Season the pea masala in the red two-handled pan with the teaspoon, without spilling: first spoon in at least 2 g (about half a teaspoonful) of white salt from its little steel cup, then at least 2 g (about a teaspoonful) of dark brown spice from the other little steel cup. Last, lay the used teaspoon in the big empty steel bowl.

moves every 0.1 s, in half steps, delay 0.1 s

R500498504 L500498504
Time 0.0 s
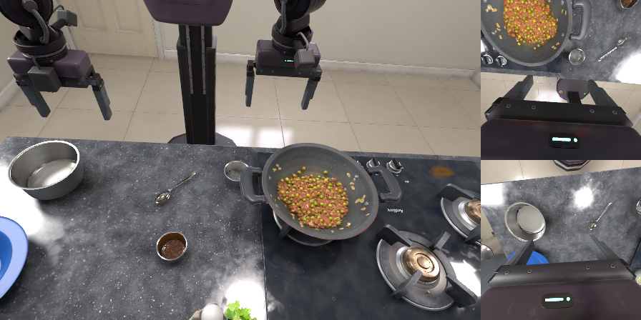C549 R426596357500600500600500501110e396517427 L527591369500600500400500499110e553511440

R500502504500492500500 L502498504
R502506502502478500500 L508498505
R506510501502468500500 L514500503
R508512499502464500500 L518500504
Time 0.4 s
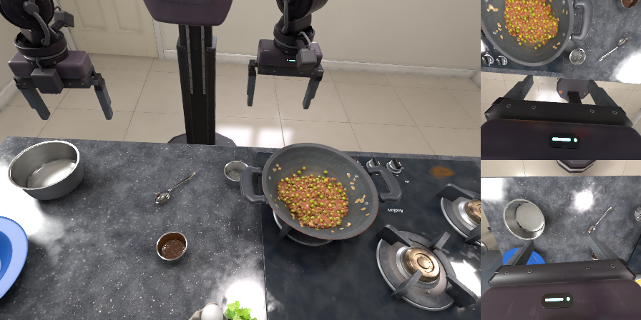C549 R427597357500600501599500516110e398517427 L529591369500600500400500499110e554511440

R506512501502460500500 L519498506
R506512501502456500500 L519498506
R506514501502452502500 L519498506
R508516501502450502500 L519498506
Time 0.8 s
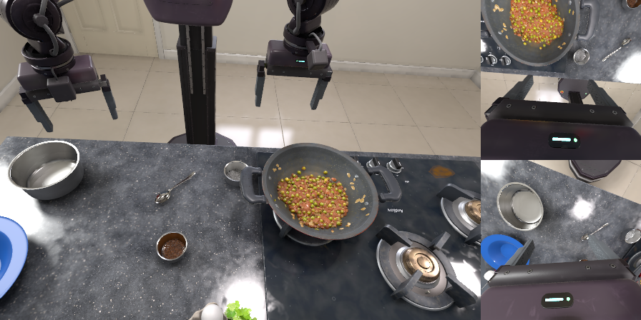C549 R428600357499600503590500543110e400517426 L533591369500600500400500499110e556511441

R508516499502446502500 L521498506
R508516497502444502500 L523498506
R508516499502444502500e529520487 L524500504
R508518499502442502500e526524487 L526500505
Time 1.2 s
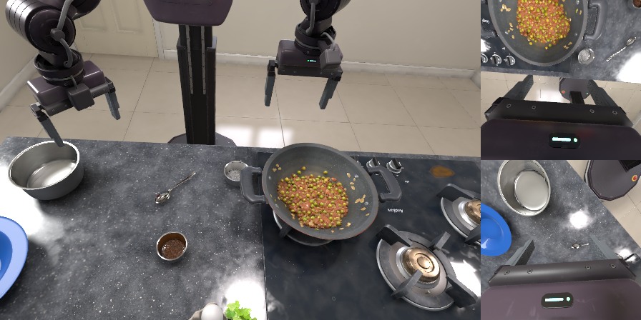C549 R430604355496600503564500577110e406518425 L538590370500600500400500499110e558511443

R508520497502440502500e528524487 L525498507
R506518497502440504500e529520489 L525498507
R508518497502440504500e527520491 L525498507
R511520495500440504500e523524488 L528498505
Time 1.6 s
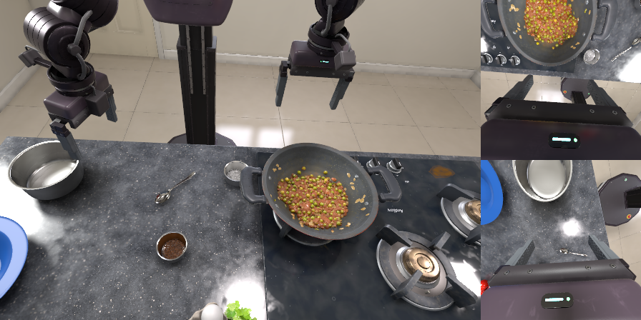C549 R433608354492600502523500597110e410521424 L544591371500600500400500499110e561511444

R511520495499440506500e519526490 L530498505
R509520495499440506500e517522492 L527498507
R509520493497442506500e513522491 L527498507
R511520493497444506500e511520493 L527498507
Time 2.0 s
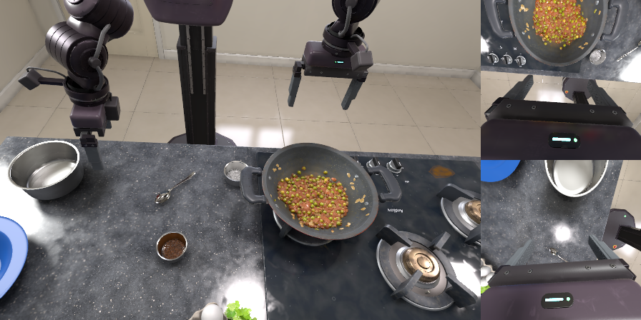C549 R435613352487599497477500597110e413525422 L551591371500600500400500499110e563512446

R511520493497446506500e509520493 L527498507
R513518489495446506500e507520493 L527498507
R515520488493448505500e505524490 L527498507
R516522486491448507500e503524490 L527498507
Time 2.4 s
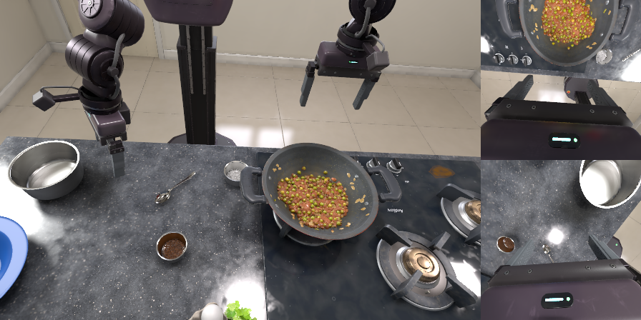C549 R439618349485598489439500579110e413528421 L558591372500600500400500499110e565512447

R518522480489446511500e503530490 L527498507
R525524474485446512500e499532492 L527496507
R530524467479444510500e497526492 L527498507
R532524463475442509500 L525498507
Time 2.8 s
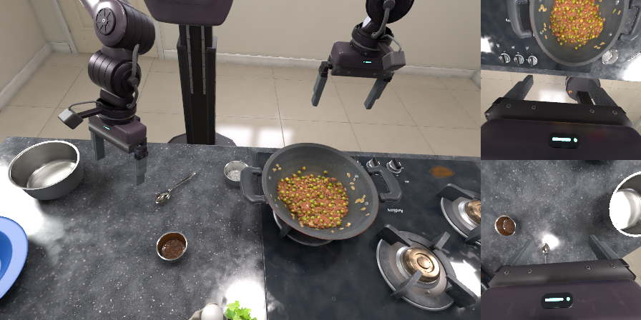C549 R444623343485595473412500548110e412533419 L565591373500600500400500499110e566512448

R534524463471442507500e484518494 L525498507
R536524462469444505500e473534491 L525498507
R538524460468446501500e461548490 L523498506
R538524460468446499500e456550493 L522498504
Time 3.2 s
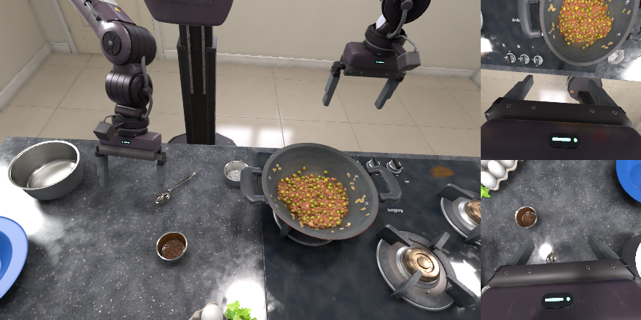C549 R453629334497586450400500505110e407537418 L571591373500600500400500499110e568513449

R538520462468450495500e460550496 L522498504
R538518466471454493500e470548497 L521498506
R535516471475458491500e478544500 L519498506
R531512475477462490500e480548500 L519498506
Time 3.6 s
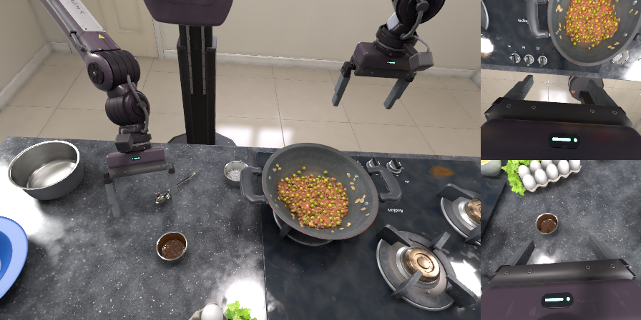C549 R461634325521573435405499469110e399546417 L576590374500600500400500499110e569515449

R524510480481468490500 L517500506
R518508484485474490500 L516498506
R511506491491482493500 L516498506
L514498505
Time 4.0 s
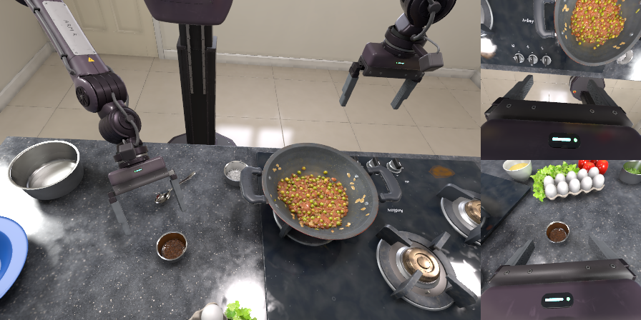C549 R467637320541562433415500447110e395555418 L581591374500600500400500499110e570516449

L508498505
R500496504
hold
L496498504
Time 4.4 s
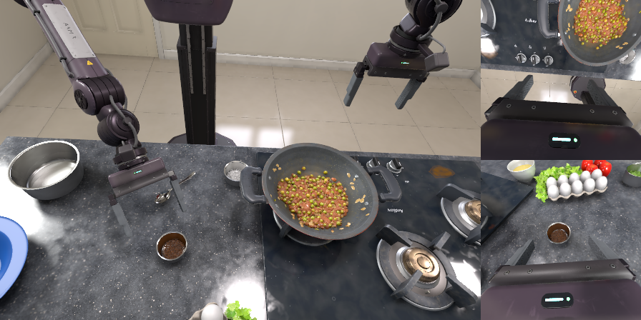C549 R467636320541562433415500447110e395555418 L582591374500600500400500499110e571516449

hold
hold
hold
R497498506 L495496508
R495496506
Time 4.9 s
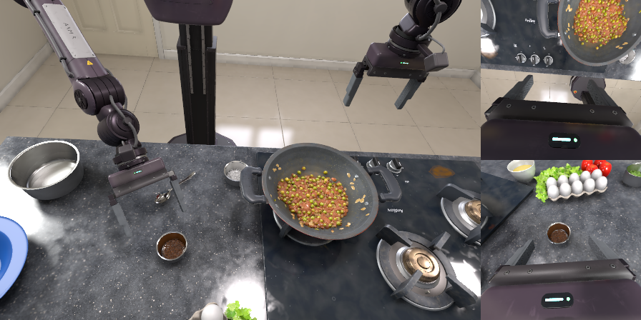C549 R467636320541562433415500447110e395555418 L582591374500600500400500499110e571516449

R496496504
hold
hold
R505508494
R511516487
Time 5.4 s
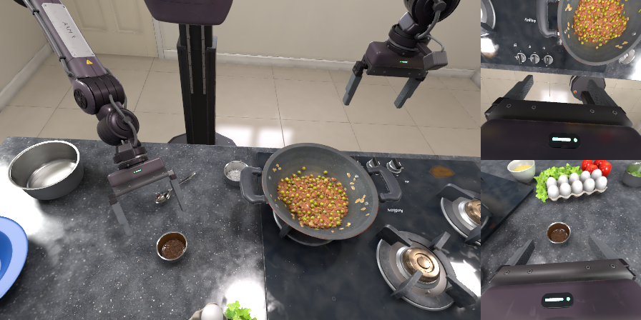C549 R467636321541562433415500447110e395555418 L582590375500600500400500499110e571516449

R518524482
R518526478
R518528478
R516526480
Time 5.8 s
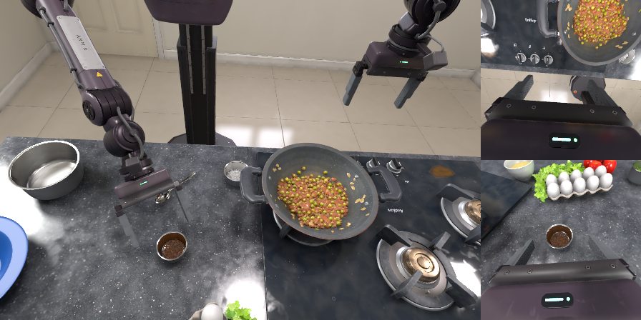C549 R471642315542562433415500447110e406563417 L582590375500600500400500499110e571516449

R514522483
R509514489
R504506496
hold
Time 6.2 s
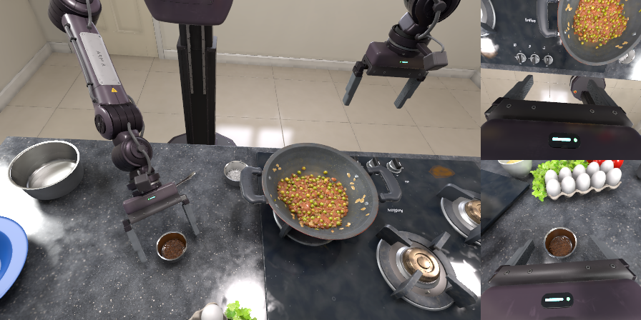C549 R475647311542562433415500447110e413569418 L582590375500600500400500499110e571516449

hold
hold
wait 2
R497496506
hold
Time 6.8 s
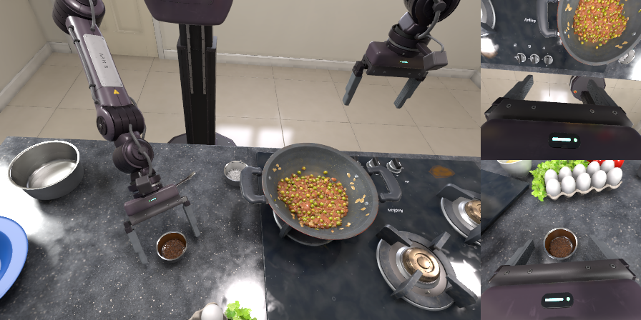C549 R475647311541562433415500447110e414569418 L582590375500600500400500499110e571516449

R495496506
hold
hold
R498496504500500500496
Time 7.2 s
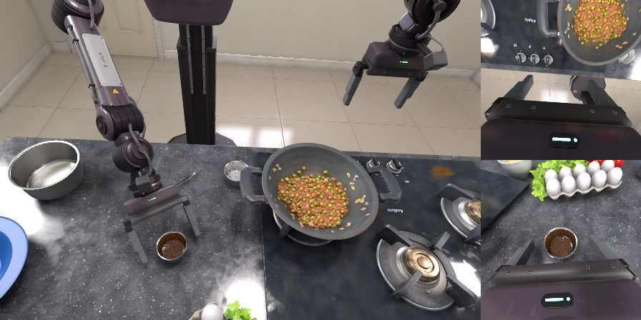C549 R475647311541562433415500447110e413569418 L582590375500600500400500499110e571516449

hold
hold
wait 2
R498498504500500500496
hold
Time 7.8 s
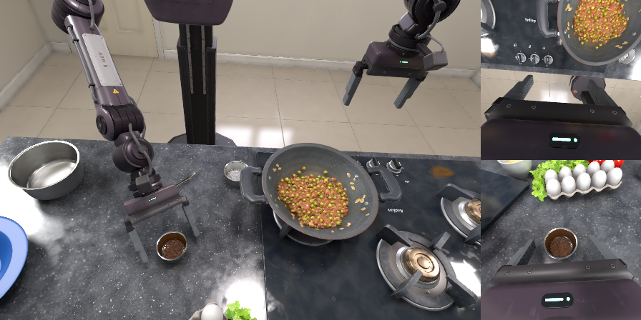C549 R475647311541562433415500447106e413569418 L582590375500600500400500499110e571516449

R497498506500500500496
hold
R496496504498500500496
hold
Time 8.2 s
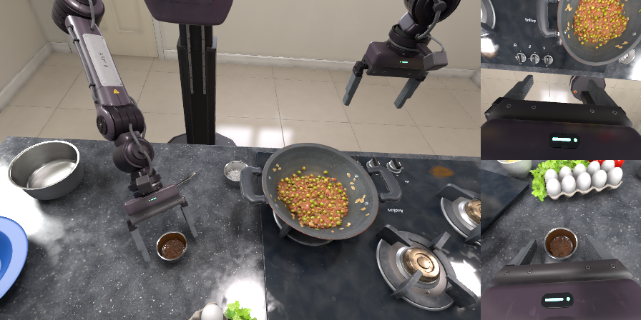C549 R475647311541562433415500447098e413569418 L582590375500600500400500499110e571516449

R497498506500500500496
hold
R498496504500500498496
hold
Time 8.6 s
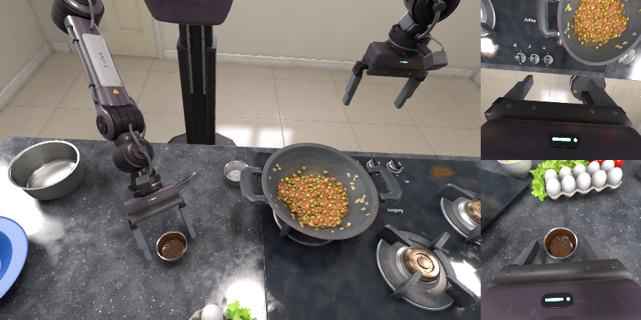C549 R475647311541562433415500447086e413569418 L582590375500600500400500499110e571516449

R496498504500500500496
hold
R497498506500500500496
hold
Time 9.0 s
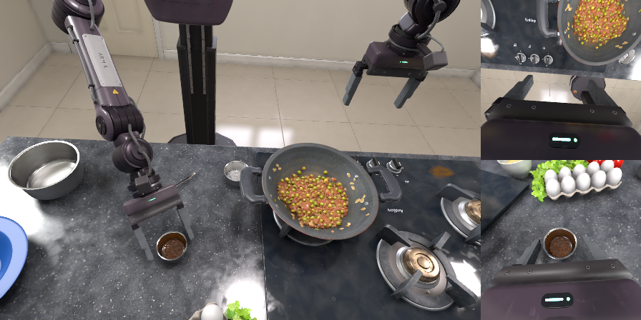C549 R475647311542562433415500447082e413569418 L582590375500600500400500499110e571516449

R498496504500500500496
hold
R497496506500500500496
hold
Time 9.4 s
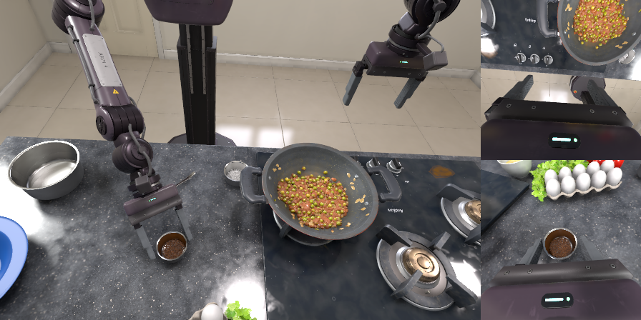C549 R475647311542562433415500447070e413569418 L582590375500600500400500499110e571516449

R498498504498500500496
R498498504
R497498506500500500496
hold
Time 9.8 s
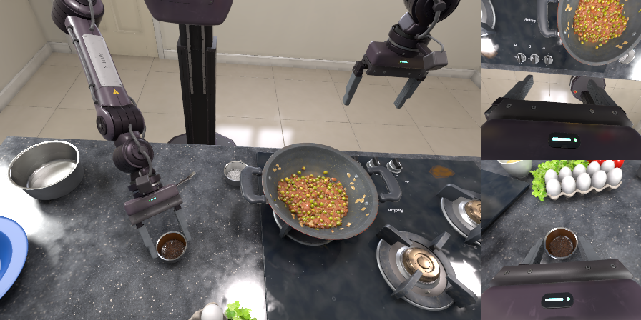C549 R475647311542562433415500447066e413569418 L582590375500600500400500499110e571516449

R498496504500500500496
hold
R498496504500500500496
R493490511
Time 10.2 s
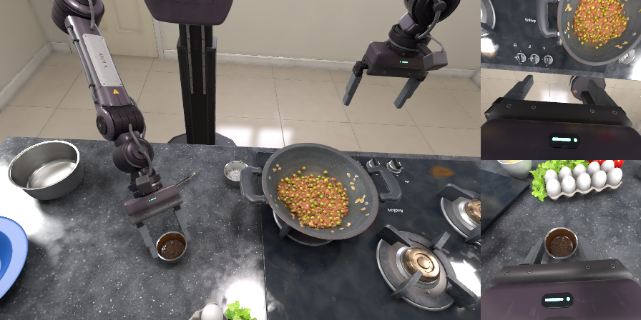C549 R475647311541562433415500447064e413569418 L582590375500600500400500499110e571516449

R489478527504500502500
R484468541506500503500
R481464548508500505500
R476470558511498507500
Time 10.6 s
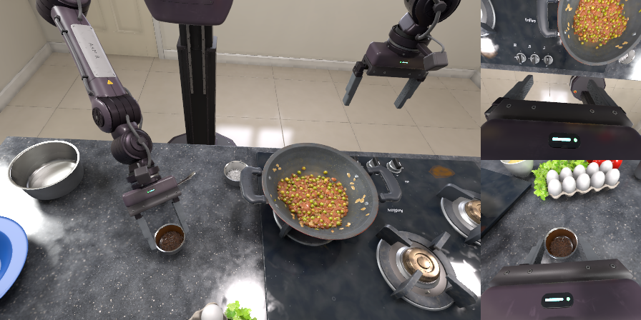C549 R473643316540564435415500447064e406562417 L582590375500600500400500499110e571516449

R473476570517498510500
R469482583523500512500
R463484601528500517500e471440509
R456488616536500524500
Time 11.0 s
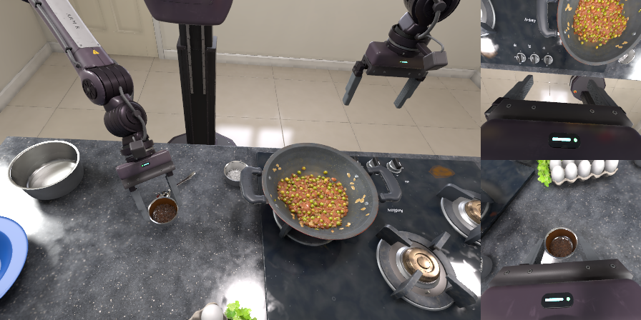C549 R467638333535576445415500447064e393546418 L582590375500600500400500499110e571516449

R451488628542500526500
R448488635547500529500
R446490637549500531500
R446490635551500531500e524462504
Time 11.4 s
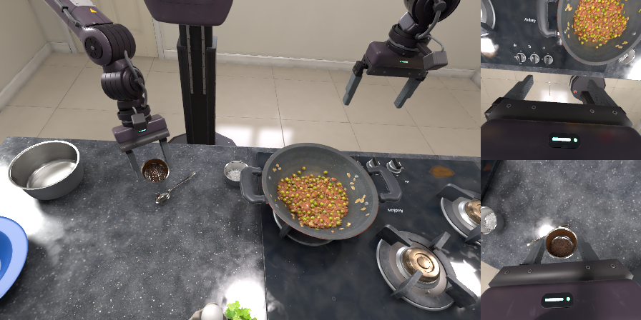C549 R456635361518594472416500446064e389535421 L582590375500600500400500499110e571516449

R448490629551500533500
R454488616549502531500
R459490602547502529500
R467490581543500527500
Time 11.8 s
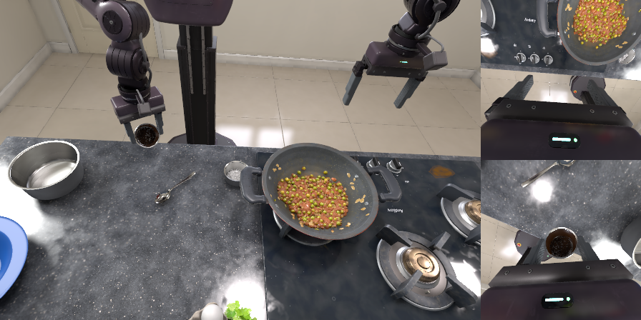C549 R447633385498600503415500447064e393530422 L582590375500600500400500499110e571517449

R478492556538500524500e573502490
R486494535532500521500e587500493
R492496519528500519500e599502498
R493496509525500515500e594506504
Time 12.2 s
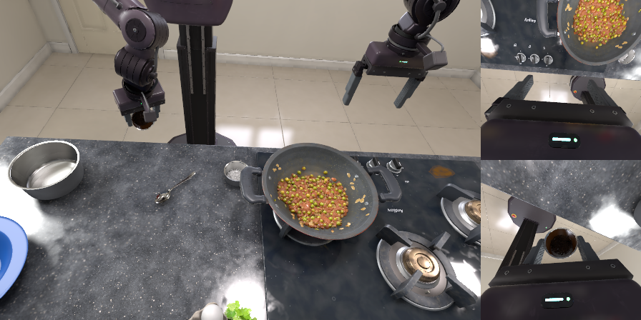C549 R442632398480593531415500447064e407529420 L582590375500600500400500499110e571516449

R495496506519500512500e580512506
R495496506511500507500
R497498506508500505500e542508506
R498500496500500500500
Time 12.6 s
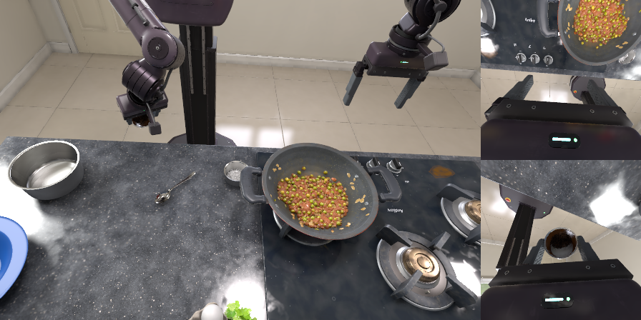C549 R442631399472585545416500447064e422530421 L582590375500600500400500499110e571516449

R506502483489500493500
R514506461477500486500
R523512438464500478500
R533514415453500469500
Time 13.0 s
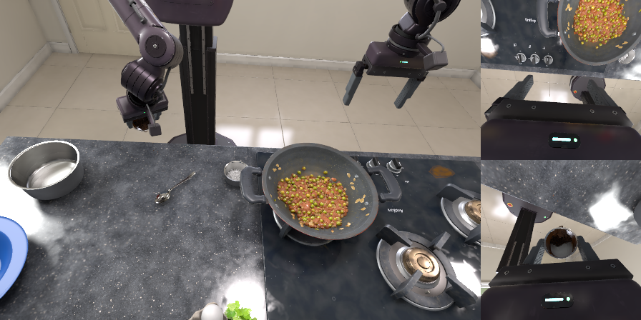C549 R443632394476589538416500446064e420530421 L582590375500600500400500499110e571516449

R541514394444500462500e418516492
R547514380436500459500
R549512372432500457500
R552510371432500457500
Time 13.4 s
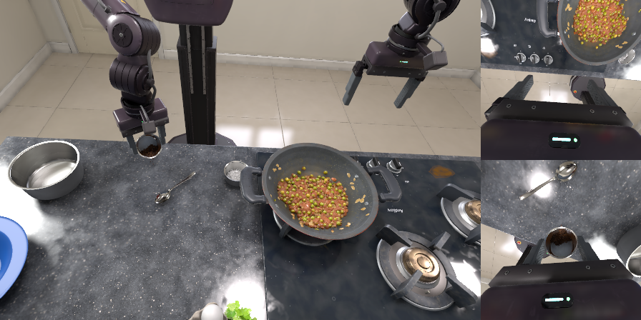C549 R452636371500600499416500446064e403531420 L582590375500600500400500499110e571516449

R551508373434500457500
R549506380440500462500e469574493
R539506393449500467500e485580492
R529510413460500474500
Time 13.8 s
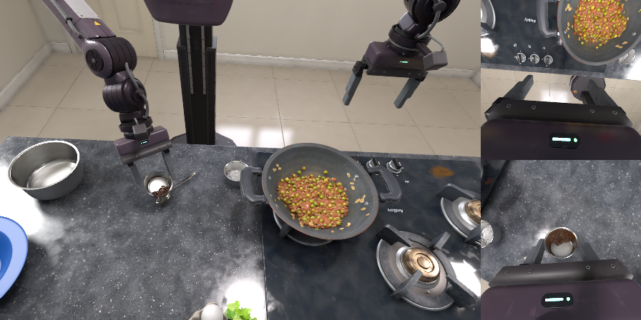C549 R464638343529584454416500446064e393543419 L582590375500600500400500499110e571517449

R523512432470500481500
R520516446479500488500
R517520455487500493500
R514522465490500495500
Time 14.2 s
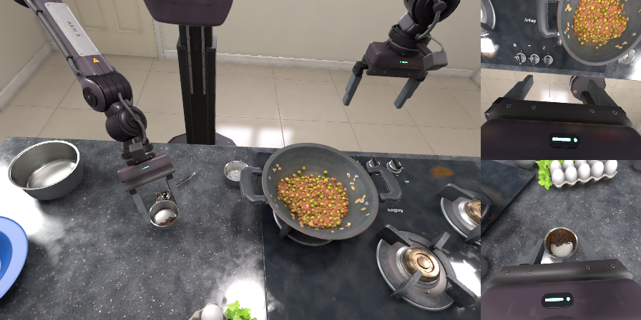C549 R469641326540566437415500447064e396556417 L582590375500600500400500499110e571517449

R510522477494500495500
R505516488496500498500
R500510498
R498506502
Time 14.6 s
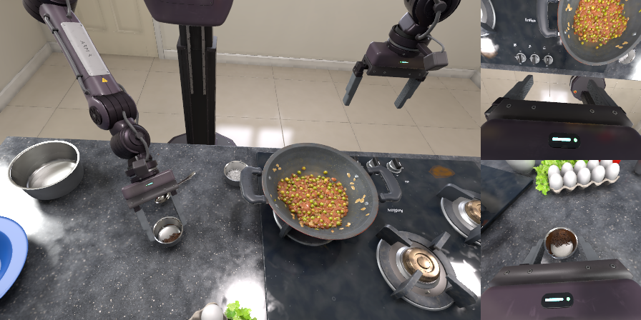C549 R472646319542562433415500447064e402563417 L582590375500600500400500499110e571517449

hold
hold
hold
hold
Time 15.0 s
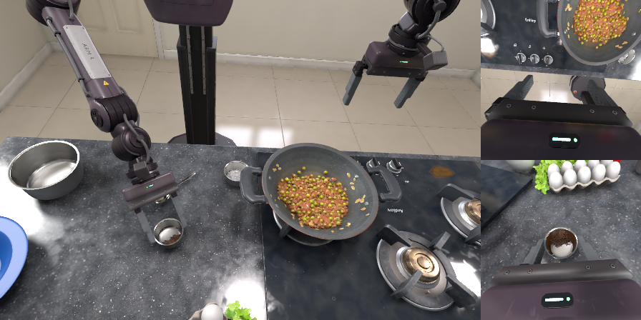C549 R472647319542562433415500447064e402564417 L582590375500600500400500499110e571517449

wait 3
R500498502500500500540
R498498502500500500540
R498498504500500500540
R498498504500500500540
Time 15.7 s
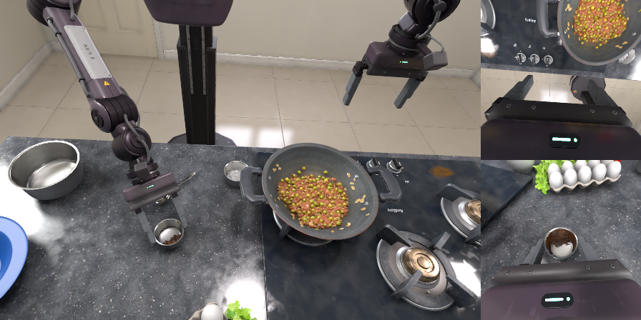C549 R472647319542562433415500447070e403564417 L582590375500600500400500499110e571517449

R498498504500500500533
hold
hold
hold
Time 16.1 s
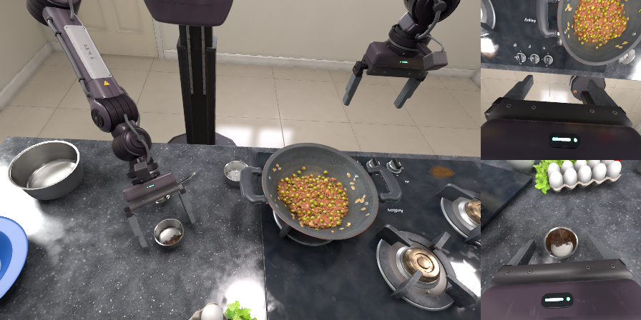C549 R472647319542562433415500447105e402564417 L582590375500600500400500499110e571517449

hold
hold
R495478506
R491446509
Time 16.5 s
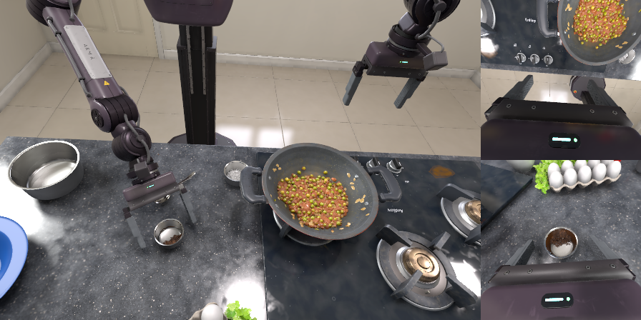C549 R472647319542562434415500447110e402564417 L582590375500600500400500499110e571517449

R491430513
R494438521
R510456539500496500500
R532474564500490500500
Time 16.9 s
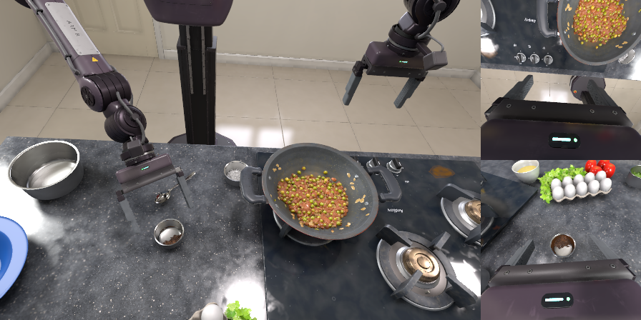C549 R471634323542562433415500447110e396555417 L582590375500600500400500499110e571517449

R553486588500486500500
R566490603500482500500
R568496606500482500500
R564502601500484498500
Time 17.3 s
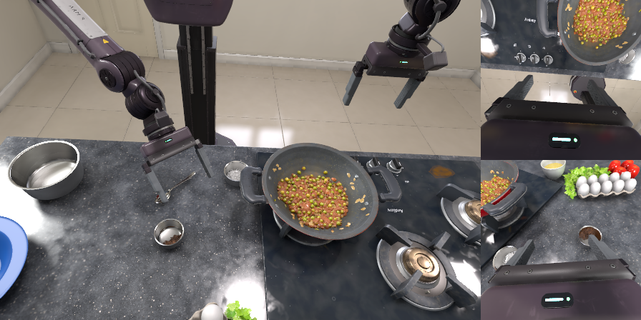C549 R484631343549562439422499437110e392550418 L582590375500600500400500499110e571517449

R560508597500484498500
R559516595500484500500
R551518588500486500500e527510493
R541514571500488500500e523506496
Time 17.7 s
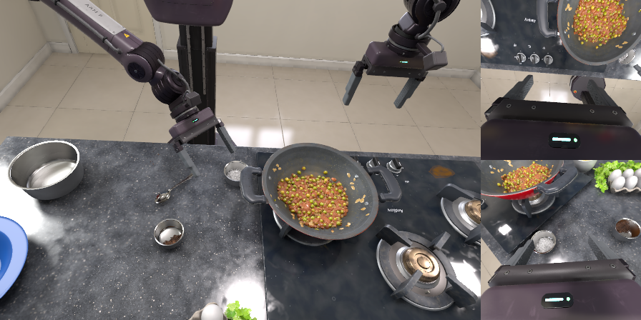C549 R498634364556562445430500428110e394550418 L582590375500600500400500499110e571517449

R527508547500492500500e519508496
R512504523e512506497
hold
hold
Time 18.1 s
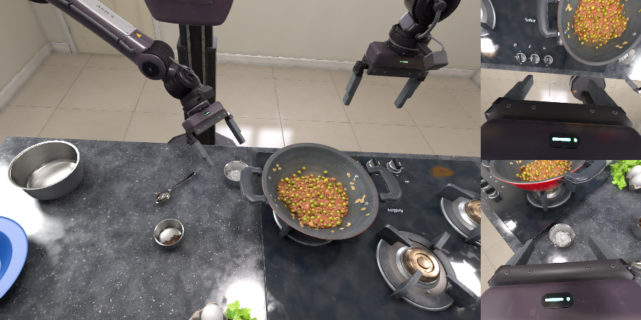C549 R503636372558562447433499425110e397551417 L582590375500600500400500499110e571516449

hold
hold
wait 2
R507512495
R516528486
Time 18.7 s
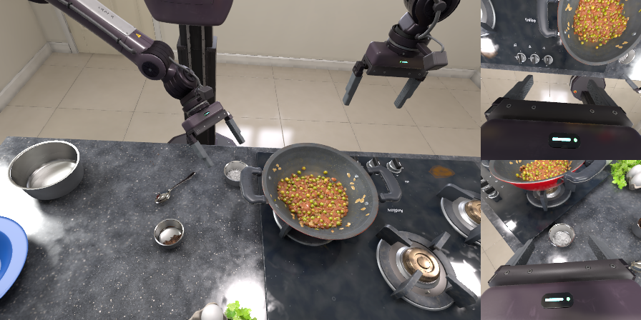C549 R504637371559562447433499425110e398552417 L582590375500600500400500499110e571517449

R524538480
R526538479
R522532482
R515524488
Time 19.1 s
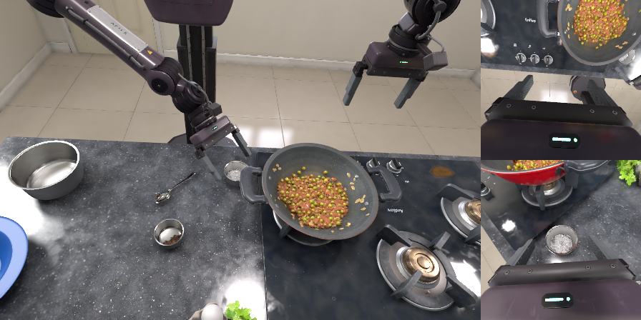C549 R509645367559562448434500425110e404557416 L582590375500600500400500499110e571517449

R507512495
R500504500
R498498502
hold
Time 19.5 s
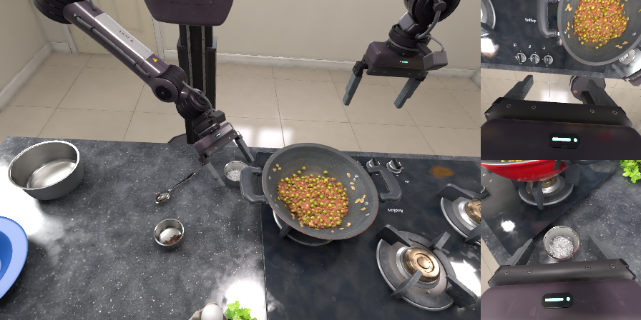C549 R510647365559562447434499425110e408561417 L582590375500600500400500499110e571516449

hold
hold
R498498502500500500496
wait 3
R498498504500500498496
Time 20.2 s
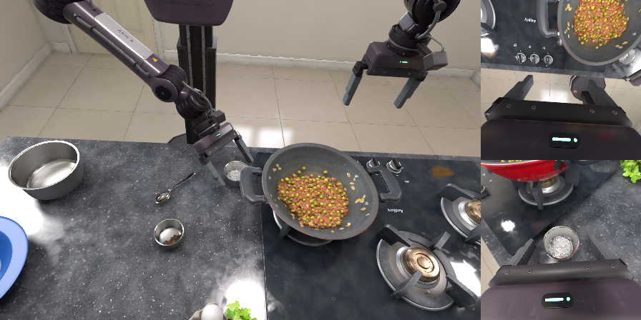C549 R510647365558562448434499425106e408561417 L582590375500600500400500499110e571517449

hold
R498498502500500500496
hold
R500498502500500500496
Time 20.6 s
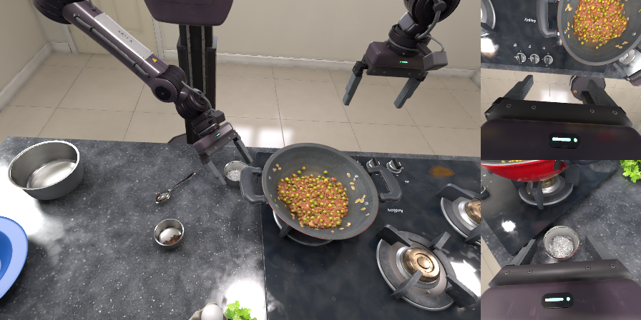C549 R510647365559562448433500425098e407561417 L582590375500600500400500499110e571517449

hold
R498498504500500500496
hold
R498498502500500500496
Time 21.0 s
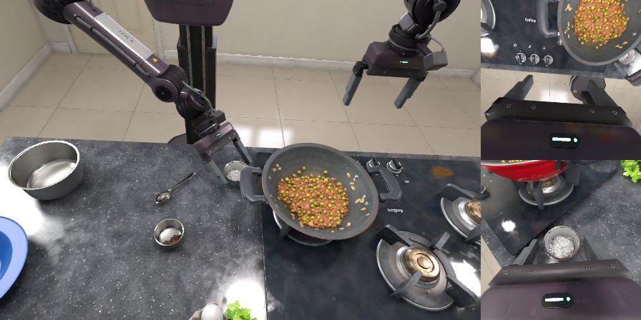C549 R510647365559562448434500425090e408561417 L582590375500600500400500499110e571517449

hold
R498498502500500500496
hold
R498498502500500500496
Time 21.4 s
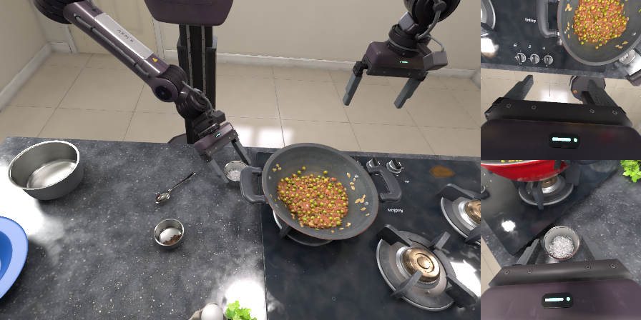C549 R510647365559562448434500425082e408561417 L582590375500600500400500499110e571517449

hold
R498498502498500500496
hold
R498498504500500500496
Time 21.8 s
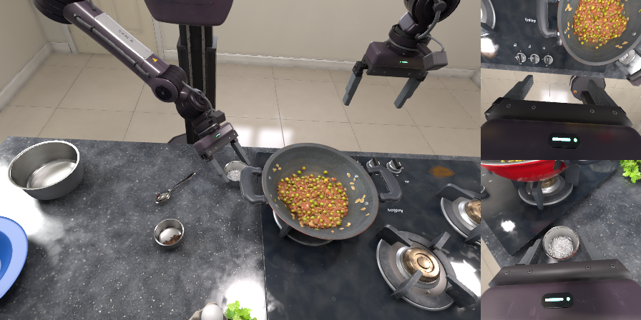C549 R510647365558562447433499425074e408561417 L582590375500600500400500499110e571517449

hold
R498498502500500498496
hold
R498498502500500500496
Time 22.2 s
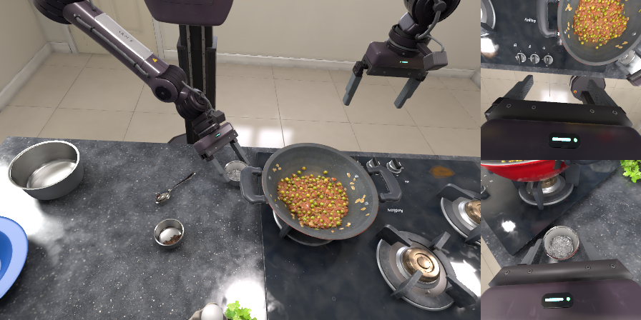C549 R510647365559562448433500425070e407561417 L582590375500600500400500499110e571517449

hold
R491488507500500502505
R478470516504502504500
R465462523507504507500
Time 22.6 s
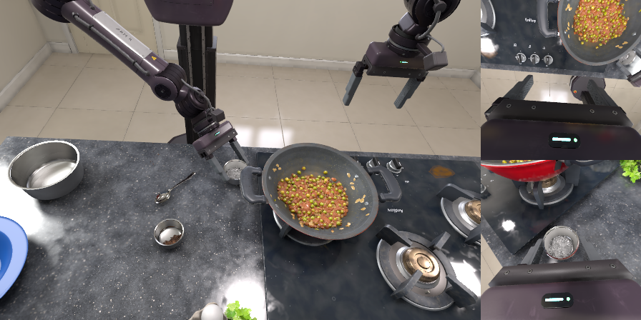C549 R509646366558563448433500425069e407560416 L582590375500600500400500499110e571517449

R455468529509504509500
R442478538514506516500e476458502
R424490550523508527500
R407498565536508536500
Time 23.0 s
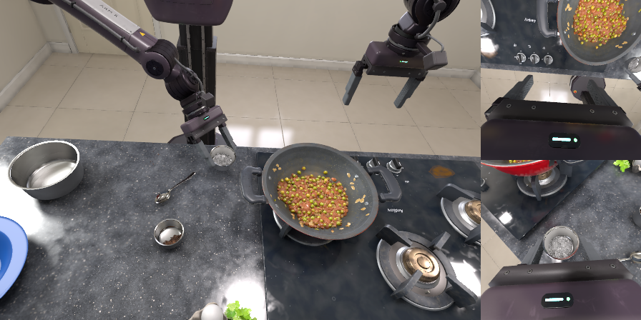C549 R496640375547576454430500429069e398548417 L582590375500600500400500499110e571516449

R389502579548510545500
R377502586555512552500e512454505
R372502591560512557500
R378498590562512557500
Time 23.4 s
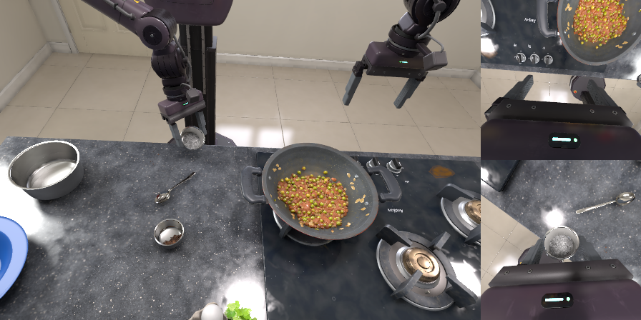C549 R474641390517597482425501434069e397541418 L582590375500600500400500499110e571516449

R389494583561510553500
R410494569558508546500e568482499
R434492554550506539500e594476504
R460490534541504532500e604488507
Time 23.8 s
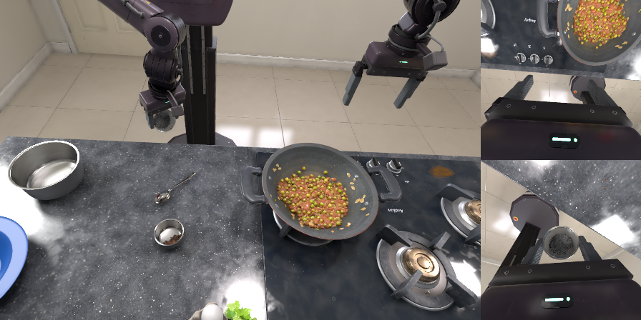C549 R452640407481595525421500439069e405536418 L582590375500600500400500499110e571517449

R480492518534502526500e609502511
R491494507524500519500e599516512
R495496506517500514500e579524512
R495496506513500509500
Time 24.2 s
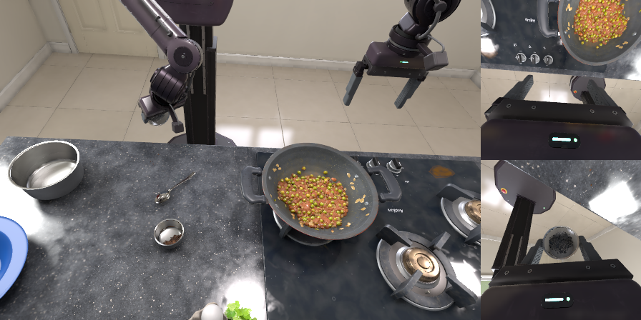C549 R449638410465580548420500440069e429536421 L582590375500600500400500499110e571517449

R495496506508500505500
R502500500500500500500
R513504493491498493500
R528504481478496484500
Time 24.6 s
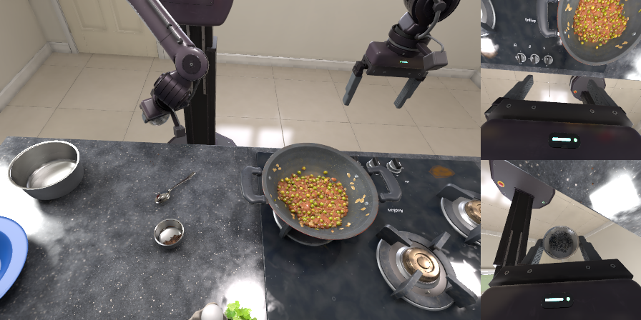C549 R450638409464579549420500440069e433538422 L582590375500600500400500499110e571517449

R544506464466496474500
R561506450455494465500
R579506438446492456500
R594504431441492450500
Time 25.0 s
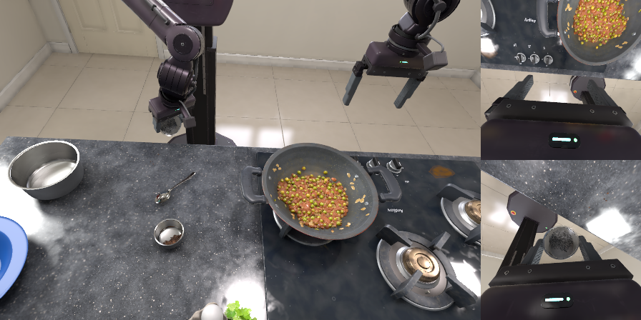C549 R464640398485597517423499436069e418533420 L582590375500600500400500499110e571517449

R602502426439492445500
R604498424439492443500
R602496426441490444500
R598494432445490446500
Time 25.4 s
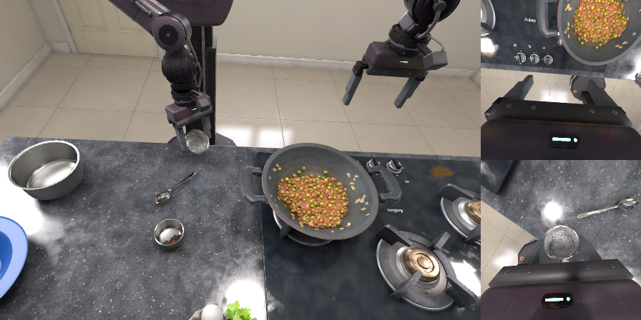C549 R484641383520595478427500432069e409535419 L582590375500600500400500499110e571517449

R589496437453492451500
R574496445462494462500
R561498456471494471500
R552506467480494480500
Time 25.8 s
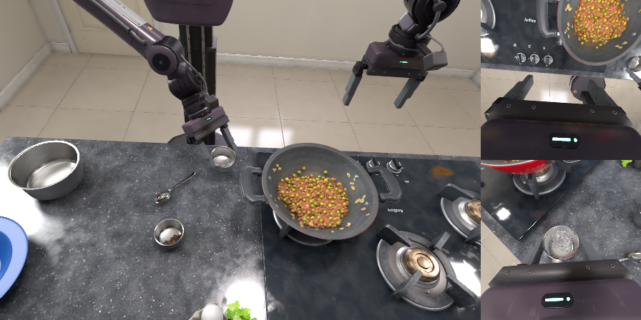C549 R504640368552570451431500427069e407547417 L582590375500600500400500499110e571517449

R543516474487494487500
R534524479491496491500e522550498
R522528484494496495500e514552501
R513524491496498498500e514538501 Le495506489
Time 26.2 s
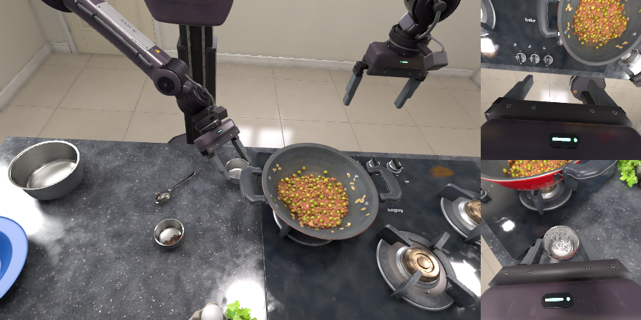C549 R512644363558563448433500426069e410554416 L582590375500600500400500499110e571517449

R504514498498500498500e512522501
R500508504e508510501
hold
hold
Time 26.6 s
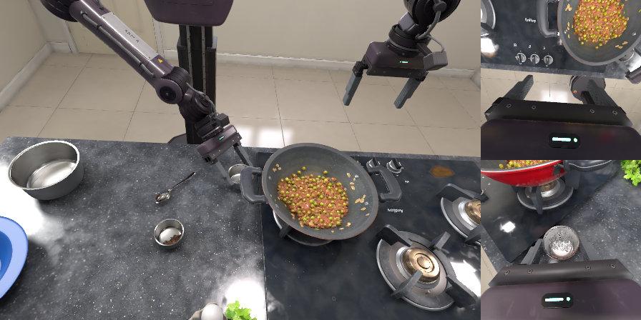C549 R513647362559562447433500425069e412559416 L582590375500600500400500499110e571517449

hold
hold
hold
R498498502500500500525
hold
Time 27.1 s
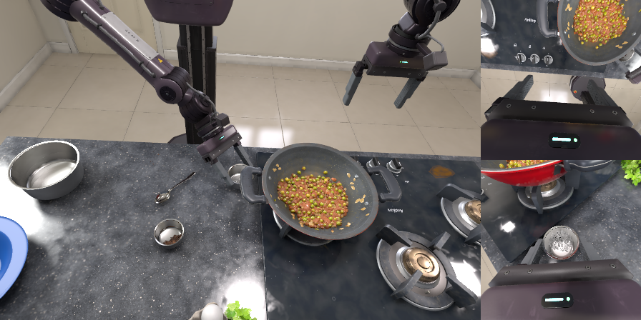C549 R513647362559562448433500425069e412559416 L582590375500600500400500499110e571517449

hold
hold
hold
hold
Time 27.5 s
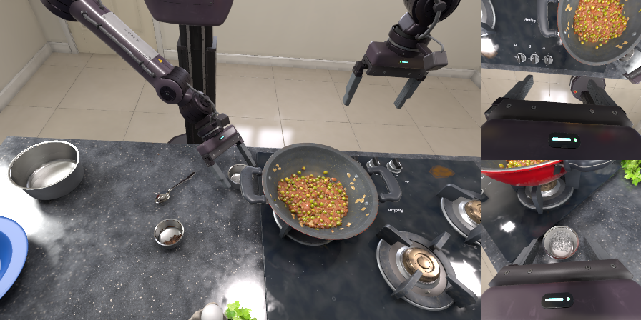C549 R513647362559562448433500425094e412559416 L582590375500600500400500499110e571517449

R498494504
R493470507
R489444509
R487436509
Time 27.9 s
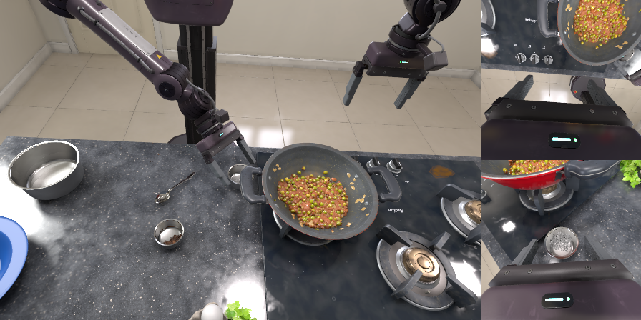C549 R512641363559562448433500425094e409555416 L582590375500600500400500499110e571517449

R489444511
R493464507
hold
hold
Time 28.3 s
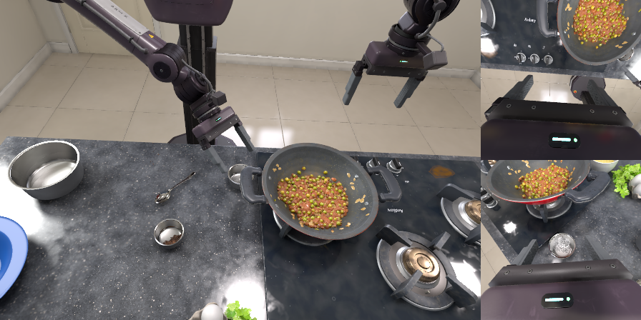C549 R511633365559562448433500425094e406550416 L582590375500600500400500499110e571517449

hold
R498498502
hold
R496498502
hold
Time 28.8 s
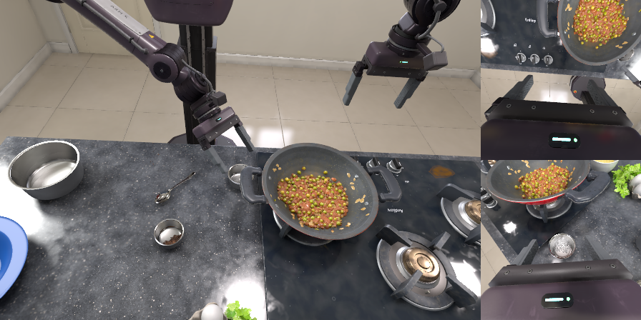C549 R511634364559562448433500425094e406550416 L582590375500600500400500499110e571517449

hold
R498498502
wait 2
Re498512500
Re482538498
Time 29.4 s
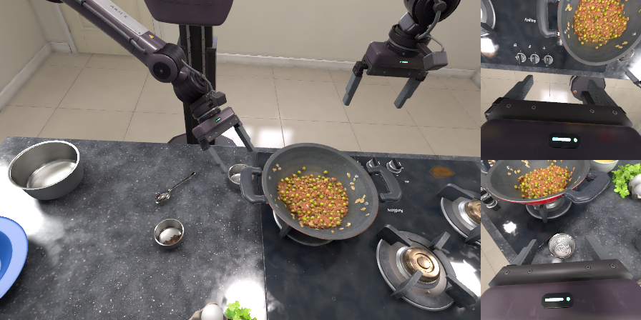C549 R511634364559562448433500425094e406550416 L582590375500600500400500499110e571517449

Re472556501
Re473564505
Re479564508
Re481568512
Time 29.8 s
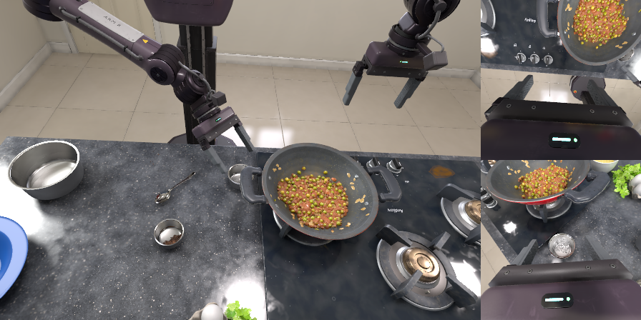C549 R510633364559562448433500425094e401560417 L582590375500600500400500499110e571517449

Re486568515
Re490562517
R494496499500504500460e494556517
R482496498500518500460
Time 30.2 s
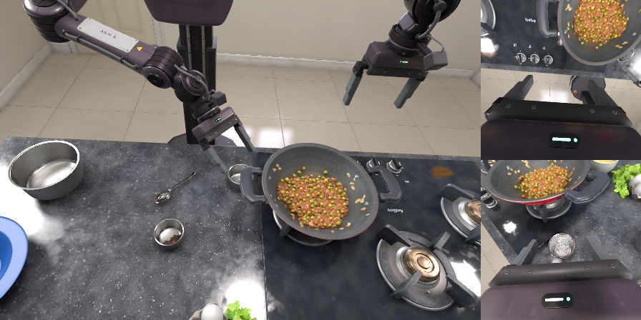C549 R510634364558562447433500426094e397574420 L582590375500600500400500499110e571517449

R470494495498532500460
R462490494498542498500
R454490493500550498500
R450492493500554500460
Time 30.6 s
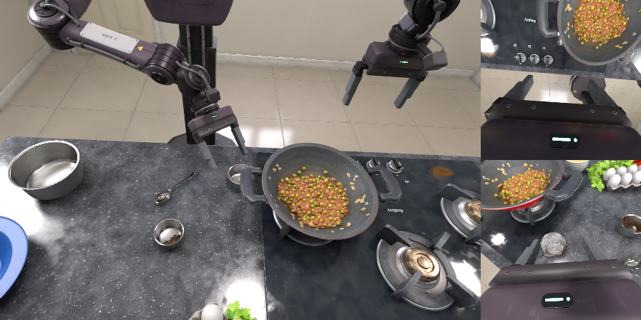C549 R502632362540562432413500450070e396581423 L582590375500600500400500499110e571517449

R448492493500556502460
R450492495500556500468
R450496497500556500500
R448504497500556500500
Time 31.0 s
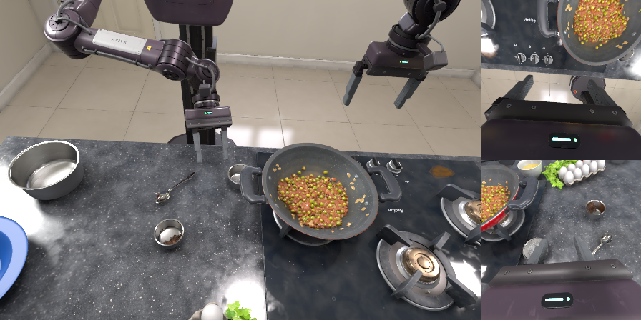C549 R491631361508562422401500490040e402590426 L582590375500600500400500499110e571517449

R446510498500556500500
R444516500500558502500
R445520502500560502500
R449522503498556500500
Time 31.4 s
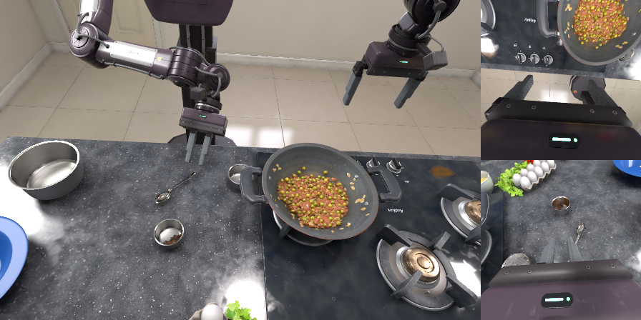C549 R479635360474562426406500533024e411598431 L582590375500600500400500499110e571517449

R455520503498550500500
R463516504500540500500
R474512503500528500500
R484506502500516500500
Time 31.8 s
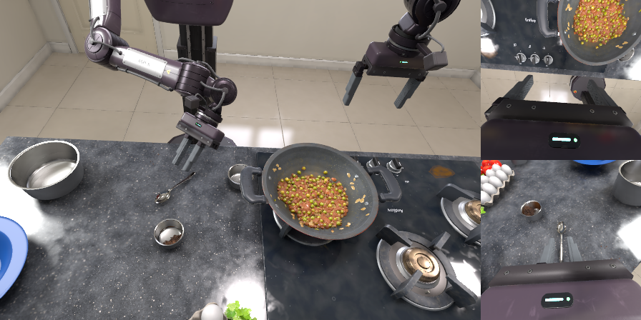C549 R471639360452562438421500561024e417600433 L582590375500600500400500499110e571517449

hold
hold
R500510502
R500522502
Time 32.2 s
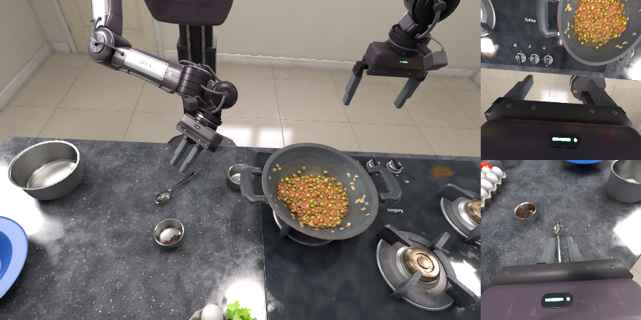C549 R471639360451562439422500563024e418600433 L582590375500600500400500499110e571517449

R502530500
R502532500
R500532502
R500528502
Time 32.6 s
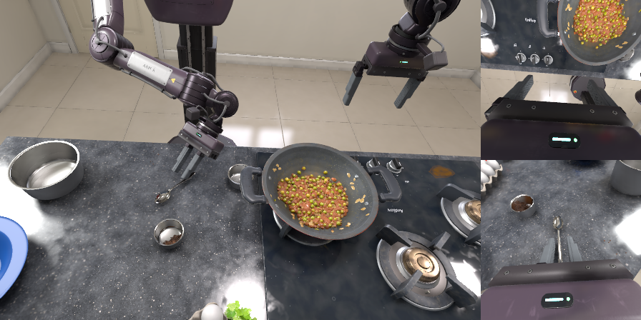C549 R472647360451562439422500563024e420600433 L582590375500600500400500499110e571517449

R500524502
R498516502
R498508504
hold
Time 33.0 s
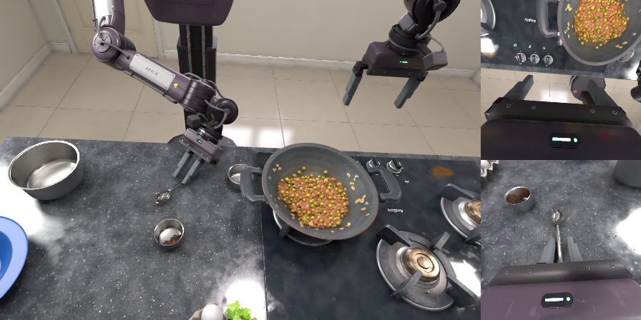C549 R472651360451562439422500563024e420600433 L582590375500600500400500499110e571517449

hold
R498498502
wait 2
R500498502
R502498502500498500500
hold
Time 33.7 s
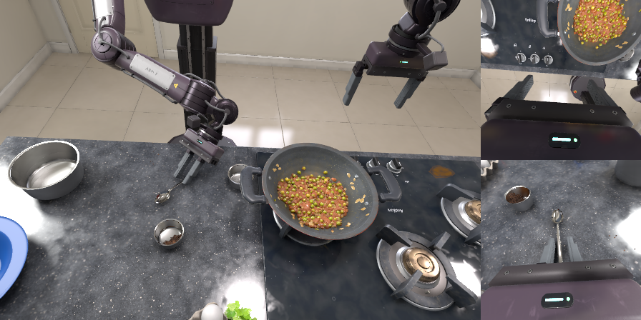C549 R472652360451562439422500563024e421600433 L582590375500600500400500499110e571517449

hold
hold
R498498502500500500476
hold
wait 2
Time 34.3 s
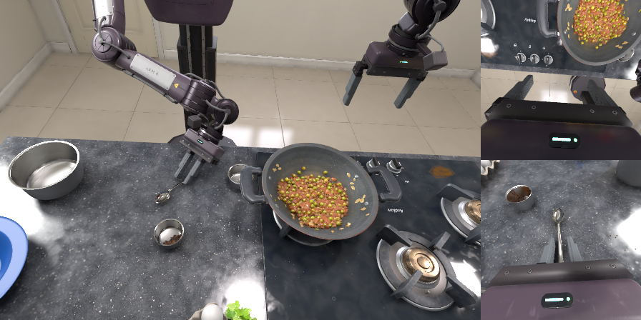C549 R472652360451562439421499562023e421599433 L582590375500600500400500499110e571517449

hold
hold
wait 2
Re519490496
hold
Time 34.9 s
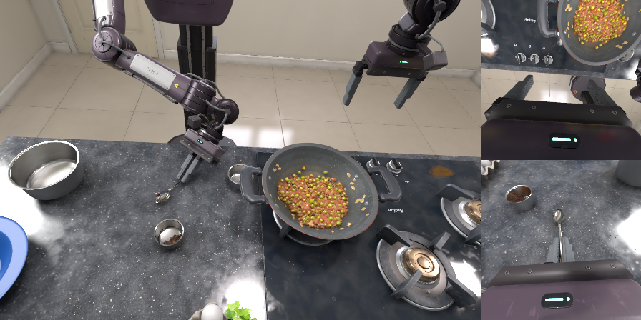C549 R472652360451562439421499562007e421599433 L582590375500600500400500499110e571517449

Re525484495
Re531480493
Re529480493
R498478504502502498500
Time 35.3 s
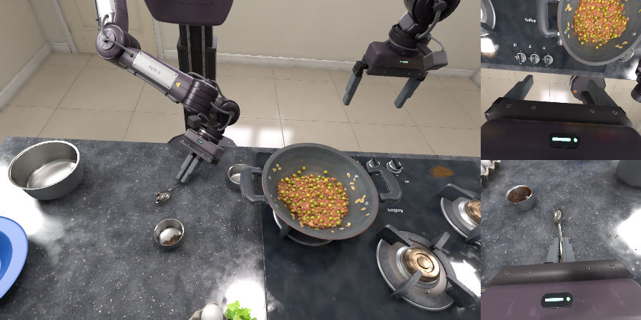C549 R472651360451562438421500562007e425597432 L582590375500600500400500499110e571517449

R497448506507500495500
R499440512509496493500
R502450518507490493500
R513460528505476492500
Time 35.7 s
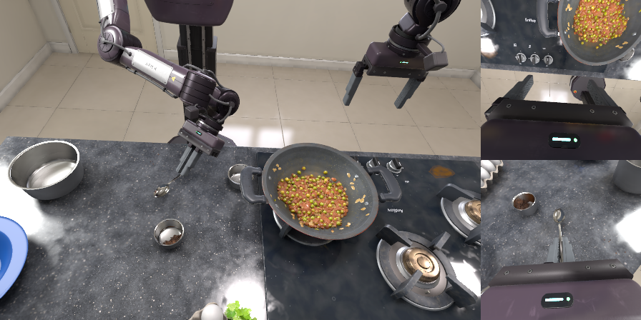C549 R473642361456567440420500560007e424600434 L582590375500600500400500499110e571517449

R524464537505462490500
R530468543505450488500
R534470544505440486500
R536474540508436485500
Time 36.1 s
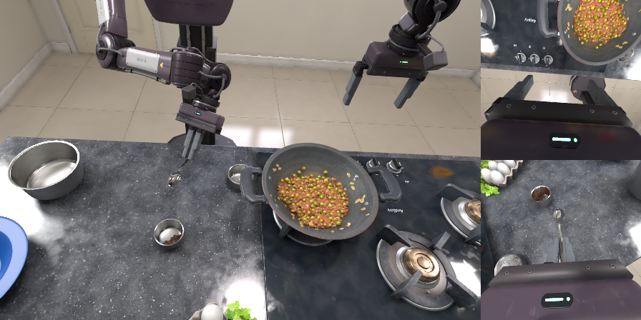C549 R479634369482572433405506531007e415607438 L582590375500600500400500499110e571517449

R537478534512434485500
R533480528515438488500
R532484521519444488500
R537486514523448488500
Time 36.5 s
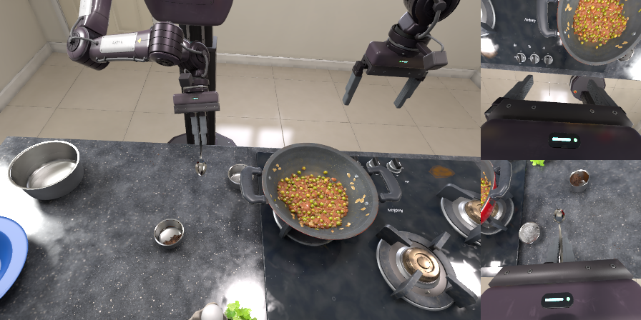C549 R486630375517577438401514490007e402600432 L582590375500600500400500499110e571517449

R540488506527448489500
R540492500533452491500e515456469
R540494498535456494500e531432457
R539494496530464497500e541426458
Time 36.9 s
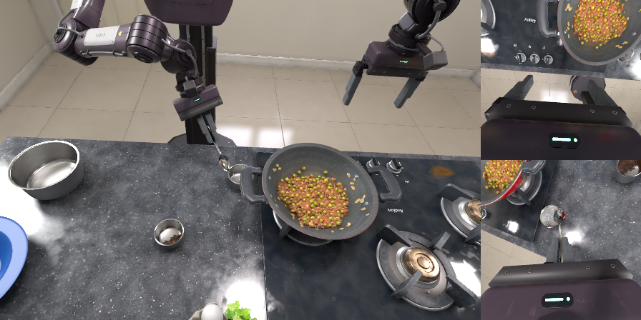C549 R495629377542585467413526458007e401593428 L582590375500600500400500499110e571517449

R531494495524474498500e545436469
R518494498514484499500e534454479
Re513474489
hold
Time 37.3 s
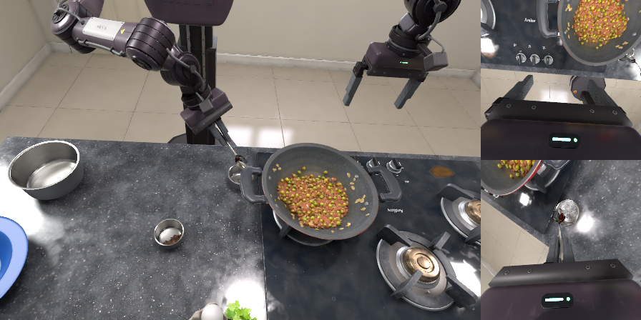C549 R502628376547588493424536446007e408580421 L582591374500600500400500499110e571517449

hold
R498498502500500500500
hold
hold
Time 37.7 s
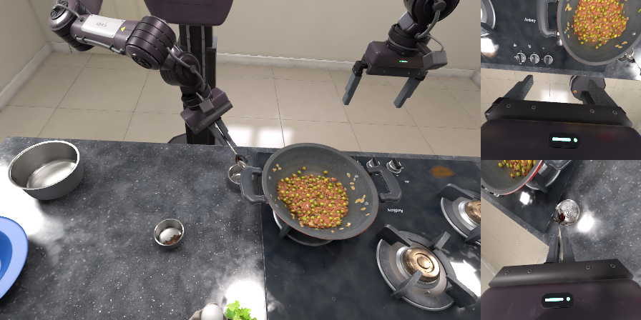C549 R502628375547588493424536446007e408579420 L582590375500600500400500499110e571517449

R500500502512508497500e508488497
R504502502529518491500e515476491
R506502499541526488500e523472492
R508506497548532487500e529476495
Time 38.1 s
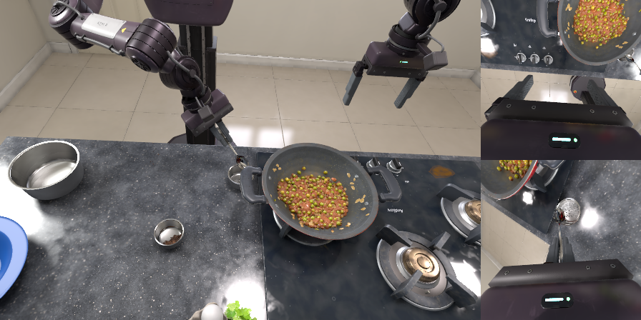C549 R503628375550587499422544456007e409576420 L582590375500600500400500499110e571517449

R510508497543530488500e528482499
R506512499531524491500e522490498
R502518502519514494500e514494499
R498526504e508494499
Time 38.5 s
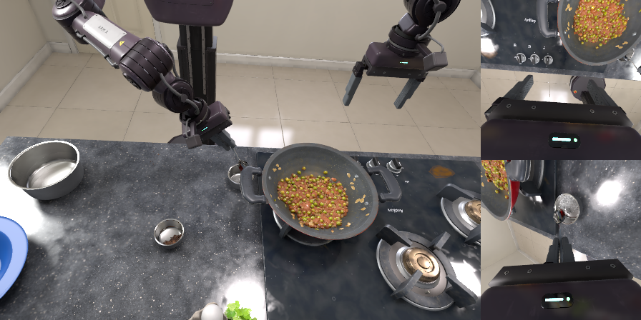C549 R505631374559580515421560492007e414573419 L582590375500600500400500499110e571517449

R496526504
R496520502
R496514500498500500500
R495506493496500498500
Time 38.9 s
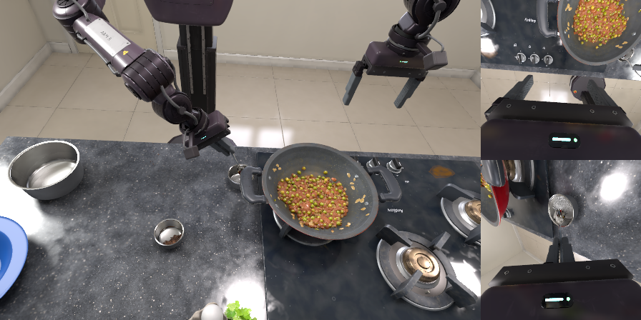C549 R505636374560579515421561493004e414573419 L582590375500600500400500499110e571517449

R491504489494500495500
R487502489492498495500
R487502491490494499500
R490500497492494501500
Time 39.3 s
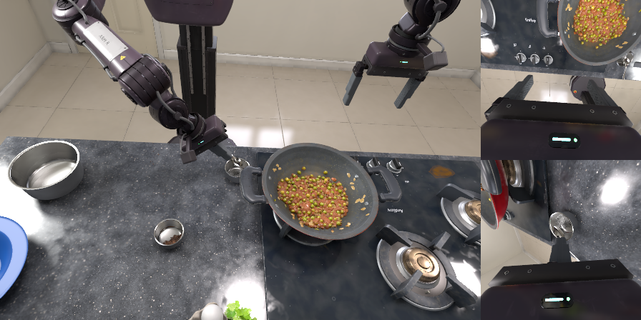C549 R503638371561578512423562489000e412574419 L582590375500600500400500499110e571517449

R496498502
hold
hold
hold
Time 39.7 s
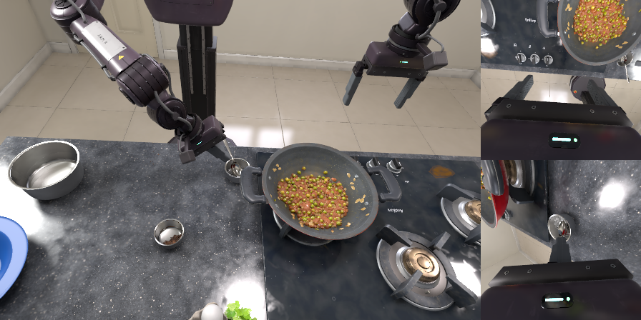C549 R503638370561579511423562486000e412574419 L582590375500600500400500499110e571517449

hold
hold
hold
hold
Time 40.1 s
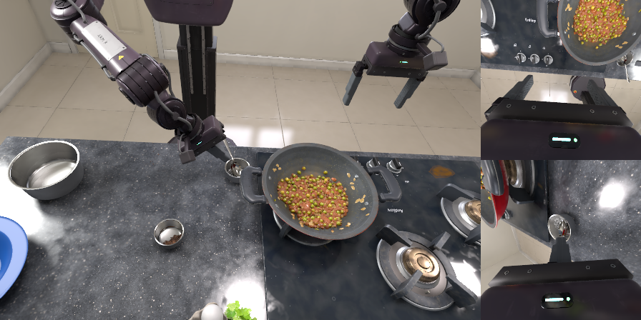C549 R503638370561579511423562486000e412574419 L582590375500600500400500499110e571517449

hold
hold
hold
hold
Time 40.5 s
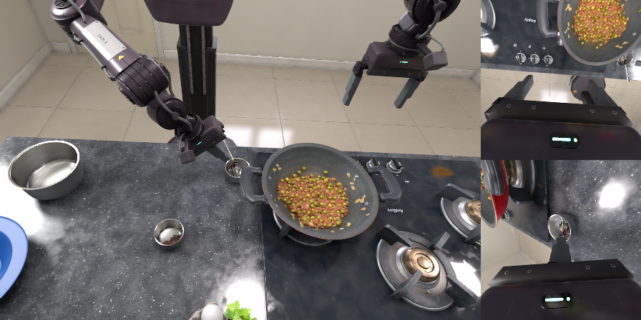C549 R503638370561579511423562486000e412574419 L582590375500600500400500499110e571517449

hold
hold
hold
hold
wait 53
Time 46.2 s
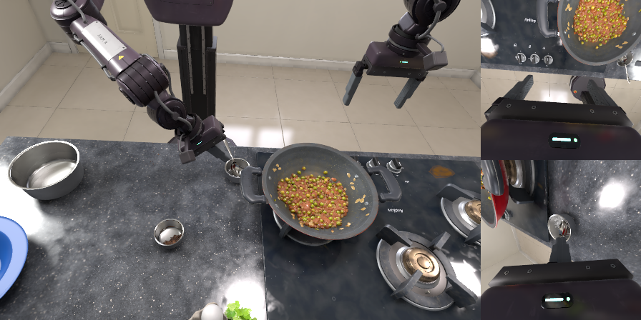C549 R503638370561579511423562486000e412574419 L582590375500600500400500499110e571517449

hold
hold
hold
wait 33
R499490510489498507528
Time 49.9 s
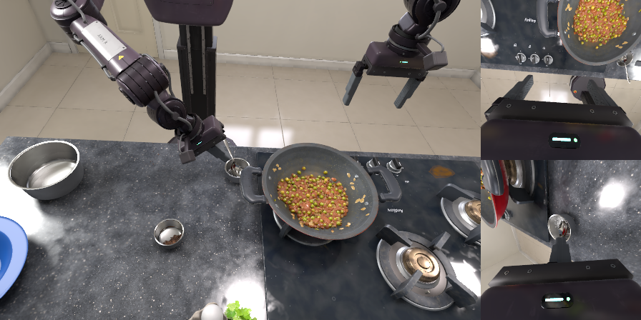C549 R503638370561579511423562486000e412574419 L582590375500600500400500499110e571517449

R498482516478496516500
R500480520471496523500
R500482522469496527500
R500486522467496529500 L498498504
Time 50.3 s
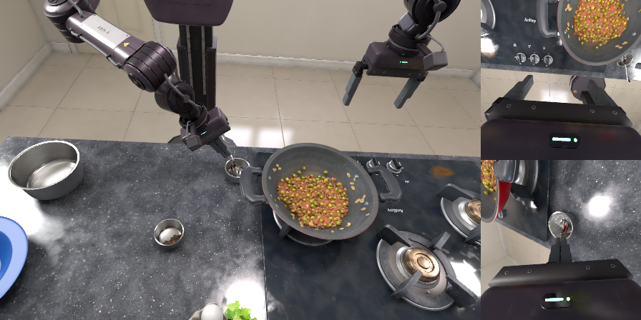C549 R503636373552586501417550476008e409572418 L582590375500600500400500499110e571517449

R500494522465496529500
R502498522463494530500
R502500522463494530500
R500500520469496527500
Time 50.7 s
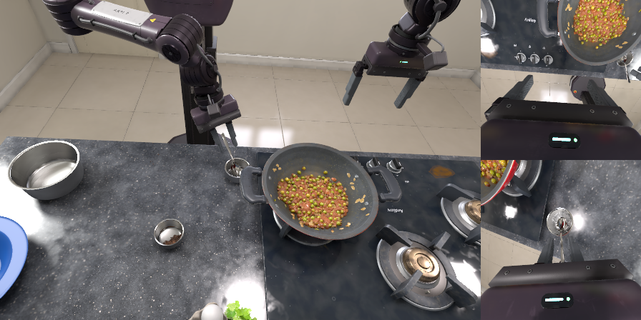C549 R504634377531592478410522463028e412567417 L582590375500600500400500499110e571517449

R500498516476498522500
R499498510485498512500
hold
hold
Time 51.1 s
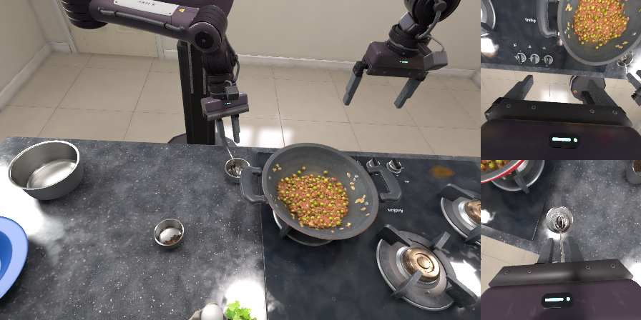C549 R504634380517591461409500459028e419563417 L582590375500600500400500499110e571517449

hold
R498500504
hold
hold
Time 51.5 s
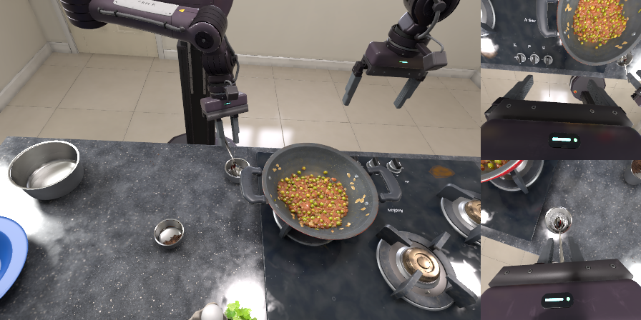C549 R504634380517591462409500459028e419564417 L582590375500600500400500499110e571517449

hold
hold
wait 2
R495506508
R493516511
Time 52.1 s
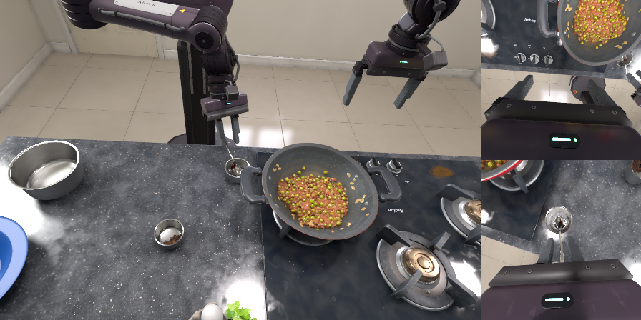C549 R504634380517591462409500459028e419564417 L582590375500600500400500499110e571517449

R493524513
R492526515
R494522516
R495516514
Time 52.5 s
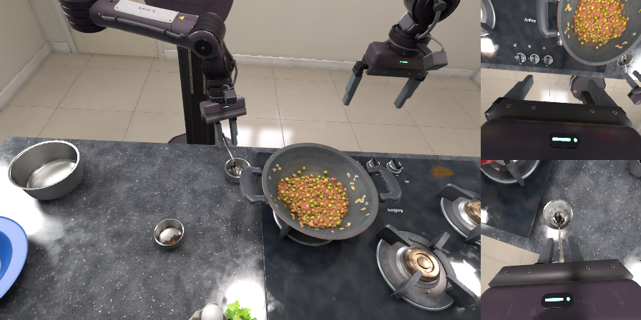C549 R503639382517591462409500459028e418566418 L582590375500600500400500499110e571517449

R495508508
hold
hold
hold
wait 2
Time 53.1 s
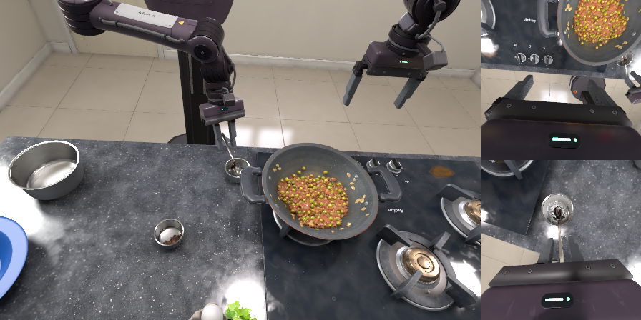C549 R502642384517591462409500459028e417568418 L582590375500600500400500499110e571517449

hold
hold
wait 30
R498498504500498500472
hold
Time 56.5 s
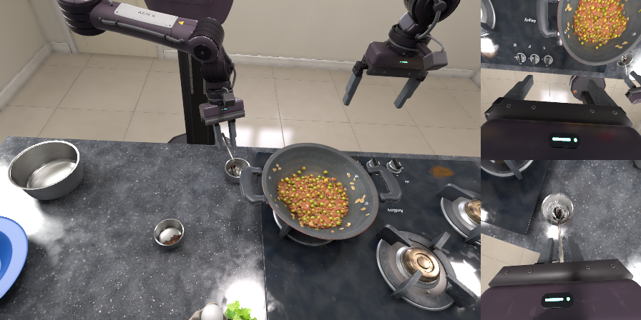C549 R502642384517591462409500459028e417568418 L582590375500600500400500499110e571517449

R498498502500500500500
hold
hold
hold
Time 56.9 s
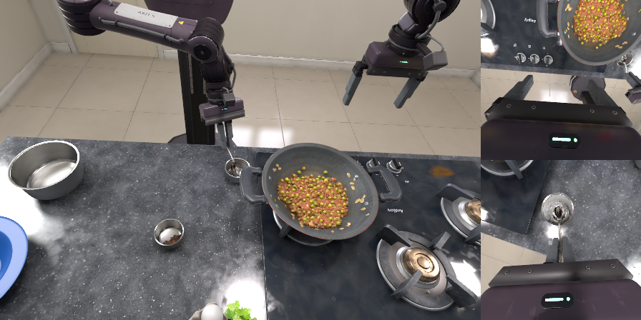C549 R502642384517591462409500458007e417568418 L582590375500600500400500499110e571517449

R498494502
R494480501500498496500
R492468503503496492500
R488464501507492489500
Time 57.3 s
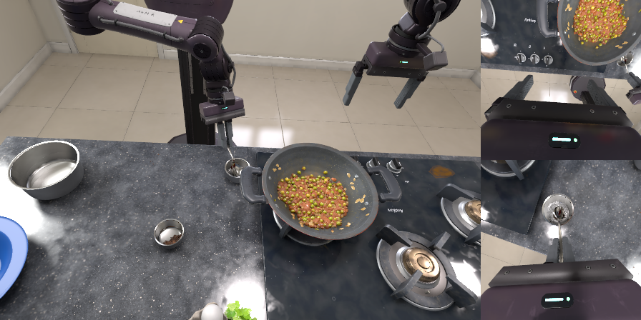C549 R502640384519591462409501458007e416567418 L582590375500600500400500499110e571517449

R488466501514488483500
R490470497523482474500
R490472495527478473500
R493474493527480475500
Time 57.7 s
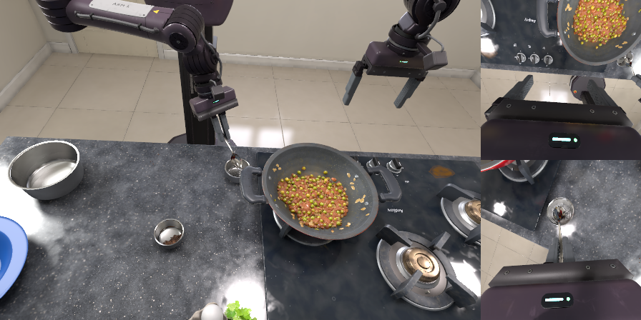C549 R500633383533591474415518451007e405567417 L582590375500600500400500499110e571517449

R496482496522486482500
R498490498511494491500
hold
hold
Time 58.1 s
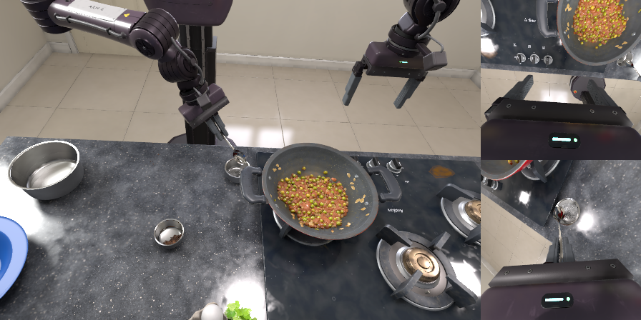C549 R500629382548588492424537446007e399568418 L582590375500600500400500499110e571517449

hold
hold
hold
R502500502517508494500
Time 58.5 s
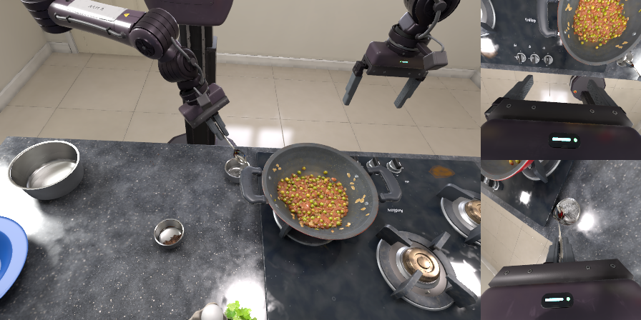C549 R500629382548588492424537446007e399568418 L582590375500600500400500499110e571517449

R508500503535520490500
R510502501546528487500
R510504499548532487500
R508508501539528490500
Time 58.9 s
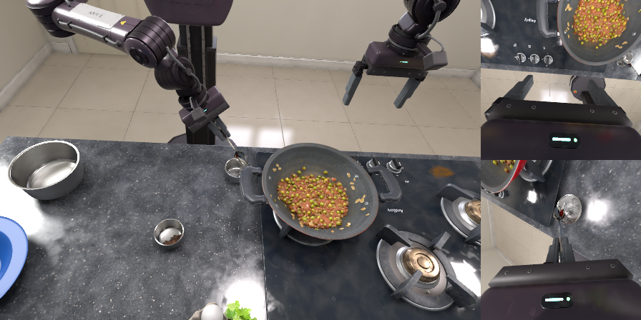C549 R501630382553584505421552467007e402571419 L582590375500600500400500499110e571517449

R506512503529522493500
R504518502515512495500
R500526502
R498524502
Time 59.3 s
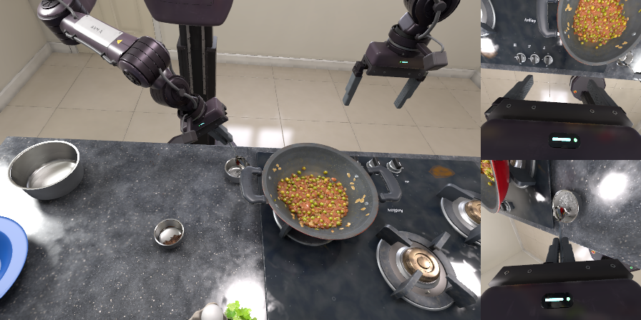C549 R503634381560579515421561493007e405576420 L582590375500600500400500499110e571517449

R496520502
R494512497498500498500
R493504491496500496500
R491502487494500495500
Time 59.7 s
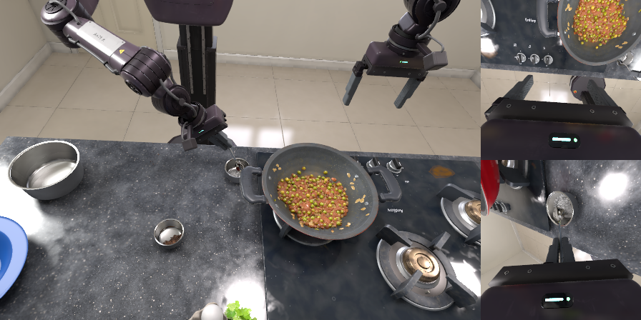C549 R503638381560579514422562492007e405577420 L582590375500600500400500499110e571517449

R489502487492498497500
R487504489488494499500
R485504492484490502500
R486504497479484510500
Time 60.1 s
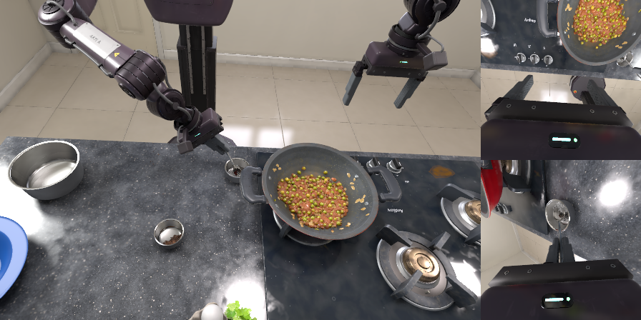C549 R501639377562578511423563487007e403577420 L582590375500600500400500499110e571517449

R488502499476478516500
R490502499474478517500
R492502501474480515500
R492502503476480516500
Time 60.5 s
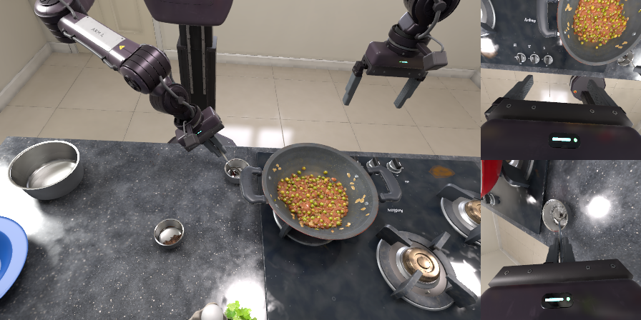C549 R499640376552585505421551465007e404573419 L582590375500600500400500499110e571517449

R492502501476480516500
R494502503474480513500
R494504503474480515500
R494504501470480517500
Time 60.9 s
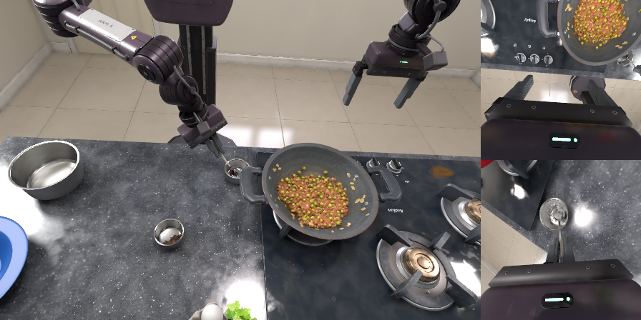C549 R498641376542591496423533445007e405569418 L582590375500600500400500499110e571517449

R494502501468478519500
R494500503468480517500
R496500504469482509500
R493504505472490495500
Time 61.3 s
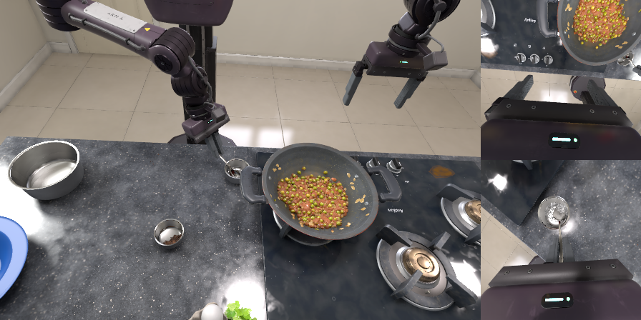C549 R497642376532593480431508428007e406565417 L582590375500600500400500499110e571517449

R493506507474498481500
R493510507475500471500
R497510508475498469500
R499508506473500469500
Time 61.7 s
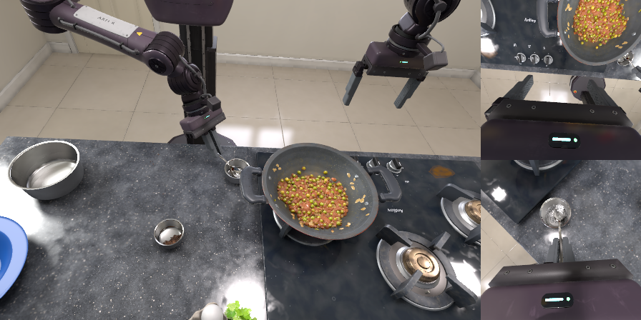C549 R496644377544581461434500425007e391571421 L582590375500600500400500499110e571517449

R501508506473500467500
R502506504475500469500
R500502502477500473500
R500500502484500482500
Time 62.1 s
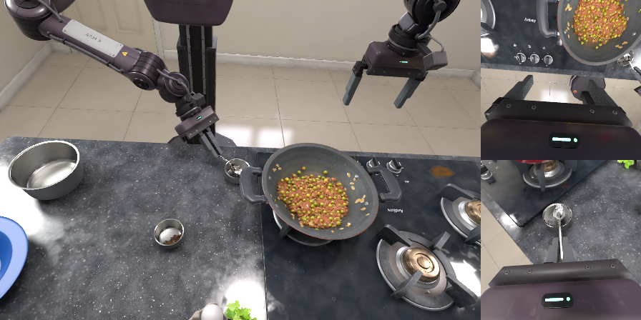C549 R496645378559562449434500425007e383577425 L582590375500600500400500499110e571517449

hold
hold
hold
hold
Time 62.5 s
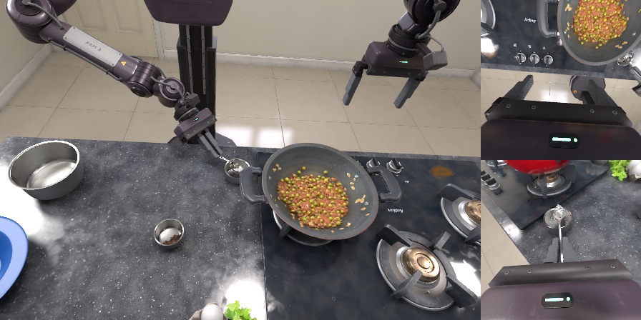C549 R497646378563554444434500425007e381579427 L582590375500600500400500499110e571517449

hold
hold
hold
R498498502
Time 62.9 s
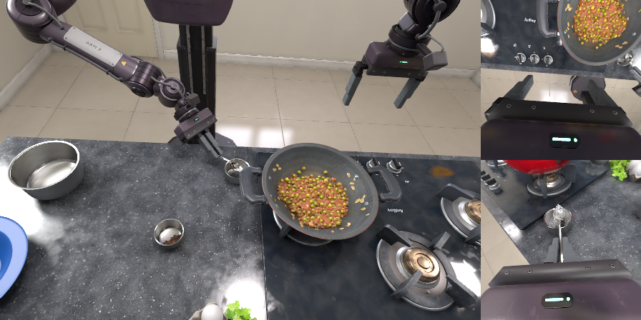C549 R497646378563554444434500425007e381579427 L582590375500600500400500499110e571517449

hold
R500486502
R502452500502500502500
R506418499504502504500
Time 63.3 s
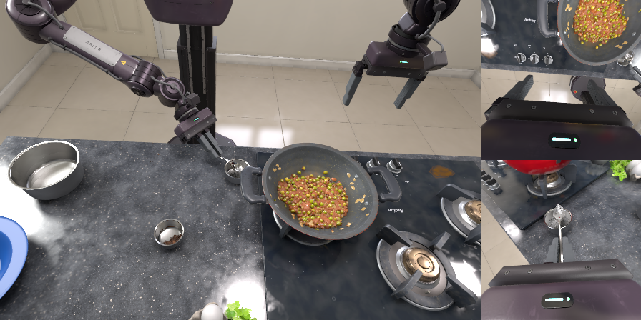C549 R497643378563554445434500425007e380577426 L582590375500600500400500499110e571517449

R510396497505502507500
R512392497507502507500e514446479
R517406496505502507500e526452479
R525432493505504507500e540466478
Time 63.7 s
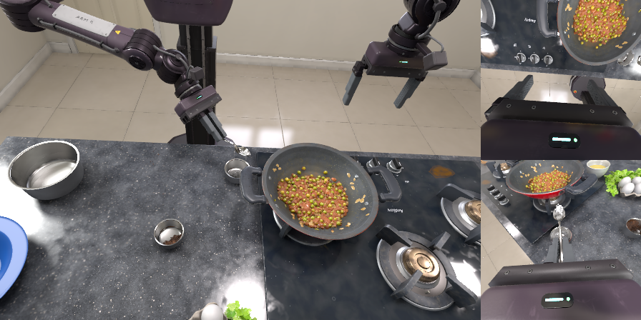C549 R500621377560559446433500426007e383567422 L582590375500600500400500499110e571517449

R542466486506510505500e565482477
R565486479504514502500
R587496471502518502500
R598496466502520502500
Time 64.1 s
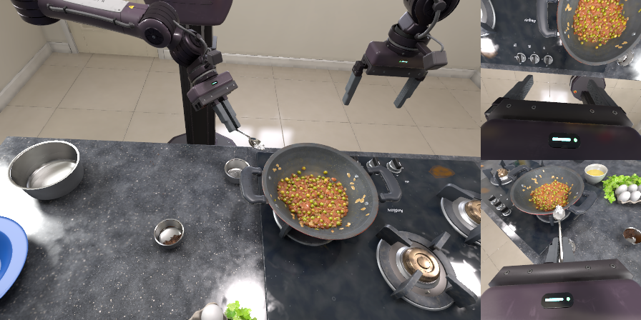C549 R511615372553563444427500431007e402564417 L582590375500600500400500499110e571517449

R594494469502520502500
R579492472506516501500
R557492478515508493500
R538492482530504485500
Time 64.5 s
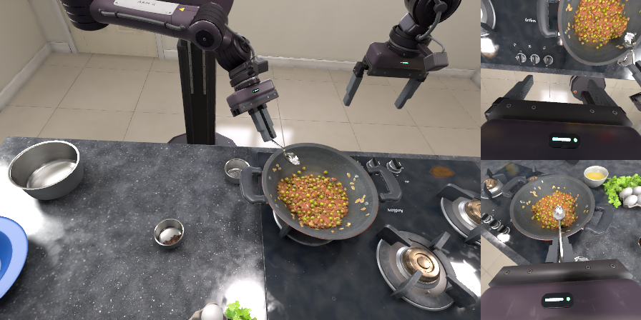C549 R530614365545566440419501441007e422564418 L582591375500600500400500499110e571517449

R528492485549508471500
R526494487562512460500
R523494488567518457500
R519492492569522457500
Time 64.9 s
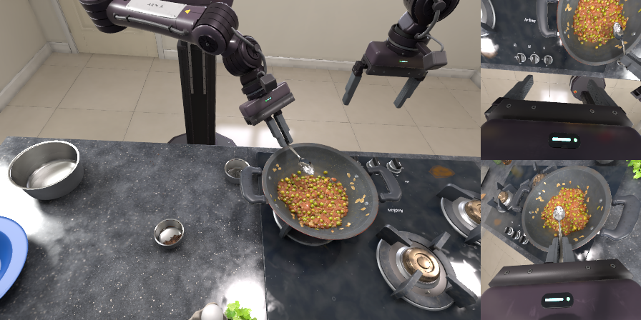C549 R538613361556573461420536453007e430566420 L582590375500600500400500499110e571517449

R512488497564524460500
R504488498560528462500
R502488498558532464500
R500488496558536466500
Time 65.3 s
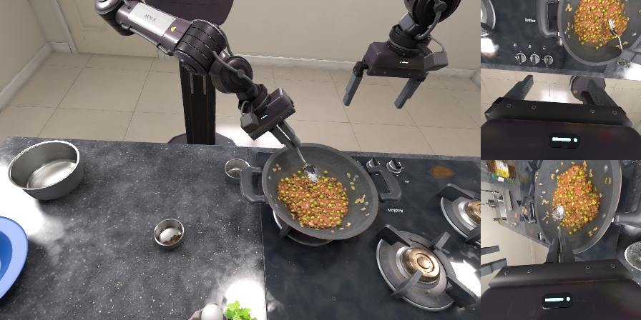C549 R542611359573566484433574496007e436568423 L582590375500600500400500499110e571517449

R502488496555538470500
R502490498549536473500
R502490498538530480500
R500492498528522485500
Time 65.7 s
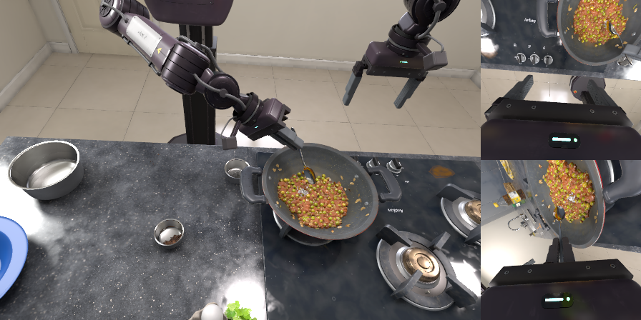C549 R543609357584553487458578545007e436574424 L582590375500600500400500499110e571517449

R500494504513512491500
R496498504
hold
hold
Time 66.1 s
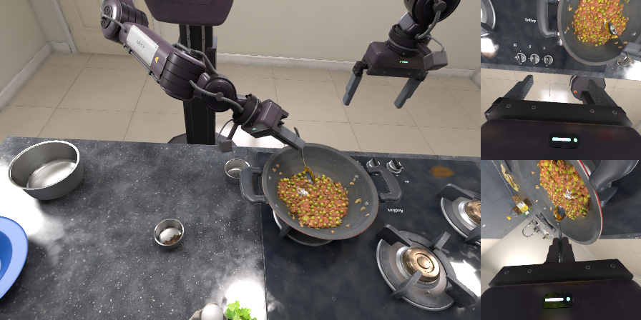C549 R544609357586549485469574559007e435578425 L582590375500600500400500499110e571517449

hold
hold
R497496508
R497496510
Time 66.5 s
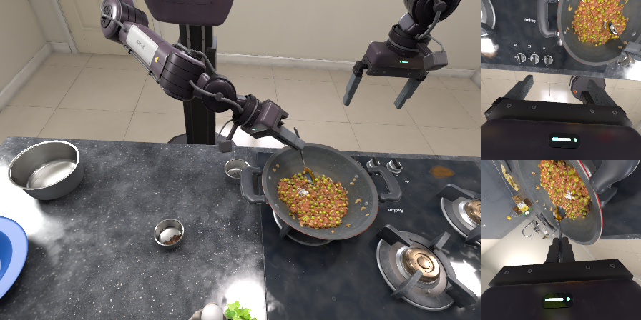C549 R543609356586549485468574559007e435578425 L582590375500600500400500499110e571517449

hold
hold
hold
R482478514485484510500
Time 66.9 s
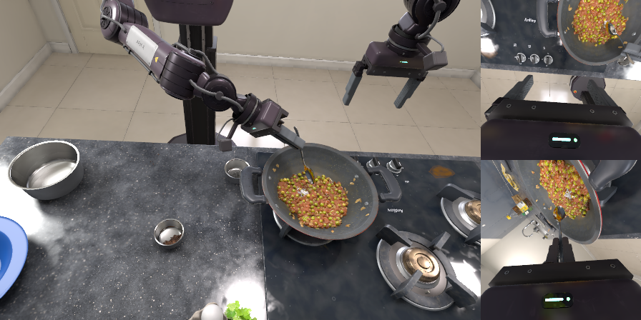C549 R543609357586549485468575559007e435579425 L582590375500600500400500499110e571517449

R465462523468466521500
R455466526461458528500
R453480527460456532500
R451490527458456536500
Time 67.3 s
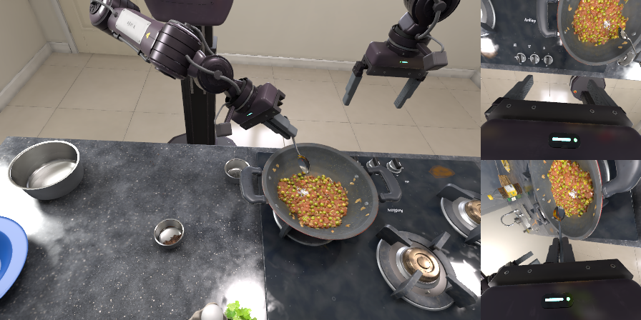C549 R536603361578562494441577524007e432568421 L582590375500600500400500499110e571517449

R449498527456454540500
R447502527453452543500
R445502526451452543500
R443502524449454543500
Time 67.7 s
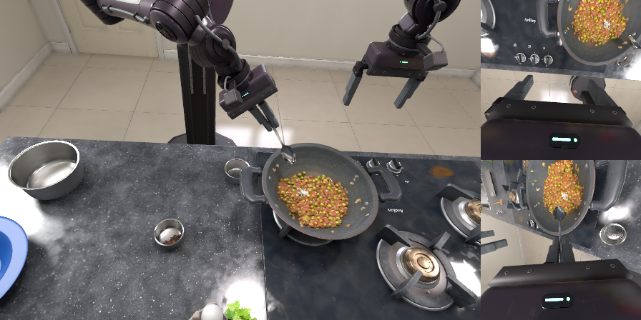C549 R525603366557582492420553474007e429559419 L582590375500600500400500499110e571517449

R443502522449456543500e481454494 Le493504491
R445502522451458543500e479438494
R445502522453460541500e476440498
R450502521458464536500e478448500
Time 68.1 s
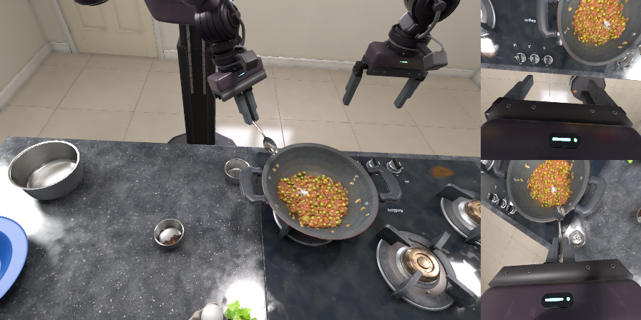C549 R514604370536590476423514438007e424551418 L582590375500600500400500499110e571517449

R452500517464468533500e477454504
R456498516469474527500e481460504
R460504516476478522500e481460506
R464520514484484516500
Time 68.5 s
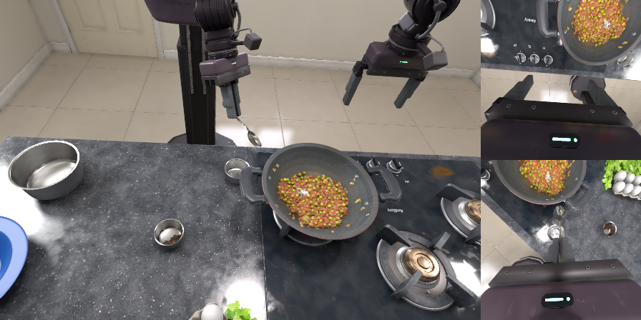C549 R504605374521588457442476422007e417538418 L582590375500600500400500499110e571517449

R466542515490488515500
R471572513495488514500
R473592509497488514500
R477586508497492512500
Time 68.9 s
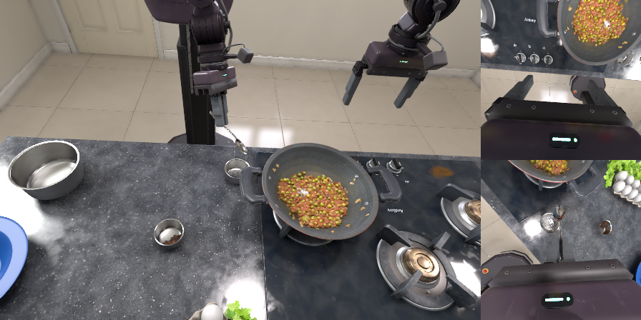C549 R498617376516588455451467419007e415540418 L582590375500600500400500499110e571517449

R483568508497494508500
R491538507
R495512506
R498498504500500500500
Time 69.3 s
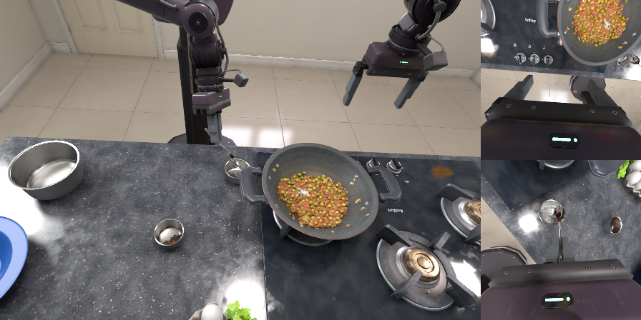C549 R495629377514588454456464418007e415546417 L582590375500600500400500499110e571517449

hold
hold
R498498502
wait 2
R498498502
R498498500
hold
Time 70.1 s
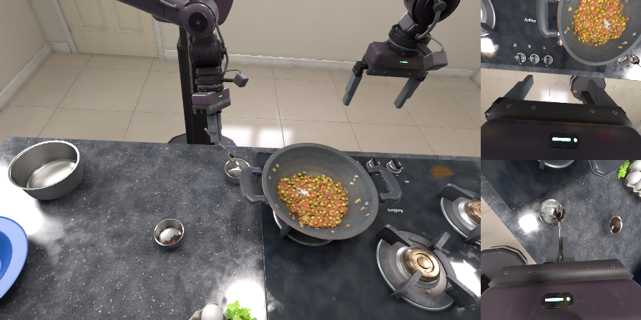C549 R495629377514588454456464418007e415546417 L582590375500600500400500499110e571517449

hold
hold
R498500498492490517500
R499500492484478535500
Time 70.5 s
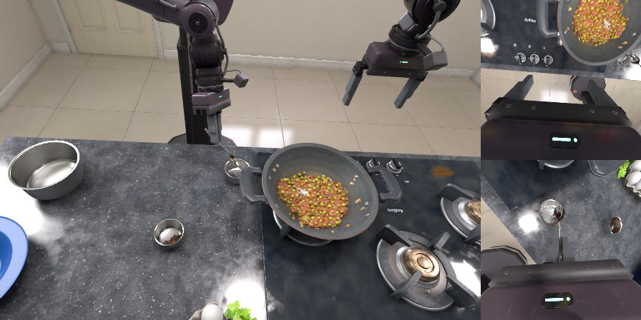C549 R495629376512588453458462418007e415546417 L582590375500600500400500499110e571517449

R499500490481470544500
R499502488481468546500
R499508490484472539500
R499512494489478527500
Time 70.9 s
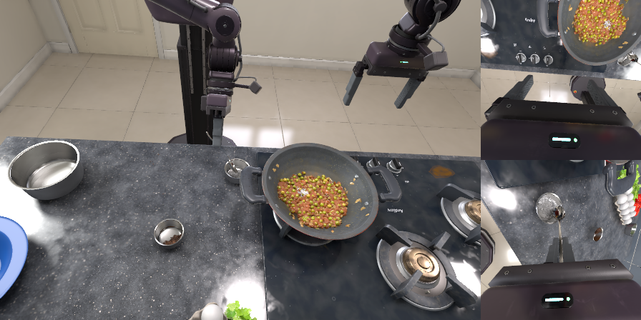C549 R496630373496582443493443418007e430543420 L582590375500600500400500499110e571517449

R496520498495488514500
R496526500
R498526502
R500520504
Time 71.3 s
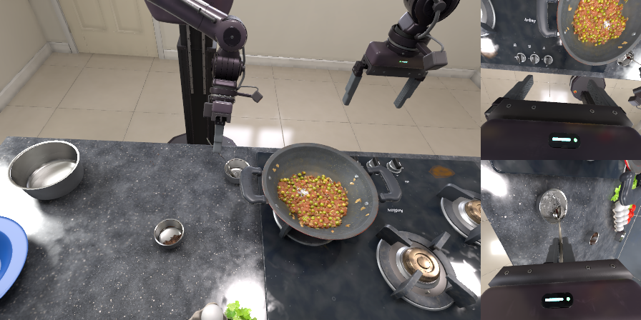C549 R495635372493580440504440420007e435545421 L582590375500600500400500499110e571517449

R505512507498500498500
R511504509496500496500
R515504512497500494500
R515504512499502494500
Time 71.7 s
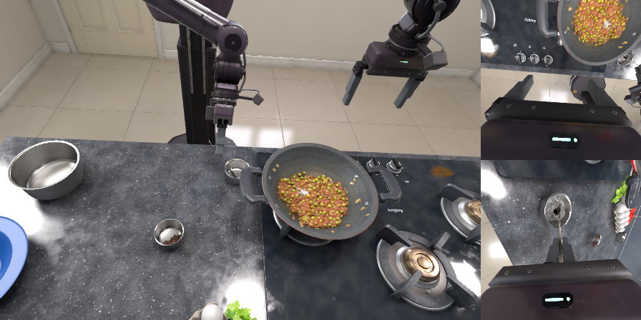C549 R498638373495578438503438421007e437547422 L582590375500600500400500499110e571517449

R510504515501506490500
R506504517505508486500
R504504517512514483500
R503504514516520478500
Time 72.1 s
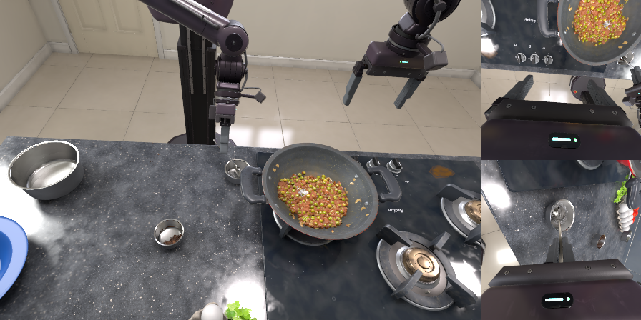C549 R500639376498580440493440420007e436548421 L582590375500600500400500499110e571517449

R501506512521522476500
R497504510521522476500
R497504510520520478500
R497504508518520478500
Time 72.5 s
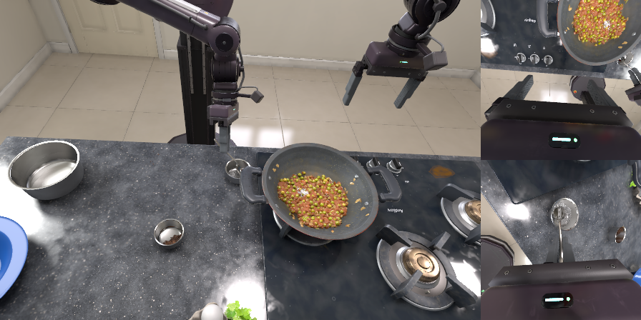C549 R501640378505588452469456416007e430551419 L582590375500600500400500499110e571517449

R497504508519520476500
R497504508521520476500
R497502506523522474500
R499500506523524470500
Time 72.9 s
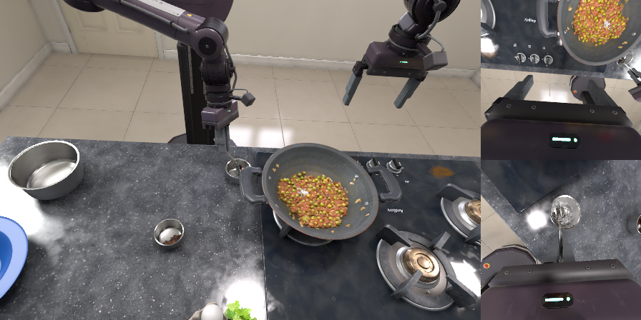C549 R501641379516593466447479418007e419555417 L582590375500600500400500499110e571517449

R497500506519522470500
R498502504513516469500
R494504503499508472500
R491506505485502472500
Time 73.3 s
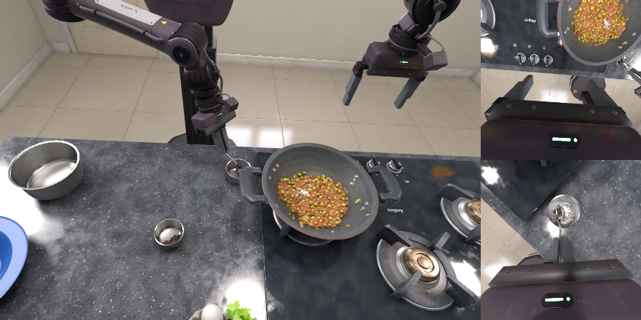C549 R501642380531591472435499424007e410560416 L582590375500600500400500499110e571517449

R493508505477500471500
R494508503475500469500
R494510501473500469500e440532518
R496508500471500467500e450530519
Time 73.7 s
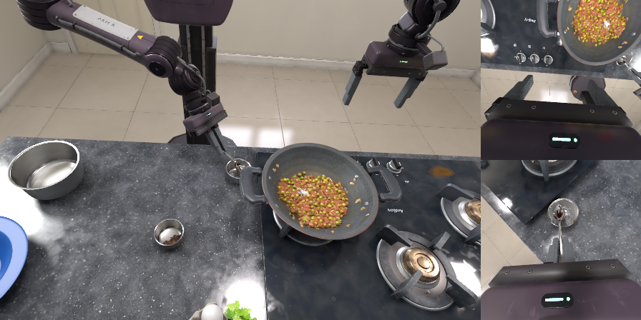C549 R499644380549576458435500424007e394566419 L582590375500600500400500499110e571517449

R498504500473500469500
R496502498477500473500
R498500500486500482500
hold
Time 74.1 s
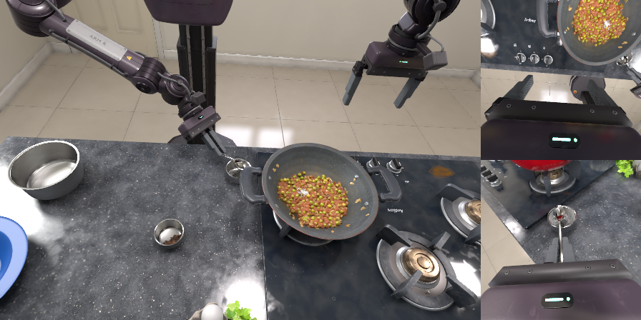C549 R499646380563556446435500424007e385573423 L582590375500600500400500499110e571517449

hold
hold
R498498502
hold
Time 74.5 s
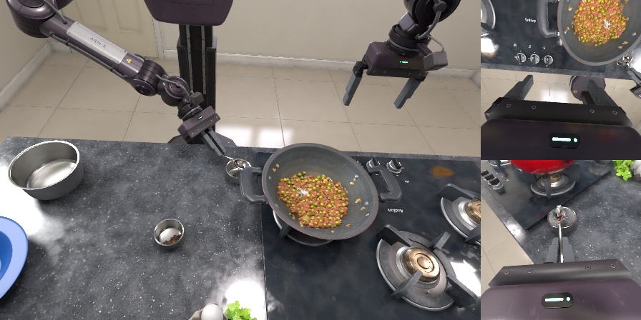C549 R499646380564554445435500424007e385574423 L582590375500600500400500499110e571517449

R498490504508500503500
R497478508525500507500
R499466508541500508500
R499458508551502511500
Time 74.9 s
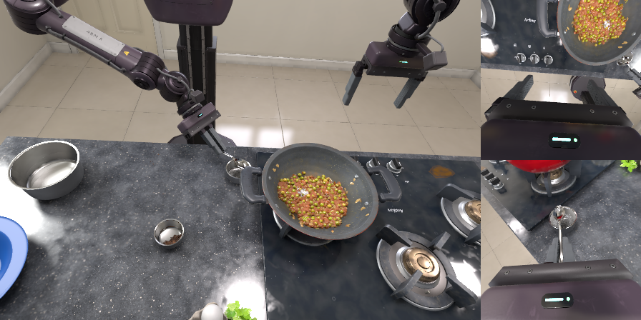C549 R499643381562563453435508425007e384571423 L582590375500600500400500499110e571517449

R499454508557506516500
R501452506559508516500
R504458504553510516500
R504466504541510512500
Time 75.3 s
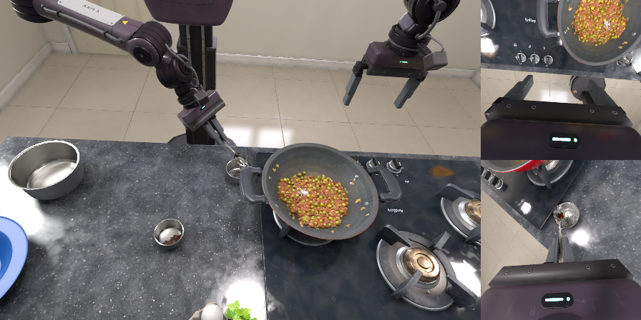C549 R500632381552584484428533439007e394561418 L582590375500600500400500499110e571517449

R502476504525508507500
R500488502512504503500
hold
hold
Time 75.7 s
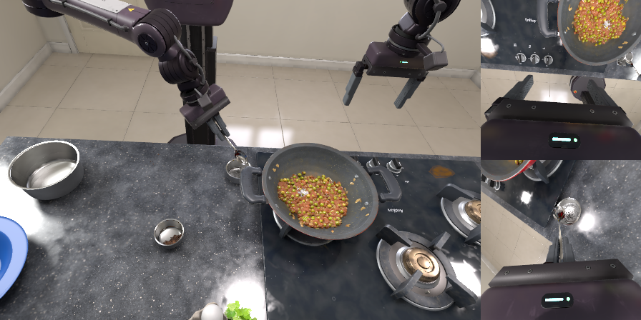C549 R500629381548587493425537446007e399559417 L582590375500600500400500499110e571517449

hold
hold
hold
R492500499512492497500
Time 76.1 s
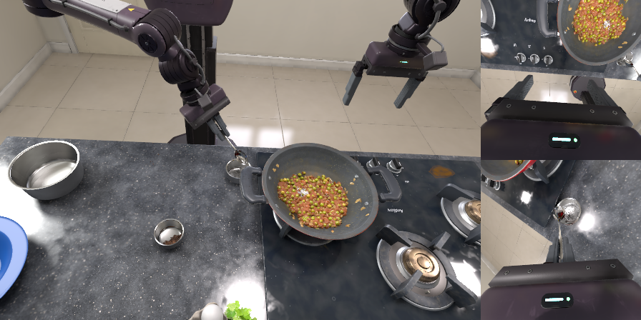C549 R500629381548587493425537446007e399559417 L582590375500600500400500499110e571517449

R488500495524484497500
R487500489533480495500
R487500487536480498500
R493500491534482502500e606472501
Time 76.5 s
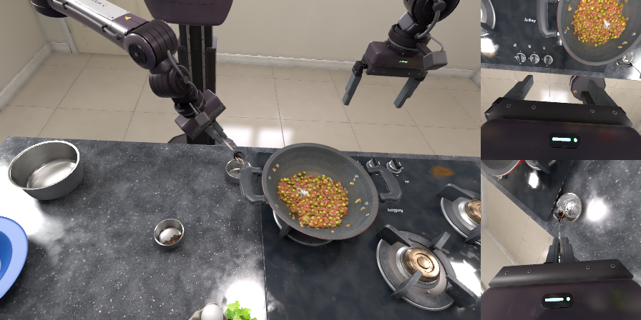C549 R498630379550585516432550446007e404558417 L582590375500600500400500499110e571517449

R496500496528486503500e616472510
R495500493524490504500
R497502492520492504500
R501502492516492504500e585530529
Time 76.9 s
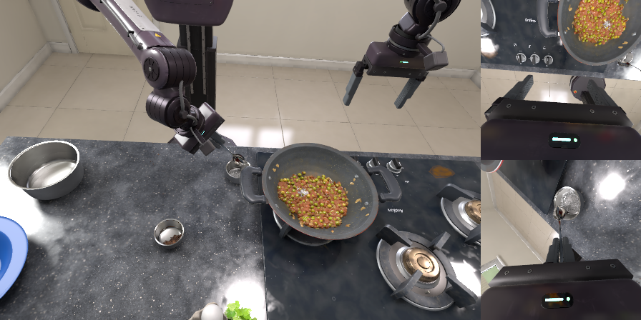C549 R498631377545580539436560451007e428554418 L582590375500600500400500499110e571517449

R498510502510492503500e537528516
R491524507e506522503
R493528505e496520500
R495524506e498520500
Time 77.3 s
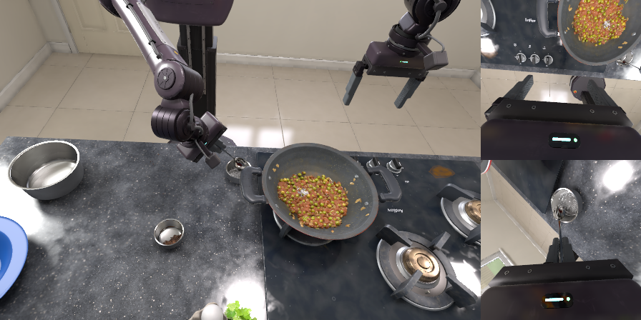C549 R498635376542578546437561452007e438558422 L582590375500600500400500499110e571517449

R498514502500502498500e502520500
R503506494500500496500e506526505
R501502488499500494500e507530507
R497504488497500494500e509532507
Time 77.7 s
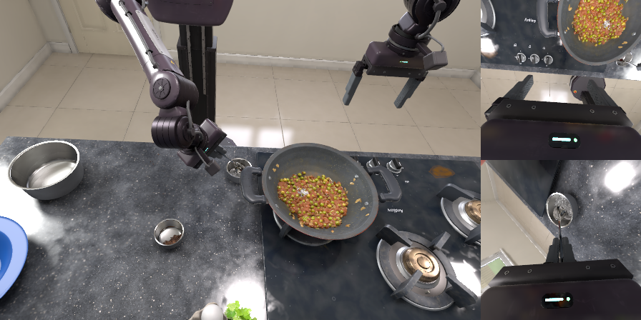C549 R499638373544577546439563452007e438563422 L582590375500600500400500499110e571517449

R495504487493498493500e505526507
R493502487488494495500e502514502
R489502489482488498500e490492495
R487504493474482499500e481468488
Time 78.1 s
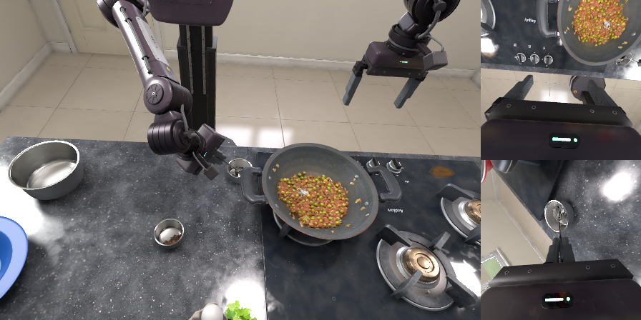C549 R498639369544579542445561443007e437564422 L582590375500600500400500499110e571517449

R488504497470478499500e479458488
R490504499468478501500
R490502501468478501500
R490502501468480501500
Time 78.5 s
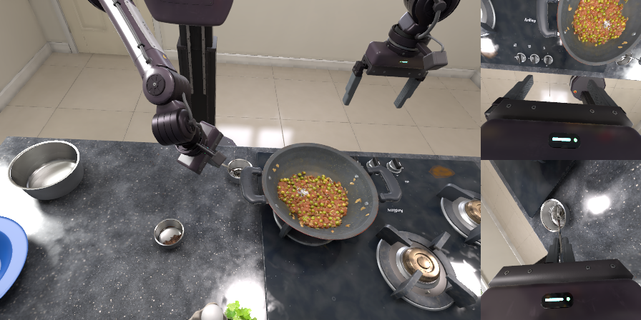C549 R497640368539587531455547424007e433555420 L582590375500600500400500499110e571517449

R492502501470480501500
R492502501470480499500e484484496
R494504499466478498500e480488496
R494504501462476500500e472486495
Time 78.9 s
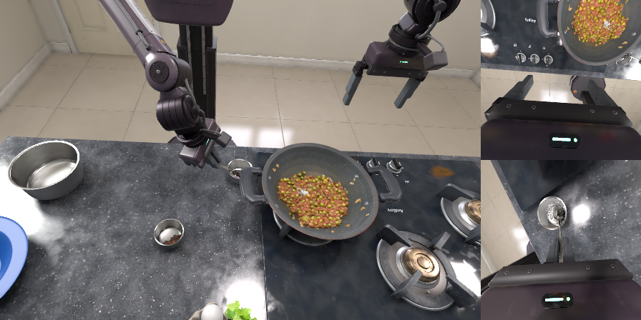C549 R496641367536592515468527409007e427546419 L582590375500600500400500499110e571517449

R494500501462478498500
R494500501468482495500e466498495
R494504501478488484500
R494506503487496471500
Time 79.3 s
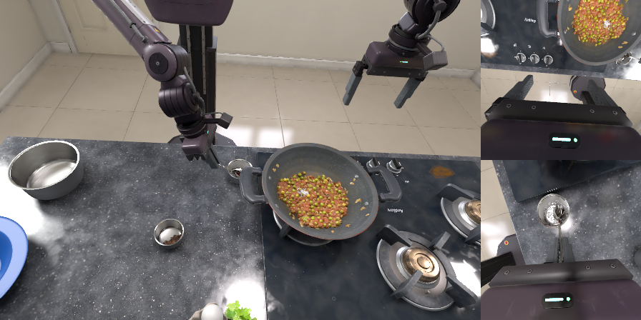C549 R495642367538592496484502401007e419542418 L582590375500600500400500499110e571517449

R493506505494500463500
R493508507494500461500
R497510508494500459500
R499508508494500459500
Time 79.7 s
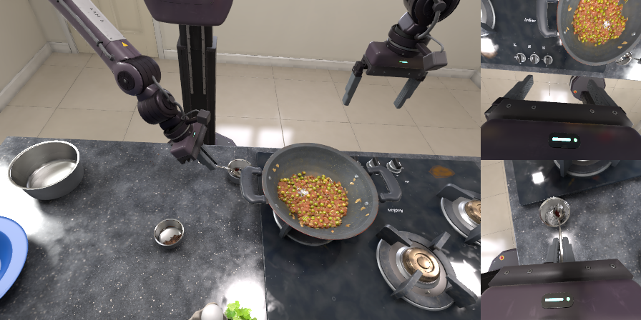C549 R494644368561578491485500401007e402548417 L582590375500600500400500499110e571517449

R499506506494500459500
R499504506494500463500
R498502504497500476500
hold
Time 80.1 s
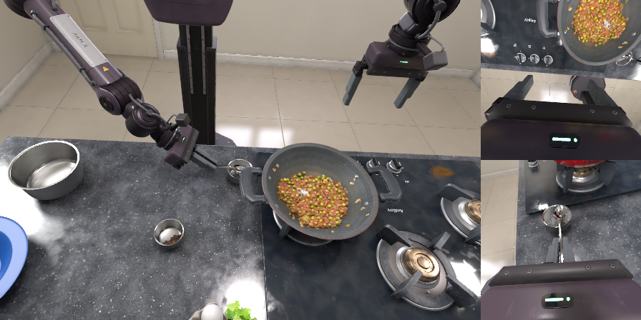C549 R494646369581557488485500401007e389562420 L582590375500600500400500499110e571517449

R500496502498500498500
hold
hold
hold
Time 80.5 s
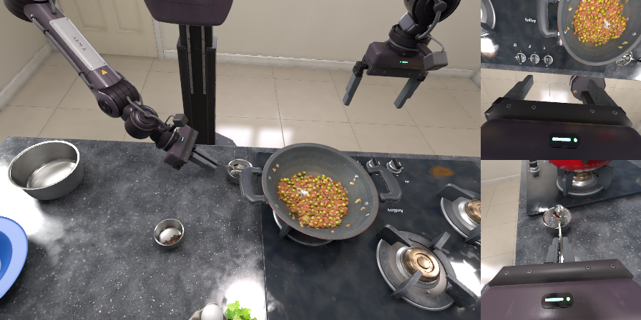C549 R495646369582556487485500401007e389563420 L582590375500600500400500499110e571517449

hold
R498498504502502500500
R499490514507514507500
R501482526515528514500e500466496
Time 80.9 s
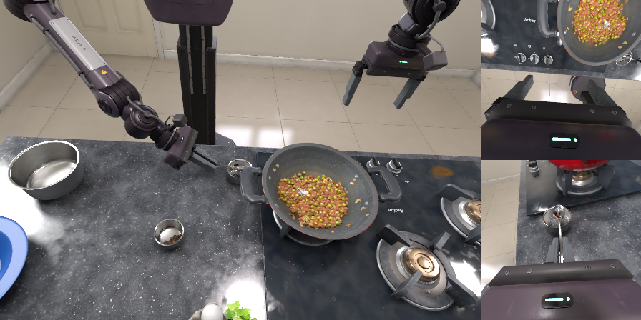C549 R494646369581557486482501402007e389563420 L582590375500600500400500499110e571517449

R506476537522538518500e502462496
R510474541528546519500e511466495
R516470542534554518500
R522466540539558516500
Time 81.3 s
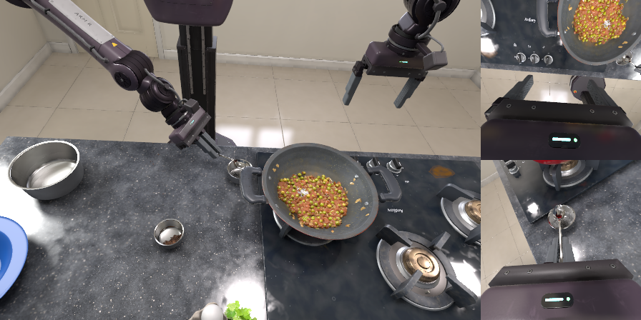C549 R497640377566570475452515414007e388555419 L582590375500600500400500499110e571517449

R526468537539560512500
R531470529539560508500
R532472525538556504500
R528474519532552501500
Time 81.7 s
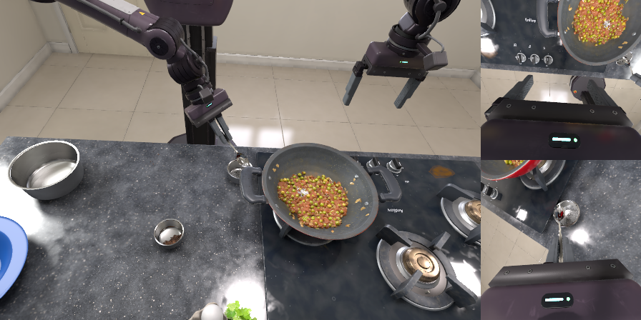C549 R503634384548583472419531451007e398551417 L582590375500600500400500499110e571517449

R523480512526544501500
R517484508520532498500
R510490505510518499500
hold
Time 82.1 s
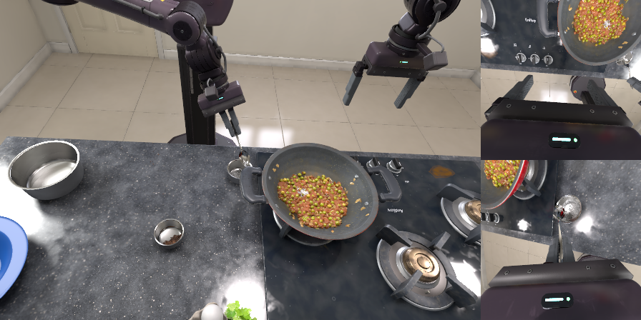C549 R508630385540588475409537483007e408552416 L582590375500600500400500499110e571517449

hold
hold
R498498502500500498500
hold
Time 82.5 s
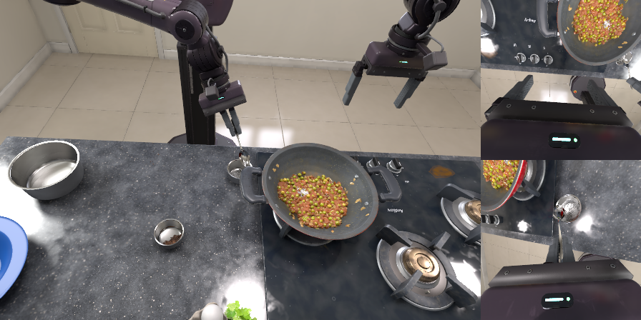C549 R508630386540588474408537484007e409552416 L582590375500600500400500499110e571517449

R500498500507504493500
R502498496520514482500
R503500492533524473500e474530501
R503500488540530468500e472544503
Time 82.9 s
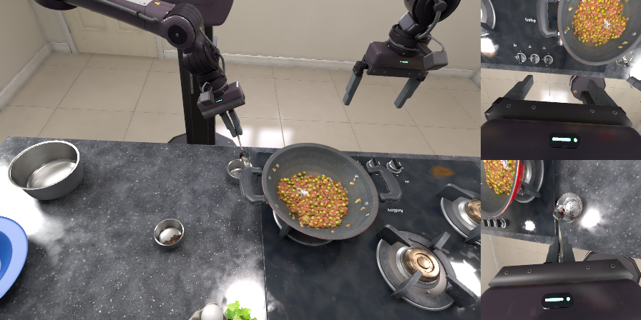C549 R509630384548586483413549499007e405556416 L582590375500600500400500499110e571517449

R505502488537530470500e471550507
R503510492529526477500e483546506
R502516496518516486500e493532505
R502524502507506493500
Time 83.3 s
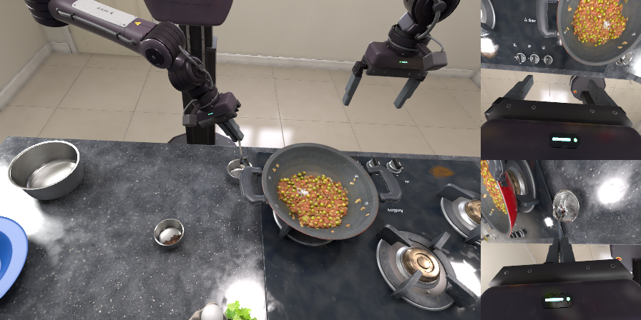C549 R510632382560579490425560526007e400564417 L582590375500600500400500499110e571517449

R500524502
R496524502
R494516497498500500500
R493508493496500500500
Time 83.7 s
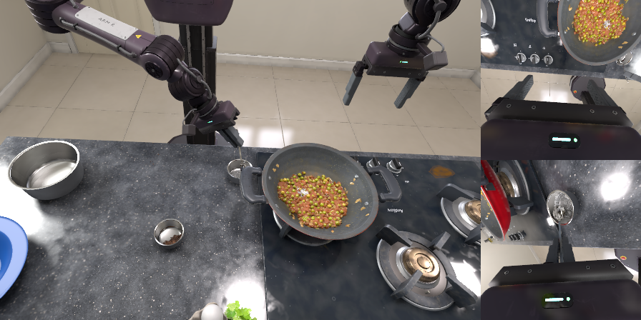C549 R511637382561578491426561528007e400568418 L582590375500600500400500499110e571517449

R489502489494500499500
R485502490494500499500
R483504494492498501500
R480504498491494505500
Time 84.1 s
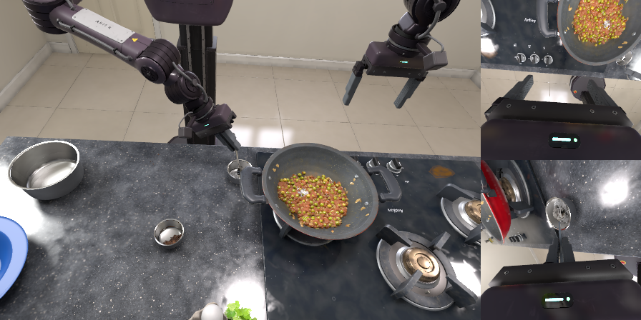C549 R508638379562578487426563525007e398568418 L582590375500600500400500499110e571517449

R480504500489488511500
R482504502486482519500
R485504505483478526500
R489504505483478528500
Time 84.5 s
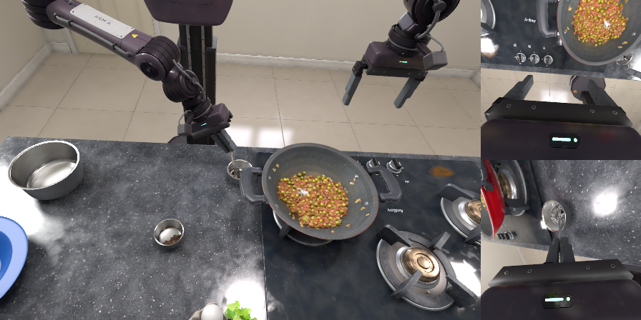C549 R505639379555582486418556510007e398565418 L582590375500600500400500499110e571517449

R491504505485478527500
R491504505485480527500
R491504505483480526500
R493504505483480524500
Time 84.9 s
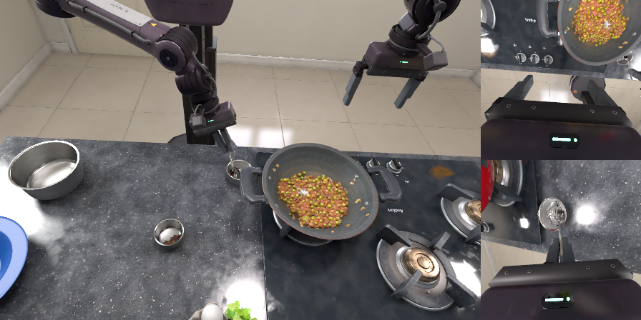C549 R503641380539590483408538490007e407558416 L582590375500600500400500499110e571517449

R494504503483480526500
R494502503481478532500
R496502504479478532500
R496500504477480526500
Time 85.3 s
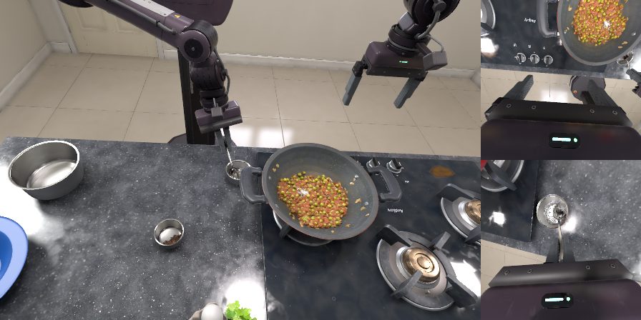C549 R502642380522594475406514470007e418552417 L582590375500600500400500499110e571517449

R495502506474486515500
R495504510470494501500e502490502
R497506510467498489500
R499508508465500484500
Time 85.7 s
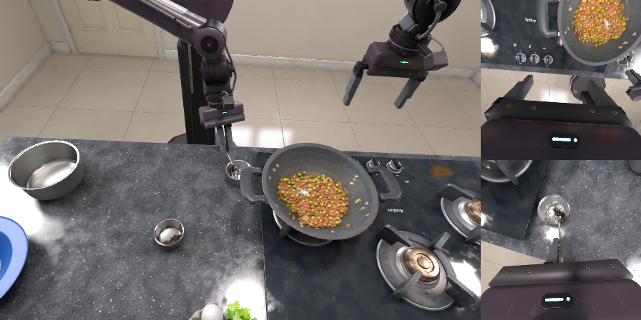C549 R502643381517589457408499461007e423548418 L582590375500600500400500499110e571517449

R501510506463500484500
R504510504463500484500
R504508502464500482500
R502504502463500484500
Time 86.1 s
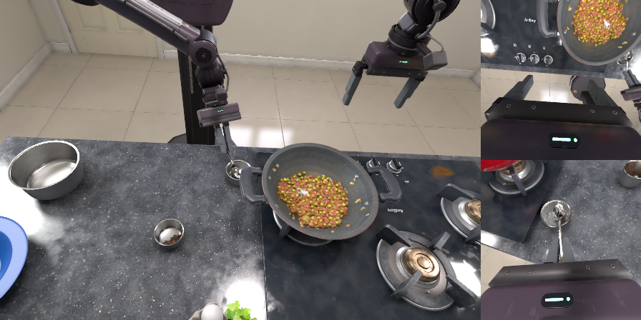C549 R503645381528568432408500461007e421551417 L582590375500600500400500499110e571517449

R500502504473500489500
R500500504488500495500
hold
hold
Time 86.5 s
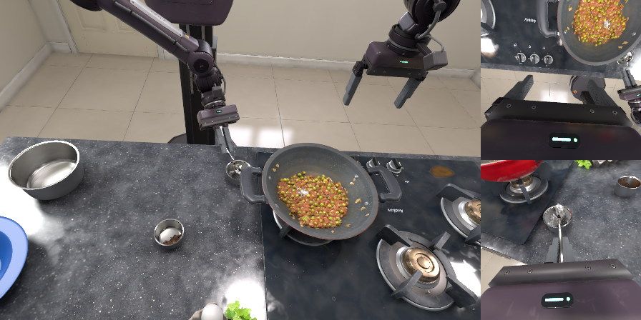C549 R503646382531558425408500461007e423553417 L582590375500600500400500499110e571517449

hold
hold
hold
R502458500
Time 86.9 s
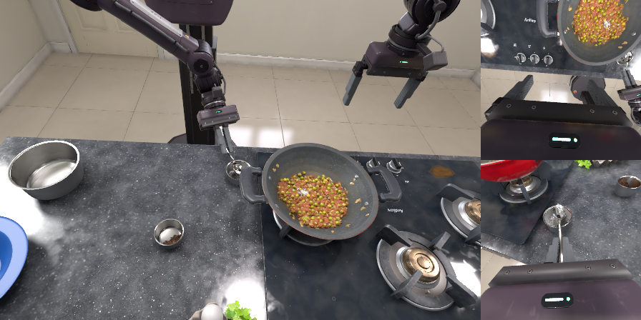C549 R503646382531558425408500461007e423553417 L582590375500600500400500499110e571517449

R504418498504498500500
R506396497508498503500e474448501
R511388495508498503500e483444504
R515402493508498503500
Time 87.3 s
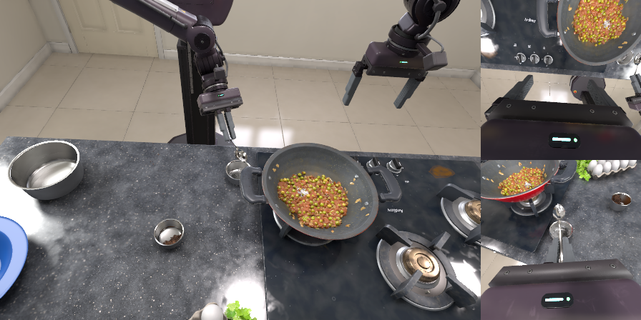C549 R505628381532561428408500460007e419546417 L582590375500600500400500499110e571517449

R519426492506496503500
R530460483504492502500
R545484472504488502500
R564494460504482502500
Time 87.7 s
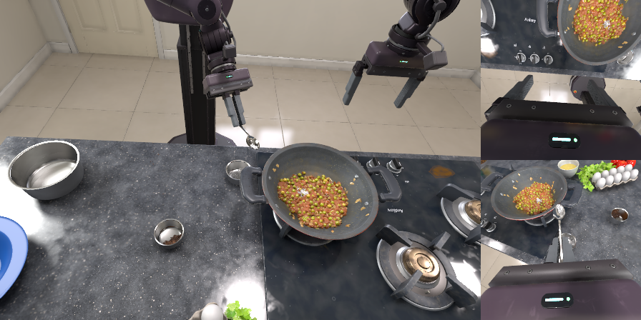C549 R511615377533565432410500456007e418538418 L582590375500600500400500499110e571517449

R575496453502478502500
R575494455502480500500
R568494461506484499500
R555492472515492493500
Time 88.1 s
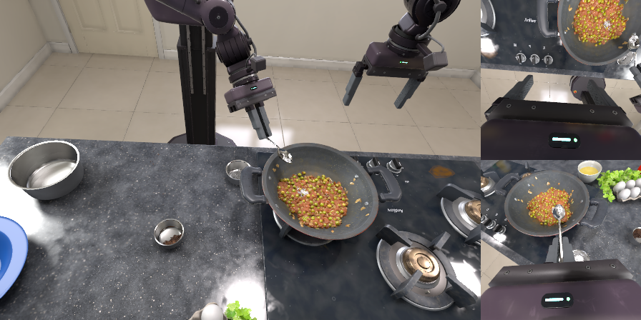C549 R527615367541568439417500443007e426540419 L582590375500600500400500499110e571517449

R542492482526500487500
R531494487545506474500
R529492489560510462500
R523492488567516457500
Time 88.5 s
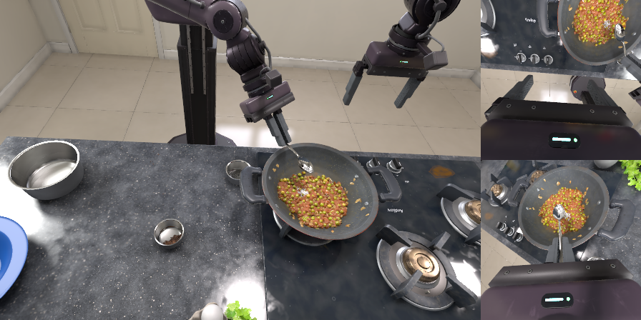C549 R537613362551575458419527448007e433546420 L582590375500600500400500499110e571517449

R519492490569522455500
R513490495567526459500
R506488499562528464500
R502488498560532464500
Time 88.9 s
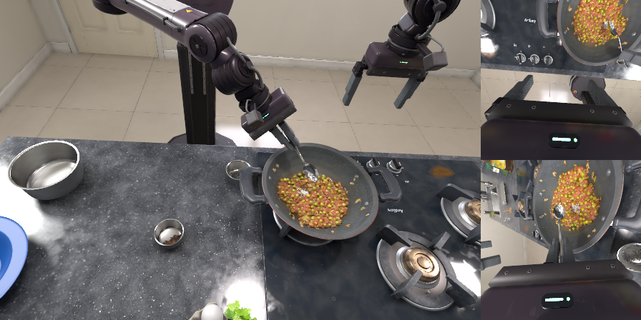C549 R541612359571569486429570488007e435556421 L582590374500600500400500499110e571517449

R502488498558534466500
R502490496556536468500
R502490496551536471500
R500492496540532478500
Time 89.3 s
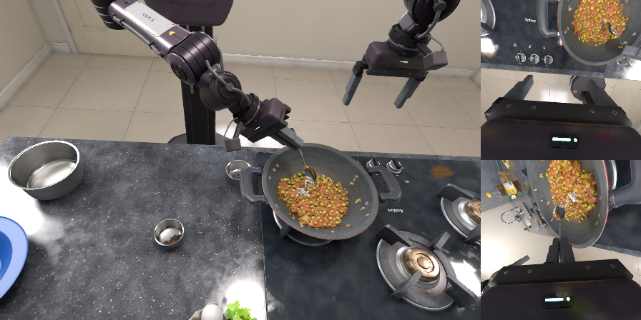C549 R543610358584554492453580538007e434564421 L582590375500600500400500499110e571517449

R502492500530526485500
R500494504515514491500
R497496506504504496500
hold
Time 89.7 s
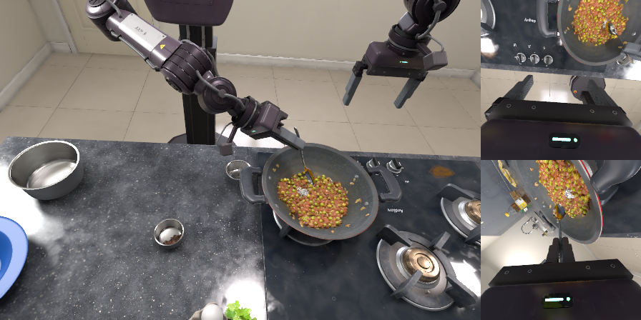C549 R544609357588547488468574559007e431571421 L582590375500600500400500499110e571517449

hold
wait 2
R495496508
hold
hold
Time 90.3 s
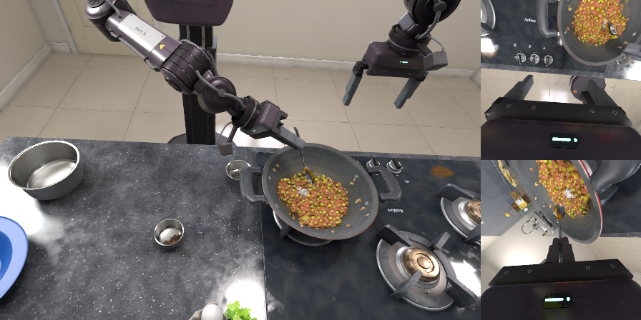C549 R544609357587547488468574559007e430571421 L582590375500600500400500499110e571517449

hold
R474478501485484510500
R448462497467470523500
R424466492459464528500
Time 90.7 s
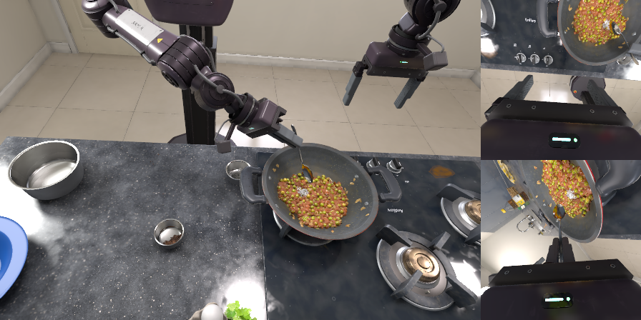C549 R538605356584553492456577545007e429565420 L582590375500600500400500499110e571517449

R412480491455464529500
R395492485453468529500
R385502482453470527500
R386506478459474526500
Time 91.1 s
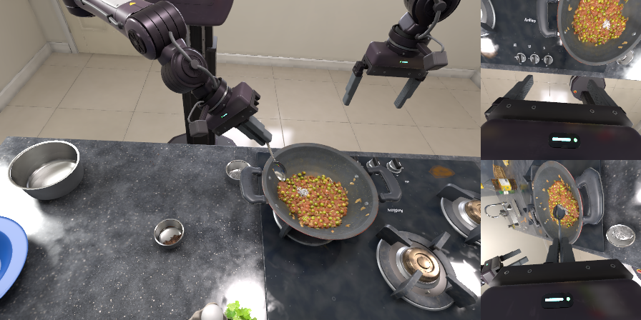C549 R520603353574566491434575509007e420557417 L582590375500600500400500499110e571517449

R394506477467480525500
R404514476477486524500
R410524477484490522500e479472504
R412536475490490521500e488482499
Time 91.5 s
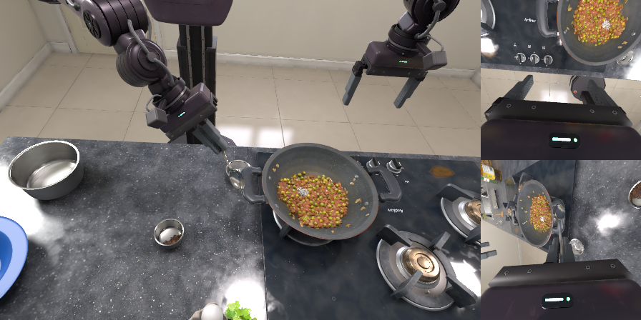C549 R497606347563576485422560483007e406551416 L582590375500600500400500499110e571517449

R412546475492492519500
R416554477494492519500
R420558478494494517500
R430558481494494516500
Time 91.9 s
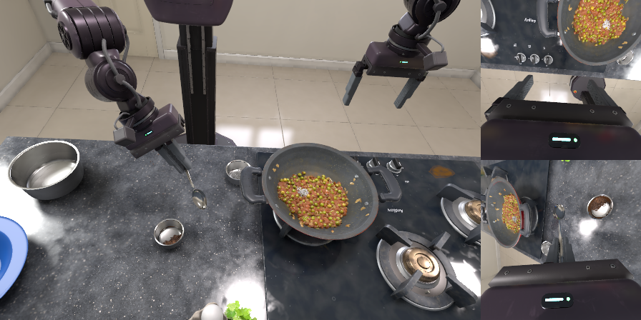C549 R479617341551584484415547474007e402549417 L582590375500600500400500499110e571517449

R437554483497494514500
R451542489497496510500
R463530492497498508500
R476516498
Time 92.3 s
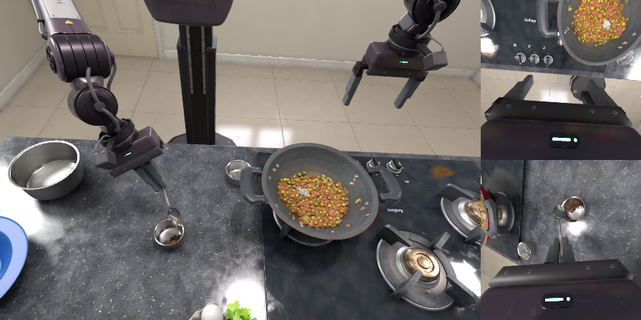C549 R466629337544588483412537470007e402552417 L582590375500600500400500499110e571517449

hold
hold
hold
R502500502515510491500
R506502501532520481500
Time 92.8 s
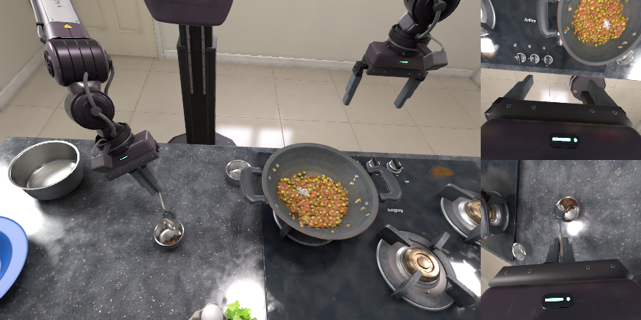C549 R465629336543589483412537470007e402552417 L582590375500600500400500499110e571517449

R510506501541528474500e596536504
R512502499541532472500e578544506
R508502501534528479500e545544509
R504506504526522485500e516538506
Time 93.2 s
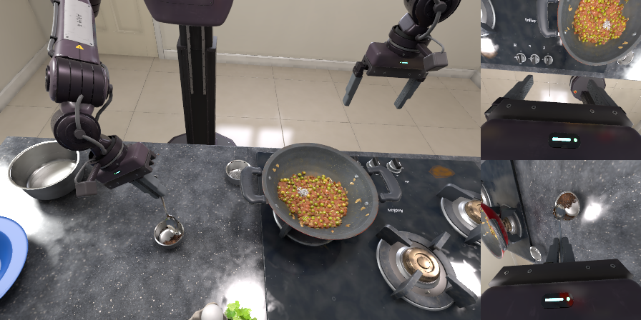C549 R468631335558582499419558504007e421561417 L582591374500600500400500499110e571517449

R499518508513512491500
R497526510e498524502
R497526510e494520503
R495520508e498520504
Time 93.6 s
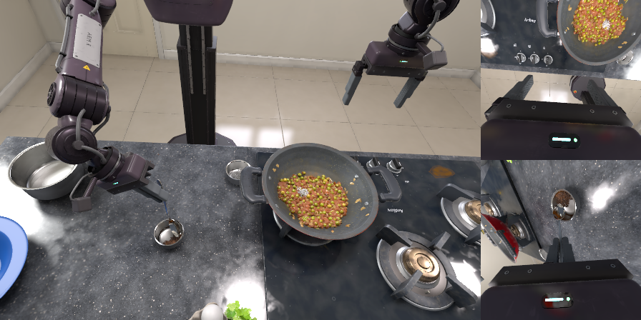C549 R468636335562579502422561515007e420565418 L582590375500600500400500499110e571517449

R494510501496502498500e498518504
R490502497494500497500e496518504
R484502498494498497500e498520504
R482504498492498499500
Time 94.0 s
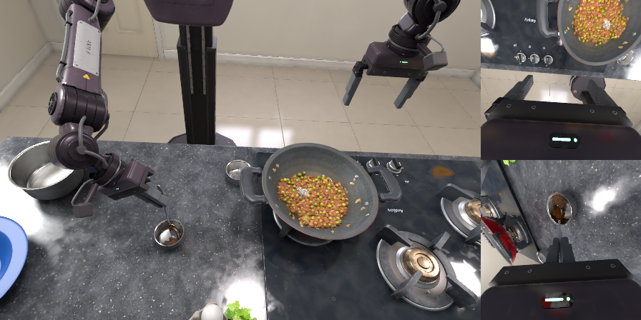C549 R468638333563578500423562514007e419567418 L582590375500600500400500499110e571517449

R484504500490494503500
R483504504487490509500e508502501
R485504509482484516500e514494501
R487502509480480522500e516488502
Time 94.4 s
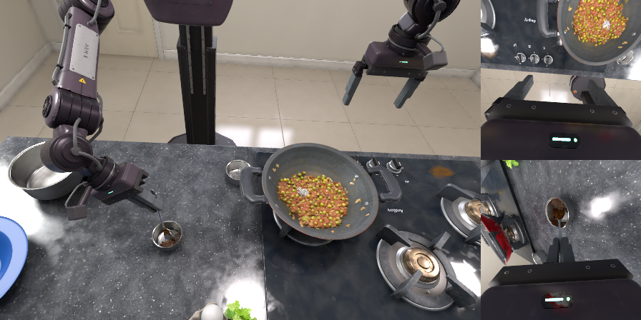C549 R464639331562579497421562505007e419568418 L582590375500600500400500499110e571517449

R489502509481480524500e508480499
R489502511482480522500e500476496
R487502511482480522500e498474496
R491500511482480522500e498474498
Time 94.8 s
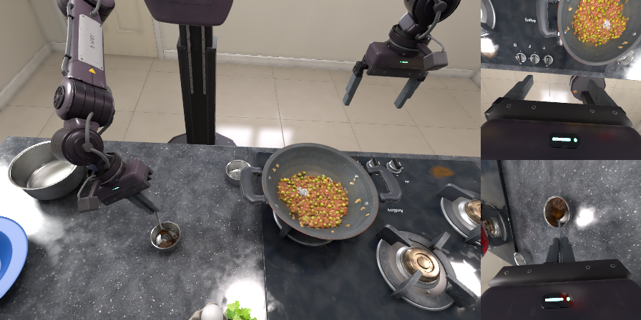C549 R463640331548587493413547483007e419563417 L582591375500600500400500499110e571517449

R493500511482482522500e500476500
R493502509480482522500e498478498
R493502507477478524500e502480500
R493502505475476526500e502482500
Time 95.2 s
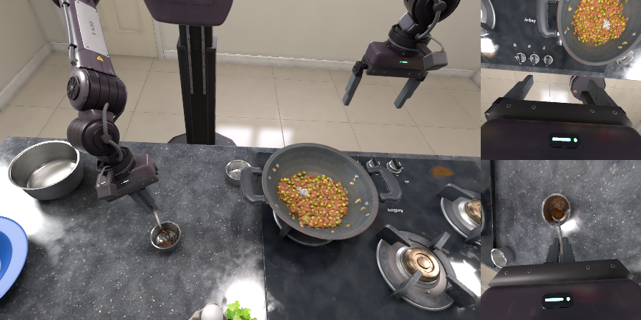C549 R461642332532593485411524462007e416554416 L582590375500600500400500499110e571517449

R493500505473480523500e490490497
R493500507474484517500
R491504507472490503500
R493508509469496489500
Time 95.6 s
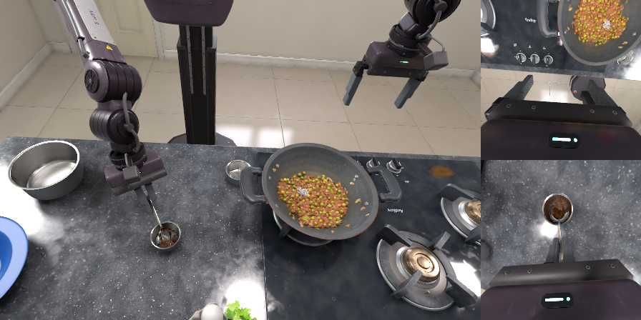C549 R461642332521594472415503448007e412550416 L582590375500600500400500499110e571517449

R497508510468500481500
R499508508468500479500
R501508506466500476500
R502508504466500476500
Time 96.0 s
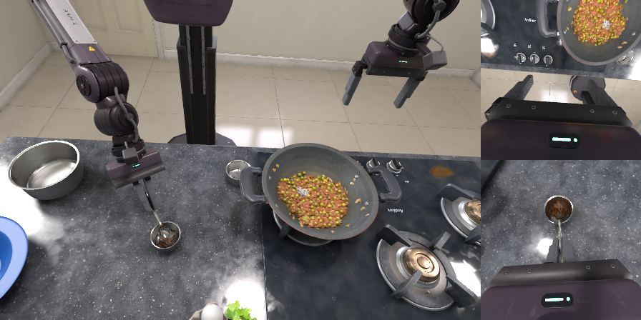C549 R460644334533579448416499446007e391552419 L582590375500600500400500499110e571517449

R502506502466500478500
R502502502470500481500e464548514
R500500504481500488500
hold
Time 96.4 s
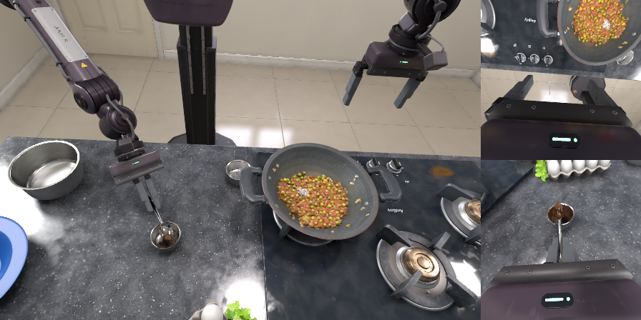C549 R461646334542561433415500447007e383559421 L582590375500600500400500499110e571517449

hold
hold
hold
R498498502
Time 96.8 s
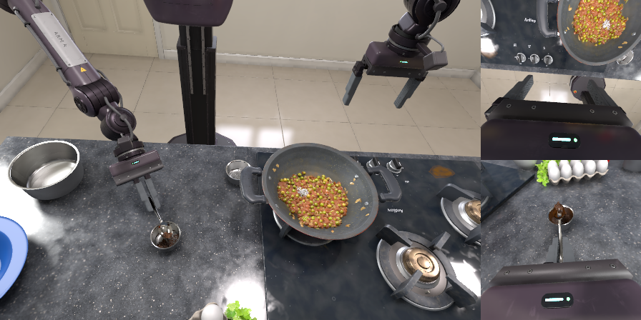C549 R461646334543558431415499447007e382560421 L582590375500600500400500499110e571517449

R498498500
R498498498
hold
hold
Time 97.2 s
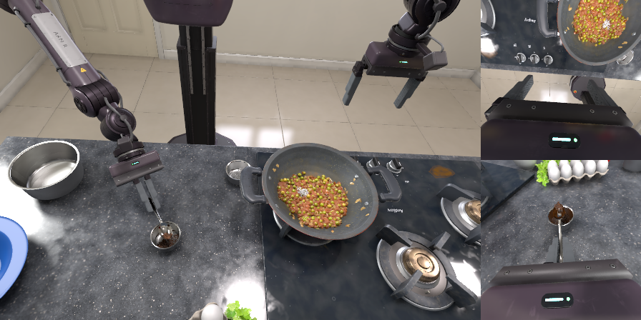C549 R461646333543558431416500447007e383560421 L582590375500600500400500499110e571517449

hold
R517480510
R538458518502498500500
R552442521506498503500
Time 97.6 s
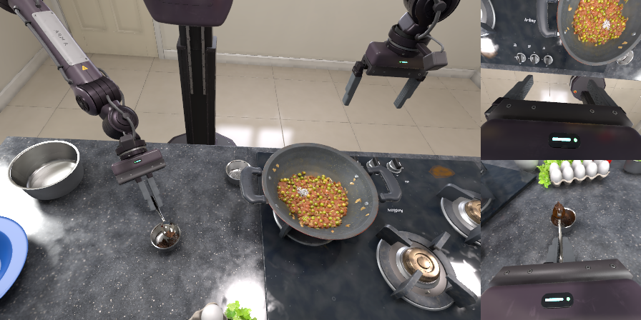C549 R464643334543558431416500446007e383560421 L582590375500600500400500499110e571517449

R560436524506498503500
R568430527506498503500
R571428529506500505500
R573432530506500505500
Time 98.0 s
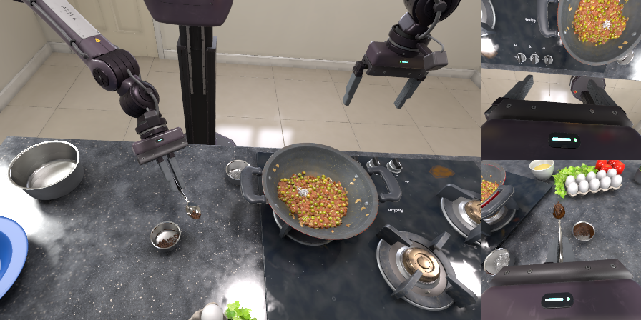C549 R478629339543562435416500445007e387552420 L582590375500600500400500499110e571517449

R575438530504498502500e557466490
R577452530504498502500e563472492
R577464530506498505500e569486493
R579480530
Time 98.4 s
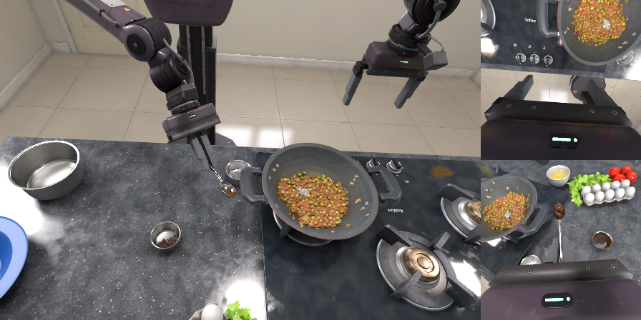C549 R496617346542566438417500444007e399545418 L582590375500600500400500499110e571517449

R583490531504498502500
R587496535502496502500
R589494535502496500500
R583496533502498500500
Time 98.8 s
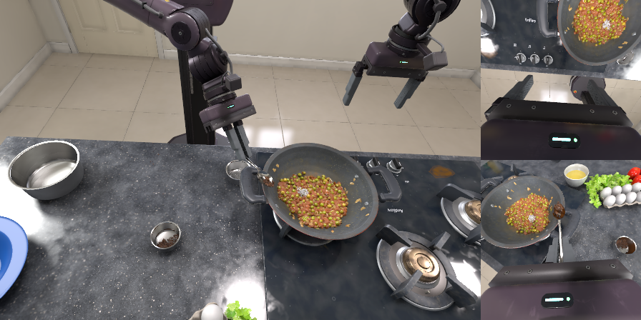C549 R515615352542568440418500442007e415545417 L582590375500600500400500499110e571517449

R575494530504498500500
R560494526512498499500
R546492521521500492500
R539492516538506478500
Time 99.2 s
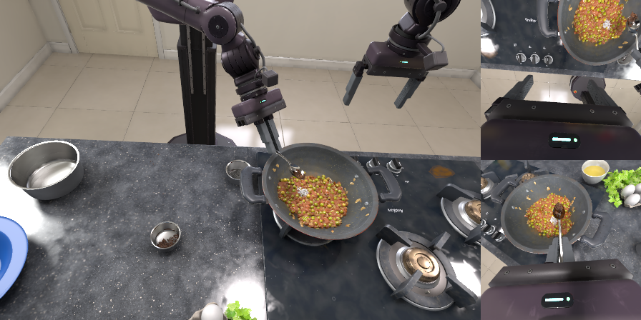C549 R531614358543572446419505441007e430547419 L582590375500600500400500499110e571517449

R537492516558510466500
R531492511569516457500
R525492509571520453500
R514490505567524457500
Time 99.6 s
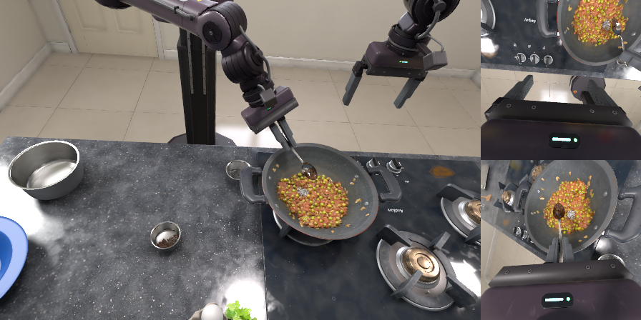C549 R540613360560576475422549462007e436553421 L582590375500600500400500499110e571517449

R508488503564528460500
R504486498562532462500e521520510
R502486500560534464500e504520500
R500486496558538468500e492528499
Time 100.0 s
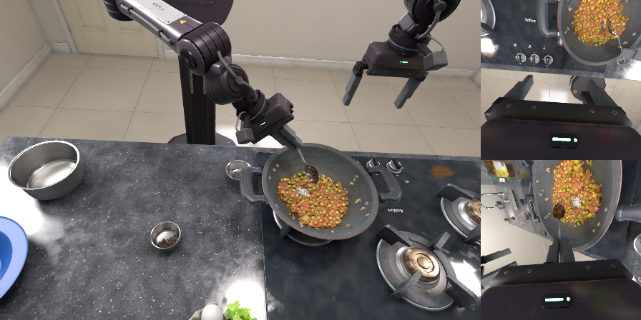C549 R543611359578562494439578511007e439560422 L582590375500600500400500499110e571517449

R502488496553538471500e488536499
R502492498543532476500
R500492500532526483500
R498494502517516492500
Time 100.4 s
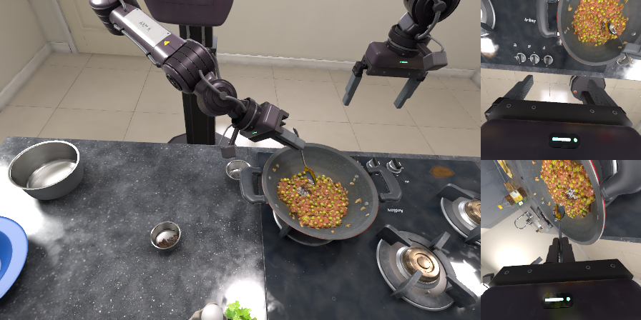C549 R544609357588547492464576554007e434567422 L582590375500600500400500499110e571517449

R497496506504504496500
hold
hold
hold
hold
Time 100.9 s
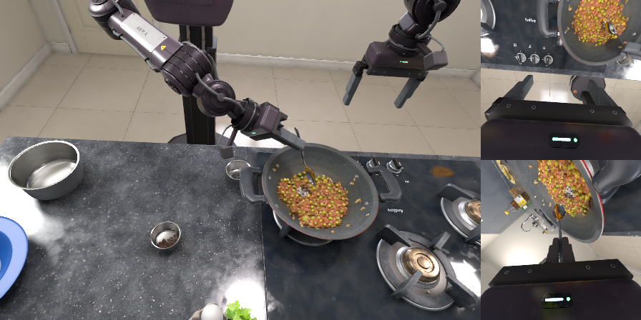C549 R544609357589545491468574559007e432570422 L582590375500600500400500499110e571517449

R495498508
R495498510
hold
hold
hold
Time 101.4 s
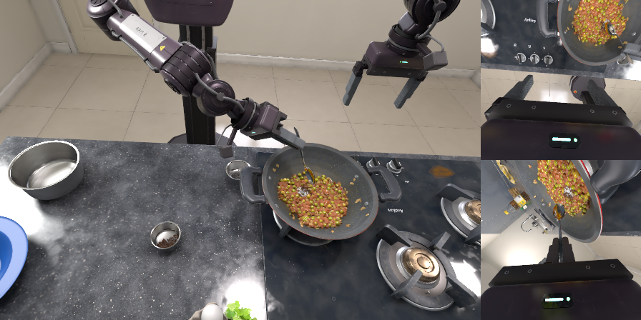C549 R544609357589545491468574559007e432571421 L582590375500600500400500499110e571517449

R486462503496498500500
R472428497492496499500
R460412494490496501500
R454414495488496501500
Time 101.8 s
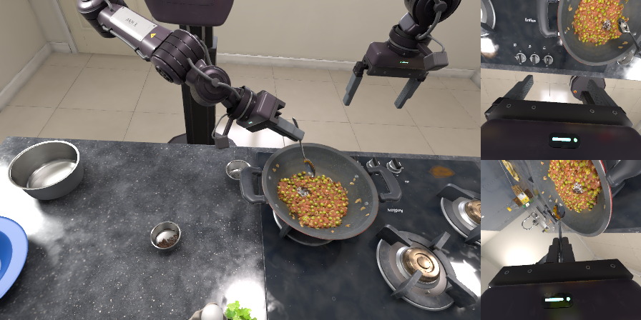C549 R540599356589545490467577555007e428569420 L582590375500600500400500499110e571517449

R443440502486494499500
R433470507484492498500
R409494509478492498500
R384504510474492497500
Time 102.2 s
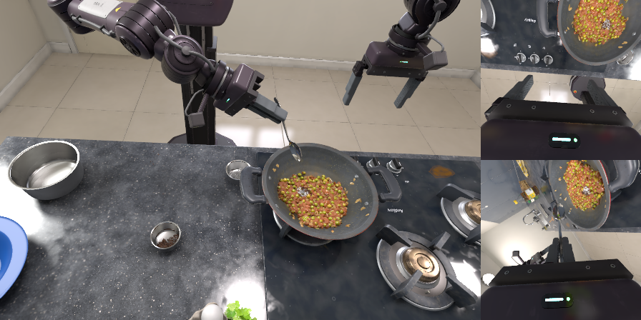C549 R524588356589543488465584542007e408568418 L582590375500600500400500499110e571517449

R364510512470492499500
R356512513466492498500
R356514513466492500500
R362514512467492505500
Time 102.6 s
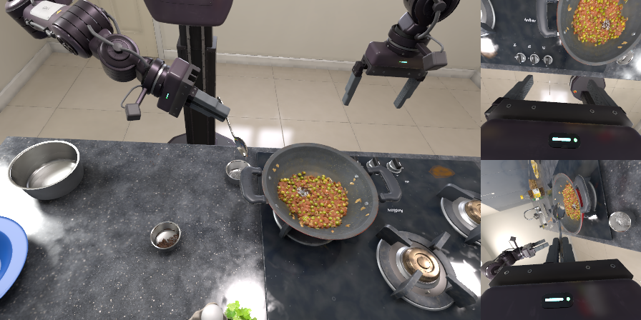C549 R497591358590540483464591521007e386574423 L582590375500600500400500499110e571517449

R384514510471492511500
R407512506472492515500
R436510499476490522500
R458510496481490528500
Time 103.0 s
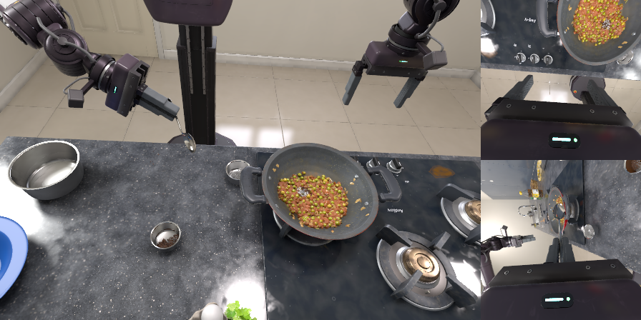C549 R473594360587544479454589499007e366573433 L582590375500600500400500499110e571517449

R471518487480490538500
R474528481477488544500
R475536473477484550500
R475542469476482554500e554438459
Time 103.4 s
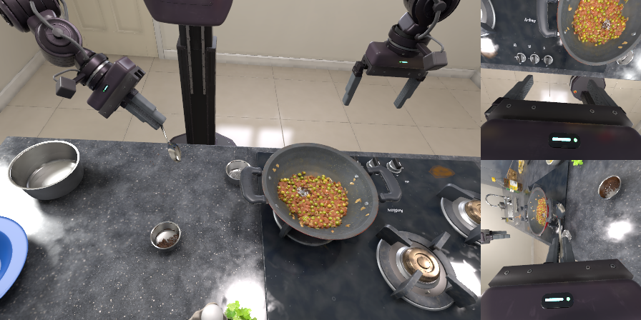C549 R467599356573565478431570480007e367564430 L582590375500600500400500499110e571517449

R480548464476480558500
R480552460474478560500
R482556460476478560500
R484554458476476558500
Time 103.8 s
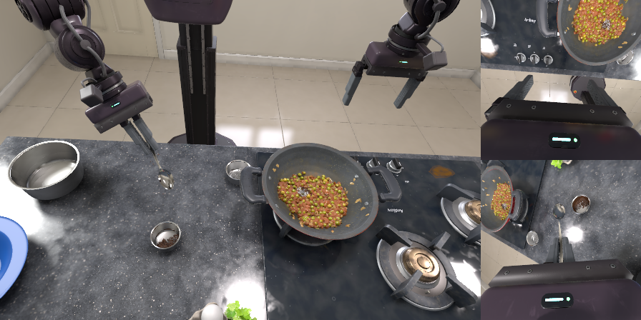C549 R462612346538588473414523455007e385550420 L582590375500600500400500499110e571516449

R484552458476476556500
R486550460479476552500
R488546465481476546500
R489540469484478541500
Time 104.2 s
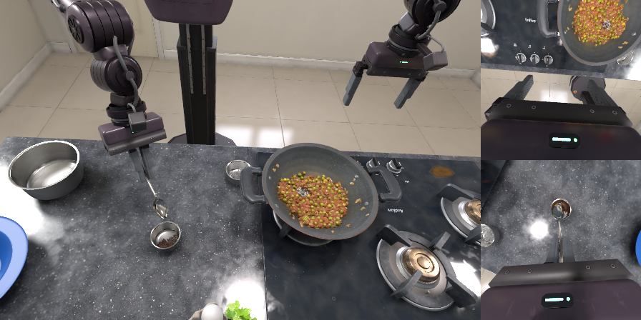C549 R459622337511593464421486440007e400547417 L582590375500600500400500499110e571516449

R492532477487484531500
R495522485490488523500
R495512493495492512500
R496504500498498504500
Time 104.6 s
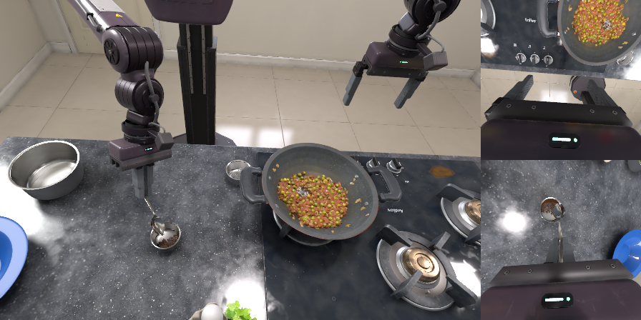C549 R458628332495590457434464434007e413548416 L582590375500600500400500499110e571516449

hold
hold
hold
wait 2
R498500504
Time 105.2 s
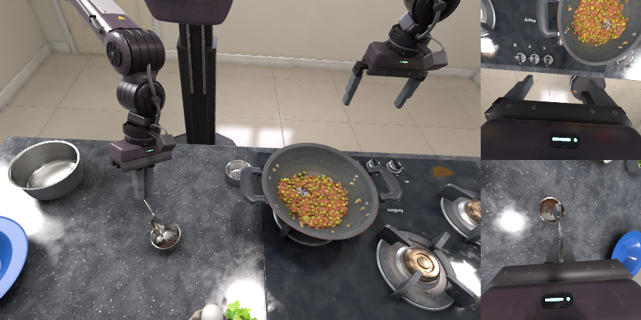C549 R458629331494590456435463434007e414549416 L582590375500600500400500499110e571516449

hold
hold
R498498502
hold
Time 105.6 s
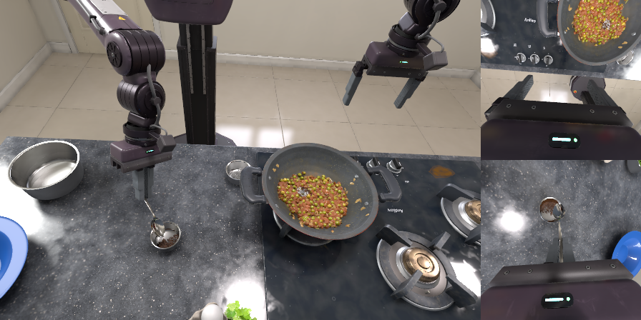C549 R458629331494590456435463434007e414549416 L582590375500600500400500499110e571516449

R498498504
R496498504499494510500
R494500499497484526500
R497502494494476540500
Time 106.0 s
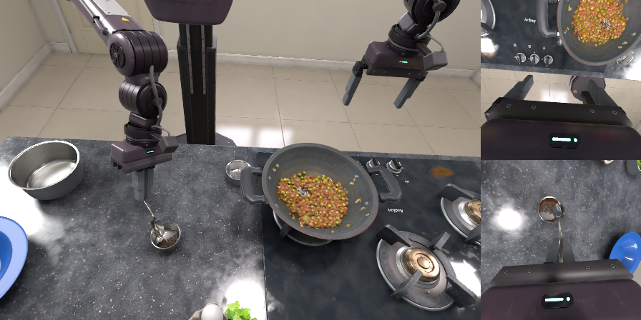C549 R458629331491589456439460432007e415549417 L582590375500600500400500499110e571516449

R497500492493468550500
R495502491495468548500
R495508493496476536500e553538514
R494516499496484522500e529542511
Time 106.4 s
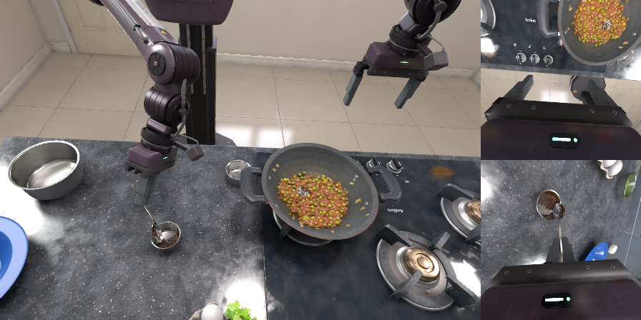C549 R458630328472581448473442423007e430551419 L582591375500600500400500499110e571516449

R492524503e517536506
R494526503e517528508
R497524506e514530505
R501514506
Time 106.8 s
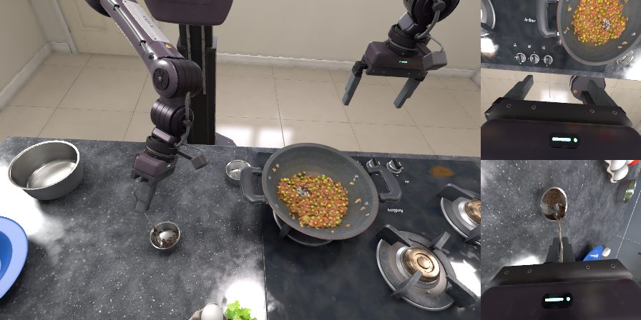C549 R457636327470578446481439423007e433557420 L582590374500600500400500499110e571516449

R508508505498500498500
R512500505496500498500
R513502509494500495500
R513504511495504491500
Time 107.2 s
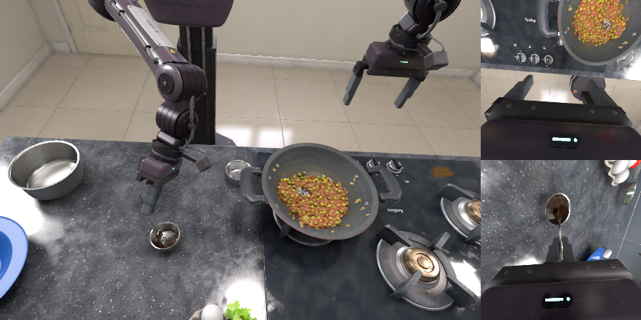C549 R460638327471578444480438424007e435560421 L582590375500600500400500499110e571517449

R509504513499508488500
R507504515504512482500
R505504515509518475500
R501504514511522471500
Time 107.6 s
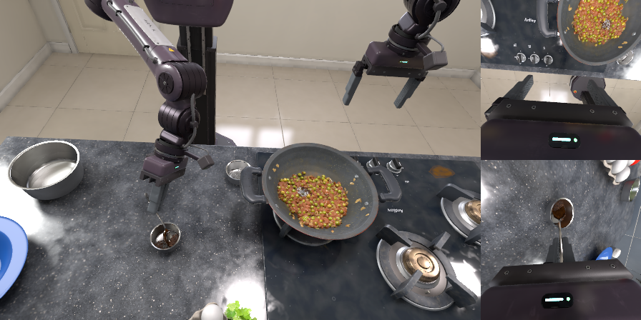C549 R463639329475581447467441426007e433560420 L582590375500600500400500499110e571517449

R499502512511522471500
R497502510513520473500
R497502512513520473500
R499502512511520473500
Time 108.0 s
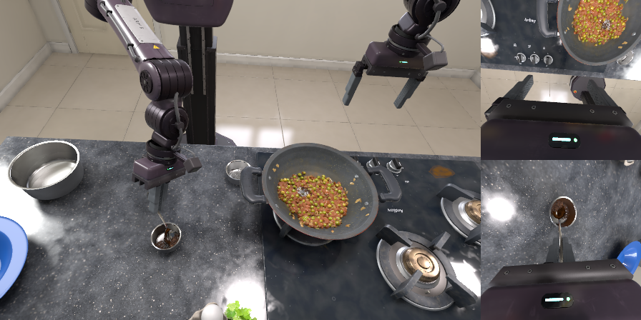C549 R463640330486590458444458429007e432560420 L582590375500600500400500499110e571517449

R495502512511520473500
R497502512511520469500
R497502512514522465500
R495502512514522465500
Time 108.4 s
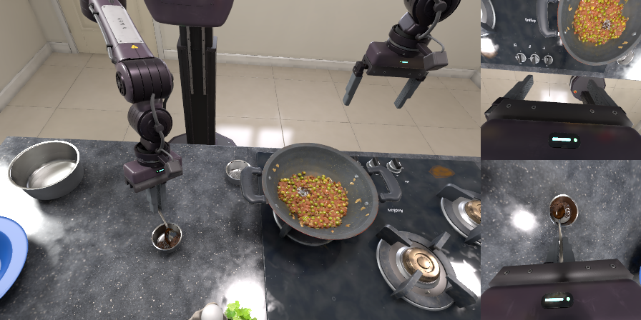C549 R464641331501595467426479437007e429561419 L582590375500600500400500499110e571517449

R495502512509520467500
R495504514501514472500
R493504511488506479500e392536499
R493502509480500482500e394546511
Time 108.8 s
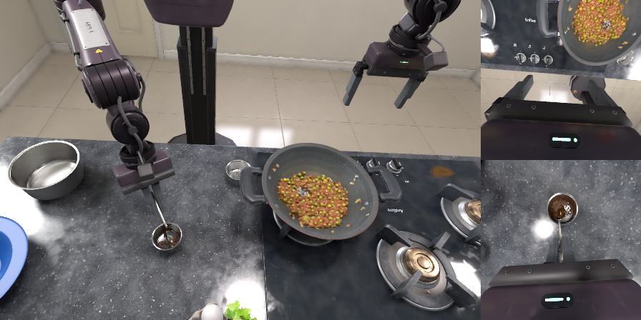C549 R464642332519593470416499446007e416563417 L582590375500600500400500499110e571517449

R491504507474500481500e404546518
R495508508468500481500e409548527
R497508506466500478500
R498508504464500476500
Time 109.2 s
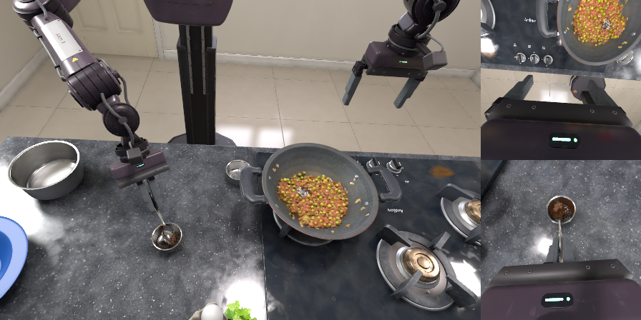C549 R462644333531581451416500446007e391574421 L582590375500600500400500499110e571517449

R496508502466498476500
R496506500468498479500
R498502500479500488500
R498500502490500495500
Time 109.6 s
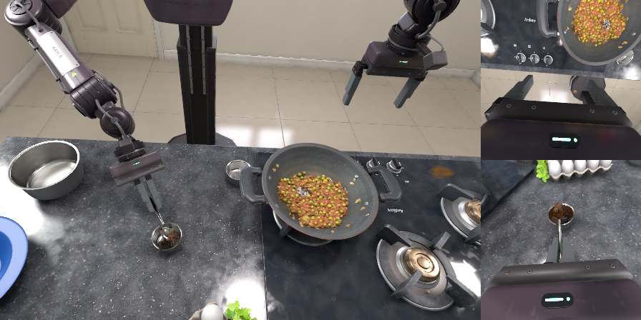C549 R462646333542562434416500446007e378582429 L582590375500600500400500499110e571517449

hold
R500498502500500500500
hold
hold
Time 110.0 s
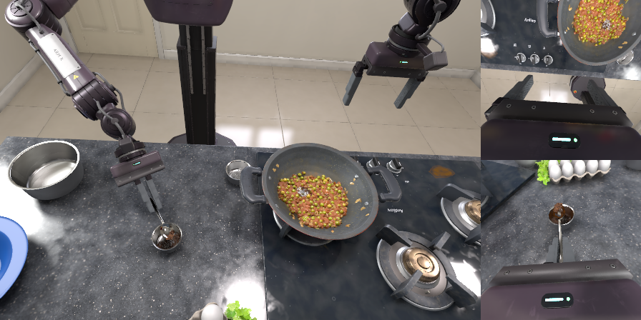C549 R462646333543560433416500446007e377583430 L582590375500600500400500499110e571517449

hold
hold
hold
Re507488491
Re506470484
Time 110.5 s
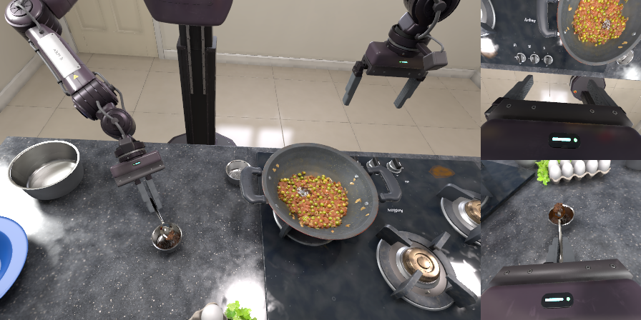C549 R462646333543560433416500446007e377583430 L582590375500600500400500499110e571517449

Re508462481
Re510460481
Re514462481
R498498504e516460482
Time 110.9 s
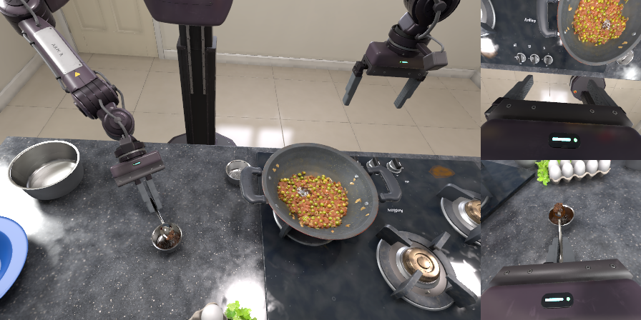C549 R462646333543560433416500446007e378575427 L582590375500600500400500499110e571517449

Re518460482
R504494504e520464484
R519476510502500500500e520470486
R537458516
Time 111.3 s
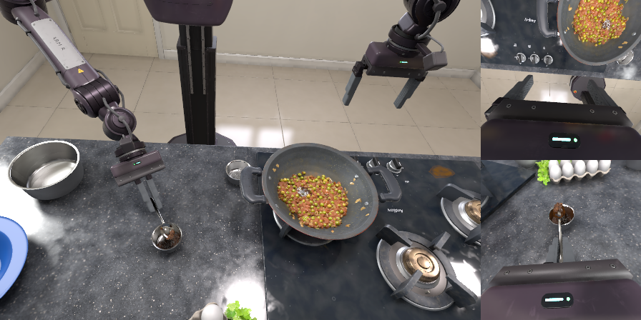C549 R462645333543560433416500446007e380566423 L582590375500600500400500499110e571517449

R550444523502500502500
R558432526504498504500
R566426527
R572428528504498502500
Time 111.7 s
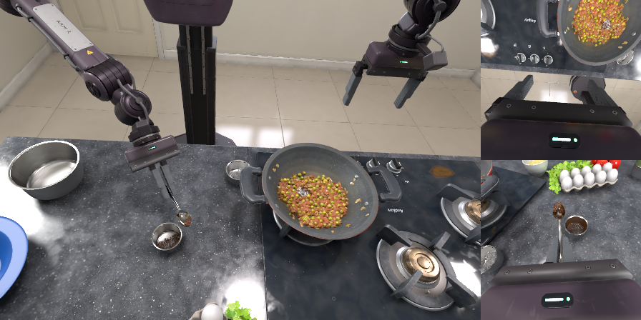C549 R473634337542562434416500446007e384560421 L582590375500600500400500499110e571517449

R573432530506498503500
R575438532506498503500
R577454532504498502500
R577466530504498502500
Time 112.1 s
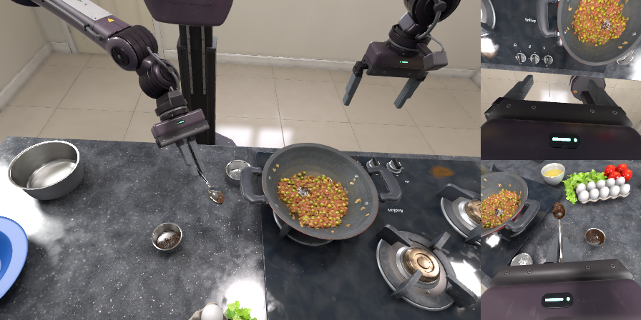C549 R490619343542565437417500444007e393553418 L582590375500600500400500499110e571517449

R577482530504498502500e575490492
R583492533502498502500
R587496535502498502500
R587496537502496502500
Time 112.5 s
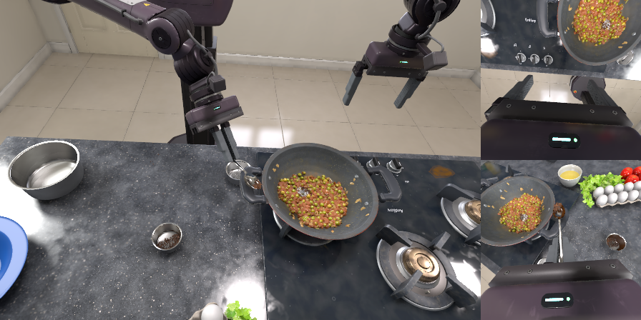C549 R511615351542568440418500443007e413551416 L582590375500600500400500499110e571517449

R581494535502496500500
R571492529506498501500
R558492524512500497500
R546494521523502490500
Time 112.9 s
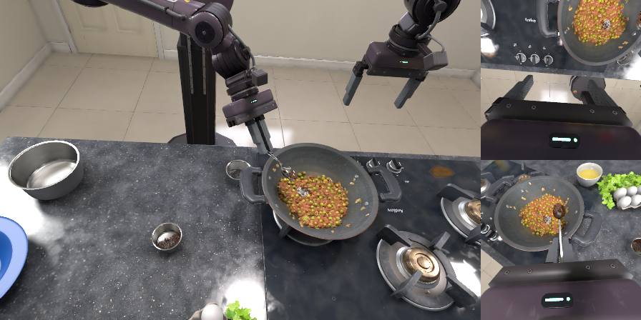C549 R527614356542570443419500441007e426552418 L582590375500600500400500499110e571517449

R538494518543506476500
R535492516558510464500
R527492511569516457500
R521490506571522455500
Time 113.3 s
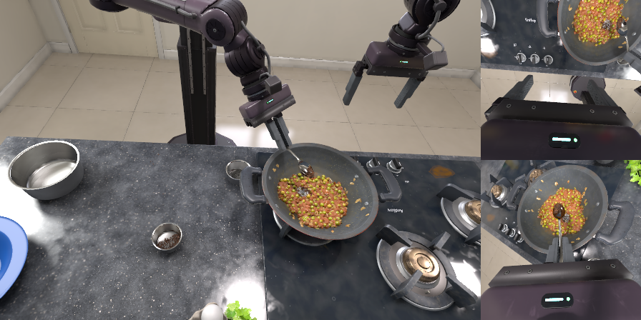C549 R538613360555577468420538454007e435557421 L582590375500600500400500499110e571517449

R514490503567524457500
R508490503562528460500e533512513
R504488500562532464500e519504508
R502486498560536464500e500514498
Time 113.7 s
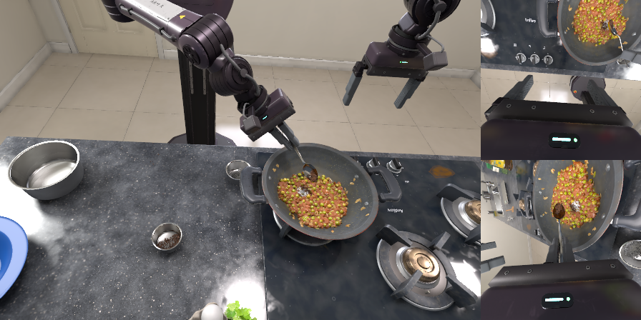C549 R542611360575566492434575500007e439560423 L582590375500600500400500499110e571517449

R499486494558538468500e484528498
R500488496551536471500e482536498
R500492500540532478500
R500492500530526483500
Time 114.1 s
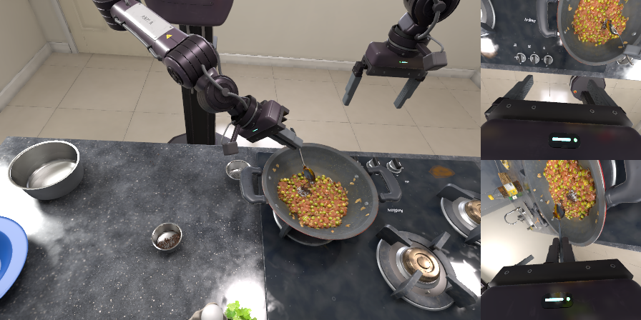C549 R543609358586551494456579543007e435566422 L582591375500600500400500499110e571517449

R500496504517514492500
hold
hold
hold
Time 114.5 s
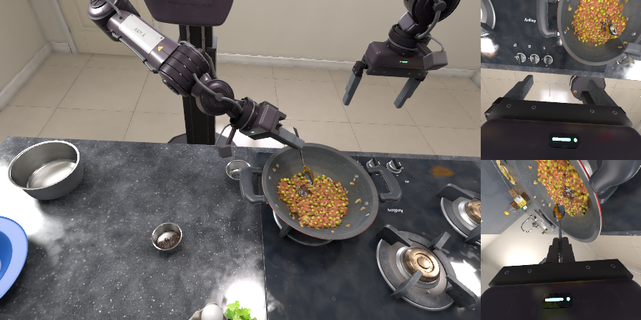C549 R543609357588546491468574559007e432571422 L582590375500600500400500499110e571517449

hold
hold
R495496506
R495496508
hold
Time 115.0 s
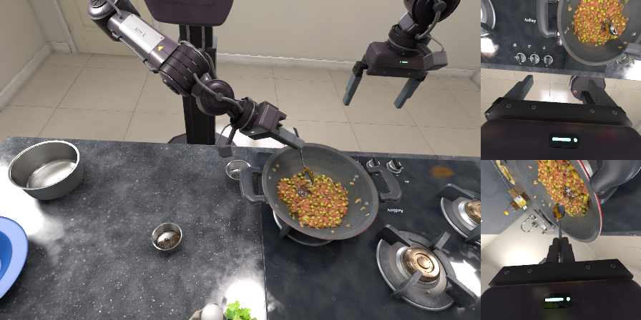C549 R543609357588546491468574559007e432571422 L582590375500600500400500499110e571517449

hold
R491494505496496500500
R472478501483484510500
R448462497470472521500
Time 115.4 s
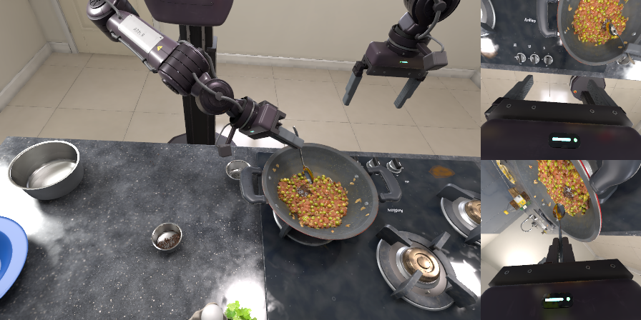C549 R542608357588546492465575556007e431569421 L582590375500600500400500499110e571517449

R426466492461466528500
R411482487455464529500
R395494483451466529500
R384504478451470529500
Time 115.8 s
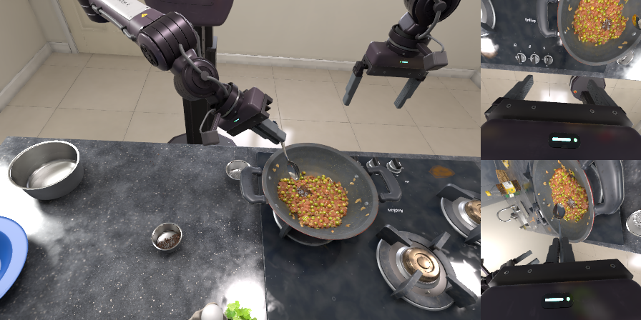C549 R528602354580560496442578524007e426558418 L582590375500600500400500499110e571517449

R384508476459476526500
R394506475469482525500
R404514474479486524500
R410524475486488523500
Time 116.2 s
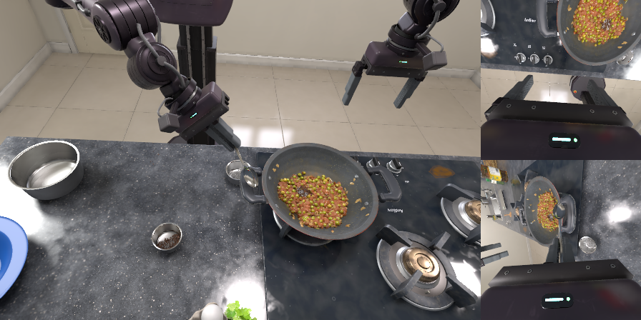C549 R501604347565575488424564486007e409551416 L582590375500600500400500499110e571517449

R412536473490490521500
R412546473492492519500
R414556475492494517500
R420558478494494517500
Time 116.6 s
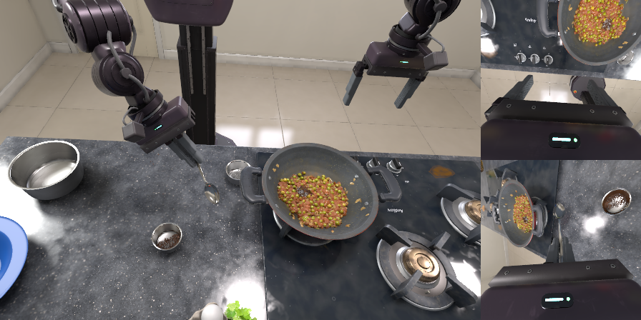C549 R485612341555582487417551477007e407549416 L582590375500600500400500499110e571517449

R430556481496494516500
R440552482497494514500
R449542487497496512500
R463528492497496508500
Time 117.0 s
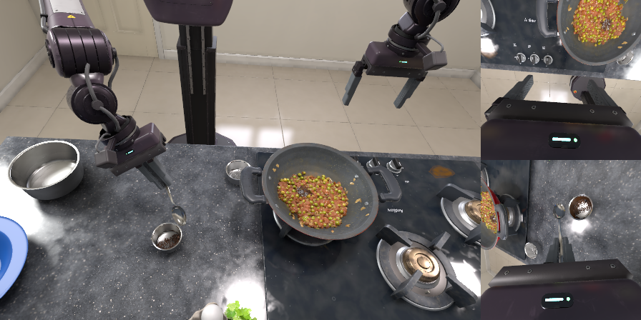C549 R468626335545588487413540470007e410553416 L582590375500600500400500499110e571517449

R476516500498498504500
hold
hold
hold
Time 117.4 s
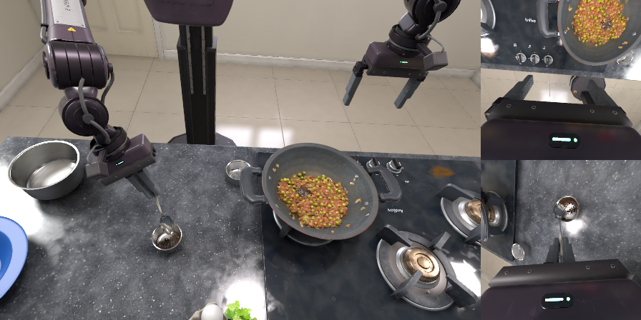C549 R464629334542589486412537469007e410553416 L582590375500600500400500499110e571517449

hold
hold
hold
R497500508
R499500508
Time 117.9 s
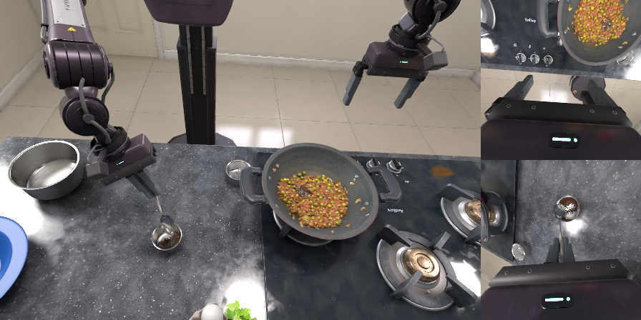C549 R464629334542590486412537469007e410553416 L582590375500600500400500499110e571517449

hold
hold
hold
R499502506515510490500
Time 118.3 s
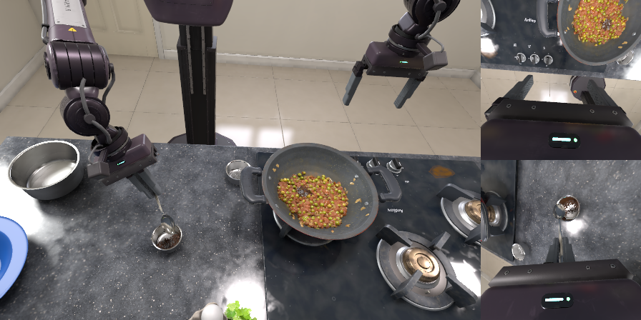C549 R464629334542589486412537469007e411554416 L582590375500600500400500499110e571517449

R506504505530522479500e586536509
R514498503537530474500e555540510
R514500505539532474500e515542508
R507506509535528477500e498542504
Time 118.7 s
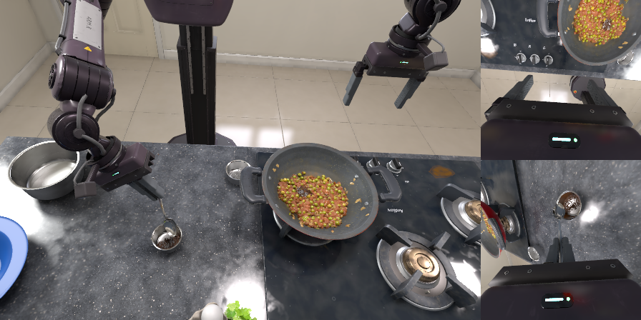C549 R467630333554584498416554495007e422559417 L582591375500600500400500499110e571517449

R501514508524522482500e495544506
R497522508513512489500e494536503
R499526510e499536508
R497524508e495534508
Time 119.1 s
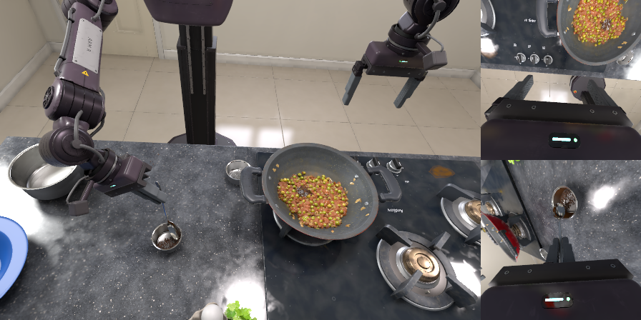C549 R468634333563578503423562515007e421567418 L582590375500600500400500499110e571517449

R497518510e489524505
R491512505494500495500e476502500
R490506501489500493500e470488497
R486504501488500495500e484498498
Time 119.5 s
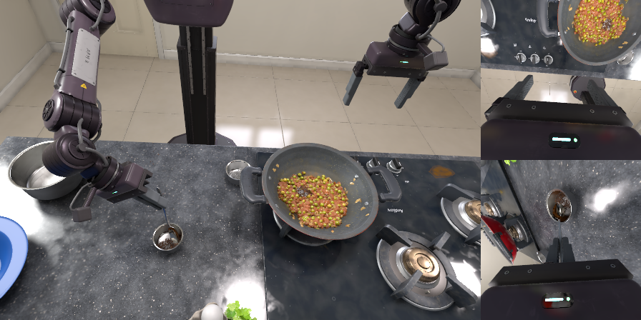C549 R467639332565576500425565512007e416569418 L582590375500600500400500499110e571517449

R484504498490498497500e505518507
R486502499490496503500e517528508
R488500503489492509500
R487500505484486516500e510494497
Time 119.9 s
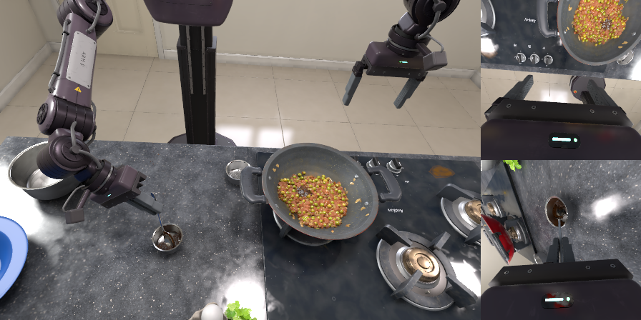C549 R465640330564577496423564504007e417572419 L582590375500600500400500499110e571517449

R487500507480480522500e505470492
R487500509481480526500
R489500511481480524500
R491500511482480522500
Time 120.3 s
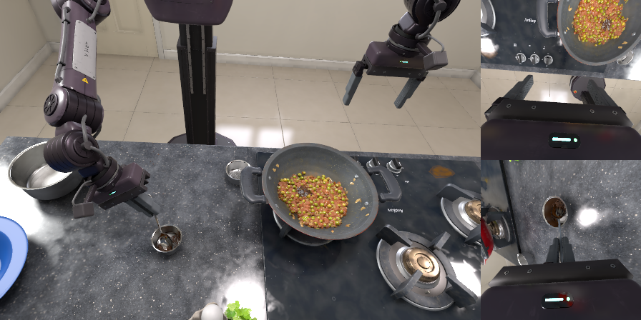C549 R463641329552585494415550485007e417565417 L582590375500600500400500499110e571516449

R491498509483482524500
R495498508481482524500
R497500506479480524500
R493500505477478526500
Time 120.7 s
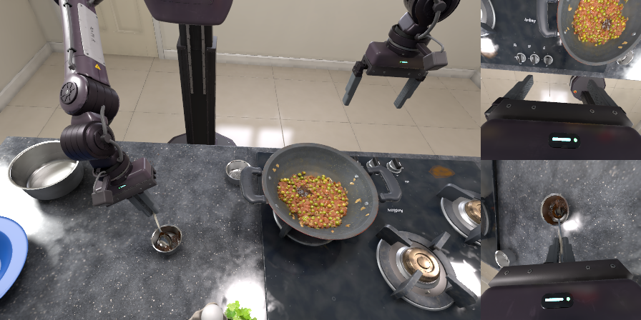C549 R462641330537592488411531466007e418556417 L582590375500600500400500499110e571517449

R493498507477478528500
R493498505475480526500
R493500507474484519500e496482502
R491504509473492505500e456486497
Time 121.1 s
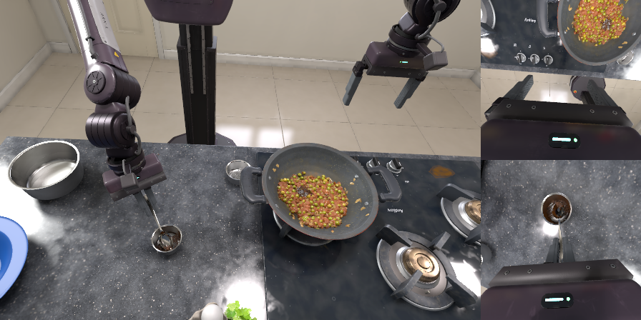C549 R461642330520594473415503448007e418547417 L582590375500600500400500499110e571517449

R493506509471498489500e424498496
R495508510470498481500e412514499
R497510510468498477500e415532501
R499508506466500476500e421546506
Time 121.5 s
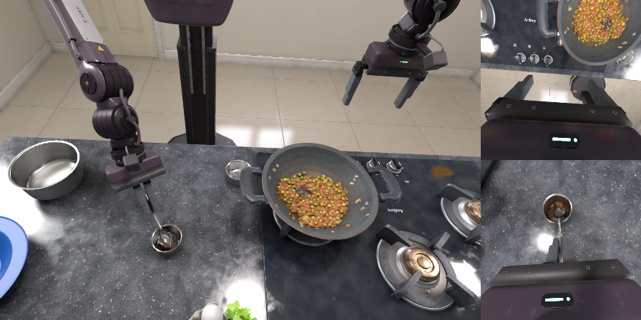C549 R460644331529585455416500446007e404546417 L582590375500600500400500499110e571517449

R502506504464500476500e426558512 Le493500489
R502506502466500478500e440560516
R500504502470500481500e456560516
R500500502481500488500
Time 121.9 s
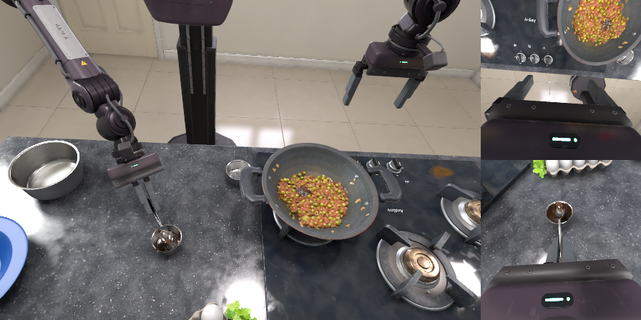C549 R461646332542563434416500446007e385559421 L582590375500600500400500499110e571517449

R498498502
hold
hold
hold
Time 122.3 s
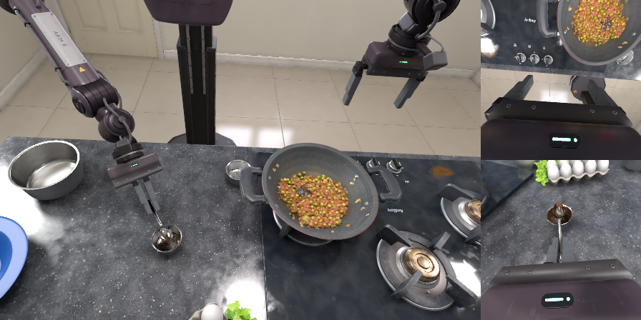C549 R461646332543560433416500446007e384560421 L582590375500600500400500499110e571517449

hold
R498498502
R498498500
R498498500
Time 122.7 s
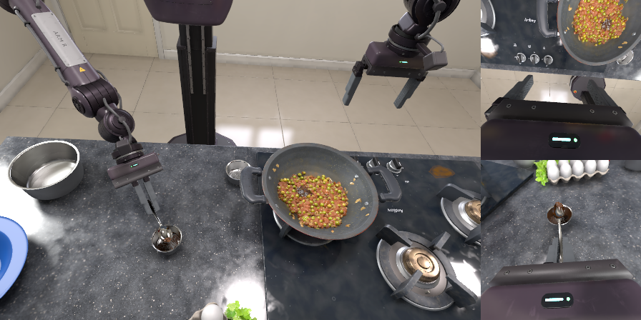C549 R461646332543560433416500446007e384560421 L582590375500600500400500499110e571517449

hold
hold
R500492504515502495500
R501484506531504491500
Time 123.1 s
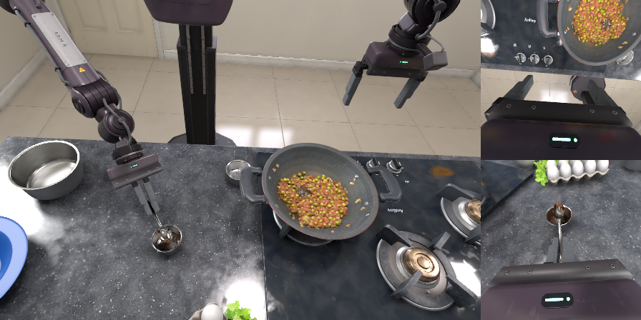C549 R461646332543561434416501446007e384560421 L582590375500600500400500499110e571517449

R503476508542506486500
R505474509550510485500
R507472507556514484500
R510470503558518482500
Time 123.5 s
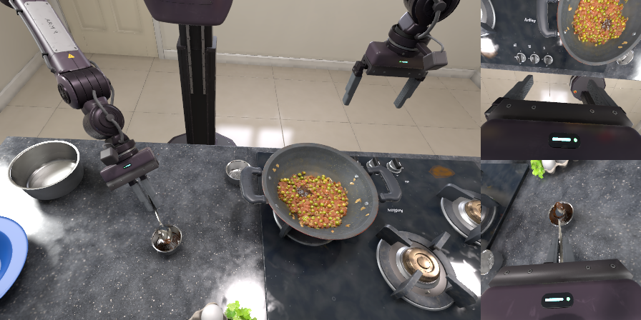C549 R462641332547575454414527456007e386557420 L582590375500600500400500499110e571517449

R510470499558520480500
R510472499556524482500
R510476499552526483500
R512480497548526485500e621522500
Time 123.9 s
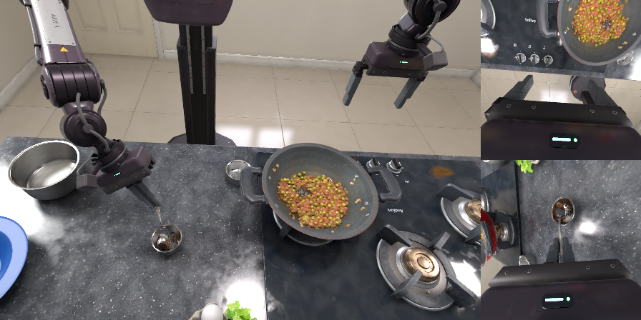C549 R465635331554582484416554494007e405557416 L582590375500600500400500499110e571517449

R511484495538524486500
R506484497527518491500
R502496504517512494500
R499504508506506497500
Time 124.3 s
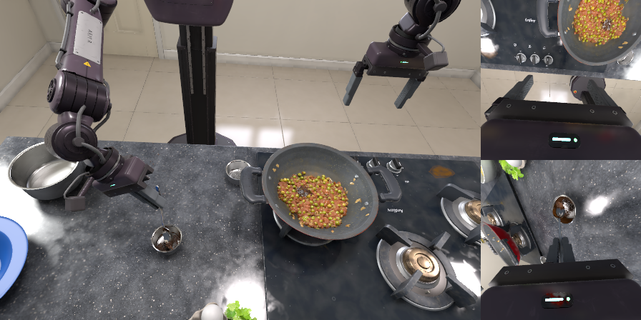C549 R468633329558581494421558518007e421563418 L582590375500600500400500499110e571517449

R493514507
R493520509
R495520510
R495512510
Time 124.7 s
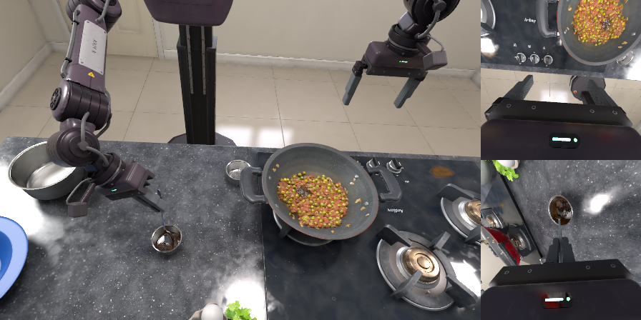C549 R468637329559580495422559520007e422569419 L582590375500600500400500499110e571517449

R487506509496500500500e486500499
R481502506494500497500e471486493
R477502508494498499500
R475500507493496505500
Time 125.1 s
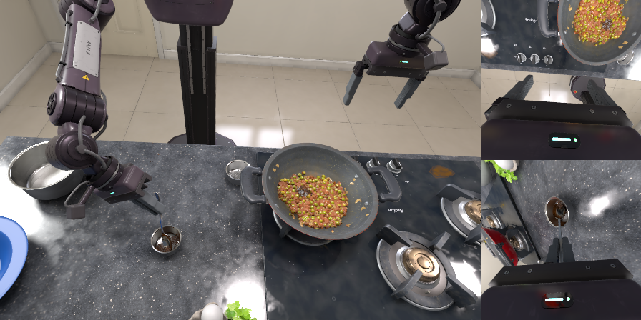C549 R466639329560580492422560518007e419567418 L582590375500600500400500499110e571517449

R479500506493492511500
R483498506492488515500
R491498507490482521500
R493498507485480525500
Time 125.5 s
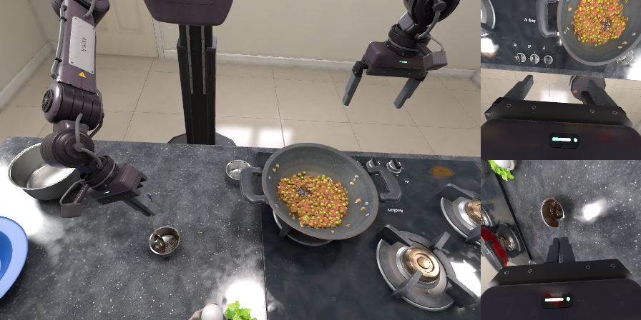C549 R462639328553584492416554508007e417564417 L582590375500600500400500499110e571517449

R495500510481478524500e512478497
R493500507477478526500e506470499
R493502509475480524500e498468498
R493502509474482521500e490472495
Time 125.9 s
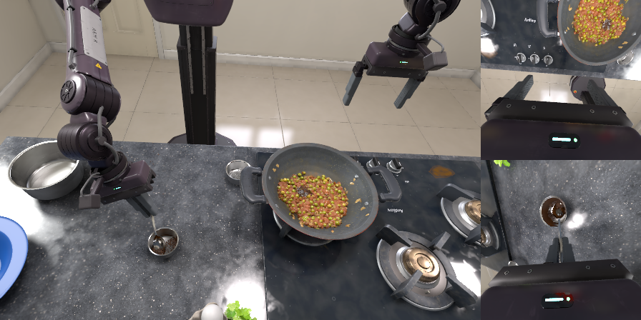C549 R462640328536592485407534484007e418556417 L582590375500600500400500499110e571517449

R493506511472482521500e480480498
R495508512470484521500e470484497
R495506512466486519500e458486498
R497506510464488516500e460496500
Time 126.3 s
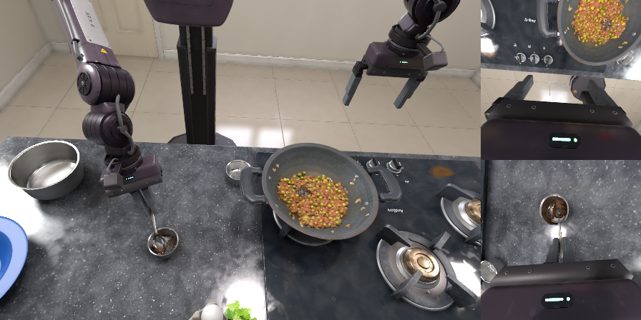C549 R461642330524591467407513467007e409550416 L582590375500600500400500499110e571517449

R499506508465492510500e458504502
R503510510464494502500e451518503
R503508508463498492500e445526504
R503508506463500486500e449532507
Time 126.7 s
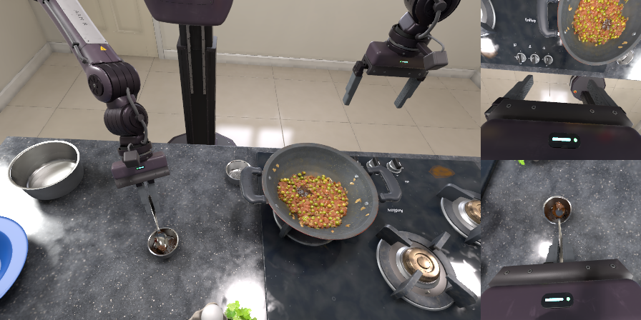C549 R462644331523582447408500461007e401551417 L582590375500600500400500499110e571517449

R504506504463500484500e459532508
R504502504467500485500
R502500504481500490500
R500500502
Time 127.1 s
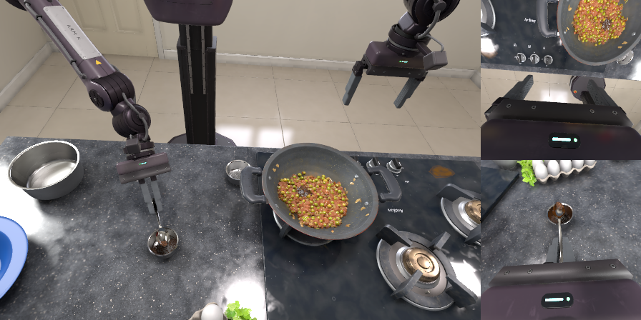C549 R463645332530563429408500461007e391556419 L582590375500600500400500499110e571516449

R500500502498500500500
hold
hold
hold
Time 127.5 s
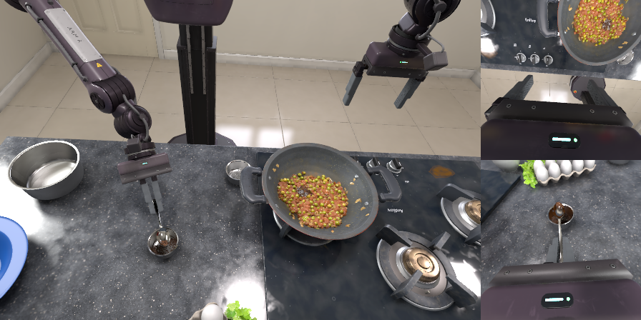C549 R463645332530562428408500461007e390557419 L582590375500600500400500499110e571517449

hold
R498496502
R502494502
R517480510500498500500
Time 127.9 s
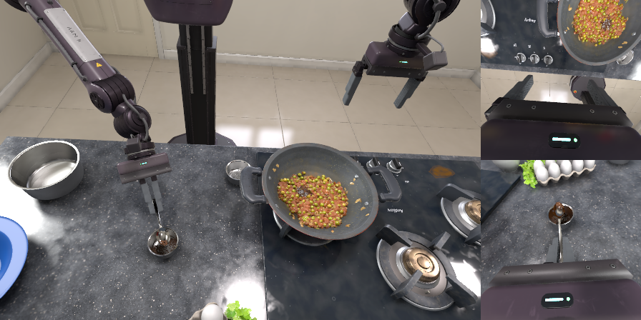C549 R463645332530562428408500461007e390557419 L582590375500600500400500499110e571517449

R536462518502496500500
R550446523504496500500
R558436526504496502500
R563432529504494502500e535464494
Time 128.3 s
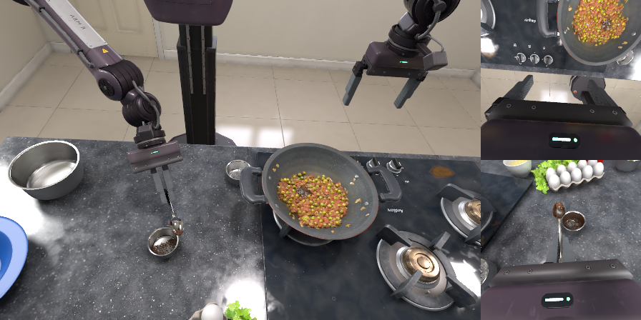C549 R472636335532563430409500459007e392553418 L582590375500600500400500499110e571517449

R569430531504494502500
R573432532504494502500
R575440532506494503500
R575450532506494503500
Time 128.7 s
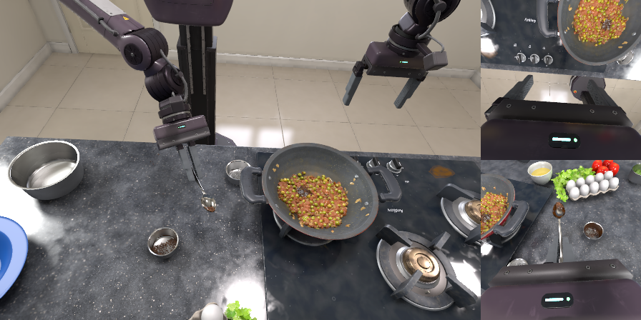C549 R488622341534566433411500454007e399545417 L582590375500600500400500499110e571517449

R575464534504492502500
R575478532502492500500
R577490532502492500500
R581494535504490500500e570502505
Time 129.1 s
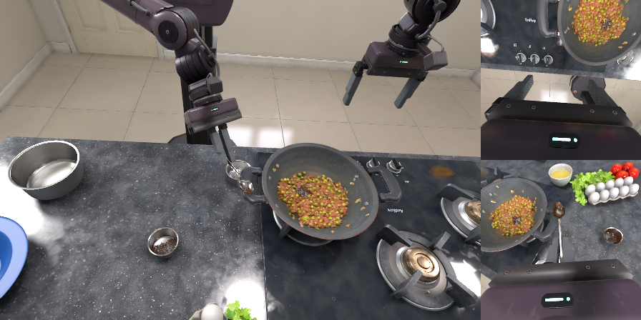C549 R505615348537569437414500450007e411542417 L582590375500600500400500499110e571517449

R583494537504488502500
R581494535502488502500
R573496532504492500500
R560494526510496499500
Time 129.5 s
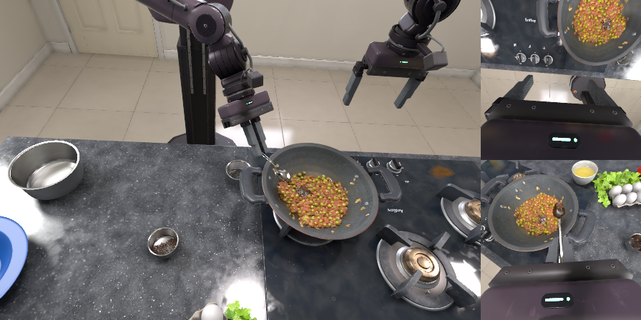C549 R524615355540571442418500443007e426543419 L582590375500600500400500499110e571517449

R548492523519498494500
R540492520536504480500
R535492516556510466500
R529492511569514457500
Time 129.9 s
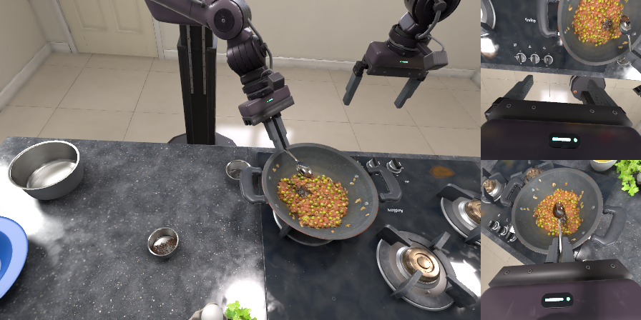C549 R536613359548577458419521446007e435546421 L582590375500600500400500499110e571517449

R523492508573520453500
R516490506569524455500
R508488503564528460500
R504488500562532462500e513524507
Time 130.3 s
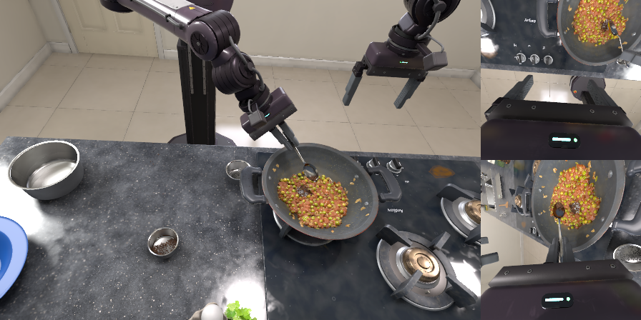C549 R541612360570571490429568484007e438555422 L582590374500600500400500499110e571517449

R504488498562536464500e494524499
R500488496560538466500e484534496
R502488498553538469500e482544496
R500490496543534476500e482538498
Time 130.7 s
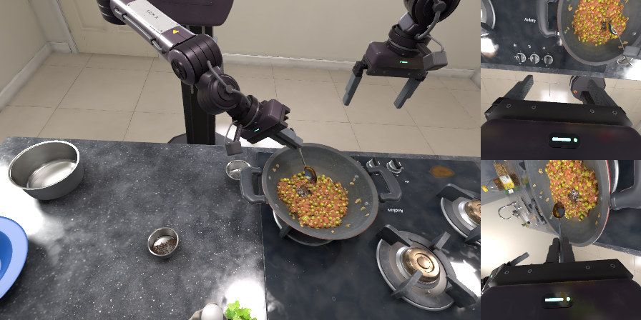C549 R543609358585552497452580537007e436562421 L582590375500600500400500499110e571517449

R500492500532526483500
R500494502517514490500
hold
hold
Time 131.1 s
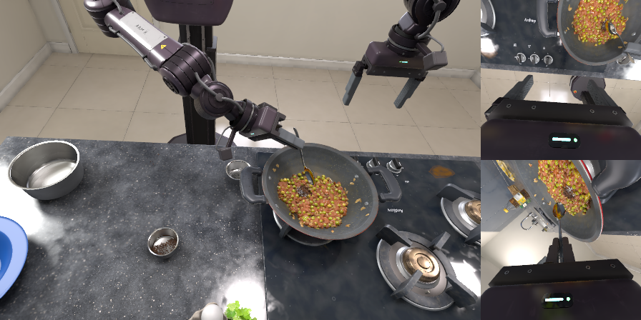C549 R543609357590544493469574559007e431569421 L582590375500600500400500499110e571516449

hold
hold
hold
R495496508
R495496510
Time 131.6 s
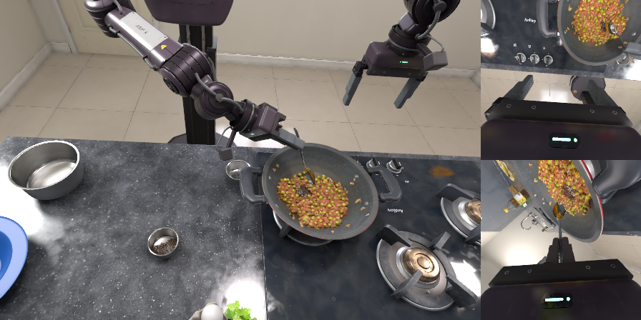C549 R543609357590544493468575559007e431569421 L582590375500600500400500499110e571516449

hold
hold
hold
R467482507489490509500 L485502505502514500500
R435468507476480518500 L473504507504530498500
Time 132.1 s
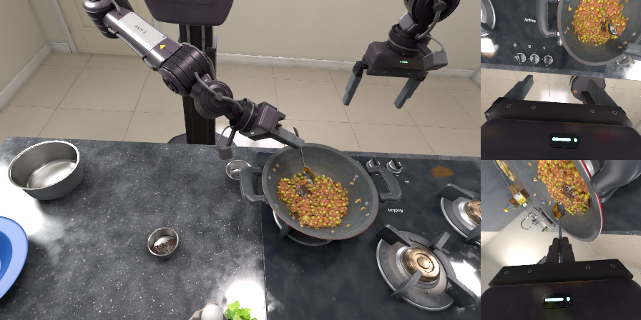C549 R543608357590544493468575559007e430569421 L582590375500600500400500499110e571516449

R413468507467476523500 L463506508506538499500
R404476510463474526500 L459506508506542499500
R396488511455474529500 L459508508506546497500
R390500513449476529500 L461508508508550497500
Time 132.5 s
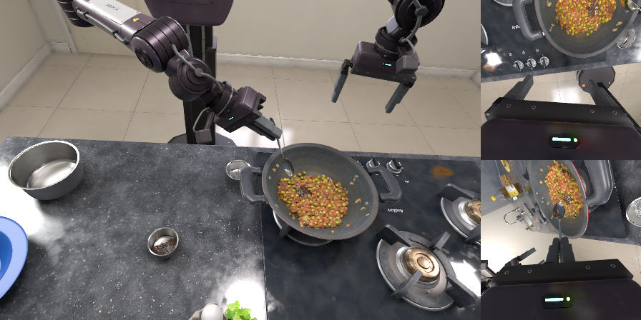C549 R524602358581559494445578529007e410559416 L574592376502600505405500530110e568515447

R388506511455482529500 L457510510508554497500
R387508504467488529500 L453512509507556495500
R385506500477492528500 L451512507507558495500
R384508498483496526500 L449512507507560493500
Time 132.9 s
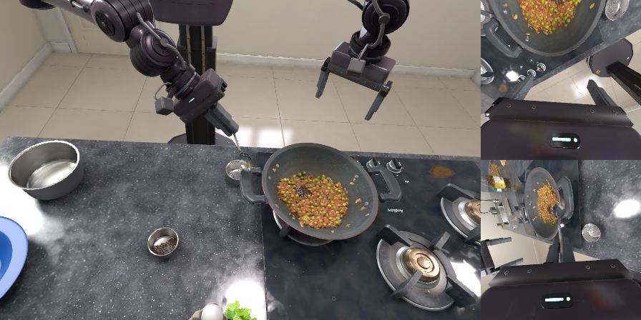C549 R499604360567572483426568498007e391552419 L565595377508599509426500567110e563513445

R380512498487498527500 L447512507507562491500
R376514497489498525500 L445512504505562490500
R374514497490500523500e443476526 L443512504503560490500
R374516497490500521500 L443512502503560488500
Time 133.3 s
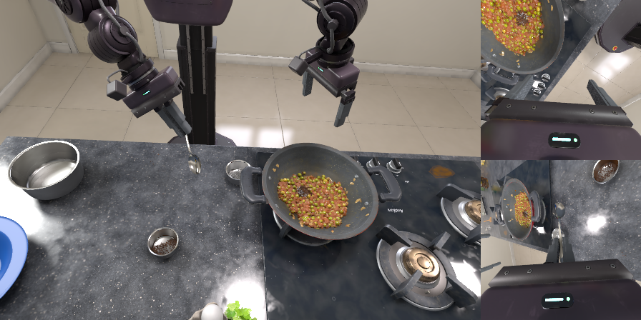C549 R476606359554581477416553491007e380549422 L555598377518598508460500592110e559511443

R376516497492502521500 L442512500501558486500
R380518496494502519500 L440514498501556488500e459486486
R388520496494502517500 L438514496499556488500
R398518497494502517500 L433514491497554486500
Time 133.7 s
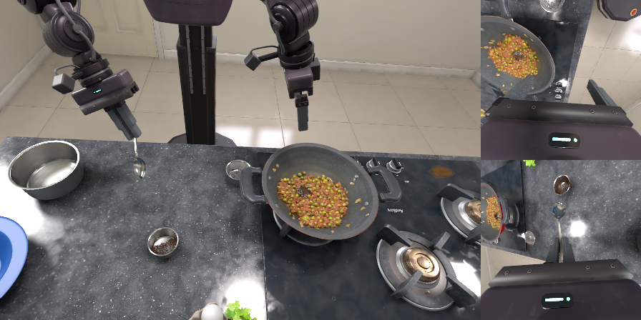C549 R448610358540587471409539489007e367546430 L542601377529596499504500600110e552508442

R408516497494502516500 L424514480496552483500e447506470
R420512496497502514500 L415514465492552483500e441516464
R434512497497502512500 L404514452490554483500
R450506499497500508500 L399516443488554483500e424524462
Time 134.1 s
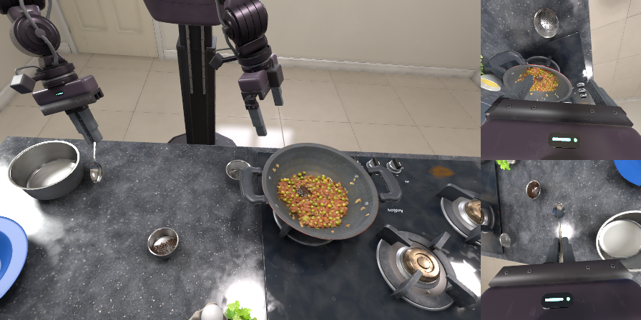C549 R427614357530590468405528489007e359546436 L525605372537591482544500590110e541508437

R474502503500500504500 L396516437484554482500e427532462
R494500503 L399516431482554484500e435542465
L403518428481552486500e449550467
L407520428481550490500e468564462
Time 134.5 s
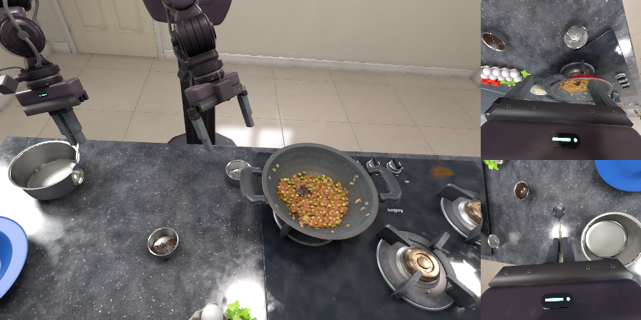C549 R420615356526591467404524489007e357546438 L501608358536583457577500564110e526514429

L417522431481546492500e486570464
R502498502 L430526434481542494500e491564473
L444536438482540496500e498560478
L454546441482540496500e512570477
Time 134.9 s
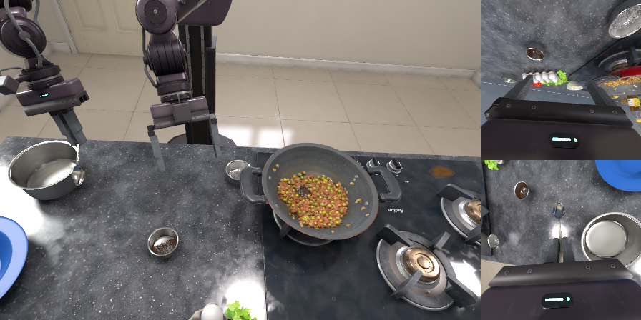C549 R420616356526591467404524489007e357546438 L482614342522573436595500533110e521527423

L462562440484538498500e516578480
L470576441486534501500e512586483
L477570449486528501500e511584489
L486554462490522501500e511572493
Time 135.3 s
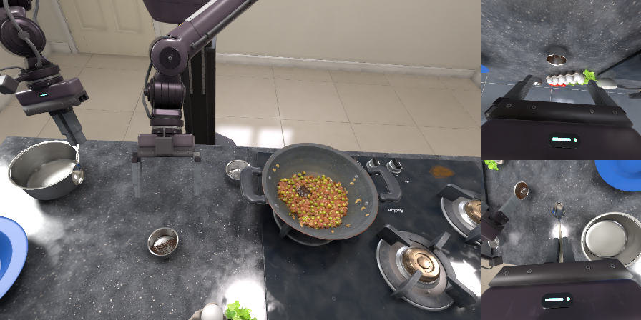C549 R420615356526591467404524489007e357546438 L471628329504565425600499504110e522542418

L496528479494512501500e509548495
L505508494e508528497
hold
hold
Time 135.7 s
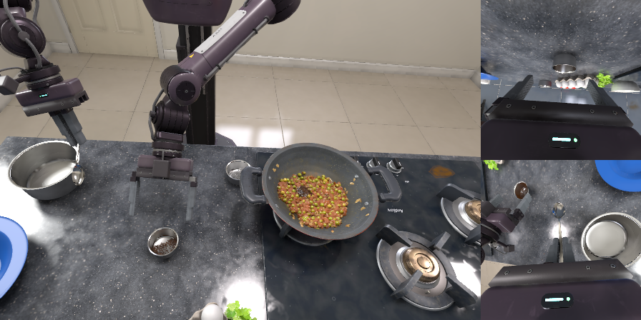C549 R420615356526591467404524489007e357546438 L468636323496562421600499494110e525553417

hold
L504500500
hold
hold
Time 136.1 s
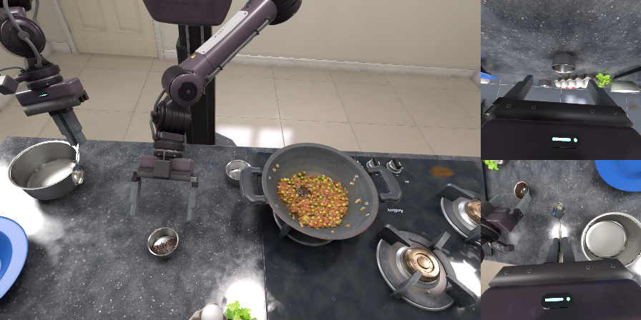C549 R420615356526591467404524489007e357546438 L469636323496562421600500494110e525553418

R504498502
R508498501 L508498503
hold
hold
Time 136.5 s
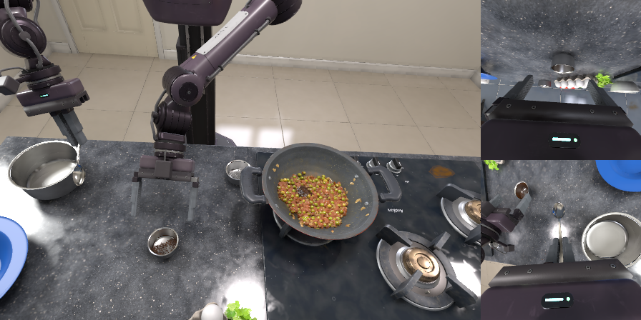C549 R421615356526591467404524489007e357546438 L469636323496562421600500494110e525553418

hold
R502498502 L501510490
L502526478
L503536470
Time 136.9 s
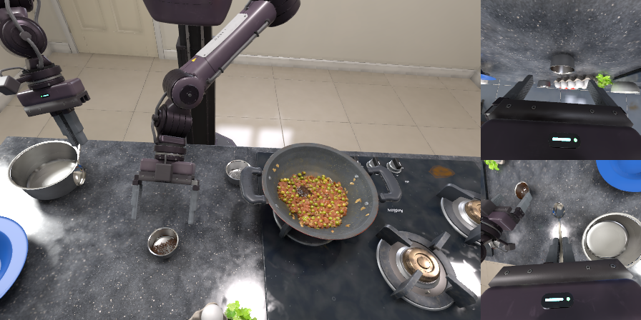C549 R421615356526591467404524489007e357546438 L469638321496562421600500494110e525554417

L503538468
L503532472
L504524480e473550507
L505512490
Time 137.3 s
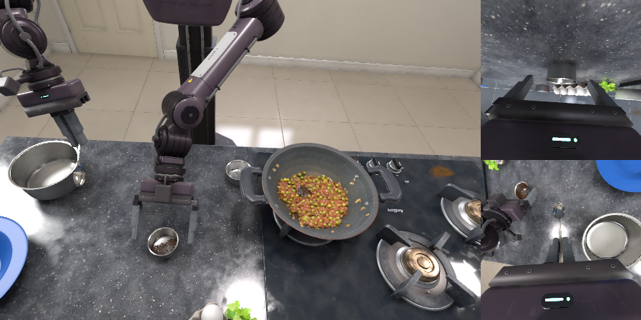C549 R421616356526591467404524489007e357546438 L469646314496562422600500494110e517563418

L504504500
hold
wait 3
L504498502500500500496
hold
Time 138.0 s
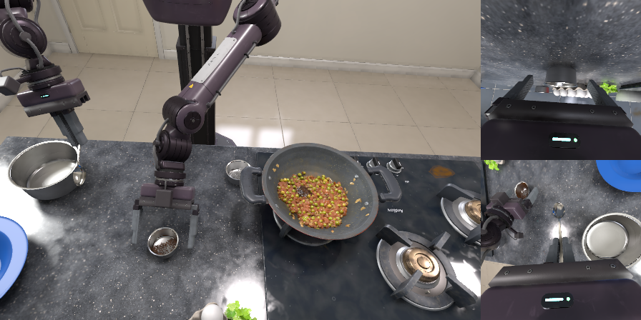C549 R421615356526591467404524489007e357546438 L470647313496562421600500494110e516567419

hold
hold
L502496504500500500496
hold
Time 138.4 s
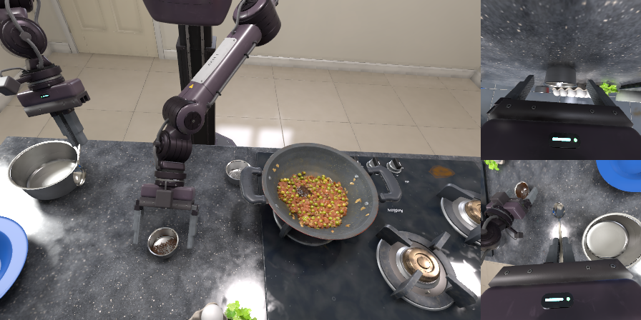C549 R421615356526591467404524489007e357546438 L470648313496562422600500494102e516567419

L502498504500500502496
hold
L504498504500500500496
hold
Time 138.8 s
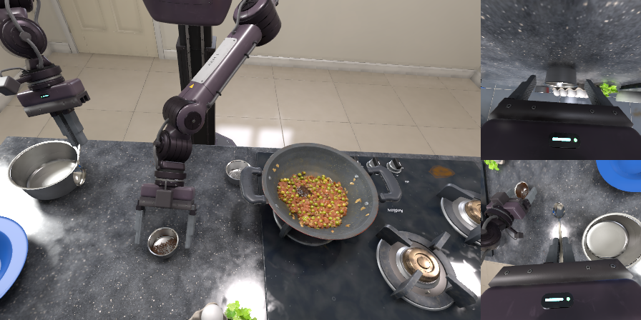C549 R421615356526591467404524489007e357546438 L470648313495562422600500494094e517567419

L504496502500500500496
hold
L502498504498500500496
L502498504
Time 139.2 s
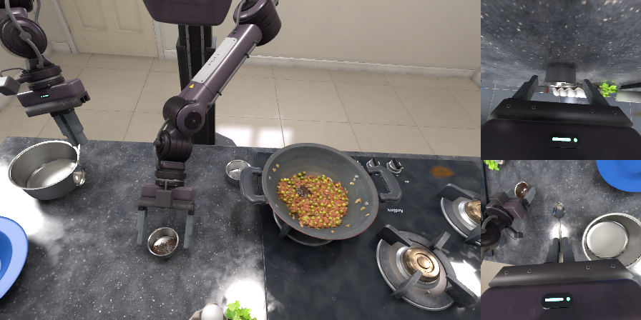C549 R421615356526591467404524489007e357546438 L470647313495562422600500494090e517567419

L504498504500500500496
hold
L502496504500500500496
hold
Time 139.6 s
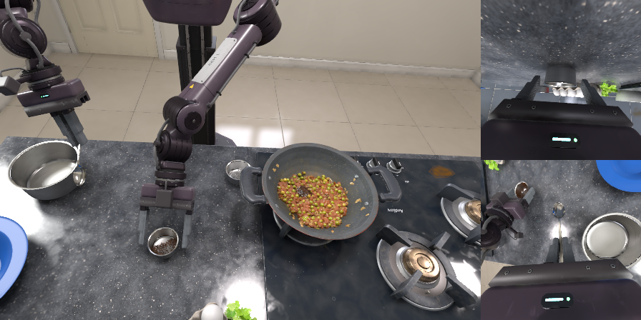C549 R421615356526591467404524489007e357546438 L470647313496562421600500494082e517567419

L502498504500500500496
hold
L504498502500500500496
hold
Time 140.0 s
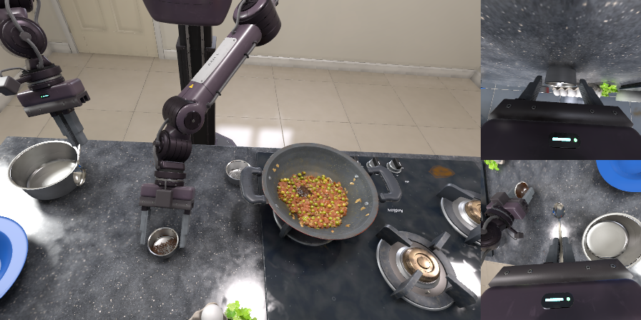C549 R421615356526591467404524489007e357546438 L470648313496562421600500494070e516567419

L502498504500500500496
hold
L504496504500500502496
hold
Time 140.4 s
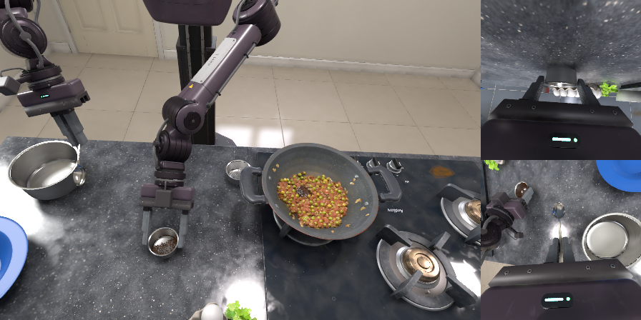C549 R421615356526591467404524489007e357546438 L470648313496562421600499494066e516567419

L504494504500500500496
L504484519502502500500
L507470533506502503500
L510464543508500505500
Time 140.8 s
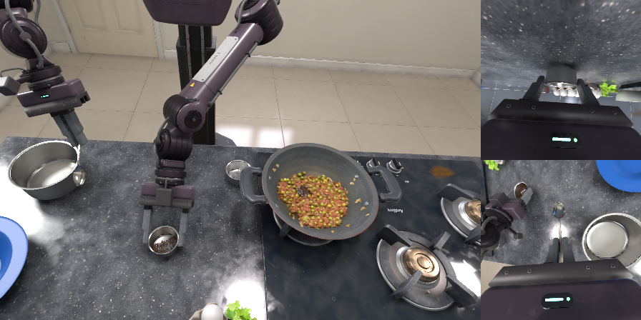C549 R421616356526591467404524489007e357546438 L470646314495562422600500494065e519565418

L508466555512500505500
L509472569519502508500
L511478586527504513500
L515482608537504516500
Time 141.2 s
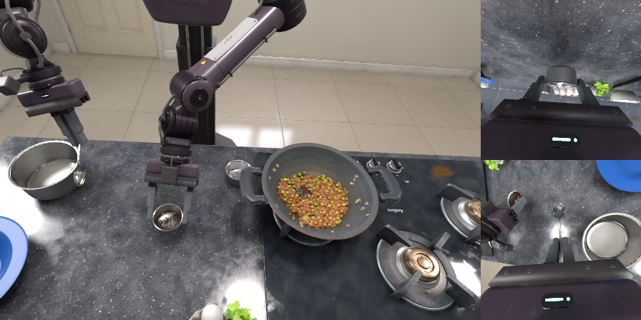C549 R421615356526591467404524489007e357546438 L471639326491569428600505493065e531556418

L515484624546504519500e569470517
L516486636554504522500
L515486644560504524500
L515486644564504525500
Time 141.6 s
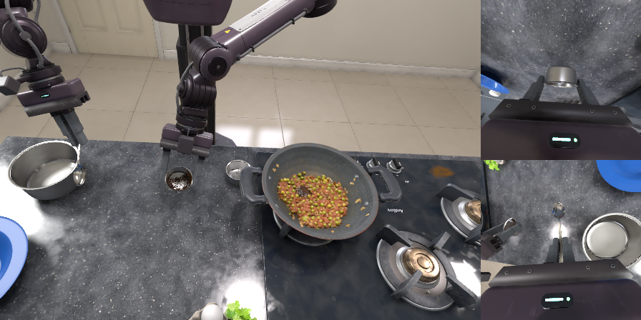C549 R421615356526591467404524489007e357545438 L474636352479586454598521494065e548549422

L514486638564506525500
L511488624562506523500e538506518
L509488606558504520500e523508510
L506490579550502517500e506514505
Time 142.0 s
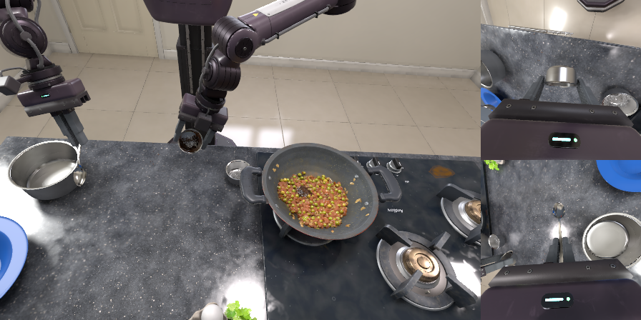C549 R421615356526591467404524489007e357545438 L477633381461592497592539505065e561550428

L503492553545502517500e497516494
L501494528537500514500
L499494514531500511505
L497496508523500508500
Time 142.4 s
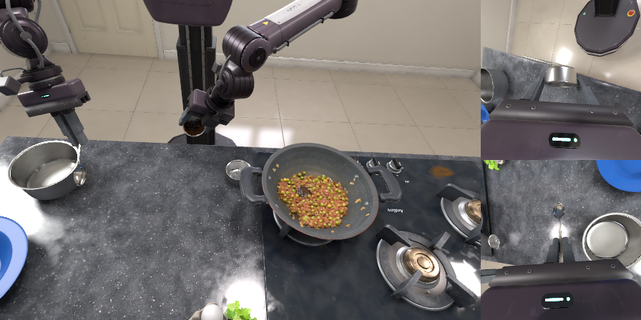C549 R421616356526591467404524489007e357546438 L478631393451583527587545519065e562552429

L499498508517500506500
L501498506512500505500
L502498502
L501500490494500497500
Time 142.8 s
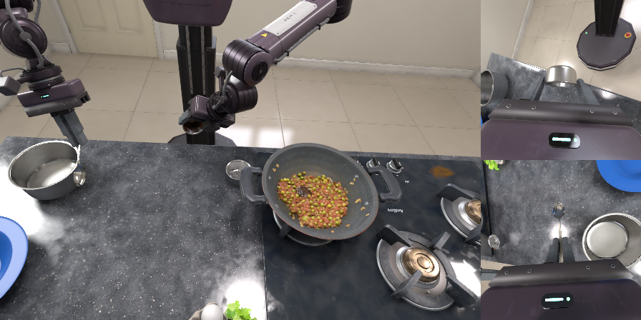C549 R421615356526591467404524489007e357546438 L478631394447575539584547526064e558554427

L498504476483500494500
L497508453469498489500
L495512433455498483500
L493514413444496478500
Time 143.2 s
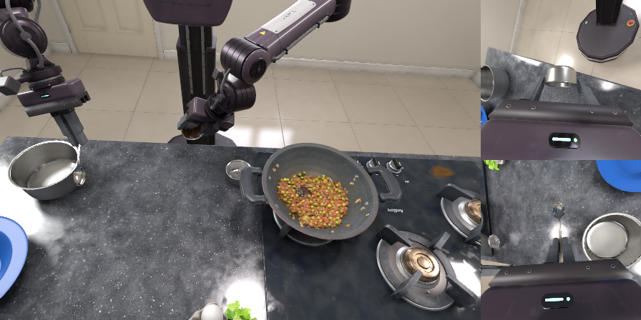C549 R421615356526591467404524489007e357546438 L477632385451584525587545518064e556552426

L493514397436496475500
L494512387430496473500
L494512381426496472500e461490484
L494510381426496472500e452498481
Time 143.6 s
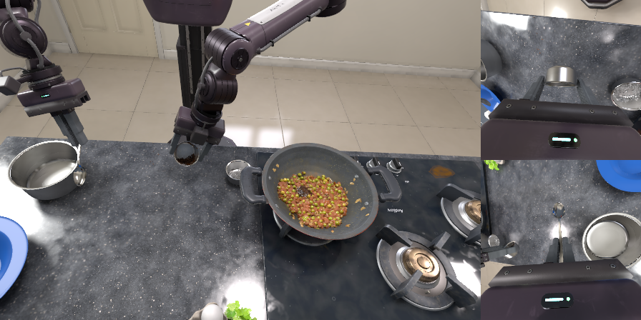C549 R421615356526591467404524489007e357546438 L476636365466593487594534503064e552549424

L494508385430494473500e442508480
L493508395438496476500
L494508405448496479500
L496510423459496484500
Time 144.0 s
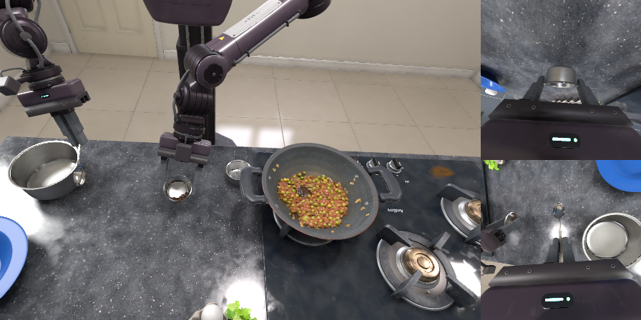C549 R421615356526591467404524489007e357546438 L474638339485579441599513493064e540550420

L496514439471498489500
L497518451481498492500
L498524460488498495500
L499526470492500497500
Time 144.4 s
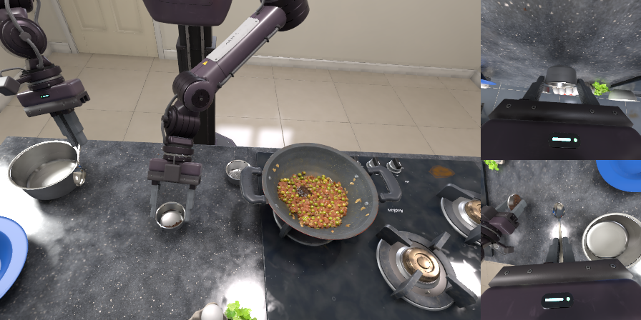C549 R421615356526591467404524489007e357546438 L472642324494565424600502493064e529557418

L500522482494500497500
L501514492
L504508500
hold
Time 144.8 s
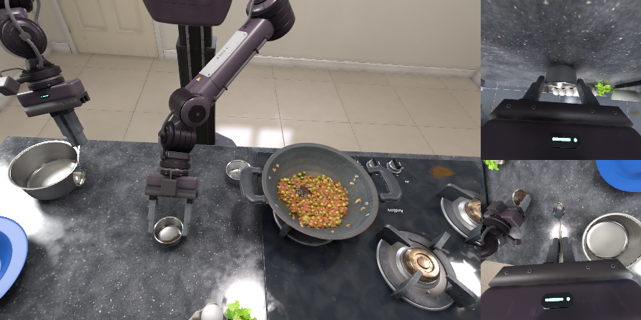C549 R421615356526591467404524489007e357546438 L471647319496562422600500494064e523563418

L502500504
hold
hold
L502498502500500500540
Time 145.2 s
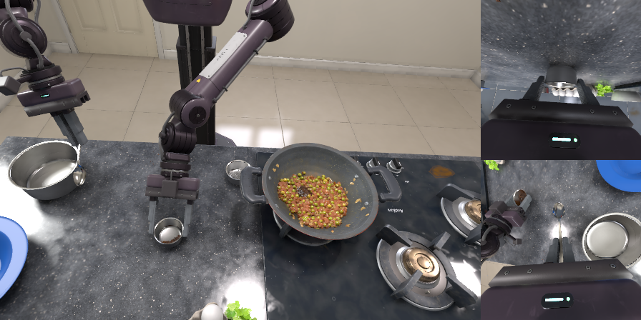C549 R421615356526591467404524489007e357546438 L471647319495562422600500494064e523563418

L504498504500500500540
L504498504500500502540
L504498502498500502540
L502498502498500500530
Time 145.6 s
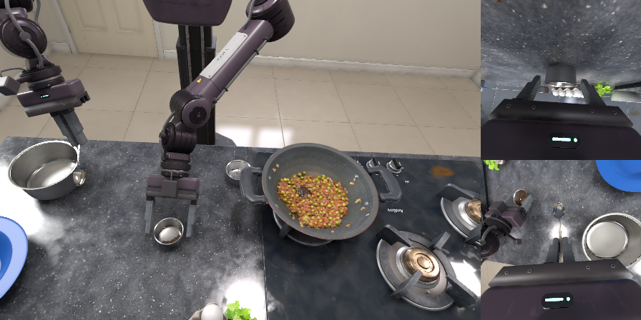C549 R421615356526591467404524489007e357546438 L472647319495562422600500494087e524563418

hold
hold
hold
L502492504
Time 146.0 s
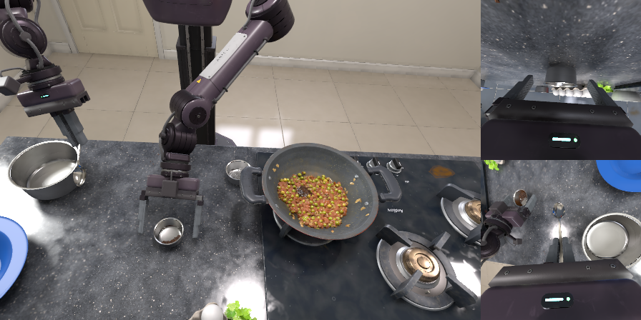C549 R421615356526591467404524489007e357546438 L472647319495561421600500494110e523563418

L503470510
L505444515
L505436515
L503442514
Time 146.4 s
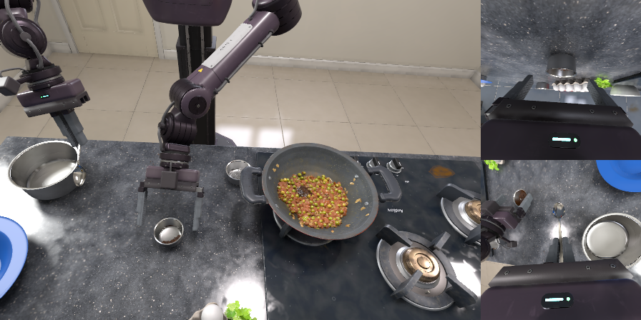C549 R421615356526591467404524489007e357546438 L472638321495561421600500494110e528556418

L501464510
L502488504
hold
hold
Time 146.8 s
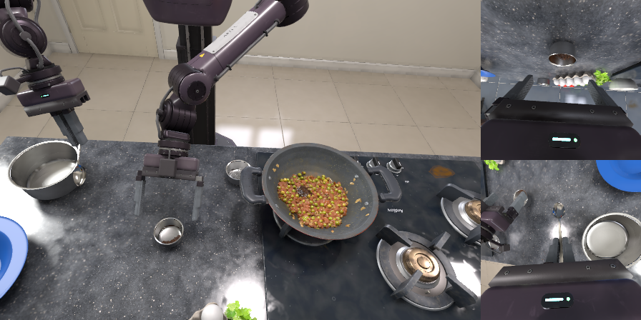C549 R421615356526591467404524489007e357546438 L472633322495561421600500494110e530554418

L513468531504496500500e514474501
L523436565508494501500e540448506
L530414583510492499500
L535412590512490499500
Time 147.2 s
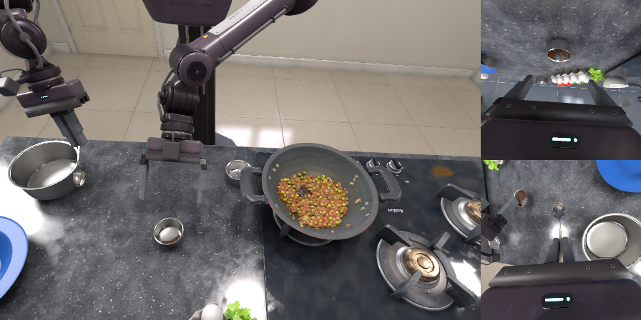C549 R421615356526591467404524489007e357546438 L476622333498565424600500498110e538544420

L540420585512488499500
L547436575512488499500
L562452565512488501500
R506500501500498502500 L579464556512486501500e555474530
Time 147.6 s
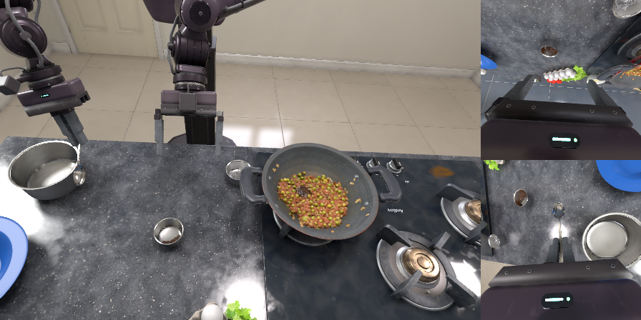C549 R421615356526591467404524489007e357546438 L484609348504570429600500505110e546537423

R527504491497490512500 L601472553510484501500e566478539
R551508477496478524500 L619474553510482501500e579486550
R572510467495470532500 L638476550510482501500e588494563
R580514462492466535500 L650478548510482501500
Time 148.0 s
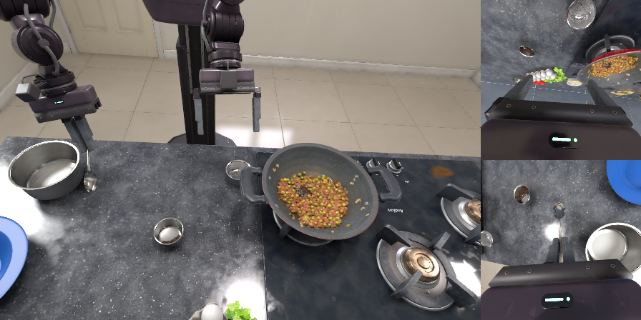C549 R428617352519593468403512477007e364544432 L506602359511575435599500517110e562532433

R583518460490464537500 L658482549508480501500
R580520462488464537500 L660482547508480501500
R579526460488464535500 L658482545508480503500
R577532460491464533500 L654482542508480503500e557532592
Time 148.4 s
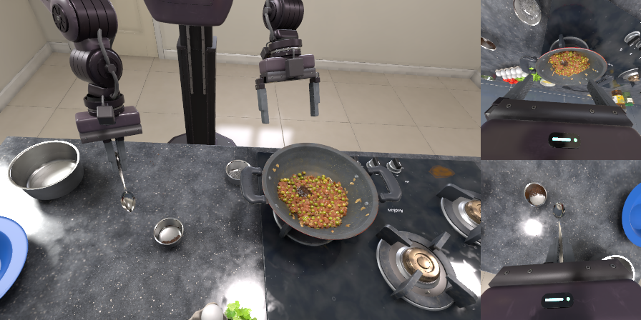C549 R446622342502594465414484452007e390541420 L541598369518579442595500531110e583536452

R566534465491468529500 L647484537506482501500e541526585
R551528471492474523500 L637486534506484501500
R528516483493484513500 L621488531506486501500
L606488527504488500500
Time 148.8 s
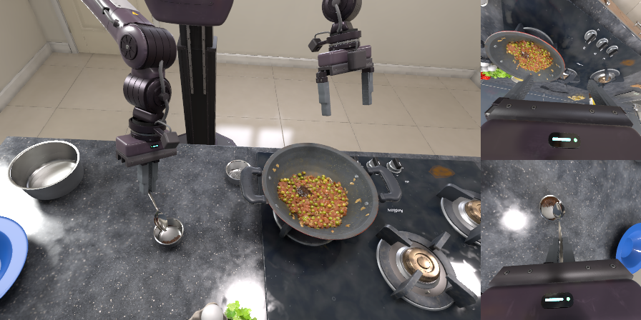C549 R461629335491591459432465436007e417545417 L574596376524583449590500543110e594543473

L584488523504490500500
R494498503 L562490519502492500500
L533494511500494500500
L510496505
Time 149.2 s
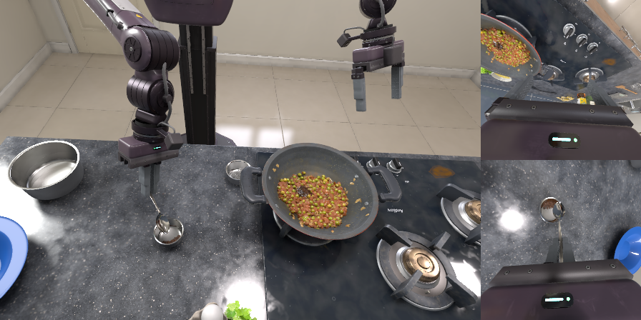C549 R460629334491590458433464436007e419546417 L591594380526584452587500549110e596548481

L500498502
hold
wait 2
R496498504 L496496504
R492498503 L492496501
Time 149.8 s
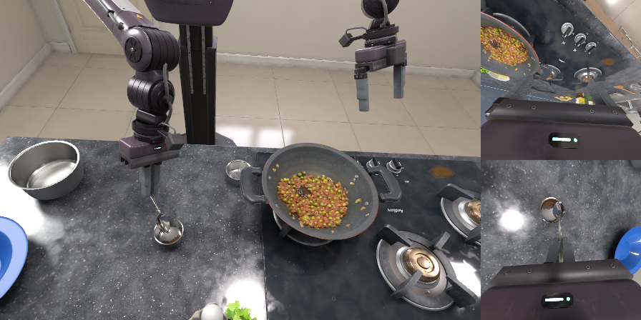C549 R461629334491590458433464436007e419546417 L592594380527584453587500549110e596548482

hold
hold
hold
L498498504
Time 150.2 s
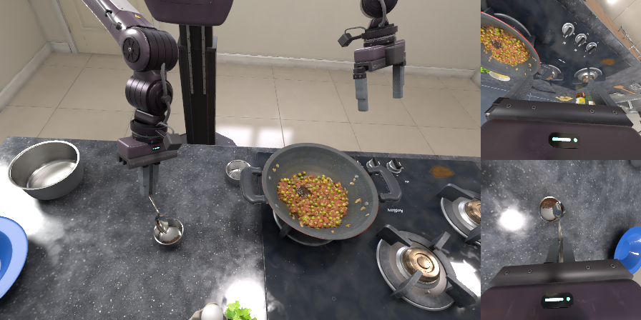C549 R460629334491590458433464436007e418546417 L591594380527584453587500549110e596548481

R498498504500498502500
R496500502498490516500
R492502497497480534500
R495502493493472546500
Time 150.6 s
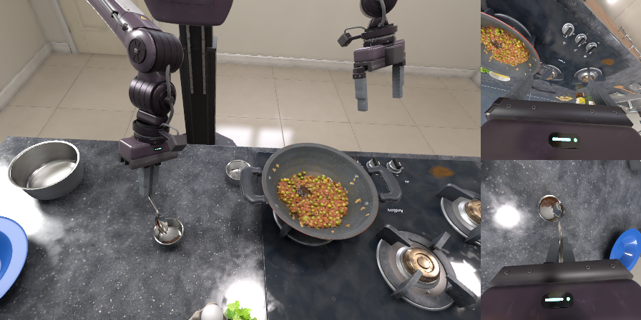C549 R459629334486589457440458432007e420546417 L591594380527584453587500549110e596548481

R495502489493468550500e576534520
R495506493494472542500e557546514
R494512495495478530500
R492520499498488516500
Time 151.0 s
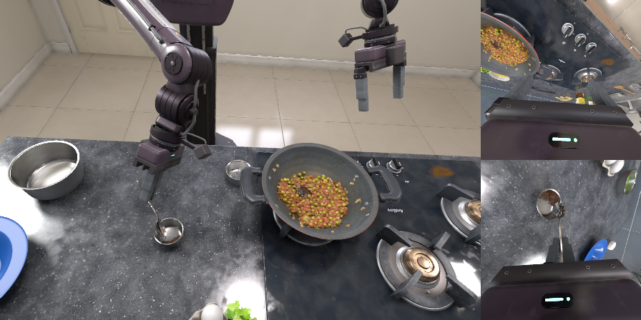C549 R459631331468579448473440425007e434551420 L592594380527584453587500549110e596548481

R496526504e519542508
R495524506e508536505
R495520506498500500500e510526505
R502512504e509520507
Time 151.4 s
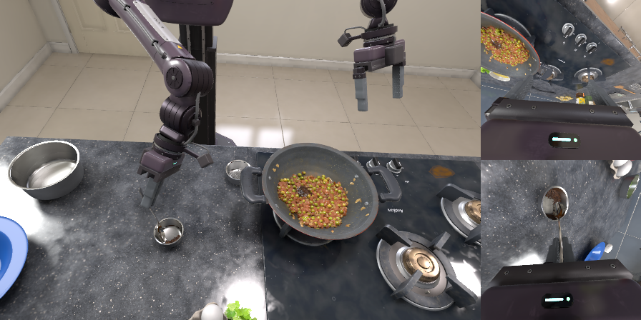C549 R459636331466578447478439424007e437558421 L591594380527584452587500549110e596548481

R510506505496500498500e506520505
R513504507494500495500e506514503
R513504509497502494500e512512505
R513502511499506490500
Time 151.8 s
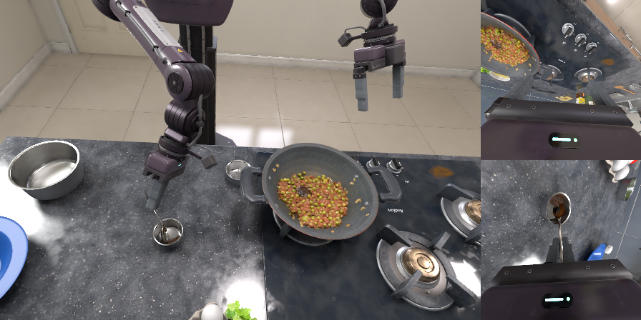C549 R462638331468576444477436426007e436560421 L591594380527584452587500549110e596548481

R509502513503510486500
R507504515508514479500
R505504515511520473500
R499504512513522473500
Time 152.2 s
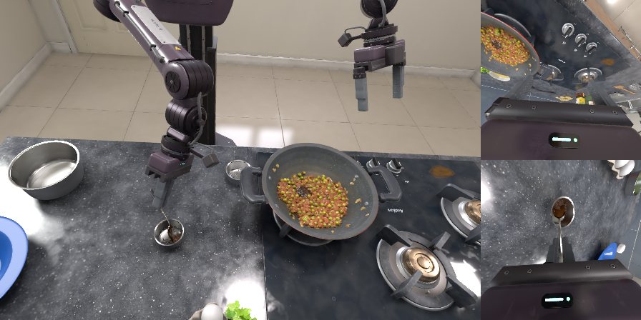C549 R465639333473582450462443427007e436561421 L591594380527584452587500549110e596548481

R499502512513520473500
R499502514511520473500
R495502512511520473500
R495502512511520473500
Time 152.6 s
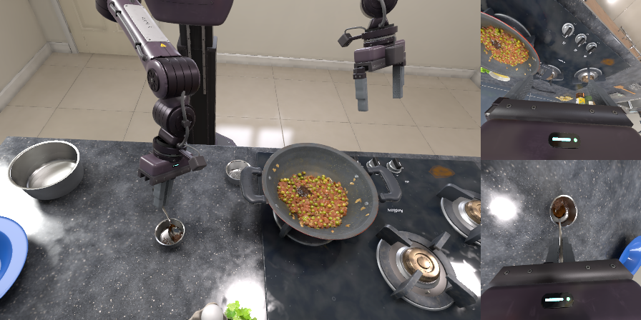C549 R465640334484591461440460431007e436561422 L591594380527584453587500549110e596548481

R497502512511520471500
R497502512511522467500
R495502512512524465500
R495502512510520465500
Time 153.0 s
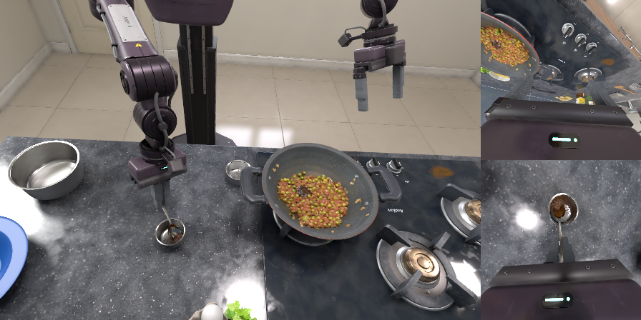C549 R466641334503596472420485442007e430561419 L591594380527584453587500549110e596548481

R495502512505516466500
R493504511495510473500
R493504511484504482500
R493504509476500483500e398542512
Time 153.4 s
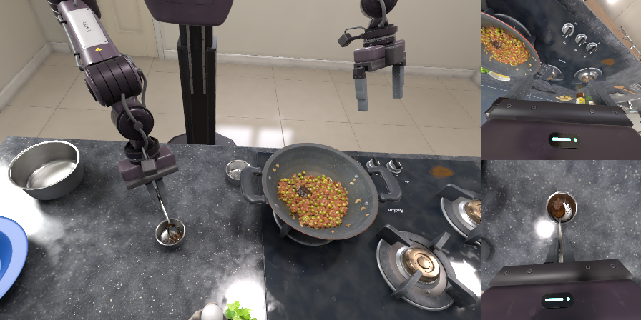C549 R465643336518594470414500449007e412564417 L591594380527584453587500549110e596548481

R495506506470500481500e403550522
R496508504466500478500
R496508504464500478500
R496510504464498478500
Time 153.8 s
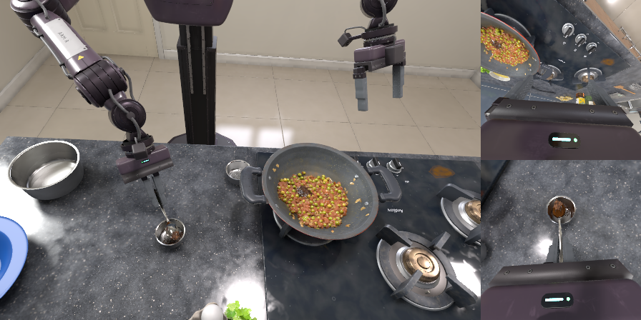C549 R464644336532578446414500449007e385576424 L591594380527584452587500549110e596548481

R498506502466498480500
R498502500474500483500
R498500500487500491500
hold
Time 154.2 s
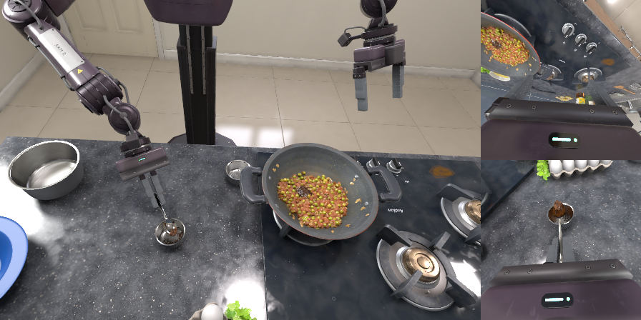C549 R464646336540563433414500448007e377581429 L591594380527584452587500549110e596548481

R498498502498500500500
hold
hold
hold
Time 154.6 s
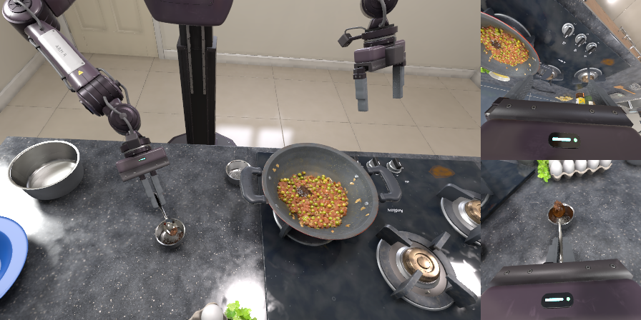C549 R464646336540562433414500448007e377581429 L591594380527584453587500549110e596548481

hold
R500498500
hold
hold
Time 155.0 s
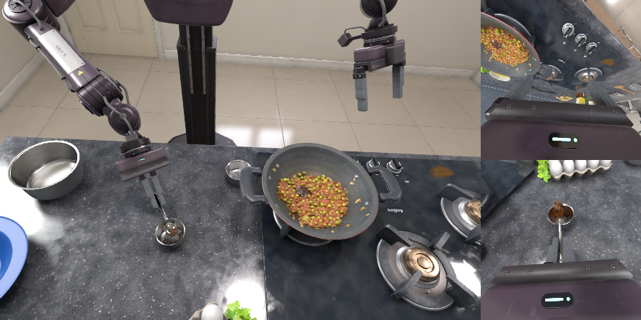C549 R464646336540562433414500448007e377581429 L591594380527584453587500549110e596548481

hold
hold
Re507476487
Re510456479
Re514452477
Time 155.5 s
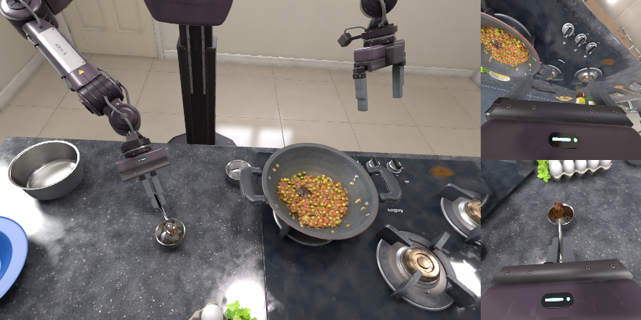C549 R464646336540562433414500448007e378579428 L591594380527584452587500549110e596548481

Re516456480
Re520458480
Re520456482
Re524454482
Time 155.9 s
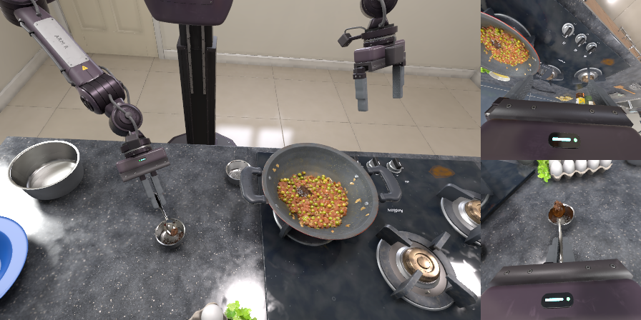C549 R464646336540562433414500448007e380568424 L591594380527584453587500549110e596548481

R500498502e530456483
Re532458485
Re531458487
R511482507502500500500
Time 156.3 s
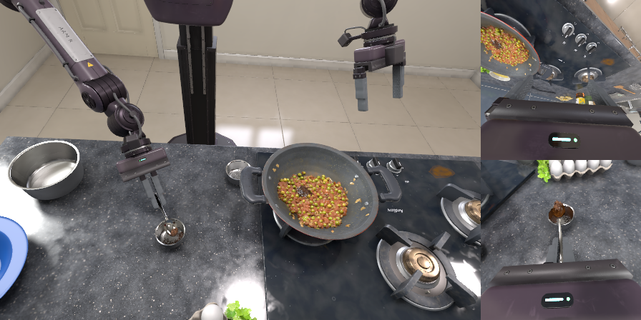C549 R464646336540562433414500448007e387556420 L591594380527584453587500549110e596548481

R531462513504500502500
R546444521504498502500
R556434524504498502500
R566428525506498503500
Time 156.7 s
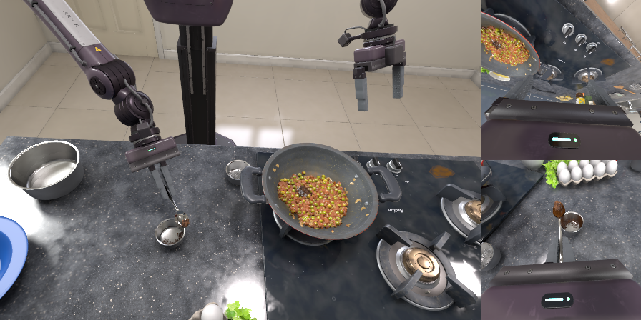C549 R474635339540565435415500448007e390549419 L591594380527584453587500549110e596548481

R570426525506498505500
R572430528506498505500
R574436528506498503500
R574450528506498503500
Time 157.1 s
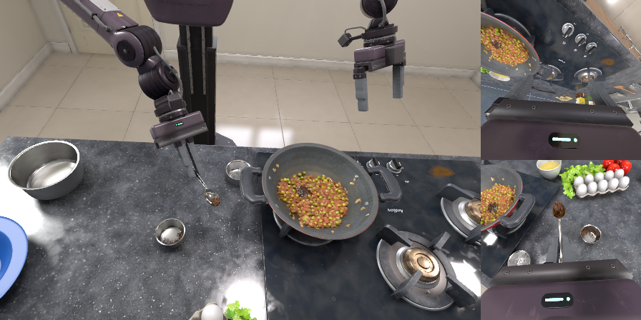C549 R488621344539568438416500446007e397543418 L591594380527584453587500549110e596548481

R574466528506496503500
R578480528504496502500e572492499
R581490531502496502500
R585494531502496502500
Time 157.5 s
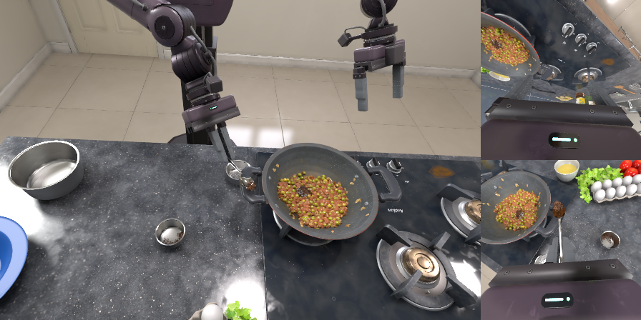C549 R505615350539571442417500444007e410539418 L591594380527584452587500549110e596548481

R587496533502496502500
R581496531502496502500
R572494528504496500500
R558492524510498497500
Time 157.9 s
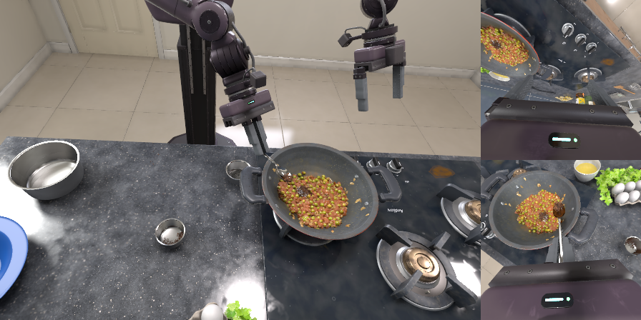C549 R525615356539573445419500442007e427541420 L591594380527584453587500549110e596548481

R546492519521502492500
R539494516538506478500
R535492514556508466500
R529492509567514457500
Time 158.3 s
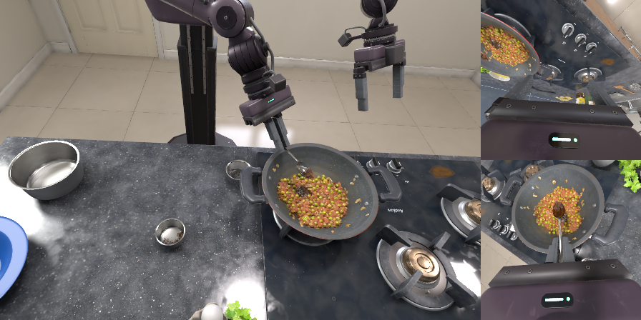C549 R536614360547579461419522446007e437545422 L591594380527584452587500549110e596548481

R523492506571520455500
R516490506569524457500e531534513
R508488503562528460500e513526507
R502486500560530464500e500526500
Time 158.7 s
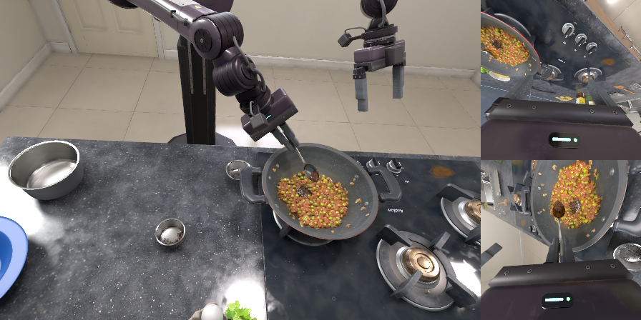C549 R541612360569572492428568484007e441553423 L591594380527584453587500549110e596548481

R500486498560534464500e486532495
R502486496558536466500e481536494
R502488496553538469500
R502492498545534476500
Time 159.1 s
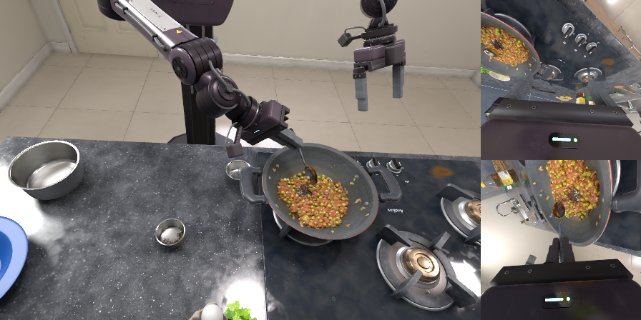C549 R543609358585552500451580535007e437560422 L591594380527584452587500549110e596548481

R500494498534528483500
R500494502519516490500
hold
hold
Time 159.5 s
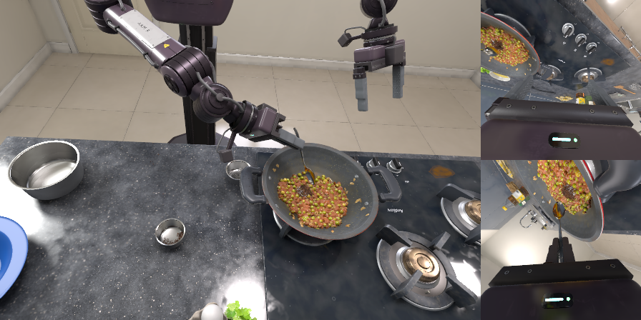C549 R543608357590543495468574559007e431567421 L591594380527584453587500549110e596548481

R496498504500500500500
hold
R495496506
R476484502487484509500
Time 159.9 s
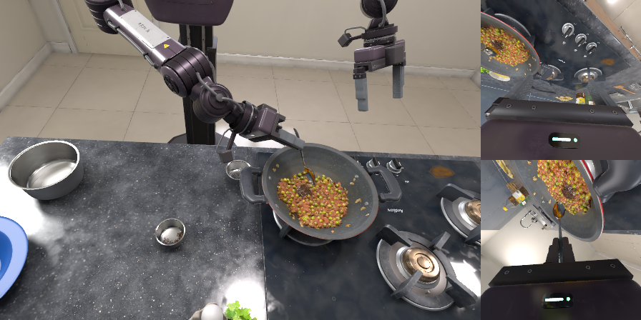C549 R543608357590543495468574559007e431567421 L591594380527584453587500549110e596548481

R448468495472464517500
R431464491461452524500
R425474488457450528500e548450517
R425482486455448528500e531474513
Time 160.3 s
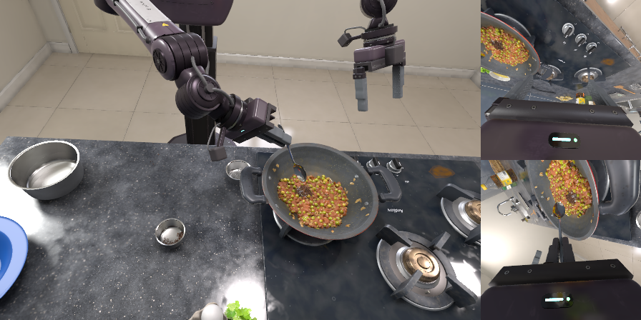C549 R533603354583555508445578530007e436557421 L591594380527584453587500549110e596548481

R423494486453448529500e514488505
R421502488451448529500e506492503
R419506486449448527500
R421506482449450527500
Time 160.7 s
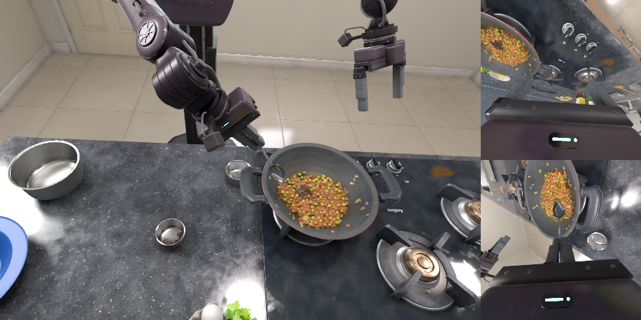C549 R517603349563577513427564476007e439551422 L591594380527584452587500549110e596548481

R422504480451454527500
R424502478455456526500
R422502474459460524500
R420510472462460522500
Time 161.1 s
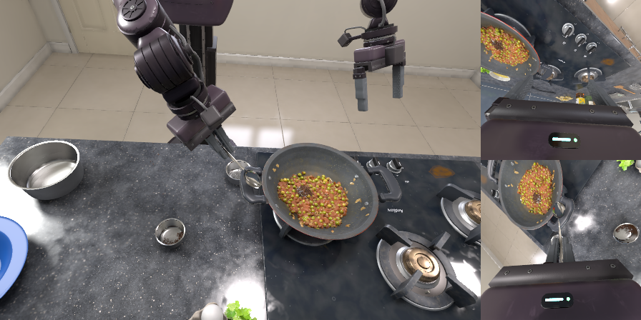C549 R500604343543590502434533432007e434540422 L591594380527584453587500549110e596548481

R415520467464458522500
R410534460464458522500
R408546458464456522500
R406554458466456521500
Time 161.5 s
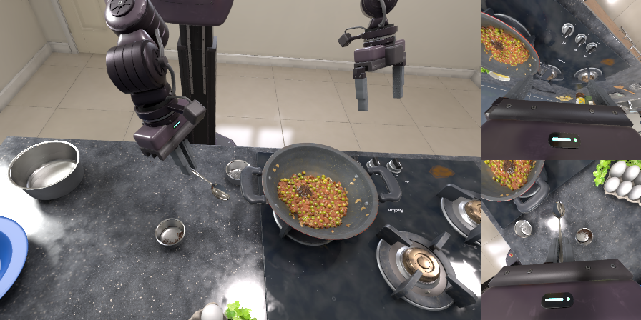C549 R479611333528595485461497408007e428536421 L591594380527584453587500549110e596548481

R410558460468458519500
R418556461470462515500
R427552466473466511500e463542486
R440542474477472510500e469542489
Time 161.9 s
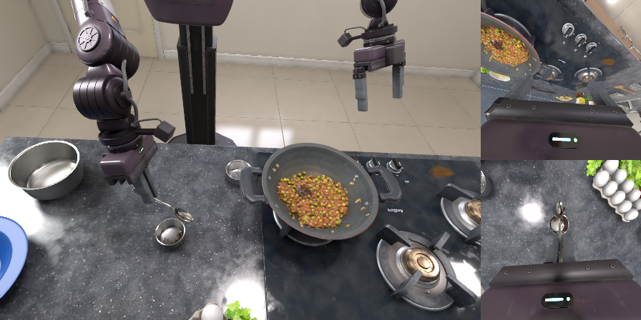C549 R463623325523593473488475404007e421539419 L591594380527584453587500549110e596548481

R454532479481478508500e475534491
R473518489489486505500
R488506499496494502500
hold
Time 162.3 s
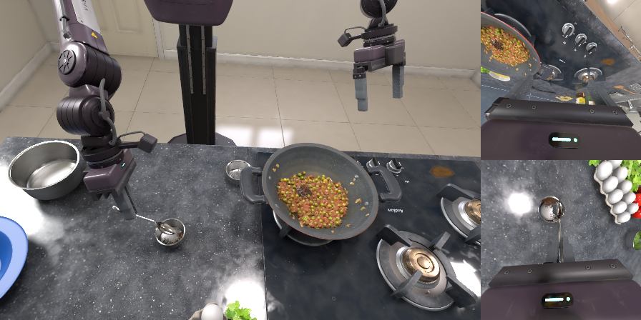C549 R455629320523591466503464407007e415544417 L591594380527584453587500549110e596548481

hold
hold
hold
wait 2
R497498508
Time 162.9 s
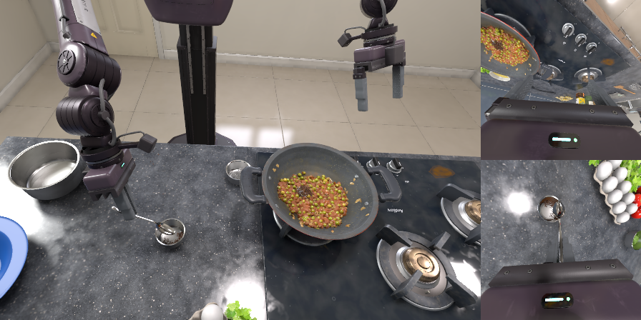C549 R455629320523591465504464407007e414544417 L591594380527584453587500549110e596548481

hold
hold
hold
R499500506487498509500e496502500
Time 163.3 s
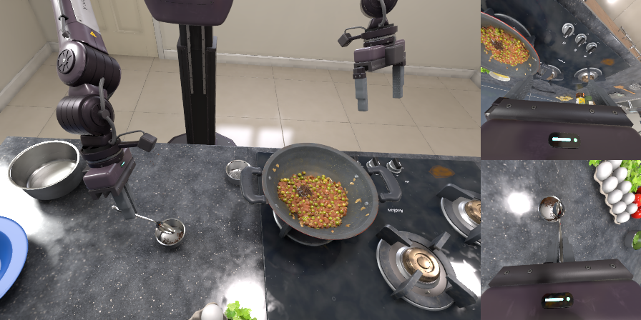C549 R455629321523591465504463407007e414544417 L591594380527584453587500549110e596548481

R503502508472494519500
R505502509465490529500e492494501
R507500509463486530500e496504498
R507508509469488527500e502512498
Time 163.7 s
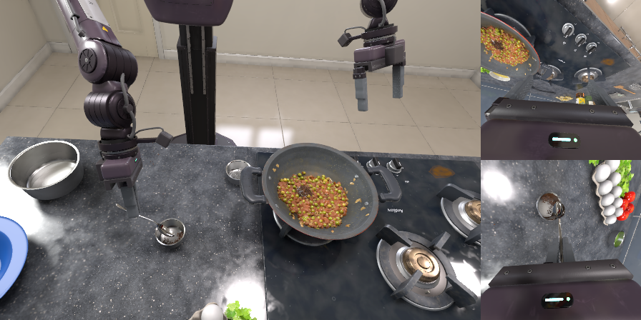C549 R456630321511585448516447417007e411541417 L591594380527584453587500549110e596548481

R504512504478492520500e506522497
R502522502489496511500e506532497
R498526502496498504500e503538494
R498524502e505534494
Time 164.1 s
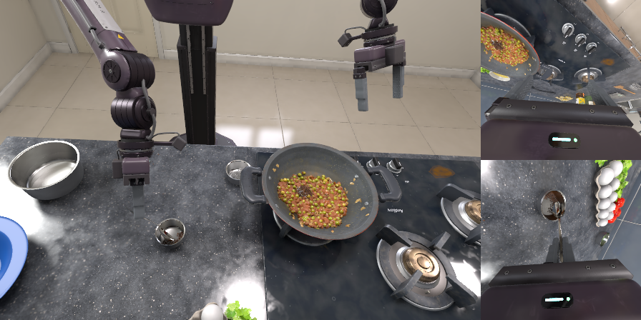C549 R457634322504578437528439426007e410544417 L591594380527584453587500549110e596548481

R498520504e502528498
R503512508498500496500e498524496
R507504513499500494500e490516499
R506504517501502494500
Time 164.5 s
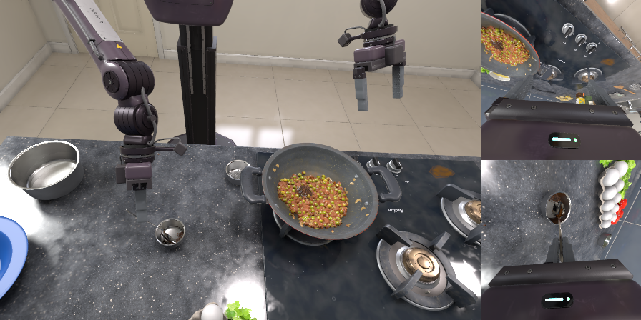C549 R458638323505577436527437427007e408549416 L591594380527584453587500549110e596548481

R506504519501504492500
R504504521505506490500
R500504518513510491500
R498504516521516488500
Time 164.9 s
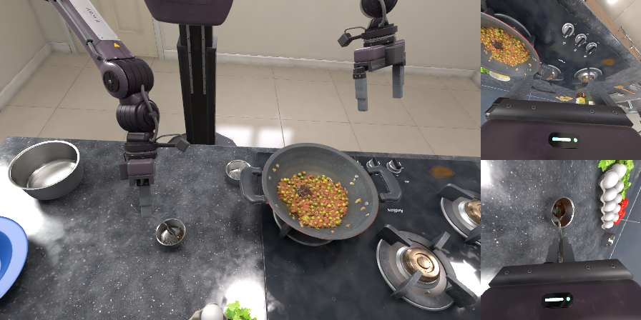C549 R459639326508578438520438424007e405550416 L591594380527584453587500549110e596548481

R499504514526520487500
R495504510526522487500
R495504510524520486500
R495504510524520486500
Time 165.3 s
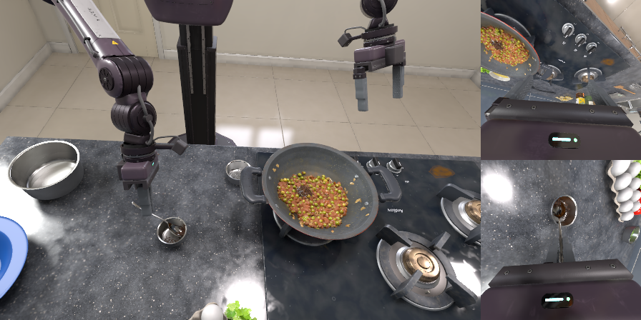C549 R459640328508588454499454411007e409553416 L591594380527584453587500549110e596548481

R495502508526520487500
R495504508526518485500
R495504508524518484500
R493506507524520484500e579532514
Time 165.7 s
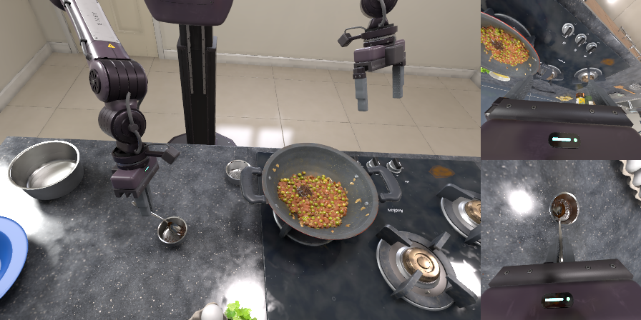C549 R459641329513594469484471406007e416556416 L591594380527584453587500549110e596548481

R495502508522520484500e585540519
R499494506522518484500e553536516
R499494508522516482500
R488500515518514478500e473504493
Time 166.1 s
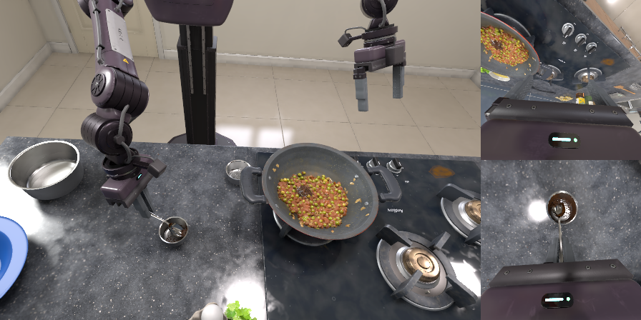C549 R459641329521596483468491406007e430563419 L592594380527584453587500549110e596548481

R483508512505508470500e435486483
R485508507493502467500e406480480
R491506507488500465500
R496504504484500462500
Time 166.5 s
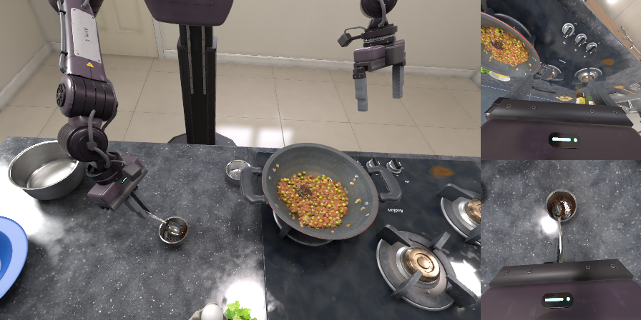C549 R457644330541590484462501407007e416560417 L591594380527584453587500549110e596548481

R496506502484500462500
R498508502484500462500
R498506502484500462500
R498504502487500469500
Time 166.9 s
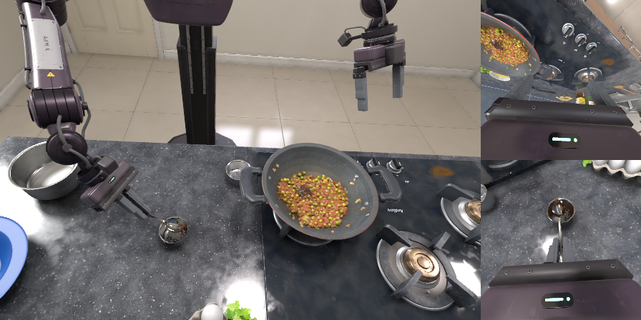C549 R457645329564572474462500407007e394565419 L591594380527584452587500549110e596548481

R496502502494500483500
hold
R500498504
hold
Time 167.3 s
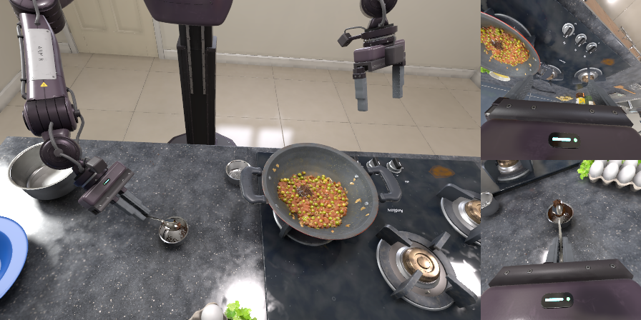C549 R457646329572563471462500407007e389571421 L591594380527584453587500549110e596548481

hold
hold
hold
hold
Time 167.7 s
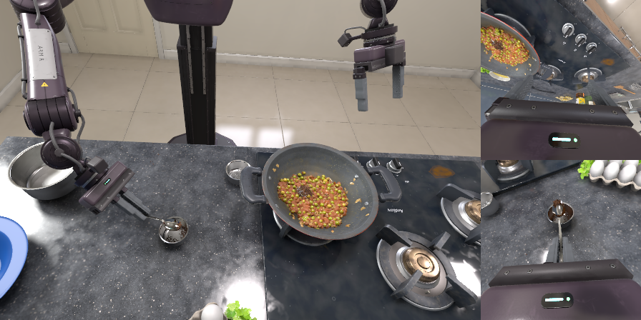C549 R457646329571564471462500407007e389571421 L591594380527584453587500549110e596548481

Re511492495
Re511484493
Re511486493
Re513488493
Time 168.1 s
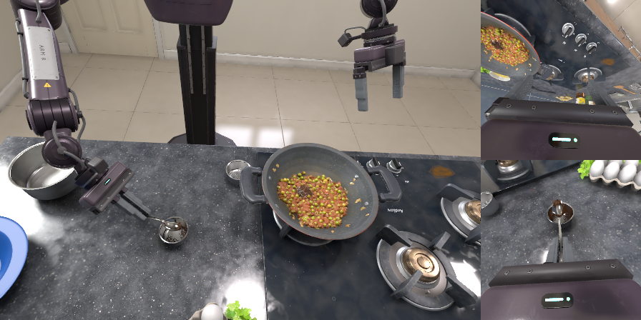C549 R457646329571564471462500407007e389568420 L591594380527584453587500549110e596548481

Re517488492
hold
R500494504e519490494
R517478512500504500500
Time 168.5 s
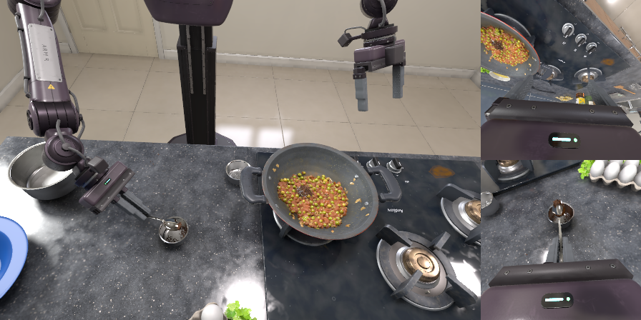C549 R457646329571564471462500407007e391565419 L591594380527584453587500549110e596548481

R538456520500508502500
R550440525501510506500
R559428530503510506500
R569424533503512506500
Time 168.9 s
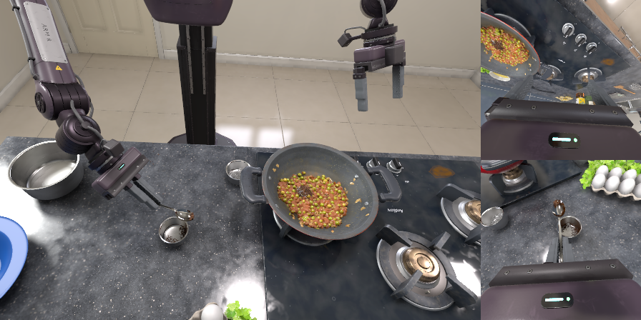C549 R466636333568566467457500410007e390554419 L591594380527584453587500549110e596548481

R575426534503514506500
R579432534505516507500
R579440536505516507500
R580456538503516506500
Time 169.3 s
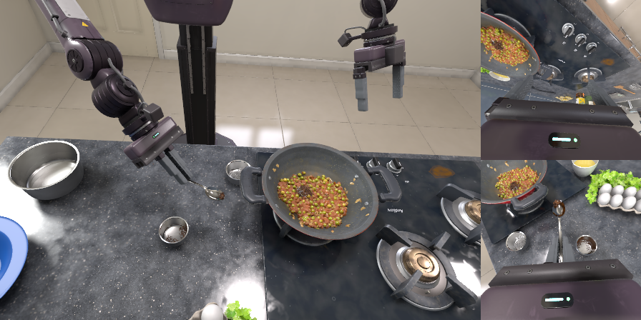C549 R486619341559571462445500416007e397537419 L591594380527584453587500549110e596548481

R583470537502518504500
R590484540502522504500e579488498
R596492544502526504500e594494502
R602496545502528502500e606502507
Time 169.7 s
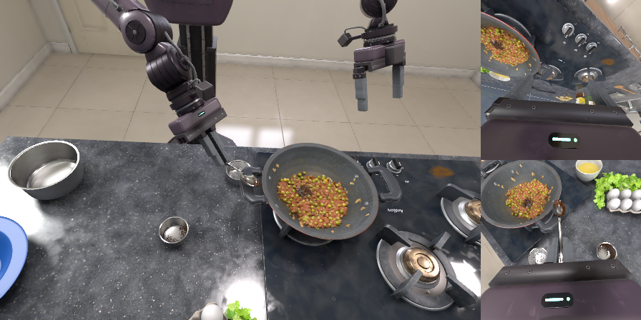C549 R506615349550574454432500427007e413533419 L591594380527584453587500549110e596548481

R604496545502528502500e611514514
R592494542504524502500e607518519
R577496534506518501500
R558492524515510495500
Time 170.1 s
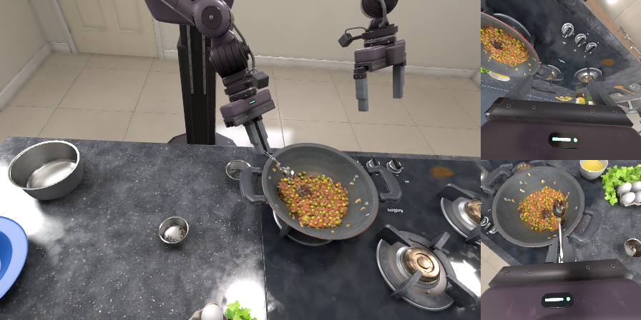C549 R526615357540576448421500439007e430535422 L592594380527584453587500549110e596548481

R544492519525506489500
R535494512545506474500
R535492512560510462500
R527490509567516457500
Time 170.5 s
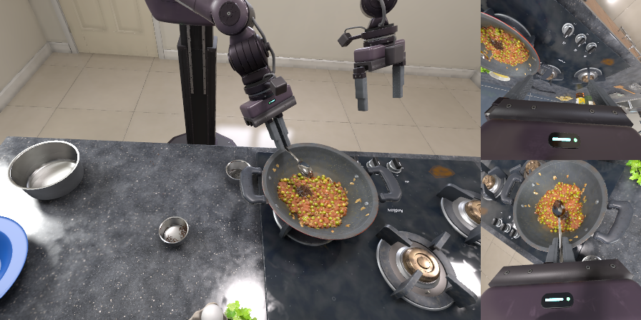C549 R536614360548581467419527448007e439540424 L591594380527584452587500549110e596548481

R521492506569522455500
R514490503567526459500e517546506
R506488503560526462500e508540503
R502486498558530464500e496540498
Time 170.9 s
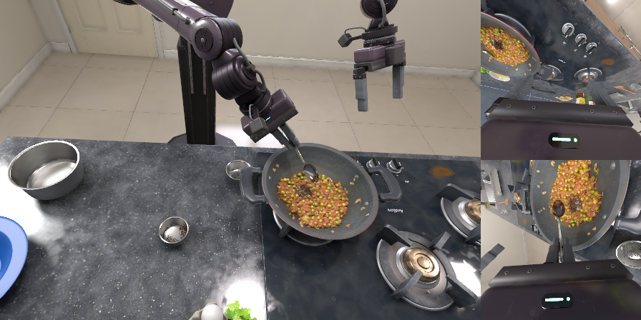C549 R542611360573568498432573493007e441553423 L591594380527584453587500549110e596548481

R500486496560534466500e492540499
R500488498558536468500e488544499
R502490496551538471500
R502492498540532478500
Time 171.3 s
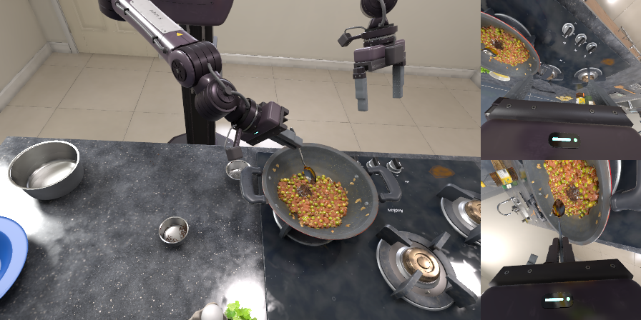C549 R543609358588548501456579543007e435562421 L591594380527584452587500549110e596548481

R500492500530524483500
R498492502517514492500
hold
hold
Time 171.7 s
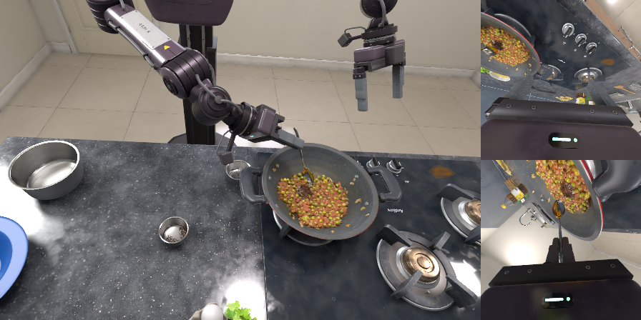C549 R543608357591541497468574559007e432566421 L591594380527584453587500549110e596548481

hold
R498498504
R491496505498500500500
R469486511491496505500
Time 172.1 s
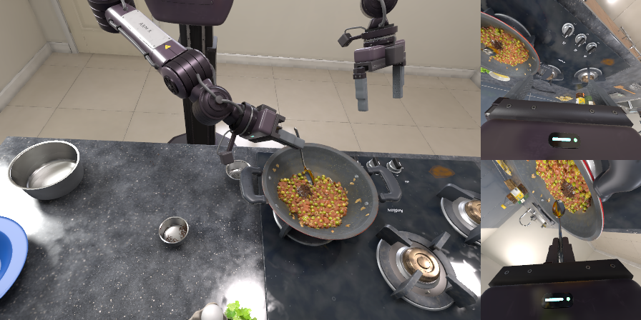C549 R543608357591542497468574559007e432566421 L591594380527584453587500549110e596548481

R440476512483488512500
R418470514476484518500
R408472519472482521500
R403482520465480527500
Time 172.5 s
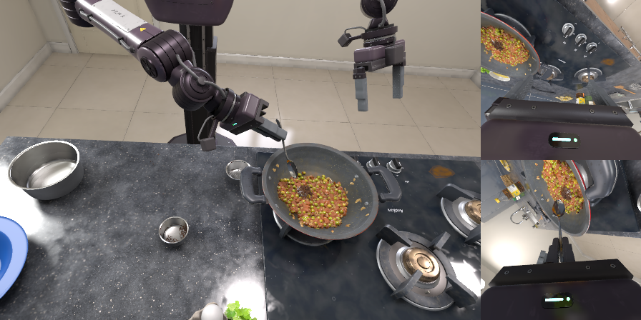C549 R530604359586551498456578544007e418562417 L591594380527584453587500549110e596548481

R401494520461480530500
R397502522457482532500
R391508521456486536500
R390508517466490537500
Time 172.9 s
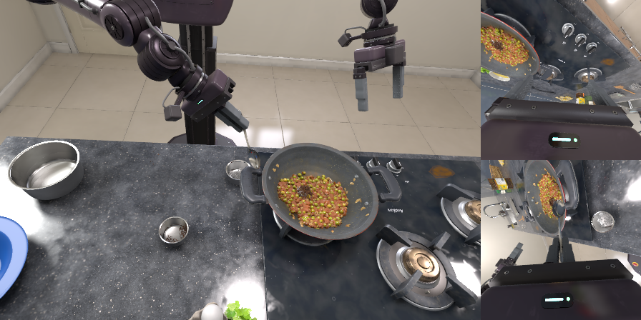C549 R505603364571570488431572509007e394550418 L591594380527584453587500549110e596548481

R392504513476494534500e452450517
R392504511485498531500e456454520
R389506509489502529500
R384510510491504527500
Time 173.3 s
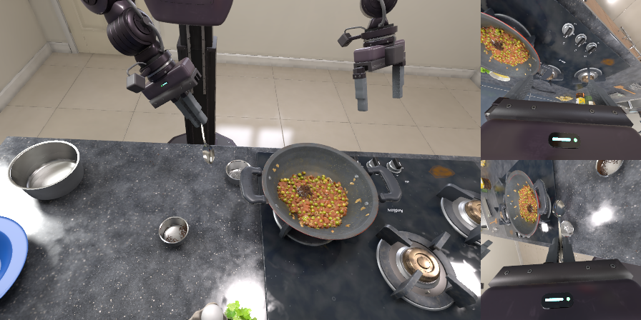C549 R484604366555581480417556499007e385542421 L591594380527584453587500549110e596548481

R380512510493504527500
R378514510495504526500
R379516508497506526500e459482528
R377518507498508524500e461484530
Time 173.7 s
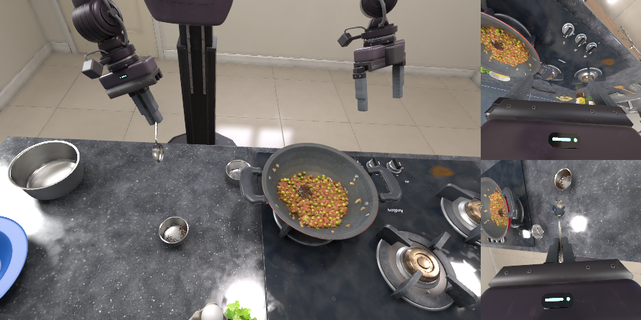C549 R455608368535590473407536501007e370536430 L591594380527584452587500549110e596548481

R379518508498506524500e461490530
R383518508500506522500e465496529
R385518506500508520500e467496529
R389518507500508518500
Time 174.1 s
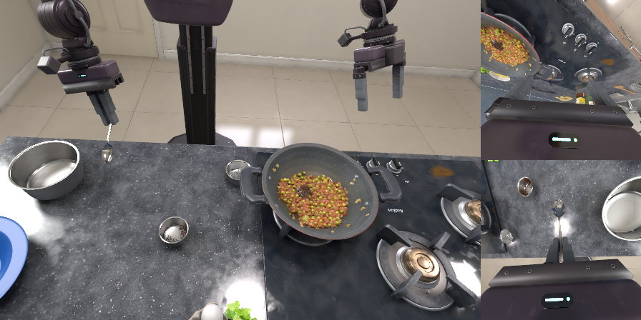C549 R432612369520594471403522505007e363535436 L591594380527584453587500549110e596548481

R395518505502506518500
R403518504502506516500
R409516505501506514500
R419512506501504512500
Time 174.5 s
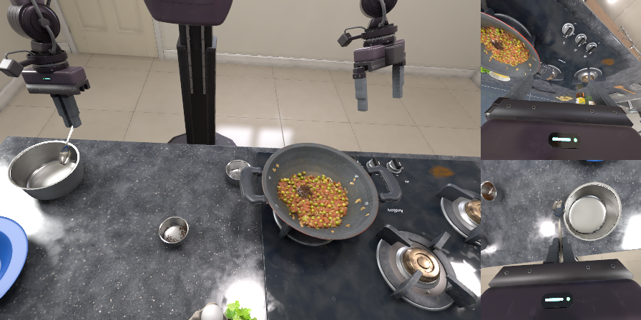C549 R410616370507596472401510510007e356536442 L591594380527584453587500549110e596548481

R429512505501504510500
R441510504501504510500
R455506503501504508500
R476502502
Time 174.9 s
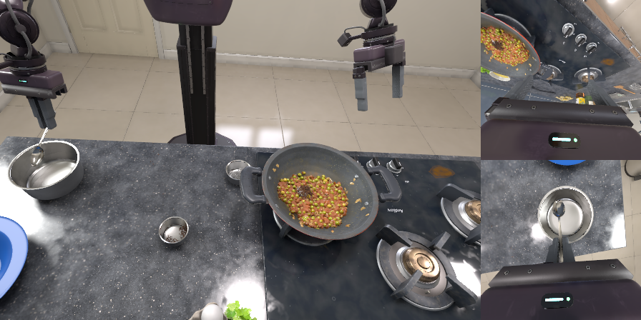C549 R395618371498596473401502512007e352537446 L591594380527584453587500549110e596548481

R490500501500500502500
hold
hold
hold
hold
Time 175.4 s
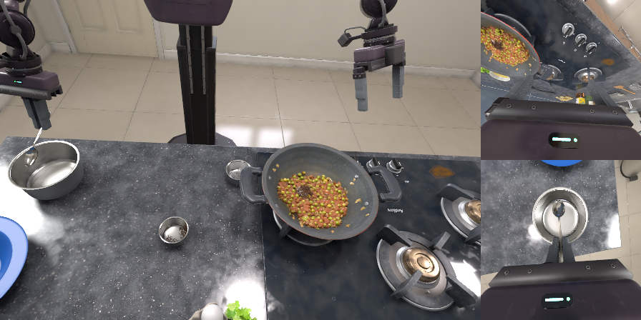C549 R393619370497596473401500513007e351538447 L591594380527584453587500549110e596548481

hold
R502500502
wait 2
R498498502
hold
R498508498504500498500e514494485
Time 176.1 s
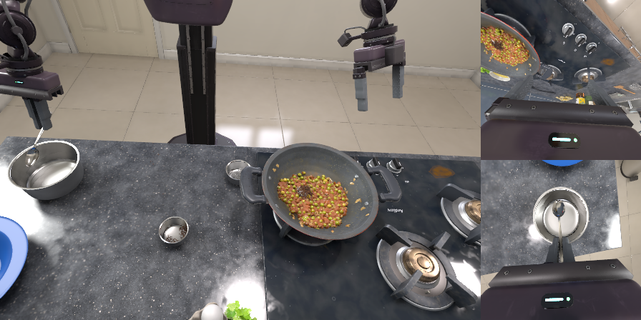C549 R393619370497596473401500513007e351538447 L591594380527584453587500549110e596548481

R497526494514500497500
R497542488520500498500
R496552483522500498500
R496552483518498498500
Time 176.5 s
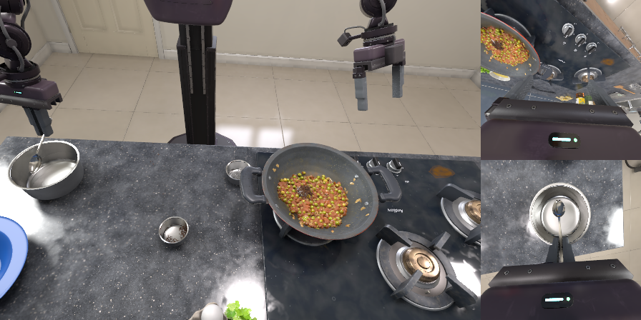C549 R393626368498599485401500513007e358539439 L591594380527584453587500549110e596548481

R497548490
R497542494498500500500
R496536498492500501500
R498528500490500501500
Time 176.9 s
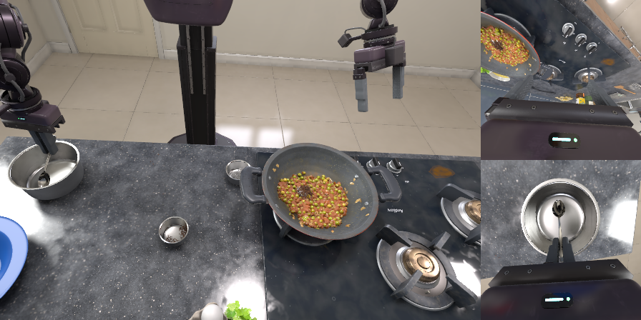C549 R392636365499600490401500512007e361542435 L591594380527584453587500549110e596548481

R498520502490500501500
R500512502492500499500
R498506502
hold
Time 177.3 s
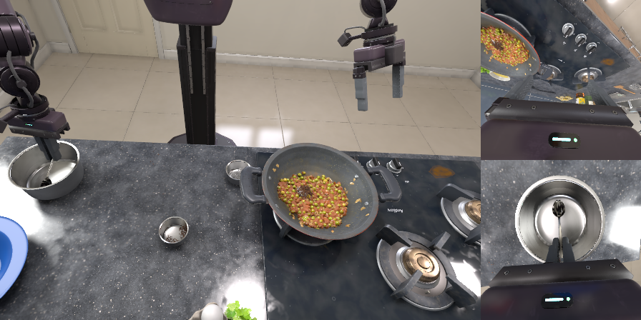C549 R392641365498599484401500512007e359544437 L591594380527584452587500549110e596548481

hold
hold
R500500502500500500523
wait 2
R498500502502500500500
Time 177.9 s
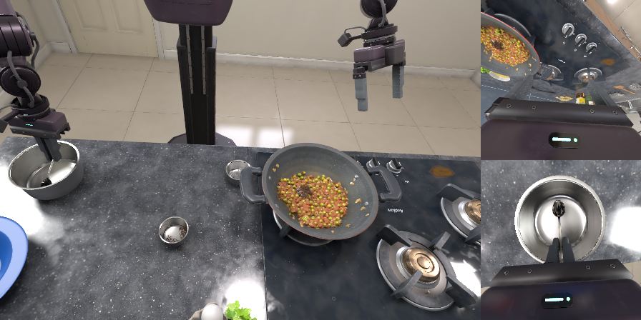C549 R392641365498598483401501512018e359545437 L591594380527584453587500549110e596548481

R498498502
hold
R500492504
R499482506
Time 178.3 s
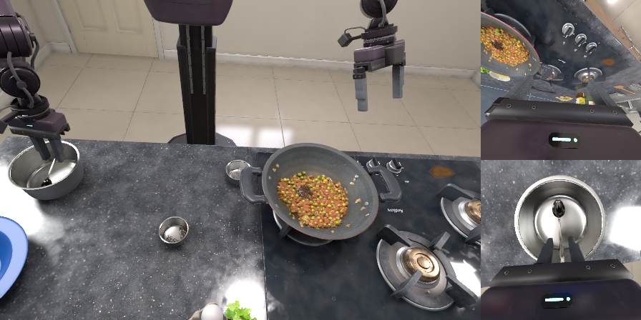C549 R392641365498599484401500512030e359545436 L591594380527584453587500549110e596548481

R499464508
R499446512
R501430514e495466514
R500422516
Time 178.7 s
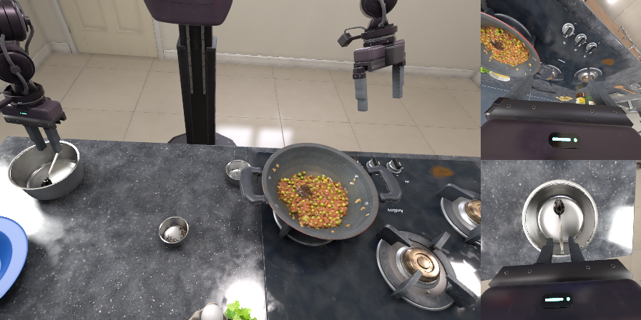C549 R392632366498599483401500512030e357542439 L591594380527584453587500549110e596548481

R500422516
R501428514
R499442510e505466509
R499460508e508470505
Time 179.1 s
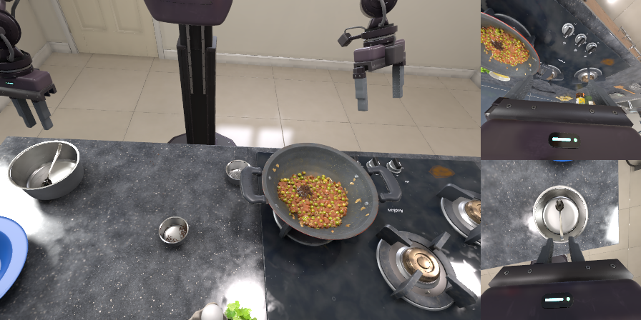C549 R393615369499599483401501512030e356535443 L591594380527584453587500549110e596548481

R499476506e508480501
R500490504e506492497
hold
hold
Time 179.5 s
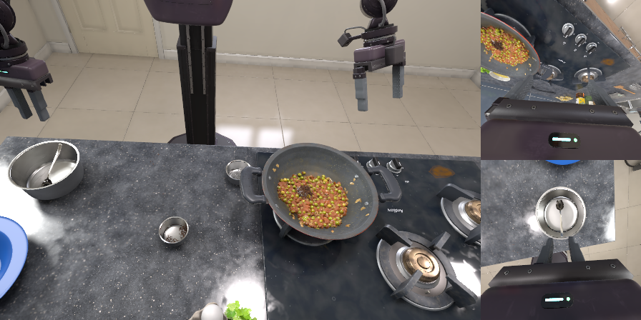C549 R393611370498599484401500512030e356530444 L591594380527584453587500549110e596548481

hold
hold
hold
hold
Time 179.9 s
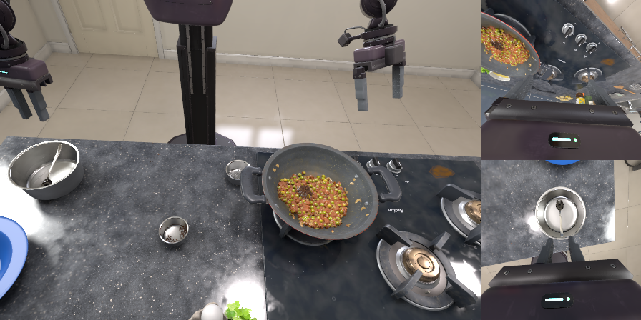C549 R393611370498599484401500512030e356530444 L591594380527584453587500549110e596548481

hold
hold
hold
hold
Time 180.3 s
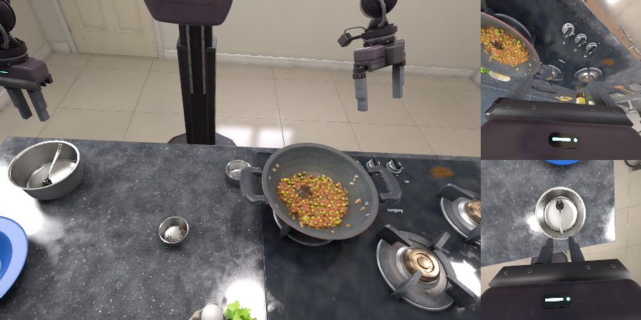C549 R393611370498599484401500512030e356530444 L591594380527584453587500549110e596548481

done
